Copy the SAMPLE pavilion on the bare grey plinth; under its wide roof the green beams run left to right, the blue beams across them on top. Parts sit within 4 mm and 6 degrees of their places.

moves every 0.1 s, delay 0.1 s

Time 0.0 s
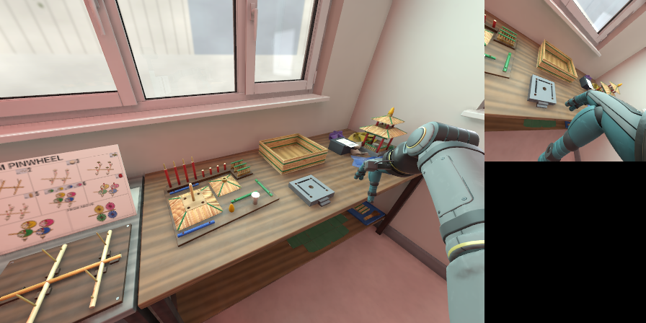C532 R586579340500600500524500597081t513490603i518589604m503590605e546553248 E514532

hold
R501498500
R501494500e500495500
R501488500e500488500
R501482501e500480500
R500476501e500475500
R500470501e500473501
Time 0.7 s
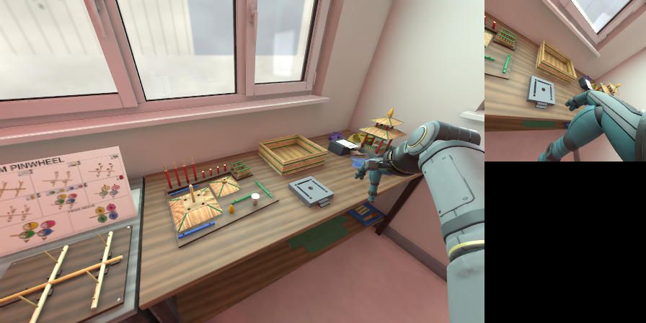C532 R586577340500600500524500597081t513490603i518589604m503590605e546550248 E514532

R500467500e500473501
R501469500e500473501
R501470500e500473501
R501472501e500473501
R500473501e500473500
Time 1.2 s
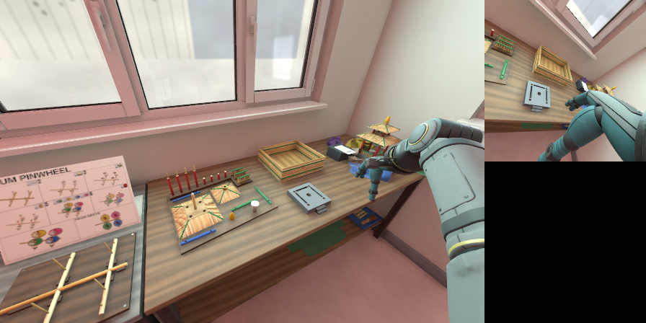C532 R586575340500600500524500597081t513490603i518589604m503590605e546550248 E514532

R500474501e500473500
R500473500e500473500
R501474500e500473500
R501473500e500473500
R501473501e500473500
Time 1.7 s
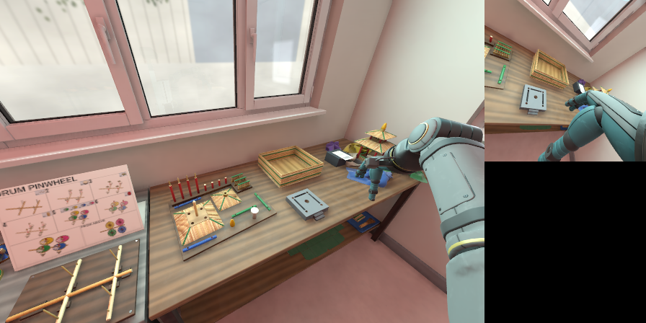C532 R588573336500600500525500597081t513490603i518589604m503590605e548548244 E514532

R501473501e500473500
R501474501e500473500
R500474500e500473499
R500474500e500473499
R500473500e500473500
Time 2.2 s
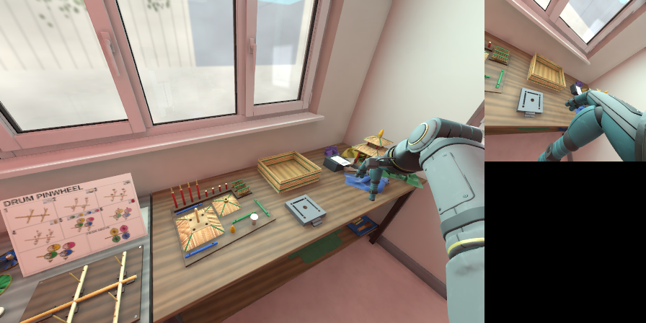C532 R588573340500600500525500597081t513490603i518589604m503590605e548548248 E514532

R501473500e500473500
R501475500e500473500
R501480501e500473498
R501486501e500480498
hold
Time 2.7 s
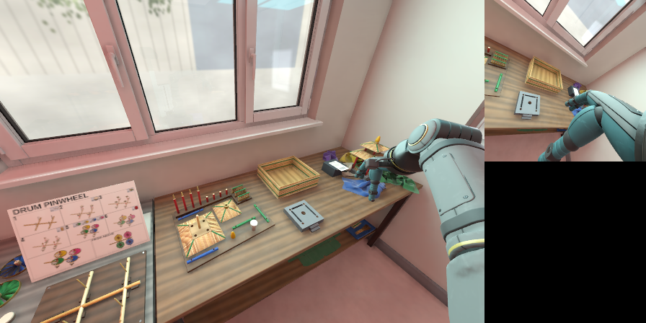C532 R587574341500600500523500597081t513490603i518589604m503590605e549548248 E514532

hold
hold
hold
B502500503
B505500513
B511501526
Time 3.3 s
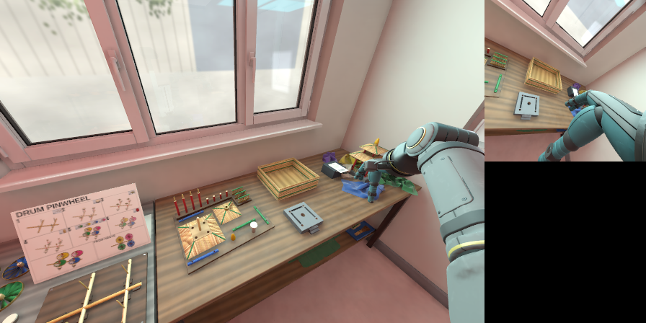C532 R584578340500600500524500597081t513490603i518589604m503590605e545551247 E514532

B517501539
B522502550
B526502561
B530503569
B533503576
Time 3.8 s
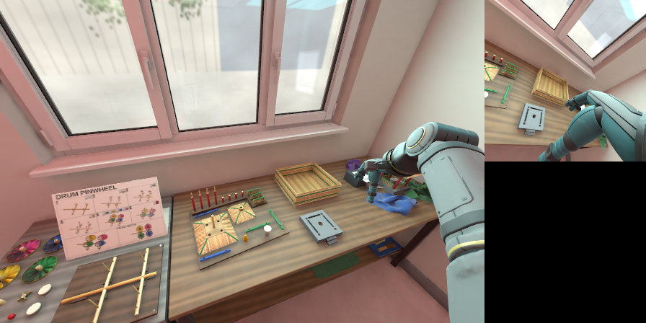C533 R583580345500600500519500598081t513490603i518589604m503590605e548554252 E514532

B535503580
B535504581
B535504580
B534504577
B531503572
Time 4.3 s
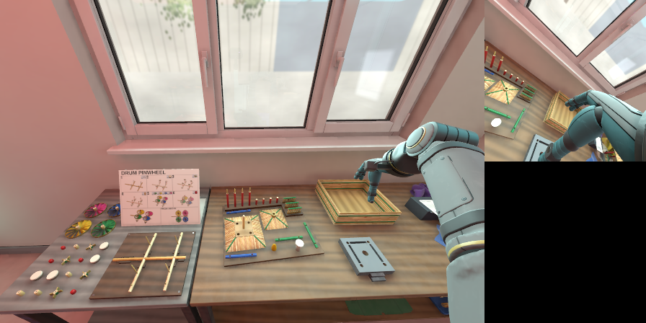C533 R582584347500600500519500598081t513490603i518589604m503590605e547557255 E514532

B528502565
B524502555
B519501544
B513501531
B507500518
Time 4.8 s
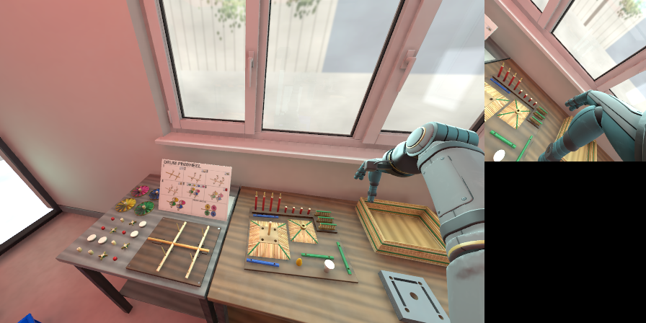C532 R585582339500600500524500597081t513490603i518589604m503590605e546556246 E514532

hold
hold
hold
hold
hold
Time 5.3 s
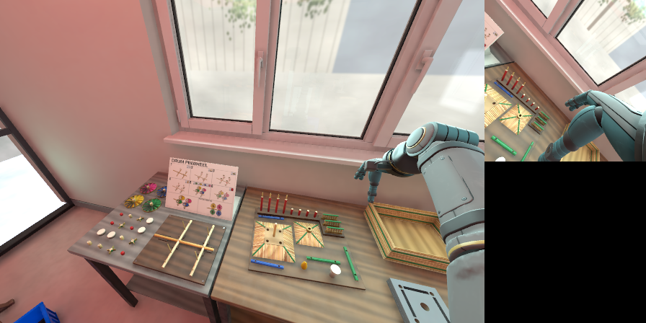C532 R587582336500600500526500596081t513490603i518589604m503590605e546556244 E514532

R501501501
R503506502498501499500
R506516505496503497500
R512529509492505495500
R517544513489506494500
R523558514486507492500
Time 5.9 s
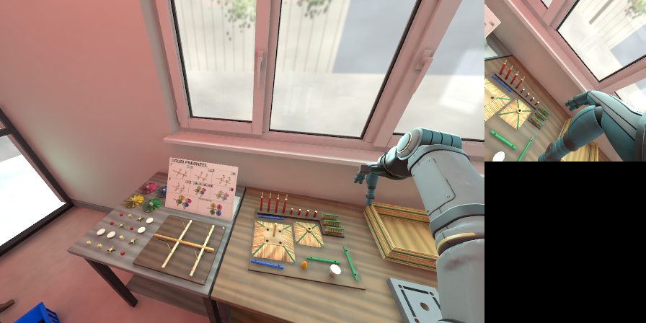C532 R591590338504600493531506595081t513490603i518589604m503590605e547556248 E514532

R527571514485507491500e513505531
R529580512485507491500e520507532
R529588509486505493500e529510531
R525591507488502496500e537512527
R518587506493499499500e542515520
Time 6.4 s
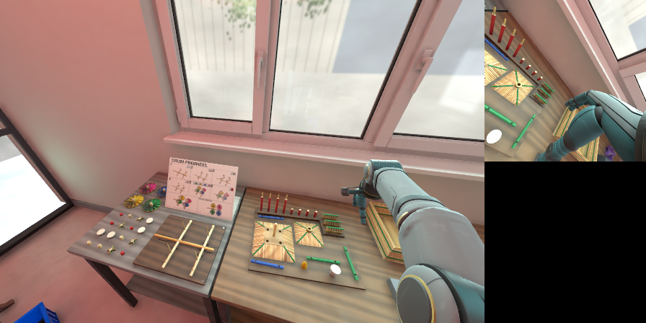C532 R602623342513595471540522589081t513490603i518589604m503590605e556559261 E514532

R510579506498496502500e546517512
R502567508504495504500e548519503
R495551511509494507500e548519494
R490534513514494508500e545519486
R488518515517495509500e540518481
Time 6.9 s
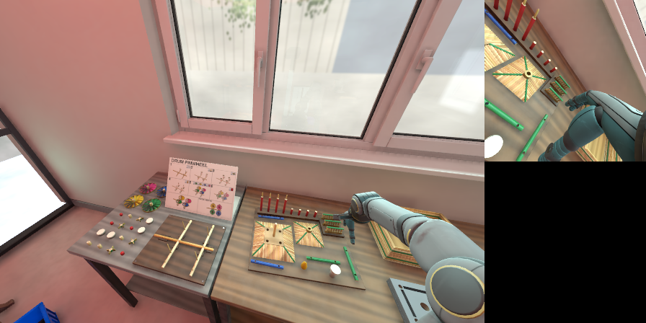C532 R603649345509597476533520592081t513490603i518589604m503590605e575567262 E514532

R488504515518496508500e534516479
R490495514517497507500e527514479
R493491511514497506500e520511482
R496492507510498504500e513508487
R498494504e508505492
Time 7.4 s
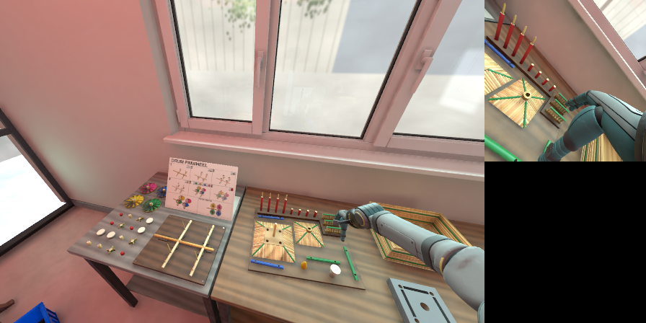C532 R599649351501600498527502596081t513490603i518589604m503590605e586572254 E514532

Re504502497
hold
hold
hold
E496501
E478507
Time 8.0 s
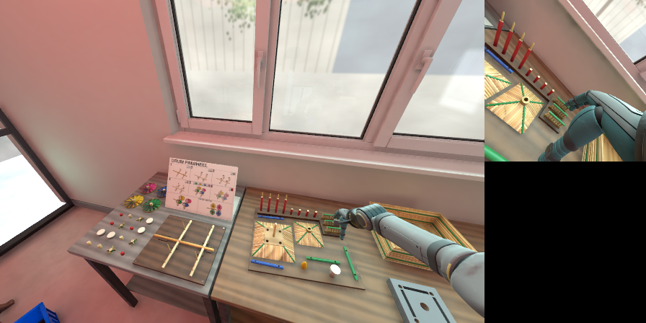C532 R598649352500600500527500596081t513490603i518589604m503590605e587573253 E514532

E447517
E412528
E384537
E371541
E375540
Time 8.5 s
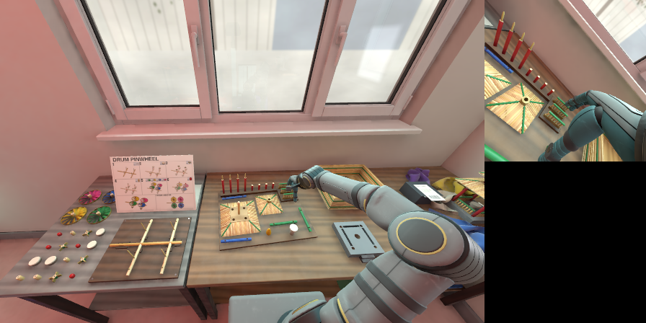C538 R556641377500600500496500600081t513490603i518589604m503590605e575566279 E489540

E397533
E431522
hold
hold
hold
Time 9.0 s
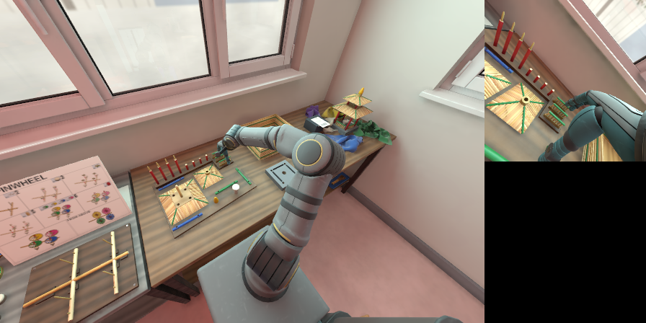C547 R472641390500600500449500586081t513490603i518589604m503590605e536565313 E468547

hold
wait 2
R499506507t500501501i500499501m500498500
R498513515500499500500t500507501i500493501m500493500
R496522526500498500500t500511501i500488501m500488500
R495529533500496501500t500514501i500489500m500488500
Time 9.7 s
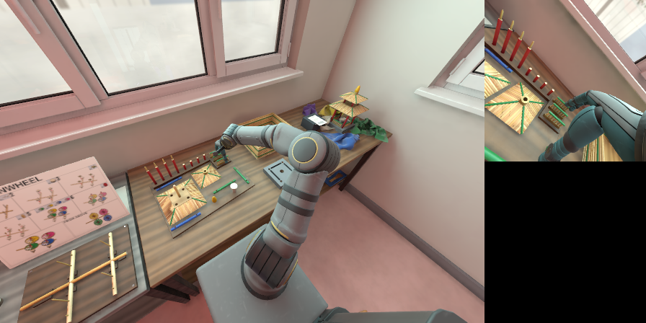C547 R469643392500600500447500585079t513493604i518584606m503586605e534568318 E468547

R494535539500496501500t500513500i500494499m500488500
R493538541501495500500t500512500i500493499m500488500
R493539542501495500500t500512500i500489500m500488500
R493537539501495500500t500513500i500489500m500488500
R495531533t500511500i500489500m500488500
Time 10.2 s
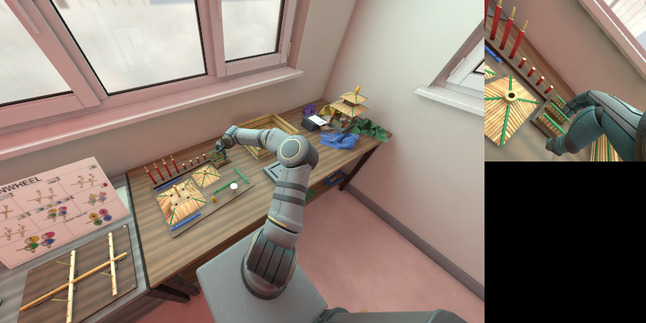C547 R466658408500600499441500581043t513512605i518568606m503567605e530586333 E468547

R497524525t500506500i500491500m500495500
R498514515t500505499i500494499m500498499
Rt500500499i500498500m500498500
Rt500500499i500498500m500499500
Rt501509498i500492498m500496499
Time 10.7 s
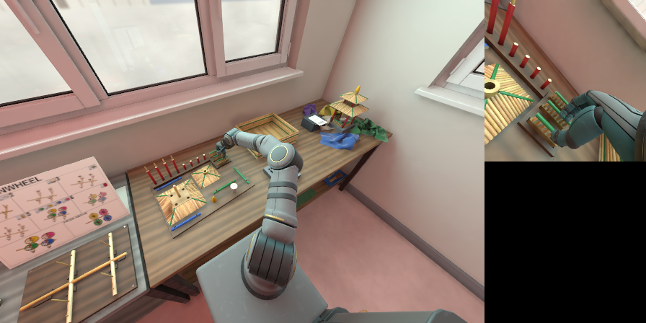C547 R465666416500600500440500580025t513521604i518559605m504559605e527594337 E468547

Rt500500501i500498500m500498500
Rt500501501i500498500
Rt500509498i500494499m500496499
Rt500502500i500499500m500499500
R500499500t500499500i500502500
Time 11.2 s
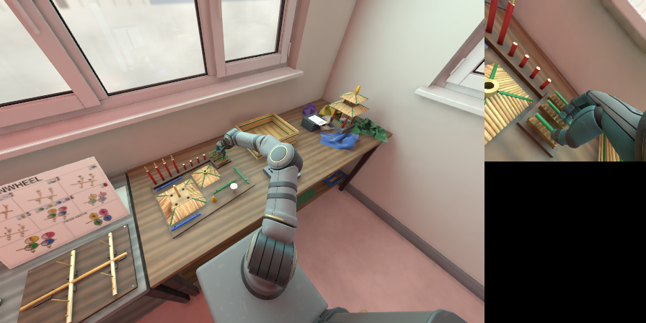C547 R465665416500600500440500580014t513527603i518552604m504555604e527593337 E468547

hold
hold
R500499501
hold
hold
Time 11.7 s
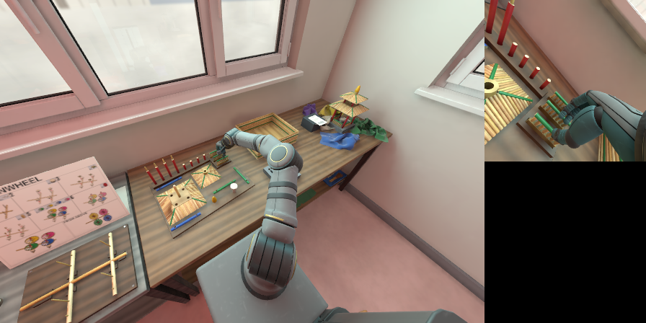C547 R465665416500600500440500580019t513523604i518556605m504555605e527594337 E468547

hold
R500507499
R500515499500499500500
R500521500e499513504
R500521500e500514504
R500515500
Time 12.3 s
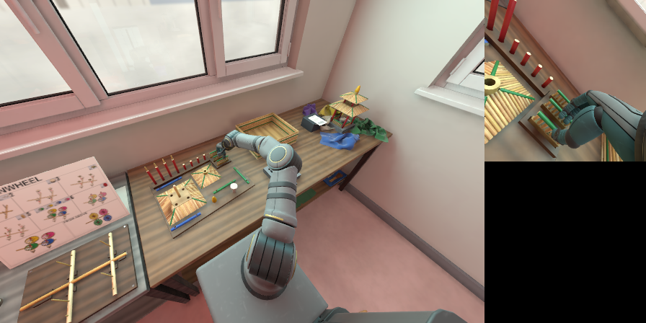C547 R465670416500600500439500579019t513523604i518556605m504555605e527597338 E468547

hold
hold
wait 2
Rt499501501i501498500m500498500
hold
Ri501498500
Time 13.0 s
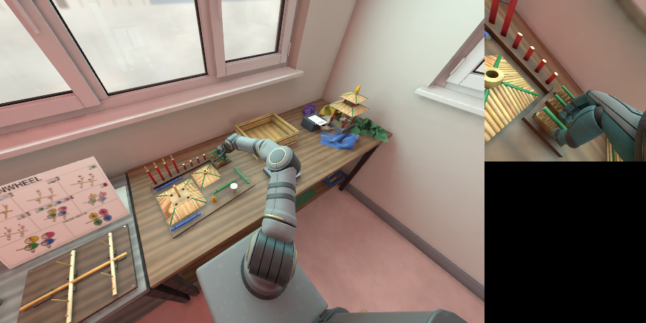C547 R465673416500600500439500579018t512524605i518555605m504554605e527598338 E468547

Rt500503500i500498500m500497500
Rt501504500i500498500
Rt501504500i500498500m500497500
Rt501504500i500498500m500497500
Rt501505499i500498500m500497499
Rt501505499i500498500m500496499
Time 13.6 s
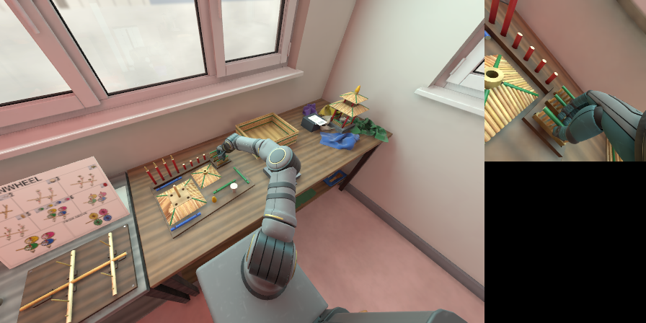C547 R465673416500600500439500579009t513529605i519552605m504550605e527598338 E468547

Rt501505499i500498500m500496499
Rt500504500i500498500
hold
Rt499505499i499498500
Rt499507498i499497499m500497498
R500495500t499508498
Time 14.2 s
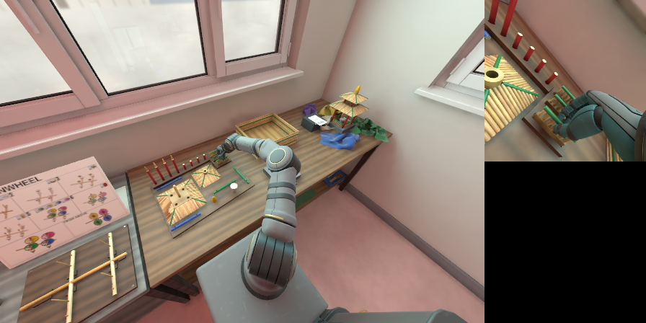C547 R465673416500600500439500579005t513531605i518549605m503548605e527598338 E468547

R500486500i500497499
R506477500
R516472499
R532475497
R549483495500501500500
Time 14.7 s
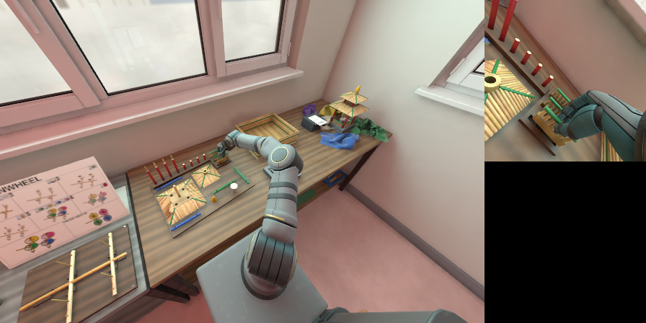C547 R468665416500600500439500579004t512532605i518549605m503548604e531593336 E468547

R561491494499502500500
R567496493499503500500e542498479
R568497494e541502477
R568498493500502499500e539504476
R568498493500502499500e536506476
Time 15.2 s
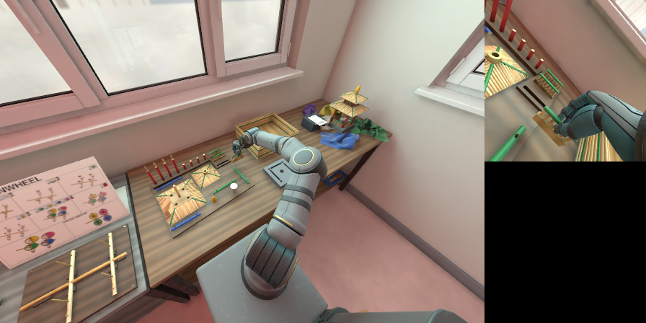C547 R501662418500600500441500580004t512532605i518549605m503548604e555592332 E468547

R568497493500503500500
R568498493
R568498494499502500500
R567498494499502500500
R565498494500502500500
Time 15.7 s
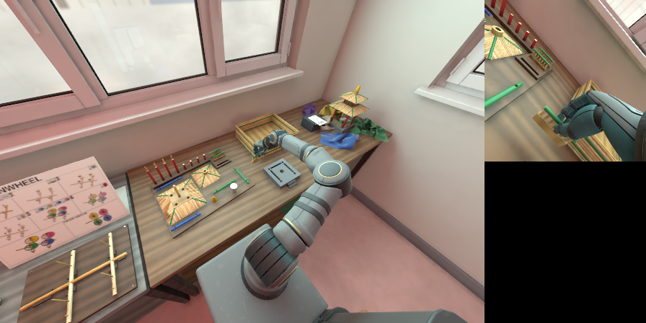C547 R529661416500600500443500582004t512532605i518549605m503548604e568595322 E468547

R557498494500502500500
R546498496
R530499497e508510492
R516499499
hold
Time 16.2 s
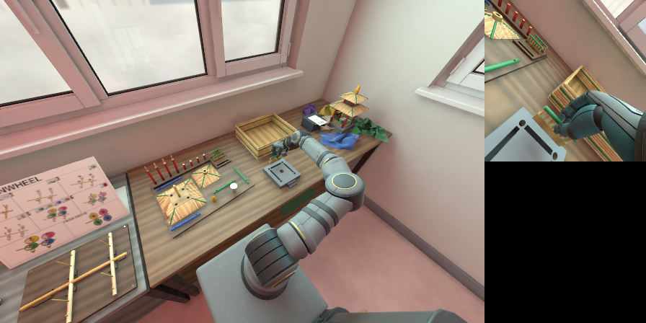C547 R549660414500600500445500583004t512532605i518549605m503548604e573600317 E468547

hold
hold
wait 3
R498500501
hold
hold
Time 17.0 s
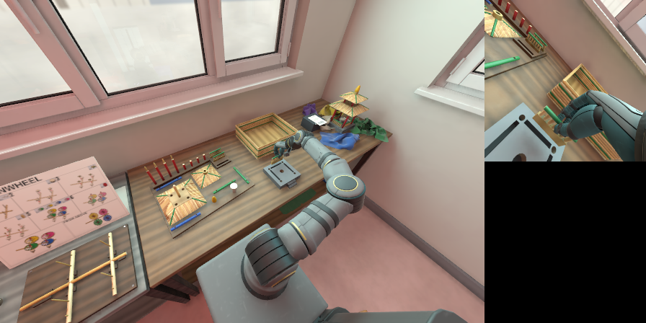C547 R550660414500600500445500583004t512532605i518549605m503548604e573600317 E468547

hold
R500500500
hold
R500501500
R500505500498498500500
R500509499497496501500
R500513499
R500515499498498501500
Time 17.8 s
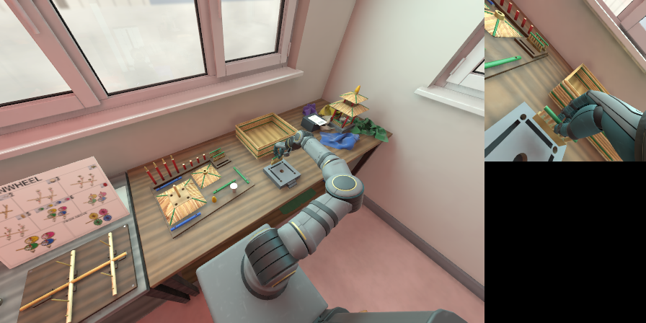C547 R550662414499600498443501582004t512532605i518549605m503548604e573602318 E468547

R500513500
R500511500
R499509500
R499507500
R499505500
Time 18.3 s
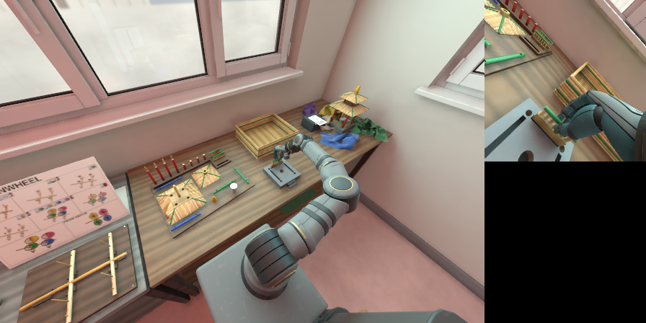C547 R550667414499600497442502581004t512532605i518549605m503548604e573604319 E468547

hold
hold
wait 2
R500502500
R500504500
R500506501
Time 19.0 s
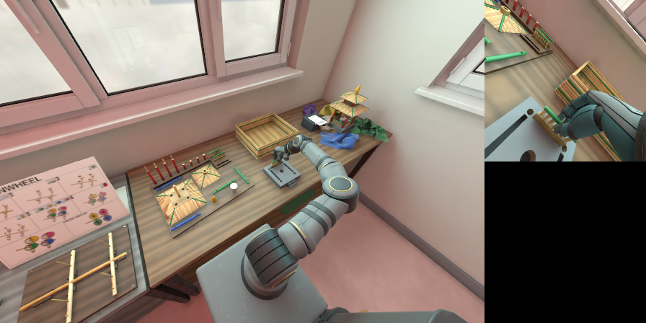C547 R550669413499600497442502581004t512532605i518549605m503548604e573605319 E468547

R499507501
R499507501
R499507500
R500507500
R500507500
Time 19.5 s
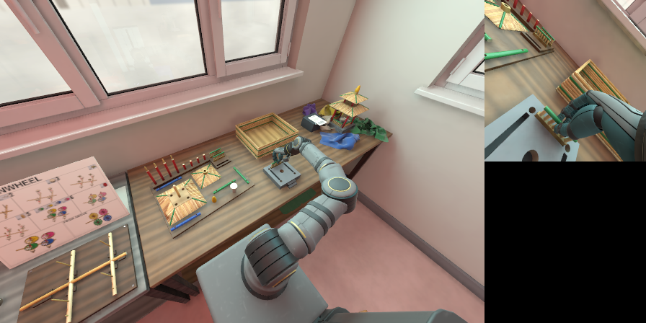C547 R550672414499600497442502581004t512532605i518549605m503548604e573606320 E468547

hold
hold
hold
Rt499502499i500498499m500498499
Rt500501500i500499500m500499500
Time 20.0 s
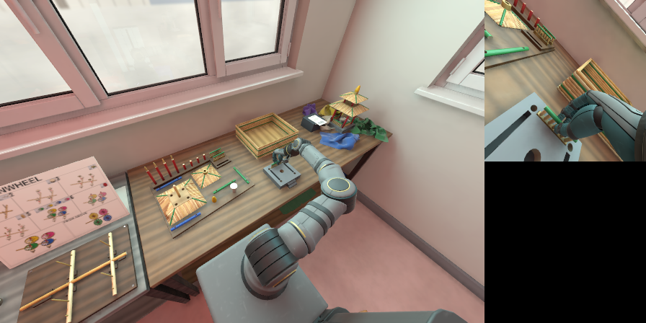C547 R550673414499600497442502581004t512532605i518549605m503548604e573607320 E468547

Rt500499500i500501500m500501500
Ri500502500m500502500
Rt500499500i500503500m500503500
Rt500498500i500503500m500503500
Rt500493499i500506500m500506500
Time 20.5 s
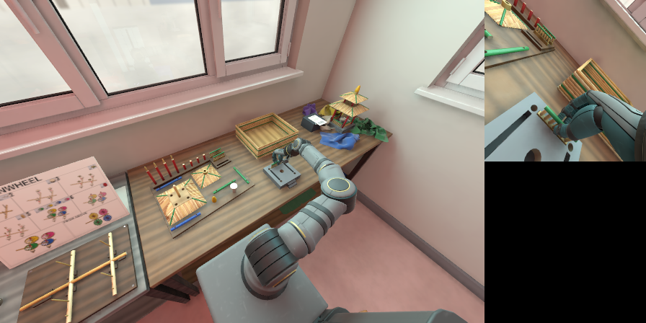C547 R550673414499600497442502581009t512530605i518552605m503551604e573607320 E468547

Rt500492499
Rt500494499i500503500
Rm500501501
R499498500
R499489500
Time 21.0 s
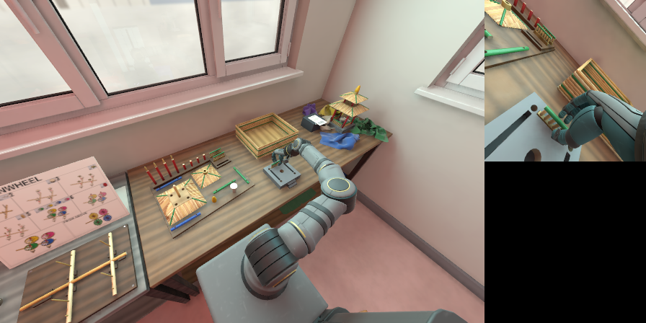C547 R550673414499600497442502581021t512523604i518556605m503556605e573607320 E468547

R496478501
R485468503
R471465505
R455471508500499500500e489482508
R445479510
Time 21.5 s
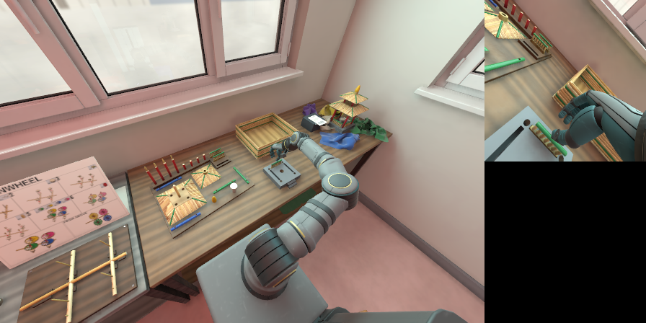C547 R543662415499600497442502581021t512523604i518556605m503556605e571600321 E468547

R438489511501499500500
R436495512501499500500
R435499511
R435501511501499500500
R435501511501499500500
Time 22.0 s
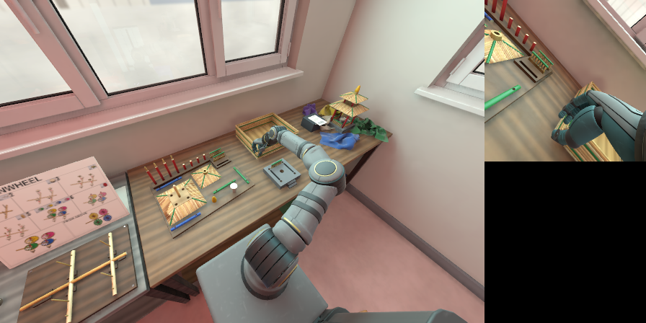C547 R517659419499600497441502581021t512523604i518556605m503556605e561595329 E468547

R435502511
R435502512501499500500e464501523
R436502512502499500500
R436502512
R436502511
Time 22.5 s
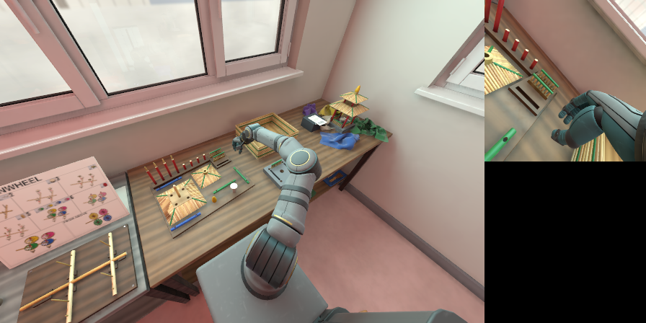C547 R490660424499600499440501580021t512523604i518556605m503556605e545595339 E468547

R437503511501499500500
R442506510
R454510508
R469513505
R484510503
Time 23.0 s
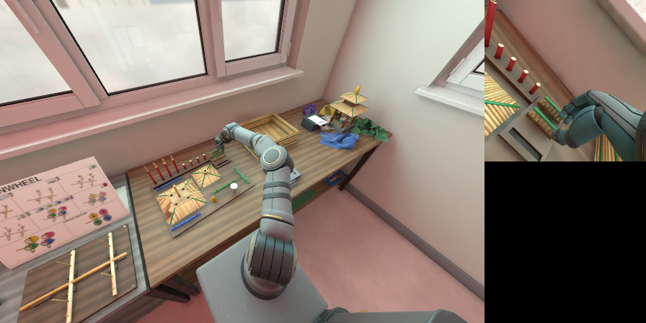C547 R461664423499600499440500580021t512523604i518556605m503556605e520599340 E468547

hold
R498501500501500500500
hold
hold
R500501500
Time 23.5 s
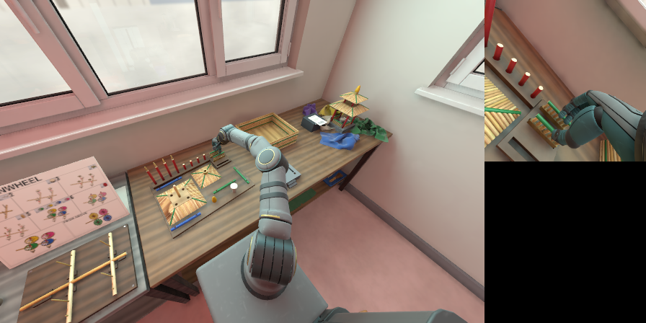C547 R459665423499600500440500580021t512523604i518556605m503556605e519600340 E468547

R500507500
R500515500500500499500
R500520500
R501520500
R500514500
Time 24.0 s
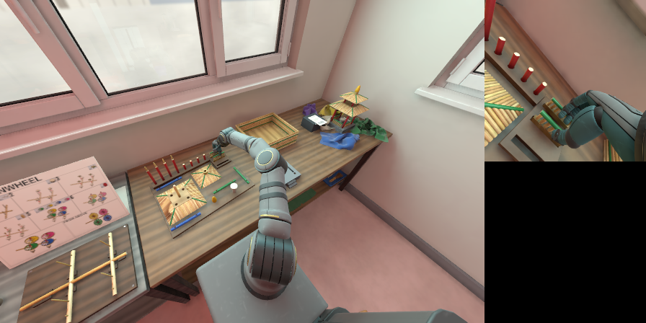C547 R459671423500600500440500580021t512523604i518556605m503556605e518603340 E468547

hold
R500502500
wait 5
R501499500
hold
hold
hold
Rt500503500i500498500m500498500
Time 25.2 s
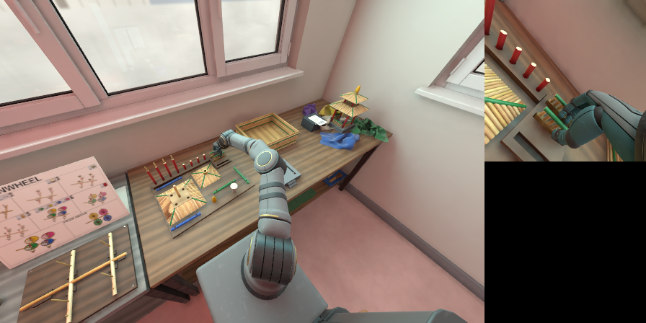C547 R459672423500600500440500580020t512523604i518556605m503555605e518604341 E468547

Rt500502501m500497500
hold
Rt500503500i500498500m500497499
Rt500504500i500498500m500497499
Rt501505499i500498500m500497499
Rt501504500i500498500m500497500
Rt501505500i500498500m500497500
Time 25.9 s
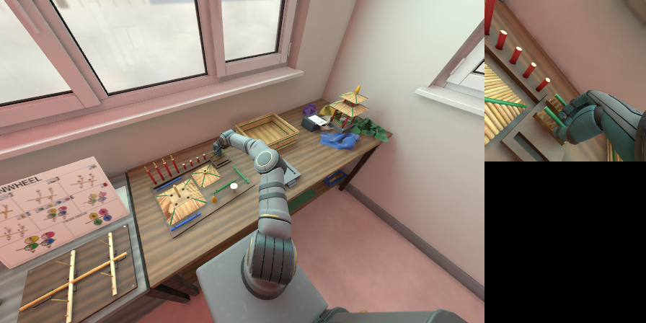C547 R459672423500600500440500580011t513528605i518552605m503550604e518604341 E468547

Rt501504500i500498500m500497500
Rt501505499i500498500m500496499
Rt501507498i500498500
Rt500507498i500498500m501496498
Rt499507498i500497499
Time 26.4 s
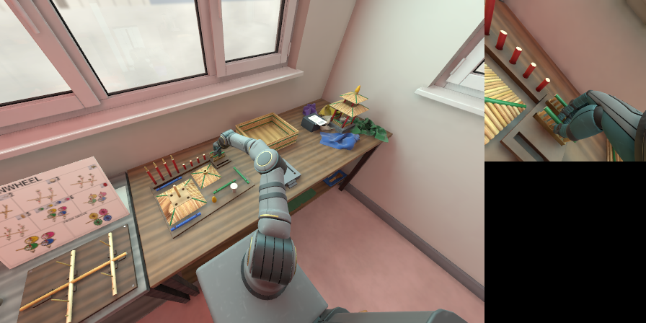C547 R459672423500600500440500580005t513532605i518550605m503549605e518604341 E468547

Rt499507498
R500495499i499497499e503500500
R500485499
R506476497500501500500
R517470494500503500500
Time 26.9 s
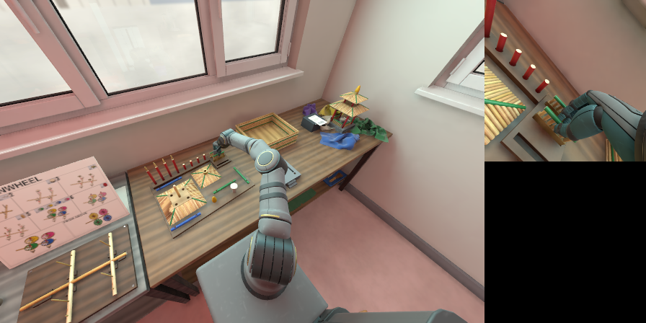C547 R460669423500600500440500580004t513532605i518549605m504548605e519602340 E468547

R529474489500509500500
R538482485500515500500
R541491483500521500500
R541495483499524500500e511459479
R539497484499525500500e503462480
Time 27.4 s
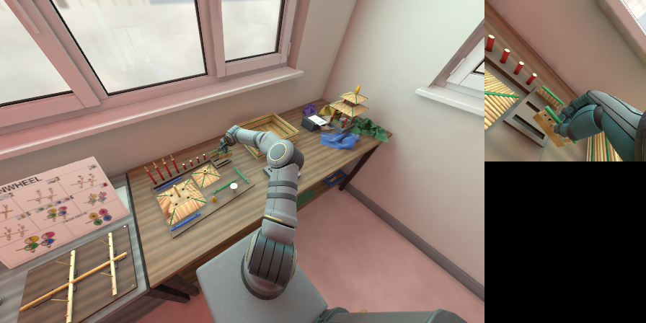C547 R481662422500600501457499590004t513532605i517549605m504548605e535586339 E468547

R538497485499525500500e498466481
R537497485500525500500e493468481
R536497485500526500500
R536497485500526500500
R537497485500526500500
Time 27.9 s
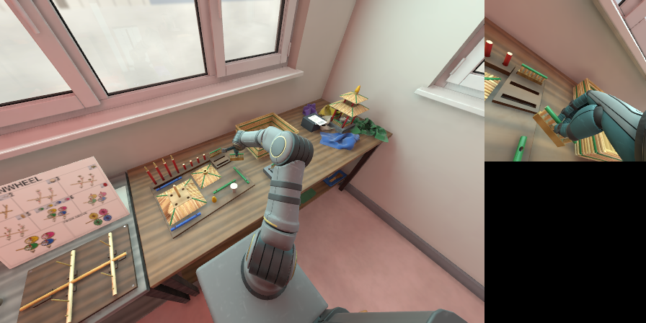C547 R489660411500600501493499600004t513532605i517549605m504548605e525572326 E468547

R537497485499525500500
R537497485499525499500
R536497486499525499500
R536497486500525499500e499490490
R536497485500525500500
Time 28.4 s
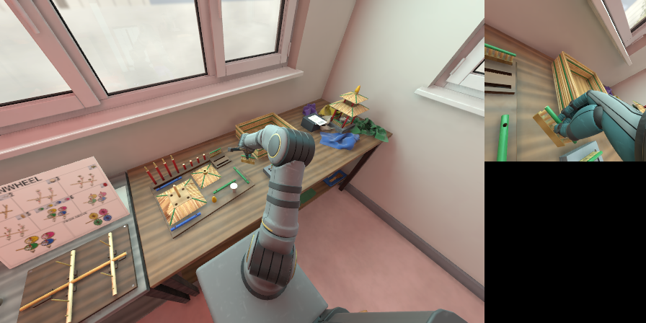C547 R505659405500600500530500596004t513532605i517549605m504548605e522566320 E468547

R537497485500526500500
R537497485500526500500
R537497486500526499500
R536497486499525499500
R536497485499525500500
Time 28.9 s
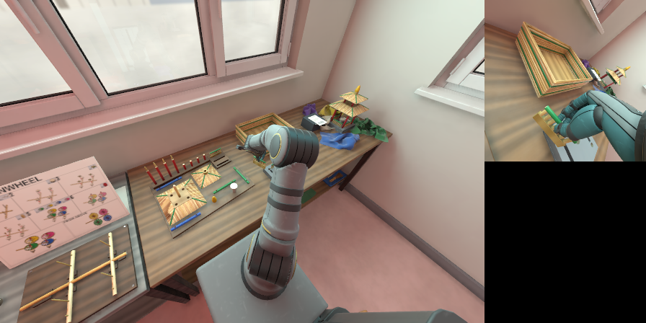C547 R520658399500600500562500578004t513532605i517549605m504548605e523563317 E468547

R538497484499524500500
R542498483500523500500
R540502484500519499500
R534508486500513499500
R522511491
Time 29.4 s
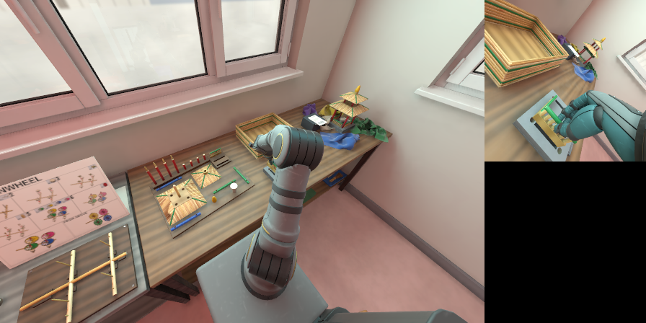C547 R536658392500600500583500556004t513532605i517549605m504548605e524562315 E468547

R512508495
hold
hold
hold
hold
R500503501499497501500e506502500
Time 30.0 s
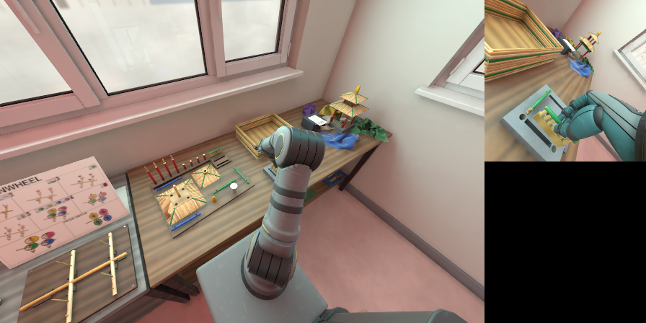C547 R539660391500600500584500554004t513532605i517549605m504548605e525562315 E468547

R500508502499493502500
R500513502
R499515501
R500514500
R500511500500499500500
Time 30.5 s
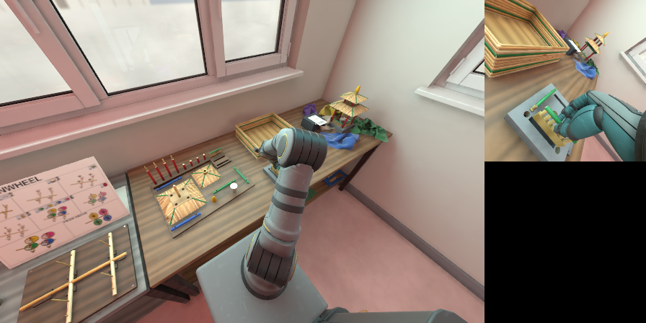C547 R539665391499600499580502559004t513532605i517549605m504548605e527564317 E468547

R500509501
R500508500
R500506500
hold
hold
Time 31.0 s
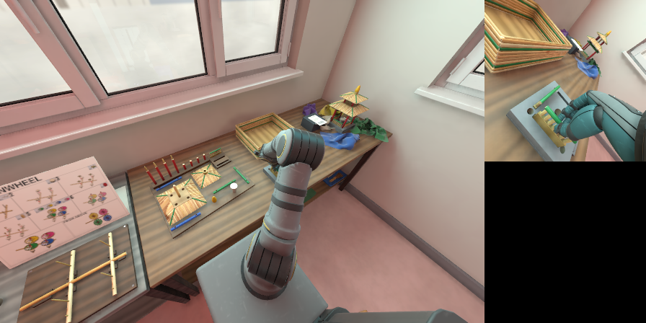C547 R539668391499600499580502560004t513532605i517549605m504548605e527566319 E468547

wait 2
R499502501
R499504501
R500506500
R500507500
R500507500
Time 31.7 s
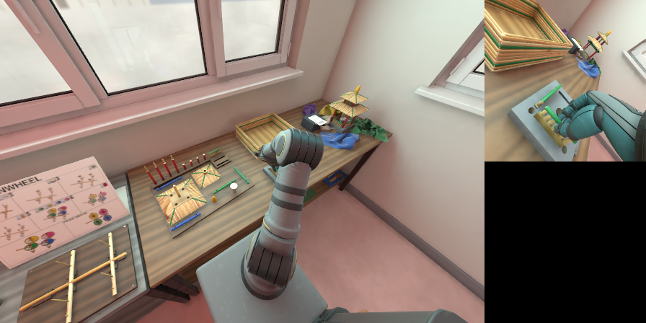C547 R539670391499600499580501560004t513532605i517549605m504548605e527566319 E468547

R499507501
R500507501
R500507500
R500505500
hold
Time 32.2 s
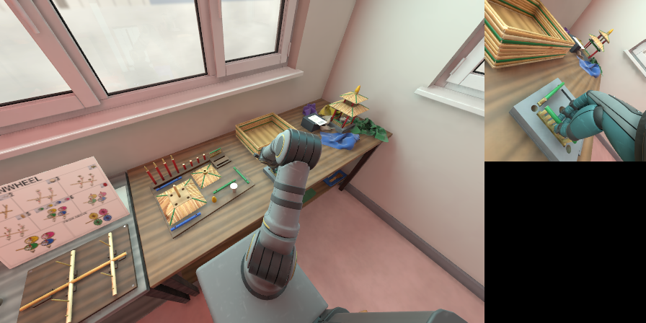C547 R539673391499600499580502560004t513532605i517549605m504548605e527568321 E468547

hold
Rt499502499i500498499m500497499
Rt500501500i500499500m500499500
Rt500499500i500501500m500501500
Ri500502500m500502500
Rt500499500i500503500m500503500
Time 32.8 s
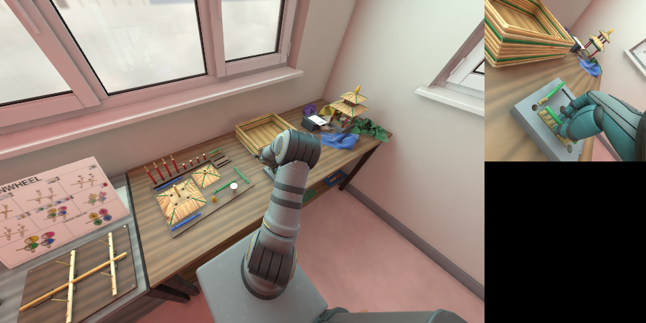C547 R539673391499600499580502560007t513530605i518550605m504549605e527568321 E468547

Rt500498500i500503500m500503500
Rt500493500i500506500m500506500
Ri500504500m500504500
Ri500502500
hold
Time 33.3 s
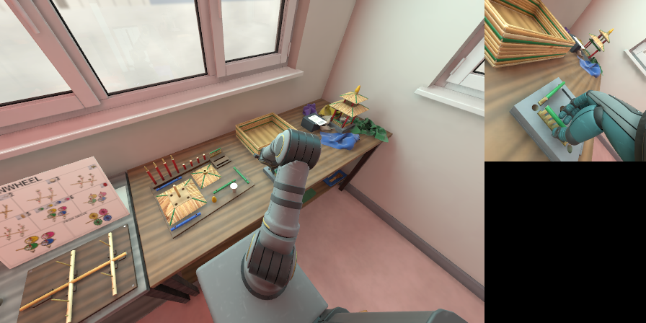C547 R539673391499600499580501560018t513524605i518556605m504555605e527568321 E468547

R500500500e508502500
Re521506498
Re533511496
R500500500e540515495
Re543520494
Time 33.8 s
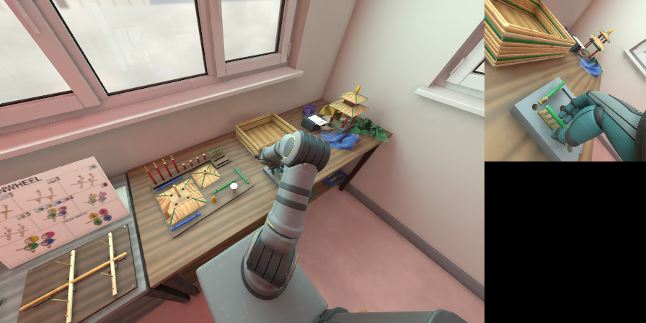C547 R539673391499600499580502560019t513524605i518555605m504555605e535571320 E468547

Re544524493
Re544530492
Re543535492
Re541541491
Re539546490
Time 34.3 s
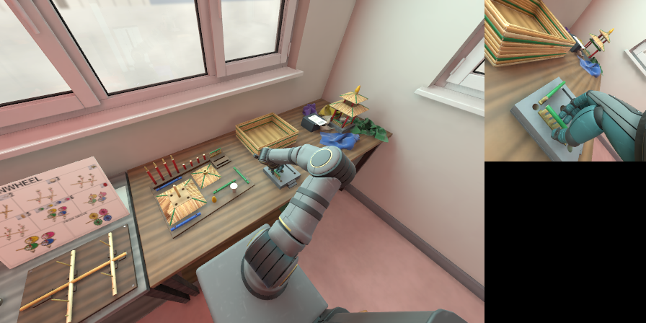C547 R546673396499600499580502561019t513523605i518555605m504555605e561583322 E468547

R500500501e535552490
Re530557491
Re524559491
R500500500e516547492
Re508528495
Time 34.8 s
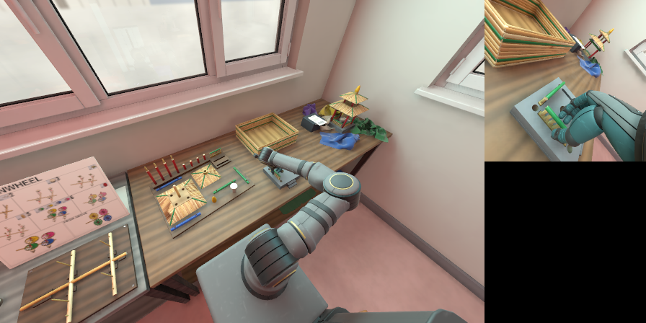C547 R547673397499600499580502560019t513523605i518555605m504555605e573605319 E468547

hold
hold
hold
R498490501
R494480503500499500500
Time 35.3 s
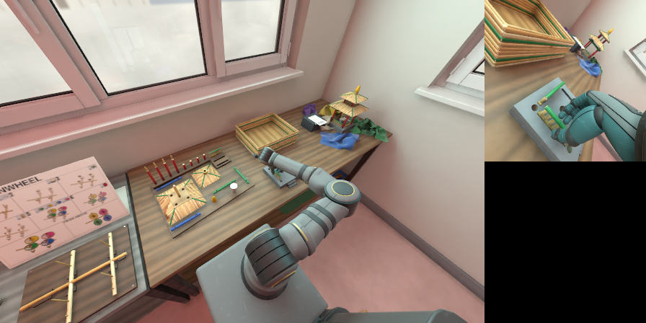C547 R547673397499600499580502560019t513523605i518555605m504555605e574608318 E468547

R480477510500495499500
R464481516500490499500e486495518
R456489520501485500500
R456495520502480500500
R459498519502478500500
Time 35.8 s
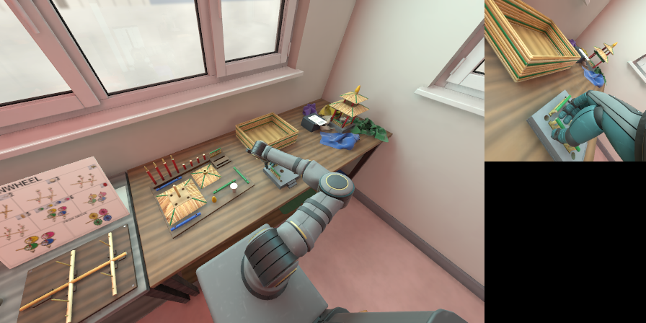C547 R534666402499600500570501572019t513523605i518555605m504555605e569605324 E468547

R461499519502476500500
R461499518502476500500e489503512
R462500518502476500500e490506511
R462500517502476500500e490507511
R462499517502476500500
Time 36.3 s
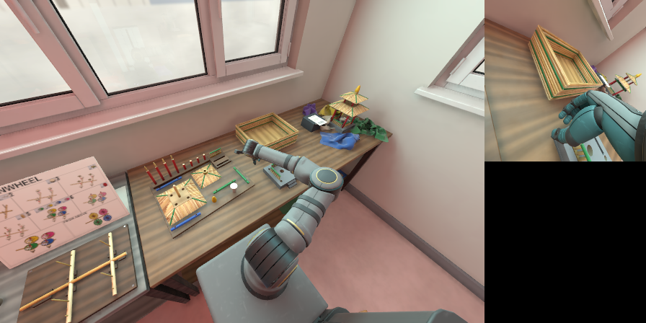C547 R518666410500600502541498591019t513523605i518555605m504555605e564606329 E468547

R462499517502476500500
R462499518502477500500
R462500518502477500500
R462499518502477501500e485508512
R462500517502476501500
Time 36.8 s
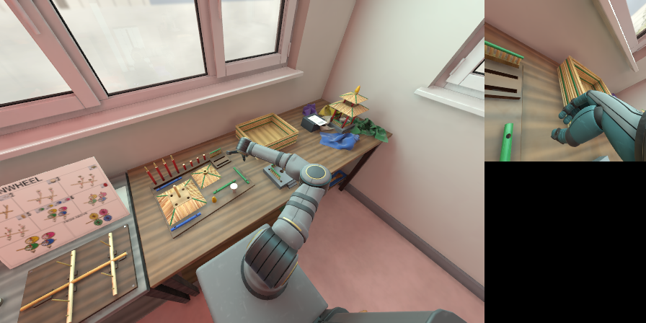C547 R502666417499600504509496600019t513523605i518555605m504555605e558608334 E468547

R462499517502476501500
R462499517502476500500
R463499518502476500500
R463499518503476500500
R462499518503477500500e474512513
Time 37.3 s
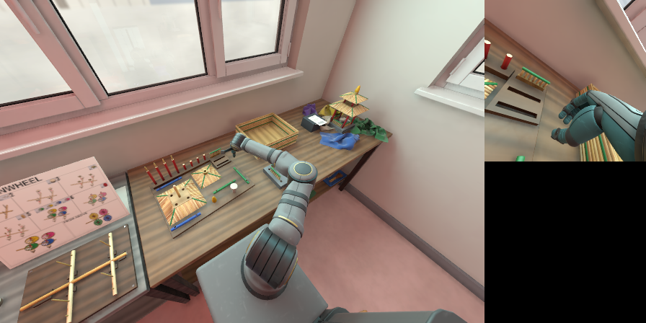C547 R479666420497600505475494597019t513523605i518555605m504555605e542611335 E468547

R462499517502477500500
R462500518502477500500
R459499520502477500500
R457499521502479500500
R459499519502484500500
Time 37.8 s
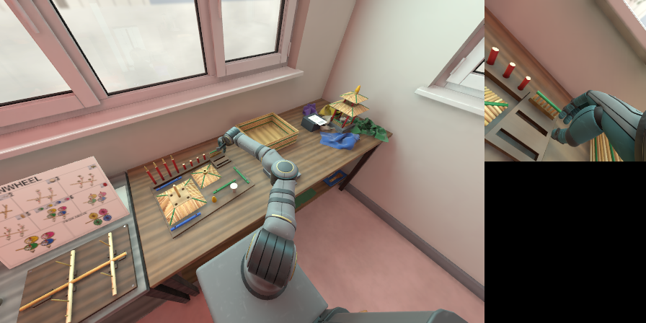C547 R469665432495600506444492582019t513523605i518555605m504555605e534615345 E468547

R466499515
R479500509501496500500
hold
R497500502
hold
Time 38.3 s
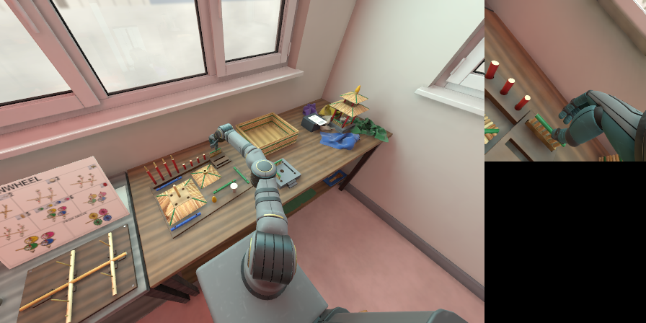C547 R453665431495600507438491578019t513523605i518555605m504555605e513617341 E468547

hold
hold
R500507500
R501514499
R501520499
R501520499
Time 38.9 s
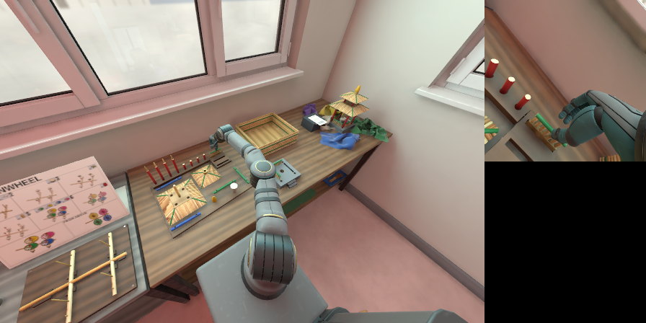C547 R453668431495600507438491578019t513523605i518555605m504555605e513618341 E468547

R500514500
hold
R500502500
hold
hold
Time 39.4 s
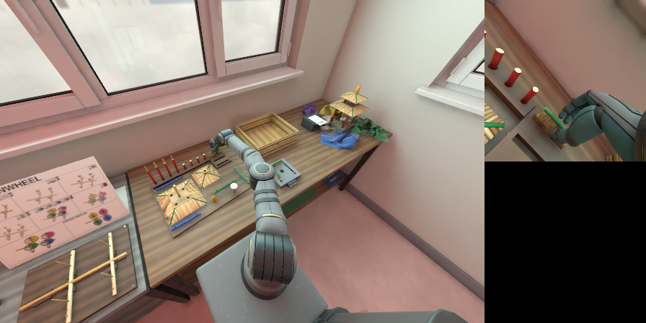C547 R453672431495600507438491578019t513523605i518555605m504555605e512620341 E468547

hold
Rt500503500i501498500m499498500
hold
Rt500503500i501498500
Rt500504500i500498500m500498500
Rt500505500i500498500m500498500
Ri500498500m500498500
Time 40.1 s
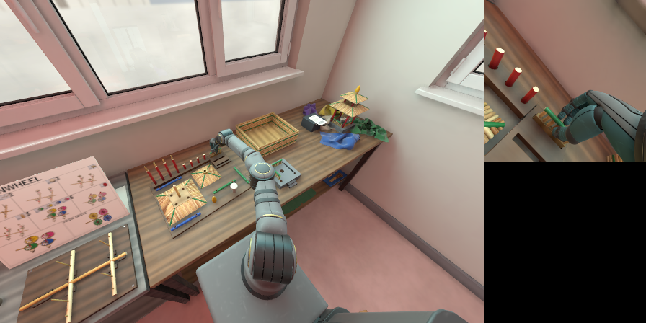C547 R453672431495600507438491578012t513528605i518553605m503552605e512620341 E468547

Rt501505499i500498500m500497500
Rt501505499i500498500
Ri500498500m500497499
Rt501506499i500498500m501497499
Rt500507498m501496499
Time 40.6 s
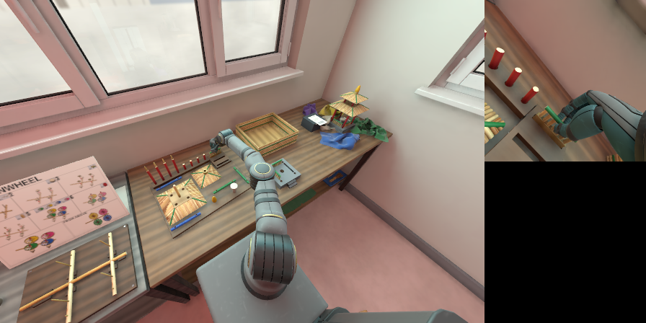C547 R453672431495600507438491578005t513532605i519551605m503550605e512620341 E468547

Ri499498500
Rt499507498i499497500
hold
R500495500
R500485500
R506476499500501501500e512493500
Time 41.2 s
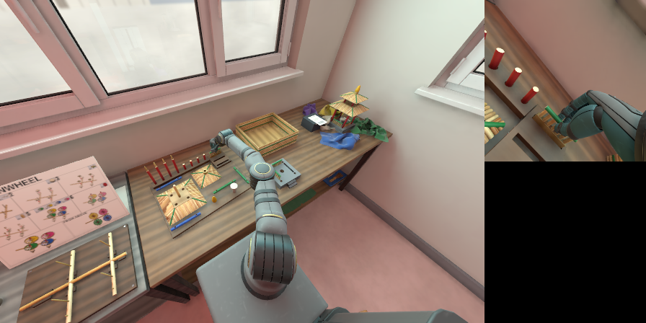C547 R453672431495600507438491578004t513533605i518550606m504550605e512619341 E468547

R517471496500502501500
R532473493500506501500
R546480489500513500500
R552488486500518500500
R553494485499522500500
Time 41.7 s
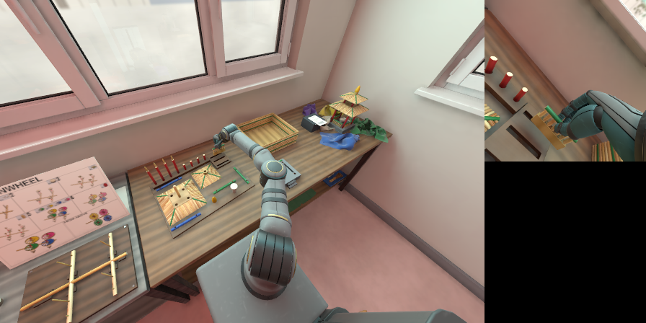C547 R464662429495600508445490583004t513533605i518551606m504550605e529614339 E468547

R550496486499523500500e542484484
R548496488499524500500e534487485
R547495488500525500500e530488485
R547495488500525500500e527489485
R547495488500525500500
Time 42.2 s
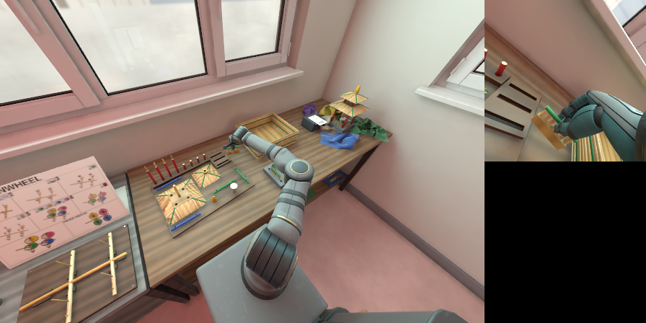C547 R485660424498600509476490597004t513533605i518551606m504550605e545608333 E468547

R547495488499524500500
R546495488499524500500
R547496488499524499500
R547496489500525499500e516494486
R547496489500525499500
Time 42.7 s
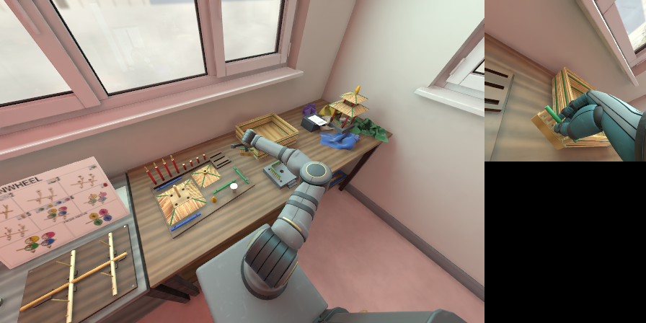C547 R512658423501600509511491599004t513533605i518551606m504550605e561604332 E468547

R546495489500524500500
R546495488499524500500
R546495488499524500500
R547495489499525500500
R547495489500525500500e508497491
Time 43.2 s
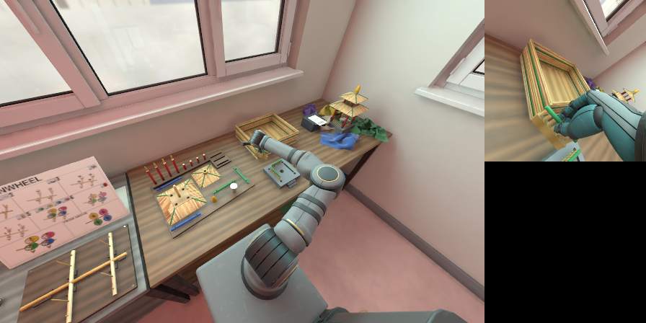C547 R531656419504600508544491589004t513533605i518551606m504550605e566601326 E468547

R546496489500524499500
R547496488500524499500
R548496488500524499500
R550499488500523500500
R552504487500520500500e510503489
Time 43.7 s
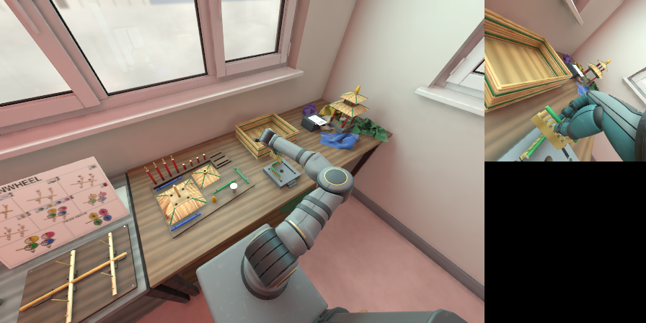C547 R551654414506600507572491568004t513533605i518551606m504550605e569599323 E468547

R547511488499515500500
R535517491
R519517495
R508512498500501499500
R502505500
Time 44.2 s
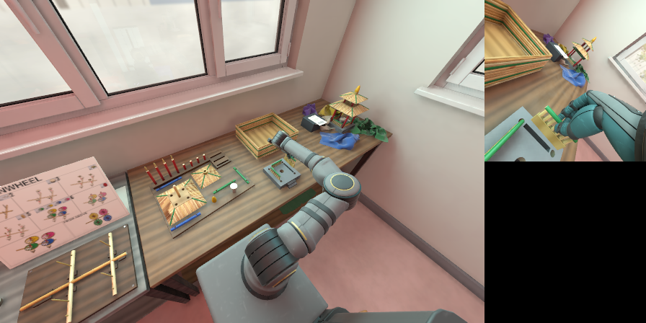C547 R567660410507600505583491555004t513533605i518551606m504550605e572602319 E468547

hold
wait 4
R499500501
hold
hold
hold
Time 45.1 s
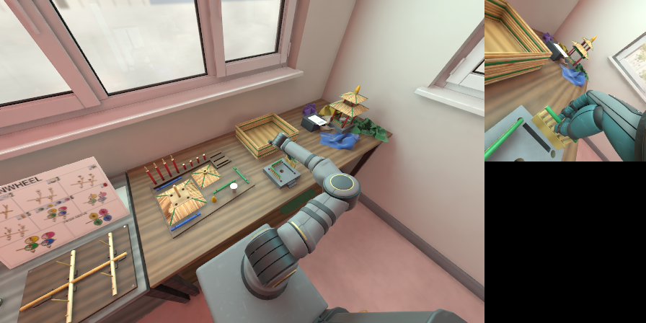C547 R567661411508600505583491555004t513533605i518551606m504550605e572602320 E468547

R499503499502497499500
R498508498503495498500
R498513498502495498500
R498515499
R499514500
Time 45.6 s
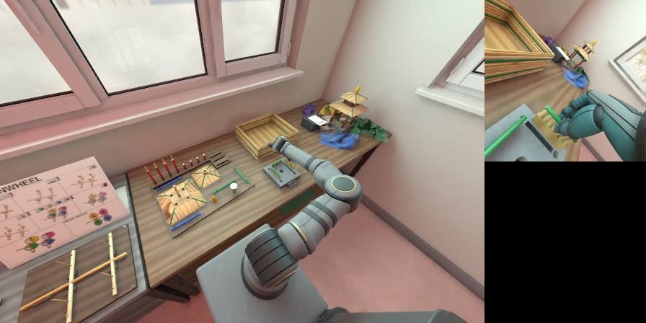C547 R567664410509599508580488559004t513533605i518551606m504550605e573603319 E468547

R499511500e501507500
R499509500e501507500
R499508500
hold
R500503500
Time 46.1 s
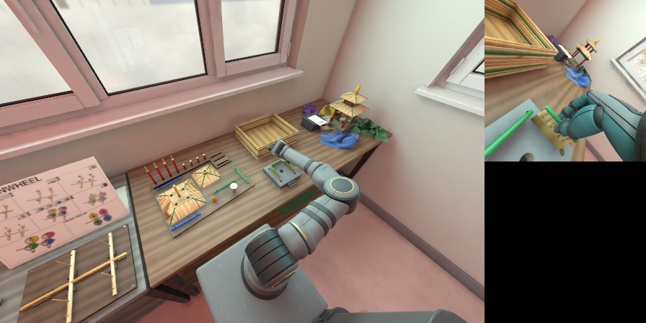C547 R567668410509599508580488559004t513533605i518551606m504550605e573605319 E468547

R500501500
hold
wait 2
R499502500
R499504500
R499506500500499500500
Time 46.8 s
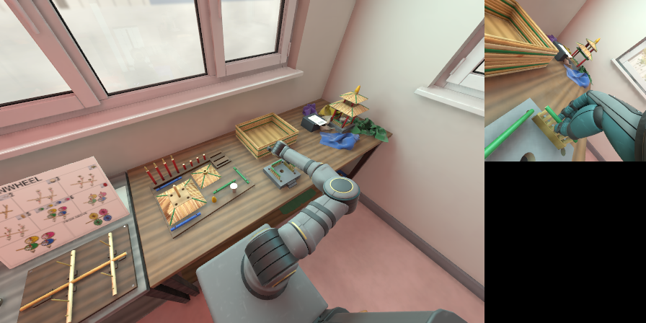C547 R567669410509599508580488559004t513533605i518551606m504550605e573606319 E468547

R500507501
R500507501
R500507500
R499507500501500499500
R499507500
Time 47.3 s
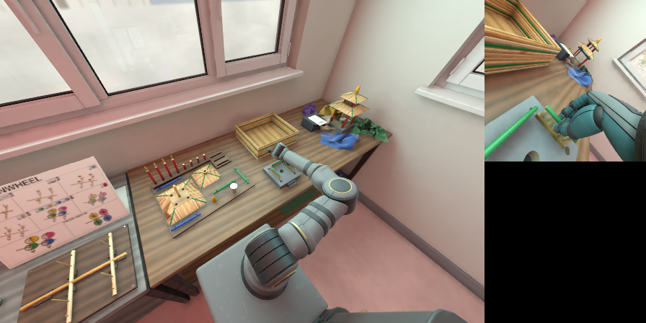C547 R567672410509599508579488560004t513533605i518551606m504550605e573607319 E468547

hold
hold
hold
Rt499501499i500498499m500497499
Rt500501500i500499500m500499500
Rt500499500i500501500m500501500
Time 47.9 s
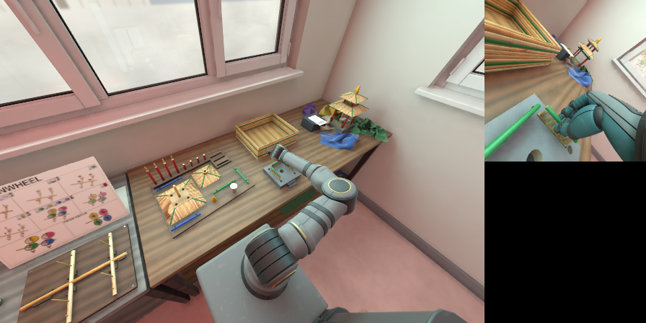C547 R567673410510599509579487560005t512532605i518550606m504549605e573607319 E468547

Ri500502500m500502500
Rt500499500i500503500m500503500
Rt500498500i500503500m500503500
Rt500493500i500505500m500506500
R500500500t500492500
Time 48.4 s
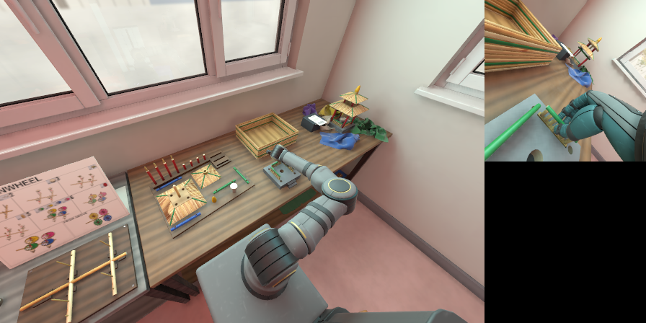C547 R567673410510599509579487560012t512530605i518554606m504554605e573607319 E468547

Ri500502499m500502500
hold
R500500500
hold
R500500500
Ri500499500
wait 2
R498488500t500495500i500504500m500504500
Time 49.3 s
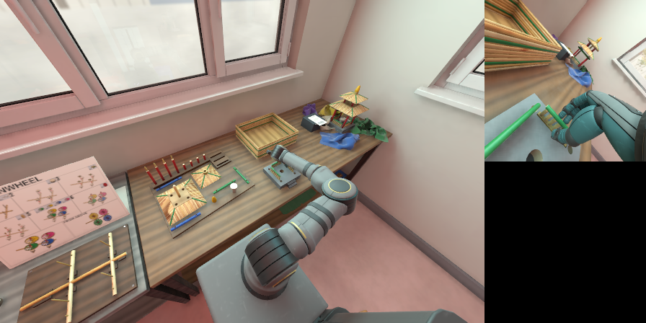C547 R567673410510599509579487560020t512523605i518555605m504556605e573607319 E468547

R494477499499499500500t500490500i500510500m500510500e501492497
R479470496499497500500t500487500i500513500m500512500
R461473491499494501500
R445481487498489501500m500505500
R436490484497485501500e496491503
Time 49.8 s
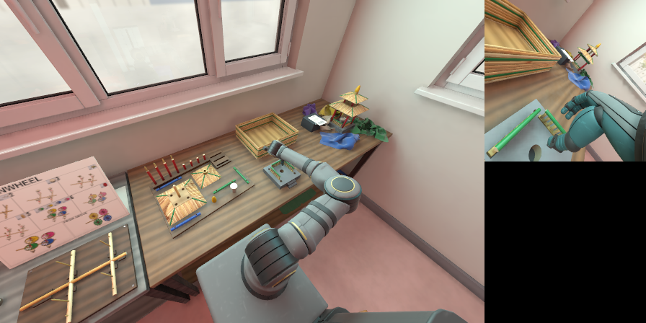C547 R556664408509599508575488564045t512511605i518568605m504568605e573602319 E468547

R434497481496482502500e496496504
R433501479496481502500e496499505
R434502476496481502500e495497506
R435502473497481502500e494497507
R437502470497481502500e494497507
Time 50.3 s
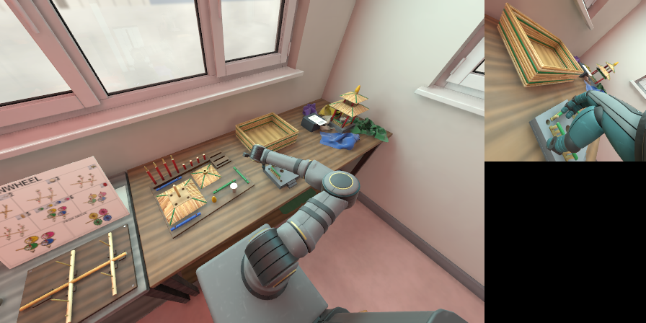C547 R529663398505600505556493583046t512510605i518569605m504568605e571600321 E468547

R438502466497480502500e493500508
R440502463496481502500e494501508
R442502461496481503500e492501509
R444502460496483503500e491502511
R447502460497484502500e489501513
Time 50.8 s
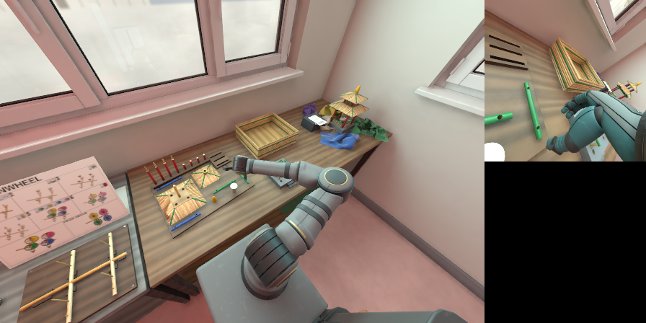C547 R497664378501600502532498595046t512510605i518569605m504568605e560600319 E468547

R455502465498489501500
R466501472
R479501483499497501500
hold
hold
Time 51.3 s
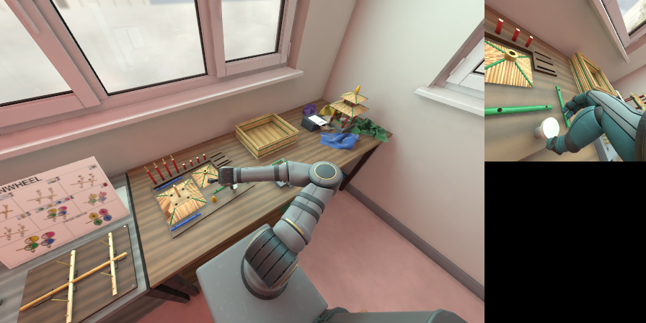C547 R483665367500600500522500598046t512510605i518569605m504568605e555601324 E468547

hold
hold
R500507501500501500500
R500515501
R499521500
R499521500
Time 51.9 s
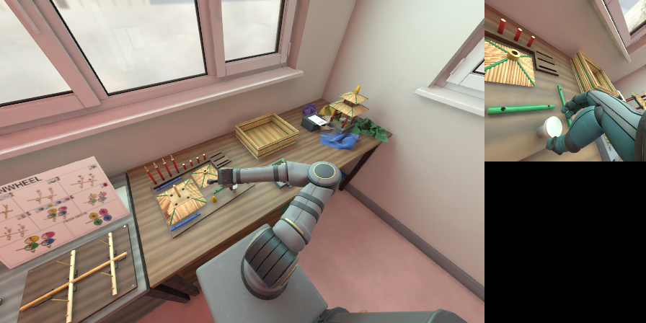C547 R483668367500600500523500597046t512510605i518569605m504568605e554602325 E468547

R500514500
hold
hold
hold
Rt501505500i500496500m500496500
Rt501507500i501498501m499498501
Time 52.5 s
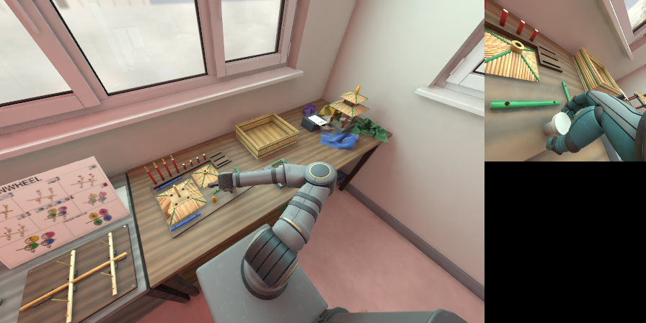C547 R483673367500600500523500597046t512510605i518569605m504568605e554603326 E468547

Rt500507500i502498501m499498501
Rt500506500i502498501m499498501
Rt500506500
Rt501506500m500497500
Rt501506500i500498500m500497500
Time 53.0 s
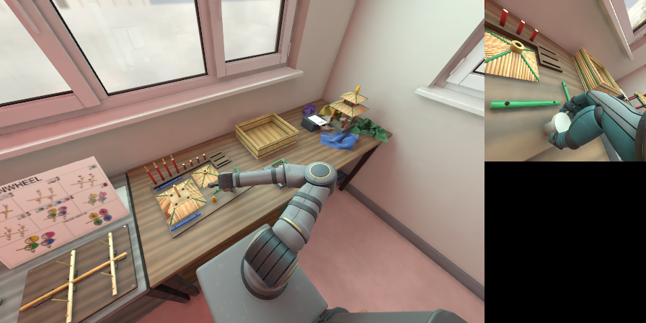C547 R483672367500600500523500597034t513519605i520565606m503565607e554603326 E468547

Rt501506500i499498500m500497500
Rt500507499i499498500
Rt499508499
hold
hold
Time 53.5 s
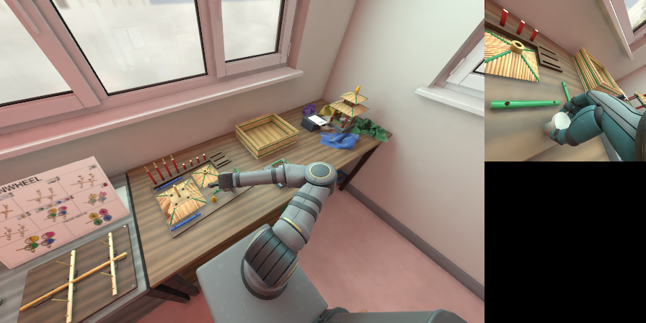C547 R483672367500600500523500597030t513522605i519564607m502565607e554603326 E468547

R501491502i500497500m500496499e502501498
R505481505
R516475515500498500500
R529474526500495500500
R540478535500491500500e526492469
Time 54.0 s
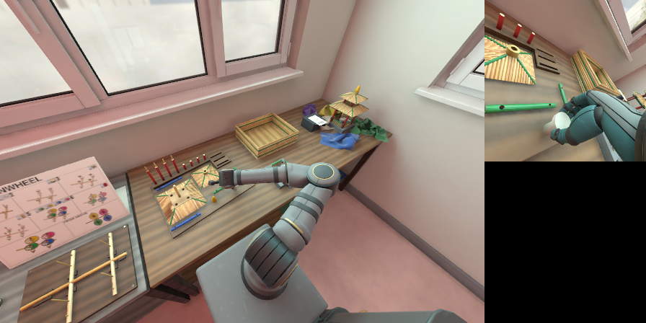C547 R486667369500600500522500598030t513522606i519564607m502565607e558601322 E468547

R546482538500488500500e527495466
R550485538500487500500e525498466
R553487537500486500500e522500468
R555487533501485500500e519502469
R557487530501485500500e517504471
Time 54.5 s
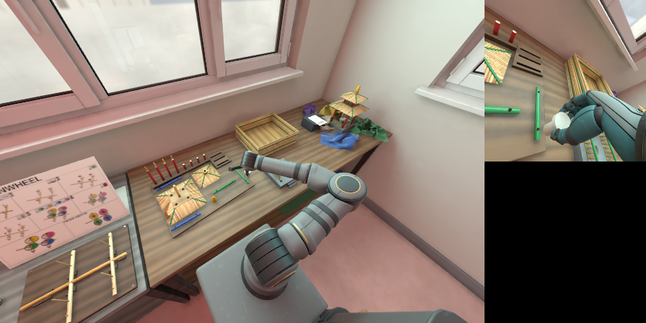C547 R513660389500600499504501600030t513522606i519564607m502565607e576600314 E468547

R559487525501485500500e515505472
R560487521500485500500e512508477
R561487517501485500500e511510478
R562489514501485500500e509514483
R560495511501487499500e508518485
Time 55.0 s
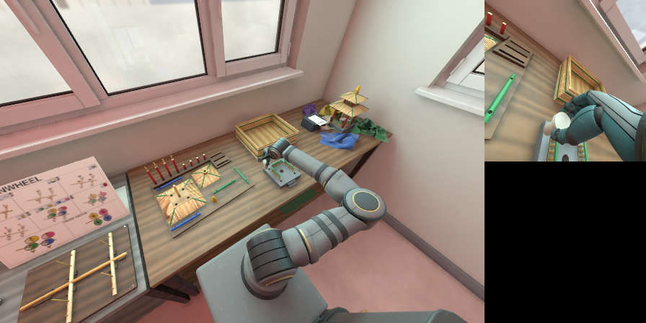C547 R537654399500600500482500598030t513522606i519564607m502565607e581603304 E468547

R556501508500489499500
R542510505
R527515503
R512513501
hold
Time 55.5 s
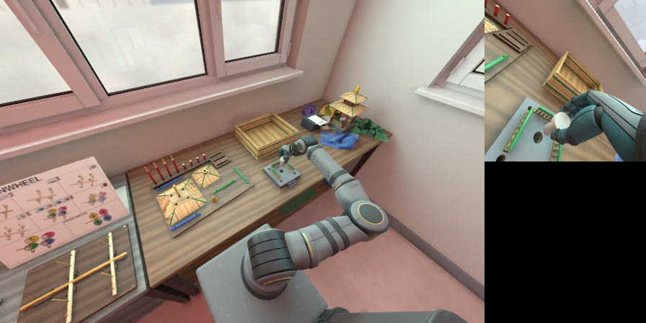C547 R556657402500600500471500596030t513522606i519564607m502565607e582609301 E468547

R501502500
hold
hold
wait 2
R499500501500499500500
R499499501
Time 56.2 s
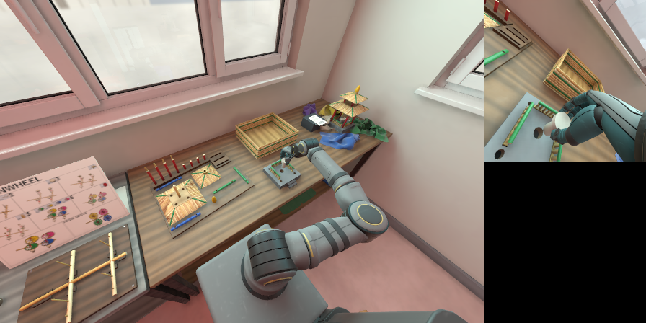C547 R557658402500600500471500596030t513522606i519564607m502565607e582609301 E468547

hold
hold
hold
R499507500500500501500
R499515500499500502500
R499521500
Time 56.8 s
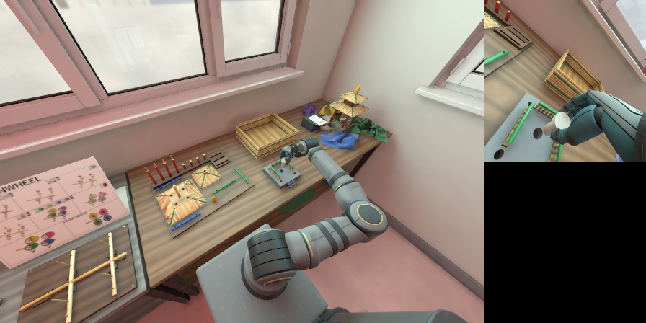C547 R557659402500600500470500595030t513522606i519564607m502565607e582610301 E468547

R499521501e500512502
R499517501
R499513500
R499510500
R499508500
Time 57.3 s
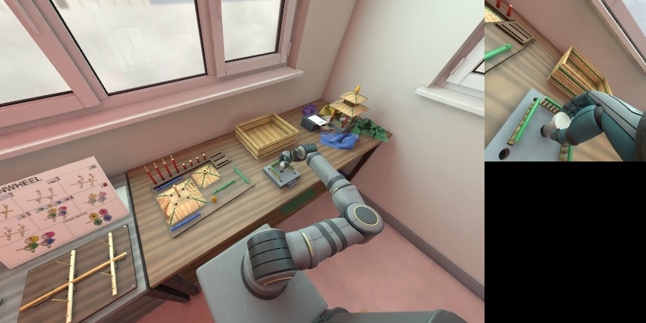C547 R557666402499600499470501595030t513522606i519564607m502565607e582614302 E468547

hold
hold
hold
hold
R500501500
R500504500
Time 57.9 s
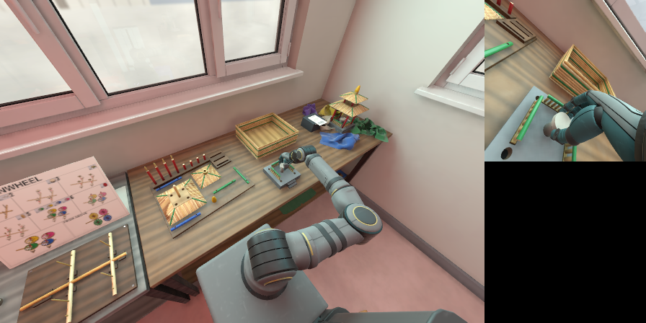C547 R557668402499600499470501595030t513522606i519564607m502565607e582614302 E468547

R500506500
R499507500
R499507501
R499507501
R499507501500500501500
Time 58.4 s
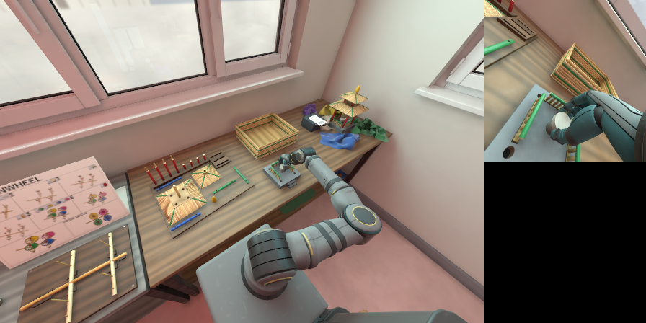C547 R557671402499600499470501595030t513522606i519564607m502565607e582615302 E468547

R499507500
R500506500
hold
hold
hold
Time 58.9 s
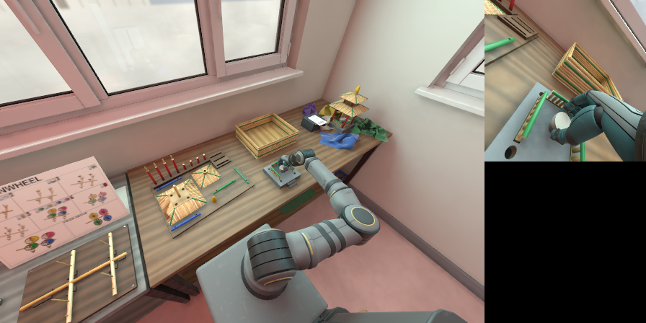C547 R557673402498600499470500595030t513522606i520564607m502565607e582616302 E468547

Rt500503500i500499500m500498500
Rt500499500i499500500m500500501
Ri500501500m500501500
Rt500498500i500502500m500502500
Rt500498500i500503500m500503499
Rt500497500i500503500
Rt500490499i499505499m501506499
Rt500489499m501506499
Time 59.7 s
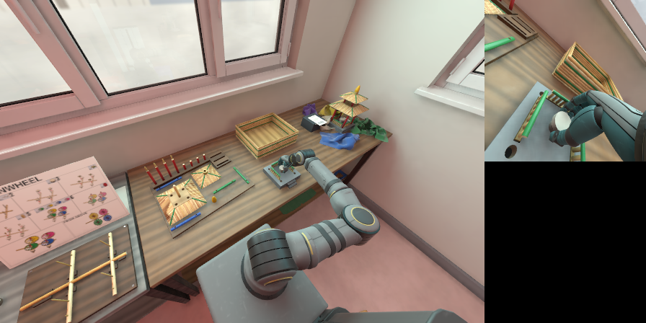C547 R557673402498600499470500595039t513518606i519568607m502569607e582616302 E468547

Rt500492499i499502499m501503499
Ri499499499m501499499
R499497500t500505499m501496499
R497488500t500512500i499494500m500491500
R491478500t500511500i500489500m500488500e500492501
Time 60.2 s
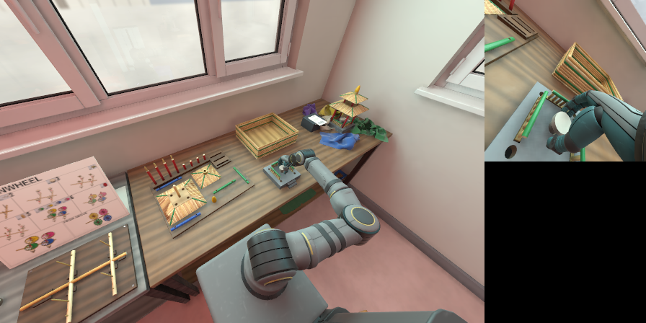C547 R557672402498600499470500595042t513514604i518568605m503569605e582616302 E468547

R474473500t500504500i500489500m500488500e499488504
R455475501500499500500t500503500i500494500m500494500e497484508
R439480500501498500500m500499500e494482515
R432485500501497500500t500507499i500497499m500500499e492485519
R429487500501497500500t500501500i500498500m500499500e489488524
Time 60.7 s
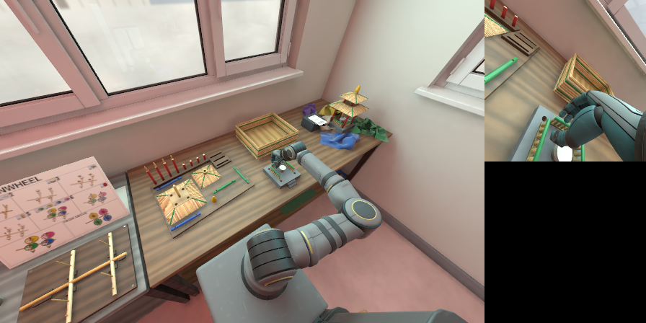C547 R539663402498600500468500595024t513522605i518558605m503559605e581609306 E468547

R429489500501496500500t500504499i500496499m500497499e486489528
R430489500501496500500t500498500i500500501m500499500e484489529
R430489499501496500500i500501500e481490531
R430489499501496501500e478491532
R429489500501496501500e474492534
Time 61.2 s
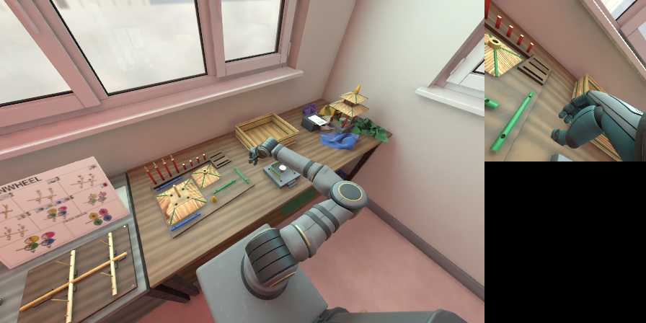C547 R510658401498600501463499593022t513522604i518557605m503557605e574605318 E468547

R429489500502495501500e471493534
R429488500502495500500e468494534
R430489499502495500500e463494534
R430488500501496500500e461495532
R430489499501496501500e456495531
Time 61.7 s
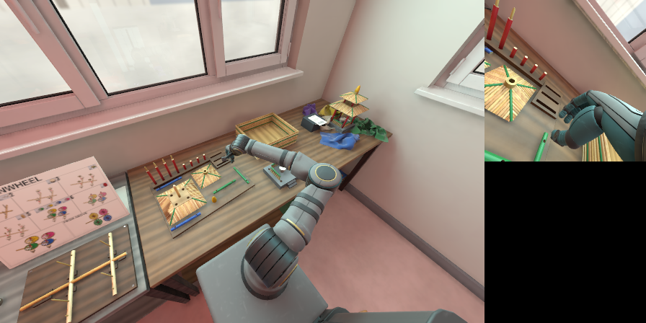C547 R481654401498600503457497590023t513522604i518557605m503557605e560602332 E468547

R430489500501496501500e452496529
R430489500502496500500e451497525
R430489500502496500500
R430488499502496500500
R430488499502496501500
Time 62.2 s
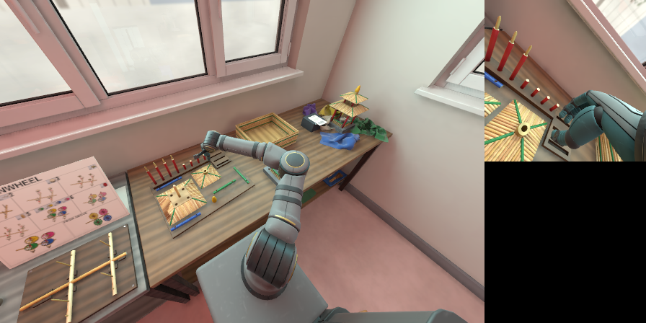C547 R444649396498600504453495588023t513522604i518557605m503557605e530600338 E468547

R430489499502496501500e440501511
R431489499502496501500e438504507
R431489500501496501500e437505501
R435489499501497501500e437504496
R445491500e444503492
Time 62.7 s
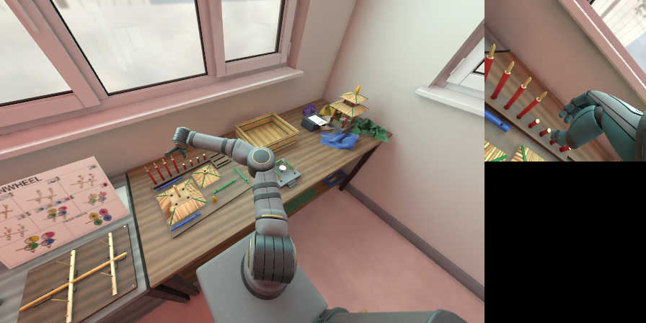C547 R415644396497600505448494585023t513522604i518557605m503557605e504601340 E468547

R459493500e456503491
R476496500
hold
hold
hold
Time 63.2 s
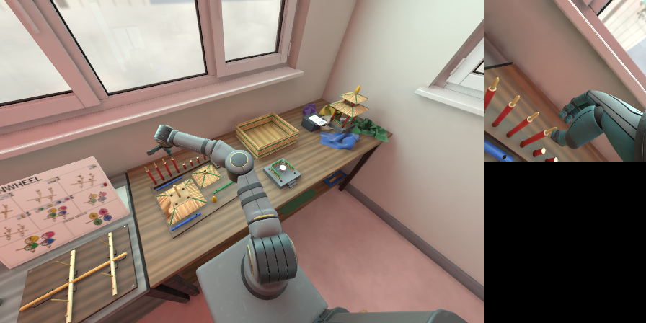C547 R404643396496600506448493585023t513522604i518557605m503557605e493602338 E468547

hold
hold
hold
R502499501
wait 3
R500501500
R500509500500499500500
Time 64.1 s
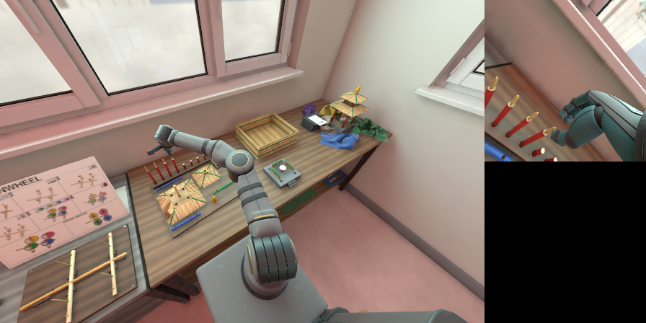C547 R405642396496600506448493585023t513522604i518557605m503557605e493602338 E468547

R501519500
R501529500
R501535500
R500535500e501516502
R500530500e499515502
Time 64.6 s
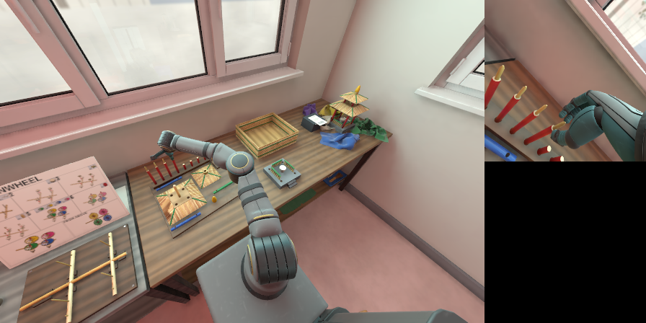C547 R405652396496600506447493584023t513522604i518557605m503557605e493606338 E468547

R501519500e499511502
R501510500
hold
hold
hold
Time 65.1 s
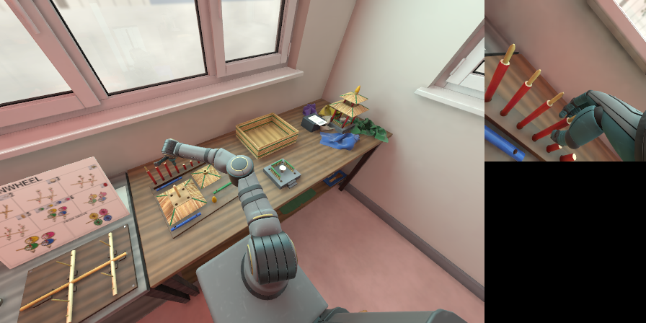C547 R405659396496600506447493584023t513522604i518557605m503557605e494609339 E468547

Rt500503500i500498500m500498500
Rt499502501i501498501
Ri501498500
Rt500502500i501498500m500498500
Rt501504500i500498500m500498500
Rt501504500i500498500
Rt501504500i500498500m500498500
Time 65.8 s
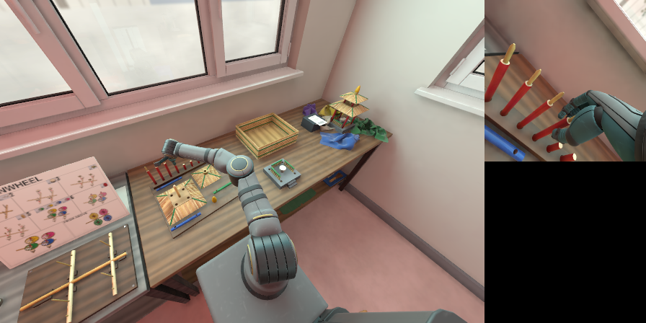C547 R405659396496600506447493584016t512525605i519554606m503554605e494609339 E468547

Rt501504500i500498500m500498500
Rt501505499i500498500m500498500
Rt501505499i500498500m500498500
Rt501505499i500497500m500497500
hold
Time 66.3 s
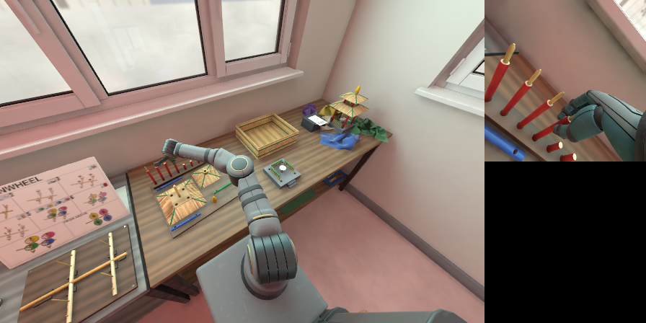C547 R405659396496600506447493584007t514532604i519552606m503552605e494609339 E468547

Rt500504499i499497499m500497499
Ri499496499m500496499
Rt499504499
Rt498504499m500497499
Rm500498499
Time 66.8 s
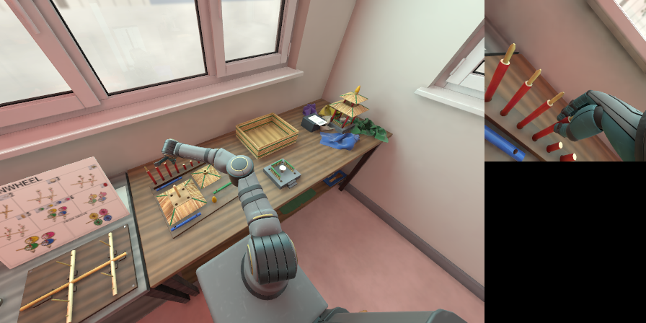C547 R405659396496600506447493584005t514532604i518549606m503549605e494609339 E468547

hold
hold
R500490500
R501479500
R504466500
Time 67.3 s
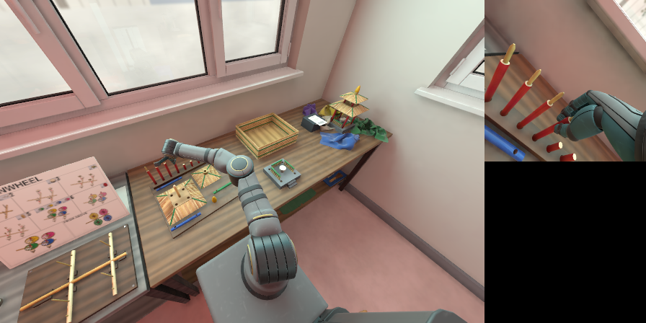C547 R405658396496600506447493584005t512532604i518549605m503550605e494608339 E468547

R510459500
R523457501e522481503
R539459502e539481504
R554469503e552486505
R563480503
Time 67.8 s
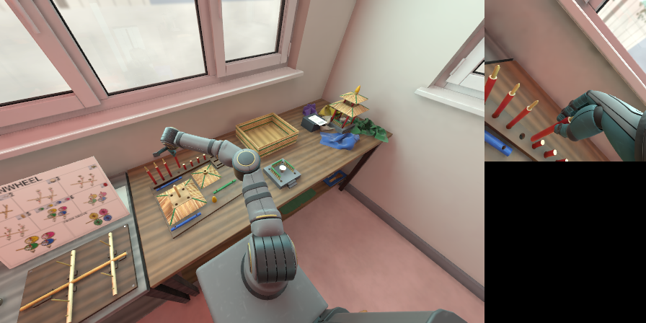C547 R413642396496600506447493584005t512532605i518549605m503550605e505600340 E468547

R567492502
R569498502
R569502502e561499489
R569503503e558504486
R569504503e556506482
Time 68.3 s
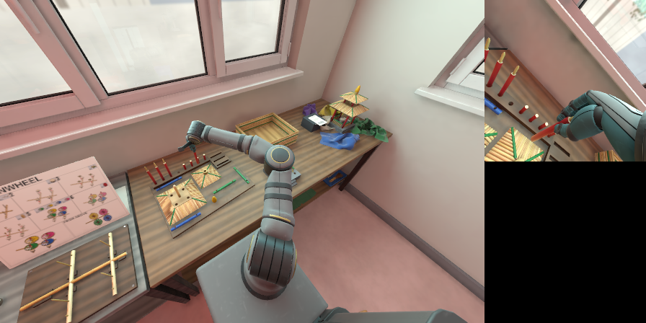C547 R440639397496600507447492584005t512532605i518549605m503550605e531598337 E468547

R569504503e552505479
R569504503e549506476
R568504503e545507474
R568504503e542509472
R568504503e538510471
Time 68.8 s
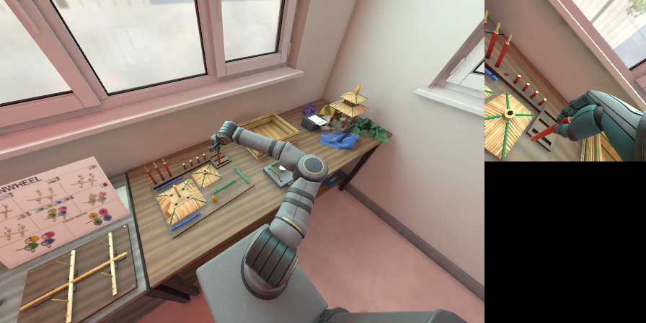C547 R469640399496600506447493584005t512532605i518549605m503550605e552601327 E468547

R568504503e535511470
R568504503e532512469
R568503503e528514470
R568504503e525514470
R568504503e521514472
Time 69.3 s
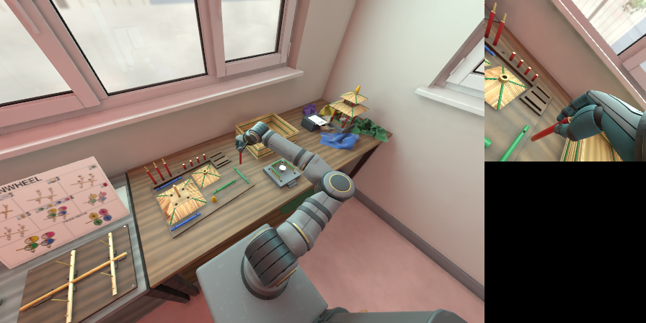C547 R505642405496600506446493584005t512532605i518549605m503550605e573606319 E468547

R567504503e517513475
R565504503e514512477
R562503503e511513481
R552503502e508511485
R539502502
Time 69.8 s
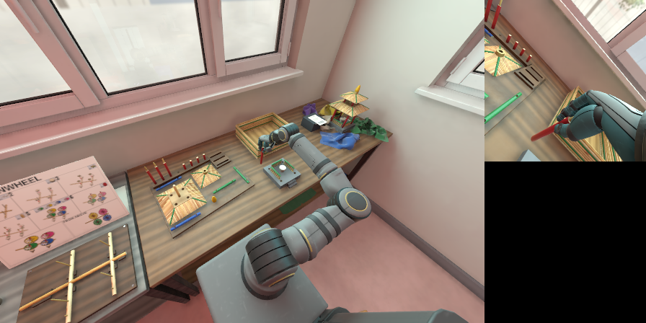C547 R532643406496600506446493584005t512532605i518549605m503550605e579611310 E468547

R522502501
hold
hold
R500500501500500499500
hold
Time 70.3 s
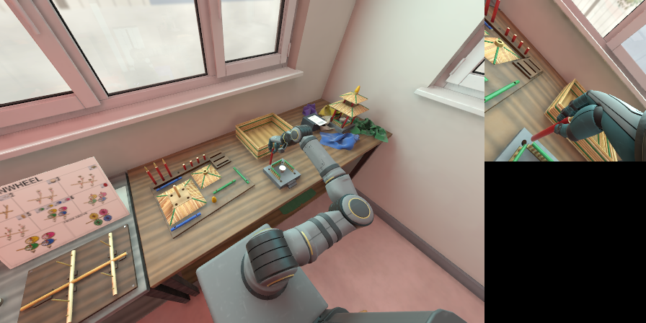C547 R540644406496600506446493584005t512532605i518549605m503550605e579613309 E468547

hold
R499507499
R499515498
R499521498
R499522499
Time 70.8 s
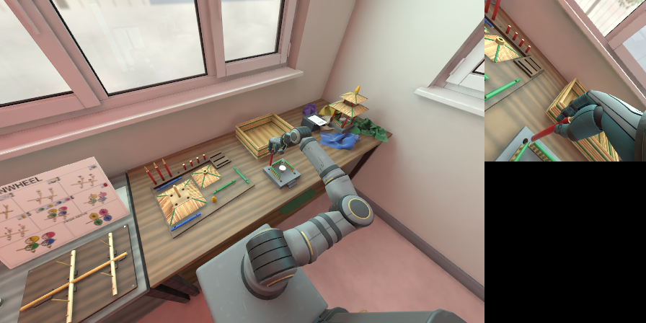C547 R540648406497600506446493584005t512532605i518549605m503550605e580614309 E468547

R499518500
R500514500
R500511500e500509499
R500509500
hold
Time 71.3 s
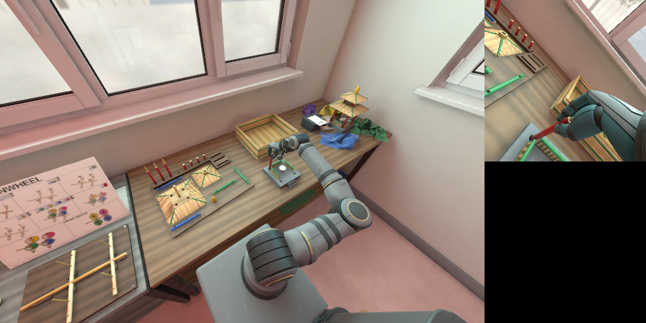C547 R540654406497600506446493584005t512532605i518549605m503550605e580617308 E468547

hold
R499501501
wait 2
R499490500
R499480500
R499472500
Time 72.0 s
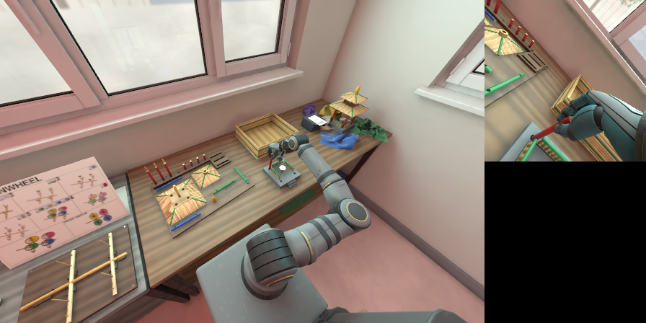C547 R540654406497600506446493584005t512532604i518549605m503550605e580616308 E468547

R500472501
R500480500
hold
R499497500
hold
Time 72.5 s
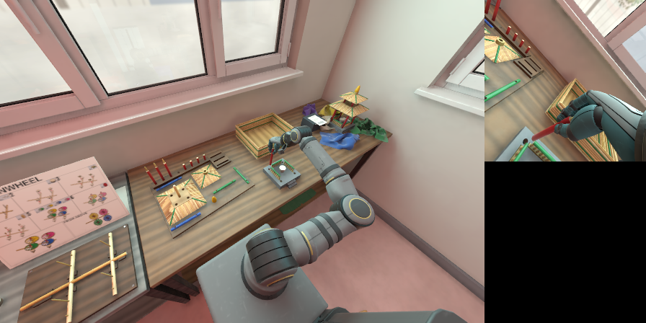C547 R540645406497600506446493584004t512532604i518549605m503550605e580612309 E468547

hold
hold
hold
R499500501
hold
hold
R499500500
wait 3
R499508500499500501500
R499516500499500502500e500510500
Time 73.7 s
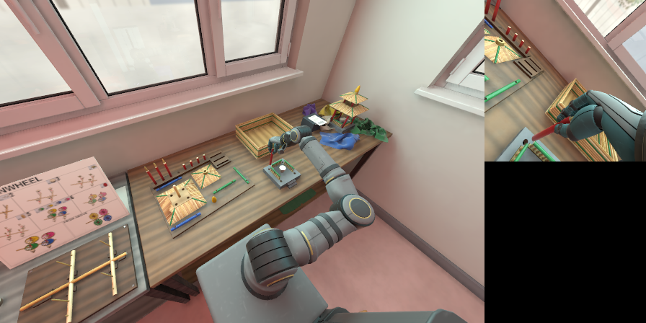C547 R540645406497600506446493584004t512532604i518549605m503550605e580612309 E468547

R500522500e500513500
R500522501e500513499
R500517501e500509499
R499514500e500507499
R499510500e500506499
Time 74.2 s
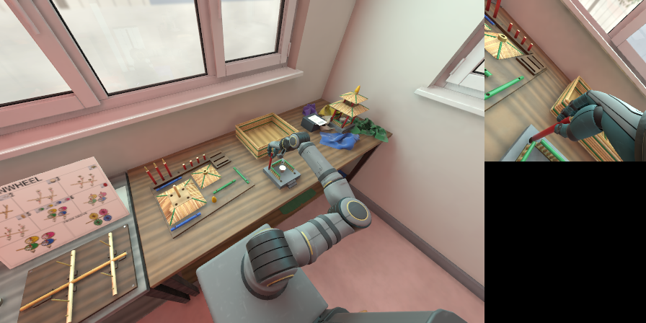C547 R540654406495600505446493584005t512532604i518549605m503550605e580617308 E468547

R499508500
hold
hold
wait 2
R500502500
R500504500
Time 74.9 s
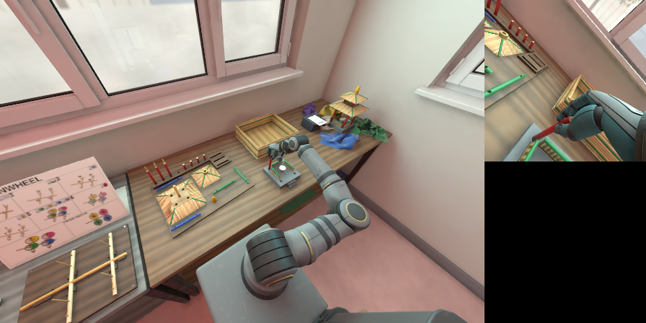C547 R540656406495600505446493584005t512532604i518549605m503550605e580618308 E468547

R500506500
R499507501
R499507501499500499500
R499507501
R500507500
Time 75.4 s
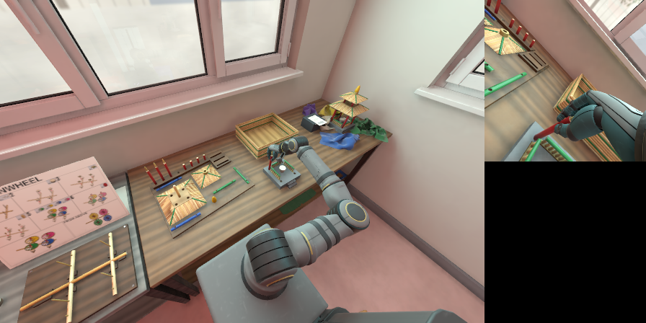C547 R540658406495600505446494584005t512532604i518549605m503550605e580619308 E468547

R500507500
R500506500
hold
hold
hold
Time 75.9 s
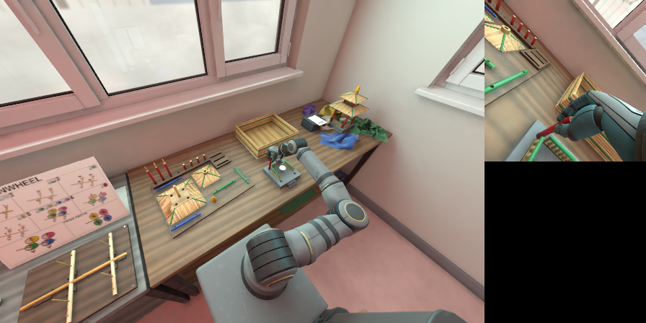C547 R540661406496600504446494584005t512532604i518549605m503550605e580620308 E468547

Rt500502499m500498499
Rt500501500i500499500m500499500
Rt500499500i500501500m500501500
Rt500499500i500502500m500502500
Rt500498500i500503500m500502500
Rt500498500i500503500m500503500
Rt500493500i500506500m500506500
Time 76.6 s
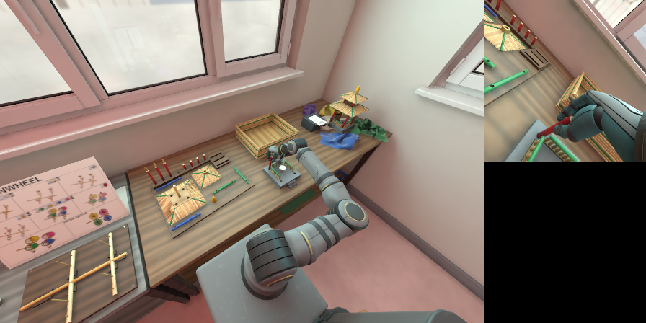C547 R540661406496600504446494584009t512530605i518551605m503552605e580620308 E468547

Rt500492500i500506500m500506500
Rm501503500
Rt501496500
R499496500
R499486500
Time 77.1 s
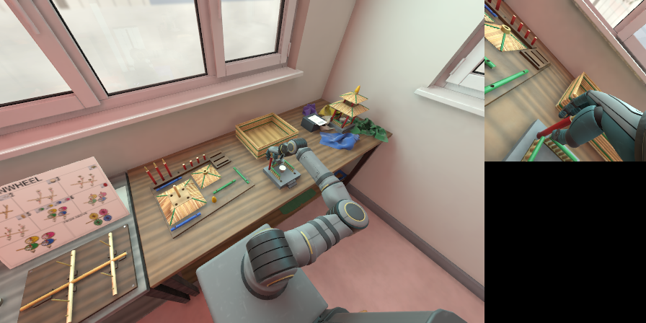C547 R540661406496600504446494584022t512522605i518557605m503557605e580620308 E468547

R499472500
R499456501e500482502
R492449500
R475455499
R456468497e494481511
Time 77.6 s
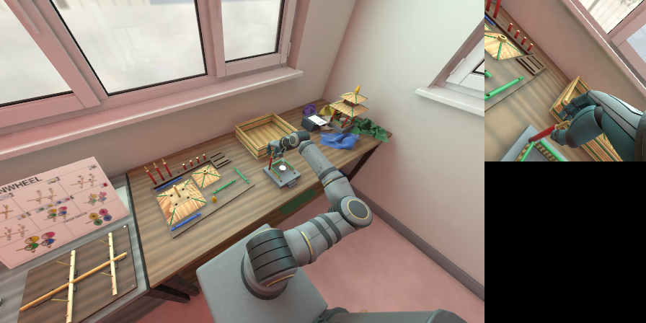C547 R539647406496600504446494584023t513522605i518557605m504557605e579612310 E468547

R442483495e492485514
R435493495e489487518
R433498495e487487520
R432499495e483486524
R432499495e481487525
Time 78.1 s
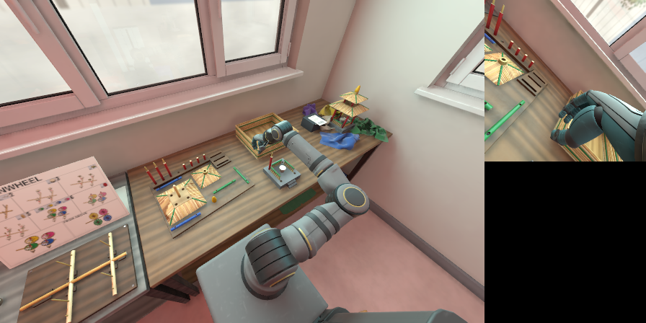C547 R515640404496600504446494584023t513522605i518557605m504557605e574605317 E468547

R432499494501500500500e477486527
R432499494e474488528
R432499494e470488529
R433499495e466490530
R433499495e461490530
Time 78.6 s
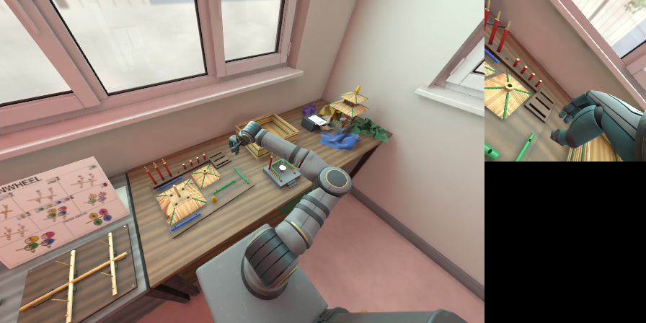C547 R486640401496600505446494584023t513522605i518557605m504557605e563600329 E468547

R433498495e459491528
R432499494e454492527
R432499494e451494525
R432499494e449496522
R433499495501500500500e446497519
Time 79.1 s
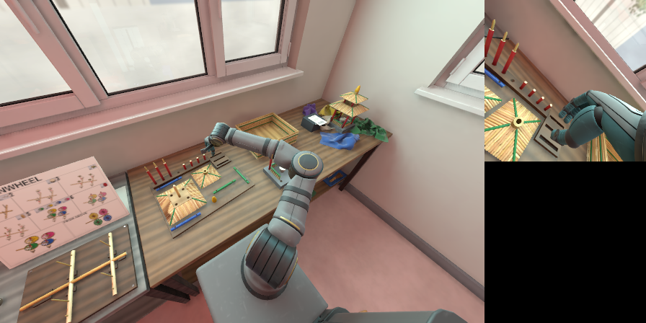C547 R451640394496600505447494585023t513522605i518557605m504557605e536597335 E468547

R433498495e444498515
R433498495e441500511
R433498494e439502507
R433499494e438503502
R434499494e435506498
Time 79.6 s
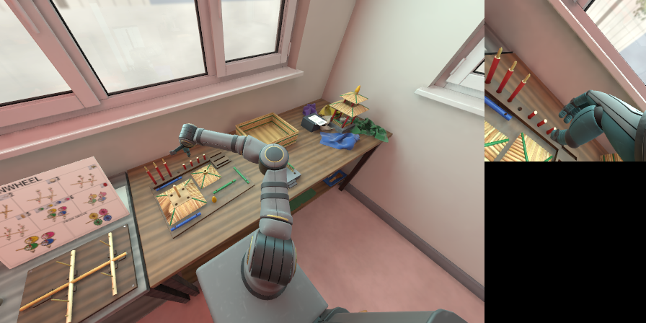C547 R423639392497600505447494585023t513522605i518557605m504557605e511597340 E468547

R435500495e435508492
R441504495e439510488
R454509496
R470512498
R485509500
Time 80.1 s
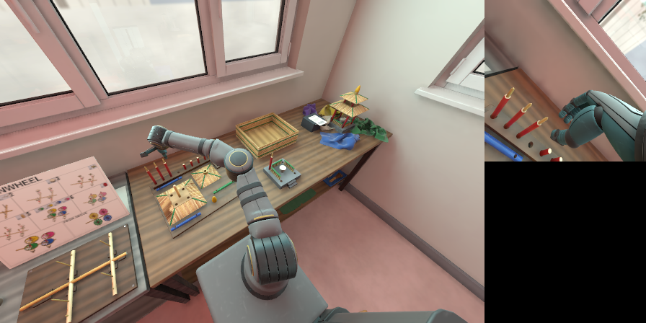C547 R398641389497600505447494585023t513522605i518557605m504557605e488601335 E468547

hold
R499501500
hold
hold
hold
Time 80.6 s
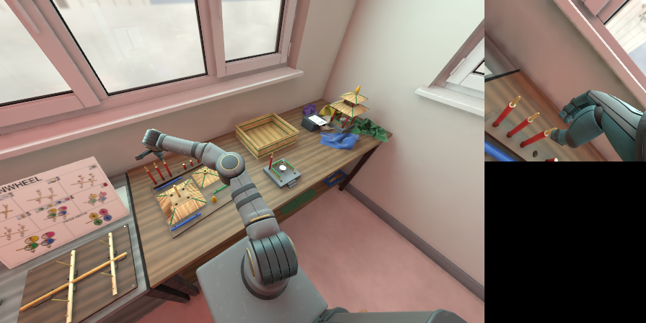C547 R396643389496600506447493585023t513522605i518557605m504557605e486601335 E468547

hold
hold
R502499500
hold
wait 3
R501508500
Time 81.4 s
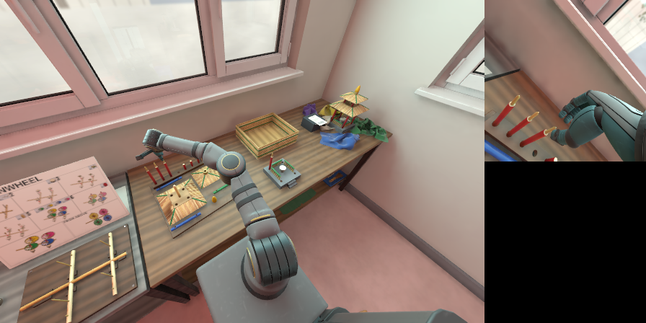C547 R396643389496600506447493585023t513522605i518557605m504557605e486601335 E468547

R501519500501500500500
R501530500
R500535500
R500535500e499518503
R500530500
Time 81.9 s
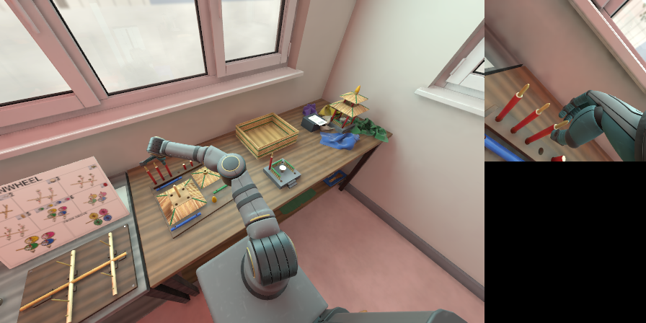C547 R396654389497600506447493585023t513522605i518557605m504557605e487605336 E468547

R501520500
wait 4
Rt499502500i501498500m499498500
hold
Rt499503500
Rt500503500i500498500m500498500
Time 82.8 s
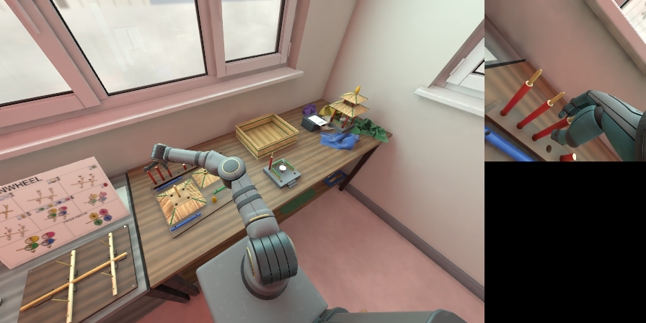C547 R396659389496600506447493585019t512523605i519555605m503555605e487609336 E468547

Rt500503500m500498500
Rt501503500i500498500
Rt501504500i500498500m500498500
Rm500497500
Rt501504500i500498500
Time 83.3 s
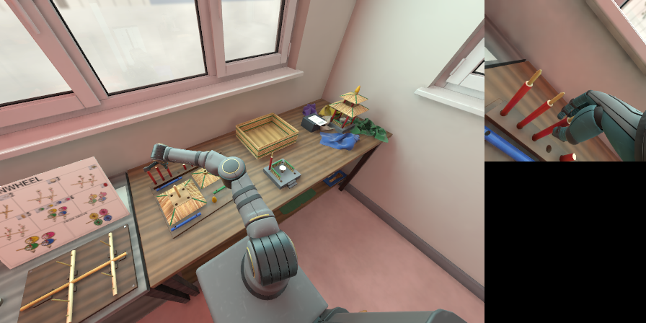C547 R396659389496600506447493585012t513528605i519553605m503552605e487609336 E468547

Rt501504500m501497500
Rt501504499i499498500m501497499
Rt501504499i499498500m500497499
Rt500506499i499497500m500496499
Rm500496499
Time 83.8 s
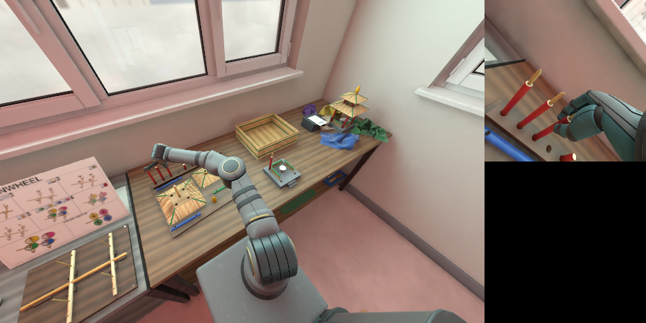C547 R396659389496600506447493585006t514532604i518551606m503549605e487609336 E468547

Rt499506498i500496499m500496498
Rt499507498
Ri500497499
hold
hold
R500489500
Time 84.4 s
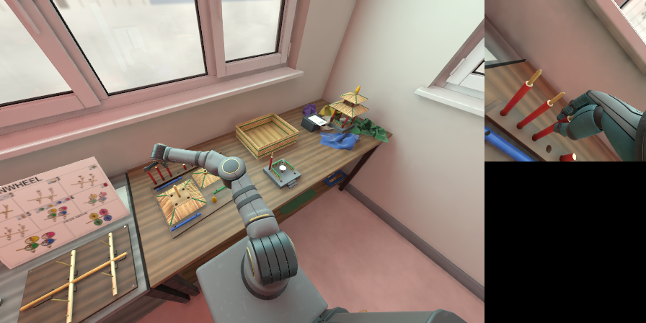C547 R396659389496600506447493585004t514533605i518550606m503549604e487609336 E468547

R502479500
R508466502
R518460503
R535462506e535480508
R551469508e551483510
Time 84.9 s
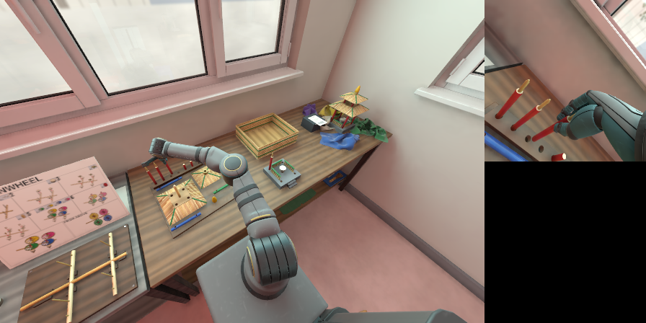C547 R399648390496600507447492584004t514533605i518550606m503549604e492602337 E468547

R563480510e561487509
R568488511e565490505
R570494511e565493500
R571498511e563496496
R571499511e561498491
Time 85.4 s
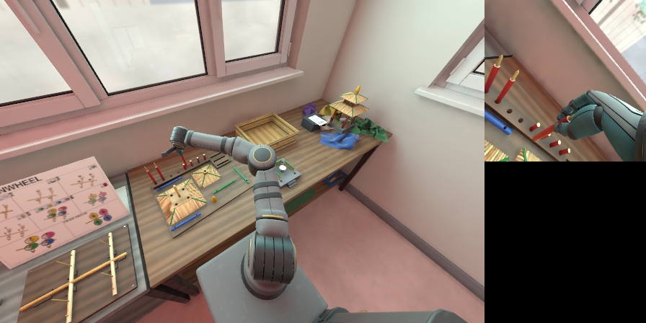C547 R425641394496600507447492584004t514533605i518550606m503549604e518598339 E468547

R571499511e558500487
R570499511e555502484
R570499511e552504481
R570499511e548505479
R570500511e545507477
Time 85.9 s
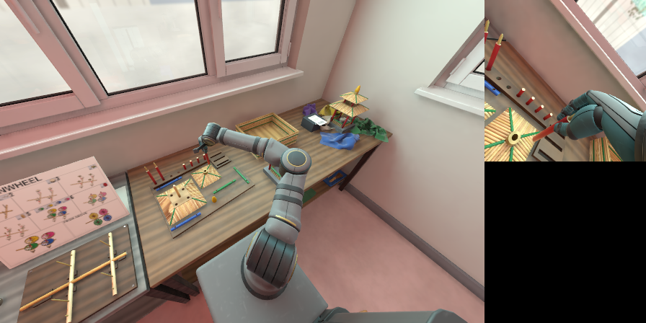C547 R454641399496600507447492584004t514533605i518550606m503549604e541598333 E468547

R570500511e541509476
R570499511
R569500511
R569499512e529511476
R569499511e525512478
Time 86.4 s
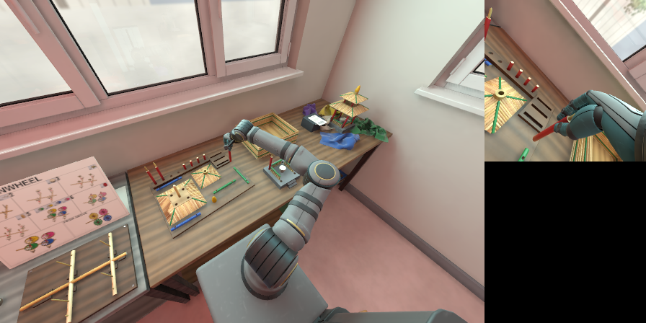C547 R491641408496600507446492584004t514533605i518550606m503549604e565602328 E468547

R569499511e522514479
R570499511e519512480
R569499511e515511483
R569500511e512512486
R569499511e509512489
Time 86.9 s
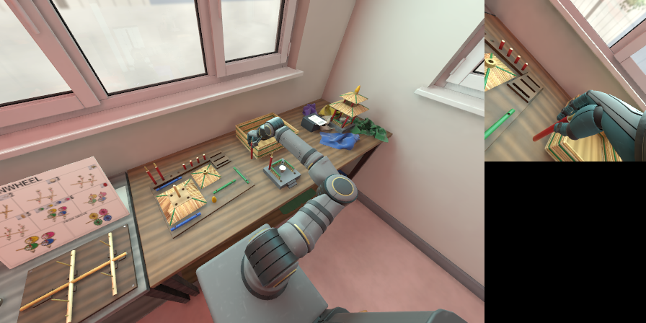C547 R520640413496600506446492584004t514533605i518550606m503549604e573607320 E468547

R569500511
R569500511
R568501511
R564502511e496506506
R551507509
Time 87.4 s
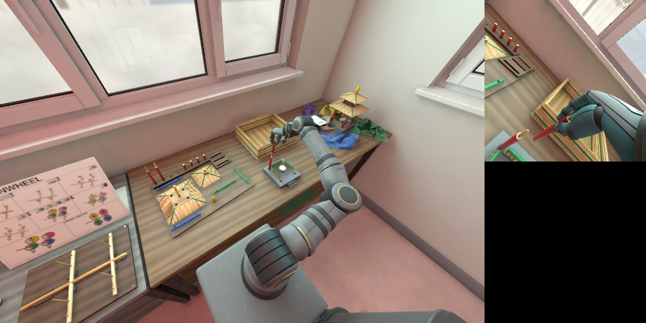C547 R549641418496600506446492584004t514533605i518550606m503549604e574611318 E468547

R535511506
R519510503
hold
hold
hold
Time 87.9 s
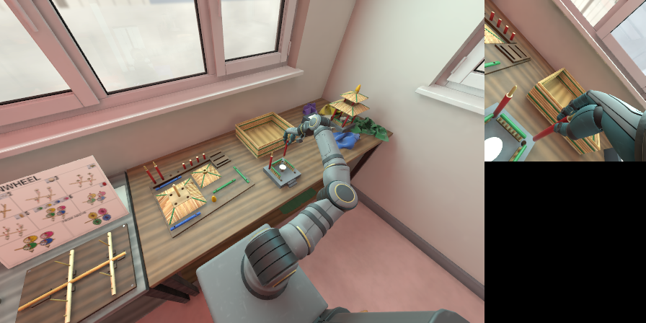C547 R558641414496600506447492585004t514533605i518550606m503549604e570610314 E468547

hold
hold
hold
R498500500
hold
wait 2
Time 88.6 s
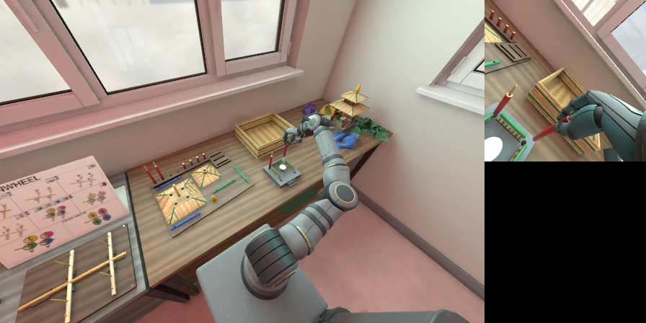C547 R558641414496600506447493585004t514533605i518550606m503549604e570610313 E468547

R500506500497500502500
R501512500495500504500
R501520500495500504500
R501522500
R499520500
R499515500
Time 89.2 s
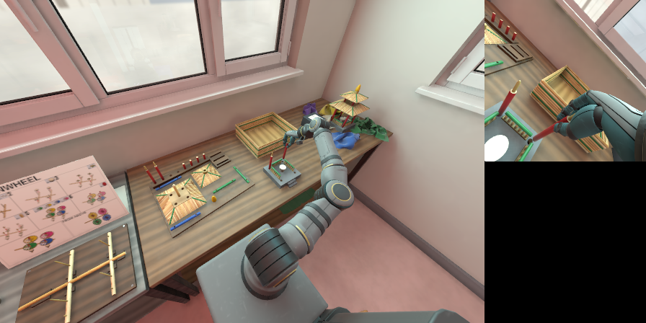C547 R559648414492600502447495585004t514533605i518550606m503549604e569613315 E468547

R499512500
R500509500
R500506500
hold
R499501500
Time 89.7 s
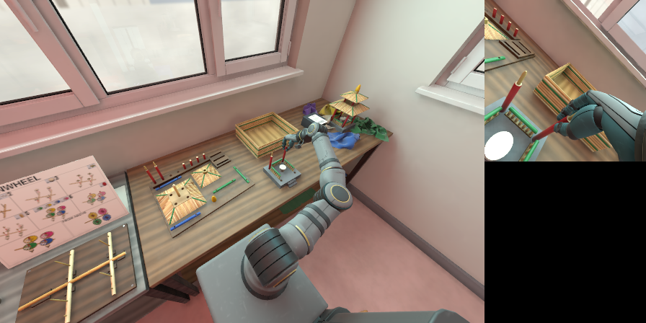C547 R559652414492600502447495585004t514533605i518550606m503549604e569614315 E468547

hold
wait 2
R500501500
R500503500
R500505500
R499506500
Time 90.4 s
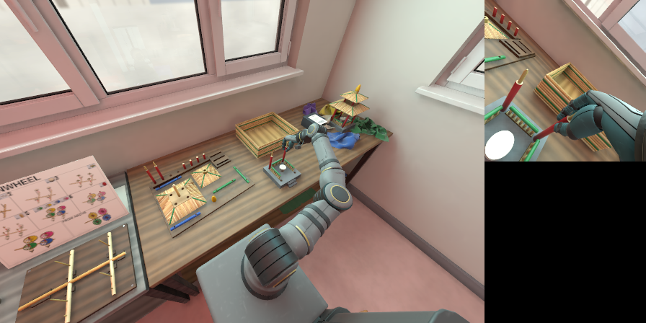C547 R559653414492600502447495585004t514533605i518550606m503549604e569615315 E468547

R499507501
R499507501
R500507501
R499507500499500500500
R499506500
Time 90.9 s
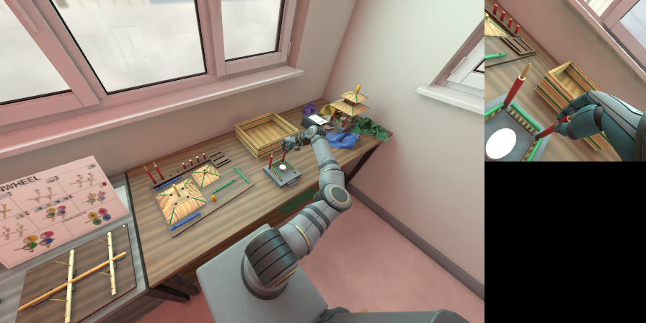C547 R559656414492600501448495585004t514533605i518550606m503549604e569616315 E468547

hold
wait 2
Rt499501499i500499499m500498499
Rt499500500i500500501m500500501
Rt500499500i500501500m500501500
Rt500499500i500502500m500502500
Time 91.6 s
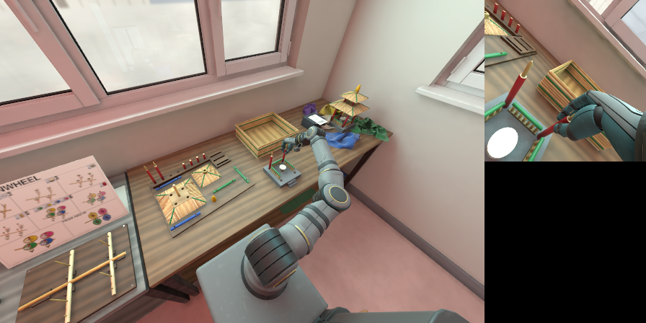C547 R558657414492600501447495585006t514532605i518551606m503549605e568616315 E468547

Rt500498500i500503499m500503499
Rt500497500i500503500m500503500
Rt500490500i500507500m500509501
Ri500504500m501507501
Rt499493500i499503500m501504501
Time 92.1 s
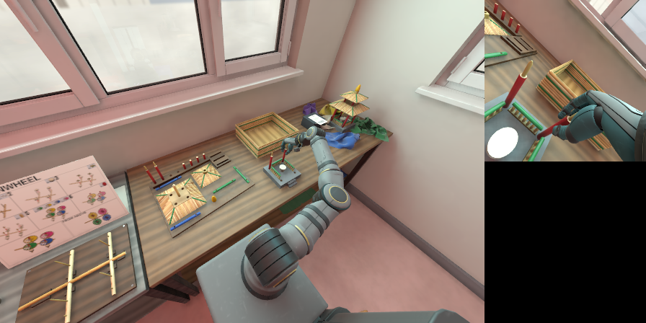C547 R558657414492600501447495585020t514524605i518557606m503557605e568616315 E468547

hold
hold
R500488500
R499475500e500490499
R498456500e499484501
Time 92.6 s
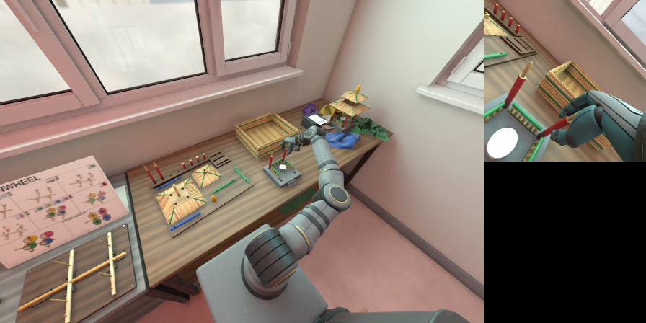C547 R559654414492600501447495585024t513521605i517558606m504557605e569615315 E468547

R492447499
R474454496
R454470492500500499500
R439486488
R432494487e505492491
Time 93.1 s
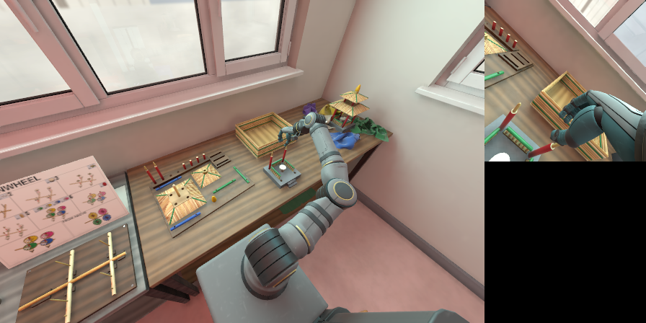C547 R546638412493600501448496585024t513521605i517558606m504557605e570607314 E468547

R431498486e502495496
R430499487501500500500e499494500
R430499487e496492504
R430499487
R430499487
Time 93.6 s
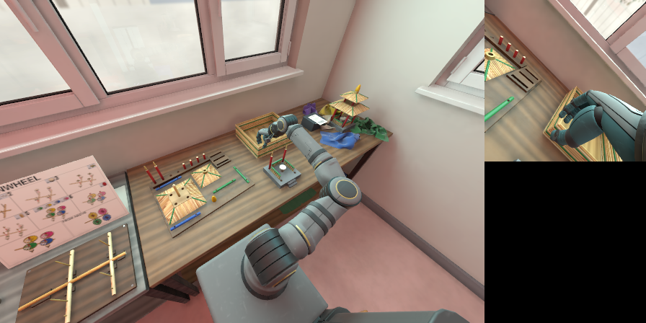C547 R518638406494600502448495585024t513521605i517558606m504557605e569604314 E468547

R430499487501500500500e485485515
R430499487e481486518
R430499487e478485519
R430499487e473485522
R431499487501500500500e470486523
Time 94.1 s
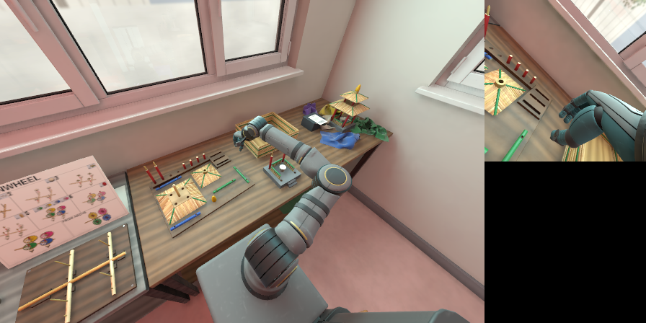C547 R489637401495600503448495585024t513521605i517558606m504557605e561597321 E468547

R431499487e466488524
R431499487e462489524
R431499487501500499500e458490523
R431499487e454492522
R430498487e451493520
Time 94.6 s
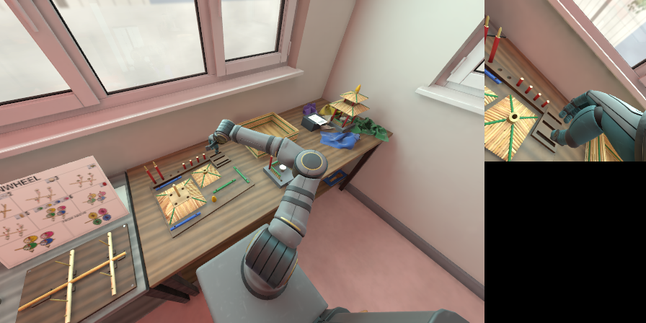C547 R462638396496600504448495585024t513521605i517558606m504557605e547594332 E468547

R431499487501500500500e447495518
R430498487e445498515
R431499487502499500500e443501512
R431498487
R431499487
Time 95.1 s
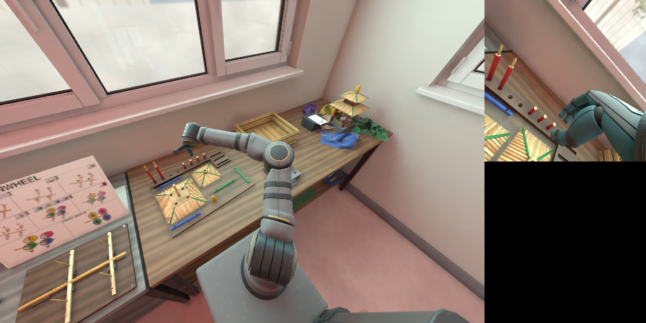C547 R433638391496600505448494585024t513521605i517558606m504557605e524593338 E468547

R431499487501500500500
R431499487e433508493
R432500487e432512488
R435502488501500500500e432516482
R448507490
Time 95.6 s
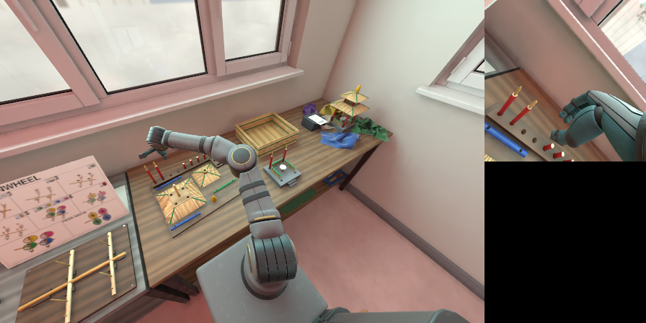C547 R405638385497600505447494585024t513521605i517558606m504557605e496596335 E468547

R463512493
R480511496
hold
hold
hold
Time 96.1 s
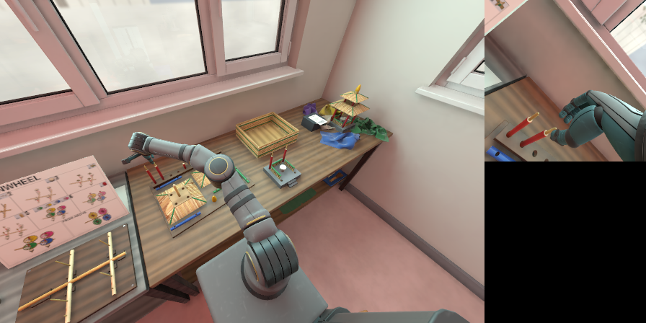C547 R395641383497600506448493585024t513521605i517558606m504557605e486600330 E468547

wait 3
R502499500
hold
hold
R502499501
hold
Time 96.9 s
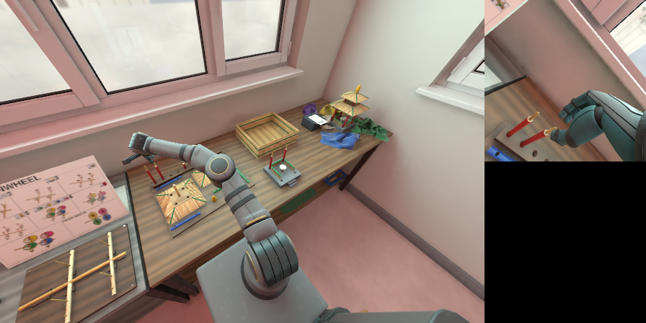C547 R395641383497600506448493585024t513521605i517558606m504557605e486600331 E468547

hold
hold
R500509500
R500519500
R501531500
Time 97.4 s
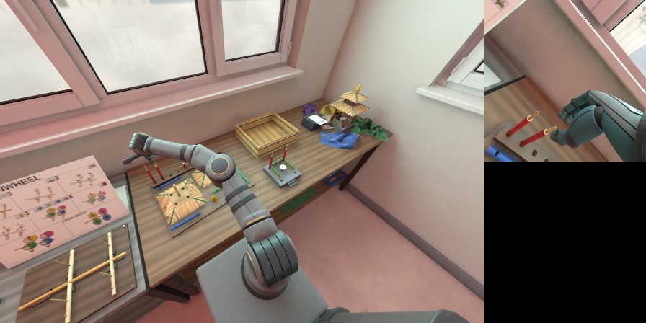C547 R395644383497600506448493585024t513521605i517558606m504557605e486600331 E468547

R501535500
R501534500
R501530500e501516503
R500519500e501510501
R501510500e501506501
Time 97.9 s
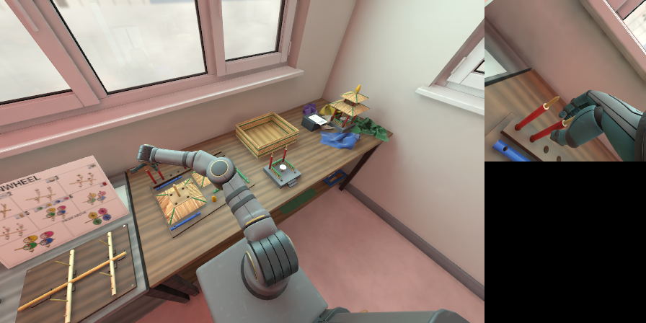C547 R396657383497600506447493585024t513521605i517558606m504557605e487606332 E468547

Re501501500
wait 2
Rt500504500i500497500m500498500
Ri501498500
Ri501498500m500498500
Rt500504500i501498500m500497500
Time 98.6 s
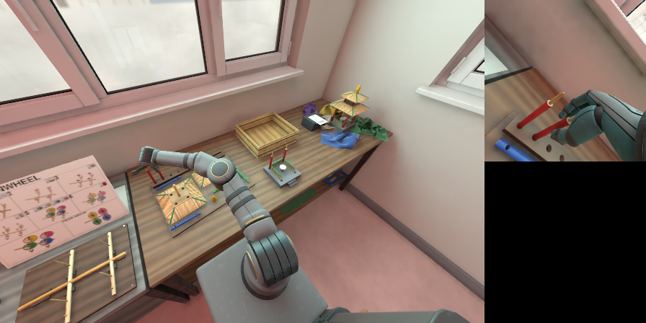C547 R396657383497600506448493585019t513524605i518556606m504556605e487606332 E468547

Rt500504500
Rt500504500i500498500m500497500
Rt500505499i500498500m500497499
Rt501505499i500498500m500497499
Rt501505499i500497500m500497499
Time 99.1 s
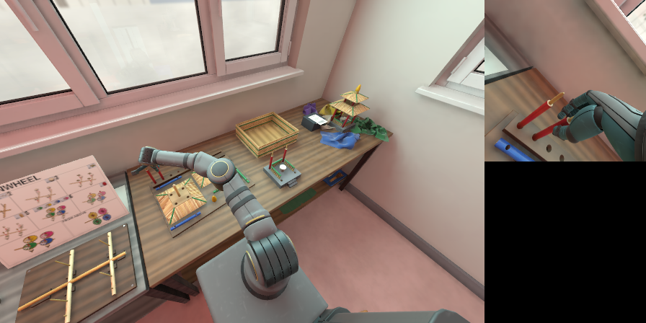C547 R396657383497600506447493585010t513530605i518553606m504552605e487606332 E468547

Rt501504500i500497500m500497500
Rt500504499i500496499
Rt500505499i499496499m500497500
Rt499507498i499496499m500496499
hold
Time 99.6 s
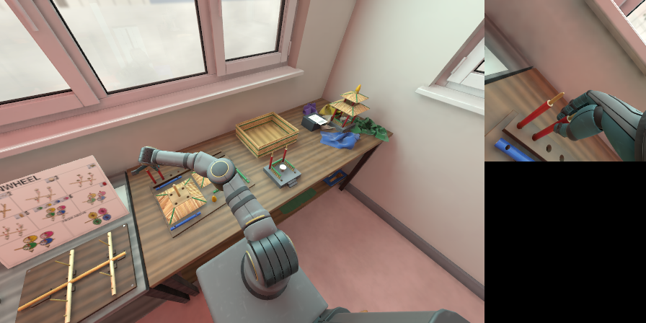C547 R395657383497600506448493585005t514533604i518551606m503549605e487606332 E468547

R500494500
R500485500t499507498
R506476500i500497499
R517472500
R533475500
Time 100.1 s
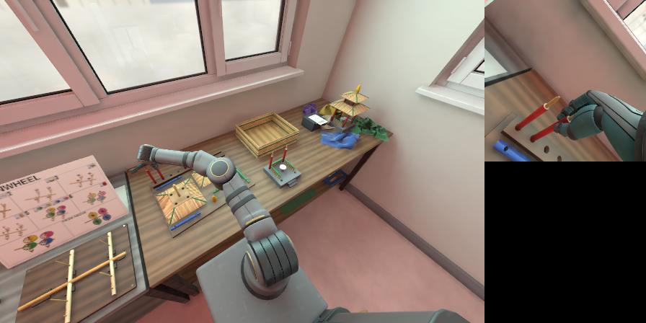C547 R396652383497600506447493585004t513533605i518551606m503549605e489602333 E468547

R550482500e554481518
R562489499
R568493499
R570495499
R570496499e567487499
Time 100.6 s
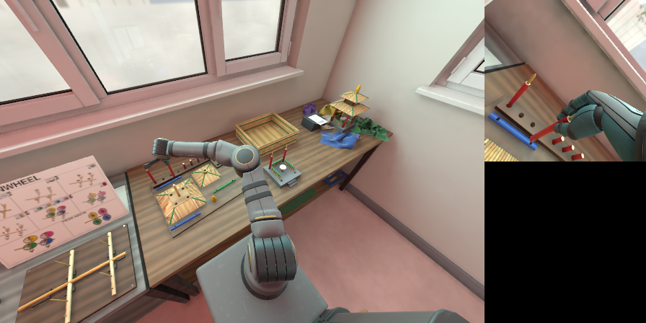C547 R418646383496600507448492585004t513533605i518551606m503549605e514594338 E468547

R571496499
R571496498
R571496498e564492482
R570496498e562495478
R569496499e559497473
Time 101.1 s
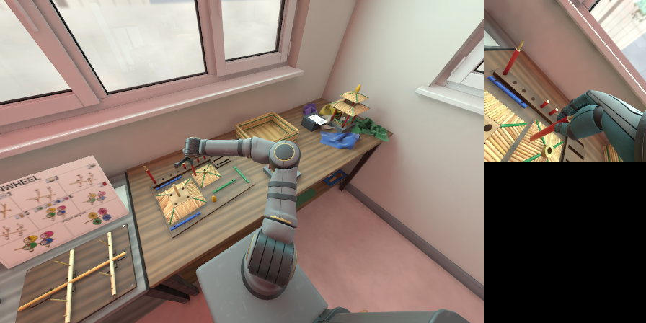C547 R447645382496600507447492585004t513533605i518551606m503549605e541590333 E468547

R569496499e557497468
R570496499e554501464
R570496499e551503461
R570496499e547506458
R569496500e544509456
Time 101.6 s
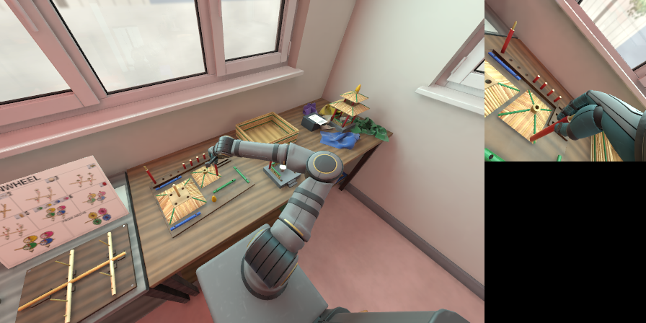C547 R475643381496600507448493585004t513533605i518551606m503549605e564590318 E468547

R569496499
R569495500
R569496499
R569496499e525519457
R569496499
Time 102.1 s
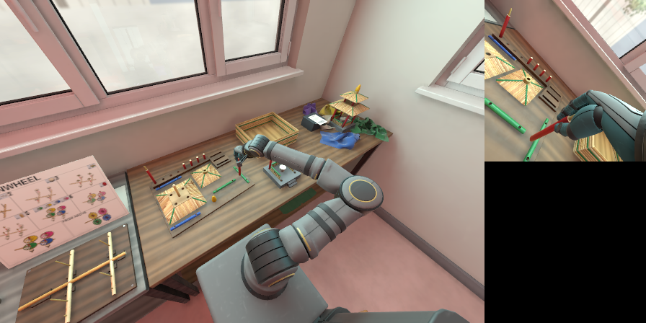C547 R502640380496600506447493585004t513533605i518551606m503549605e575594299 E468547

R569496499
R568496499
R568496499e510521470
R567497499
R566498500
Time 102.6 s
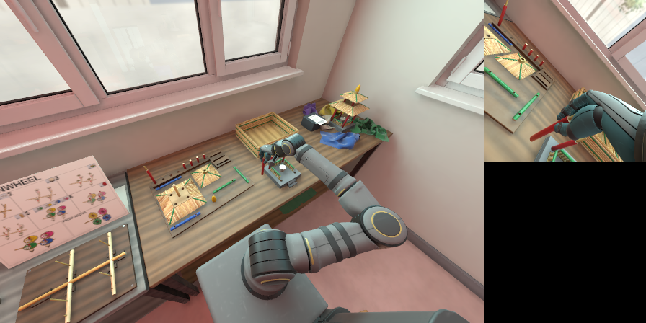C547 R530639380496600506447493585004t513533605i518551606m503549605e581603284 E468547

R558503500
R544508500
R527511500
R513508500
hold
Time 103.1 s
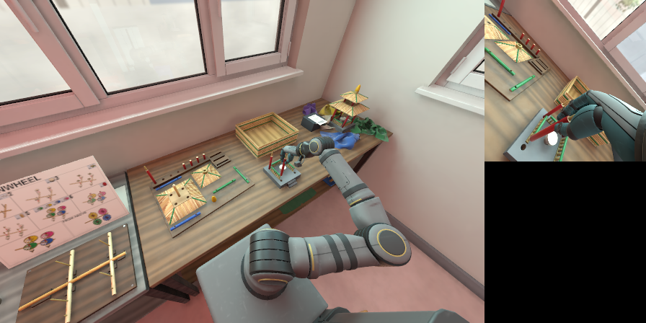C547 R550641379496600506447493585004t513533605i518551606m503549605e582608280 E468547

hold
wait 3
R498500501
hold
R498500501
hold
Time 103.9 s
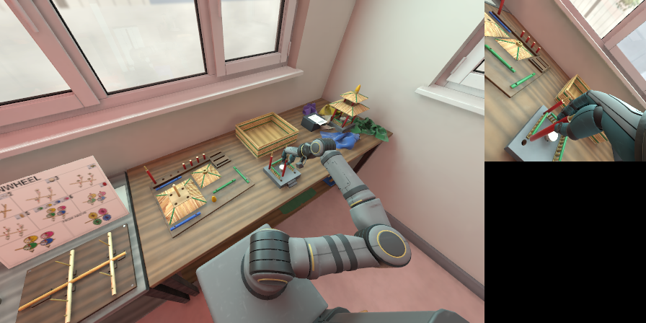C547 R551642379497600506447493585004t513533605i518551606m503549605e582608280 E468547

hold
R500508500501499501500
R500516499e501513495
R500522499501500501500e501516495
R500522500
R500518500
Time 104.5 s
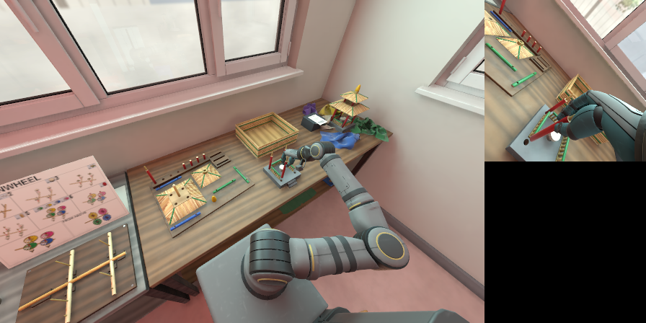C547 R551647379495600507447491584004t513533605i518551606m503549605e582612279 E468547

R500514500
R499510500
R499508500
R499506501
hold
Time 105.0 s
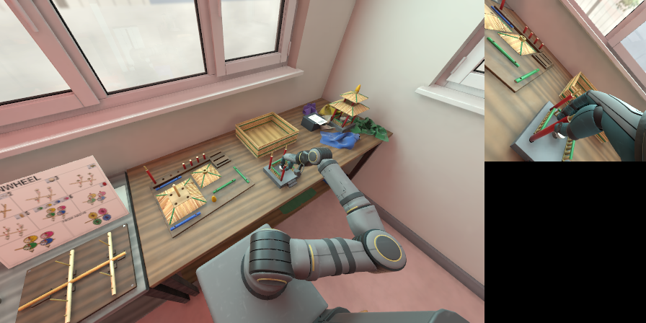C547 R551652379495600507447492585004t513533605i518551606m503549605e582614278 E468547

hold
hold
hold
R500502500
R500504500
R500506500
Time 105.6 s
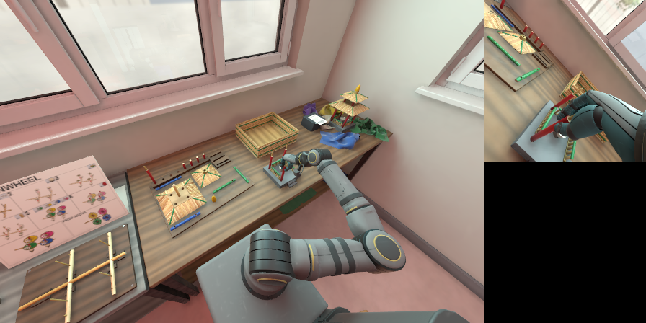C547 R551653379495600507447491585004t513533605i518551606m503549605e582614278 E468547

R499507501
R499507501
R499507501
R499507500
R499507500
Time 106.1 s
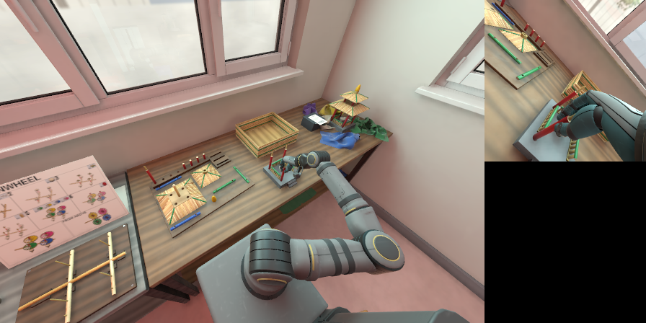C547 R551656379495600507447492585004t513533605i518551606m503549605e582615278 E468547

R499505500501500500500
R500503501
hold
hold
hold
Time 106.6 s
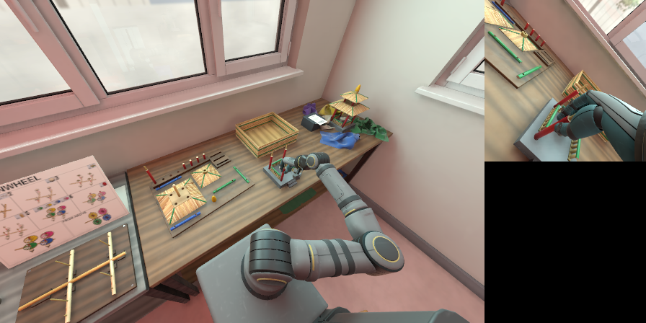C547 R551657379495600508447491584004t513533605i518550606m503549605e582615278 E468547

Rt499501499i500498499m500497499
Rt500501500i500499500m500499500
Rt500499500i500501500m500501500
Ri500502500m500502500
Rt500499500i500503500m500502500
Rt500498500i500503500m500503500
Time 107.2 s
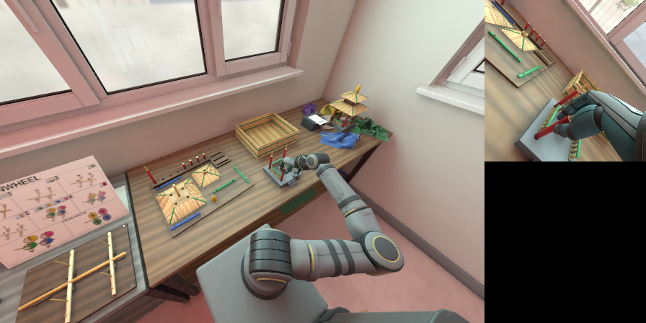C547 R551657379495600508447491584008t513531605i519552606m503551606e582615278 E468547

Rt500493500i500505500m500506500
Rt500490500i499506500m500507500
Ri499503500m500504500
Rt500495500
hold
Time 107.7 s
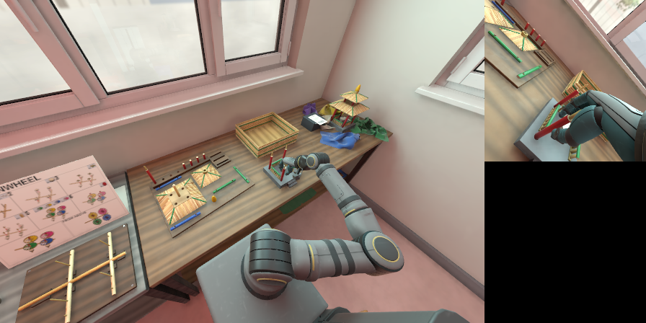C547 R551657379495600508447491584023t513522605i518558606m503558606e582615278 E468547

hold
R499489500
R499476500e500494502
R498458500
R494448501
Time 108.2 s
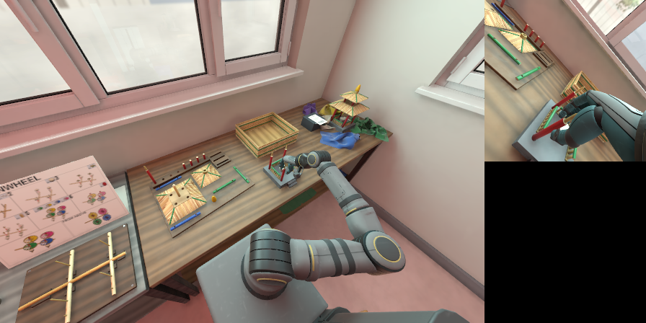C547 R551651379495600508447491584023t513522605i518557606m503557606e582614278 E468547

R477454501
R456468500e498478511
R439484499499498500500e497482517
R431493499
R430497499500497500500
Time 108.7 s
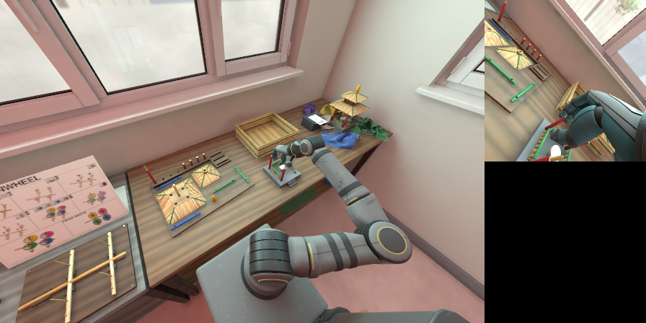C547 R534638379496600507446491584023t513522605i518557606m503557606e581604283 E468547

R430499499500497501500
R430500499500496501500e489482533
R430500499500496501500e486484537
R429499499500496500500e482483541
R429499499500496500500
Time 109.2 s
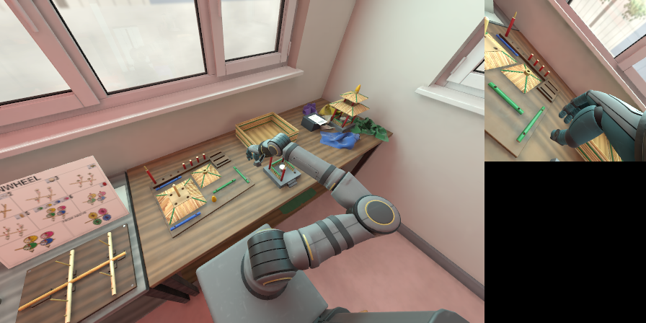C547 R505638378495600507442492581023t513522605i518557606m503557606e576596297 E468547

R429499499500496500500
R430499499500496500500
R430499499500496500500e464485543
R430499500500496500500e460489543
R430499499500496500500e457492541
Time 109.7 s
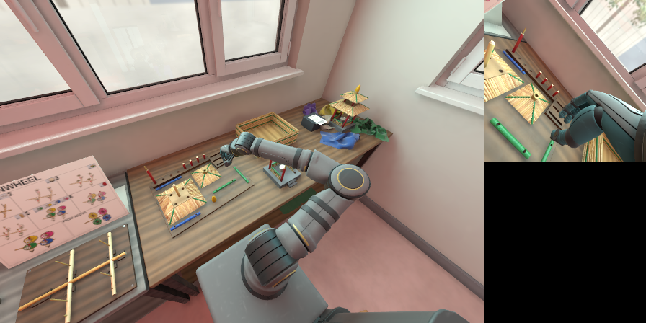C547 R478639378495600506438492578023t513522605i518557606m503557606e565589316 E468547

R430499499500497500500e453492538
R430499499500497501500e450494535
R430499499500496501500e447497532
R430499499500496501500e445499528
R431499499500496500500e442501524
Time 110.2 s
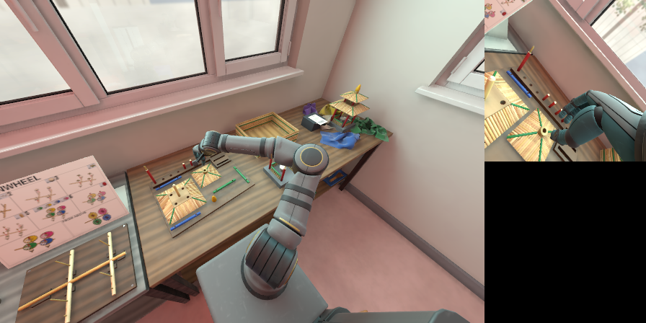C547 R449638378495600505434493575023t513522605i518557606m503557606e544587331 E468547

R431499499500496500500e440504520
R431499499e438508516
R430499499501497500500e437512512
R430499500501496500500
R431499500
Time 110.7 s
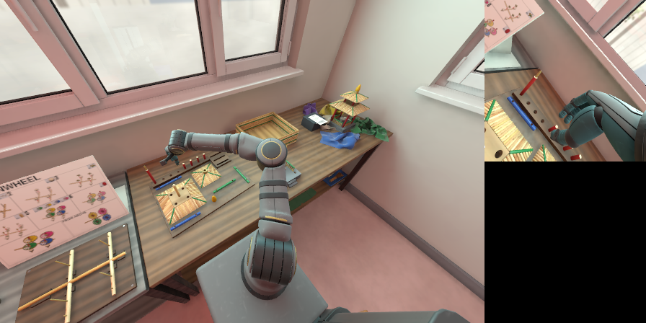C547 R420638377495600504430494571023t513522605i518557606m503557606e518590337 E468547

R431499500500496501500
R432500499
R435502500
R448508500501499500500
R463513500
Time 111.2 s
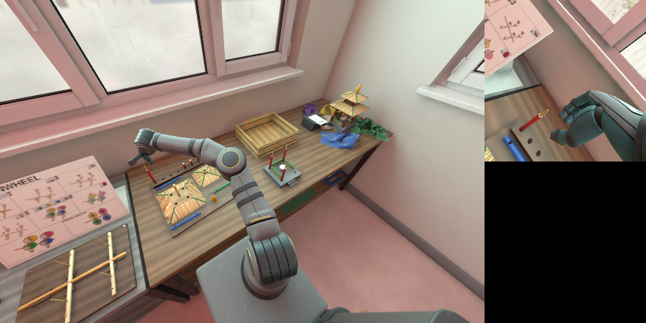C547 R392638377495600503428494569023t513522605i518557606m503557606e489597332 E468547

R480511501
R492507501
hold
hold
hold
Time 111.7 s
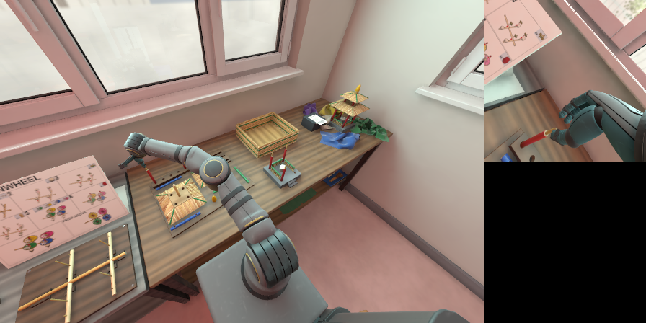C547 R387641377495600505427493568023t513522605i518557606m503557606e483600328 E468547

hold
hold
hold
R502499500
R503499500
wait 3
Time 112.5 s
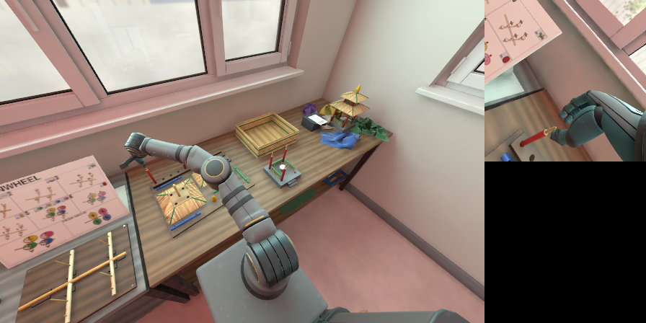C547 R387641377495600505427493568023t513522605i518557606m503557606e484600329 E468547

hold
R500509500
R500519500e502511503
R500531500
R501536500
R501535500
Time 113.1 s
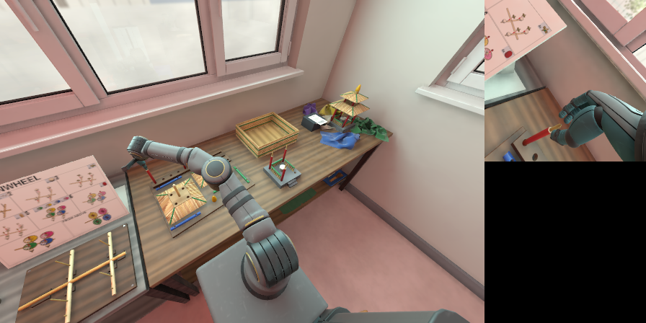C547 R387648377495600504427493568023t513522605i518557606m503557606e484603330 E468547

R501529500
R501519500
hold
hold
hold
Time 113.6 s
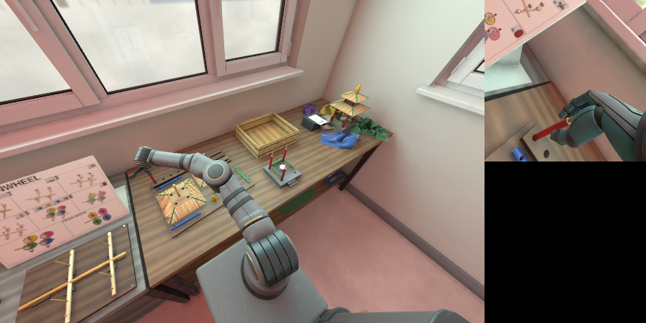C547 R387657377495600505427493568023t513522605i518557606m503557606e484606331 E468547

hold
Rt499503500i501498500m500498500
Rm500497500
hold
Rt500504500i500498500m500497500
Rt501504500i500498500m500497499
Rt501504500i500498500m500497499
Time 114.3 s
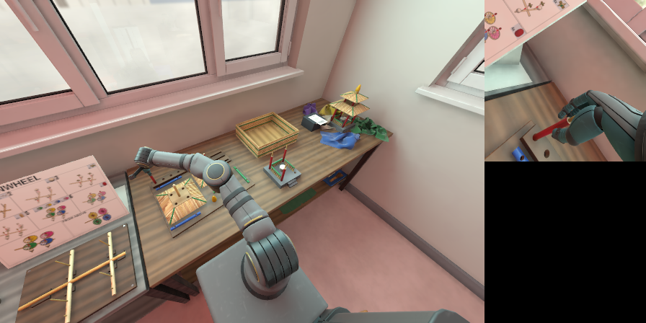C547 R387657377495600505427493568015t512526605i518555606m503553606e484606331 E468547

Rt501504500i500498500m500497499
Rt501505500i500498500m500497500
Rt501505500i500498500
Rt501505499i500497499m500497499
Ri500497499m500497499
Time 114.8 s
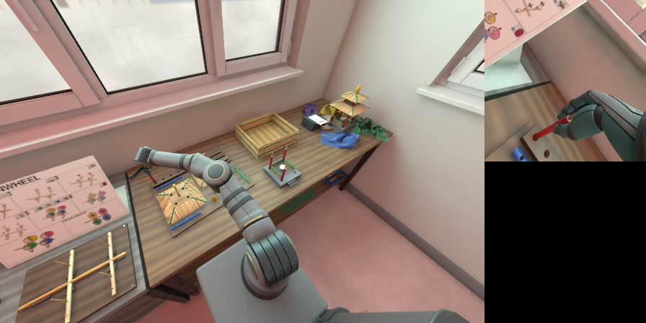C547 R387657377495600505427493568007t514532605i519552606m503550605e484606331 E468547

Rt500503499m501496499
Rt499504499m501497499
Rt499506498m501497499
R501494501t499507498i499498500m500496498
R501485501
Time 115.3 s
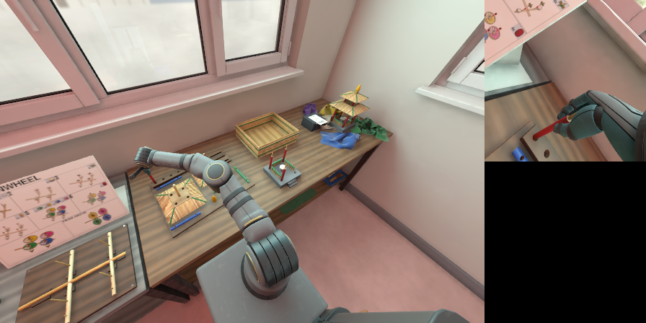C547 R387657377495600505427493568005t513533605i519552606m504548604e484606331 E468547

R507476501t499507498
R518472502
R536474503e541482518
R552482505e557480521
R565489506500501500500e568481520
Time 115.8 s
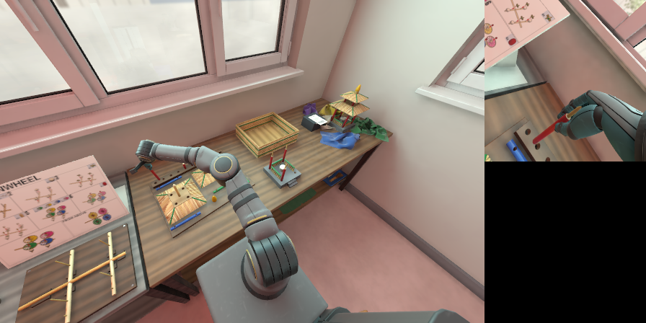C547 R397648378495600505427493568002t513534604i518553606m503545603e495600335 E468547

R571494506499502500500t499501499
R573496506499503500500
R572496506499503500500t498500499e567484500
R572497506499503500500t499502499e565486494
R572497506499503500500t499504499e563490490
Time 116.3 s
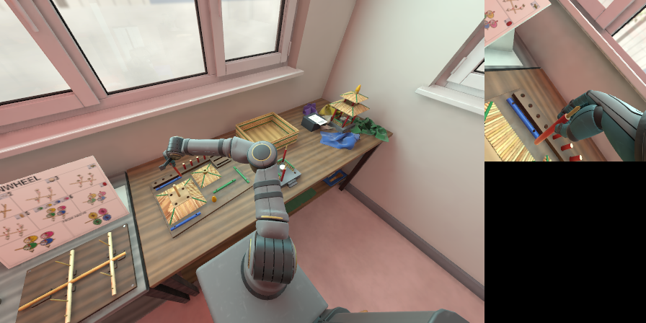C547 R426646380494600505430492571003t511532604i518552606m503544603e523592338 E468547

R572496506499503499500t500505499e562492485
R572496506499503499500e559494481
R572496506499504499500e557496477
R572497506e555498473
R572497506500504500500e552500469
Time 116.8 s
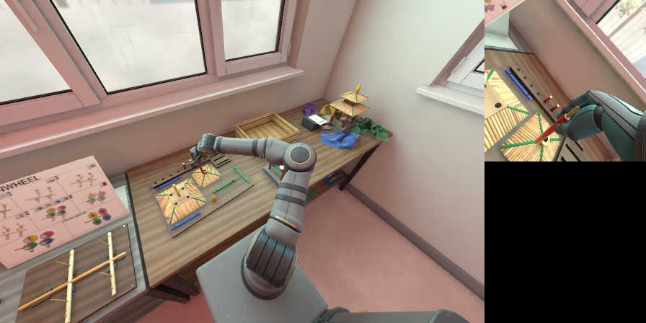C547 R455644383495600505433493574003t511533604i518553606m503544603e548589330 E468547

R572497507500503500500e549503467
R572496507500504500500e546505464
R571496507e542508464
R571496507499503500500e538511463
R571496507499503500500e534513463
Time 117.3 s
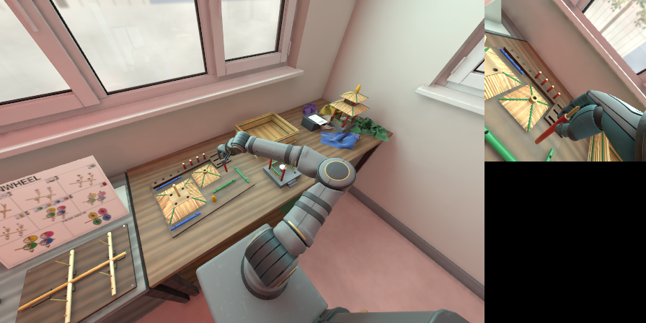C547 R485643385495600506437492577003t511533604i518553606m503544603e567592315 E468547

R571497507499504499500e530515464
R571497506500504499500
R571497506
R571496507500503500500
R570496507499503500500e515517473
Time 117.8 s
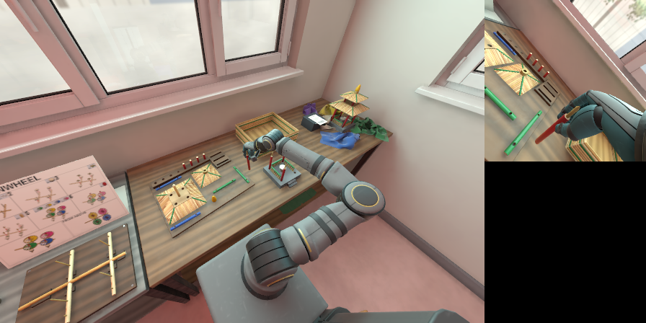C547 R512640387495600506440492580003t511533604i518553606m503544603e575597300 E468547

R570497507499504500500e512517477
R570497507500504499500e510518480
R571497507500504499500
R571497506
R571496506500503500500
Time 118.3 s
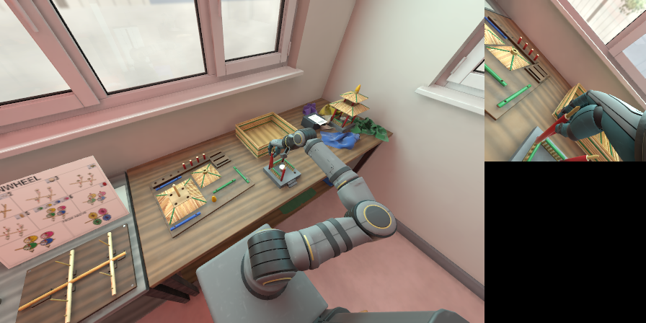C547 R542639390495600506445493583003t511533604i518553606m503544603e579604292 E468547

R570497506e502511497
R568498507500502500500e500510503
R558503506e499509507
R544509505500501499500e499508507
R527510503
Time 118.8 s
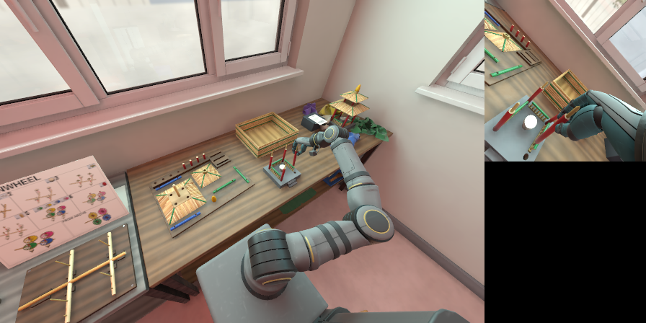C547 R569639392495600506446492584003t511533604i518553606m503544603e580608293 E468547

R513508502
hold
hold
hold
hold
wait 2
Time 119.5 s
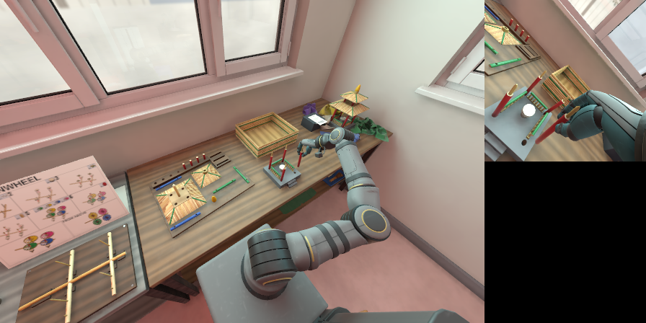C547 R572642393496600506447493584003t511533604i518553606m503544603e580609293 E468547

R498500501
R497500501
hold
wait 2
R501500500497500503500
R502500501494500507500
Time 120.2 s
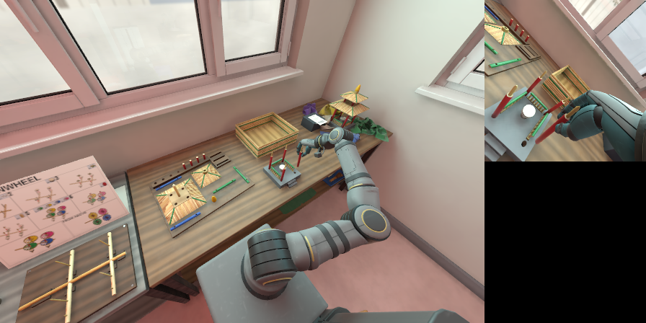C547 R572642393495600506447493584003t511533604i518553606m503544603e579609293 E468547

R504500501492500510500
R504500501492500510500
R502500501494500507500
hold
hold
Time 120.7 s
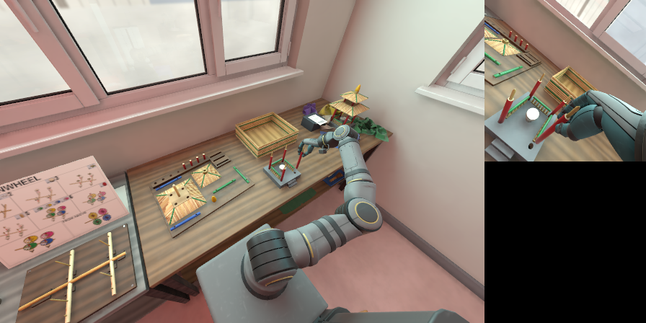C547 R573642393484599496448495585003t511533604i518553606m503544603e578609299 E468547

hold
hold
R500508500501500500500
R500515500
R500522500
R499522501
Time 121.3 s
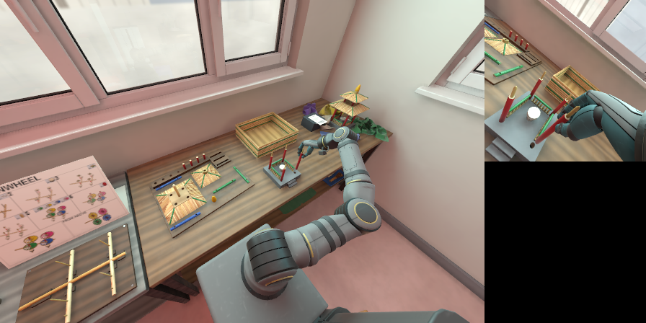C547 R573646393483599497447494585003t511533604i518553606m503544603e578611298 E468547

R499518501
R499514501
R499510500e500508499
R499508500
R500505500
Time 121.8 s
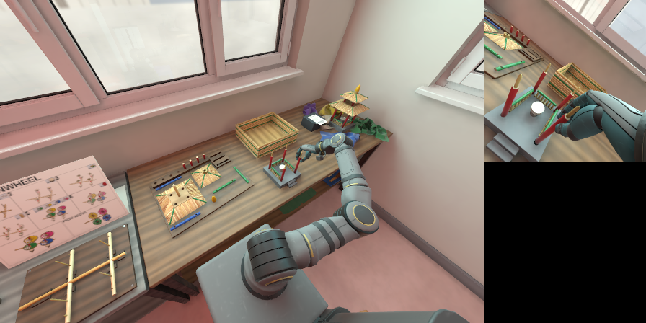C547 R573652393483599497448494585003t511533604i518553606m503544603e578614298 E468547

hold
hold
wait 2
R499502500
R499504500
R499507500
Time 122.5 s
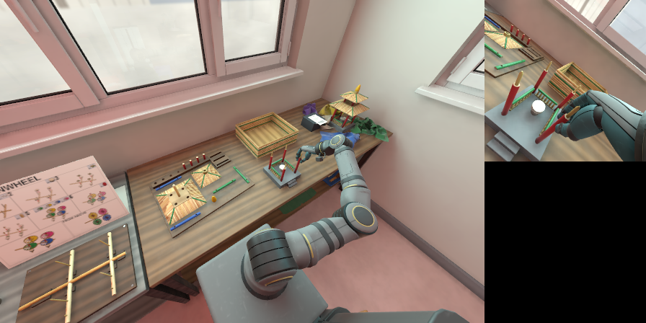C547 R573653393484599497448494585003t511533604i518553606m503544603e578615298 E468547

R499507501
R499507501
R499507501
R499507500
R499507500
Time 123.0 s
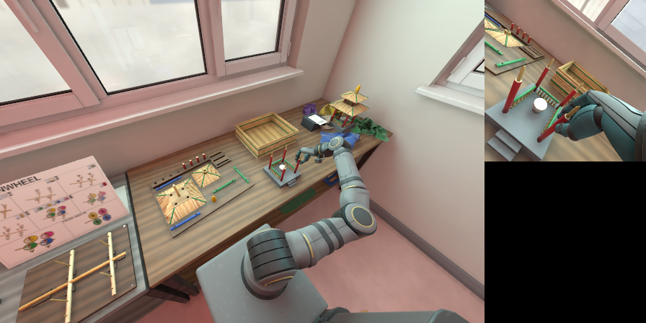C547 R573656393484599497448494585003t511533604i518553606m503544603e578616298 E468547

hold
hold
hold
Rt500501500i500498500
Ri500499500
Rt500499500i500501500m500501500
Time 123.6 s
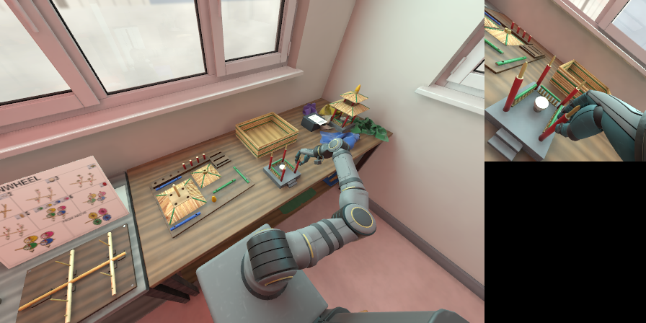C547 R573657393484599497448494585003t511533604i518553606m503544603e578617298 E468547

Rm500502500
Rt500498500i500502500m500503501
Rt500497500i500502500m500504501
Rt500492500i500505499m500507501
Rt501491500m500509501
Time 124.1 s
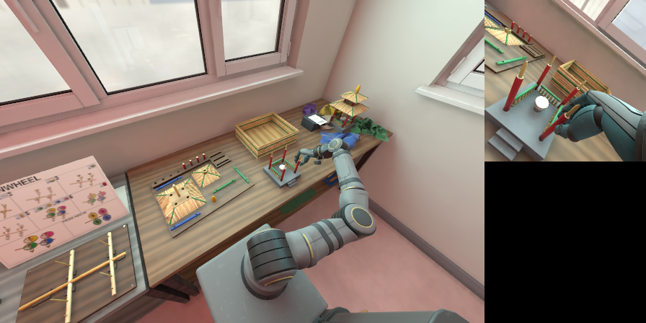C547 R573658393484599497448494585008t511531604i518556606m503547603e578617298 E468547

Rt501492500i499502499
Rt501495500i499500500m500505502
R500497501t501498500i500498500m500502501
R499487501i500498500
R499473500
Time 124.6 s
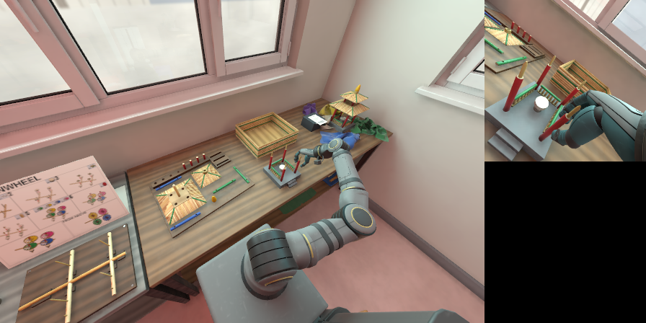C547 R573657393484599497448494585022t512522604i518558606m503556605e578616298 E468547

R499456500e500483503
R495445499
R478449496
R459462493
R443482490500499499500
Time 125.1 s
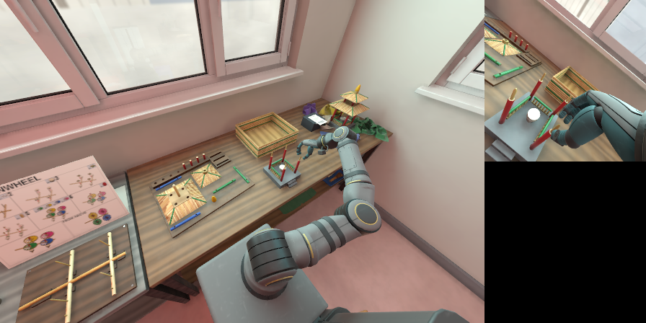C547 R569639392484599497448494585022t513522604i518557605m503556605e578608297 E468547

R434498488500498498500e504493485
R432511487501498497500e503496488
R431516486501498497500e502497491
R431519487501498497500e500493497
R432520487501498497500e498490503
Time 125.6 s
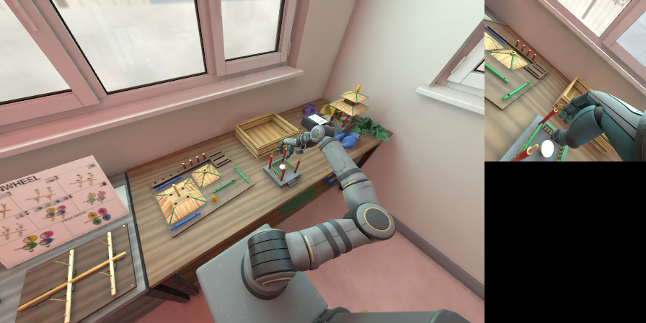C547 R543639387488599497446496584022t513522604i518557605m503556605e580604292 E468547

R432520487501497497500e496490509
R432520487501497497500e494486513
R432520487501497497500e491485519
R432520487501498497500e487482525
R432521487501498497500e483482530
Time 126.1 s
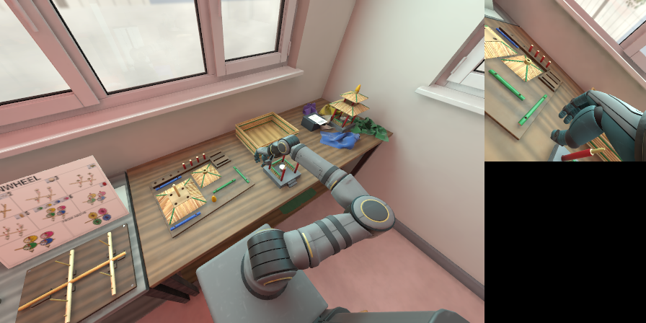C547 R515648382493600498443497582022t513522604i518557605m503556605e577598298 E468547

R432521487501498497500e479483535
R433524487501498497500e475487539
R436528488501498497500e472493542
R441535489501498497500e472503542
R450539490
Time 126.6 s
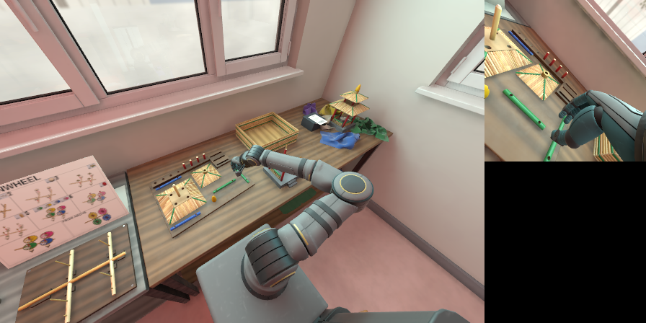C547 R490660377498600499440499580022t513522604i518557605m503556605e569595315 E468547

R464539493
R479534495
R491522498
hold
R499503500
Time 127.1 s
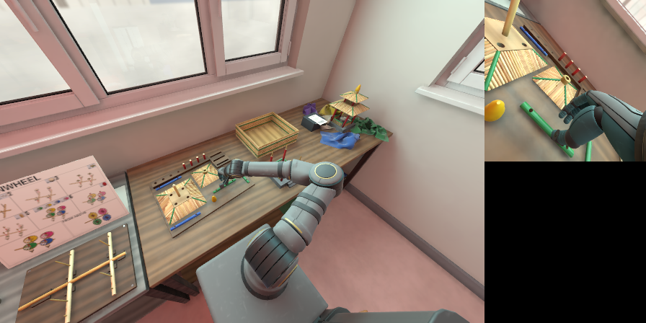C547 R478673374499600500440500580022t513522604i518557605m503556605e563601323 E468547

hold
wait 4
R501500501
hold
hold
hold
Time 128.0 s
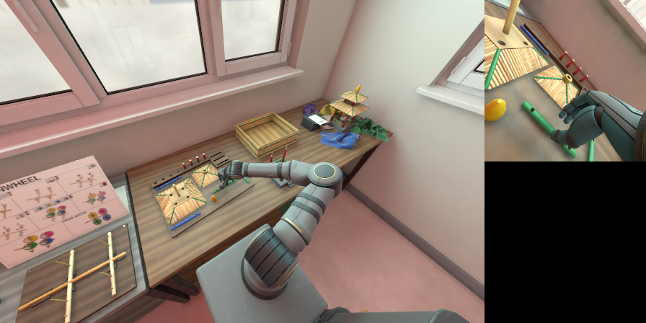C547 R478674375499600500440500580022t513522604i518557605m503556605e563601323 E468547

R502499500m500501500
R510495502t500499500i500501500
R520490504
R535483508m500501500e518487476
R547478510e522484468
R555475512501501500500e524485462
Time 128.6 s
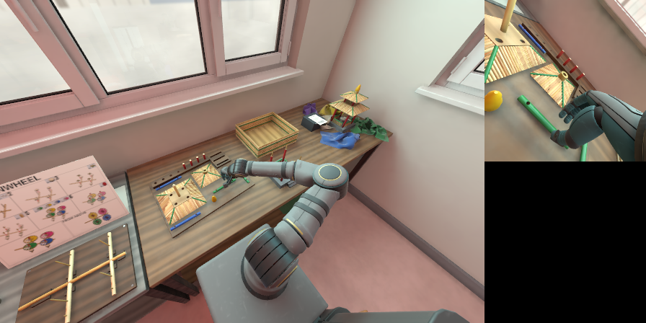C547 R486670376499600500440500580024t512521604i518557605m503557605e568597316 E468547

R558473513501502500500e523488461
R558473513501502500500e521494462
R559472513501502500500e520500463
R559472513501502501500e518505465
R559472513501502501500e515509470
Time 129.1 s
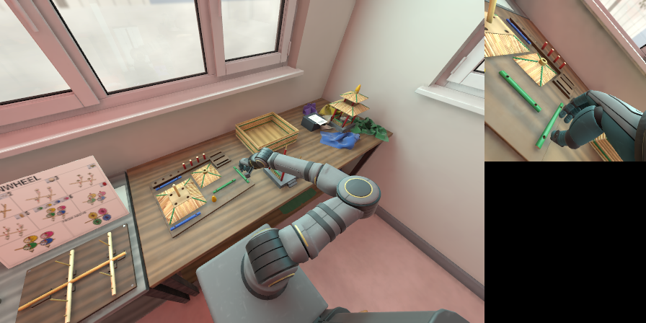C547 R510659381499600502442498581024t512521604i518558606m503558605e577595301 E468547

R559473513501502501500e513511473
R559473513501502500500e510512479
R559473513501502500500e508511482
R559472513501502500500e506511487
R559472513501502500500
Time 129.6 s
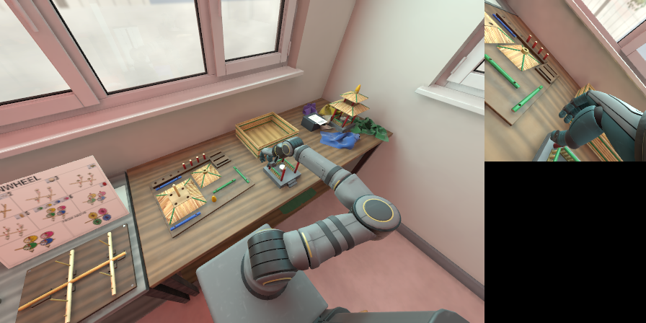C547 R532646386498600503444496583024t512521604i518558606m503558605e579598291 E468547

R559473513501502500500
R559475513501502500500
R560478513501502501500
R559488513e499509509
R556498512501501500500e499512512
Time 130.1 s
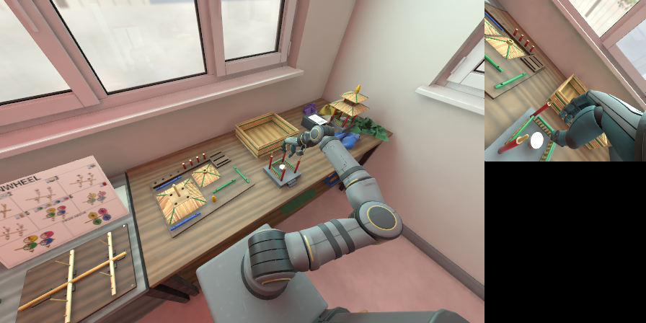C547 R557636391497600505446494584024t512521604i518558606m503558605e579601292 E468547

R542511509
R526519506
R511517503
hold
hold
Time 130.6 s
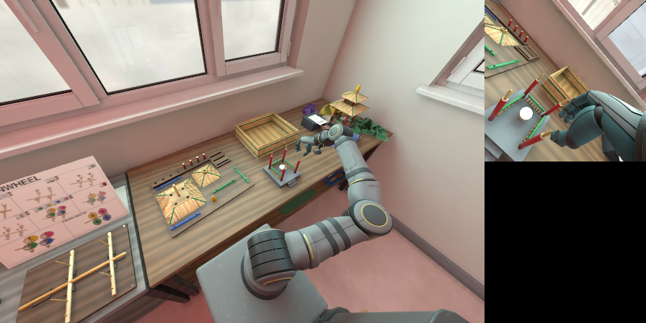C547 R571640394496600506447493584024t512521604i518558606m503558605e579605294 E468547

hold
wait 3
R498499501
hold
hold
hold
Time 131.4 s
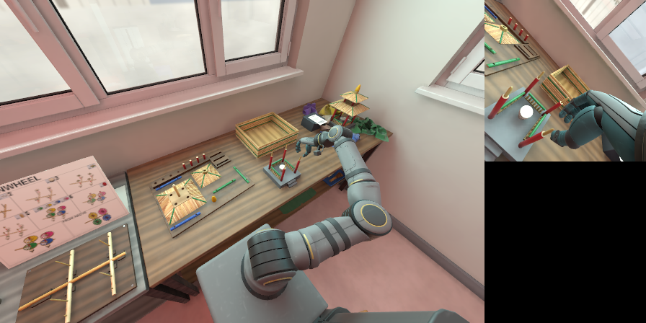C547 R571641395497600506447493584024t512521604i518558606m503558605e579605294 E468547

hold
R500510500
R501520500500501501500
R502531500
R501536500
R500535500e502519499
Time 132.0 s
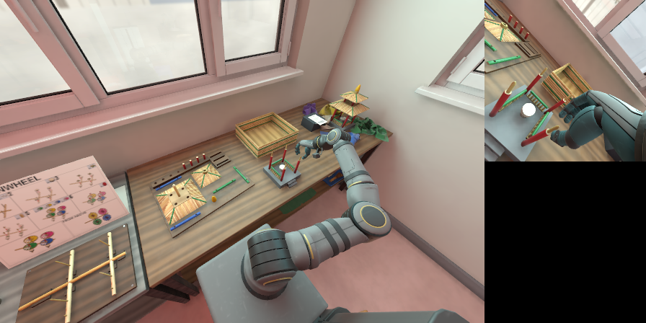C547 R572647394496600506448493585024t512521604i518558606m503558605e579609294 E468547

R499530500
R499519500
R499510500
hold
hold
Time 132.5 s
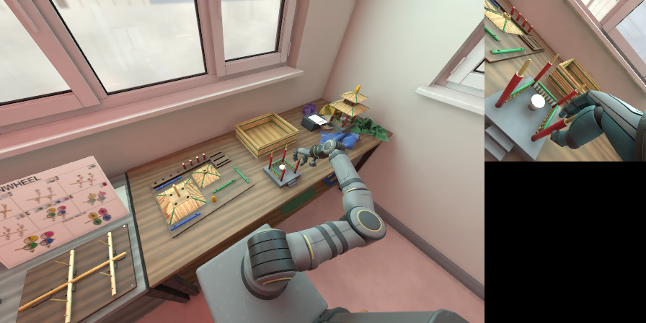C547 R572657394496600506448493585024t512521604i518558606m503558605e580613293 E468547

hold
Rt500504500i500498500m500498500
Rt500502500i501498500
Rt500502500
Rt500503500i501498500m500498500
Ri500498500m500498500
hold
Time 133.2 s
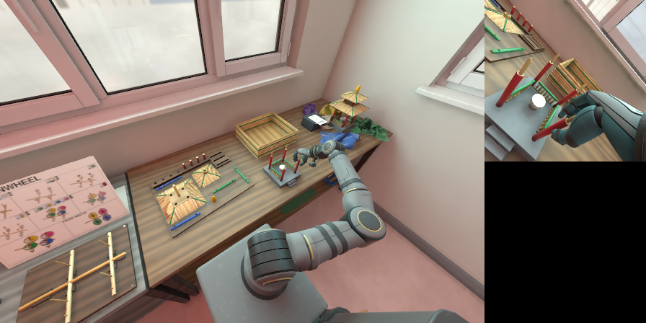C547 R572657394496600506448493585018t513524605i519555606m503555605e580613293 E468547

Rt500503500i500498500m500498500
Rt500503500i500498500m500498500
Rt500503500i500498500m500498500
Rt500503500i500498500m500497500
Rt501503500i500498500
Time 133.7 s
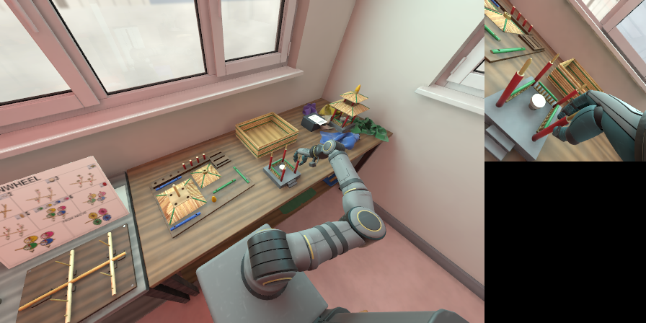C547 R572657394496600506448493585012t513528605i519552606m503552605e580613293 E468547

Rt501504500i500497500m500497500
Rt501504500m500497499
Rt500505499i499496499m500496499
Rt500506499i499496499
Rt500507498m500497499
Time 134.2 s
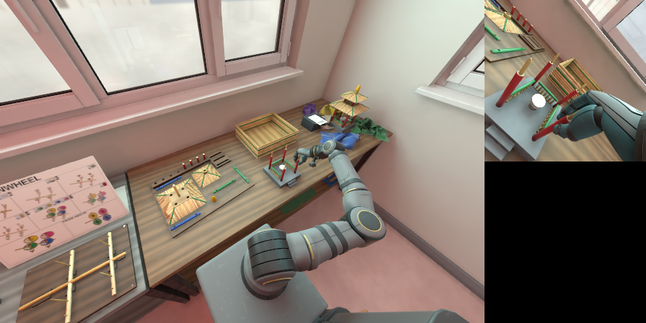C547 R572657394496600506448493585006t513531605i518551606m503548604e580613293 E468547

Rt500507498m500496498
hold
Rm500496498
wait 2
R500499500502500501500
R500498498503500501500
R501497496505500502500
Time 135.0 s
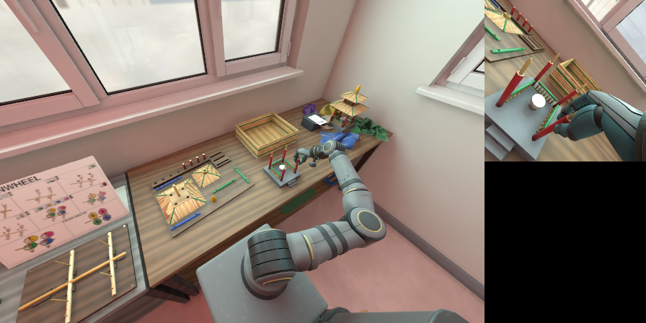C547 R572657394495600507448491585003t513532605i518551606m503544603e580614293 E468547

R502497496505500502500
R501500497
R500502499
R499503500
R499503500
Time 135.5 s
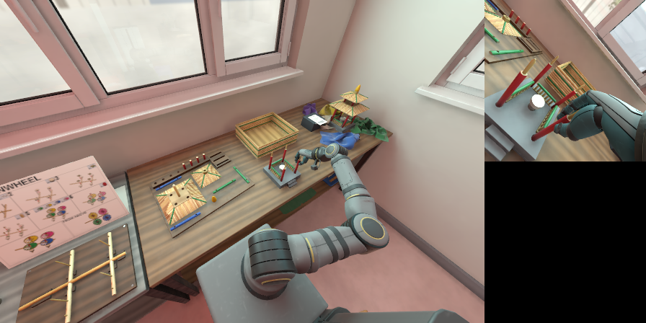C547 R572657393493599512448486584003t513532605i518551606m503544603e580615290 E468547

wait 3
Rt500502499i500497499
Rt500501500i500499500
Rt500499500i500501500m500501500
Rt500499500m500502500
Rt500498500i500502500m500503501
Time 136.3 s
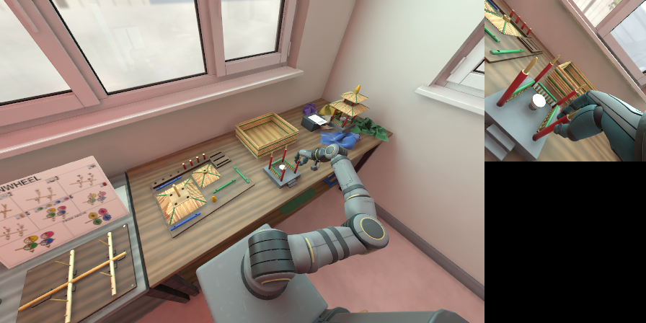C547 R572658393493599512448487584004t513531605i519552606m503544602e580616290 E468547

Rt500497500i500502500m500503501
Rt500493500i500505500m500507501
Rt500492500i499505499m500509501
Ri499503499m500508501
Rm500506501
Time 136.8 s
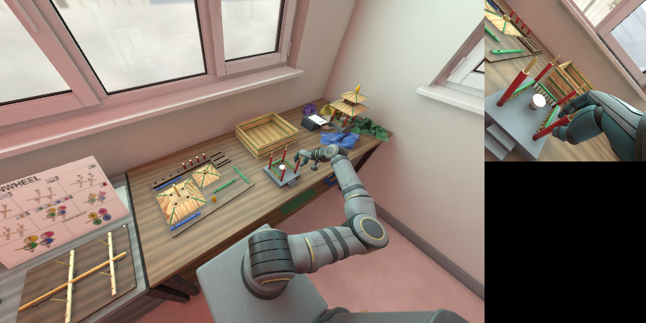C547 R572658393493599512448487584018t513524605i518557606m503552604e580616290 E468547

Rm500503501
hold
hold
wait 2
R499488501i500499500
R499475501
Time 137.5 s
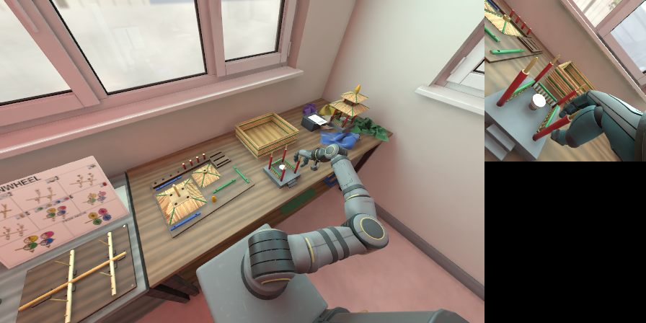C547 R572657393493599512448487584022t512522605i518558605m503557605e580615290 E468547

R499456501
R495446500e499476501
R479449496e500478497
R460461493499499500500
R444481489499498499500
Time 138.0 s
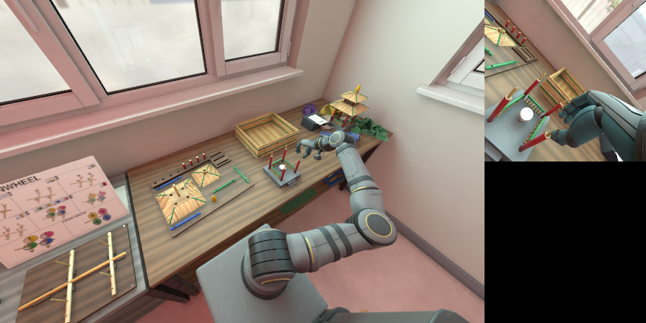C547 R567638392494599512448487584022t512522605i518557605m503557605e580606289 E468547

R436497488498498499500
R433510487498498499500
R432516488497498499500e497486501
R432519488497498499500e496488506
R432520488497498499500
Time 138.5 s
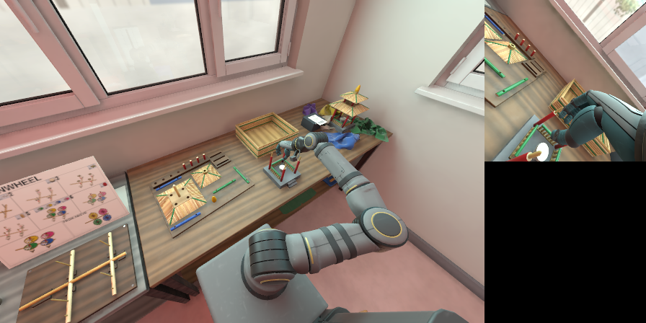C547 R543642393496600508445491583022t512522605i518557605m503557605e583601294 E468547

R432520487498497499500
R432520487498497499500e489479520
R433520487497497499500e486480526
R433520488497498499500e483480531
R433520488497498498500e479481535
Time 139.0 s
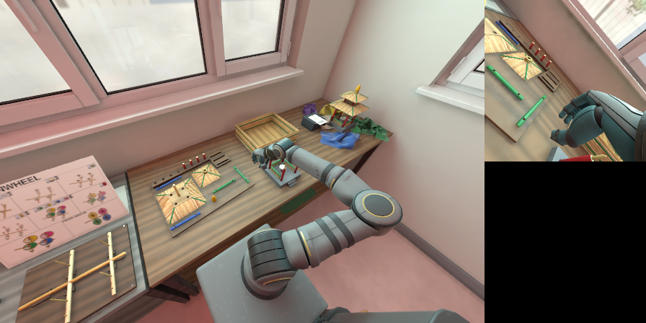C547 R512649381498600504442495582022t512522605i518557605m503557605e575591296 E468547

R433521487498498499500e475483538
R434523487498498499500e472488541
R437527488498498499500e470495543
R442534489498498499500e470505544
R449539491498498499500e472515542
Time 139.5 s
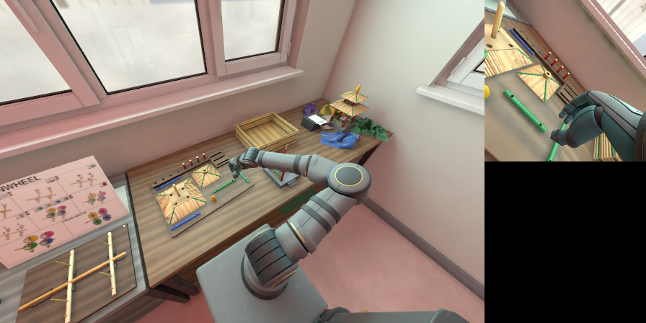C547 R488661377500600501440499580022t512522605i518557605m503557605e566588314 E468547

R463540493
R477535495
R490523498
hold
hold
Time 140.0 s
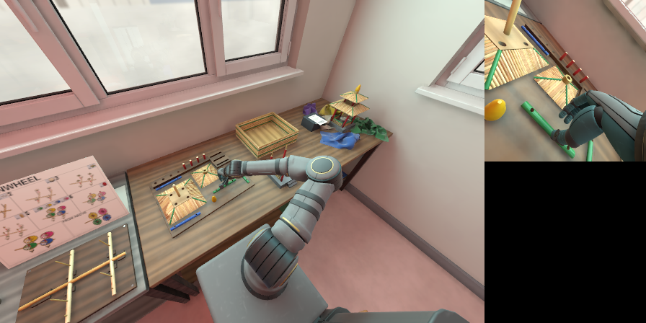C547 R478674375500600500439500579022t512522605i518557605m503557605e560595324 E468547

hold
R500500500
hold
R501494500t500499500i500501500m500501500
R504484501
R513472503
R526463506e514477474
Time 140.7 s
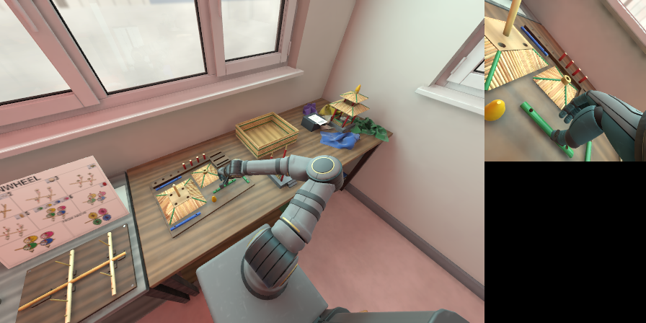C547 R479670375500600500439500579024t512521605i518557605m503557605e561592322 E468547

R540461509500501500500e521480465
R551464511501502501500e526488460
R557470512501502501500e527497460
R560475513501502501500e527505462
R562479514501502501500e525512465
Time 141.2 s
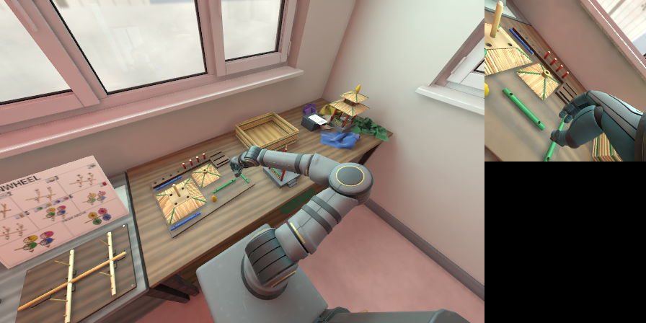C547 R500655379499600501441498581024t512521605i518558605m503557605e571587306 E468547

R563481514501502501500e522515468
R563482514501502501500e520519471
R563483514501502500500e517519474
R563482514501502500500e513519480
R564482514501502500500e510517483
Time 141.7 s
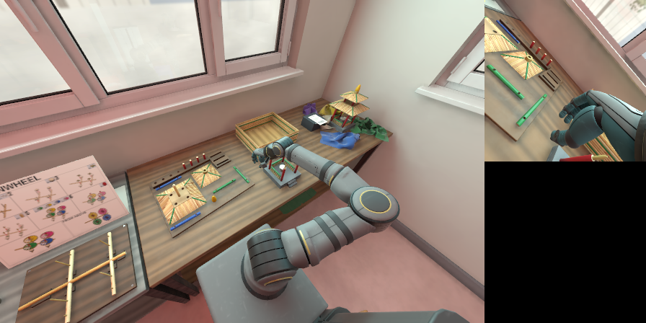C547 R523646384498600503443496582024t512521605i518558605m503557605e577593294 E468547

R564482514501502501500e508516487
R563482514501502501500e506514491
R563483513501502501500e504513496
R563483513501502500500e502510501
R563486514501502500500e500509505
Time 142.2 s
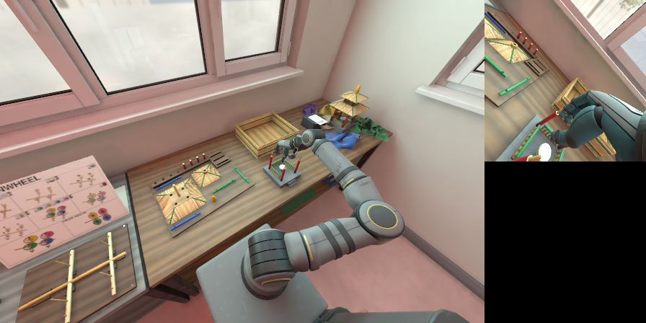C547 R550639390496600505445494584024t512521605i518558605m503557605e579599290 E468547

R562490514501502500500e499509510
R553500512e499512513
R539510509
R523514506
R510511503
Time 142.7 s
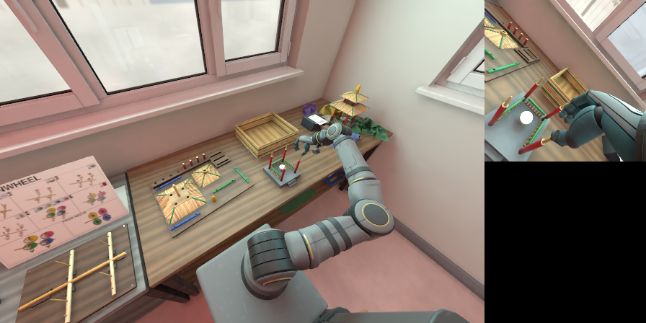C547 R570639394496600505447493584024t512521605i518558605m503557605e579604294 E468547

hold
hold
hold
hold
R500509500
R500519500501501500500
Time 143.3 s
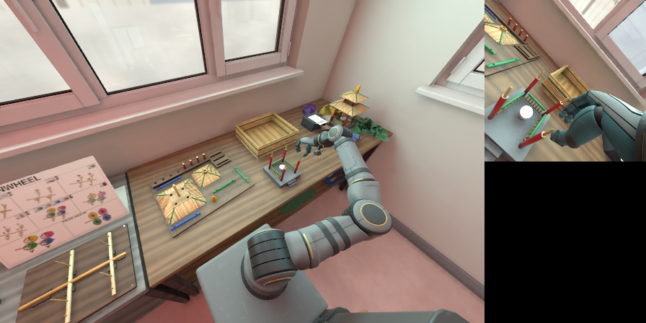C547 R571641395496600506447493584024t512521605i518558605m503557605e579605295 E468547

R501531500
R500535500
R499535500
R499530500
R499520501
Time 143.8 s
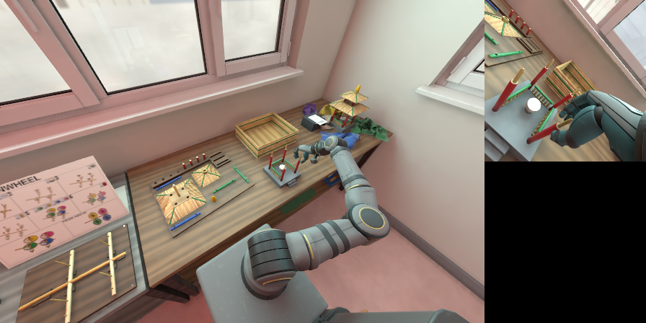C547 R572655394496600506448492585024t512521605i518558605m503557605e580610293 E468547

hold
hold
R499500500
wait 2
Rt500503500i501498500m500498500
hold
Rt500503500
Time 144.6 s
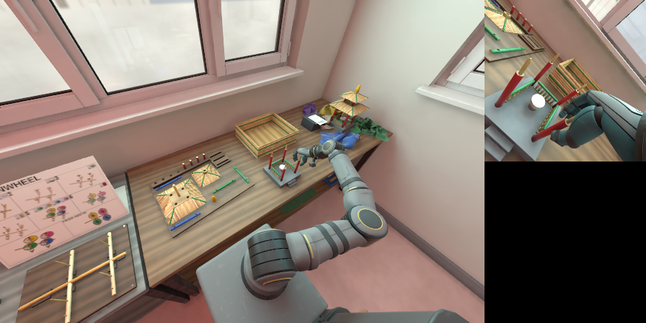C547 R572657395496600507448492585022t512522605i518557605m503557605e580611293 E468547

Rt500504500i500498500m500498500
Rt500504500i500498500m500498500
Rt500504500i500498500
Rt501504500i500498500m500498500
Rt501504499i500498500m500498500
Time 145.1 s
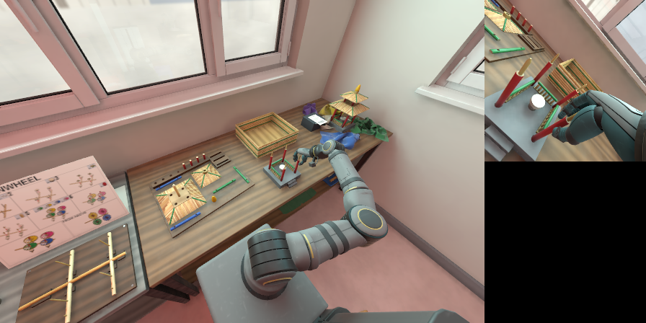C547 R572657395496600507448492585014t513527605i518554605m503554605e580611293 E468547

Rt501505499i500498500m500498500
Rt500505499i500498500m500497500
Ri500498500
Rt499504500i500498500m500497500
Rt499504499i500498500m500497499
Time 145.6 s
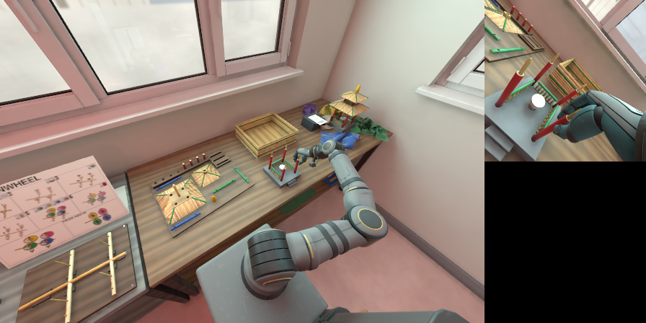C547 R572657394496600507448492585008t513530605i518552605m503551605e580611293 E468547

Rt499505499m500497499
R500499500t500507498i499498500m500497499
R501499499502500501500i499497499m500497499
R502498498504500502500m500497499
R502498497505500503500t500507498m501497499
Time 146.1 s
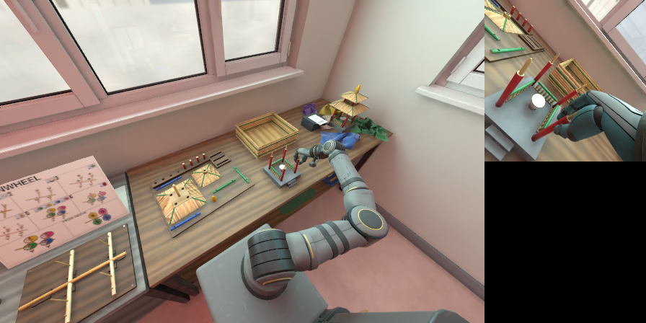C547 R572657394496600507448491585005t512532605i518551606m503547604e580612292 E468547

R502498497504500503500m501497499
R501501498m501497499e501508495
R500503500e500508497
hold
R499502501
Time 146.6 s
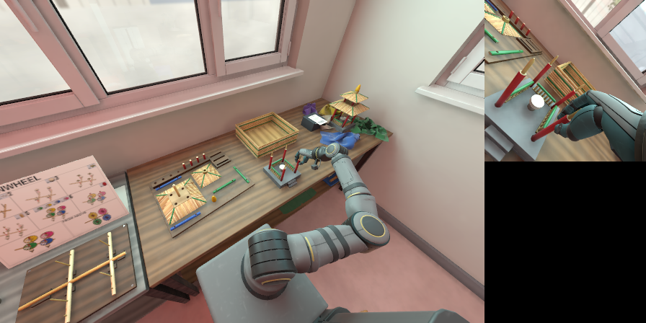C547 R573657393493599512448486584004t512532605i518551606m504546604e580615290 E468547

hold
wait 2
Rt500502499i500497499m500498499
Rt500501500i500499500m500499500
Rt500499500i500501500m500501500
Rt500499500m500502500
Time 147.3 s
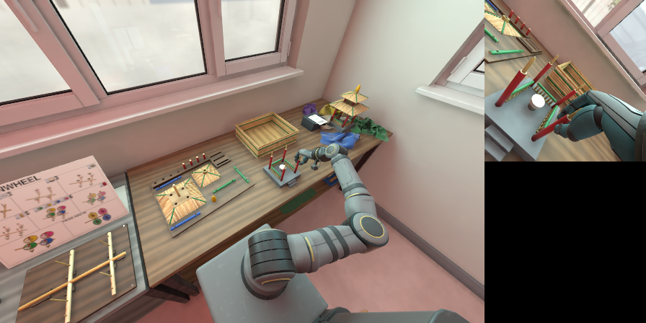C547 R572657394493599512448486584005t512531605i518552606m504546604e580615290 E468547

Rt500498500i500502500m500503500
Rt500498500i500502500m500504500
Rt500493500i500505500m500506501
Rt501492500i500505500m500508501
Ri500503500
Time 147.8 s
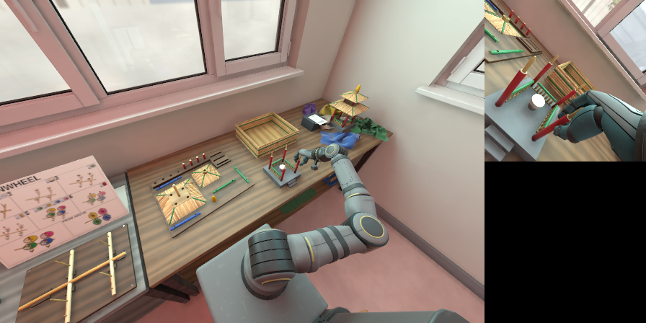C547 R572657393493599512448486584014t512527605i518556606m504551604e580615290 E468547

Rm500504501
Ri500499500
Rm500501500
hold
hold
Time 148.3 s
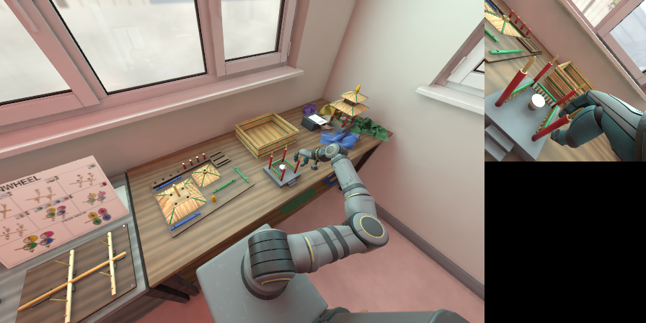C547 R572657393493599512448486584022t513522605i518557606m504556605e580615290 E468547

Ri500500499
hold
R499494500
R499483500
R499468500
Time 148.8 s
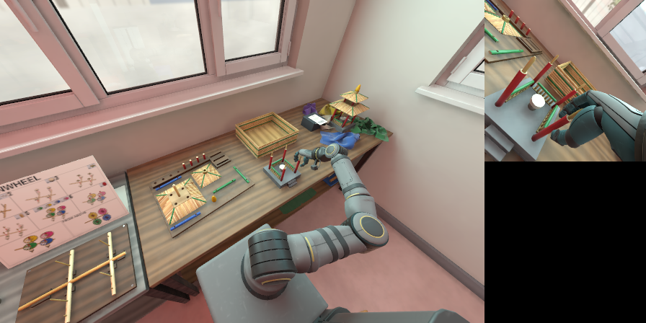C547 R572657393493599512448486584023t513522605i518557605m504557605e580614290 E468547

R499452500
R490446499
R472452495i500499500e499474495
R453468491499499499500e500481491
R439488488e500484490
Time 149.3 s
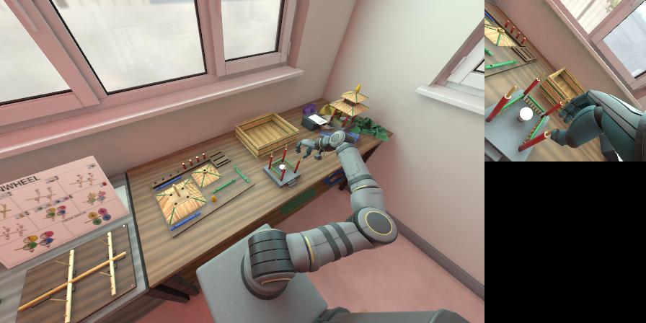C547 R568638392493599512448486584022t513522605i518557605m504557605e580604289 E468547

R433502488498498499500e499484493
R432513487497498499500e498485497
R432518487497497499500e497485501
R432520487497497499500e495484507
R432520487497497499500e493482512
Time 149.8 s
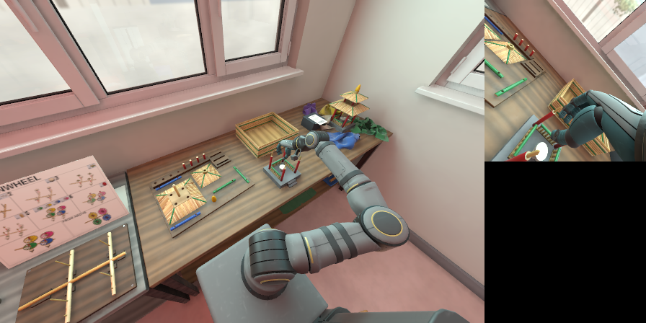C547 R541640387495600508446490583022t513522605i518556605m504557605e579597288 E468547

R432520487497498498500e490479518
R433520487498498498500
R433520487498498498500
R433520487498498499500
R433520488497498499500e475479536
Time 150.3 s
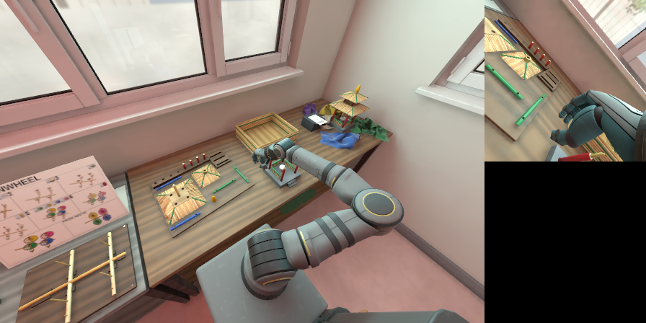C547 R513649381498600505443495582022t513522605i518556605m504557605e573587297 E468547

R433522488497498499500e473485539
R434525488497497499500e470491542
R438530488498498499500e468498543
R444536489498498499500e470508543
R454539491e475518539
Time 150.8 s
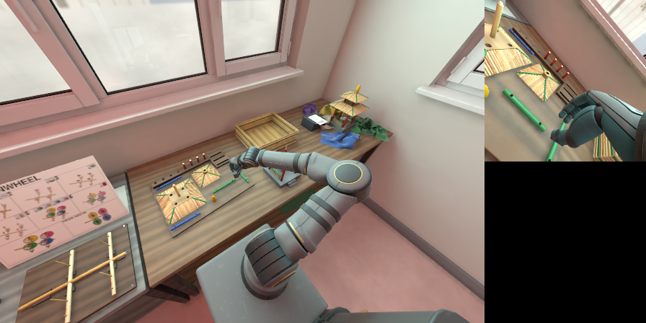C547 R489661377500600501440499580022t513522605i518556605m504557605e563585315 E468547

R469538494
R483531496
R493519498
hold
hold
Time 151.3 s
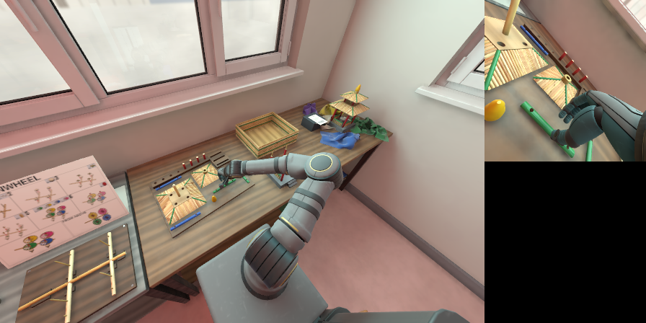C547 R478674374500600500440500580022t513522605i518556605m504557605e559592324 E468547

hold
hold
hold
R501499501
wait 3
R503490501i500501500m500501500
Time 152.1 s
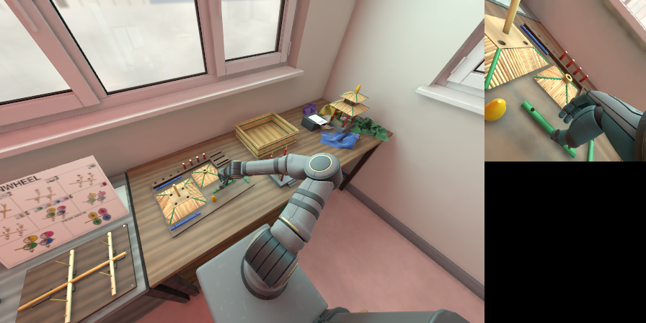C547 R478674375500600500440500580022t513522605i518556605m504557605e559592324 E468547

R507478502
R520466504
R533461507e516475468
R546462510501501500500e523482462
R554467512e528493460
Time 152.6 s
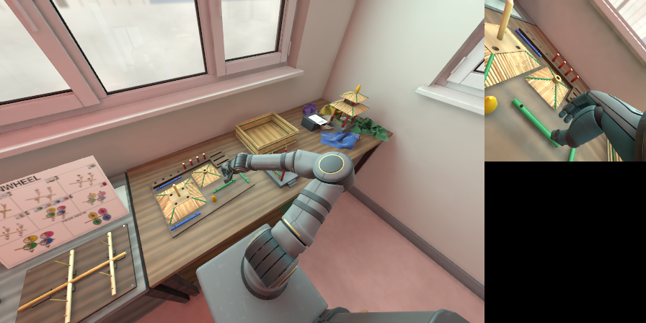C547 R488661377500600500440500580023t513522605i518557605m504558605e563583314 E468547

R559473513501502501500e529503461
R561478513501502501500e529511463
R563480513501502501500e527517466
R563481514501502500500e524520469
R564482514501502500500
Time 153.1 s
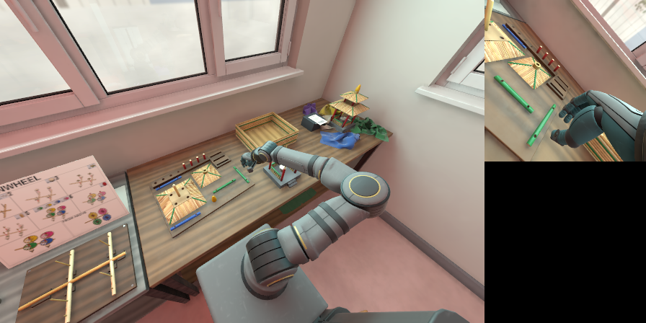C547 R513651382498600502442497582023t513522605i518557605m504558605e575587299 E468547

R563482514501502500500
R563482514501502501500
R563482514501502501500
R563482514e509520490
R563483514501502500500
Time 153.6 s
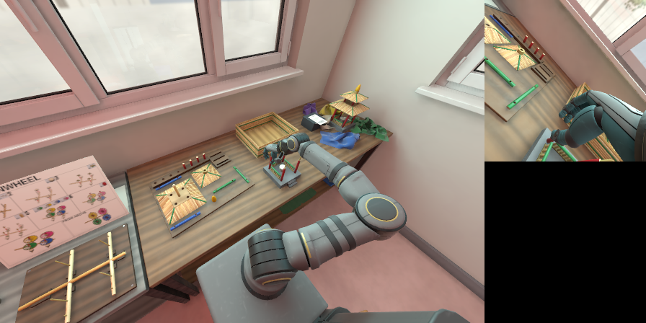C547 R537642387497600504445495583023t513522605i518557605m504558605e578594290 E468547

R563483514501502500500
R563484514501502500500
R562488513501502500500
R559494513e499512511
R546505510501501500500e500515511
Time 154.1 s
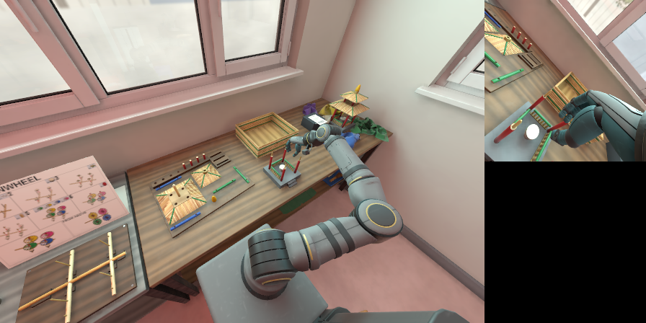C547 R563637393496600505447494584023t513522605i518557605m504558605e579599292 E468547

R531513507
R516513504
hold
hold
hold
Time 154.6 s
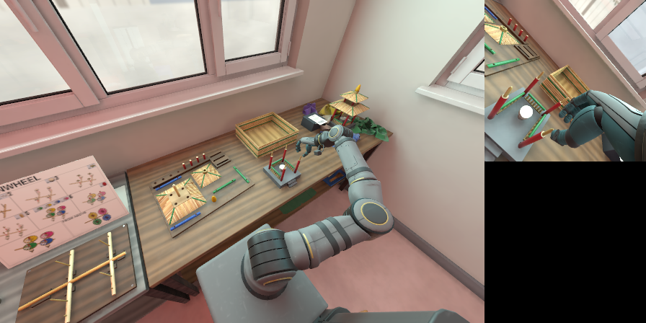C547 R572640395496600506447493584023t513522605i518557605m504558605e579603294 E468547

hold
hold
hold
R498500500
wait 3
R500509501
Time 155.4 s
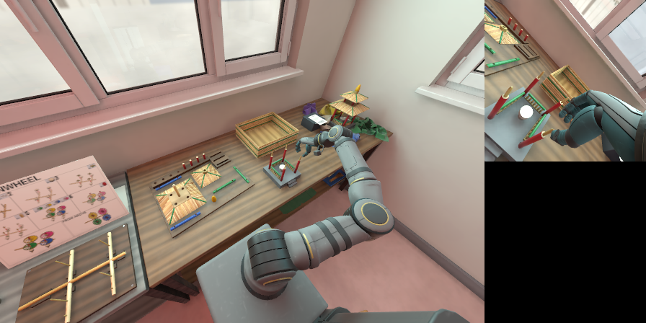C547 R571641394497600506447493584023t513522605i518557605m504558605e579603294 E468547

R501519500
R501531500
R500536500
R499535500
R499530501500501500500
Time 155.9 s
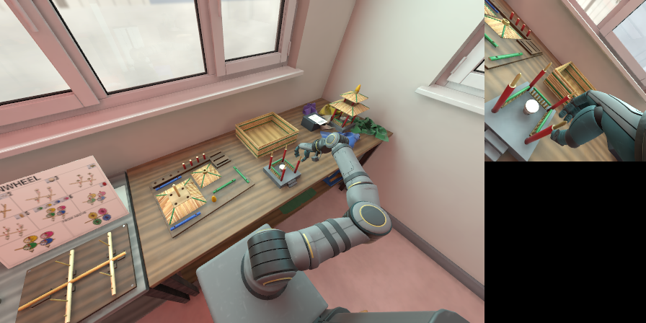C547 R572652395497600506447493584023t513522605i518557605m504558605e579608294 E468547

R499520500
hold
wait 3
Rt500503500i500498500m499498500
hold
Rt500503500
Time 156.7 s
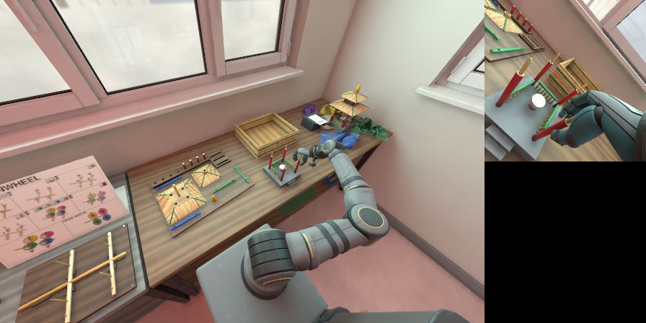C547 R572657394497600506448493585021t513523605i518556605m503557605e579609293 E468547

Rt500503500i500498500m500498500
Rt500504500m500498500
Ri500498500
Rt500504500i500498500m500498500
Rt501504499i500498500m500498500
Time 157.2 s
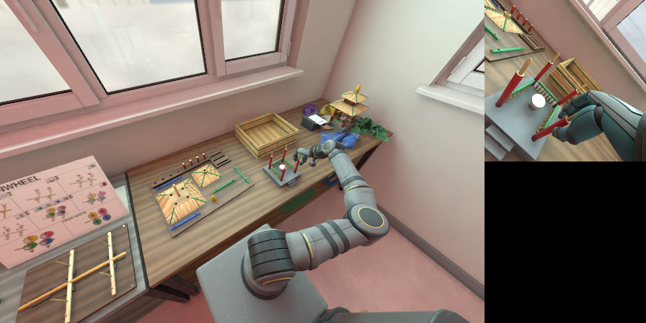C547 R572657394497600506448493585014t513528605i518554605m503554605e579609293 E468547

Rt501504499i500498500m500498500
Rt501504499i500498500m500497500
Rt500504500i500498500
Ri500498500m500497500
Rm500497499
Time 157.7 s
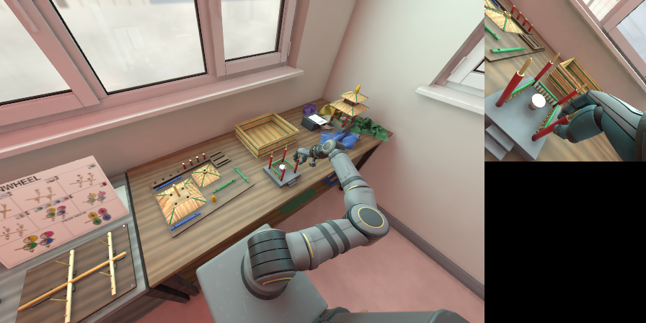C547 R572657394497600506448493585008t513531605i518552605m503551605e579609293 E468547

Rm500497499
R500500500500500501500i500498500m500497499
R501499499502500502500m500497499
R502498497503500502500m501497499e503510492
R502497496504500502500t500502499m501497499e503510490
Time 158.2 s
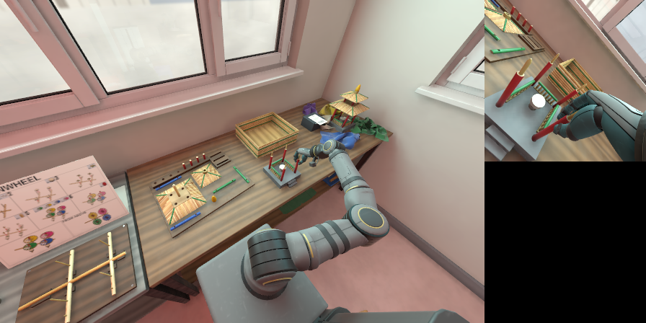C547 R572657394495600507448491585005t513531605i518552606m503547604e580611292 E468547

R502498496504500502500e503507491
R500501498e501504495
R500503499e501502499
R499503500e500503500
hold
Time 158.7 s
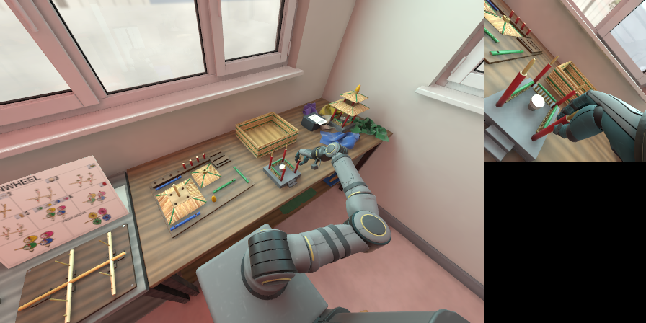C547 R572657393493599511448487584005t513530605i518551606m504545604e580613290 E468547

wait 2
Rm500498499
Rt500501500i500499500m500499500
Rt500499500i500501500m500501500
Rt500498500i500502500m500502500
Rt500498500i500502500m500503500
Rt500497500i500503500m500503500
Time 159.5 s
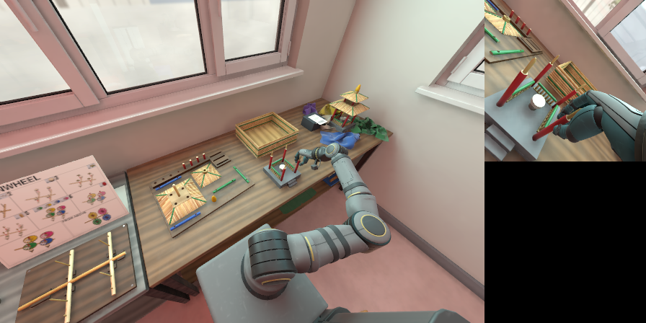C547 R572657393493599511448487584008t513529605i519553606m504547603e580613290 E468547

Rt500494500i500505500m500507501
Rt500493499m500508501
Rt500494500
Rt500497500i499501500m500505501
hold
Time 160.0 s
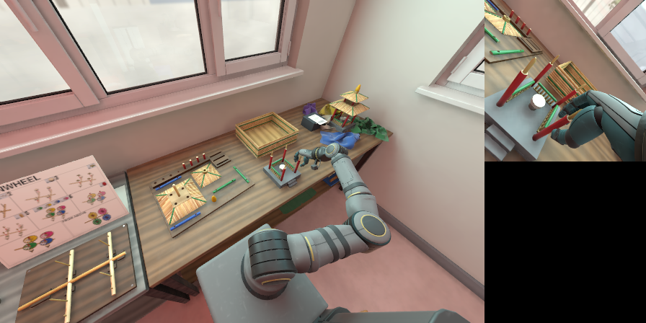C547 R572657393493599511448487584022t513522605i518558606m504555605e580613290 E468547

hold
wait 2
R499489500i500499499
R499475500
R499457500
R495446500
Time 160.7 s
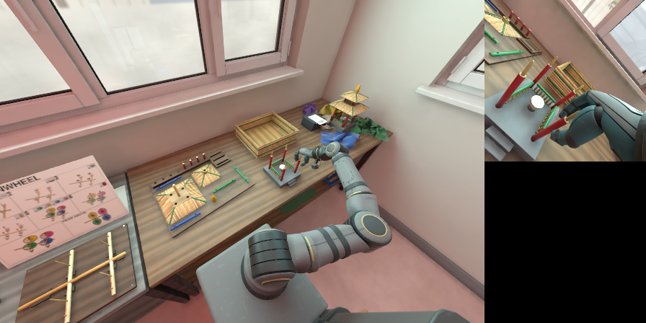C547 R572652393493599511448487584023t513521605i518557605m504557605e580610290 E468547

R479449497e499476497
R460461493499499500500
R444481490
R436498488498498499500
R432510488498498499500
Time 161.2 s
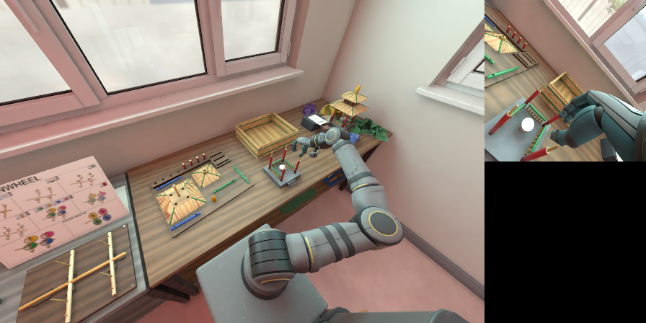C547 R560637391493599511447488584023t513522605i518557605m504557605e580600287 E468547

R431516487497497498500e496484500
R432519487e495485505
R433520487497497499500e493483510
R433520488498498499500e490480516
R433520488497497499500
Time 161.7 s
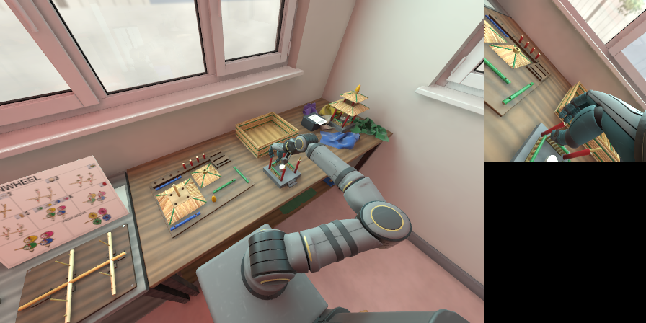C547 R532643385496600507444492583023t513522605i518557605m504557605e577592289 E468547

R432520488498498499500
R432519487498498499500
R433520487498498498500e474474533
R434521487497497498500
R435524488
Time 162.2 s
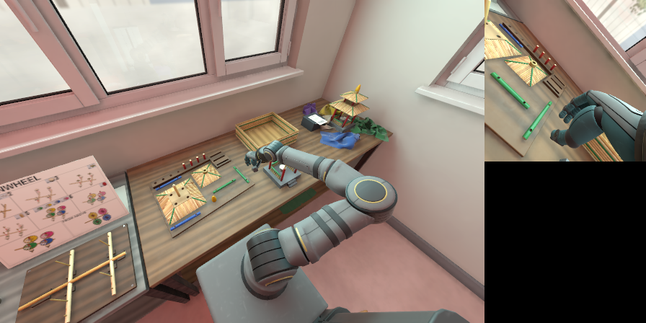C547 R504652380498600503442496581023t513522605i518557605m504557605e568581302 E468547

R436527488498498499500e465490542
R441534489498498499500e467502543
R448539490e473516542
R464539493
R477534495
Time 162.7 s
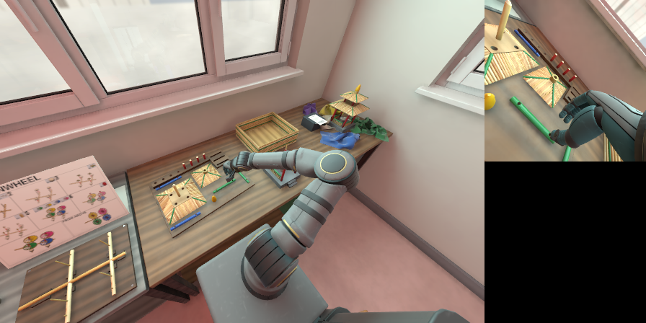C547 R482666376500600500439500580023t513522605i518557605m504557605e558584320 E468547

R490523498
hold
hold
hold
hold
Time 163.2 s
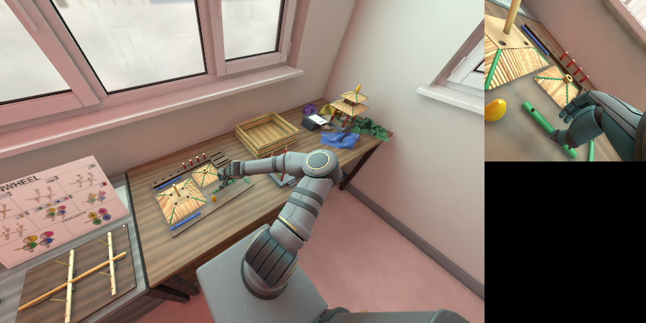C547 R478674375500600500439500580023t513522605i518557605m504557605e557588324 E468547

hold
hold
R501500500
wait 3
R503489501t500499500i500501500
R508478502
R520466505
R532461507e514473468
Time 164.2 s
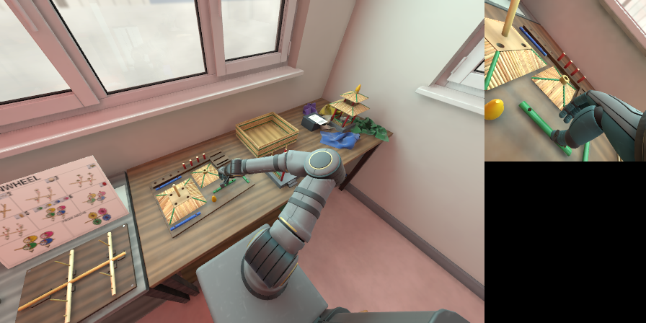C547 R481668375500600500439500580024t513521605i518557605m504557605e558583320 E468547

R545462510500501500500e522482462
R554467512501502501500e529495461
R559473513e532506462
R562477513501502501500e533515464
R563480513e530521467
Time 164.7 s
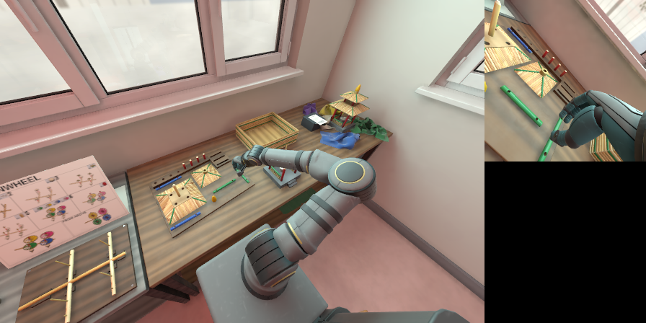C547 R502655380499600501441498581024t513521605i518558605m504557605e569581304 E468547

R563481514501502501500e527524470
R563482514e523524473
R563482514501502500500e519523477
R564483514501502500500
R563482514501502500500
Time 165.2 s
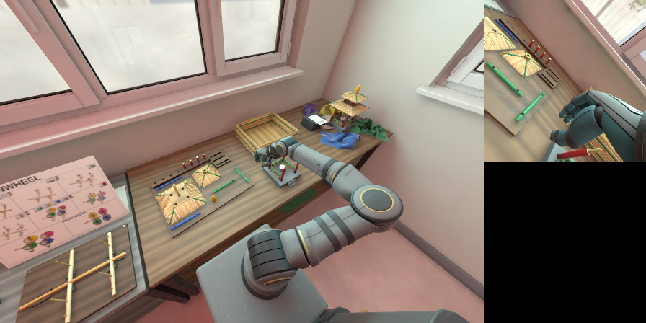C547 R526646385498600503443496582024t513521605i518558605m504557605e576590293 E468547

R563483514501502501500
R563482514501502501500
R563483514501502501500e505517498
R563483514501502500500
R563488514501502500500
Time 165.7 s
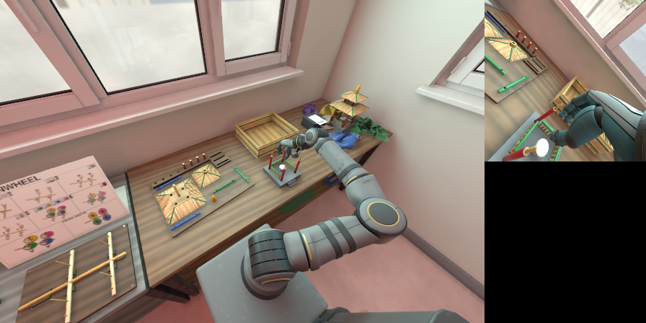C547 R553638391496600505446494584024t513521605i518558605m504557605e578597290 E468547

R560494513
R546505510
R531513507
R515513504
hold
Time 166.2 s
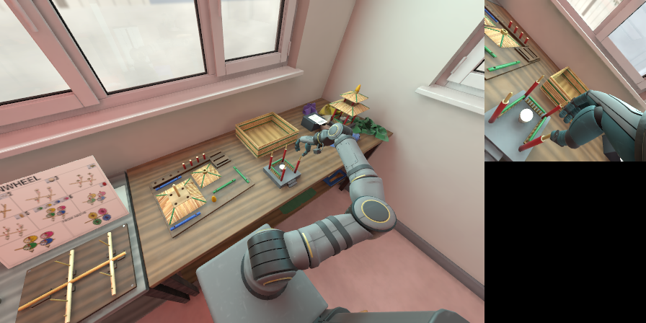C547 R571640394496600505446493584024t513521605i518558605m504557605e578601294 E468547

hold
hold
R499500500500501500500
hold
hold
hold
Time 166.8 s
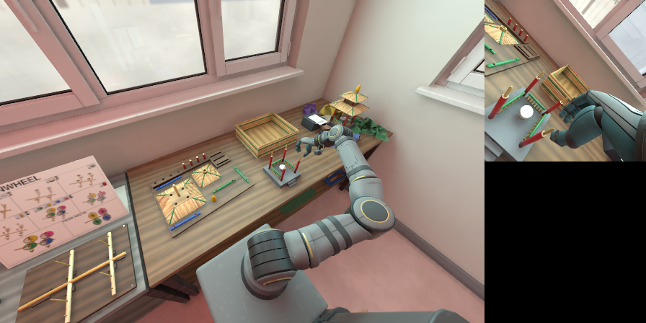C547 R572641394496600505447493585024t513521605i518558605m504557605e578601294 E468547

hold
hold
R498500501
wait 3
R500509500501500500500
R501519500e503513499
R501530500
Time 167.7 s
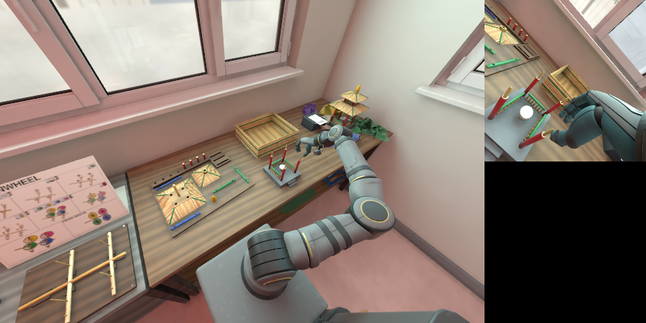C547 R571642395496600506447493585024t513521605i518558605m504557605e579602294 E468547

R500535501
R499535501
R499530500
R499519500
R499510500
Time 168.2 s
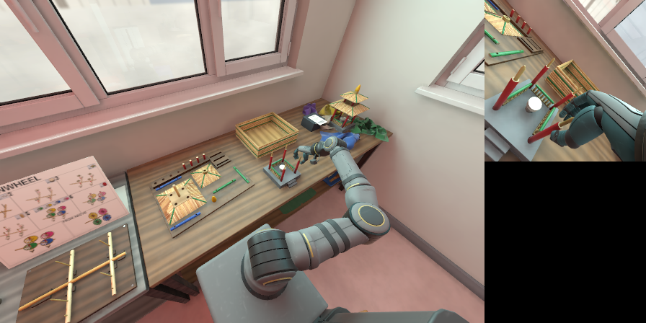C547 R572656395496600506447493585024t513521605i518558605m504557605e579609294 E468547

hold
hold
hold
Rt500504500i500498500m499498500
Rt499503500i501498500
hold
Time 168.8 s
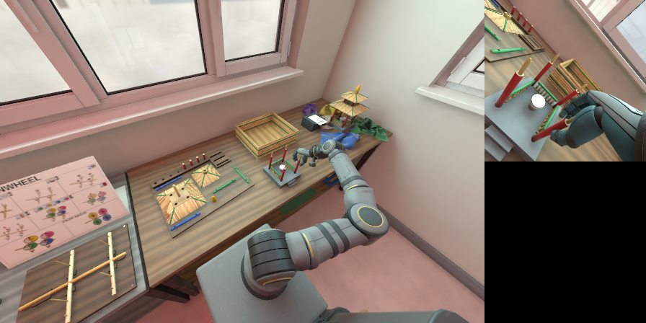C547 R572657395496600506447493585021t513523605i518556605m503556605e579609294 E468547

Rt500503500i501498500m500498500
Rt500503500i500498500m500498500
Rt501504500m500498500
Rt501504500i500498500m500498500
Rt501504500i500498500m500497500
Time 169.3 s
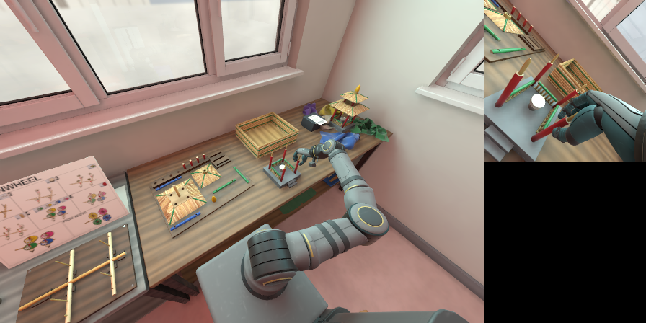C547 R572657395496600506447493585014t513527605i518554605m503553605e579609294 E468547

Rt501504500i500498500
Rt500504499i500498500m500497499
Rt500506499i500498500m500497499
Rt500507498i500498500m500497499
Rt499507498i500498500m500497499
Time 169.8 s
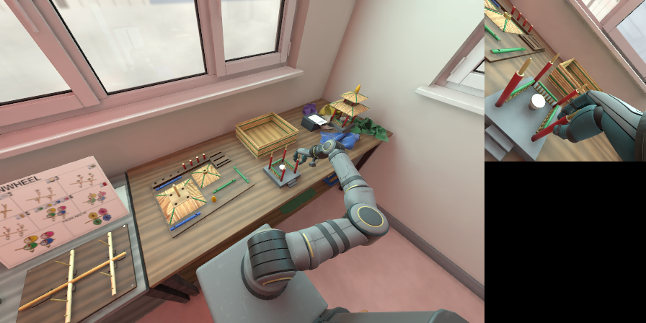C547 R572657395496600506447493585007t513530605i519551605m503549604e579609294 E468547

Rt499507498m501497499
R499499500
R500498499501500501500i499498500m500497499
R501497497502500502500m500498500
R502497496503500503500
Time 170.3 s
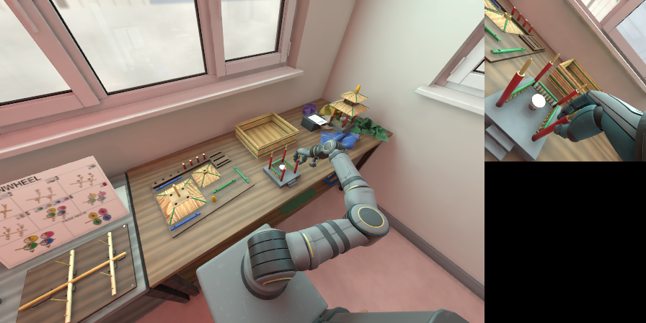C547 R572657394495600507447492585004t512532604i518552606m503546604e580610293 E468547

R502498496t500506498m500498500
R501501498m500497499
R500503499
hold
R500502500
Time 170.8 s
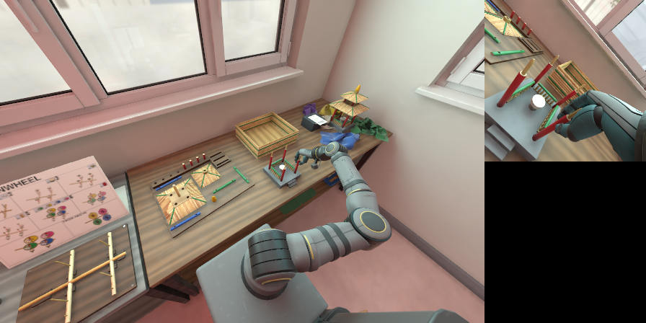C547 R572657393493599509448489584003t512533604i518552606m503545604e580611291 E468547

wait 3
Rt500501500i500498499m500498499
Ri500499500m500499500
Rt500499500i500501500m500501500
Rt500499500m500502500
Rt500498500i500502500m500503500
Rt500497500i500502500m500504501
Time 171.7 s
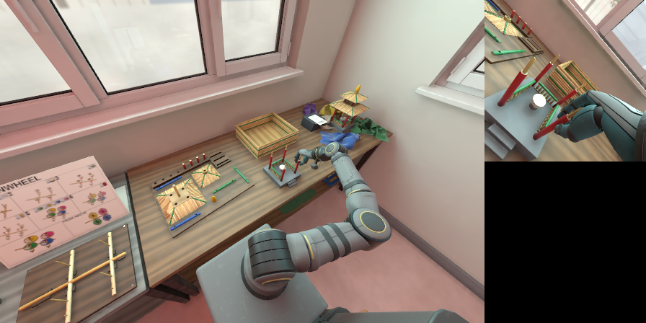C547 R573657393493599509448489584006t511531604i518554606m503546603e580611291 E468547

Rt500494500i500505500m500507501
Rt501492500i500504499m500509501
Rt501493500i500502499m500508501
Rt501495500
hold
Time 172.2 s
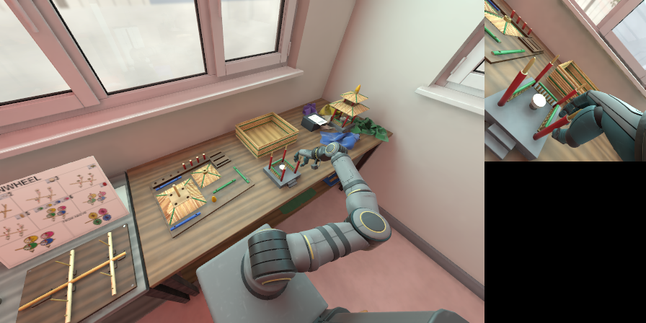C547 R573657393493599509448489584021t512523604i518558605m503556605e580611291 E468547

Ri500499500m500501500
hold
hold
R499489501
R499475501e499491500
R498457500e499484500
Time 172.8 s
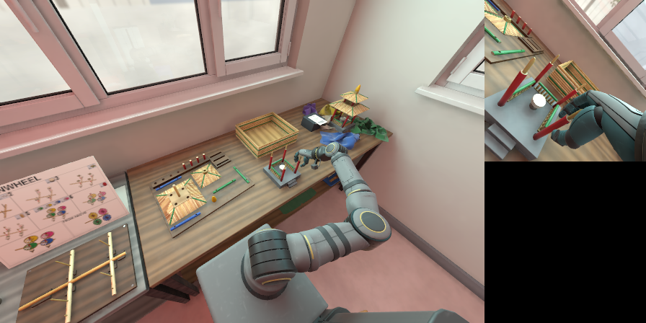C547 R573656393493599509447489584022t512522604i518557605m503557605e580609291 E468547

R495446499
R479448496
R460461493500499500500
R443481490499499500500
R435498488499498499500e499484490
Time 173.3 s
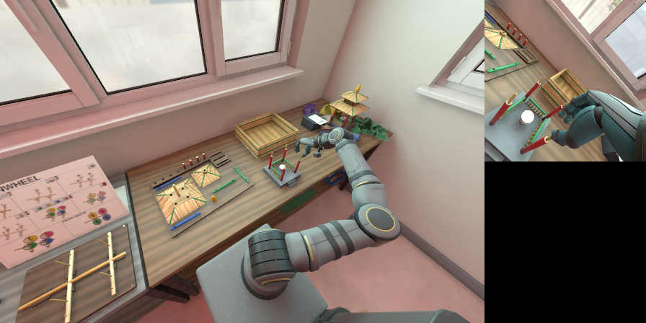C547 R565637392494599509447489584022t512522604i518557605m503557605e579599289 E468547

R433511487498498499500
R432517487498498499500
R432519487498498499500
R432519488498497499500e492481510
R433520487498497499500e489481516
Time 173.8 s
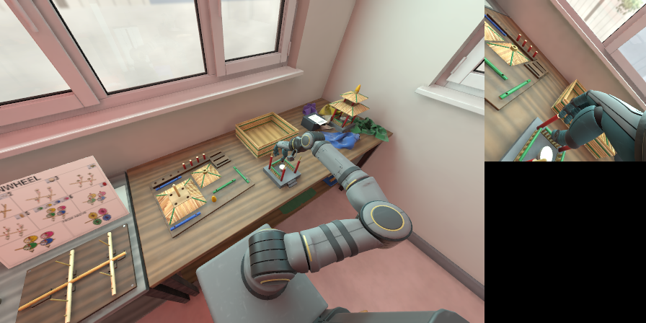C547 R537642386495600507445492583022t512522604i518557605m503557605e577592289 E468547

R433520488498497499500e486479520
R433520487498498499500e481475525
R432520487498498499500e476472529
R433520487498498499500e471471532
R433521488498498499500e465473536
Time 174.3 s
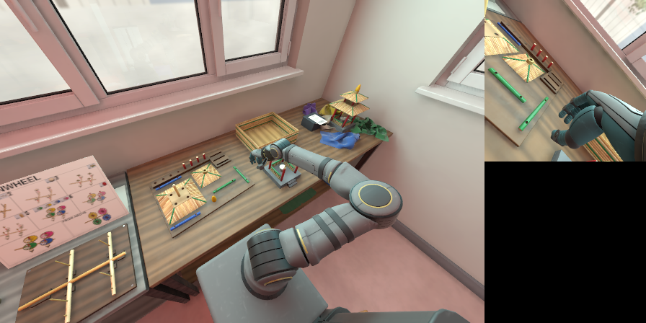C547 R509650381497600503442496581022t512522604i518557605m503557605e569581299 E468547

R435523488498498499500e461477538
R436527488498498499500e459484540
R442533489499498499500e463498542
R449539490499498499500e471514542
R463539493
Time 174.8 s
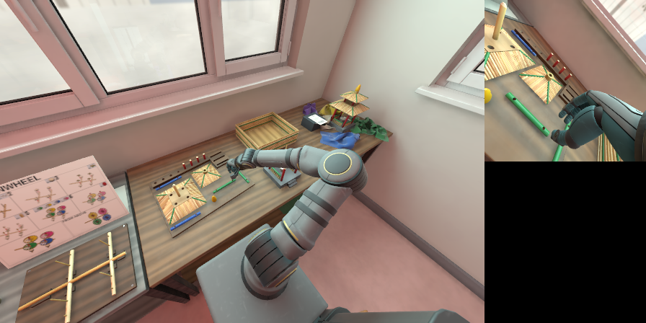C547 R486663376499600501440499580022t512522604i518557605m503557605e557578317 E468547

R477535496
R490523498
hold
hold
R500500500
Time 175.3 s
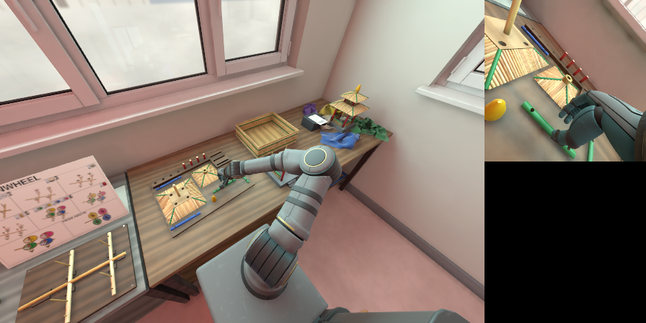C547 R478674375500600500439500579022t512522604i518557605m503557605e555585323 E468547

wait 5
R501500500
hold
hold
hold
R509494505t500499500i500501500m500501500
R519488509
R533480516501501500500
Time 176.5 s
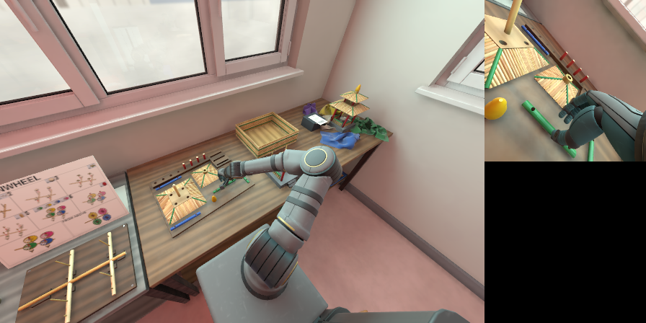C547 R480673375500600500439500579023t512522604i518557605m503557605e555583322 E468547

R543475519501502501500
R550471523501503501500e516483471
R553470524501503501500e526498471
R555469525502503501500e534512472
R555469524502503501500e535520474
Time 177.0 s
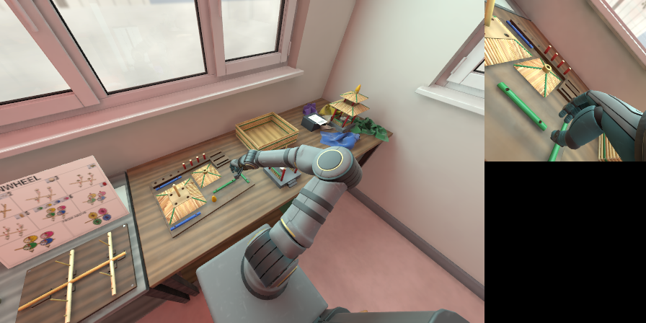C547 R498662384499600502442498581024t512521604i518558605m503558605e563578311 E468547

R555469524502503501500
R554469524501503501500
R555469524501502501500
R554469524501502501500
R554470524502502501500e512519493
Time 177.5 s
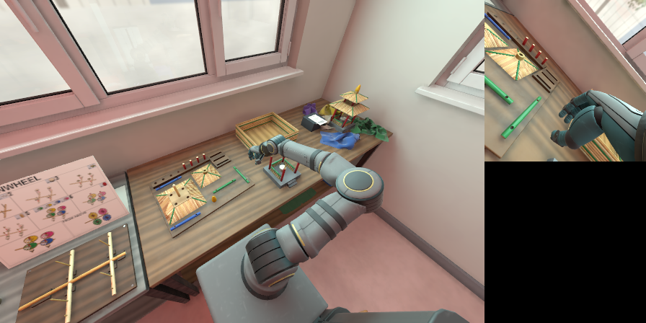C547 R518648393497600504445495583024t512521604i518558605m503558605e571586302 E468547

R551473523502503500500e508517498
R543483520501502500500e505515501
R532494515
R518501509
R508502504
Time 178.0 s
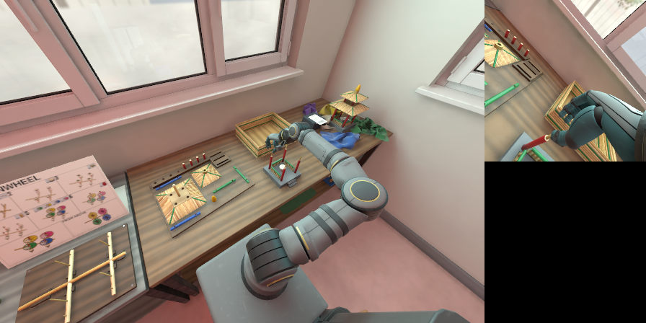C547 R537640401496600506447493585024t512521604i518558605m503558605e573591302 E468547

hold
hold
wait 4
R498500501
hold
hold
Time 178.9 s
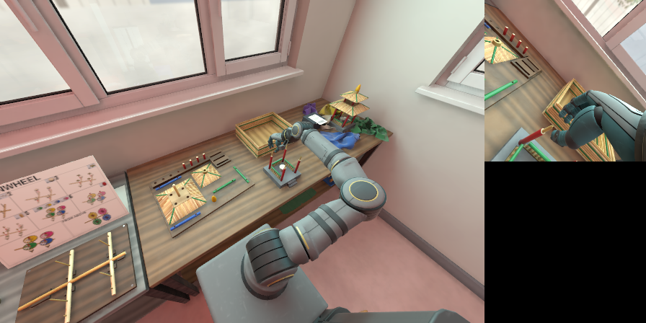C547 R538640402497600506447493585024t512521604i518558605m503558605e573592302 E468547

hold
hold
R498509498
R497519497
R497531497
R498536499
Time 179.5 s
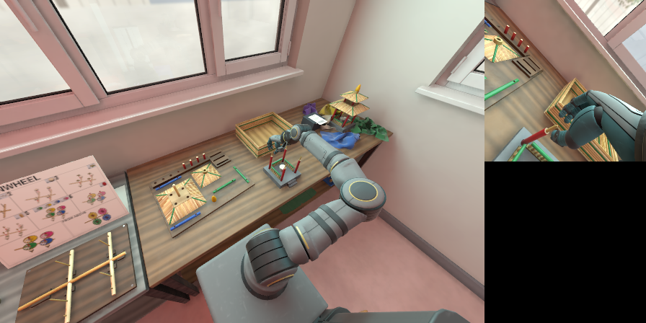C547 R537645401497600506447493585024t512521604i518558605m503558605e573593302 E468547

R498535500
R499530500501500500500e504515501
R499520500e503511501
hold
hold
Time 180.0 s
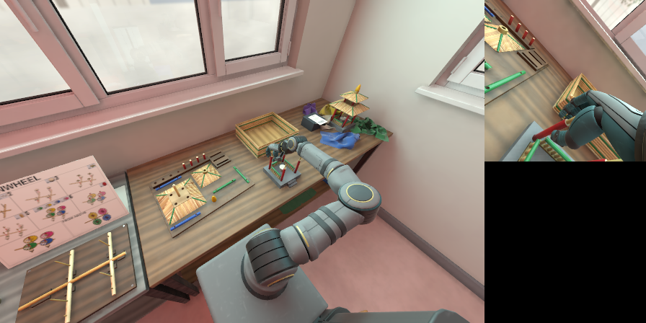C547 R537657401496600506447493585024t512521604i518558605m503558605e574598303 E468547

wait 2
Rt500503500i500498500m500498500
Rt500502501
hold
Rt500502500i500498500m500498500
Rt500504500m500498500
Rt500504500i500498500
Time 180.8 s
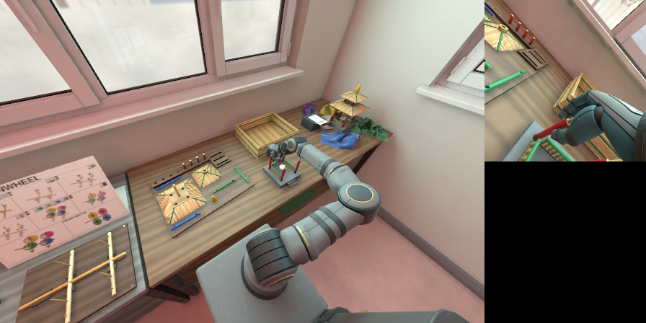C547 R537657401496600507447493585019t513524605i518556605m503555605e574598303 E468547

Rt500504500i500498500m500498500
Rt501504500i500498500m500498500
Rt501505499i500498500m500498500
Rt501505499i500498500m500498500
Rt501505499i500498500m500497500
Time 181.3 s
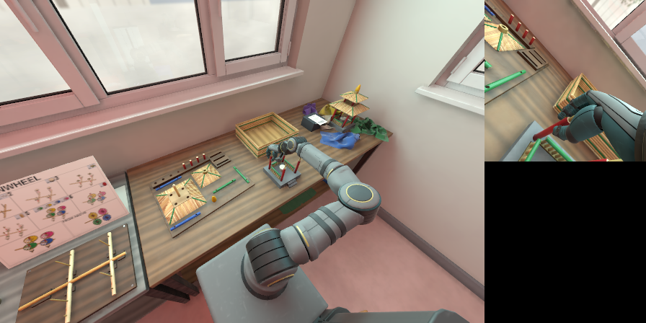C547 R537657401496600507447493585010t513530605i518553605m503552605e574598303 E468547

Ri500498500
Rt500504500i500498500m500497500
Ri500497500m500497499
Rt499505499m501496498
Rt499507498i500497499
Ri500496499
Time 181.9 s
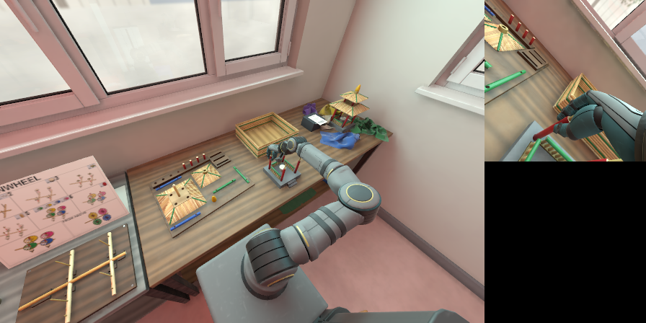C547 R537657401496600507447493585005t513532605i518550606m503549605e574598303 E468547

hold
hold
R500499499501500501500i499498499
R500498498
R501498497502500502500
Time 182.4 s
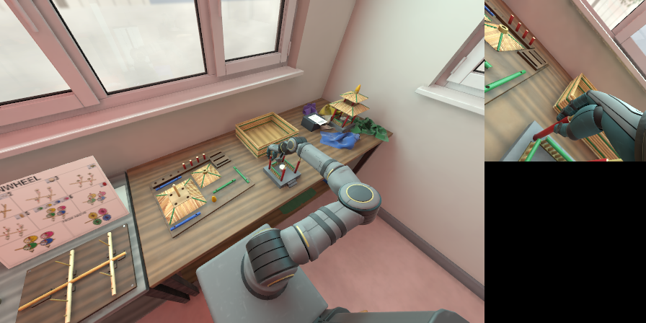C547 R537657401496600507447492585005t513532605i518549605m504550605e575598302 E468547

R500498498503500502500
R501500499
R500501500
R499503500
R499503500
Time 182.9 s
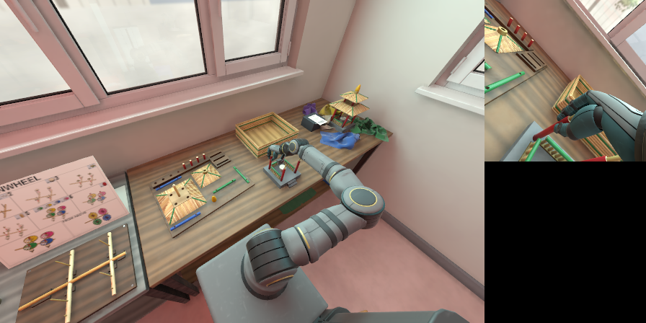C547 R537657400494599510448488584005t513532605i518550605m504550605e576599301 E468547

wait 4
Rt499501499i500499499m500498499
Rt500499500i500499500m500499500
Ri500501500m500501500
Rt500499500i500502500m500502500
Rt500498500i500503500m500503500
Rt500497500i500504500m500503500
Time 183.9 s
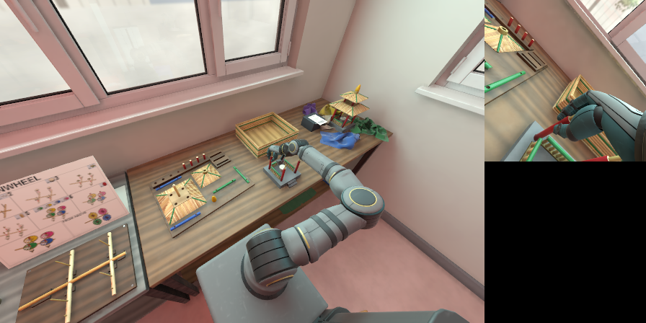C547 R537657400494599510448488584009t513530605i518551605m504552605e576599301 E468547

Rt500491500i500508500m500508500
Ri500505500m500506500
Rm500503500
hold
hold
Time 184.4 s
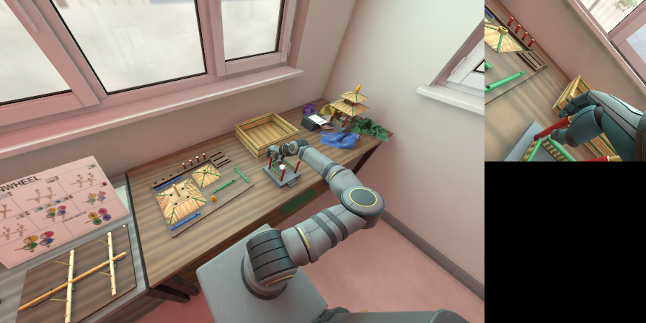C547 R537657400494599510448488584023t513522605i518557605m504557605e576599301 E468547

hold
R500488500t500500499i500499500
R499476500
R498458500
R494452499500501500500
R485467498499507500500e492473497
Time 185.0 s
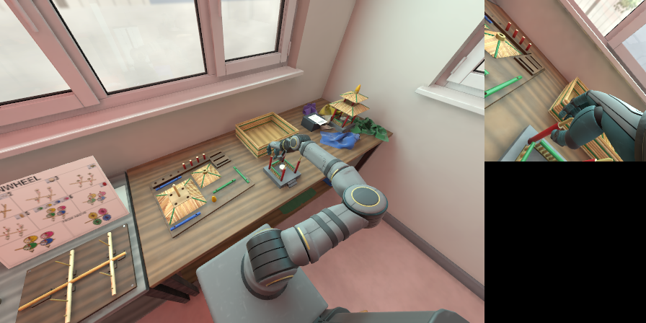C547 R537646400494599510448488584023t513522604i518557605m504557605e575594299 E468547

R475490496498514500500
R472509496498520500500
R474516496498523500500
R478517497498524501500
R480517497498524501500e450451515
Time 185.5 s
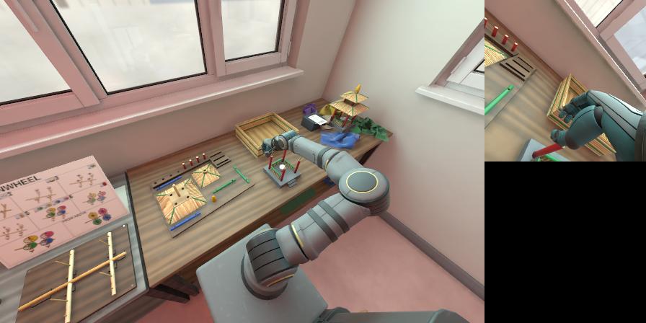C547 R527647398497600508471491595023t513522604i518557605m504557605e565576301 E468547

R480516497498525501500e446458516
R480515497498525501500e451469517
R480514497498525501500e462482517
R481514497499525501500e474494517
R481515497499525500500
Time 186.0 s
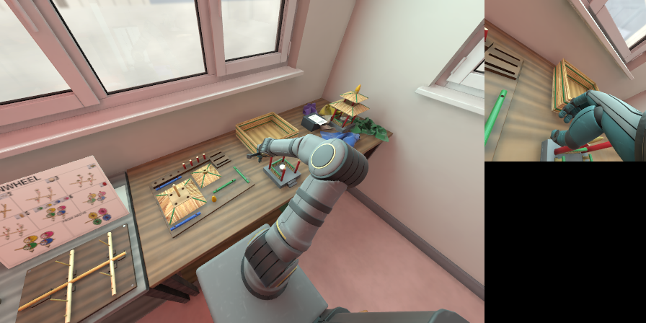C547 R522655398498600506506494600023t513522604i518557605m504557605e549565309 E468547

R480515498499526500500
R480516498498526500500
R480516498498525500500
R480516497498525500500
R480516497498525500500
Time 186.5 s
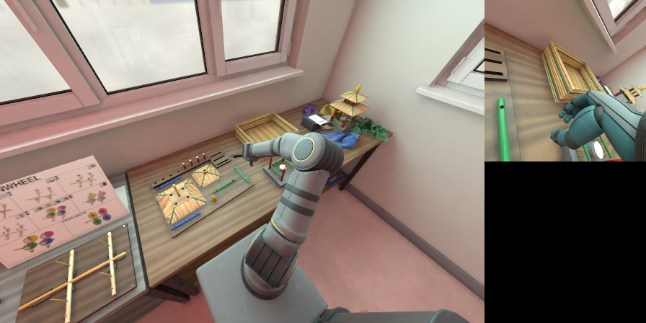C547 R514662396500600504542496591023t513522604i518557605m504557605e543569318 E468547

R480516497498525500500
R480517497498524500500
R480517496498524500500e482522524
R479517496498524500500
R478518496498520500500
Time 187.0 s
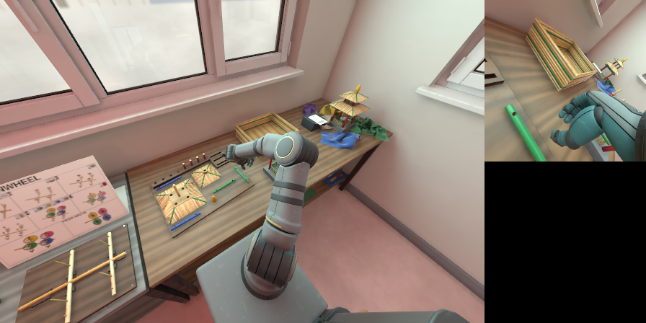C547 R506669395500600502571499570023t513522604i518557605m504557605e535577328 E468547

R478518496498515500500
R484514497
hold
R497502500500501500500
hold
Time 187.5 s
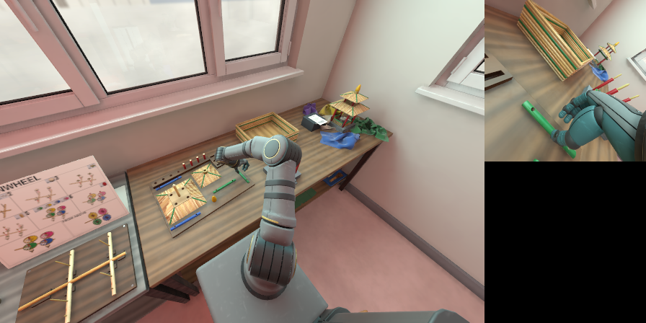C547 R500674394500600500580500560023t513522604i518557605m504557605e529583333 E468547

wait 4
R501499500
hold
hold
R501500500
hold
hold
R501488501i500501500
R504475501500499500500
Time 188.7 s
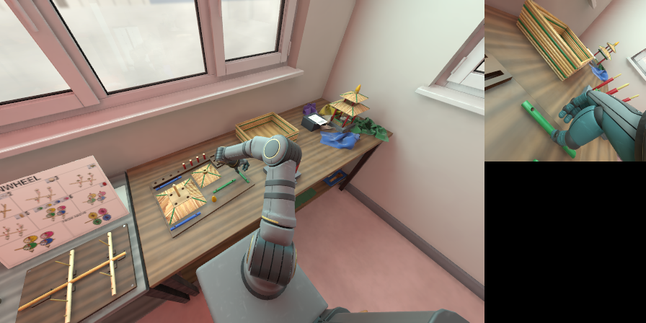C547 R500673394500600500580500560023t513522604i518557605m504557605e530582333 E468547

R512458503501495500500e513475481
R522448505501491499500e520469473
R536446508502486499500e526466466
R546450511502483498500e527468462
R555458512502481498500e528473461
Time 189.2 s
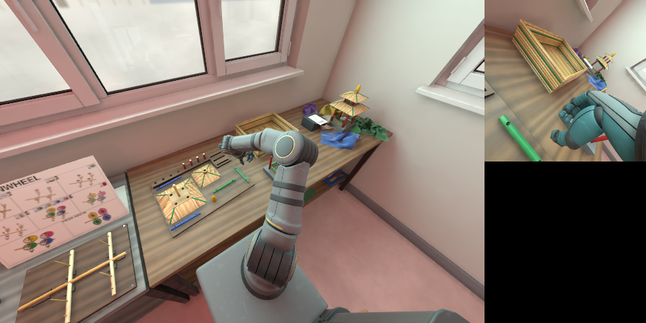C547 R510654396501600502571498571023t513522604i518557605m504557605e537570322 E468547

R559465513502481498500e527479462
R562470514502481498500e526485465
R560474514503482498500e525491470
R551484512502486498500
R539495509
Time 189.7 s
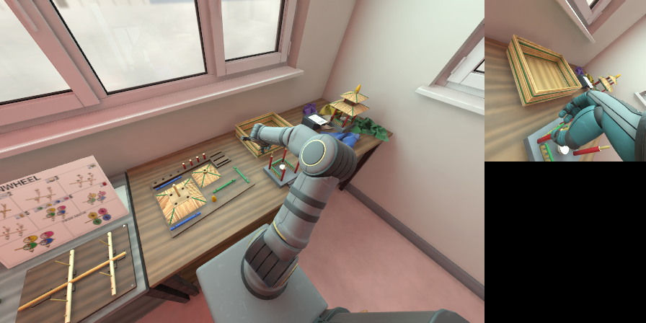C547 R535641402503600506550494586023t513522604i518557605m504557605e548564308 E468547

R522501505
R510502503
R503501501
hold
hold
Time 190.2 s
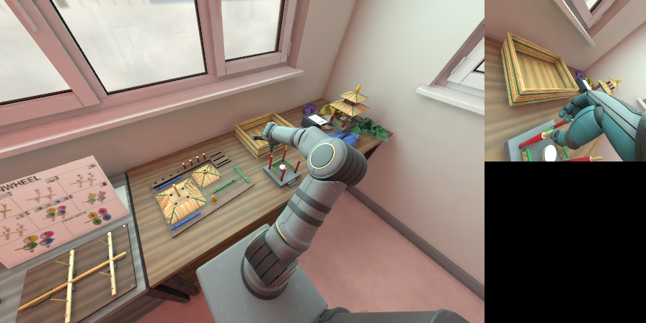C547 R541642403503600506547493588023t513522604i518557605m504557605e550565308 E468547

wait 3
R499500500
hold
hold
R490497498i499499500
R478497496500502500500t500505499i499496499m500499500
R461504492499507501500t500500501i500499500m500501500
R449515489499512501500t500504500i500497500m500499500e481503519
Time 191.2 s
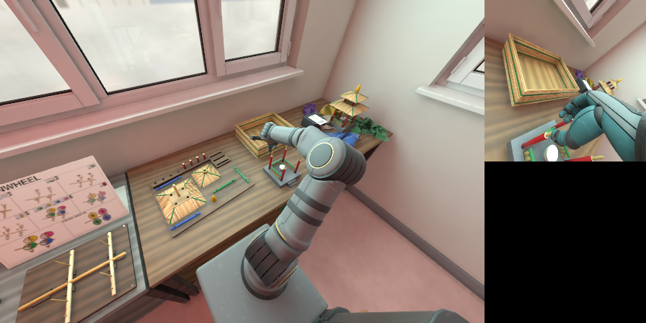C547 R534640402503600506548493587020t513523604i517555605m504557605e545562308 E468547

R441524487498516502500t500498501i500501501
R438529487498518502500i500501500
R440534487498519502500
R444541488497519501500
R453549489497518501500e474534540
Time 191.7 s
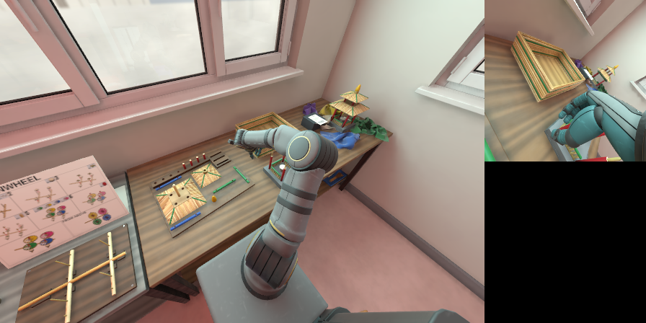C547 R513652397501600503568497573021t513522605i518556605m504556605e537569322 E468547

R463554492498516501500e477538537
R477551494499511501500
R487541497
R495526498
hold
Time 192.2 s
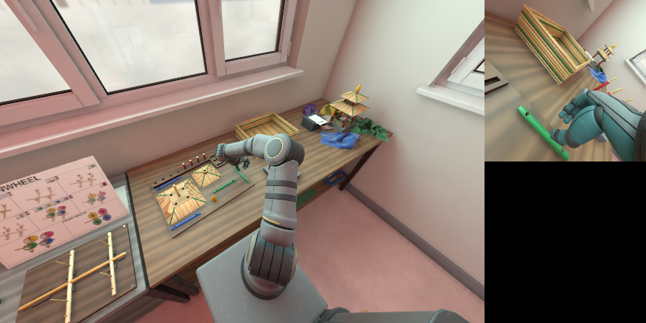C547 R500672394500600500580500560022t513522605i518556605m504556605e529582333 E468547

hold
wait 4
R501499500
hold
hold
hold
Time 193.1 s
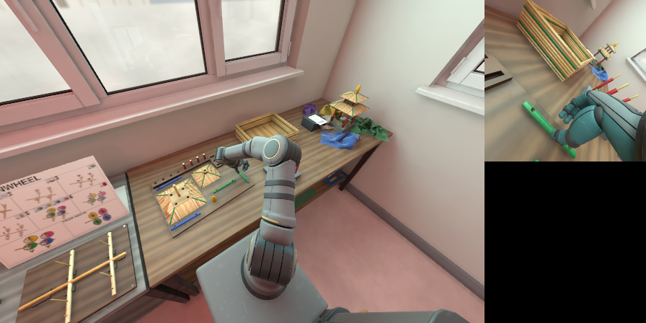C547 R500674394500600500580500560022t513522605i518556605m504556605e529583333 E468547

R500507501
R500515501
R500521500499500501500
R500520500
R501514500
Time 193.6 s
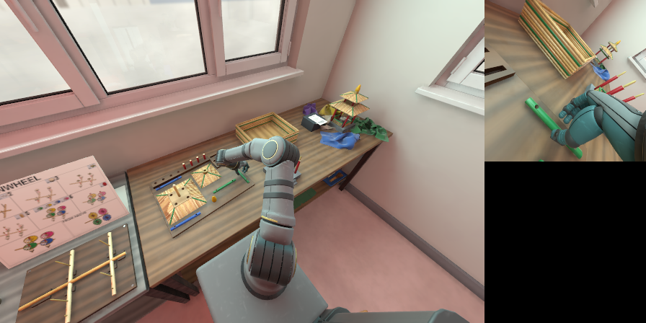C547 R500680394500600500580501560022t513522605i518556605m504556605e529586335 E468547

hold
R500502500
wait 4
R499501500
Rt499500500
hold
hold
Rt500505500i500496500m500496500
hold
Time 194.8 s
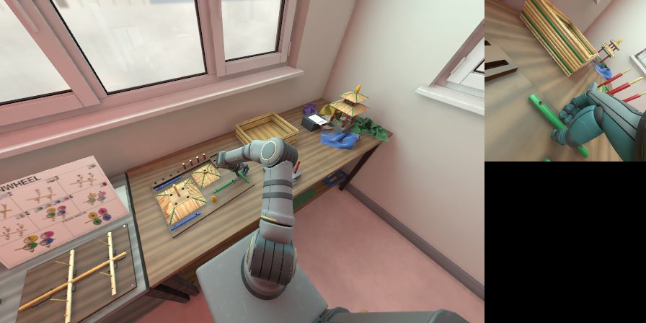C547 R500681394499600500580501560021t512523604i518556605m504556605e528587335 E468547

hold
Rt500506499i500496500m500496500
Ri500496500m500496500
Rt500506499i500496500m500496500
Rt500501500i500499500m499500500
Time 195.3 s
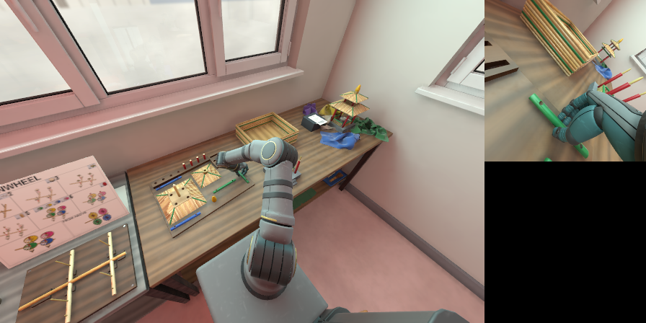C547 R500681394499600500580501560012t512527605i518551605m504551605e528587335 E468547

Rt501505498i500498499m500500499
Rt501509497i500496498m500498499
hold
Rt501507498i500495499m500497499
hold
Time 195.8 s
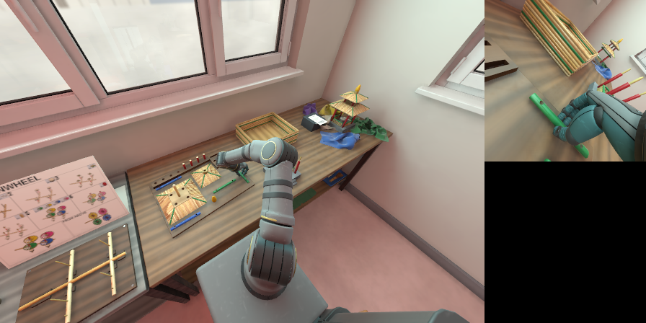C547 R500681394499600500580501560010t513528604i518551605m504551605e528587335 E468547

hold
R500491500
R500479500e505490494
R500461500e507480488
R501449500500498500500e509473483
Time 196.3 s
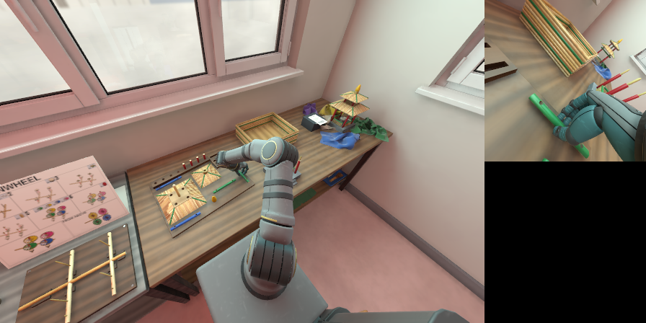C547 R500678394499600500580501560010t513528604i518551605m503551605e530584333 E468547

R503445501500492499500e511468478
R506448502500486499500e514468475
R509457502500481499500
R511464503500478500500
R514470504500477500500
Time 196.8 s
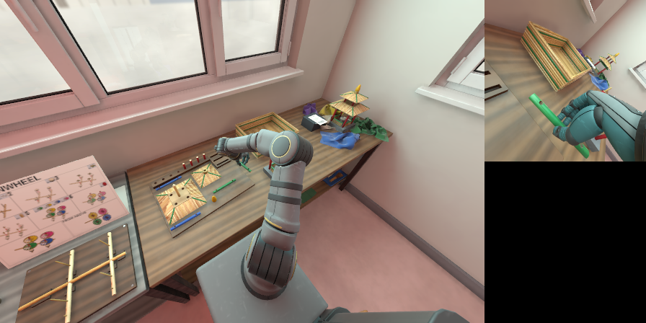C547 R502657394500600500569500572010t513528604i518551605m503551605e535571324 E468547

R517473505500476500500
R521475506500476500500
R524478507499477500500e524491476
R526480508499477501500
R527483508499477501500
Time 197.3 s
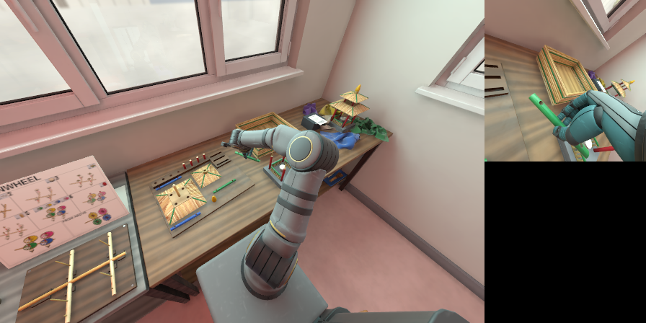C547 R510646397500600500541500591010t513528604i518551605m503551605e544565313 E468547

R528486508500476500500
R529488509500476500500
R530490509500476500500
R530490510500477500500
R530492510501477500500e536526492
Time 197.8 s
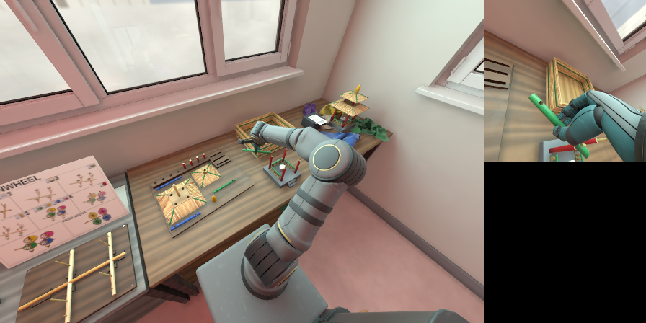C547 R522640400500600499508501600010t513528604i518551605m503551605e556568307 E468547

R531492510501477500500t500506499i499495498
R531494509500476500500
R532494509500476500500
R531495509500476500500
R532496509500476500500t500508498
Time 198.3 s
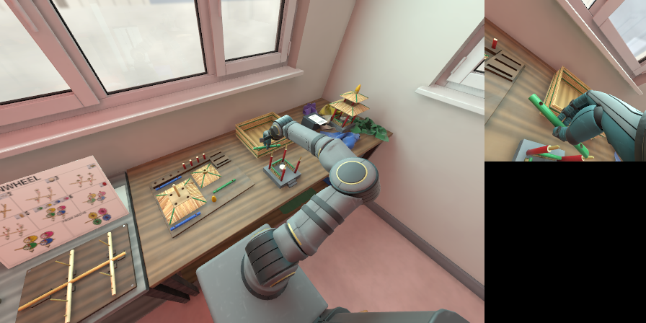C547 R532636403500600499474501597010t512527605i517550605m503550605e566581305 E468547

R534500510500477500500
R536504511500479500500
R530512509500485500500
R521516507500491500500
R511514503
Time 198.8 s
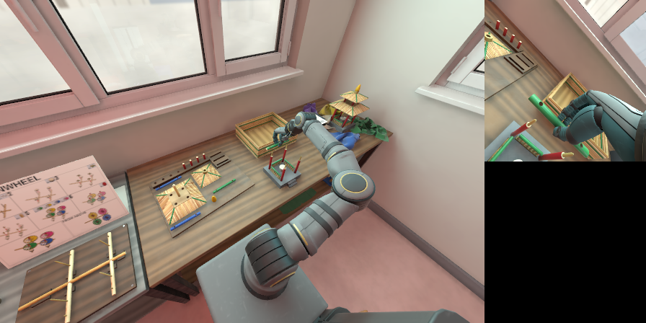C547 R546638407500600499447500585010t512528605i517550605m503551605e570594309 E468547

hold
hold
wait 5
R499499501
hold
hold
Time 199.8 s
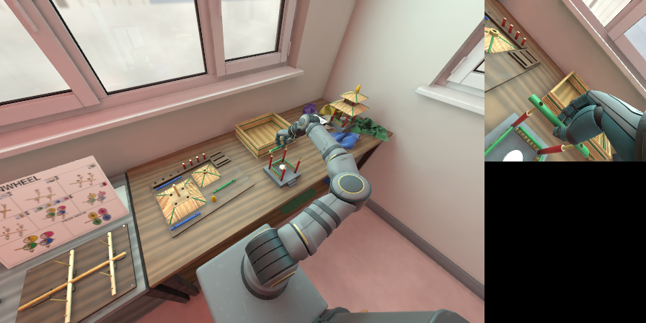C547 R548640408500600499446501584010t512528605i517550605m503551605e570595310 E468547

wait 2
R499501500
R499502500500501499500
R499504500e501502499
R499505500e502505499
R499506500e502505499
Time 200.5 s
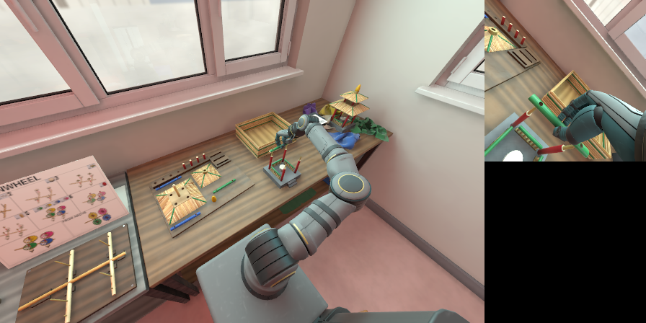C547 R547641408501600499447501585010t512528605i517550605m503551605e570595309 E468547

R499507500
R499507500
R499507500
R500507500
R500507500
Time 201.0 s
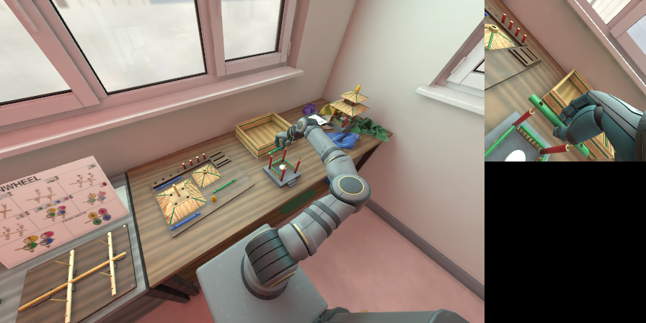C547 R547644408501600499447501585010t512528605i517550605m503551605e570597309 E468547

R500507501
R499507501
R499507500
R499507500
R499507500
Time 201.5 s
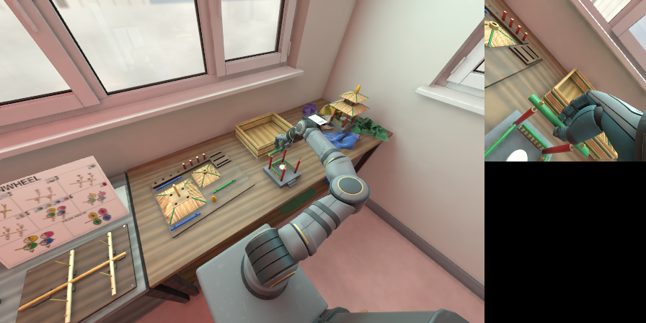C547 R547647408501600499447501585010t512528605i517550605m503551605e571598310 E468547

R499507500
R499507500
R500506500
R500504500
hold
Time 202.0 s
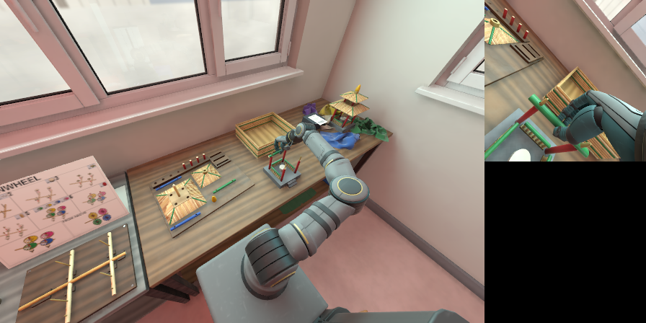C547 R547650408501600499447501585010t512528605i517550605m503551605e571599310 E468547

hold
Rt501506498i500497499
Rt500502500i500499500m500499500
Rt500499500i500501500m500501500
Rt500499500i500501500m500502500
Rt500498500i500502500m500502500
Rt500498500i500503500m500503500
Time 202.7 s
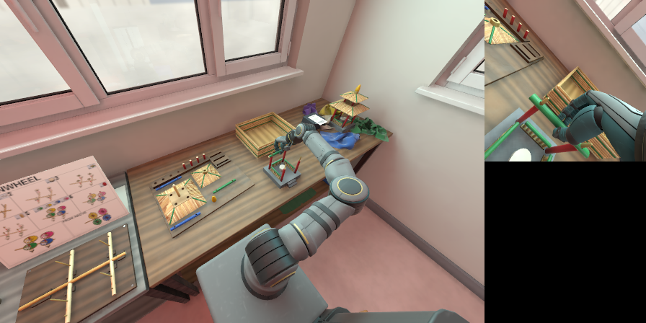C547 R547650408501600499447501585013t512526605i517551605m503552605e571599310 E468547

Rt500496500i500504500m500504500
hold
Rt501497500
Rt501499500i500502500m500501500
hold
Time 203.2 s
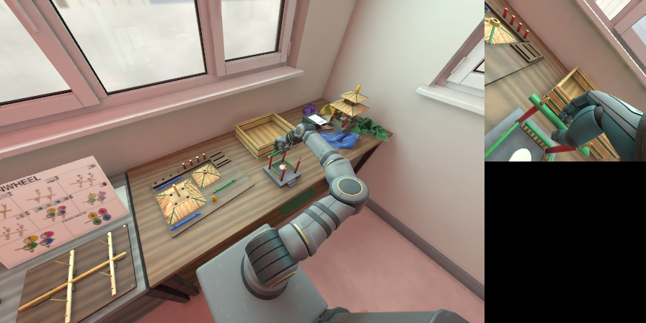C547 R547650408501600499447501585022t512522605i517557605m503556605e571599310 E468547

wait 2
R499490501
R497479500
R488467495
R475464489e499480491
R461477482500499500500
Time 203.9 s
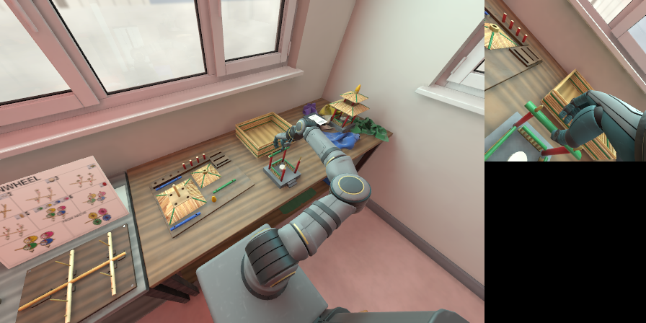C547 R544642406501600499447501585022t512522605i517557605m503556605e570594308 E468547

R451495477
R446512475500498500500
R445522474500498501500e499490494
R446527475500497501500
R446530475500497501500
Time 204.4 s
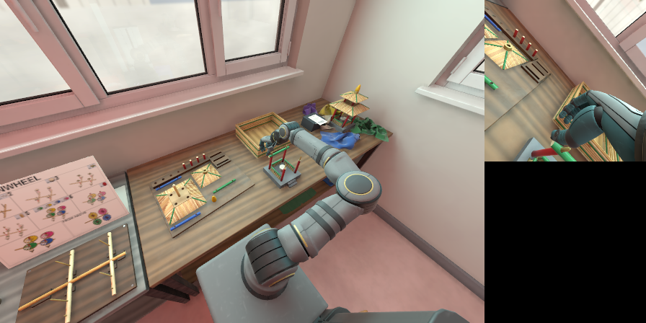C547 R523645396501600500445501583022t512522605i517557605m503556605e570588305 E468547

R447530475
R447530475500497501500e485485511
R447530475e482484514
R447530475500497500500e477484518
R447530475e472484522
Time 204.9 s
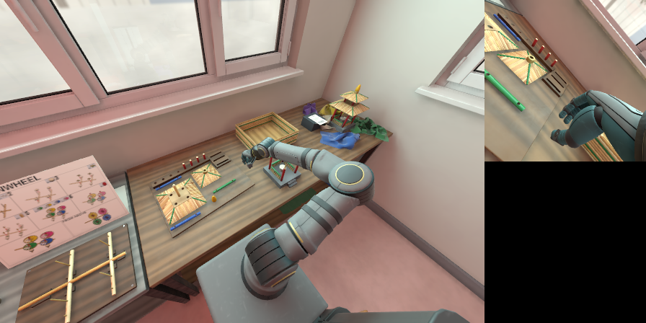C547 R504659387501600500442500581022t512522605i517557605m503556605e566582310 E468547

R447530476500498500500
R448530476500498501500
R450528477500498501500e479509527
R458523480
R468517485
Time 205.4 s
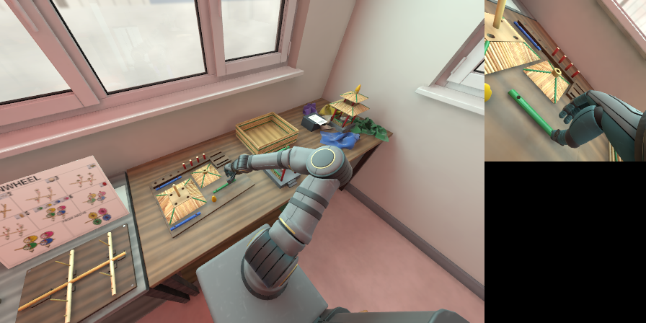C547 R483671377500600500440500580022t512522605i517557605m503556605e556582321 E468547

R481510491
R491505496
hold
hold
hold
hold
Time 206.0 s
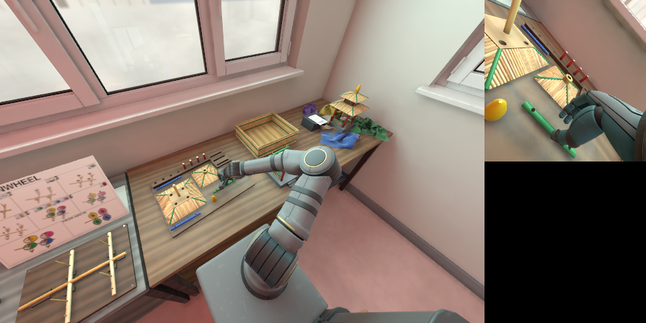C547 R478674374500600500440500580022t512522605i517557605m503556605e555585324 E468547

hold
R501500501
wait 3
R500500500
hold
hold
R500507500
R500515500
R499521500
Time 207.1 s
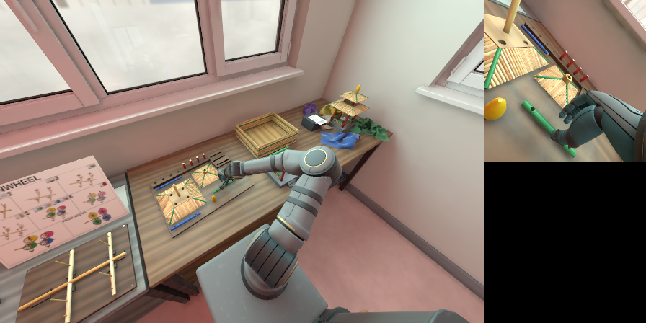C547 R479675375500600500440500580022t512522605i517557605m503556605e555587324 E468547

R499520500
R499514500500499500500
hold
hold
hold
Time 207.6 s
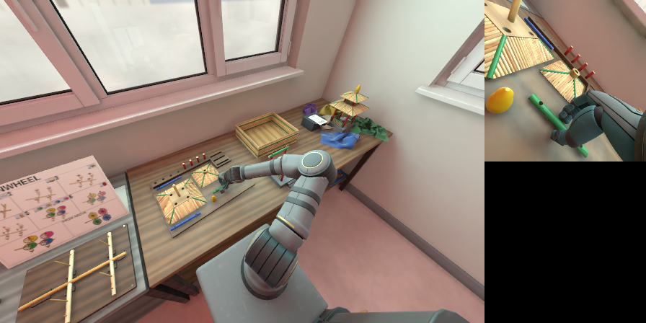C547 R478681374500600500439500579022t512522605i517557605m503556605e555591326 E468547

Rt500506500i500496500m500495500
hold
Rt500507499i500496500
R500501501t500507499i500496500m500495500
Rt500506499i500496500m500495500
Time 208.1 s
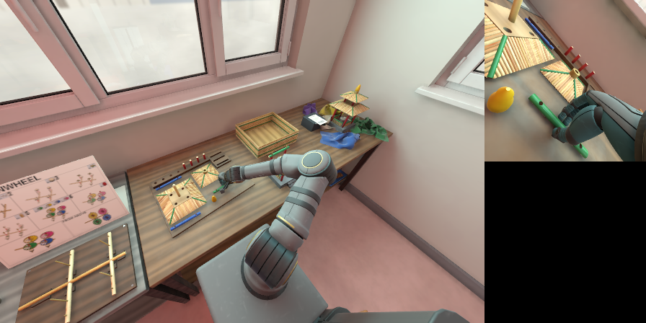C547 R478681375500600500439500579013t512527605i517552605m503551605e555591326 E468547

Rt501500500i500496500m500499500
Rt501503499i500499499m500499499
Rt501507498i500497499m500498499
Rt501510497i500496498
hold
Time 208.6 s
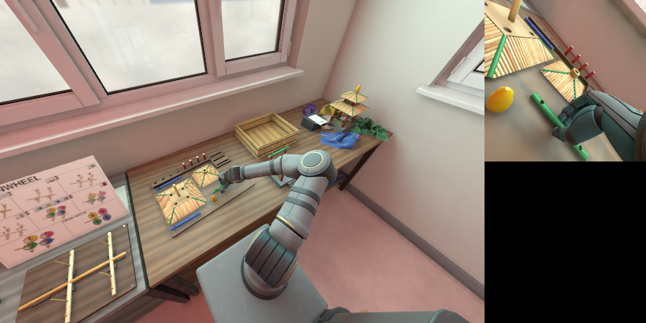C547 R478681375500600500439500579011t513527604i518551605m503550605e555591326 E468547

Rm500497499
Rt500508498
hold
hold
R501491500
R502480501
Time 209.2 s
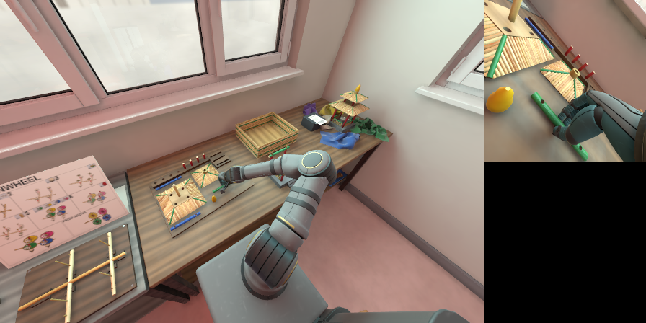C547 R478681375500600500439500579010t513528604i518551605m503550605e555591326 E468547

R508464502
R515454503e500458473
R528451504500501500500e505457463
R539454506e514468459
R549461507499502500500e524484458
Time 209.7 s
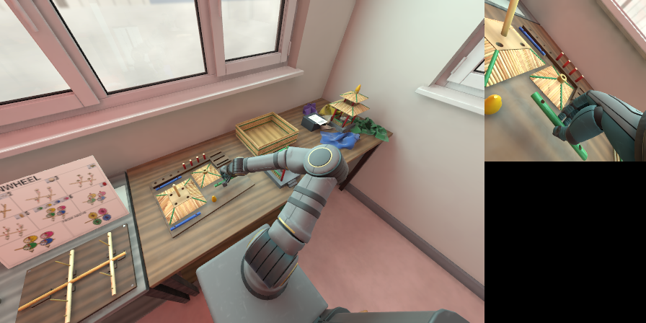C547 R485665376500600501439500580010t513528604i518551605m503550605e557576315 E468547

R555467508499502500500e533501460
R559473509499502500500e537513463
R560476509500502500500e537520465
R561478509
R562479509500502500500
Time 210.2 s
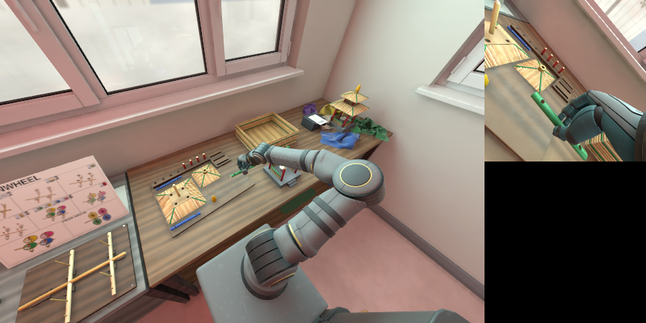C547 R508652379500600500442500581010t513528604i518551605m503550605e571580299 E468547

R562480509
R562480510500502500500
R562480510e514520482
R562480510500502499500e511518486
R562481510499502499500e509517490
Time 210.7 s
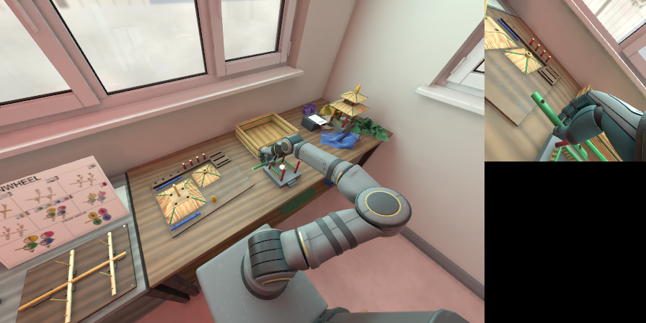C547 R531643382500600501444499583010t513528604i518551605m503550605e576587289 E468547

R561482509499502499500
R560487509500502500500
R556494509
R543504507
R527512505
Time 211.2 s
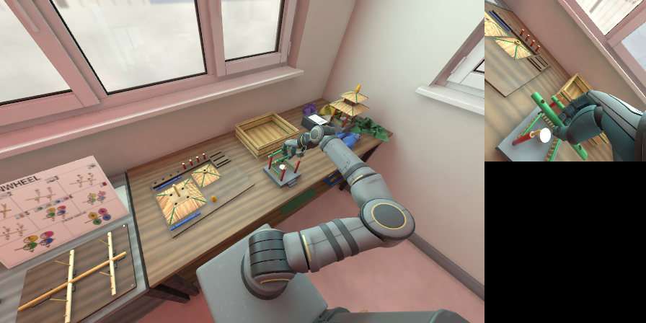C547 R556637386499600500446499584010t513528604i518551605m503550605e578593288 E468547

R513512503
Rt500508498m501496498
hold
hold
R499500500
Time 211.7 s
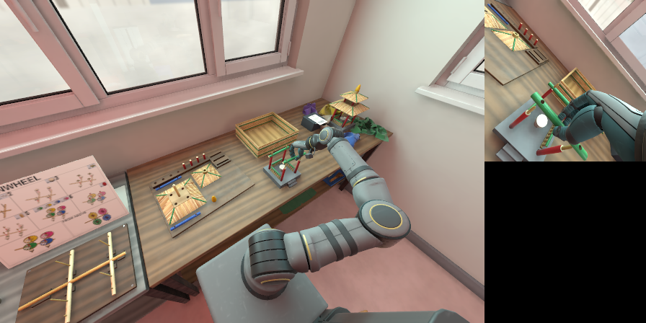C547 R562640387500600500446499584010t513528605i518551605m504550605e578595288 E468547

hold
R499500500500499499500
R498501500500496498500
R498503501500494497500
R498505501
R499507501
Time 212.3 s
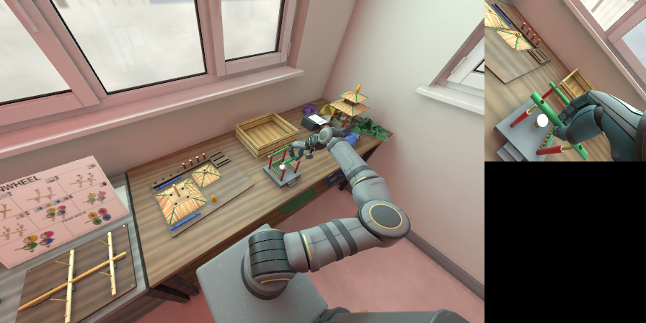C547 R561641387502600501442501582010t513528605i518551605m504550605e578595289 E468547

R499507500
R499507500
R499507500e502507499
R499507500
R499507501
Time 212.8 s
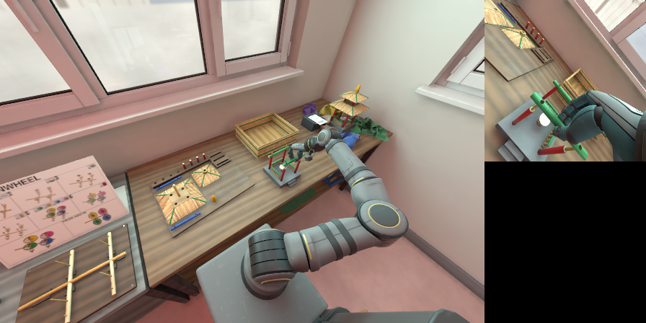C547 R561644387502600501441501581010t513528605i518551605m504550605e579597289 E468547

R499507501
R500507501
R500507500
R500506500
R499507500
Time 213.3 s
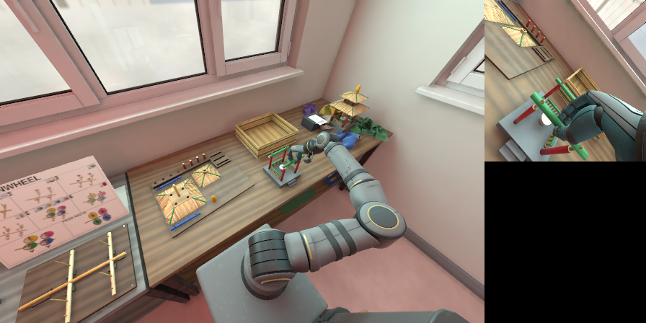C547 R561647387502600501441501581010t513528605i518551605m504550605e579598289 E468547

R499507501
R499507501
R499507501
R499505500
R499503500
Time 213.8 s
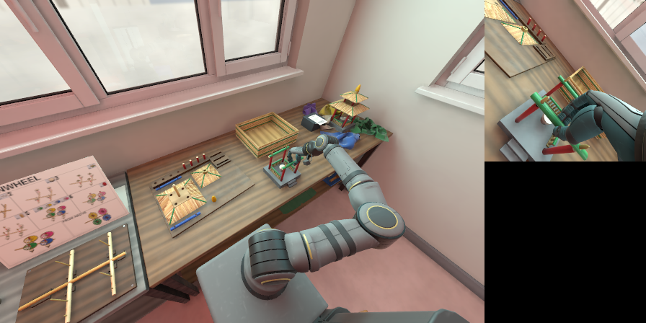C547 R561650387503600501441501581010t513528605i518551605m504550605e579599289 E468547

hold
R499500501
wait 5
Rt500507498i500497500m500497499
Rt500503499i500499500m500499500
Rt500499500i500501500m500501500
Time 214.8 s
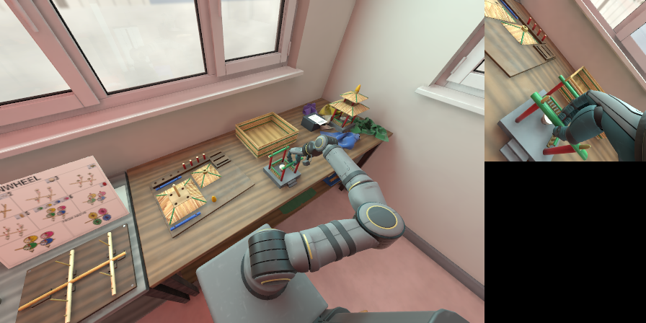C547 R561650387503600501441501581010t513528605i518551605m504550605e579599289 E468547

hold
Rt500498500i500502500m500502500
Rt500498500i500502500m500502500
Rt500496500i500504500m500504500
Rt500496500m500504500
Ri500502500
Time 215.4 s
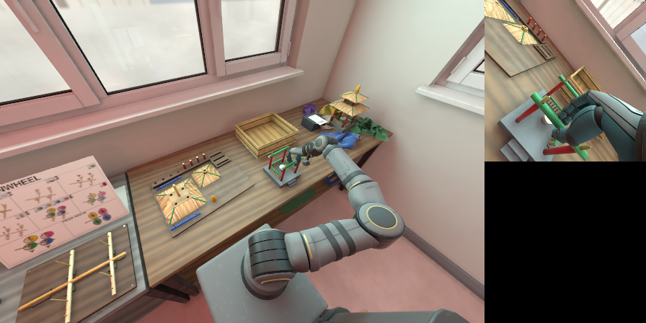C547 R561650387503600501441501581019t512523605i518555605m504554605e579599289 E468547

Ri500501500m500502500
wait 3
R499488500t500501500m500499500
R496476500
R484464500
R469461499
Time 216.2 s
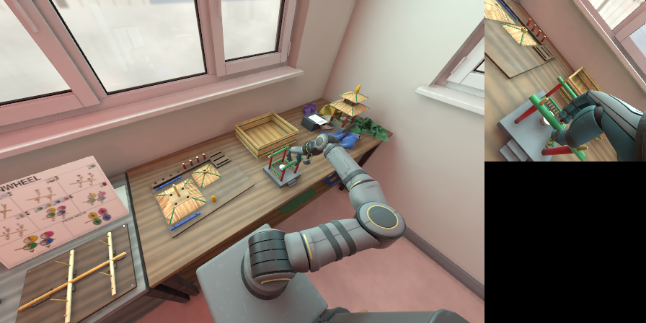C547 R560646387503600501441501581021t512522605i518556605m504556605e579596289 E468547

R451469498
R440482497e492479504
R433496496
R431505496500500501500
R430511495
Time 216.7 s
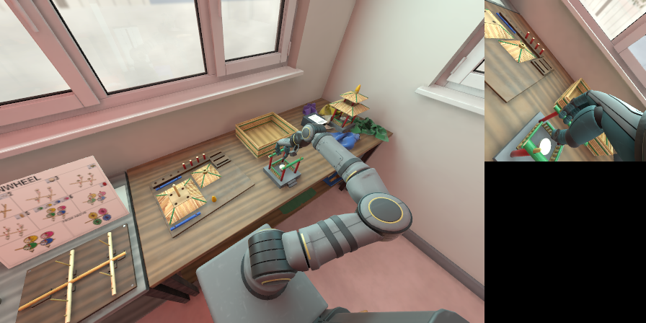C547 R539637386503600501441501581021t512523605i518556605m504555605e575587291 E468547

R431514494
R431516492e482479520
R432516490500500501500e479479522
R433517488e474477523
R434518486e468474523
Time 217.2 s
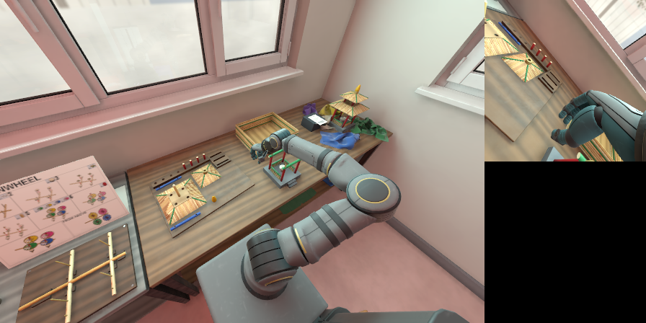C547 R511643382502600500442501581020t512523605i518556605m504555605e567577299 E468547

R435518484e462472523
R435519481e456471522
R437519477500500501500e451471520
R438520473e449474518
R440520469500501501500e451480517
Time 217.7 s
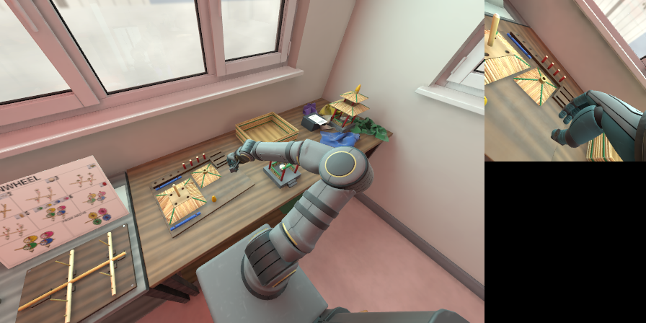C547 R486652375502600501442501581020t512523605i518556605m504555605e551566309 E468547

R442520466e458490518
R446520462e467500521
R448521459
R452521455
R454521453500500502500
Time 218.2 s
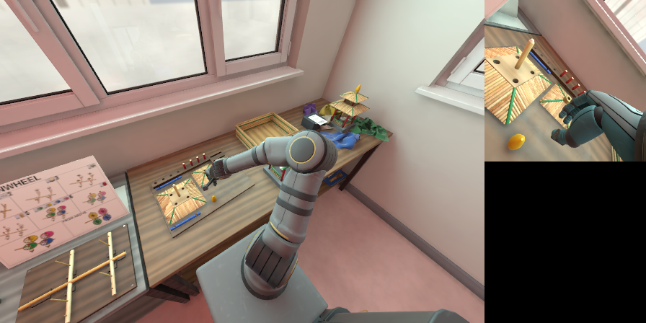C547 R463661360502600500442501582020t512523605i518556605m504555605e536566318 E468547

R457521449
R460521448
R463521446
R466520448
R472517454
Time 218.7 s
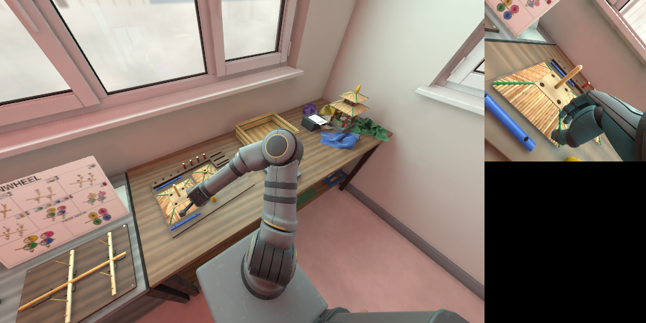C547 R446670339500600501442500582020t512523605i518556605m504555605e522575329 E468547

R479513465
R487507478
R494503490499501500500
hold
hold
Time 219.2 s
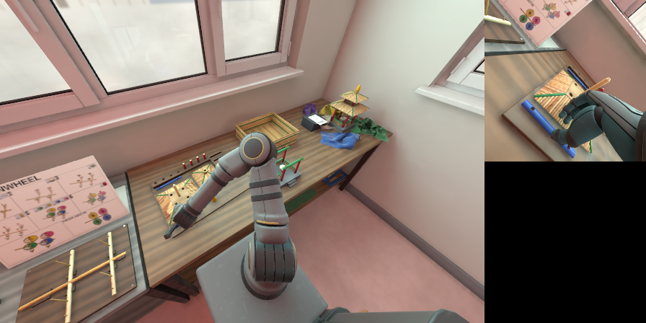C547 R439674327500600500443500582020t512523605i518556605m504555605e513579331 E468547

hold
R500508501
R499515501
R499521501
R500520501
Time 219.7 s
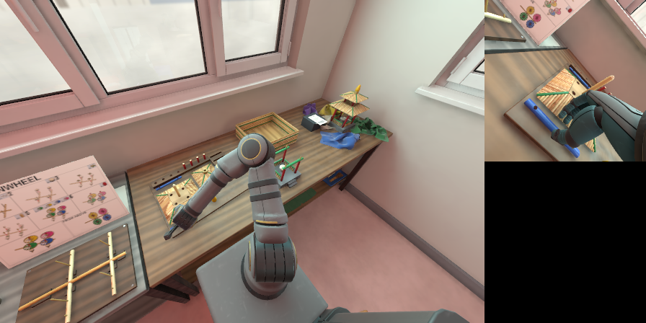C547 R438678327500600500443500582020t512523605i518556605m504555605e511581333 E468547

R500514501
hold
hold
hold
Rt500506500i500496500m500495500
hold
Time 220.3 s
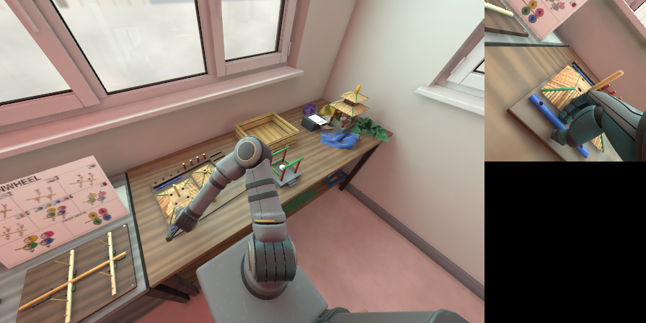C547 R438681327500600500443500582020t512523605i518556605m504555605e509584334 E468547

Ri500496500m500495500
Rt501507499i500496500m500495500
Rt501507499i500496500m500495500
Rt501503499i500496500m500499500
Rt500504499i500499500m500499499
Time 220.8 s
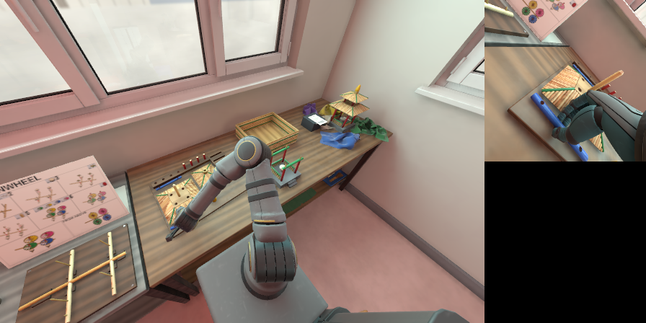C547 R438681327500600500443500582011t512526605i518550605m504549606e510584334 E468547

Rt501508498i500498499m500498499
Rt501511497i500496498m500496498
hold
hold
hold
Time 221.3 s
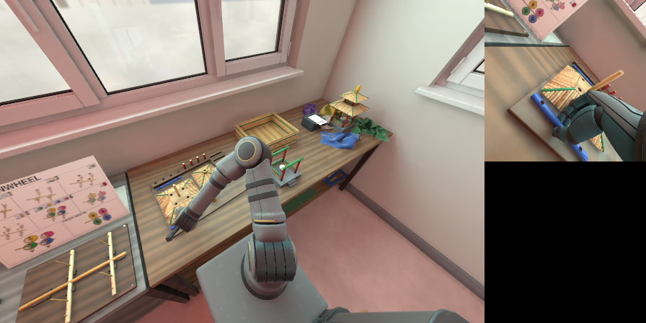C547 R438681327500600500443500582010t513527605i518550605m504549605e509584334 E468547

R501491502i499496499
R503481506501501500500
R509472520500504500500e523480491
R516470535500507500500
R522473548500513500500
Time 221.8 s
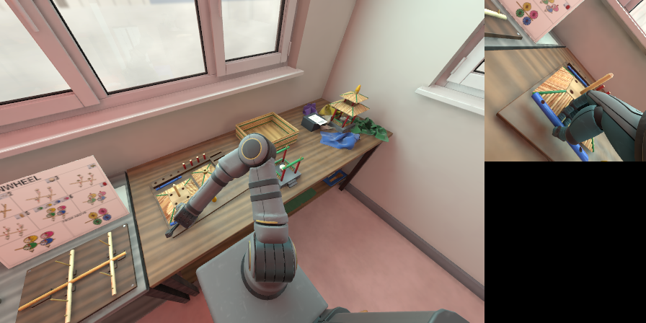C547 R441674332500600500446500584010t513527605i517550605m504549605e516578331 E468547

R525477552500518500500
R527480551500522500500
R527482549500524500500
R529483546500524500500e516493493
R531483544500525500500e515494494
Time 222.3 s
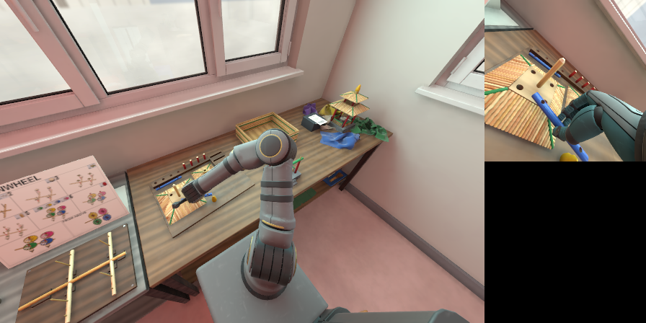C547 R451665353500600500473500596010t513527605i517550605m504549605e525572327 E468547

R534483542501525500500e515494493
R536483540501525500500e513494492
R539484537500524499500e513493491
R542483535500524499500e513493491
R546483533500524499500e514493490
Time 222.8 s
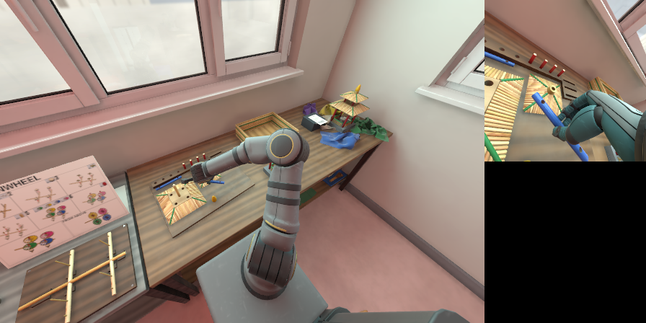C547 R467658370500600500508500600010t513527605i517550605m504549605e531570324 E468547

R549483530500525500500t499509497i500495498e515493489
R552483528500525500500e515493488
R555483525500524500500e515492487
R558483523500524499500e515492486
R561483521500524499500e515493485
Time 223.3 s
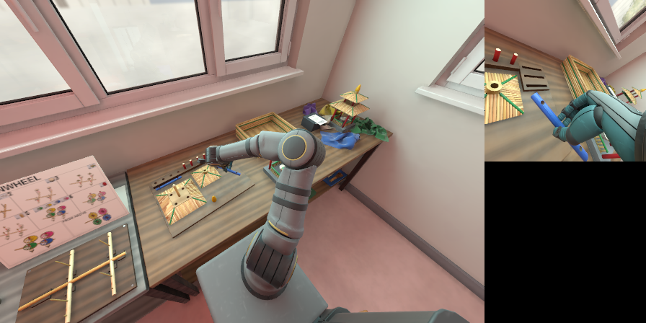C547 R488651381499600500542500591010t512527604i518550605m503549605e538567318 E468547

R563484518500524499500e515494485
R565484516501524500500e515494484
R566484514500524500500e514495485
R567484512500523500500e513496486
R567485511500521499500e513497487
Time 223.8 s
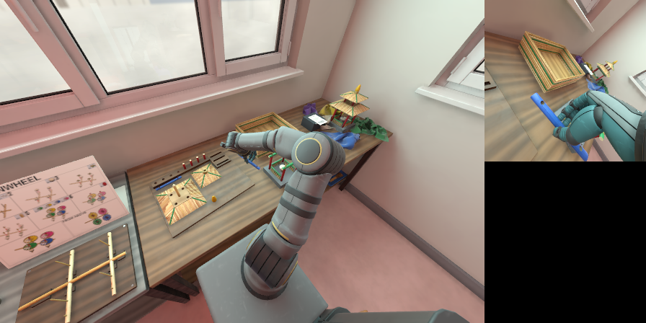C547 R515645388499600500571501571010t512527604i518550605m503549605e544564312 E468547

R567485509500518499500e514498487
R565487508500515499500e514499488
R562490507500511499500e514501488
R550498506e513503492
R536504504500503500500
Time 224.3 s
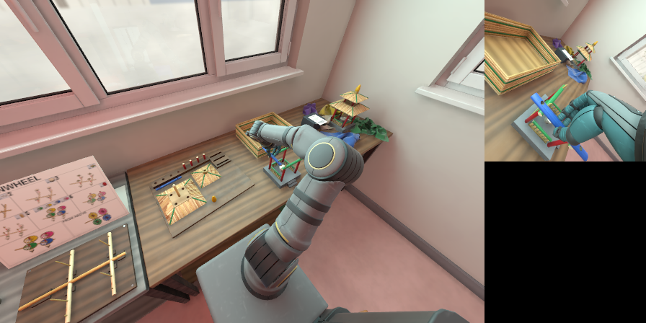C547 R542640391500600500584500555010t512527604i518550605m503549605e550564307 E468547

R519506502
hold
hold
R500500501
Rt501509498
hold
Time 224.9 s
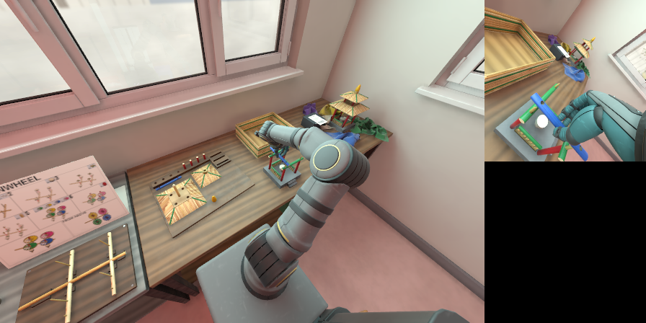C547 R547641392500600500584500554010t512527604i518550605m503549605e551565307 E468547

R500501501499499499500
R500502502498496498500
R500503502498495498500
R500504502
R500505501
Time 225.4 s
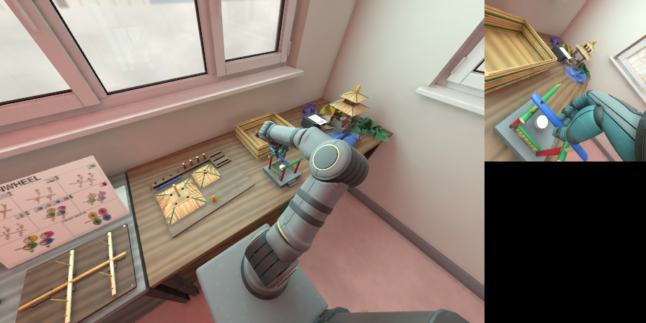C547 R544641391502600498582500558010t512527605i518550605m503549605e549565307 E468547

R500507500
R499507500
R500507500
R500507501
R500507501
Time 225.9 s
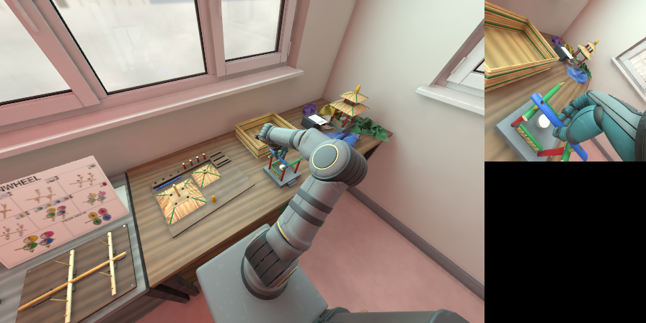C547 R547645392502600498582500558010t512527605i518550605m503549605e552567308 E468547

R499507500
R499506500
R500506500
R500506500
R500505500
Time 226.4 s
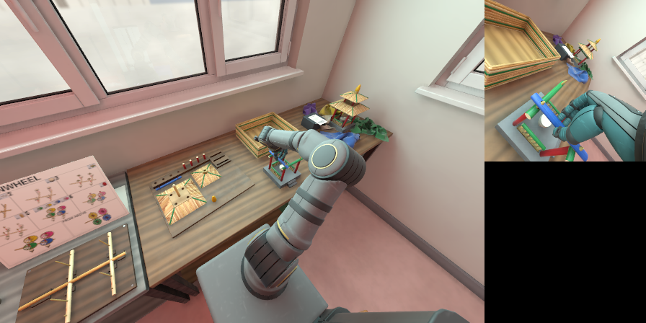C547 R547648392502600498582500558010t512527605i518550605m503549605e552567309 E468547

hold
hold
R500500501
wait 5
Rt501506498i500498499m500498499
Rt500501500i500499500m500499500
Rt500499500i500501500m500501500
Rt500498500i500501500m500502500
Rt500498500i500502500m500503500
Rt500498500i500503500m500503500
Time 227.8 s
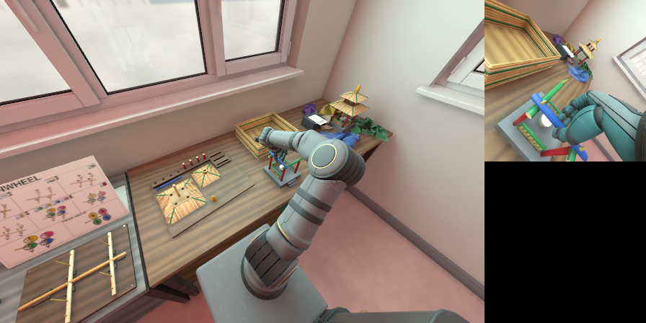C547 R547649392502600498582500558013t512525605i518551605m503551605e552568310 E468547

Rt500496500i500505500m500506500
Rt501497500
hold
Rm500501500
hold
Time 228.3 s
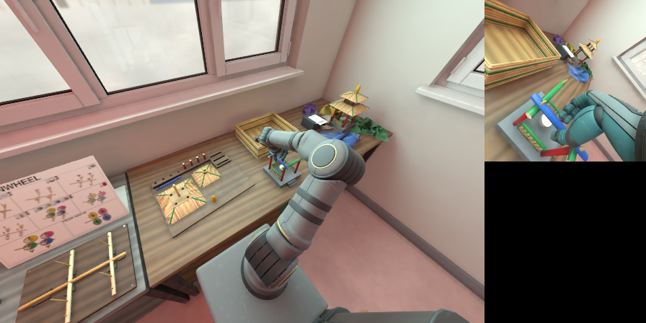C547 R547649392502600498582500558022t513522605i518556605m503557605e552568310 E468547

hold
R498488500
R493478499499499500500
R476475499499496500500
R458483497499492500500t500501500
R445495497498486500500e489496505
R443505497497481500500e493501507
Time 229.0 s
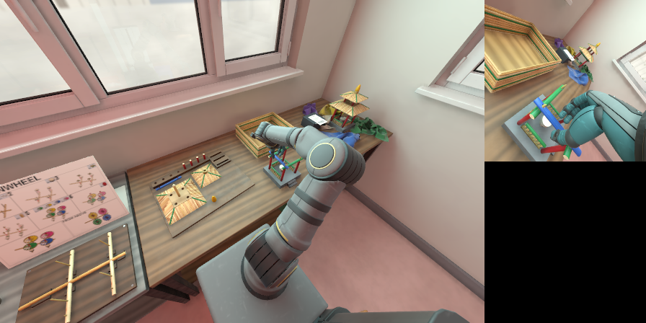C547 R536640391502600498578500562022t513522605i518556605m503557605e545563308 E468547

R446511497497477501500e496504509
R449513498497476501500e496505509
R451513497497475501500e497505510
R452513497497475501500e497507512
R452513497497475501500e497508513
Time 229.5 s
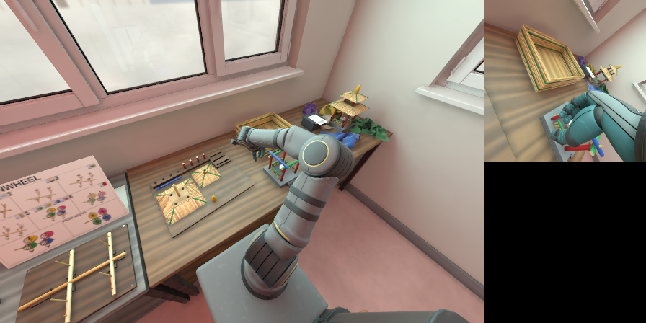C547 R517646390503600494554504584022t513522605i518556605m503557605e546566313 E468547

R452514498497476501500e496510514
R452514498498476501500e494511516
R452514498497476501500e494512517
R452513497497475501500e493513517
R452513497497475501500e492515518
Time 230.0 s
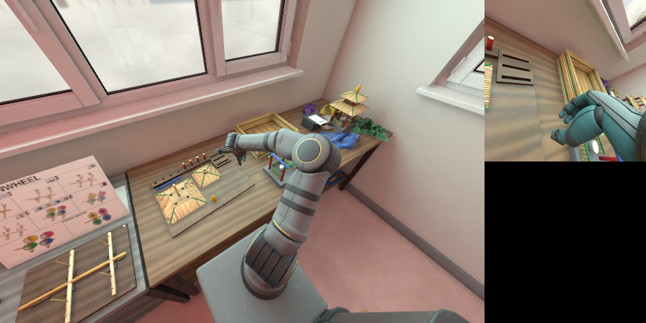C547 R497652389505599491521508597022t513522605i518556605m503557605e544571320 E468547

R452513497497475501500e491516518
R452513497498476501500e490517519
R452513498498476501500
R452513497497476501500
R452514497497475501500
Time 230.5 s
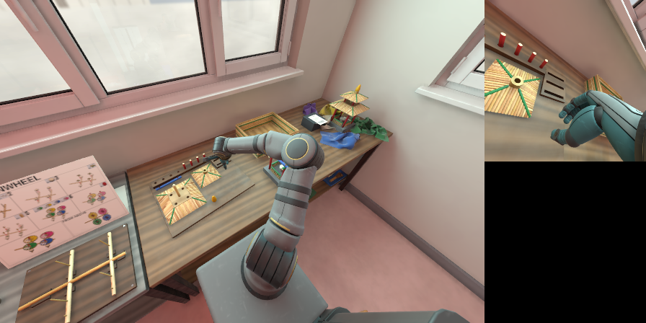C547 R476657388508599489486512598022t513522605i518556605m503557605e539578328 E468547

R452514497497475501500
R452514497497475502500
R452513497497476501500e481527518
R452513497498476501500
R451513497498476501500
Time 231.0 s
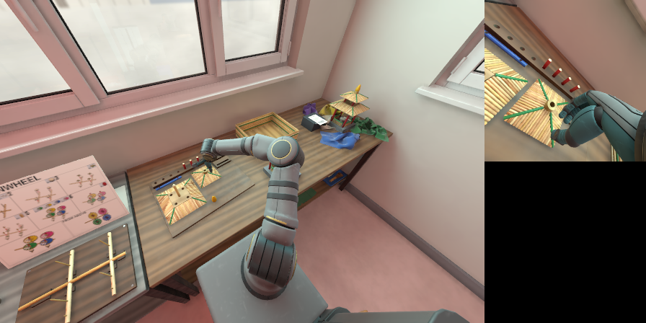C547 R456663386511599488452516586022t513522605i518556605m503557605e530588335 E468547

R447515497498477501500
R445515497498480501500
R450514497498485501500
R460511497e468520504
R475507498500496501500e481514502
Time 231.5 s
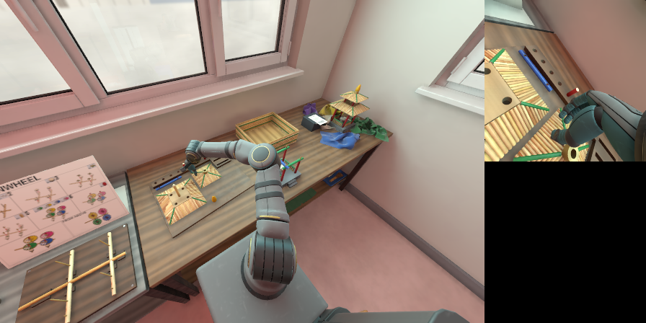C547 R435669385514598488429518568021t513522605i518556605m503557605e515599340 E468547

hold
hold
hold
hold
Rt504501500i500504501m500501500
Rt524512497i501521501m500510503
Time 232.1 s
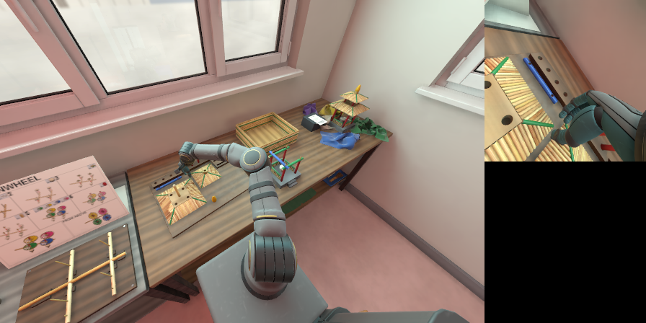C547 R430671385513598488428518567022t513522605i518556605m503557605e513601340 E468547

Rt540529487i503540494m500537502
Rt540544473i504553481m500553494
Rt519551463i503542479m500559479
Rt496543466i502526482
Rt489525480
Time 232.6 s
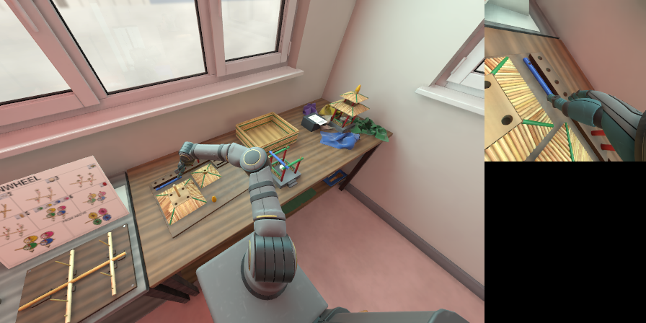C547 R431671385513598488428518567032t560569576i522612589m503616598e513601340 E468547

Rt494508493i501503497m500505495
Rt496498504i501496504m500480513
Rt494491511i502484513m501433514
Rt486486514i502480515m501410482
Rt480484511i502483511m501429452
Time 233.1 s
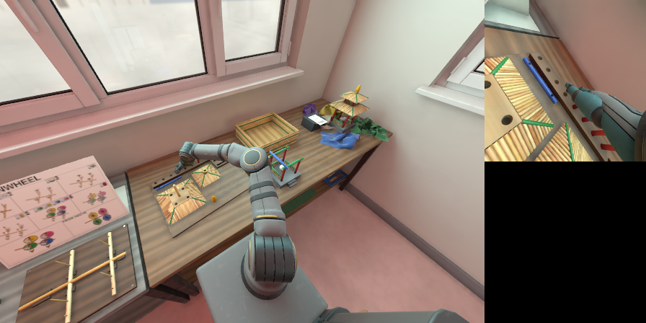C547 R431671385513598488428518567005t546580571i523609592m504586606e513601340 E468547

Rt483490505
Rt490493502i500494503
Rt497497500i499495503
Rt500498502m500501497
R501503500t500499501
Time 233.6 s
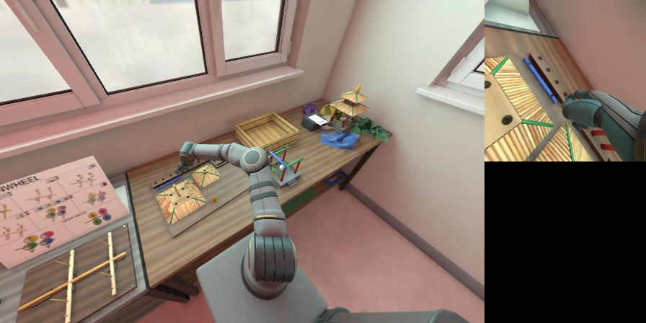C547 R431671385513598488428518567000t527567579i524594601m504533555e513601340 E468547

R502508500
R503515500
R503519500500501501500
R502521499
R502519500
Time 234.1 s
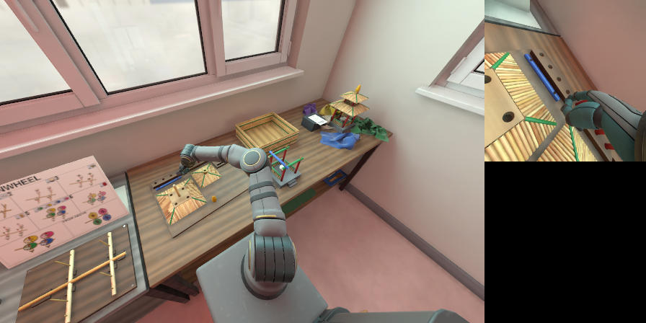C547 R431676384513598488428517567000t527566580i524592602m504534553e513603340 E468547

R501514500500500500500
R501508500
R500503500
hold
hold
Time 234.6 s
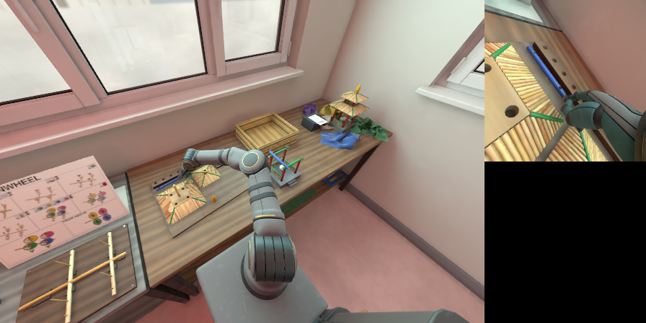C547 R432680384513599488428517567000t527566580i524592602m504534553e513605341 E468547

R496500497
R493499494i501500500
R489499491
R489500491
R489500491
R489500491e493502499
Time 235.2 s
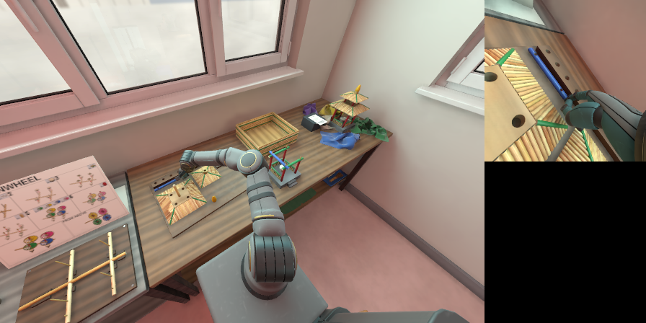C547 R428680382513599488428517568000t527566580i525592602m504534553e510604340 E468547

R488500491e493503499
R488500491i499500500
R488500491
R488500490
R489500491
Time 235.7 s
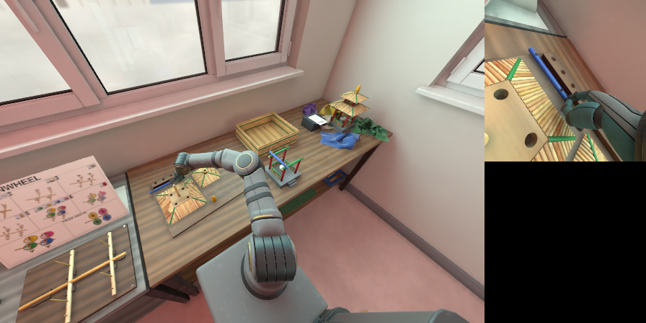C547 R423680378513599488428517568000t527566580i524593602m504534553e507604340 E468547

R489499491
R489499491i501499500
R490500492
R494500495
R499498499
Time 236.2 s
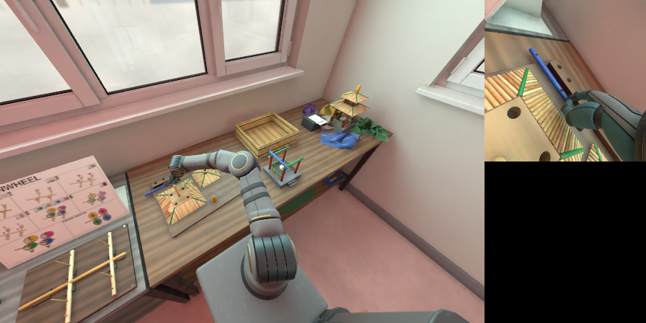C547 R418680374513599488428517567000t527566580i524592602m504534553e503604339 E468547

R502491501499500500500i500501500
R502483501
R501477501
R500475500
R500481500e502495500
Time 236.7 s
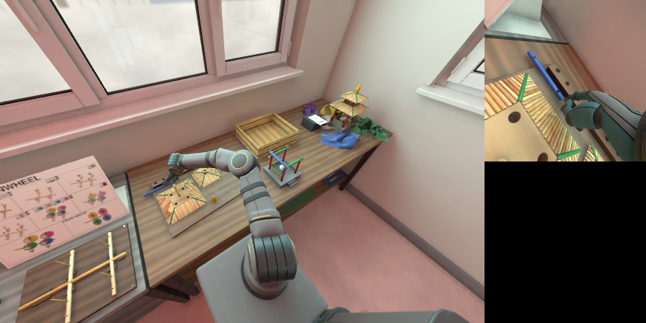C547 R419675374513598488428518567000t527566580i524593602m504534553e504601339 E468547

hold
hold
hold
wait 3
Rt500494507i499499501m500499504
Rt497474521i497498501m500500520
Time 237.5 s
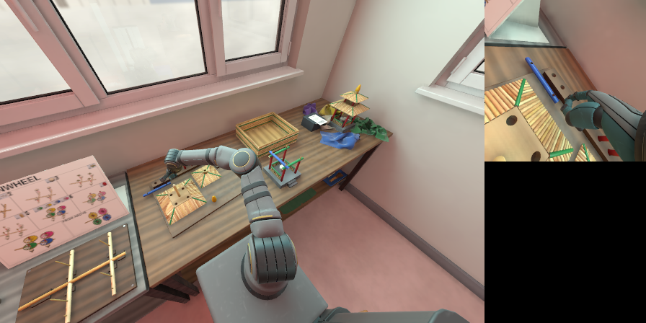C547 R418671374513598487428518567000t527566580i524593602m504534554e505601339 E468547

Rt492450526i495497502m500522545
Rt488435518i495497502m499549547
Rt488446506i496498501m499549532
Rt491465498m499535510
Rt495483497m500519500
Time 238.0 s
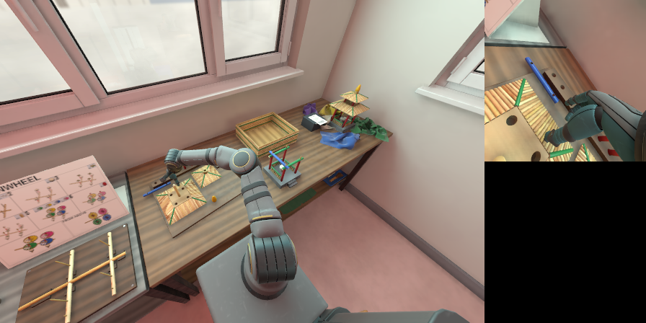C547 R418671374513598487428518567069t516501606i518589604m504576606e505601339 E468547

hold
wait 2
Rm500501500
hold
hold
R492499498501501500500t500508501i500497500m500496500
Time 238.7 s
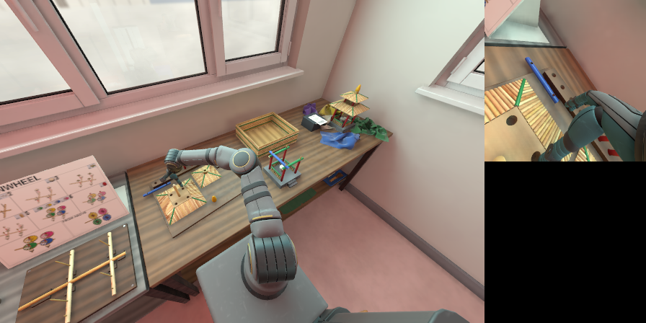C547 R418671374513598487428518567081t513490603i518587605m504589605e505601339 E468547

R482499495502502501500t500513501i500491500m500490500
R467498490503504503500t500515501i500489500m500488500
R457498487505506505500t500512500m500488500
R449498485507508506500t500512500i500492499m500488500
R446498483508510506500t500513500i500489500m500488500e456509481
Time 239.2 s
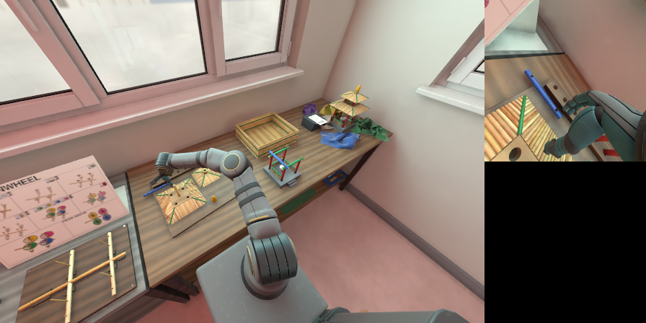C547 R405671370508599492432512572055t513507605i517574605m504574605e494601335 E468547

R446499483508510506500t500514500i500488500m500488500
R449502484507509506500t500511500i500488500m500488500
R460507488505506505500t500501500i500499500m500499500
R472511491503504503500t501509498i500493499m500496499
R486509496502502502500t500502500i500496500m500496500
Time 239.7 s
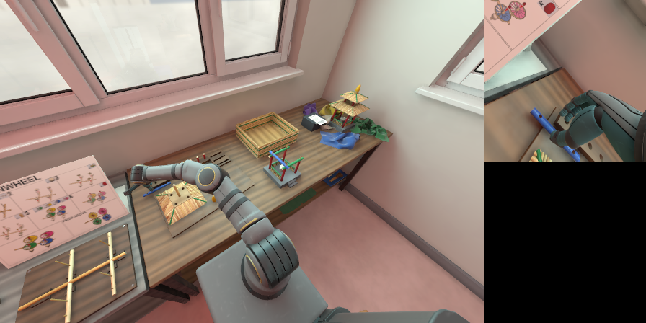C547 R386673365501600499440501580030t513520604i517562605m504563605e478607326 E468547

Rt500505499m500497500
Rt501513496i500491498m500494499
Rt500499500i500499500m500498500
Rt500505499i500495499m500497499
Rt499492502i500503501m500500501
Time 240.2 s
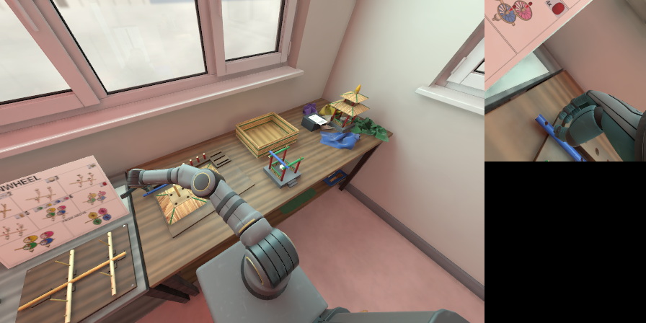C547 R384674364500600500441500581016t513527603i517555605m504557605e476608325 E468547

hold
hold
hold
hold
R501507500
R501514500
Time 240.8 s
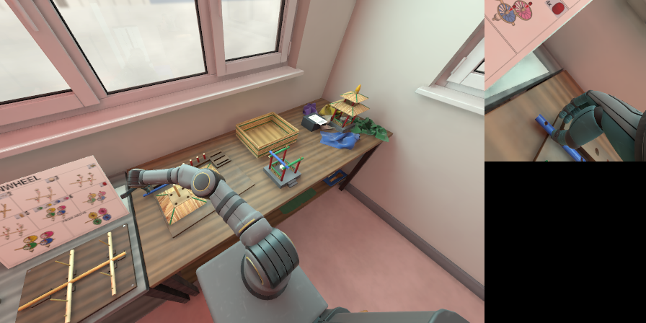C547 R384674364500600500441500581022t512522604i517556605m504557606e476608325 E468547

R501520500
R501519500
R501514500
R501507501
hold
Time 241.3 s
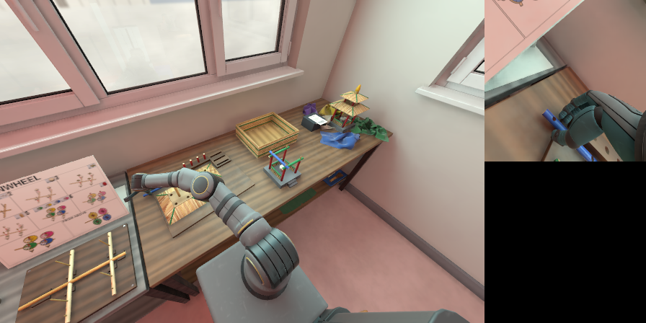C547 R384681364500600500441500581022t512522604i517556605m504557605e475612324 E468547

hold
hold
Rt500505500i500496500m500495500
hold
Ri500496500
Rt500504500i500495500m500495500
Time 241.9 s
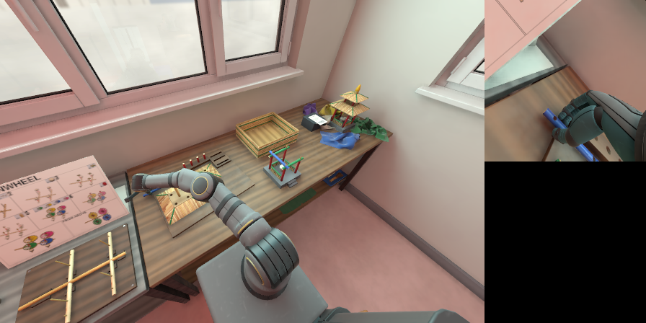C547 R384681364500600501441499581014t513526604i517553605m504552605e475612324 E468547

Rt500504500m500495500
Rt500499500i500495500
Rt500503499i500499499m500500499
Rt501508498i500497499m500500499
Rt501510497i500497498
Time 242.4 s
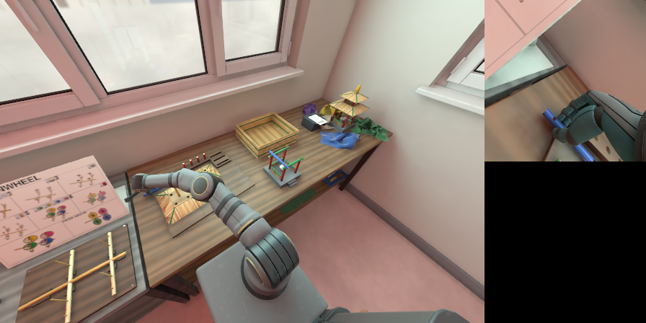C547 R384681364500600500441500581011t513526604i518550605m504550605e475612324 E468547

Ri500496499m500498500
hold
Ri500495498
hold
hold
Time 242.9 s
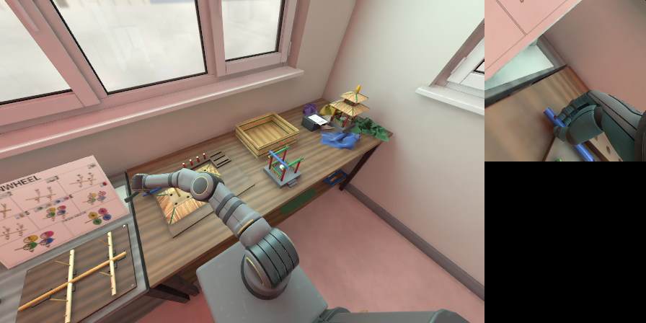C547 R384681364500600500441500581010t513528604i518550605m504550605e475612324 E468547

R503490501
R507480502
R522472507499501500500e524476518
R540472511499503500500e539468525
R556476515500506500500e550464527
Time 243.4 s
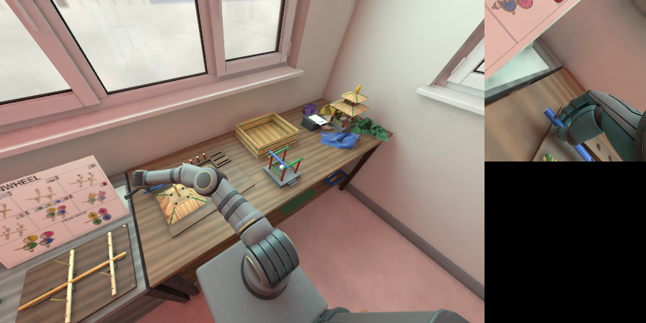C547 R390674366500600500442500581010t513528604i518550605m504550606e481605329 E468547

R564480516500510500500
R567483517499514500500
R568484518499517499500
R568484518499518499500i499495499m500497498e545470504
R568485518499519499500e544473501
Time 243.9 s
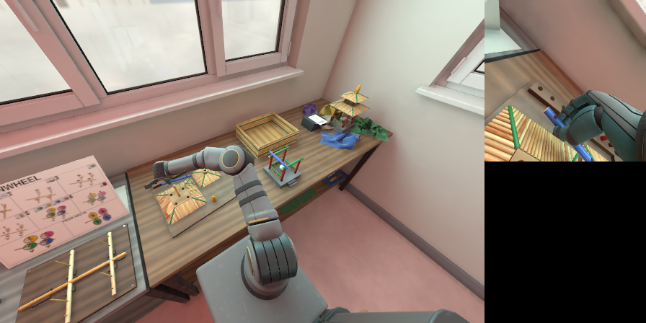C547 R417667373499600500458500591010t513528604i518550605m504550605e502590335 E468547

R568485518499520500500e543475498
R569485518500520500500e541475494
R568484518500520499500e539475491
R568484518500520499500e537477488
R568484518499520499500e535478486
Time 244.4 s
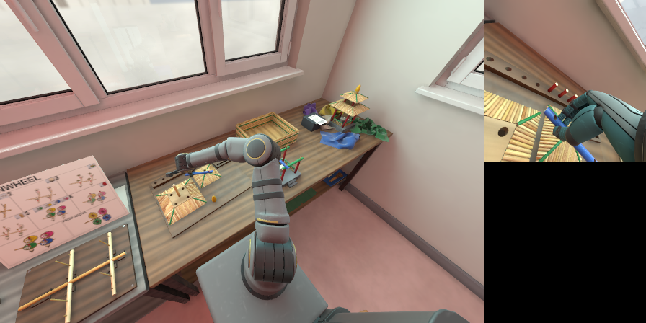C547 R445660380499600500485500599010t513528604i517550605m504550605e519580332 E468547

R568485518499520500500e533480484
R567485518499520500500e531482483
R567485518500520500500e529483482
R567485518500520499500e526485482
R567485518500520499500e524487482
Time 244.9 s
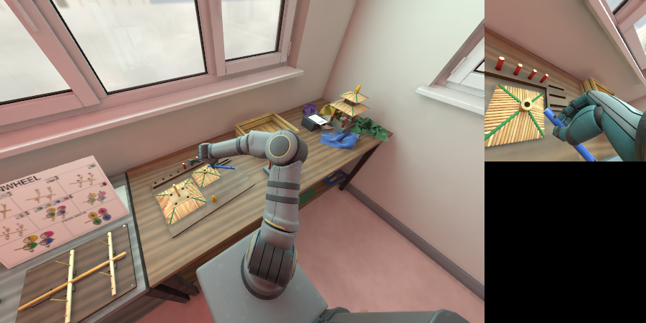C547 R473654388499600500514500599010t513528604i517550605m504550605e532572325 E468547

R566485518500520499500e522489482
R566484518500520500500e521491483
R567484518500520500500
R567485518499520500500
R567485518499520500500
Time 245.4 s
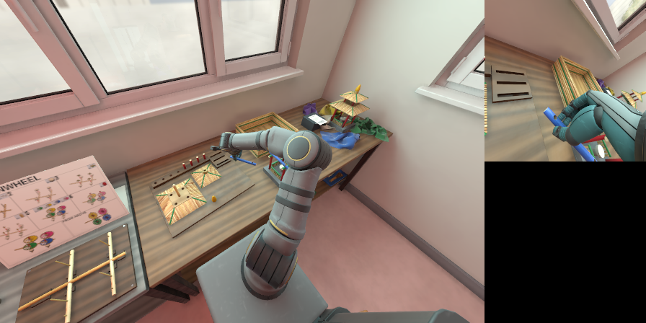C547 R501648395499600500541500591010t513528604i517550605m504550605e541568318 E468547

R566485518500519499500e515499490
R566485518500519499500e515502493
R567485518500520499500e514504496
R567485518500520500500e512505498
R566485518500519500500t499507498e511507500
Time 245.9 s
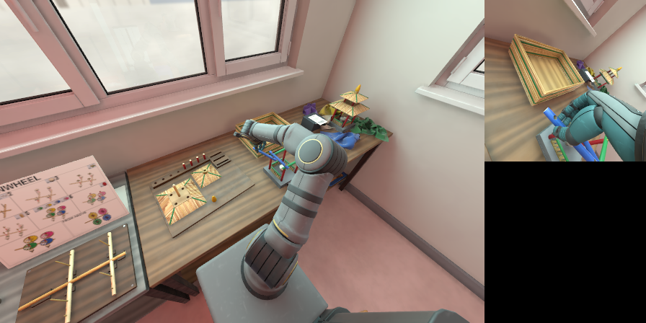C547 R528642403499600500565501576010t513528604i517550605m504550605e547568315 E468547

R566485517500518500500e511509502
R566487517500516499500e511512504
R565491517500512500500e512514506
R562498516500508499500e512517507
R548507513e511516507
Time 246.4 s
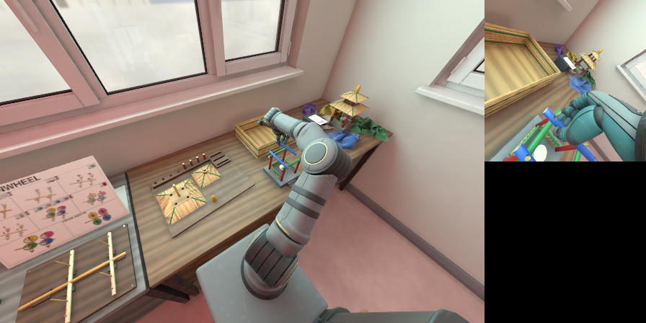C547 R556637410498600500580502560010t512528604i517550605m504550605e552574317 E468547

R531515508501502499500
R514513505
R505508502
R501502501500500500500
hold
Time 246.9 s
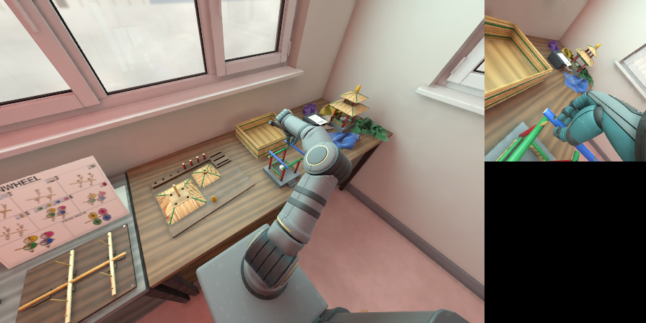C547 R561640411499600500581501559010t512528604i517550605m504550605e551576318 E468547

hold
R499500500
hold
R499500500500501500500t501507498m500497499
R499501500501503500500
R498503500502505499500
R498505500502505499500
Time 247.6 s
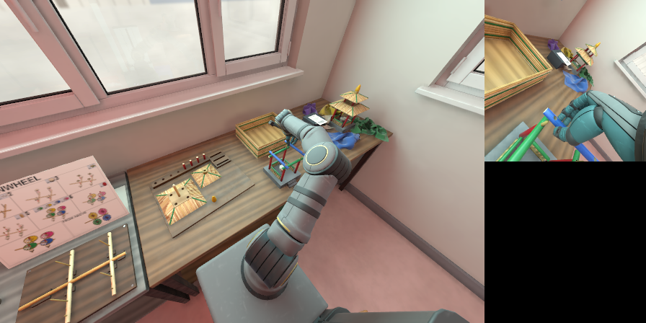C547 R561640411499600501582500557010t512528604i517550605m504550605e551576318 E468547

R499506500
R500507501
R500507501
R499507501
R499507500
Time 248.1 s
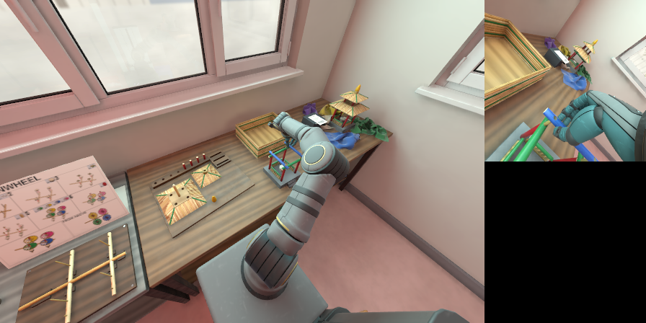C547 R561643412500600502584499554010t512528604i517550605m504550605e550577319 E468547

R499507500
R500507500
R500507500
R500507500
R500505500
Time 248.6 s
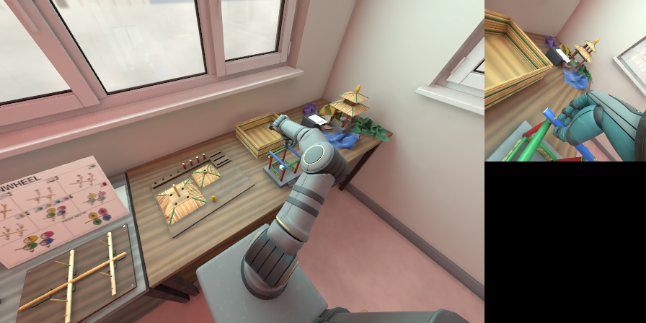C547 R561646412500600502584499554010t512528604i517550605m504550605e551578319 E468547

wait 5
R499500500
hold
hold
hold
R499499500t501504499i500497499m500498499
Rt501500500i500499500m500499500
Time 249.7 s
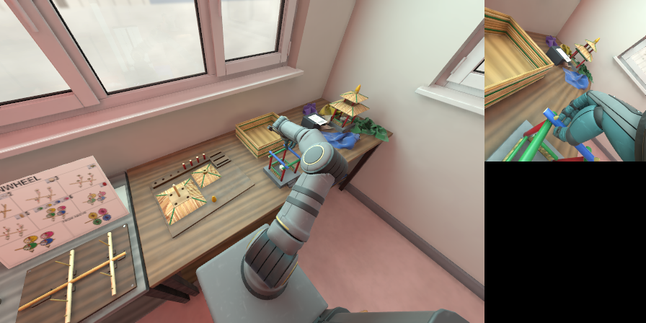C547 R561647412500600502584499554010t512528604i517550605m504550605e551578320 E468547

Rt500499500i500501500m500501500
Rt500499500i500502500m500502500
Rt500498500i500503500m500503500
Rt500497500i500503500m500504500
Ri500504500m500504500
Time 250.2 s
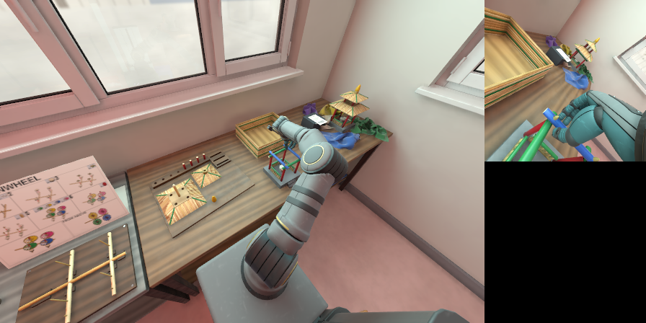C547 R560647412500600502584499554016t512525604i517553605m504553605e551578320 E468547

hold
Rm500502500
Rt500499500
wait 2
R500489500t500499500i500501500m500501500
R497479500
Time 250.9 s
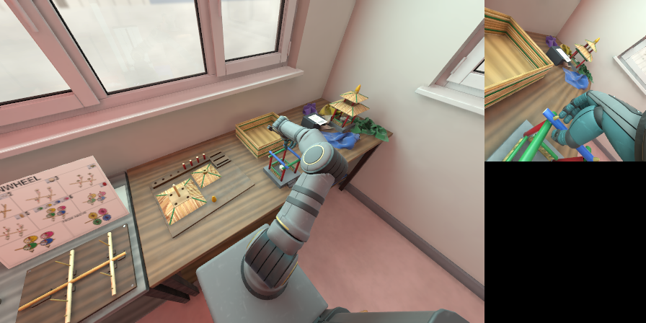C547 R560647412500600502584499554021t512522604i517556605m504557605e550577319 E468547

R486472500500499500500e495490495
R471473499500498500500e492489497
R454485499500494500500e489490499
R442498498501490500500e487492502
R435509498501485499500e487494503
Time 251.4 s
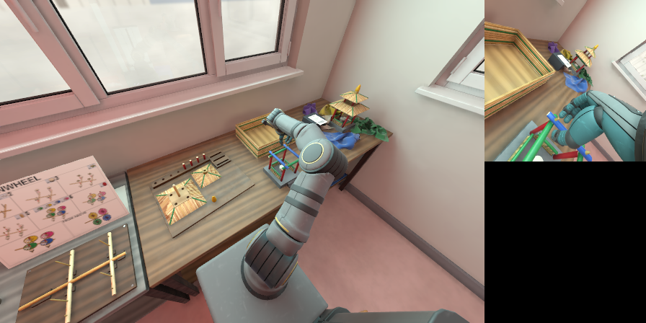C547 R548638411500600502581499559023t512522604i517557605m504557605e547573318 E468547

R433513498501482499500e488496505
R432513498501480499500e488497506
R432514498501479500500e487499507
R433514498501478500500e486502509
R433514498501478500500e486504510
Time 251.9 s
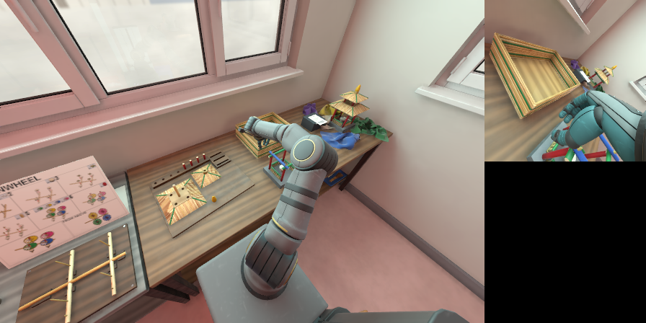C547 R523645411500600504561497579023t512522604i517557605m504557605e544574322 E468547

R433514498501478499500e485506512
R433513498501478499500e484508514
R433514498501478500500
R433514498501479500500
R433514498501479500500
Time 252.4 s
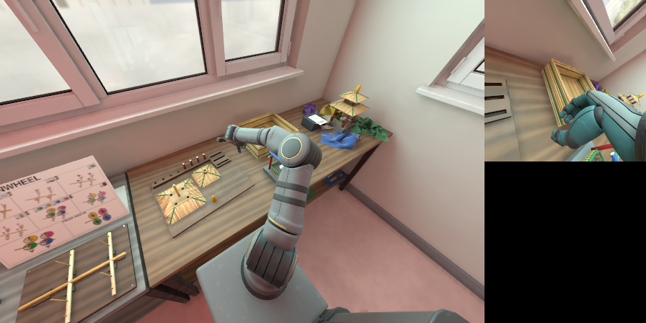C547 R495651410500600505534495594023t512522604i517557605m504557605e537577327 E468547

R433513498501478500500e478515516
R434513498502478500500e477517516
R434513498502478500500e476520516
R434514498502479499500
R433514498501479499500
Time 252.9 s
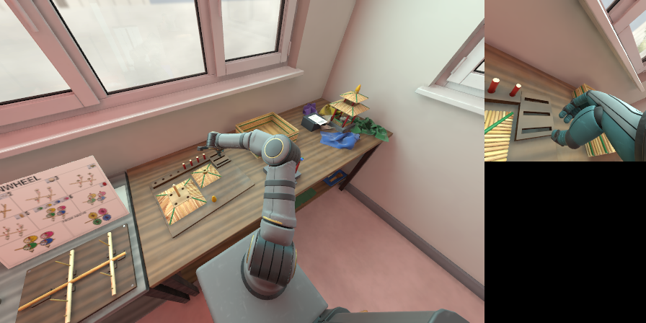C547 R467657409499600507503493600023t512522604i517557605m504557605e527584334 E468547

R433514498501479500500
R434514498501479500500
R435513498501482500500e463527508
R437513498502486500500e460530506
R447511499501491500500
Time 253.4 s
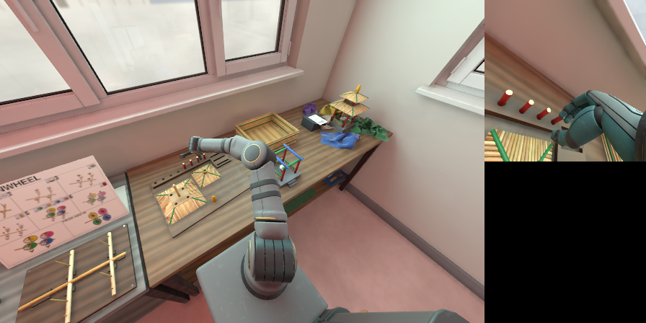C547 R439662409498600508475492597023t512522604i517557605m504557605e511594338 E468547

R459508499
R476504500
R489502500
hold
hold
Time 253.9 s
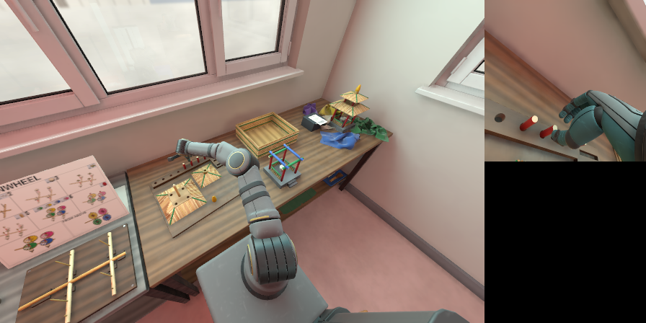C547 R428665408498600508471492595023t512522604i517557605m504557605e503600338 E468547

hold
R501507500501499501500
R501514500
R501520500
R500520500
R500514500
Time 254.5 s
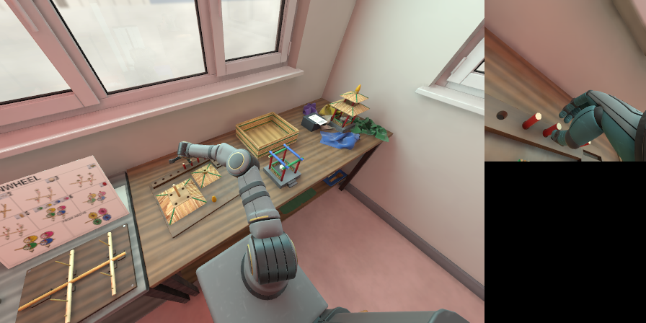C547 R428670408497600509471491595023t512522604i517557605m504557605e502602338 E468547

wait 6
R501500500
hold
hold
hold
Rt500501501i501498500m499498500
hold
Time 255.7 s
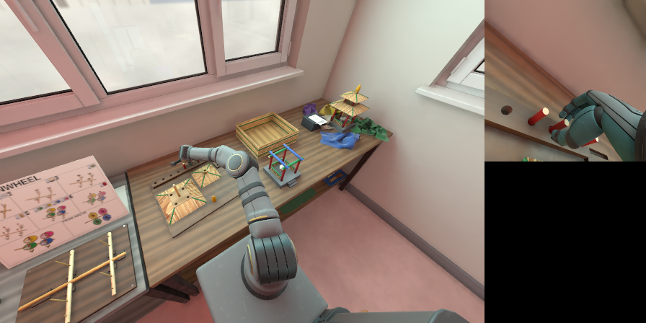C547 R428672408497600509471491595022t512522604i518557605m503557605e502603338 E468547

hold
Rt500503500i501498500m500498500
Rt500504500i500498500
Rt500504500m500498500
Rt501504500i500498500m500498500
Rt501505499i500498500m500498500
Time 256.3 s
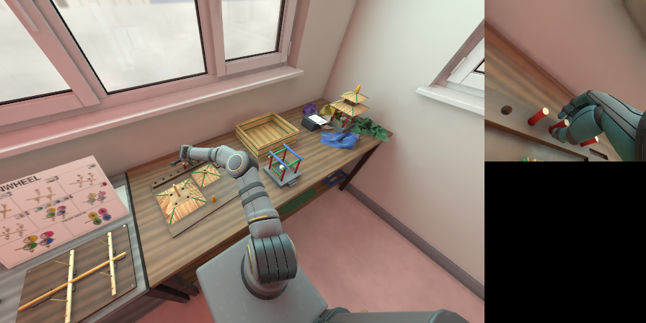C547 R428672408497600509471491595015t512526605i518554605m503554605e502603338 E468547

Rt501505499m501498500
Rt501505499i500498500m501497500
Ri500498500
Rt500503500m500497499
Rt500503500i500497500m500496499
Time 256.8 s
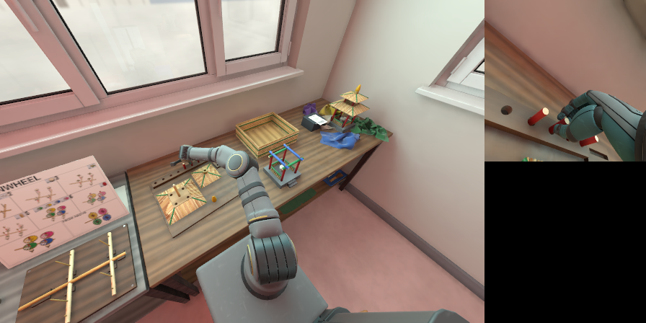C547 R428672408497600509471491595007t514531604i519551606m504551605e502603338 E468547

Rt499504499
Rt499505499i499497499m500497499
Rt499506498i499496498
Rt499506498i499496499
hold
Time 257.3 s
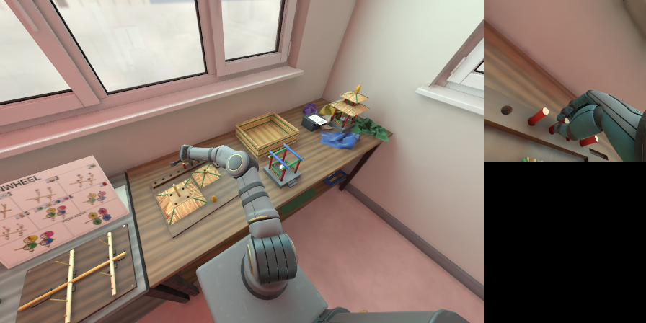C547 R428672408497600509471491595004t513532605i518548605m503550605e502603338 E468547

hold
R501490500
R501481500
R500469497
R498464490
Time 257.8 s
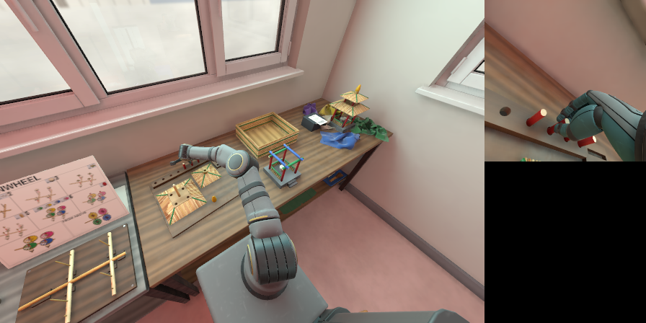C547 R429669408497600509471491595004t513533604i518548605m503550605e503600338 E468547

R494463475500497500500e511474496
R490466461500495500500e514471494
R488473449500492500500
R486480442500491500500
R485487438499490499500
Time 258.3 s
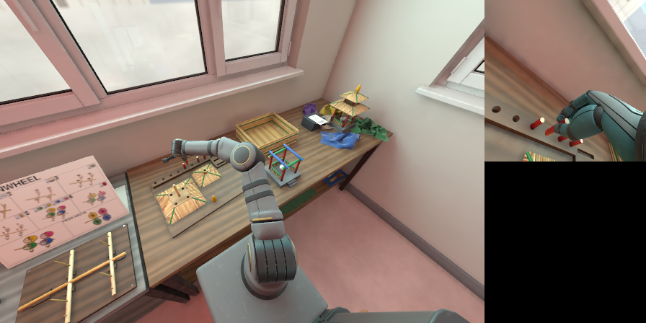C547 R425655395496599509465490593004t513533604i518548605m503550605e508588335 E468547

R485491437499490499500
R485494437499490500500e502482491
R485497437499491500500e500486492
R485502440499492500500
R486508446499493500500
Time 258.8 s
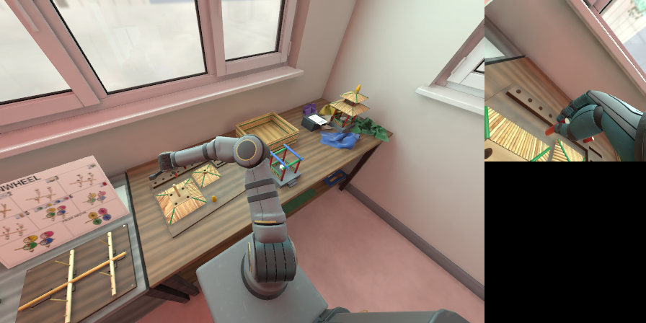C547 R419652369495600508453490588004t513533604i518548605m503550605e508580331 E468547

R490515461500495500500
R495518476500497500500
R498514488
hold
R500502499
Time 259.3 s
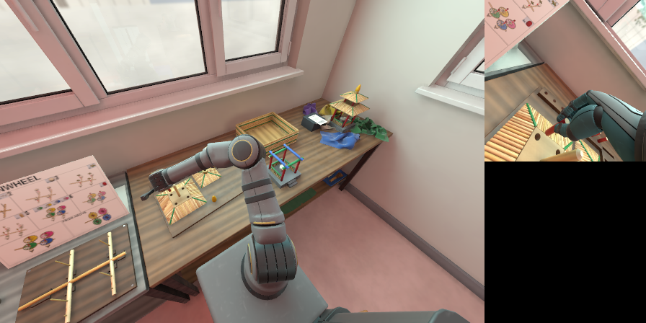C547 R415657356495600508448490585004t513533604i518548605m503550605e505580331 E468547

hold
hold
hold
R500507500500500501500
R501513499501500502500
R501516499
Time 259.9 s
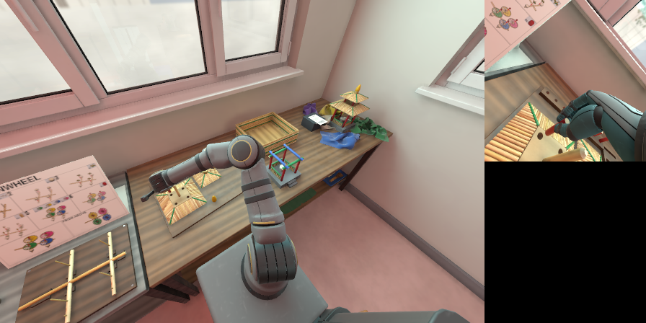C547 R415659356494600508448490585004t513533604i518548605m503550605e505581331 E468547

R501513499
R500510500
R500509500
hold
hold
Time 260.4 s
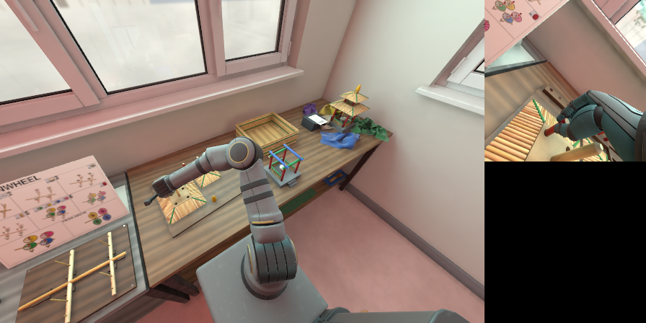C547 R415664355493599509448489585004t513533604i518548605m503550605e504583332 E468547

hold
hold
R501501501
R501503501
R501505501
R500506500e500507504
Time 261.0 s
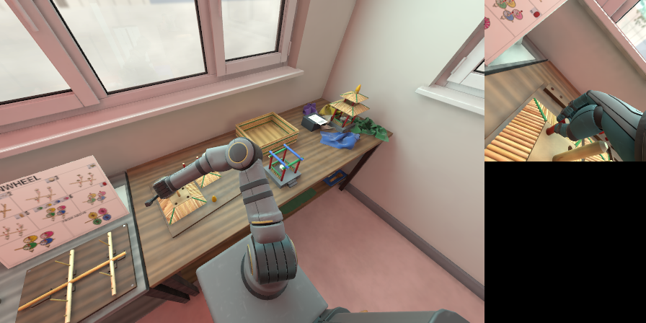C547 R415666355493599509448489585004t513533604i518548605m503550605e503584332 E468547

R500506500e500507504
R500506500e500506503
R501506501500500501500
R501506500
R501505500
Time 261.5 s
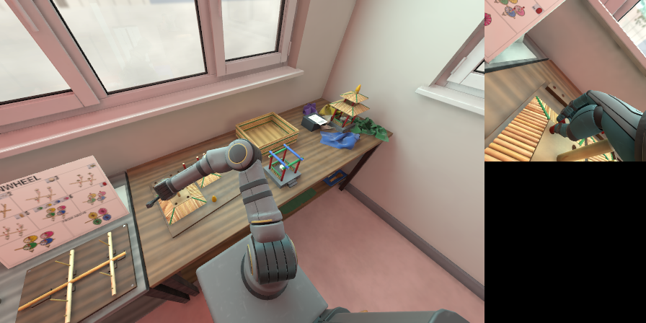C547 R415668355492599509448488585004t513533604i518548605m503550605e503586333 E468547

hold
hold
hold
Rt500501500i500499500m500498500
Rt500499500i500501500m500499500
Rm500501500
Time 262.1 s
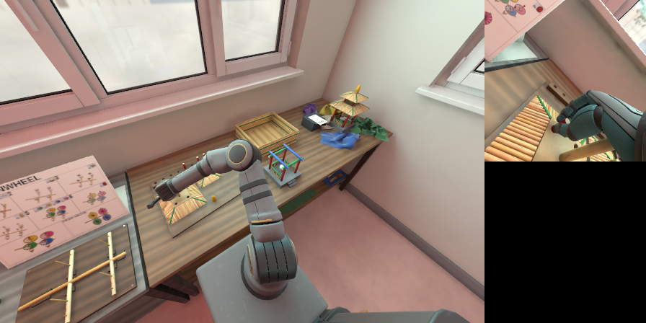C547 R415669355492599509448488585005t513532605i518548606m503551606e503586334 E468547

Rt500499500i500502500m500502500
Rt500498500i500503500m500503500
Rt500497500i500504500m500503500
Rt500491500i500508500m500507500
Rm500505500
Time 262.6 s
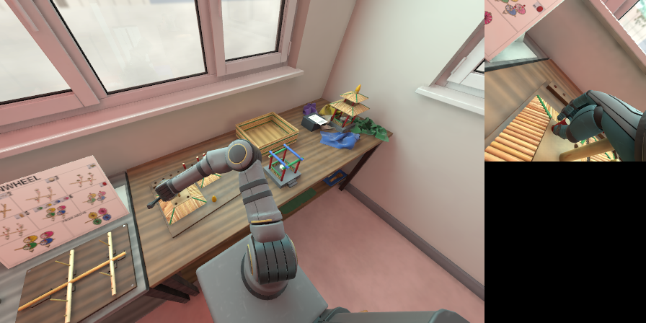C547 R415669355492599509448488585013t513528605i518553605m503555606e503586334 E468547

Rm500502500
hold
R500498501
R500489501
R500477502
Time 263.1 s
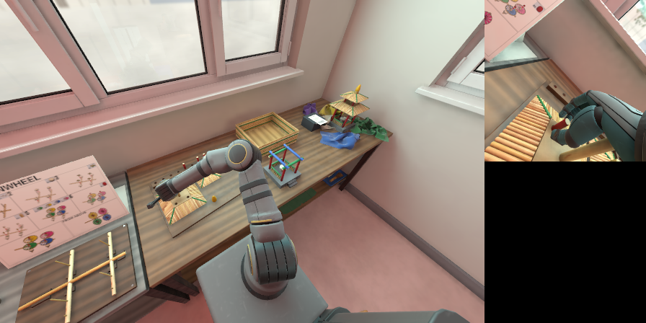C547 R415668355492599509448488585023t513522605i518558605m503557606e503586333 E468547

R501462507
R502455515
R504461532500500499500
R506473547e511500503
R507490559
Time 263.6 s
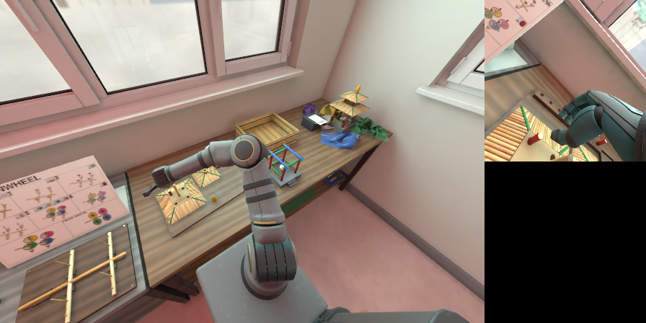C547 R416654364493599509448489585023t513522605i518558605m503557606e508580331 E468547

R507502563499500499500
R508512563
R507516562500500499500
R507519561500500499500
R507521556e489537511
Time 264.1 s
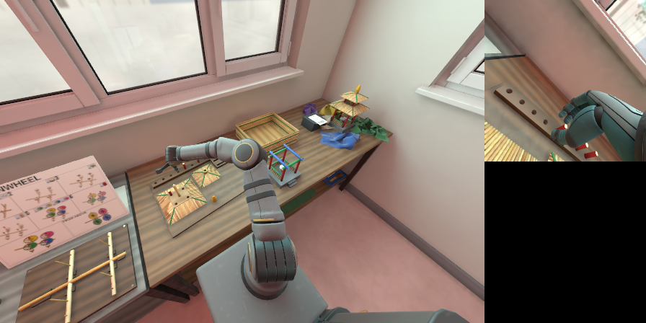C547 R419657390495600507448491585023t513522605i518558605m503557606e507590336 E468547

R505522543
R505521529
R502514515
R501507507501500500500
hold
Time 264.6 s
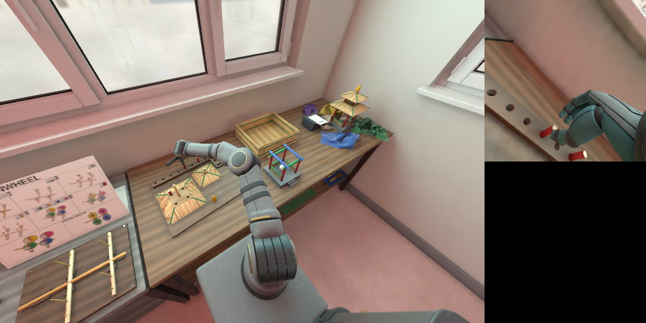C547 R420664402495600507447491585023t513522605i518558605m503557606e504600338 E468547

hold
hold
R500507500
R501515500
R501521500499500500500
R500520499
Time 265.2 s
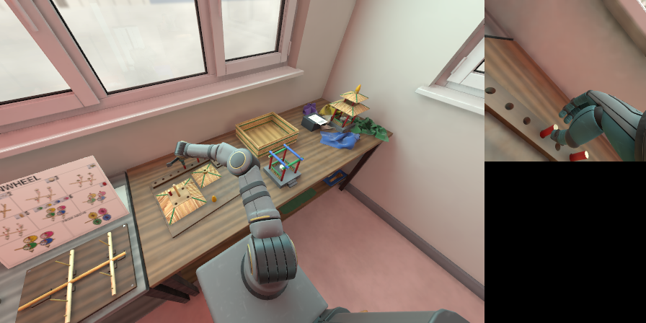C547 R421668402495600508447491585023t513522605i518558605m503557606e503602338 E468547

R500514500
hold
hold
hold
hold
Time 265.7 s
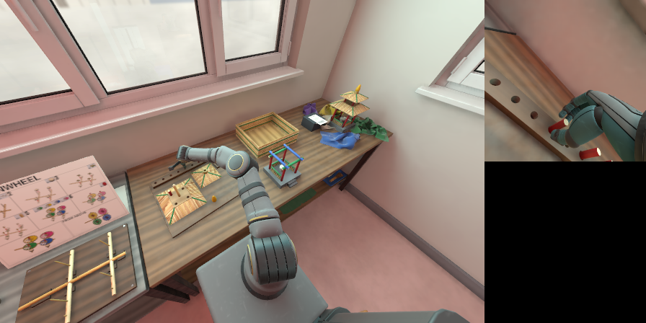C547 R420672402495600507447492585020t512523605i519556605m503556606e502603338 E468547

Rt499502500i501498500m500498500
hold
Rm500497500
Rt500503500i500498500m500497499
hold
Rt501503500i500498500m500497499
Rt501503500i500498500
Rt501503500m500498500
Rt500503500i500498500m500498500
Rt500503500m500498500
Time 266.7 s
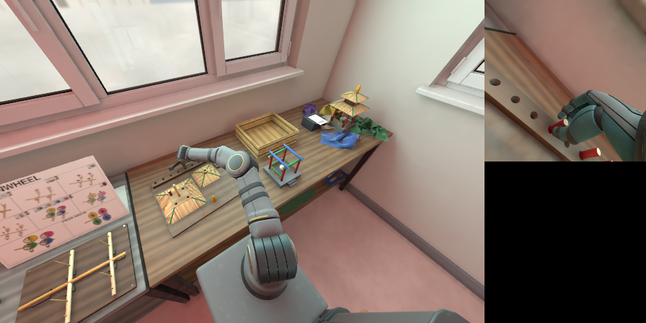C547 R420672402495600507447492585012t513528605i519553606m503551605e502603338 E468547

Rt500504500i500498500m500497500
Rt501504500i499498500
Rt501504499i499498500m500497499
Rt501506498i499497499m501496498
Rt500506498
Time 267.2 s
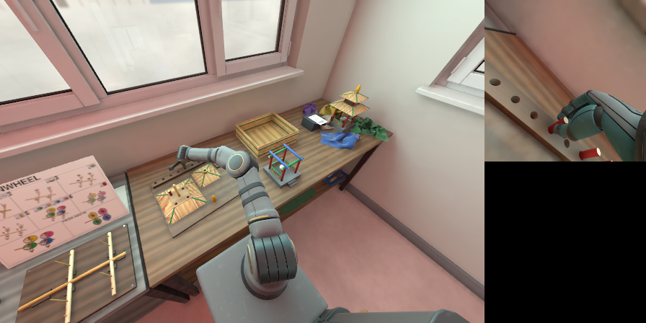C547 R420672402495600507447492585006t514531605i518552606m503548605e502603338 E468547

Rt499506498i500496499
hold
hold
R500491500m500498499
R501482499
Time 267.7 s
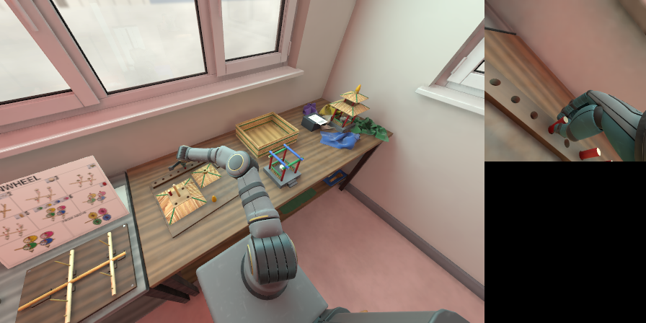C547 R420672402495600507447492585005t513532604i518551606m504547604e502603338 E468547

R502473493500499500500
R504472484500498500500e514478499
R506475468500494500500e523472498
R509482454500490500500e529469496
R512487444500487499500e533467493
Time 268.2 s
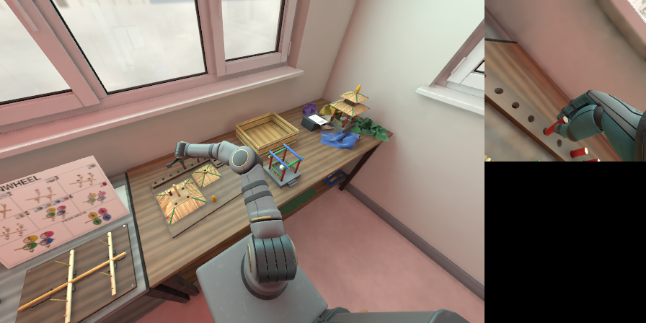C547 R422662396495600507444491583004t513532604i518551606m504548604e509593338 E468547

R513491439500486499500e530469491
R512492440499486499500e527472490
R511494444499488500500e523476490
R509495454499491500500
R507497466499494500500
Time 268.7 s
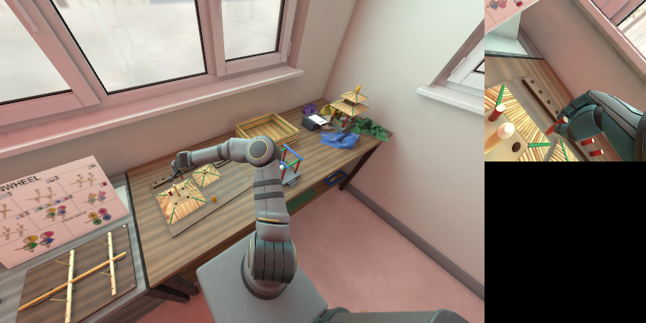C547 R426659372494600507430491571004t513532604i518551606m504548604e520582334 E468547

R504498480
R502499491
hold
hold
hold
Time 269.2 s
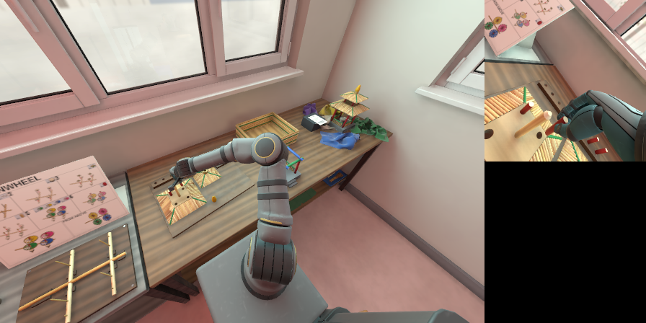C547 R428658365494600506427491568004t513532604i518551606m504548604e521580333 E468547

R502502500498500504500
R503505500497500507500
R503509500497500508500
R502512500
R501513500499500503500
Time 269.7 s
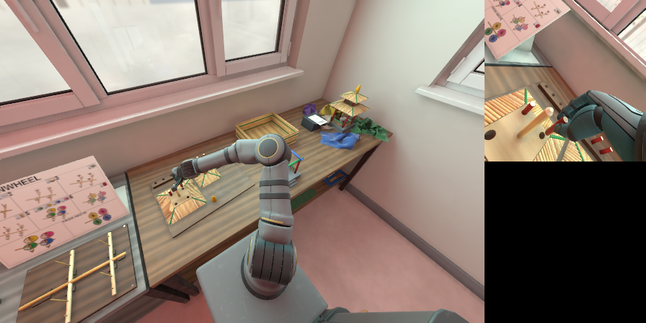C547 R428661365487599503428488568004t513532604i518551606m504548604e524583334 E468547

R501511500
R501509500
R501508500
R500506500
hold
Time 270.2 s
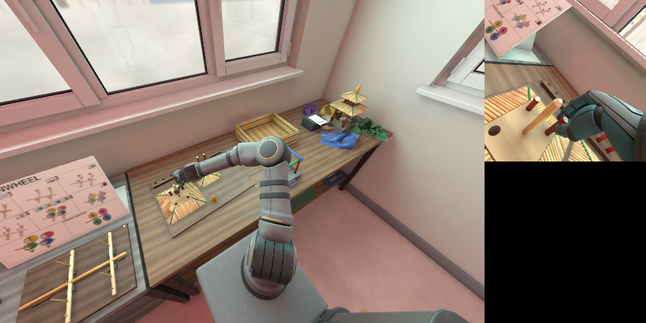C547 R428665365486599503428487568004t513532604i518551606m504548604e524586335 E468547

hold
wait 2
R500501501
R500504501
R501506500
R501506500
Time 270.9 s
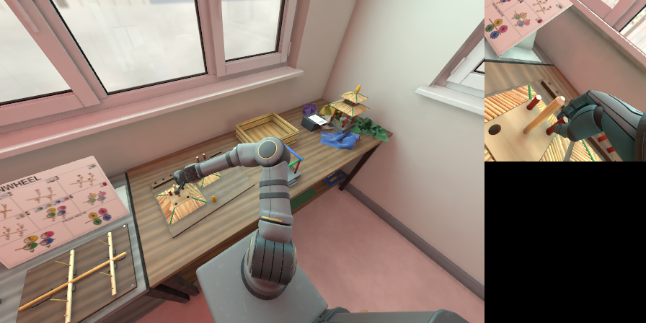C547 R428666365485599503428488568004t513532604i518551606m504548604e524587336 E468547

R500506500
R500506500
R500506500
R500506500
hold
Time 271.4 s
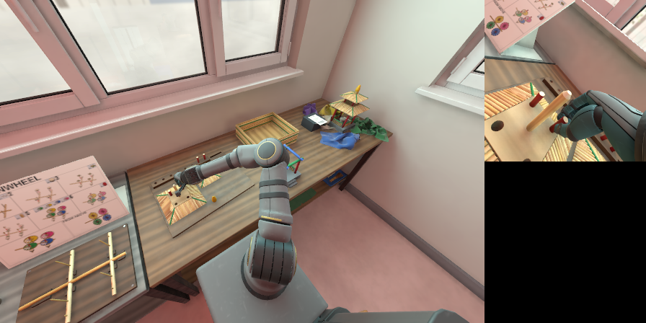C547 R428669365485599503428487568004t513532604i518551606m504548604e524589337 E468547

hold
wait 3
R500501501
hold
hold
hold
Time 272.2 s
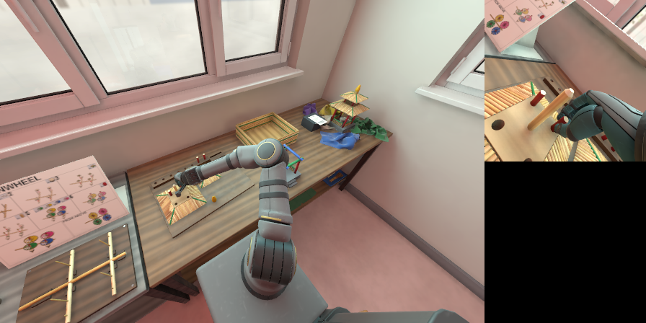C547 R428669365485599503428487568004t513532604i518551606m504547604e524589337 E468547

Rt500501500i500498500m500499500
Rt500499500i500499500m500500501
Ri500501500m500501500
Rt500499500i500502500m500502500
Rt500498500i500503500m500503500
Rt500497500i500503500m500504500
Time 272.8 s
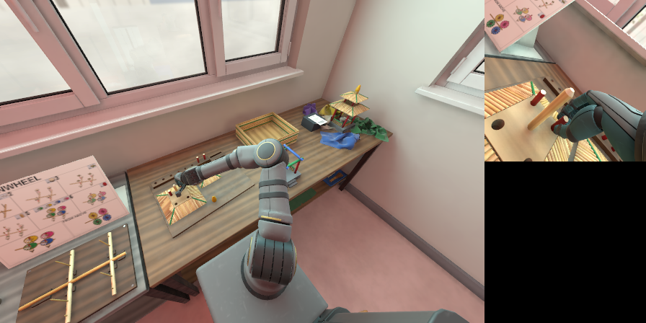C547 R428670365486599503428487568008t513530605i519553606m504549604e524589337 E468547

Rt500492500i500506499m500508500
Rt500492500i499504500m500506501
Ri499502500
Ri499500500m500502501
R501498500
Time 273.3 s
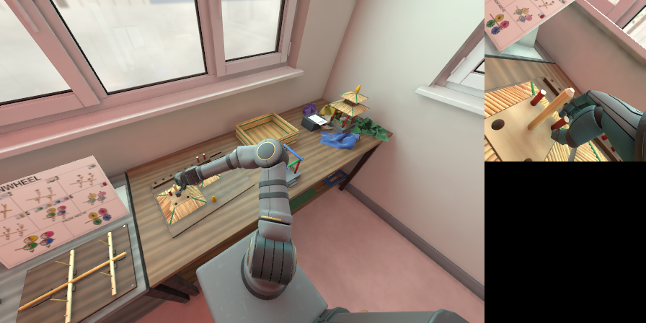C547 R428670365485599503428487568022t512522605i518558606m504556605e524589337 E468547

R501490500
R501481503
R503474515500501500500
R505475529500503499500
R508483545500506498500e496495497
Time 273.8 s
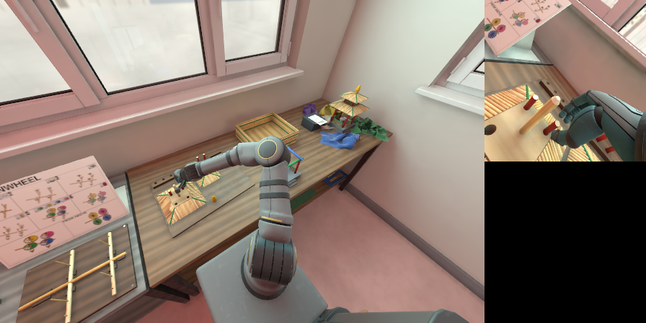C547 R429663369486599503429488569023t512522605i518557606m504557605e524584335 E468547

R509491554500509497500e493506503
R510498559501510497500
R510500560501511497500
R511501561501511497500
R511501561501511496500
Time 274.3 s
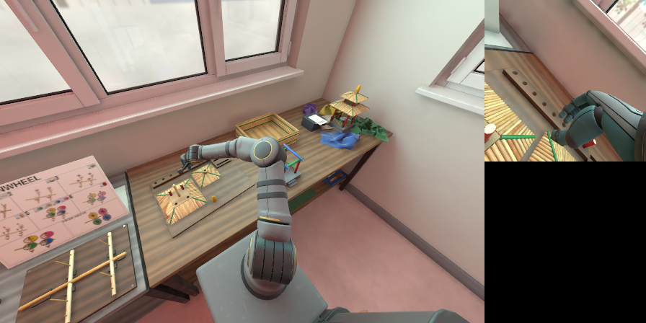C547 R433661392491599505438490578023t512522605i518557606m504557605e520589337 E468547

R511502560502510497500
R510505555502509497500
R508510543
R506513529501504499500
R503510515
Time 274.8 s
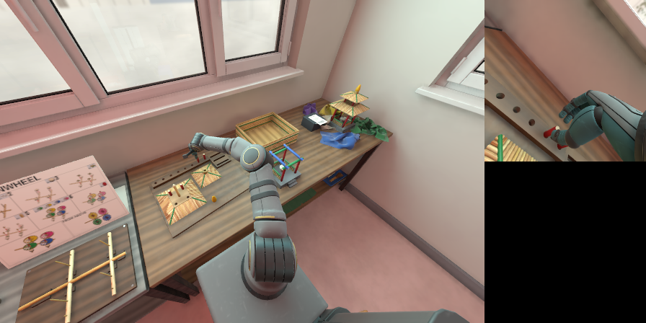C547 R437664413495600507447492584023t512522605i518557606m504557605e513599340 E468547

hold
R500501502
hold
hold
R501501500
R501507500
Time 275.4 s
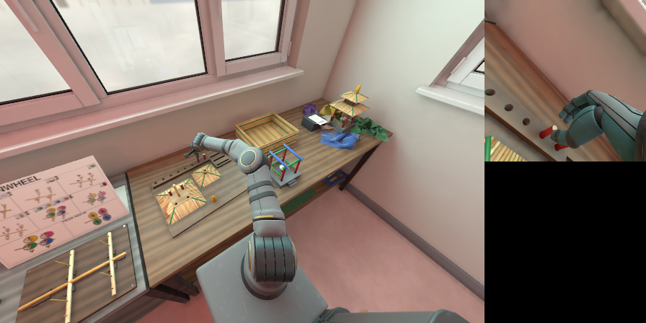C547 R437665415495600507448491585023t512522605i518557606m504557605e512600340 E468547

R501514500500499499500e499510502
R500520500
R500520500
R500514500
R500507500
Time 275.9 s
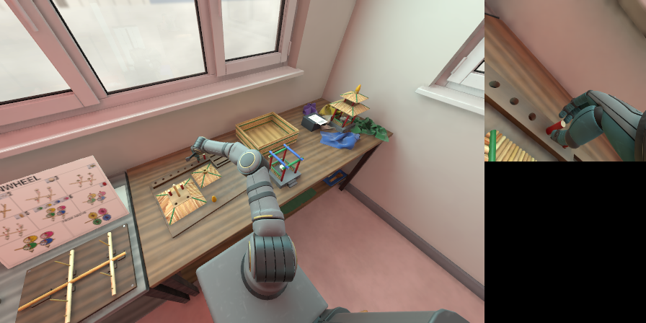C547 R437672415496600507447492584023t512522605i518557606m504557605e511604340 E468547

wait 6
R501499500
hold
hold
R500499500
hold
hold
Rt500502500i501498500m499498500
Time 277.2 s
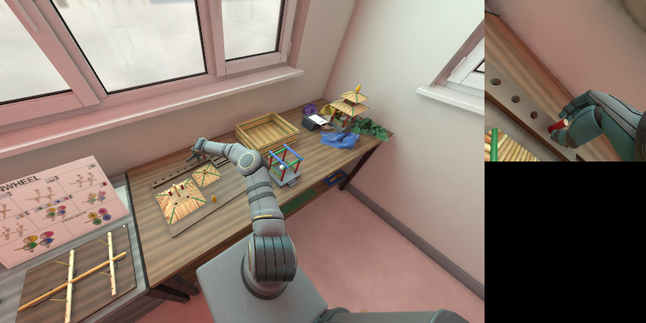C547 R437672415496600507447492584020t513523605i518556606m503555605e511604340 E468547

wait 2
Rt500502500i500498500m500498500
Rt500502500i500498500m500498500
Rt500502500m501498500
Rt500502500i500498500m500497500
Rt500503500i500498500
Rm500497499
Rt500503500i500498500m500497499
Rt500503500i500498500m501497499
Rt500503500i500497499m500497499
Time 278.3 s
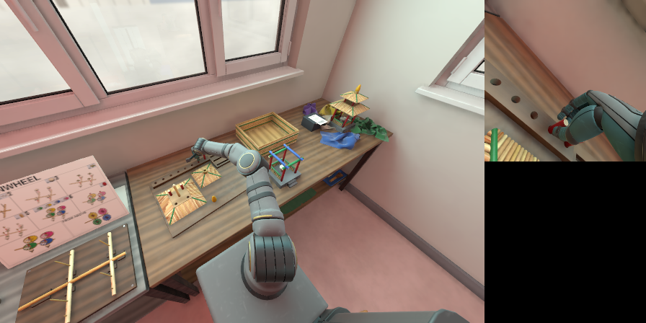C547 R437672415496600507447492584010t513528605i518552606m503550605e511604340 E468547

Rt500503500i500497499m500497499
Rt500504499i500497499m500497499
hold
Rt500505499i499498500
Rt499505499m501498500
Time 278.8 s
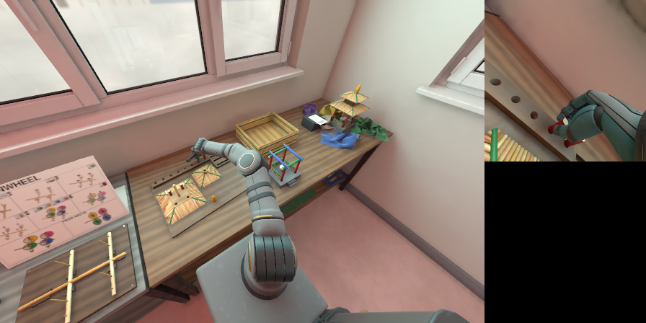C547 R437672415496600507447492584006t513530605i519549605m503547604e511604340 E468547

Rt499504499
hold
Rm500497499
hold
hold
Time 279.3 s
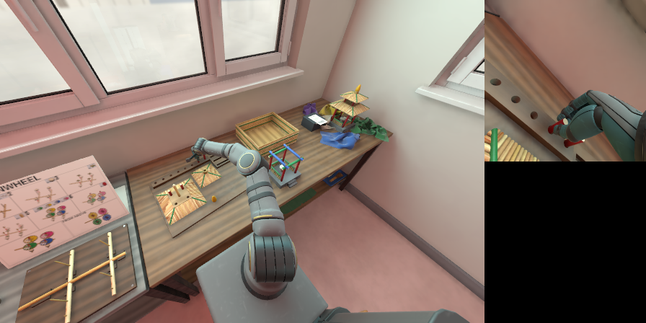C547 R437672415496600507447492584006t513530605i518549605m504547605e511604340 E468547

R500491500
R500481499
R499471493
R498466484
R495465470500498500500e516468493
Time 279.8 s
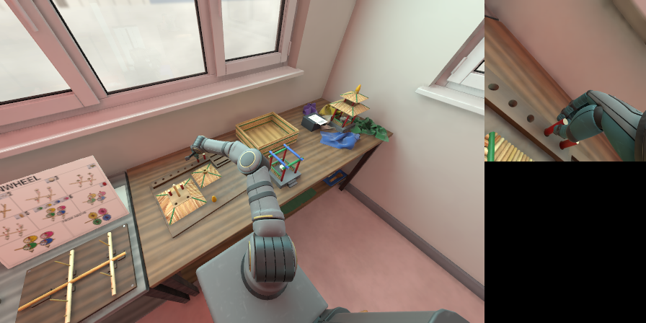C547 R437666414496600507447492584006t513530605i518549605m504547605e513599340 E468547

R493466456500497500500
R491468447500495500500
R491470442499494500500
R490471441499493500500
R490472441499494500500e511467482
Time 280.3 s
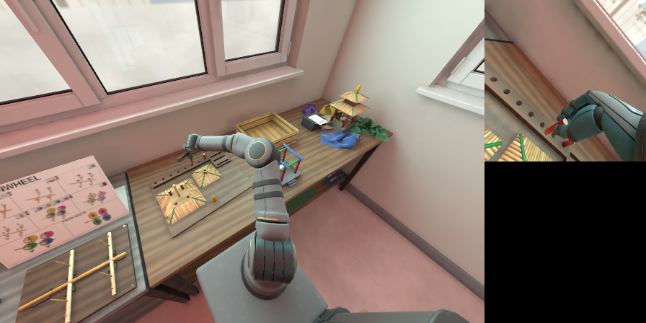C547 R433652395495600508442491581006t513530605i518549605m504547605e519583334 E468547

R490472441499494500500e510470481
R490472441499494500500e508472481
R490472441499493499500e506472479
R490473440499493499500e504474479
R489479439500493500500e502477479
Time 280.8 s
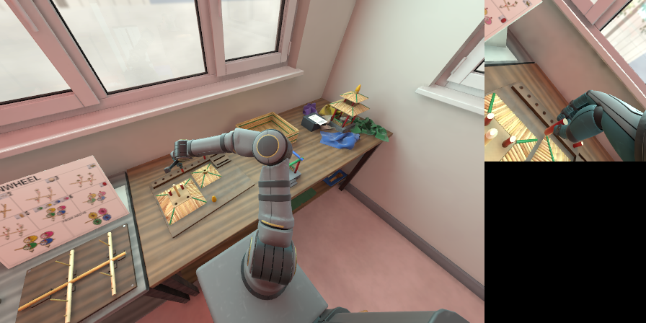C547 R429641370494600507435491576006t513530605i518549605m504547605e522570326 E468547

R489488439500494500500
R490507444500494500500
R491526452499494500500
R495543468499495500500e485507507
R497550482e484516516
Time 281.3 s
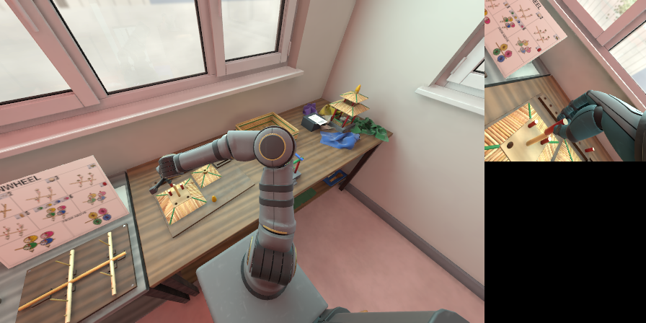C547 R425642347494600507429491570006t513530605i518549605m504547605e519565321 E468547

R499546493
R500536497
R500522499
hold
hold
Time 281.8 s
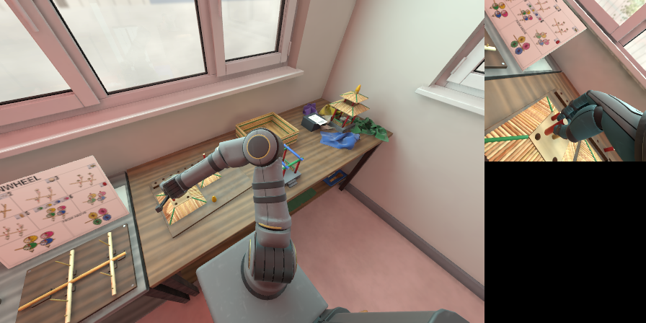C547 R424657344494600506428491568006t513530605i518549605m504547605e515572326 E468547

hold
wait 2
R501506501498500501500
R502512502496500502500
R502515502
R501513501
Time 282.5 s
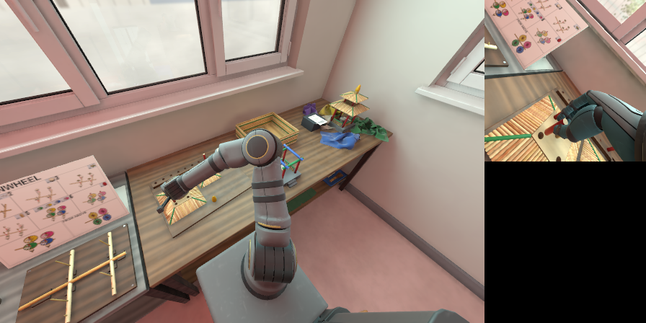C547 R425660344493600504428492569006t513530605i518549605m504547605e515574328 E468547

R501511500
R500510500
hold
hold
hold
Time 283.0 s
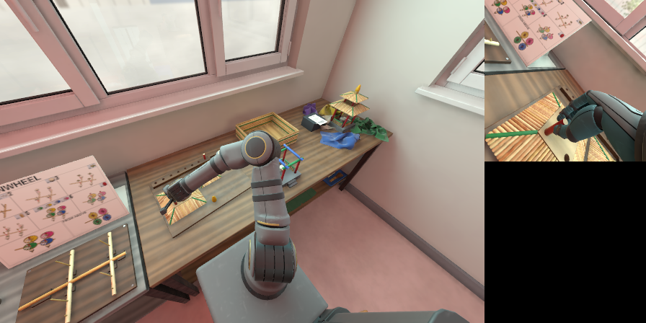C547 R425664344492600503428492569006t513530605i518549605m504547605e514576330 E468547

hold
R501501501
R501503501
R501505501
R500506500
R500506500
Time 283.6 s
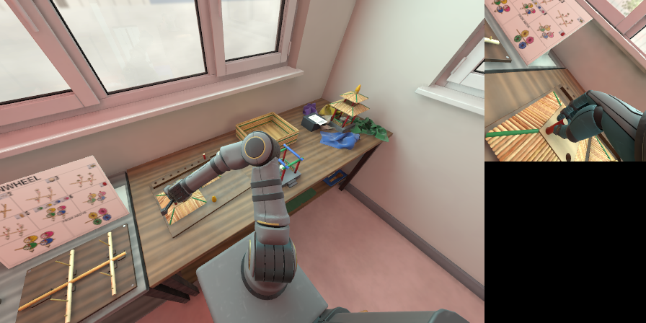C547 R425666344492600503428492569006t513530605i518549605m504547605e514577330 E468547

R500506500
R500506500
R500506501
R500505501
hold
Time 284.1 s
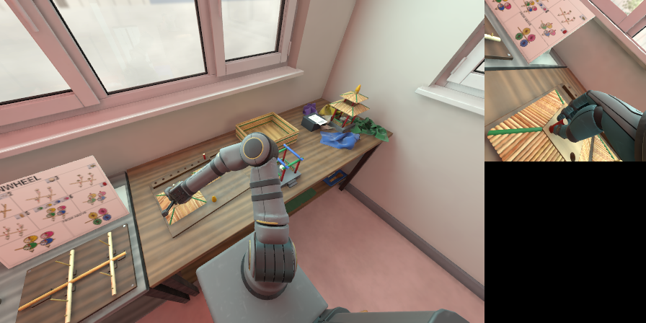C547 R425669344492600503428492569006t513530605i518549605m504547605e514579332 E468547

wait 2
Rt500502500i500499500m500499500
Rt500499500i500499500m500499500
Ri500501500m500501500
Rt500498500i500502500m500502500
Rt500498500i500503500m500503500
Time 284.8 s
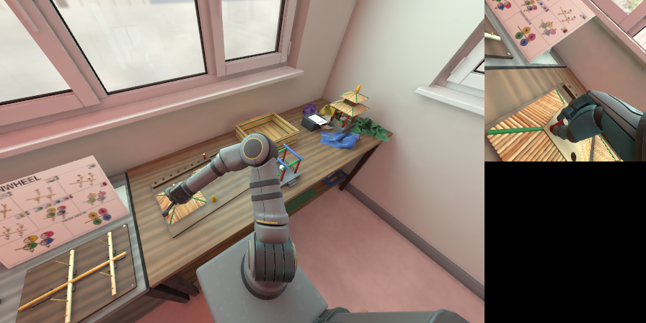C547 R425669344492600503428492569008t513528605i518550606m504548605e514579332 E468547

Rt500497500i500504500m500503500
Rt500493500i500507500m500507500
Ri500505499m500507500
Ri500503500
Ri500501500
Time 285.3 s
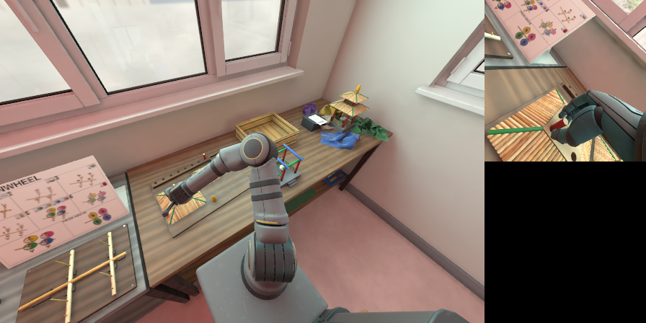C547 R425669344492600503428492569022t513522605i518557605m504556605e514579332 E468547

R501496500t500500499
R501485500
R501470500
R500453502
R502443508500502500500e515467474
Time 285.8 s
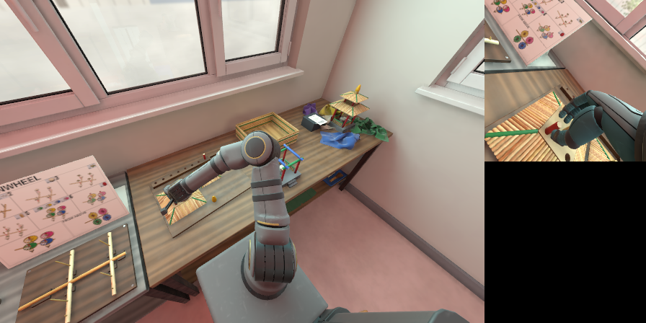C547 R425661344492600503428492569023t513522604i518557605m504557605e515574328 E468547

R505441520500506500500e516472476
R510450535500511500500
R513467550500515499500
R516486560500518499500
R517502566500520499500
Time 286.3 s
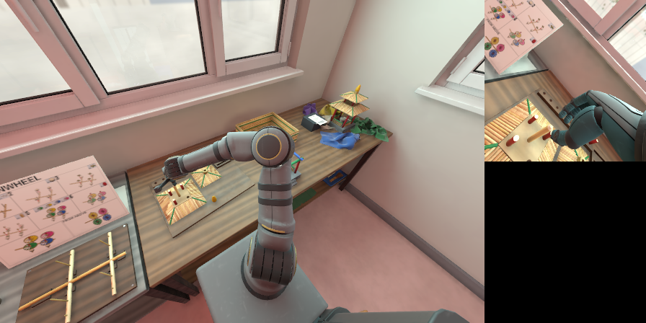C547 R429643359493600504439493579023t513522604i518557605m504557605e520567322 E468547

R518513567501521499500e493519517
R518518567501521499500e490524520
R518521566502521499500e488527521
R518522566502520499500
R518522566502521499500
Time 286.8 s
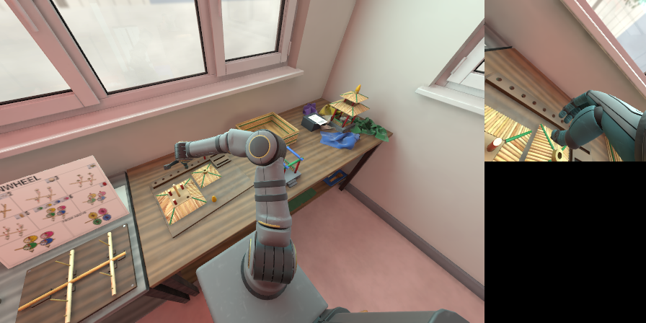C547 R436649387496600506465493593023t513522604i518557605m504557605e516576330 E468547

R518522566502521500500
R517522566501520500500
R517523565501518500500
R515524559501515499500
R513525545502510499500
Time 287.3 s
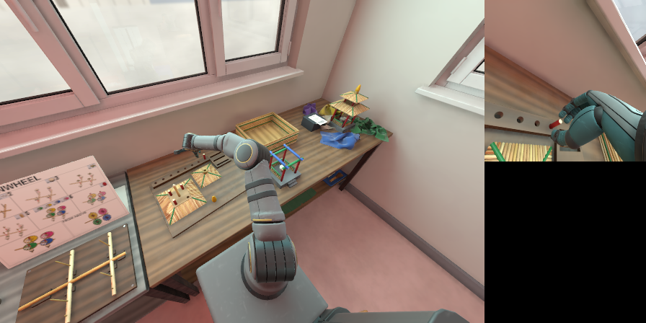C547 R443659414498600507492493599023t513522604i518557605m504557605e507592337 E468547

R508522529
R504515514
R502507506
hold
hold
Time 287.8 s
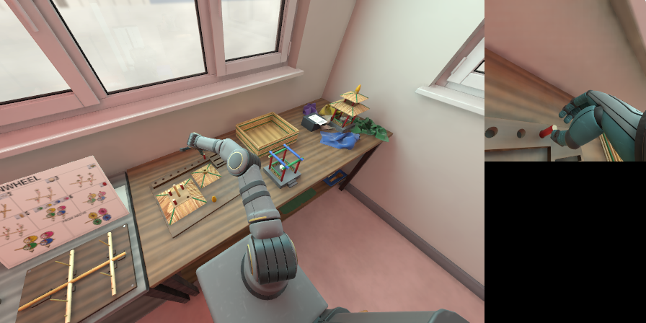C547 R445665421499600509496491600023t513522604i518557605m504557605e503599338 E468547

hold
R500507500500501500500
R500514500
R500521500e498514502
R500520500
R500514500
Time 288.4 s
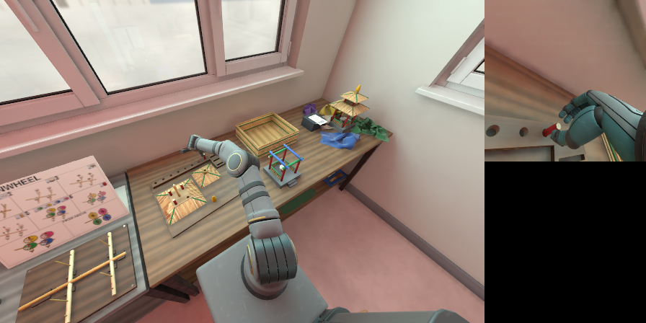C547 R445669421500600509497491600023t513522604i518557605m504557605e503603338 E468547

R500507500
hold
hold
hold
Rt500502500i500498500m500498500
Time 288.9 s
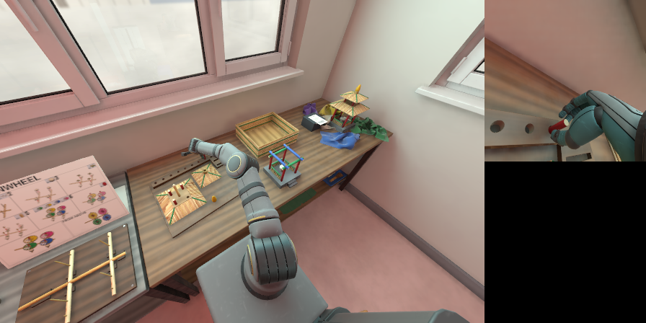C547 R445672421500600509497491600020t512523605i518555605m504555605e502604339 E468547

Rt499501501i501498500
hold
Rt500502500i501498500m500498500
Rt500503500i500498500
Rt500504500m500498500
Rt500503500i500498500m500498500
Rt500503500i500498500m500498500
Rt501504500m500498500
Ri500498500m500498500
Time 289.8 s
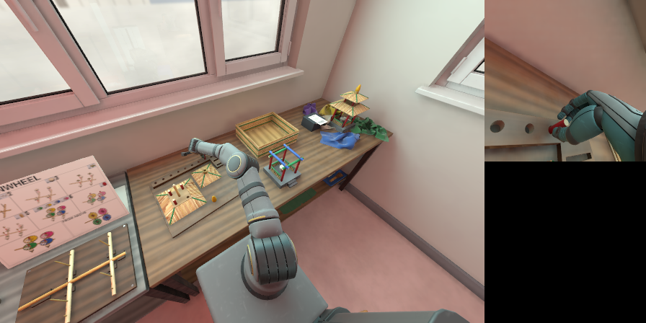C547 R445672421500600509497491600012t513527605i519552605m504552605e502604339 E468547

Rt501504500m500497500
Rt501504500i499498500
Rt501505499i499497499m500497499
Rt501506499m500496499
Rt500506498i500497499m500496498
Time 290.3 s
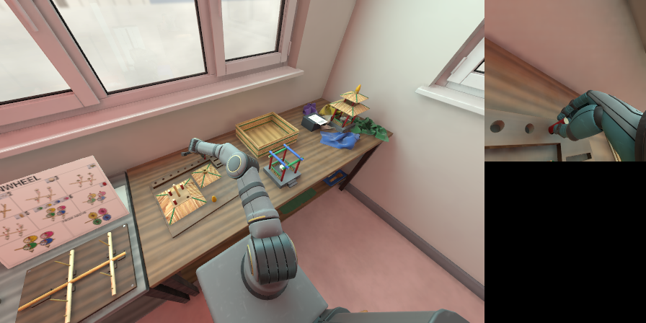C547 R445672421500600509497491600006t514531605i518550605m504549605e502604339 E468547

Rt499506498
Rt499506498
Rt499506498m500498499
hold
hold
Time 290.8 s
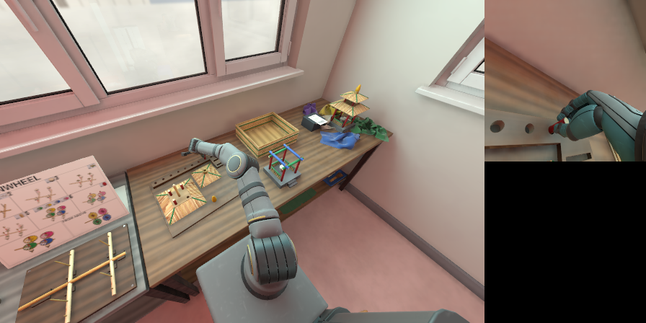C547 R445672421500600509497491600005t513532605i518550605m503549605e502604339 E468547

R500489500
R500480498
R499472489
R497471476
R495477458
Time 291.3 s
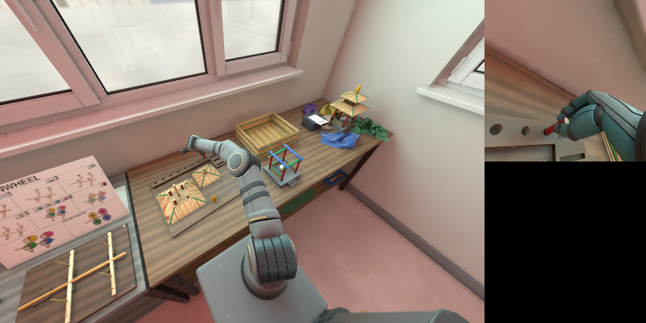C547 R445665418499600509497491600004t513532605i518550605m503549605e504597338 E468547

R493485443e515459489
R492492434e513462487
R492495430e509466486
R491495429
R491495429
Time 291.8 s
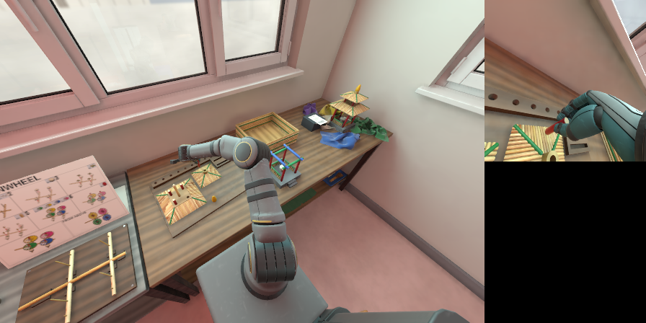C547 R441660393499600510497490599004t513532605i518550605m503549605e509581332 E468547

R491495430
R491496430
R491496432e493482485
R492496435e492486487
R493496446
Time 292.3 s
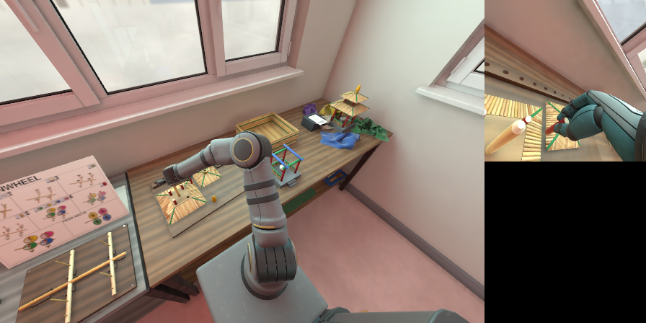C547 R437659364499600509497491600004t513532605i518550605m503549605e507572325 E468547

R495497460
R497498476
hold
hold
hold
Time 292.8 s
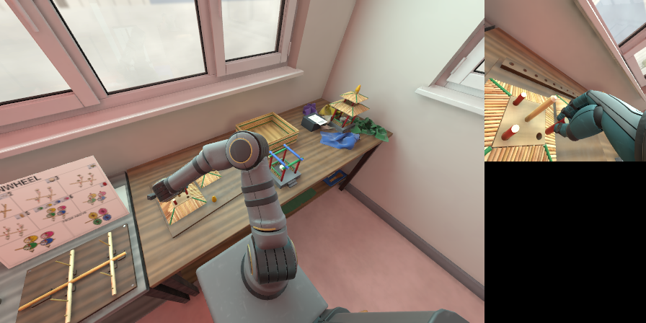C547 R436658353500600509497491600004t513532605i518550605m503549605e505570323 E468547

R500500500
hold
R500504500
R500510498500500501500
R500515498501500502500
R500514498
R501512500
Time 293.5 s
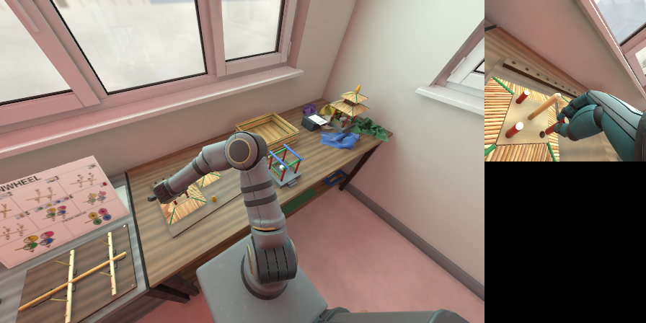C547 R436661353498600509497491600004t513532604i518550605m503549605e504571324 E468547

R501510500
R501508501
hold
hold
hold
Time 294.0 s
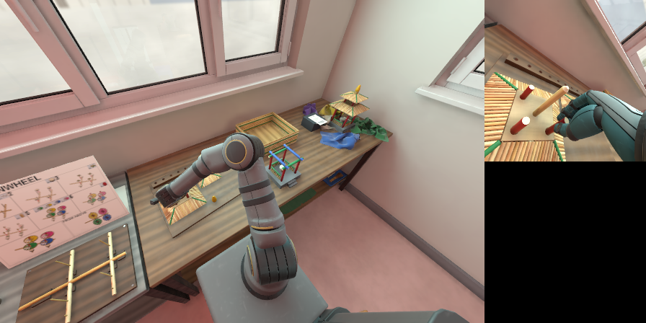C547 R436665353498600510497490599004t513532605i518550605m503549605e503573325 E468547

hold
R500501500
R500503500
R500505500
R501506500
R501506501
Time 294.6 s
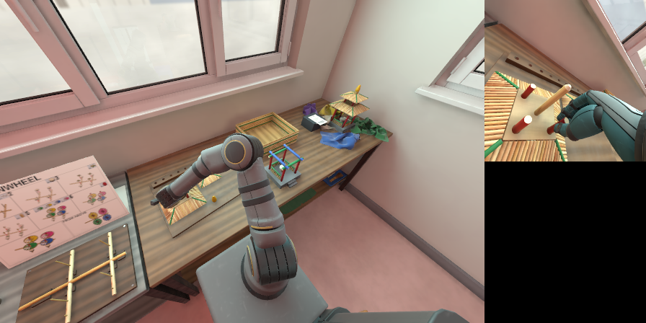C547 R436666353498600510497490599004t513532605i518550605m503549605e502574325 E468547

R501506501
R500506501
R500506500
R500505500
hold
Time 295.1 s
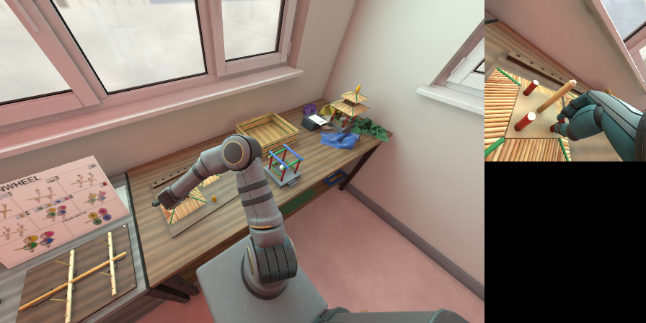C547 R436669353498600510497490599004t513532604i518550605m503549605e501575326 E468547

hold
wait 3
R501501501
hold
hold
hold
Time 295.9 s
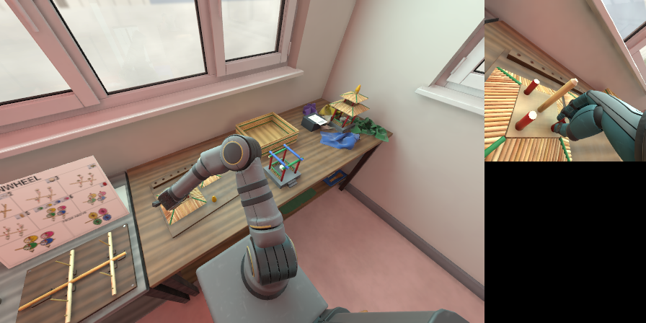C547 R436669353498599510497490599004t513533604i518550605m503549605e501575326 E468547

Rt499501500i500499500m500499500
Rt500499500i500499500m500499500
Ri500501500m500501500
Rt500499500i500502500m500502500
Rt500498500i500503500m500503500
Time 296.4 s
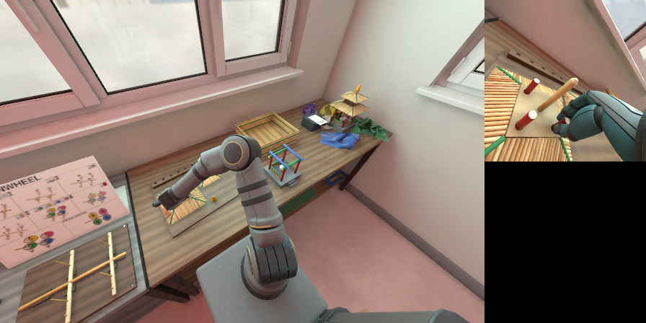C547 R436670353498600510497490599007t513531605i519551605m503550605e501576326 E468547

Rt500497500i500504500m500503500
Rt500491500i500507500m500507500
Ri499505500m500505500
Ri499503500
hold
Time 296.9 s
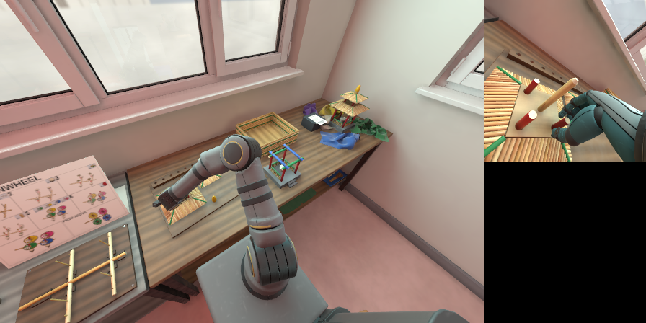C547 R436670353498600510497490599022t513523605i518557605m503557605e501576326 E468547

R500498500i500499500
R500490500
R500480500e509491496
R500468501
R499459501499498500500
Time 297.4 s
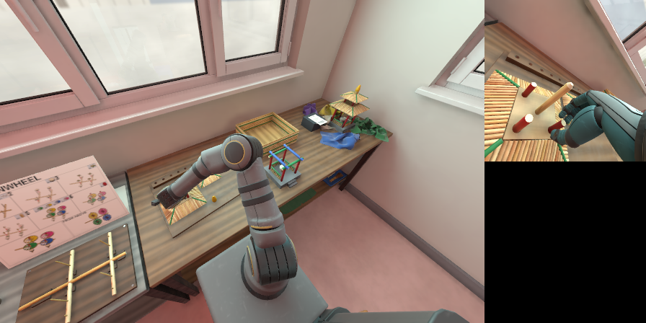C547 R436664353498600510497490599022t513522605i518556605m503557605e503573325 E468547

R496454501498492499500
R491455502497486498500
R482461504497482498500
R475471506497482498500e506500501
R475487506498486499500
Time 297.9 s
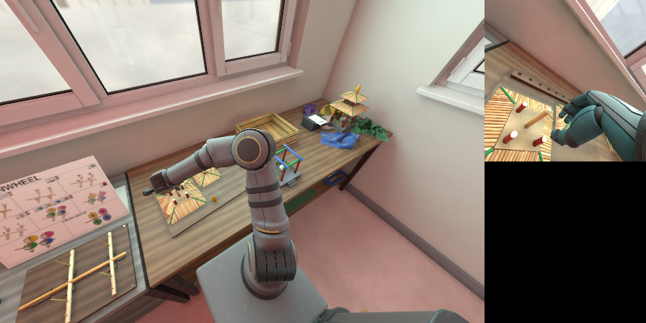C547 R431647354499600506479494598022t513522605i518556605m503557605e509566320 E468547

R480501505498491500500
R488506503499495500500
hold
hold
hold
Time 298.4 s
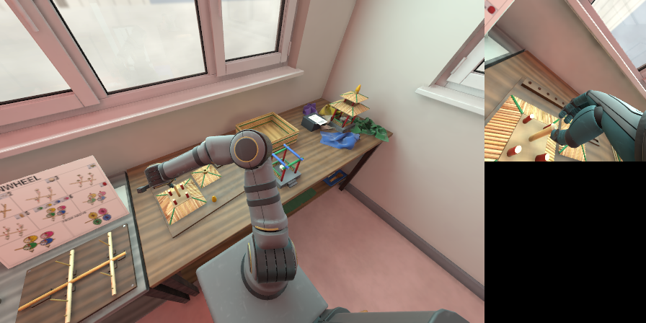C547 R426648355499600504471496596022t513522605i518556605m503557605e508569323 E468547

R501501500
R500509500
R500519500501500501500
R500526500
R501526500
R500518500
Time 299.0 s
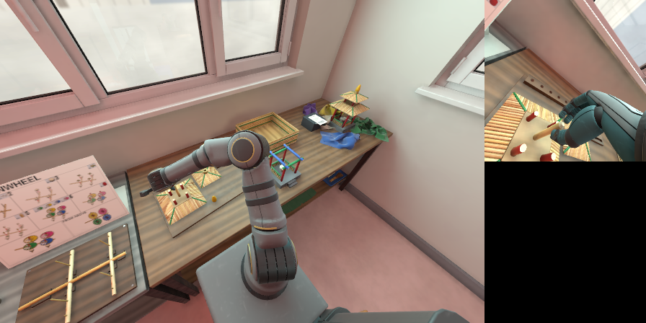C547 R426655355498600505471495596022t513522605i518556605m503557605e505571324 E468547

hold
hold
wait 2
Rt499504500i501497500m500497500
hold
hold
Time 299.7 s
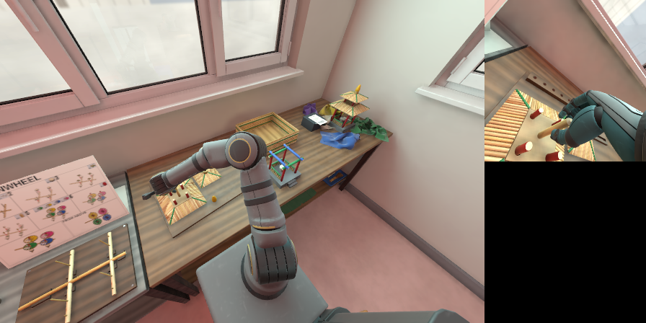C547 R425657355498600505471494596018t513524605i519555605m503555605e505572325 E468547

R501500500t500504500i500498500m500497500
Rt501505500i500498500m500497500
Rt501505500i500498500m500497500
Rt501505500i500498500m500497500
Rt501506499i499498500m500496499
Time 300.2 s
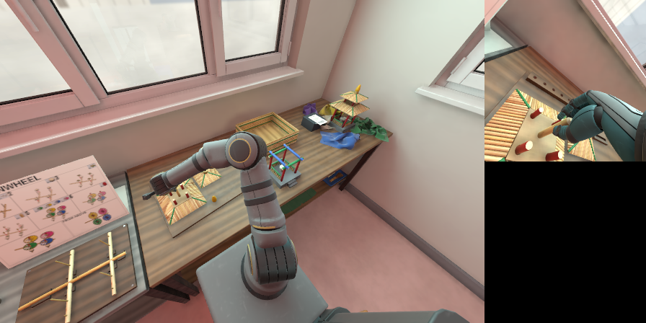C547 R426657355498600505471494596009t513529605i519552605m503551605e505572325 E468547

Rt500508498i499497500
Rt500508498i499497500m501496499
Rt499508498i500496499m501496499
Rt499508498i500495499
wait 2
R501489501t498507498
R503478502t498506498
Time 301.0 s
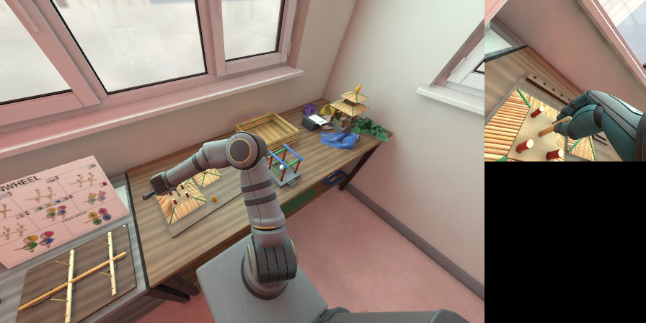C547 R426657355498600505471494596004t513533605i518550606m504549605e505572325 E468547

R512464505e519482489
R524457508e530477484
R539457512500501500500e540473478
R550462516e544473472
R557469518e545475468
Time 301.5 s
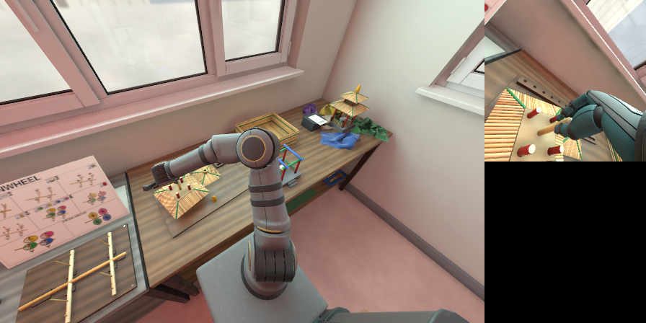C547 R434643357498600505471494596004t512532605i518549606m504550605e518563318 E468547

R561475520500501499500e545479466
R563478520e544485467
R564481521500502499500e545492470
R564481521e547499475
R564482521499502500500e549506479
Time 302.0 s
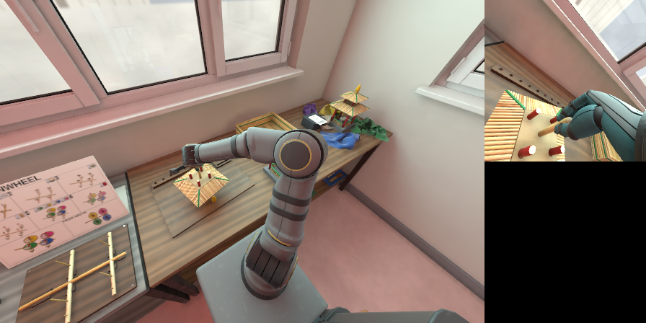C547 R459633366498600506473494596004t512532605i518549606m504550605e536557305 E468547

R564481521e550512481
R564482521500502500500e549516482
R564481521
R564482521
R564482521500501499500
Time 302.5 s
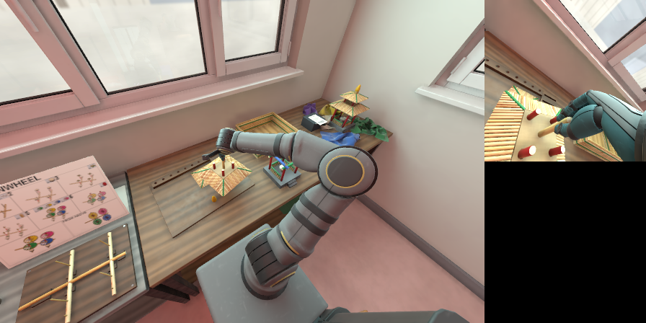C547 R486625374498600506475494597004t512532605i518549606m504550605e556563297 E468547

R563482521500502499500
R563482521
R563482520
R563482520500501500500e523523491
R563482520500502500500e519522495
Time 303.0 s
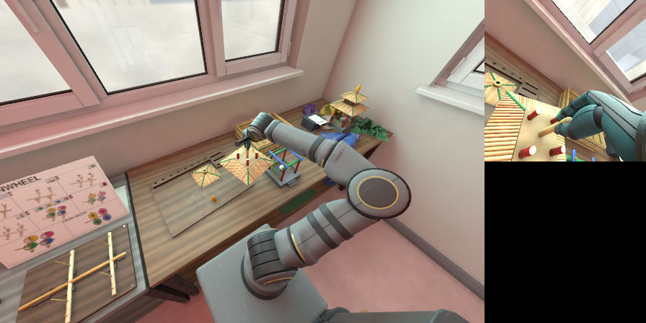C547 R512618383498600506476494597004t512532605i518549606m504550605e568572291 E468547

R563482521
R563482521
R564485521
R563489521500501499500
R560500520e508518509
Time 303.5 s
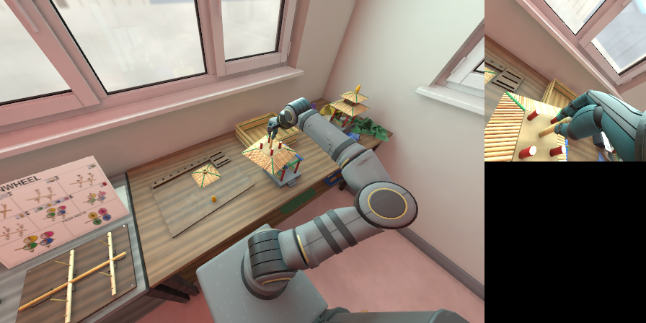C547 R536609391498600506478494597004t512532605i518549606m504550605e571579291 E468547

R554510518e508520510
R539519513500501500500
R523522508
R509516504
R502509501
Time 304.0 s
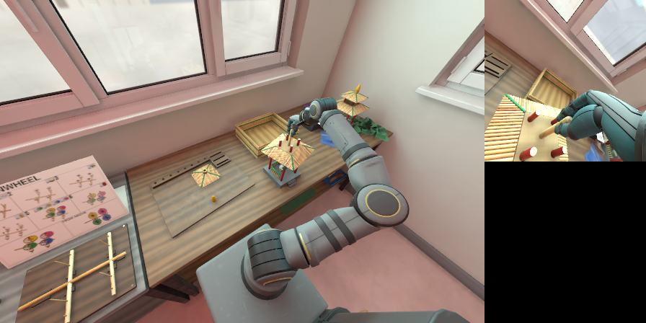C547 R554614396498600505479494598004t512532605i518549606m504550605e574585293 E468547

hold
R499500500
hold
hold
hold
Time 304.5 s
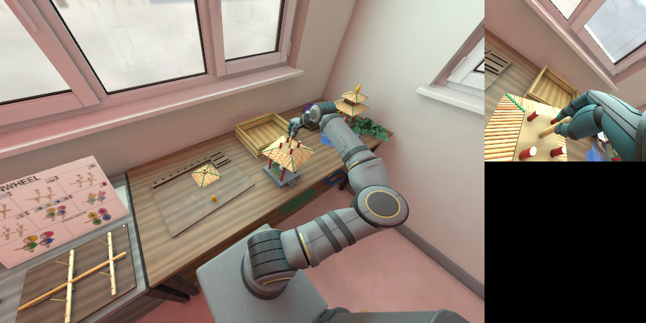C547 R555616396498600506479494598004t512532605i518549606m504550605e574585293 E468547

hold
R498499501
hold
hold
R499499500
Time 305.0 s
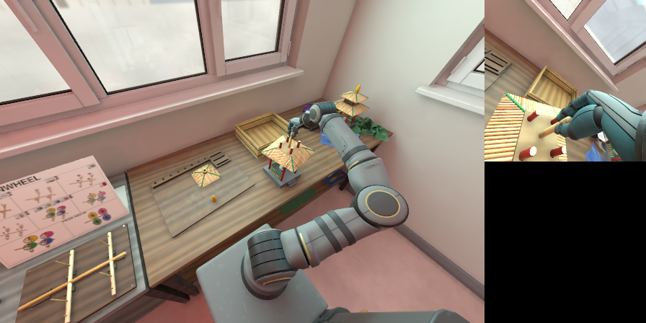C547 R554616397498600506479494598004t512532605i518549606m504550605e574585293 E468547

hold
hold
R499499500500502500500
R499500500500505499500
R499500501500507499500
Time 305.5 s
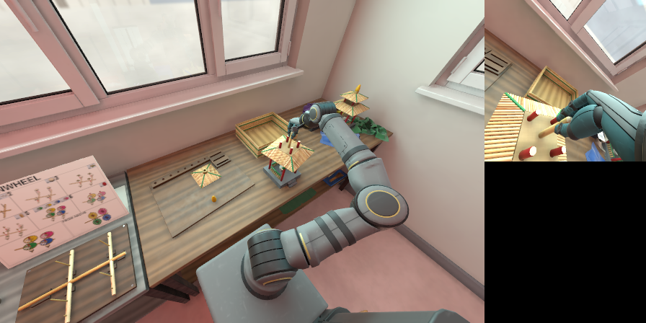C547 R554616396498600506480494598004t512532605i518549606m504550605e574585292 E468547

R499501501499509499500
R499501501499509499500
R498501501500509499500
R498500500500509499500
R499501500500509499500
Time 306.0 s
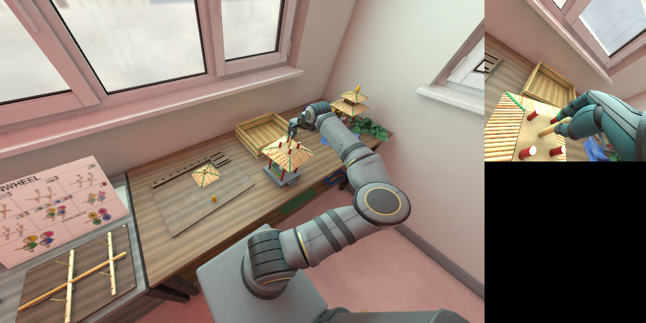C547 R554616397501600505492495600004t512532605i518549606m504550605e571580292 E468547

R499502500500508500500
R499503501500505500500
R499504501
R499505500
R500506500
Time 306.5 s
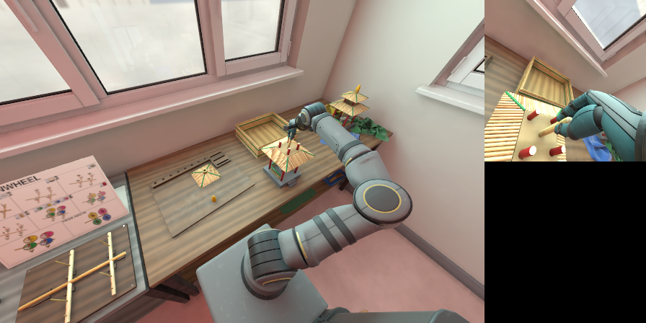C547 R554618397501600505500495600004t512532605i518549606m504550605e570578291 E468547

R500506500e503504501
R500505501
R499505501
R499504500
R499503500
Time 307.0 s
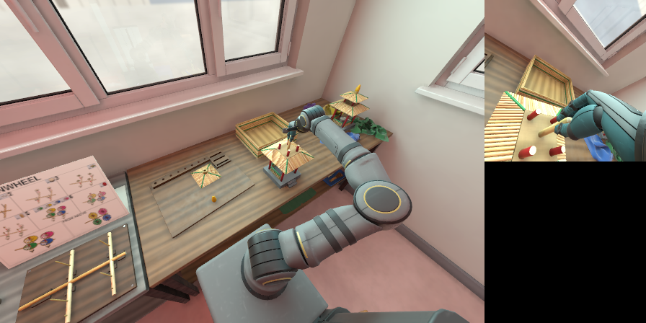C547 R554621397501600505500495600004t512532605i518549606m504550605e571580291 E468547

hold
R499499501
hold
hold
hold
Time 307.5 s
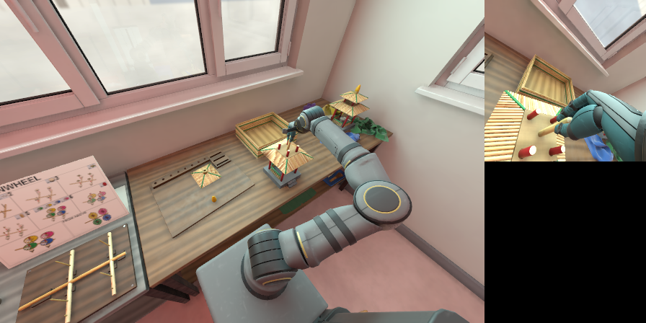C547 R554621397501600505500495600004t512532605i518548606m504550605e571580292 E468547

hold
R500500500
Rt500502499i500498499m500497499
Rt500501500i500499500m500499500
Rt500499500i500501500m500501500
Ri500502500
Rt500499500i500502500m500502500
Rt500498500i500503500m500503500
Rt500494500i500505500m500506500
Rt501491500i500507500m500508500
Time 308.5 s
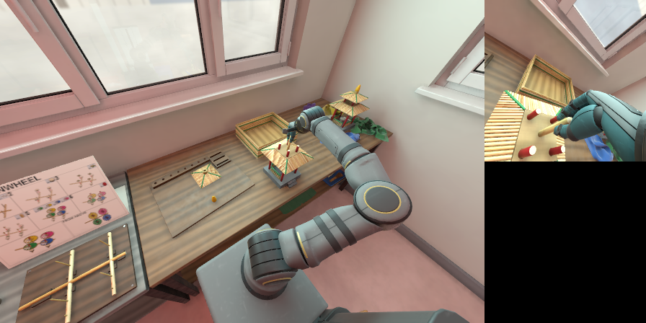C547 R554621397501600505500495600010t511530605i519551606m503553606e571580291 E468547

Ri499505500m500505500
Rt501496500m500501500
hold
R499497501t500499500i500501500m500499500
R499487500t500493500i500507500m500506500
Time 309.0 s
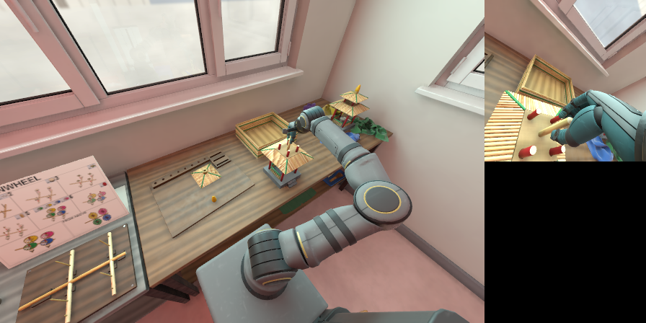C547 R554621397501600505500495600023t512522605i518557606m503558606e571580291 E468547

R496477500
R484474500
R470481499499499500500t500497499
R453498499499496500500e491490507
R444516498499494499500e492494510
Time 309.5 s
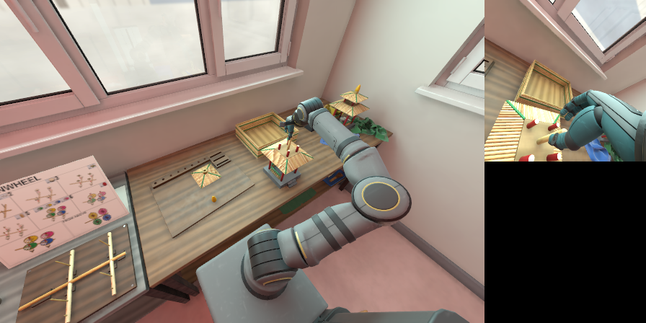C547 R546613396501600504499496600036t512515605i518564606m503564606e568575293 E468547

R439528498499491500500
R437532498499490500500
R437533498499489500500
R437533498499489500500e489500523
R437533497499488500500e488503527
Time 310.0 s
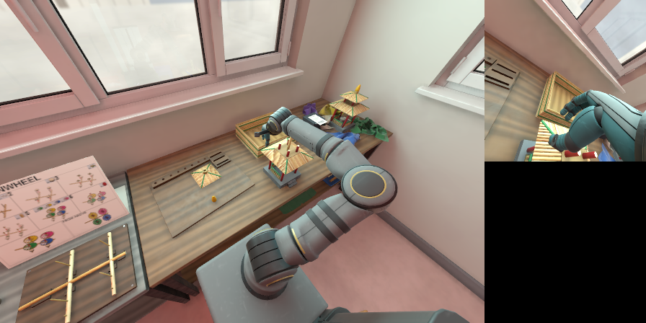C547 R520626395501600503485497599036t512515604i518564606m503564606e564574300 E468547

R437533497499488501500e486505529
R437533497499488500500e483505531
R437533498499489500500e480506533
R437533498499489500500e477508535
R437533498499489500500e474511536
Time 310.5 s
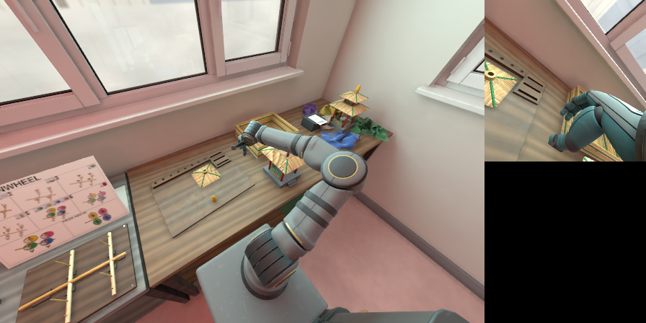C547 R497641395501600502469499595036t512515604i518564606m503564606e559578314 E468547

R437533497499489501500e472514535
R437533497499488501500e469517535
R437533497499488500500e467519534
R438533498500489500500e464521533
R438532498500490500500e461522530
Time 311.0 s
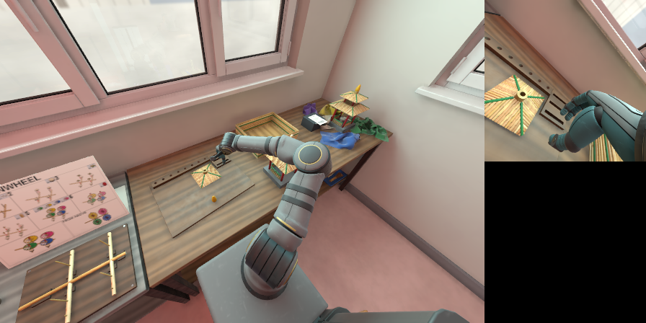C547 R471655394501600500454500589036t512515604i518564606m503564606e546585329 E468547

R441531498500492500500e460523526
R450526498e464520520
R463520498
R478511499
hold
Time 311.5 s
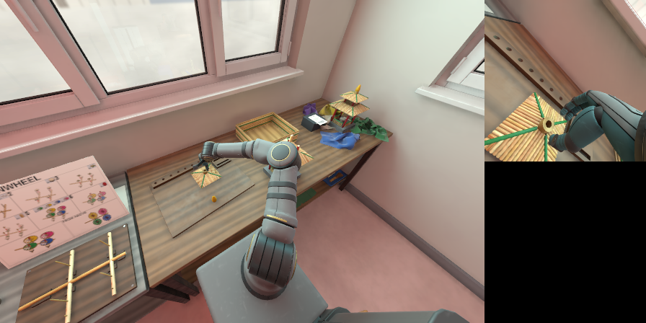C547 R452665393501600500448501585036t512515604i518564606m503564606e532592337 E468547

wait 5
R501499500
hold
hold
hold
R501507501500499501500
R501515501
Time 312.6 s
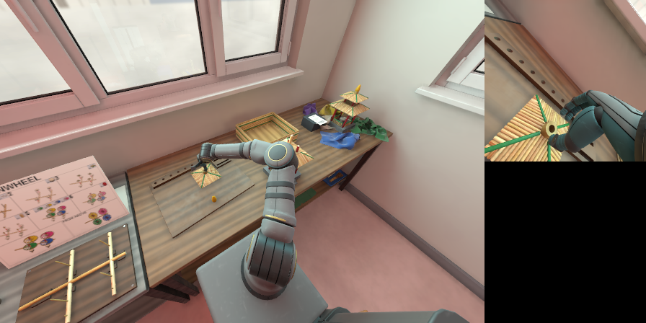C547 R451665393501600500448500585036t512515604i518564606m503564606e532593337 E468547

R501521501500499501500
R500521500
R500514500
hold
hold
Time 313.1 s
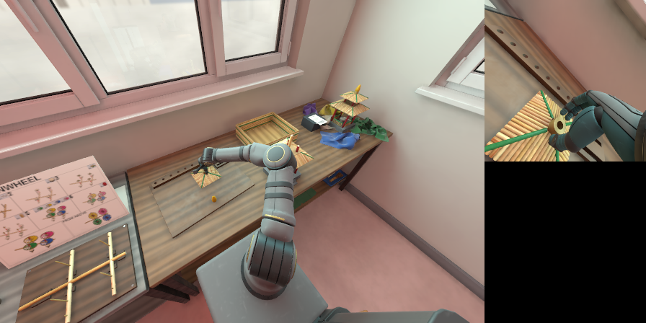C547 R451673393500600500447500585036t512515604i518564606m503564606e531596338 E468547

hold
R500500500t501505501i500496500m500496500
Rt500503501i502497501m499497501
Rt500504501
Rt500505500i501497500m500497500
Rt501506500i500497500m500496500
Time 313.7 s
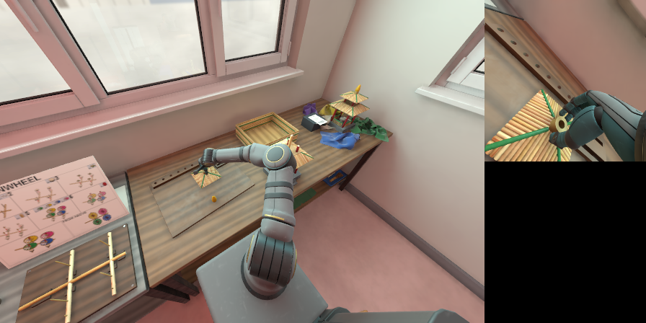C547 R451673393500600500447500585030t512518605i519561607m503561607e531596338 E468547

Rt501506500i500497500
Rt501506500i500497500m500496500
Rt501506500i500497500m500496499
Rt500508499i499496500m500495499
Rt500508498m501495498
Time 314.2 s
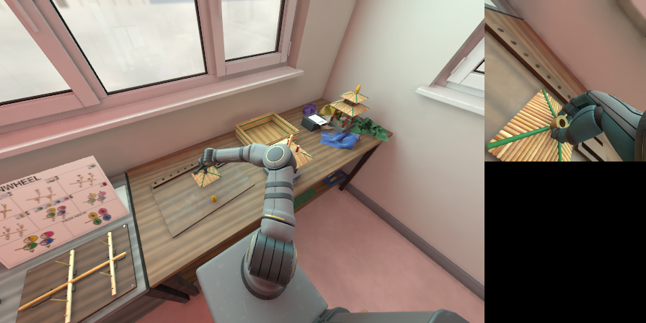C547 R451673393500600500447500585019t513525606i519557607m503556606e531596338 E468547

Rt499509498i499495499
hold
hold
R501490500
R503480500i499497499e507492496
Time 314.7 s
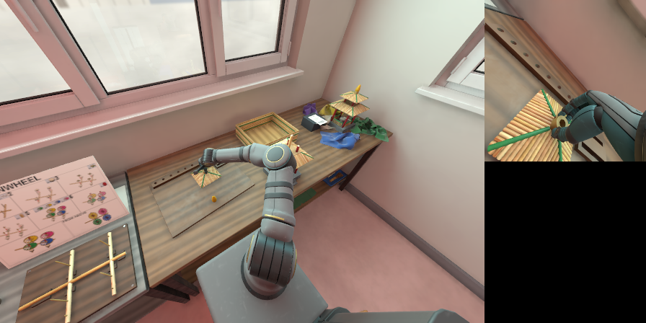C547 R451673393500600500447500585018t513525606i519556607m503556606e531595338 E468547

R514467501e516484491
R526461501e525480486
R540458502e534477481
R548458502500501500500e538478477
R552459502e540481473
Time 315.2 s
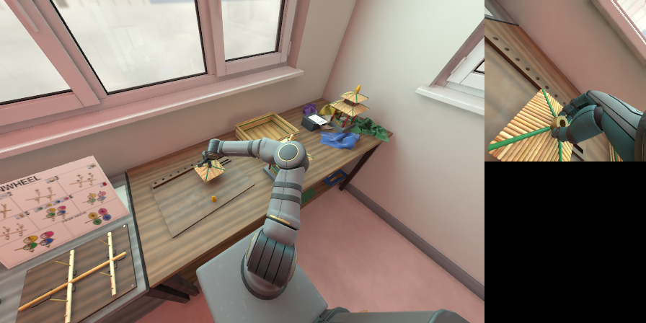C547 R462657393500600500447499585019t513525606i518556606m503556606e542587332 E468547

R554459502e538484471
R554459502499501500500e537488470
R555459503e535491470
R555459503499502500500e532494471
R555460503e529497472
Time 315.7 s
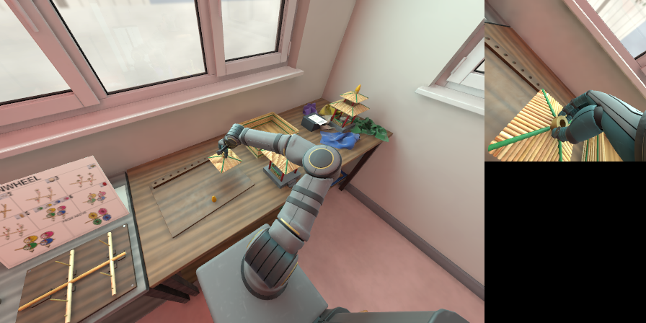C547 R485640394499600500448499586019t513525606i518556606m503556606e557582320 E468547

R554460503e526499473
R554460503500501500500e523501475
R554460503e520502477
R555459503500502500500e517502479
R554460503e513502482
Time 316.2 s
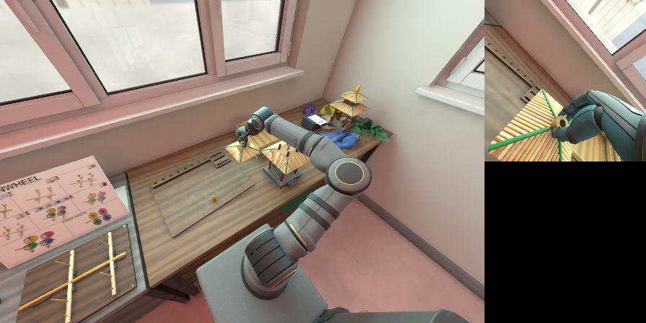C547 R505623395499600501450499587019t513525606i518556606m503556606e564581308 E468547

R554460502499502499500e510501485
R554460502
R554459503
R554460503500501500500
R554461503500502500500
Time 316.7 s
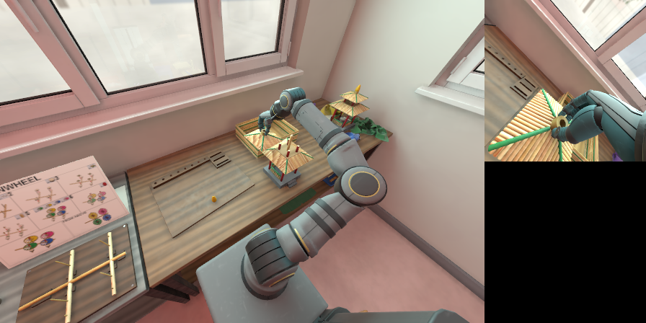C547 R527606396500600500451500587019t513525606i518556606m503556606e567581304 E468547

R555464503
R556469503e497500505
R555486503e501506505
R549504503
R534519502
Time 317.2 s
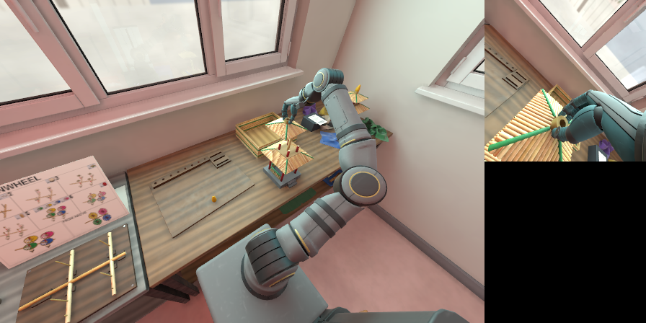C547 R550596397499600500453500588019t513525606i518556606m503556606e567582304 E468547

R519524501
R507518500
R501509500
R499503500500501500500
hold
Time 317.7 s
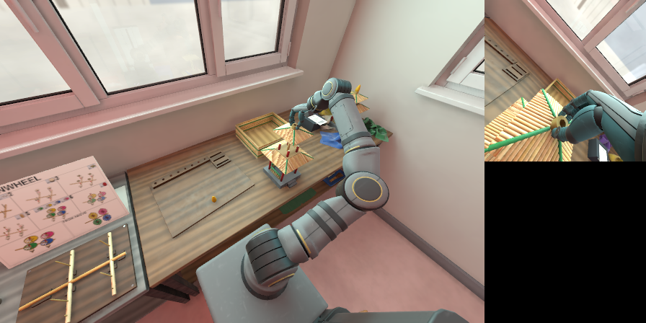C547 R555602397500600500453500588019t513525606i518556606m503556606e570585303 E468547

R499500501
hold
R499500501
R499502500
R498503500499501499500
R498504500
R498505500499502499500
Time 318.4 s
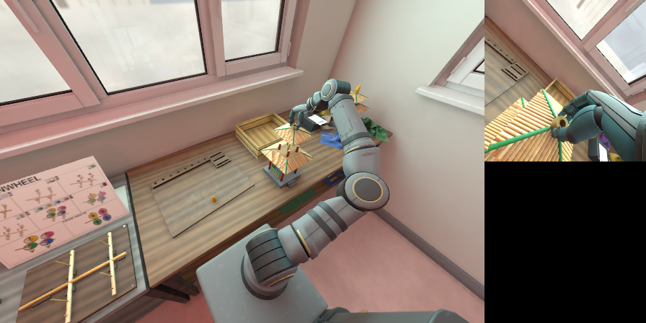C547 R555603397500600500454500589019t513525606i518556606m503556606e570585303 E468547

R498505500
R499505500
R499505500
R499506500
R499507500
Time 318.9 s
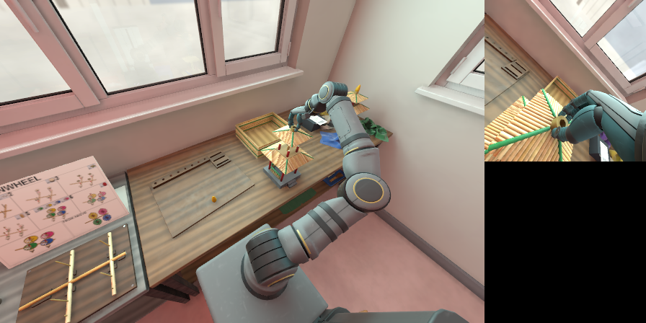C547 R555606397500600499455501589019t513525606i518556606m503556606e570586302 E468547

R499507500
R499507500
R499506500
R499506501
R499507501
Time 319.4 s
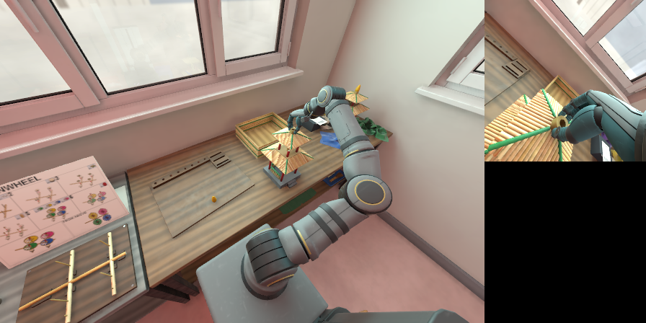C547 R555609397500600499455501589019t513525606i518556606m503556606e571587301 E468547

R499507501
R500507500
R500507500
R500507500e503507500
R499507500
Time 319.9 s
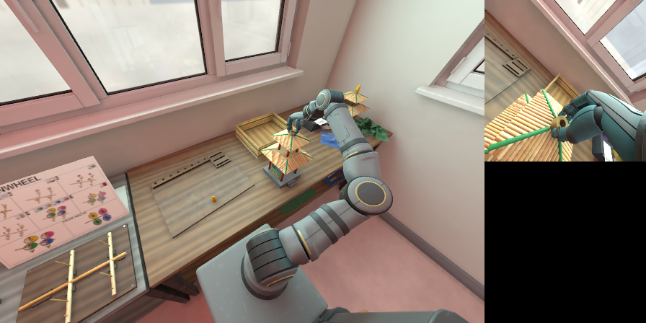C547 R555612397500600499455501589019t513525606i518556606m503556606e572588301 E468547

R499506500
R499506500
R500506501
R500507501
R500507501
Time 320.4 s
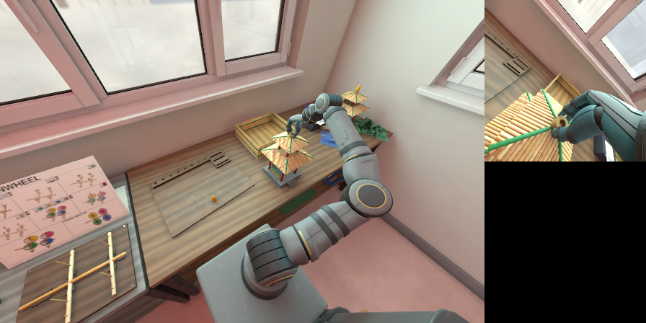C547 R555614397500600499455501589019t513525606i518556606m503556606e573590300 E468547

R499507500
R499507500
R499507500
R499506500
R499506500
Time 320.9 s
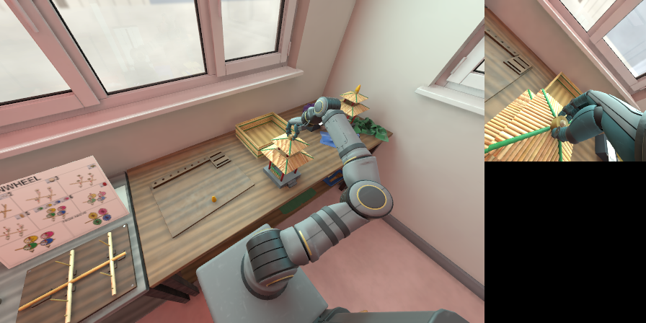C547 R555618397500600499455501589019t513525606i518556606m503556606e573591300 E468547

R499505500
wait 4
Rt500506499i500497500m500497499
Rt500502500i500499500m500499500
Rt500499500i500501500m500501500
Rt500499500m500501500
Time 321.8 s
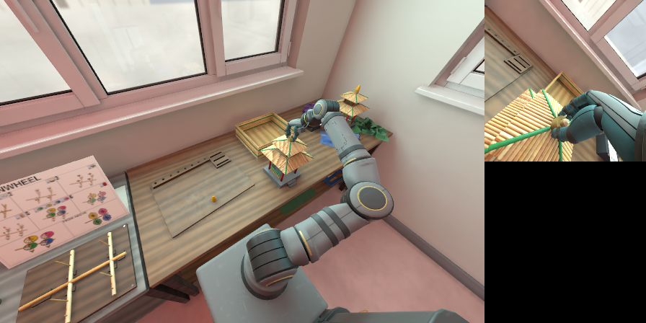C547 R555619397500600499455501589022t513523606i518558606m503558606e574591300 E468547

Rt500498500i500502500m500502500
Rt500498500i500503500m500503500
Rt500493499i500505499m500505499
Rt500490499i500508499m500509499
Rt500492499i500505499m500506499
R499500501m500502500
hold
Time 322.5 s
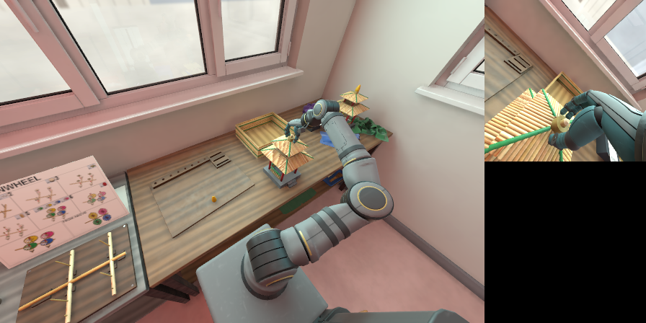C547 R555619397500600499455501589039t512514605i518565605m503565605e574591299 E468547

Rt500500499i499499500
R499501500
Rt500501500
R499500500
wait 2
R496490501m500499500
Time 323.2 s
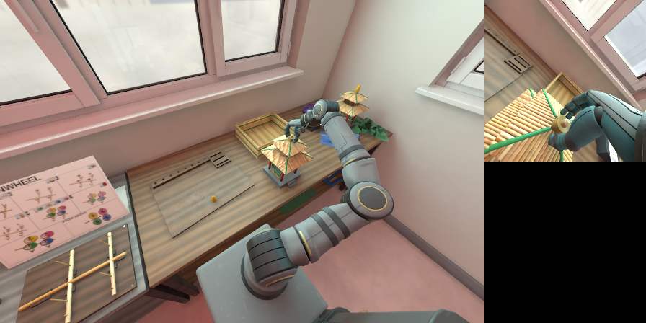C547 R555619397500600499455501589037t513515605i517564605m503565606e574591299 E468547

R491483501
R474488502
R456502503
R442517503500499499500e495496507
R438525502e495499509
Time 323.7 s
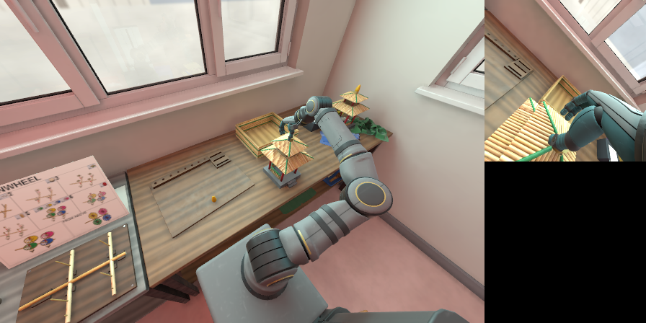C547 R543618398501600499455501589036t513515605i517564605m503564605e572588301 E468547

R437528500500498500500
R437529497
R437530494500498501500
R438531490e491495512
R439532486500498501500
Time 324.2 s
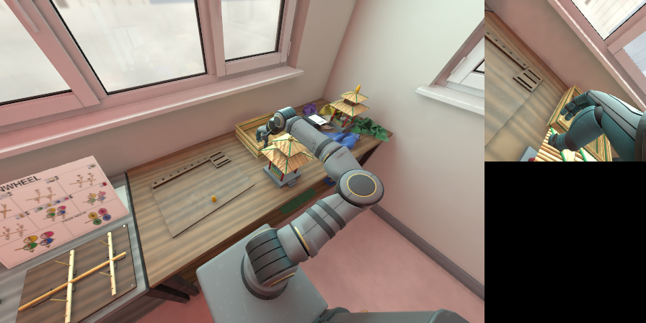C547 R517630396501600499453502588036t513515605i517564605m503564605e568586306 E468547

R441532481500498500500
R443532476501497500500e487491511
R445532472e487490510
R448531467500498501500e486490510
R451531463500498501500e484488510
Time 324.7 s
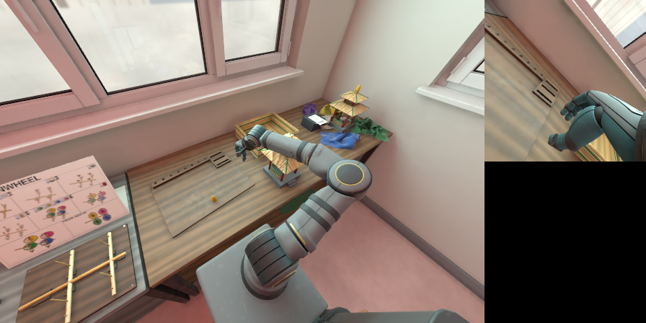C547 R496645387501600500451501587036t513515605i517564605m503564605e566583311 E468547

R453531459e483489511
R456530456500498500500e483491512
R458530454500498500500e483495514
R460529452e483500517
R462530452500498501500e482506521
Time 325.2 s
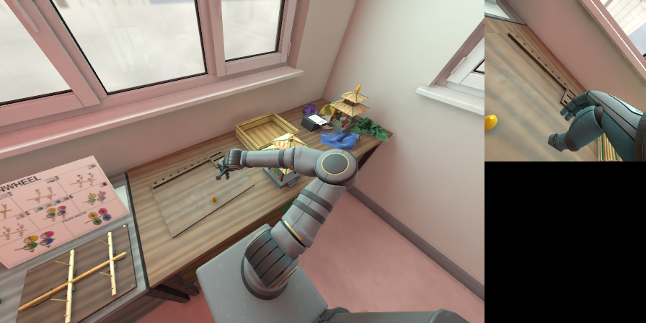C547 R478658369501600500448501586036t513515605i517564605m503564605e558580317 E468547

R466530453e481512524
R473529463
R481526474
R490518486
hold
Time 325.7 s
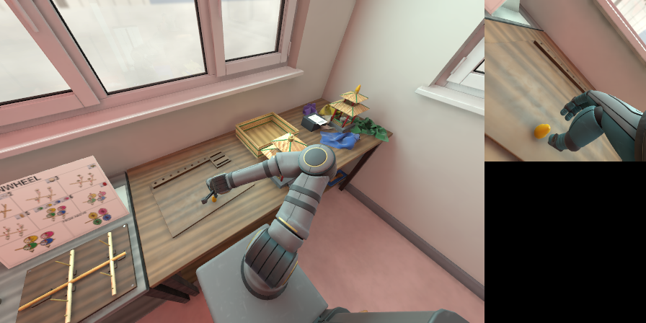C547 R467669354500600500447500585036t513515605i517564605m503564605e552585326 E468547

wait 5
R500500501
R501500501
hold
hold
hold
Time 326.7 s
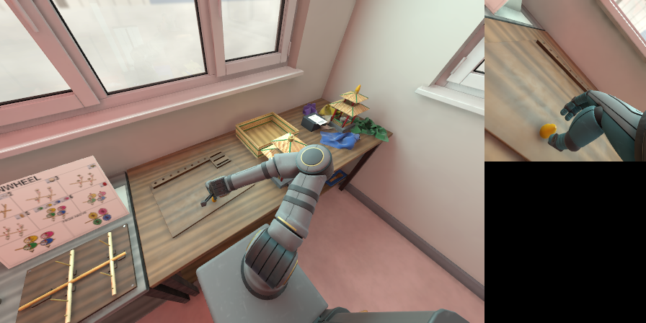C547 R467670354500600500447500585036t513515605i517564605m503564605e552586326 E468547

R500506501
R500512501
R500520500
R500524500
R500523500
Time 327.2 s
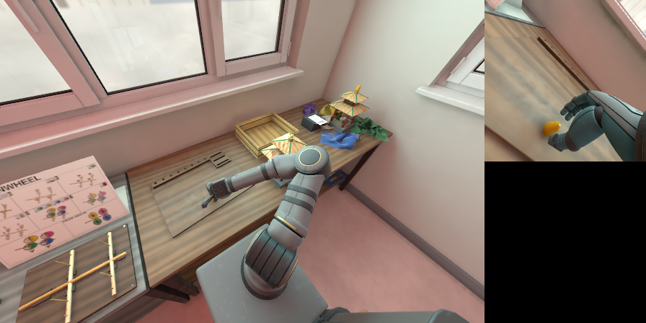C547 R467675354500600500447500585036t513515605i517564605m503564605e551589328 E468547

R500519500
R500512500
R500506500
hold
hold
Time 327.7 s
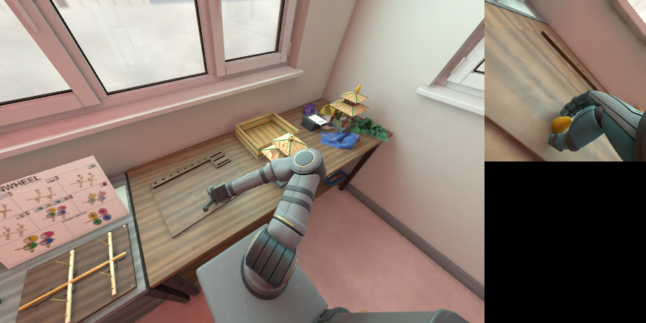C547 R467680354500600500447500585036t513515605i517564605m503564605e551593330 E468547

hold
Rt500505500i501498500m500498500
Rt500504500
Rt500504500
Rt500504500i501498500m500498500
Rt500504500
Rt500504500i501498500m500498500
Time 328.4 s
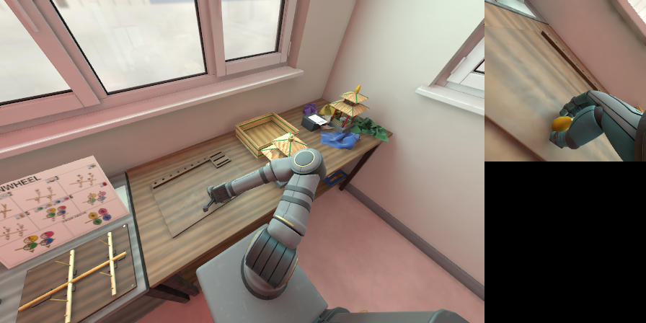C547 R467680354500600500447500585028t513520605i519561605m503561605e551593330 E468547

Rt500504500i500498500m500498500
Rt500504500
Rt500504500i500498500m500498500
Rt501504500i500498500m500498500
Rt501504500
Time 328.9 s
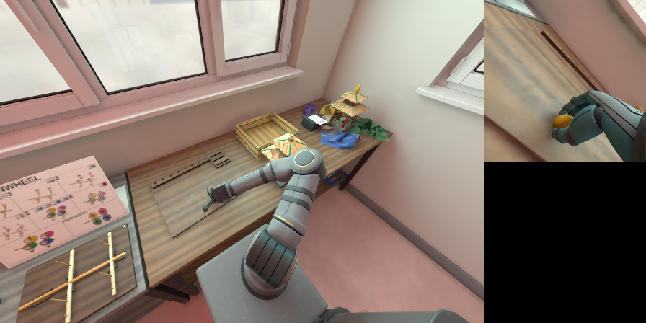C547 R467680354500600500447500585020t513526605i519559605m503558605e551593330 E468547

Rt501505499i500498500m500498500
Rt500506499
Rt499507498m499498500
R500494501
R502484503t500507498m499498500
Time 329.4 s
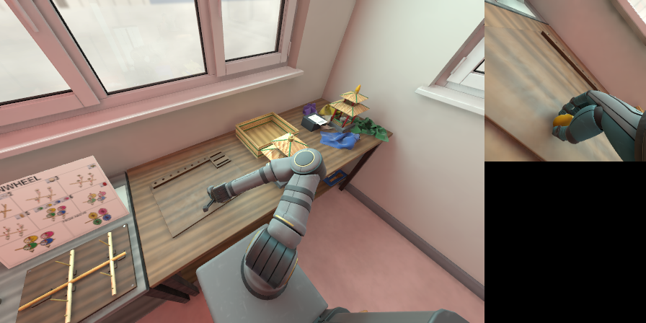C547 R467680354500600500447500585018t513528605i519559606m502558606e551593330 E468547

R507473510
R516465522t500506499
R525462533
R531462541e516471469
R535464544e514476471
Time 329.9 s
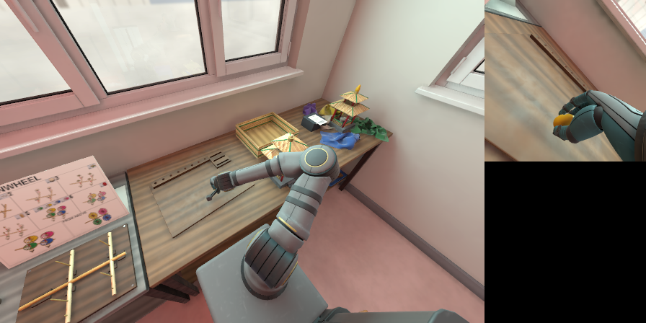C547 R474667363500600500447500585017t512529605i519559606m502558606e555582321 E468547

R537465545e513482474
R538465544e513489478
R540465542e516498481
R542465539e519506484
R544465537e520512487
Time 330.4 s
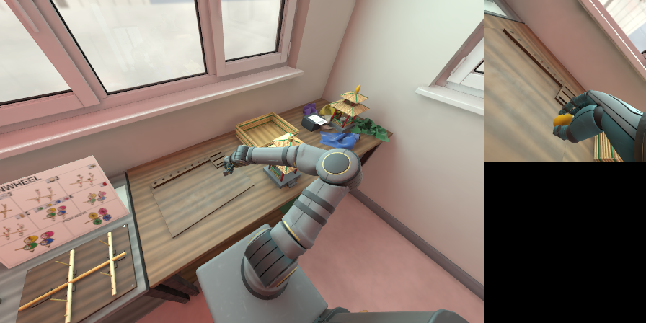C547 R490652381500600500448500585017t512529605i519559606m502559606e561578312 E468547

R545464534e520515489
R547464530e518516490
R549464526
R551464522
R553463519
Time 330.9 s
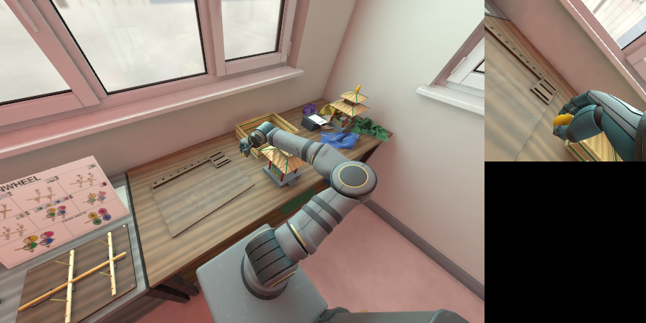C547 R507636392500600500447500585017t512529605i519559606m502559606e566582306 E468547

R554464515
R555464511e510509492
R556464508
R556464505
R557465503
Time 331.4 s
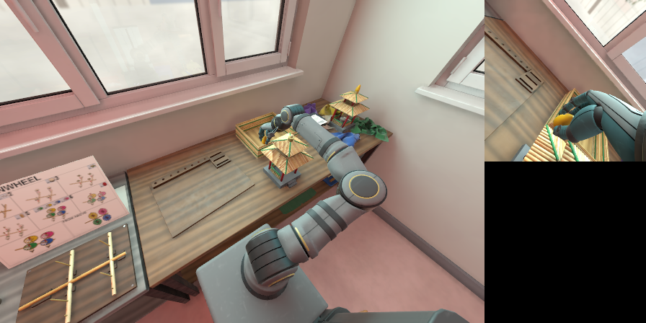C547 R531621397500600500447500585017t512529605i519559606m502559606e570586303 E468547

R556467500
R555469499
R548476498
R538487499
R525497499
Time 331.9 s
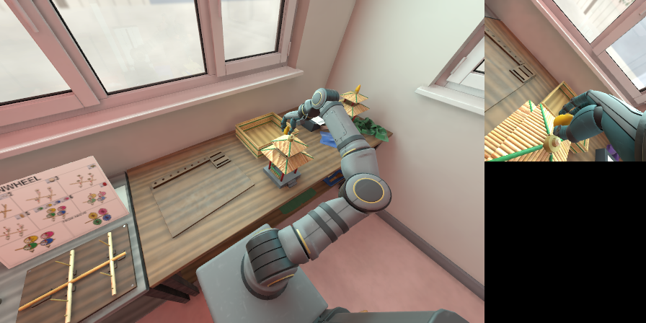C547 R552609397500600500447500585017t512529605i519559606m502559606e570585302 E468547

hold
hold
hold
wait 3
R498500500
hold
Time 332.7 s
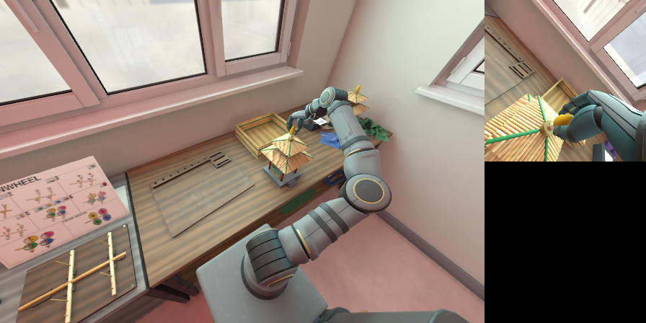C547 R555610397500600500447500585017t512529605i519559606m502559606e571586301 E468547

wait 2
R499500500500499500500
R500501500501499502500e503506498
R500502499502500503500e506510496
R500504499502500503500e506509495
R500505499
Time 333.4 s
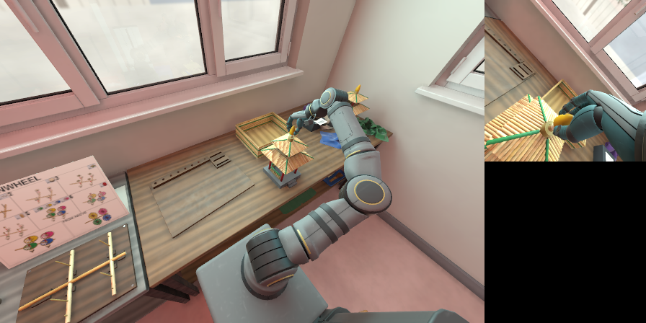C547 R555610396498600501447498585017t512529605i519559606m502559606e572588301 E468547

R499506500
R499506500
R499506500
R499506500
R499506501
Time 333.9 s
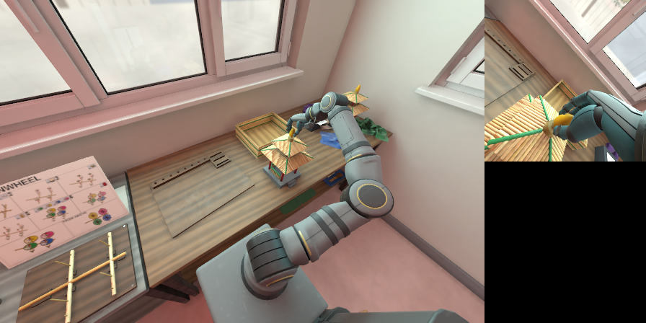C547 R555613396497600502447497585017t512529605i519559606m502559606e573589300 E468547

R499506501
R500506501
R500506500
hold
hold
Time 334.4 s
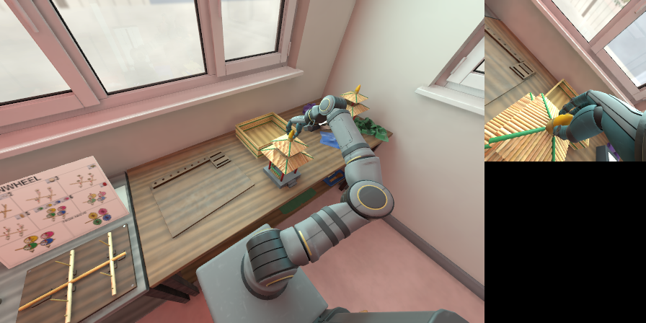C547 R555615396497600502447497585017t512529605i519559606m502559606e573590299 E468547

hold
Rt500504499i500498500m500498500
Rt500501500i500499500m500499500
Rt500499500i500501500m500501500
Rt500498500i500501500m500501500
Rt500498500i500502500m500502500
Rt500497500i500503500m500503500
Rt500493500i500505500m500505500
Rt500488500i499507500m501507499
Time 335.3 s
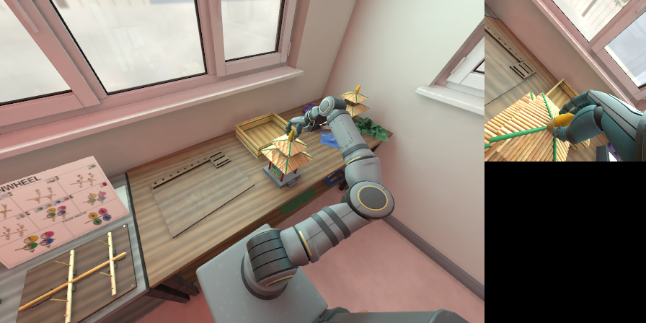C547 R555616396497600502447497585023t512526605i519562606m502561607e574590299 E468547

Ri499504499m501503498
Rt500493499i499500499m501500498
Ri499497499m501498499
R499499501i499497500
R499492500
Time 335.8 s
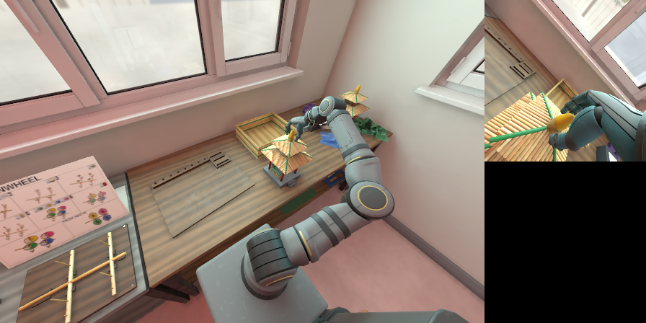C547 R555616396497600502447497585037t512515604i518565605m503564605e573590299 E468547

R499482500
R500469498
R503459495
R509459484
R517465471e503491481
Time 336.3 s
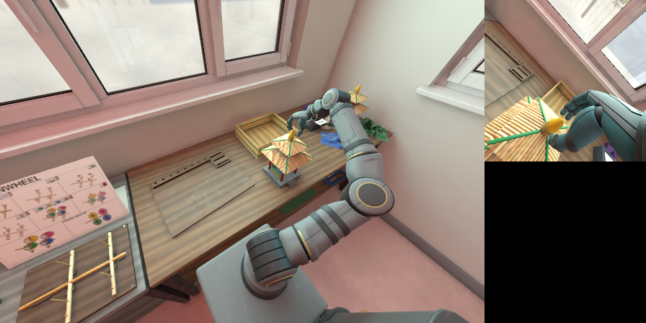C547 R556605395497600502447497585037t512515604i518564605m503564605e571585300 E468547

R523475462e509498472
R526483459e510500467
R522489464500500500500e508500471
R517492471
R510495483
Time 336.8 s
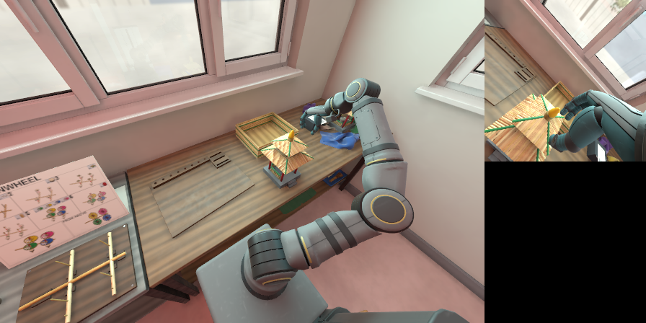C547 R565596380497600503447496585037t512515604i518564605m503564605e574584288 E468547

hold
hold
hold
hold
hold
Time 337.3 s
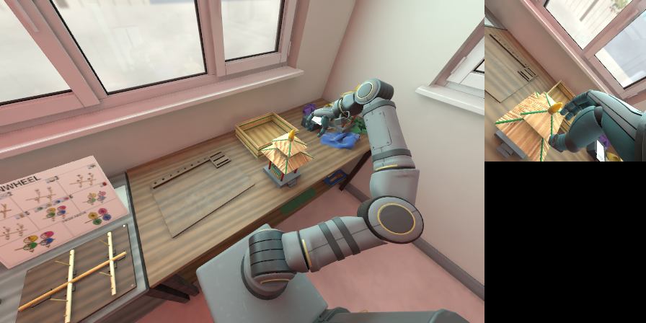C547 R567595377497600502447496585037t512515604i518564605m503564605e575584286 E468547

hold
hold
hold
hold
hold
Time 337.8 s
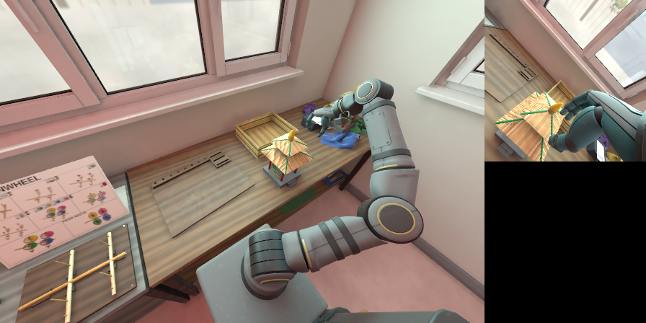C547 R567595377497600502447497585037t512515604i518564605m503564605e575584286 E468547

done
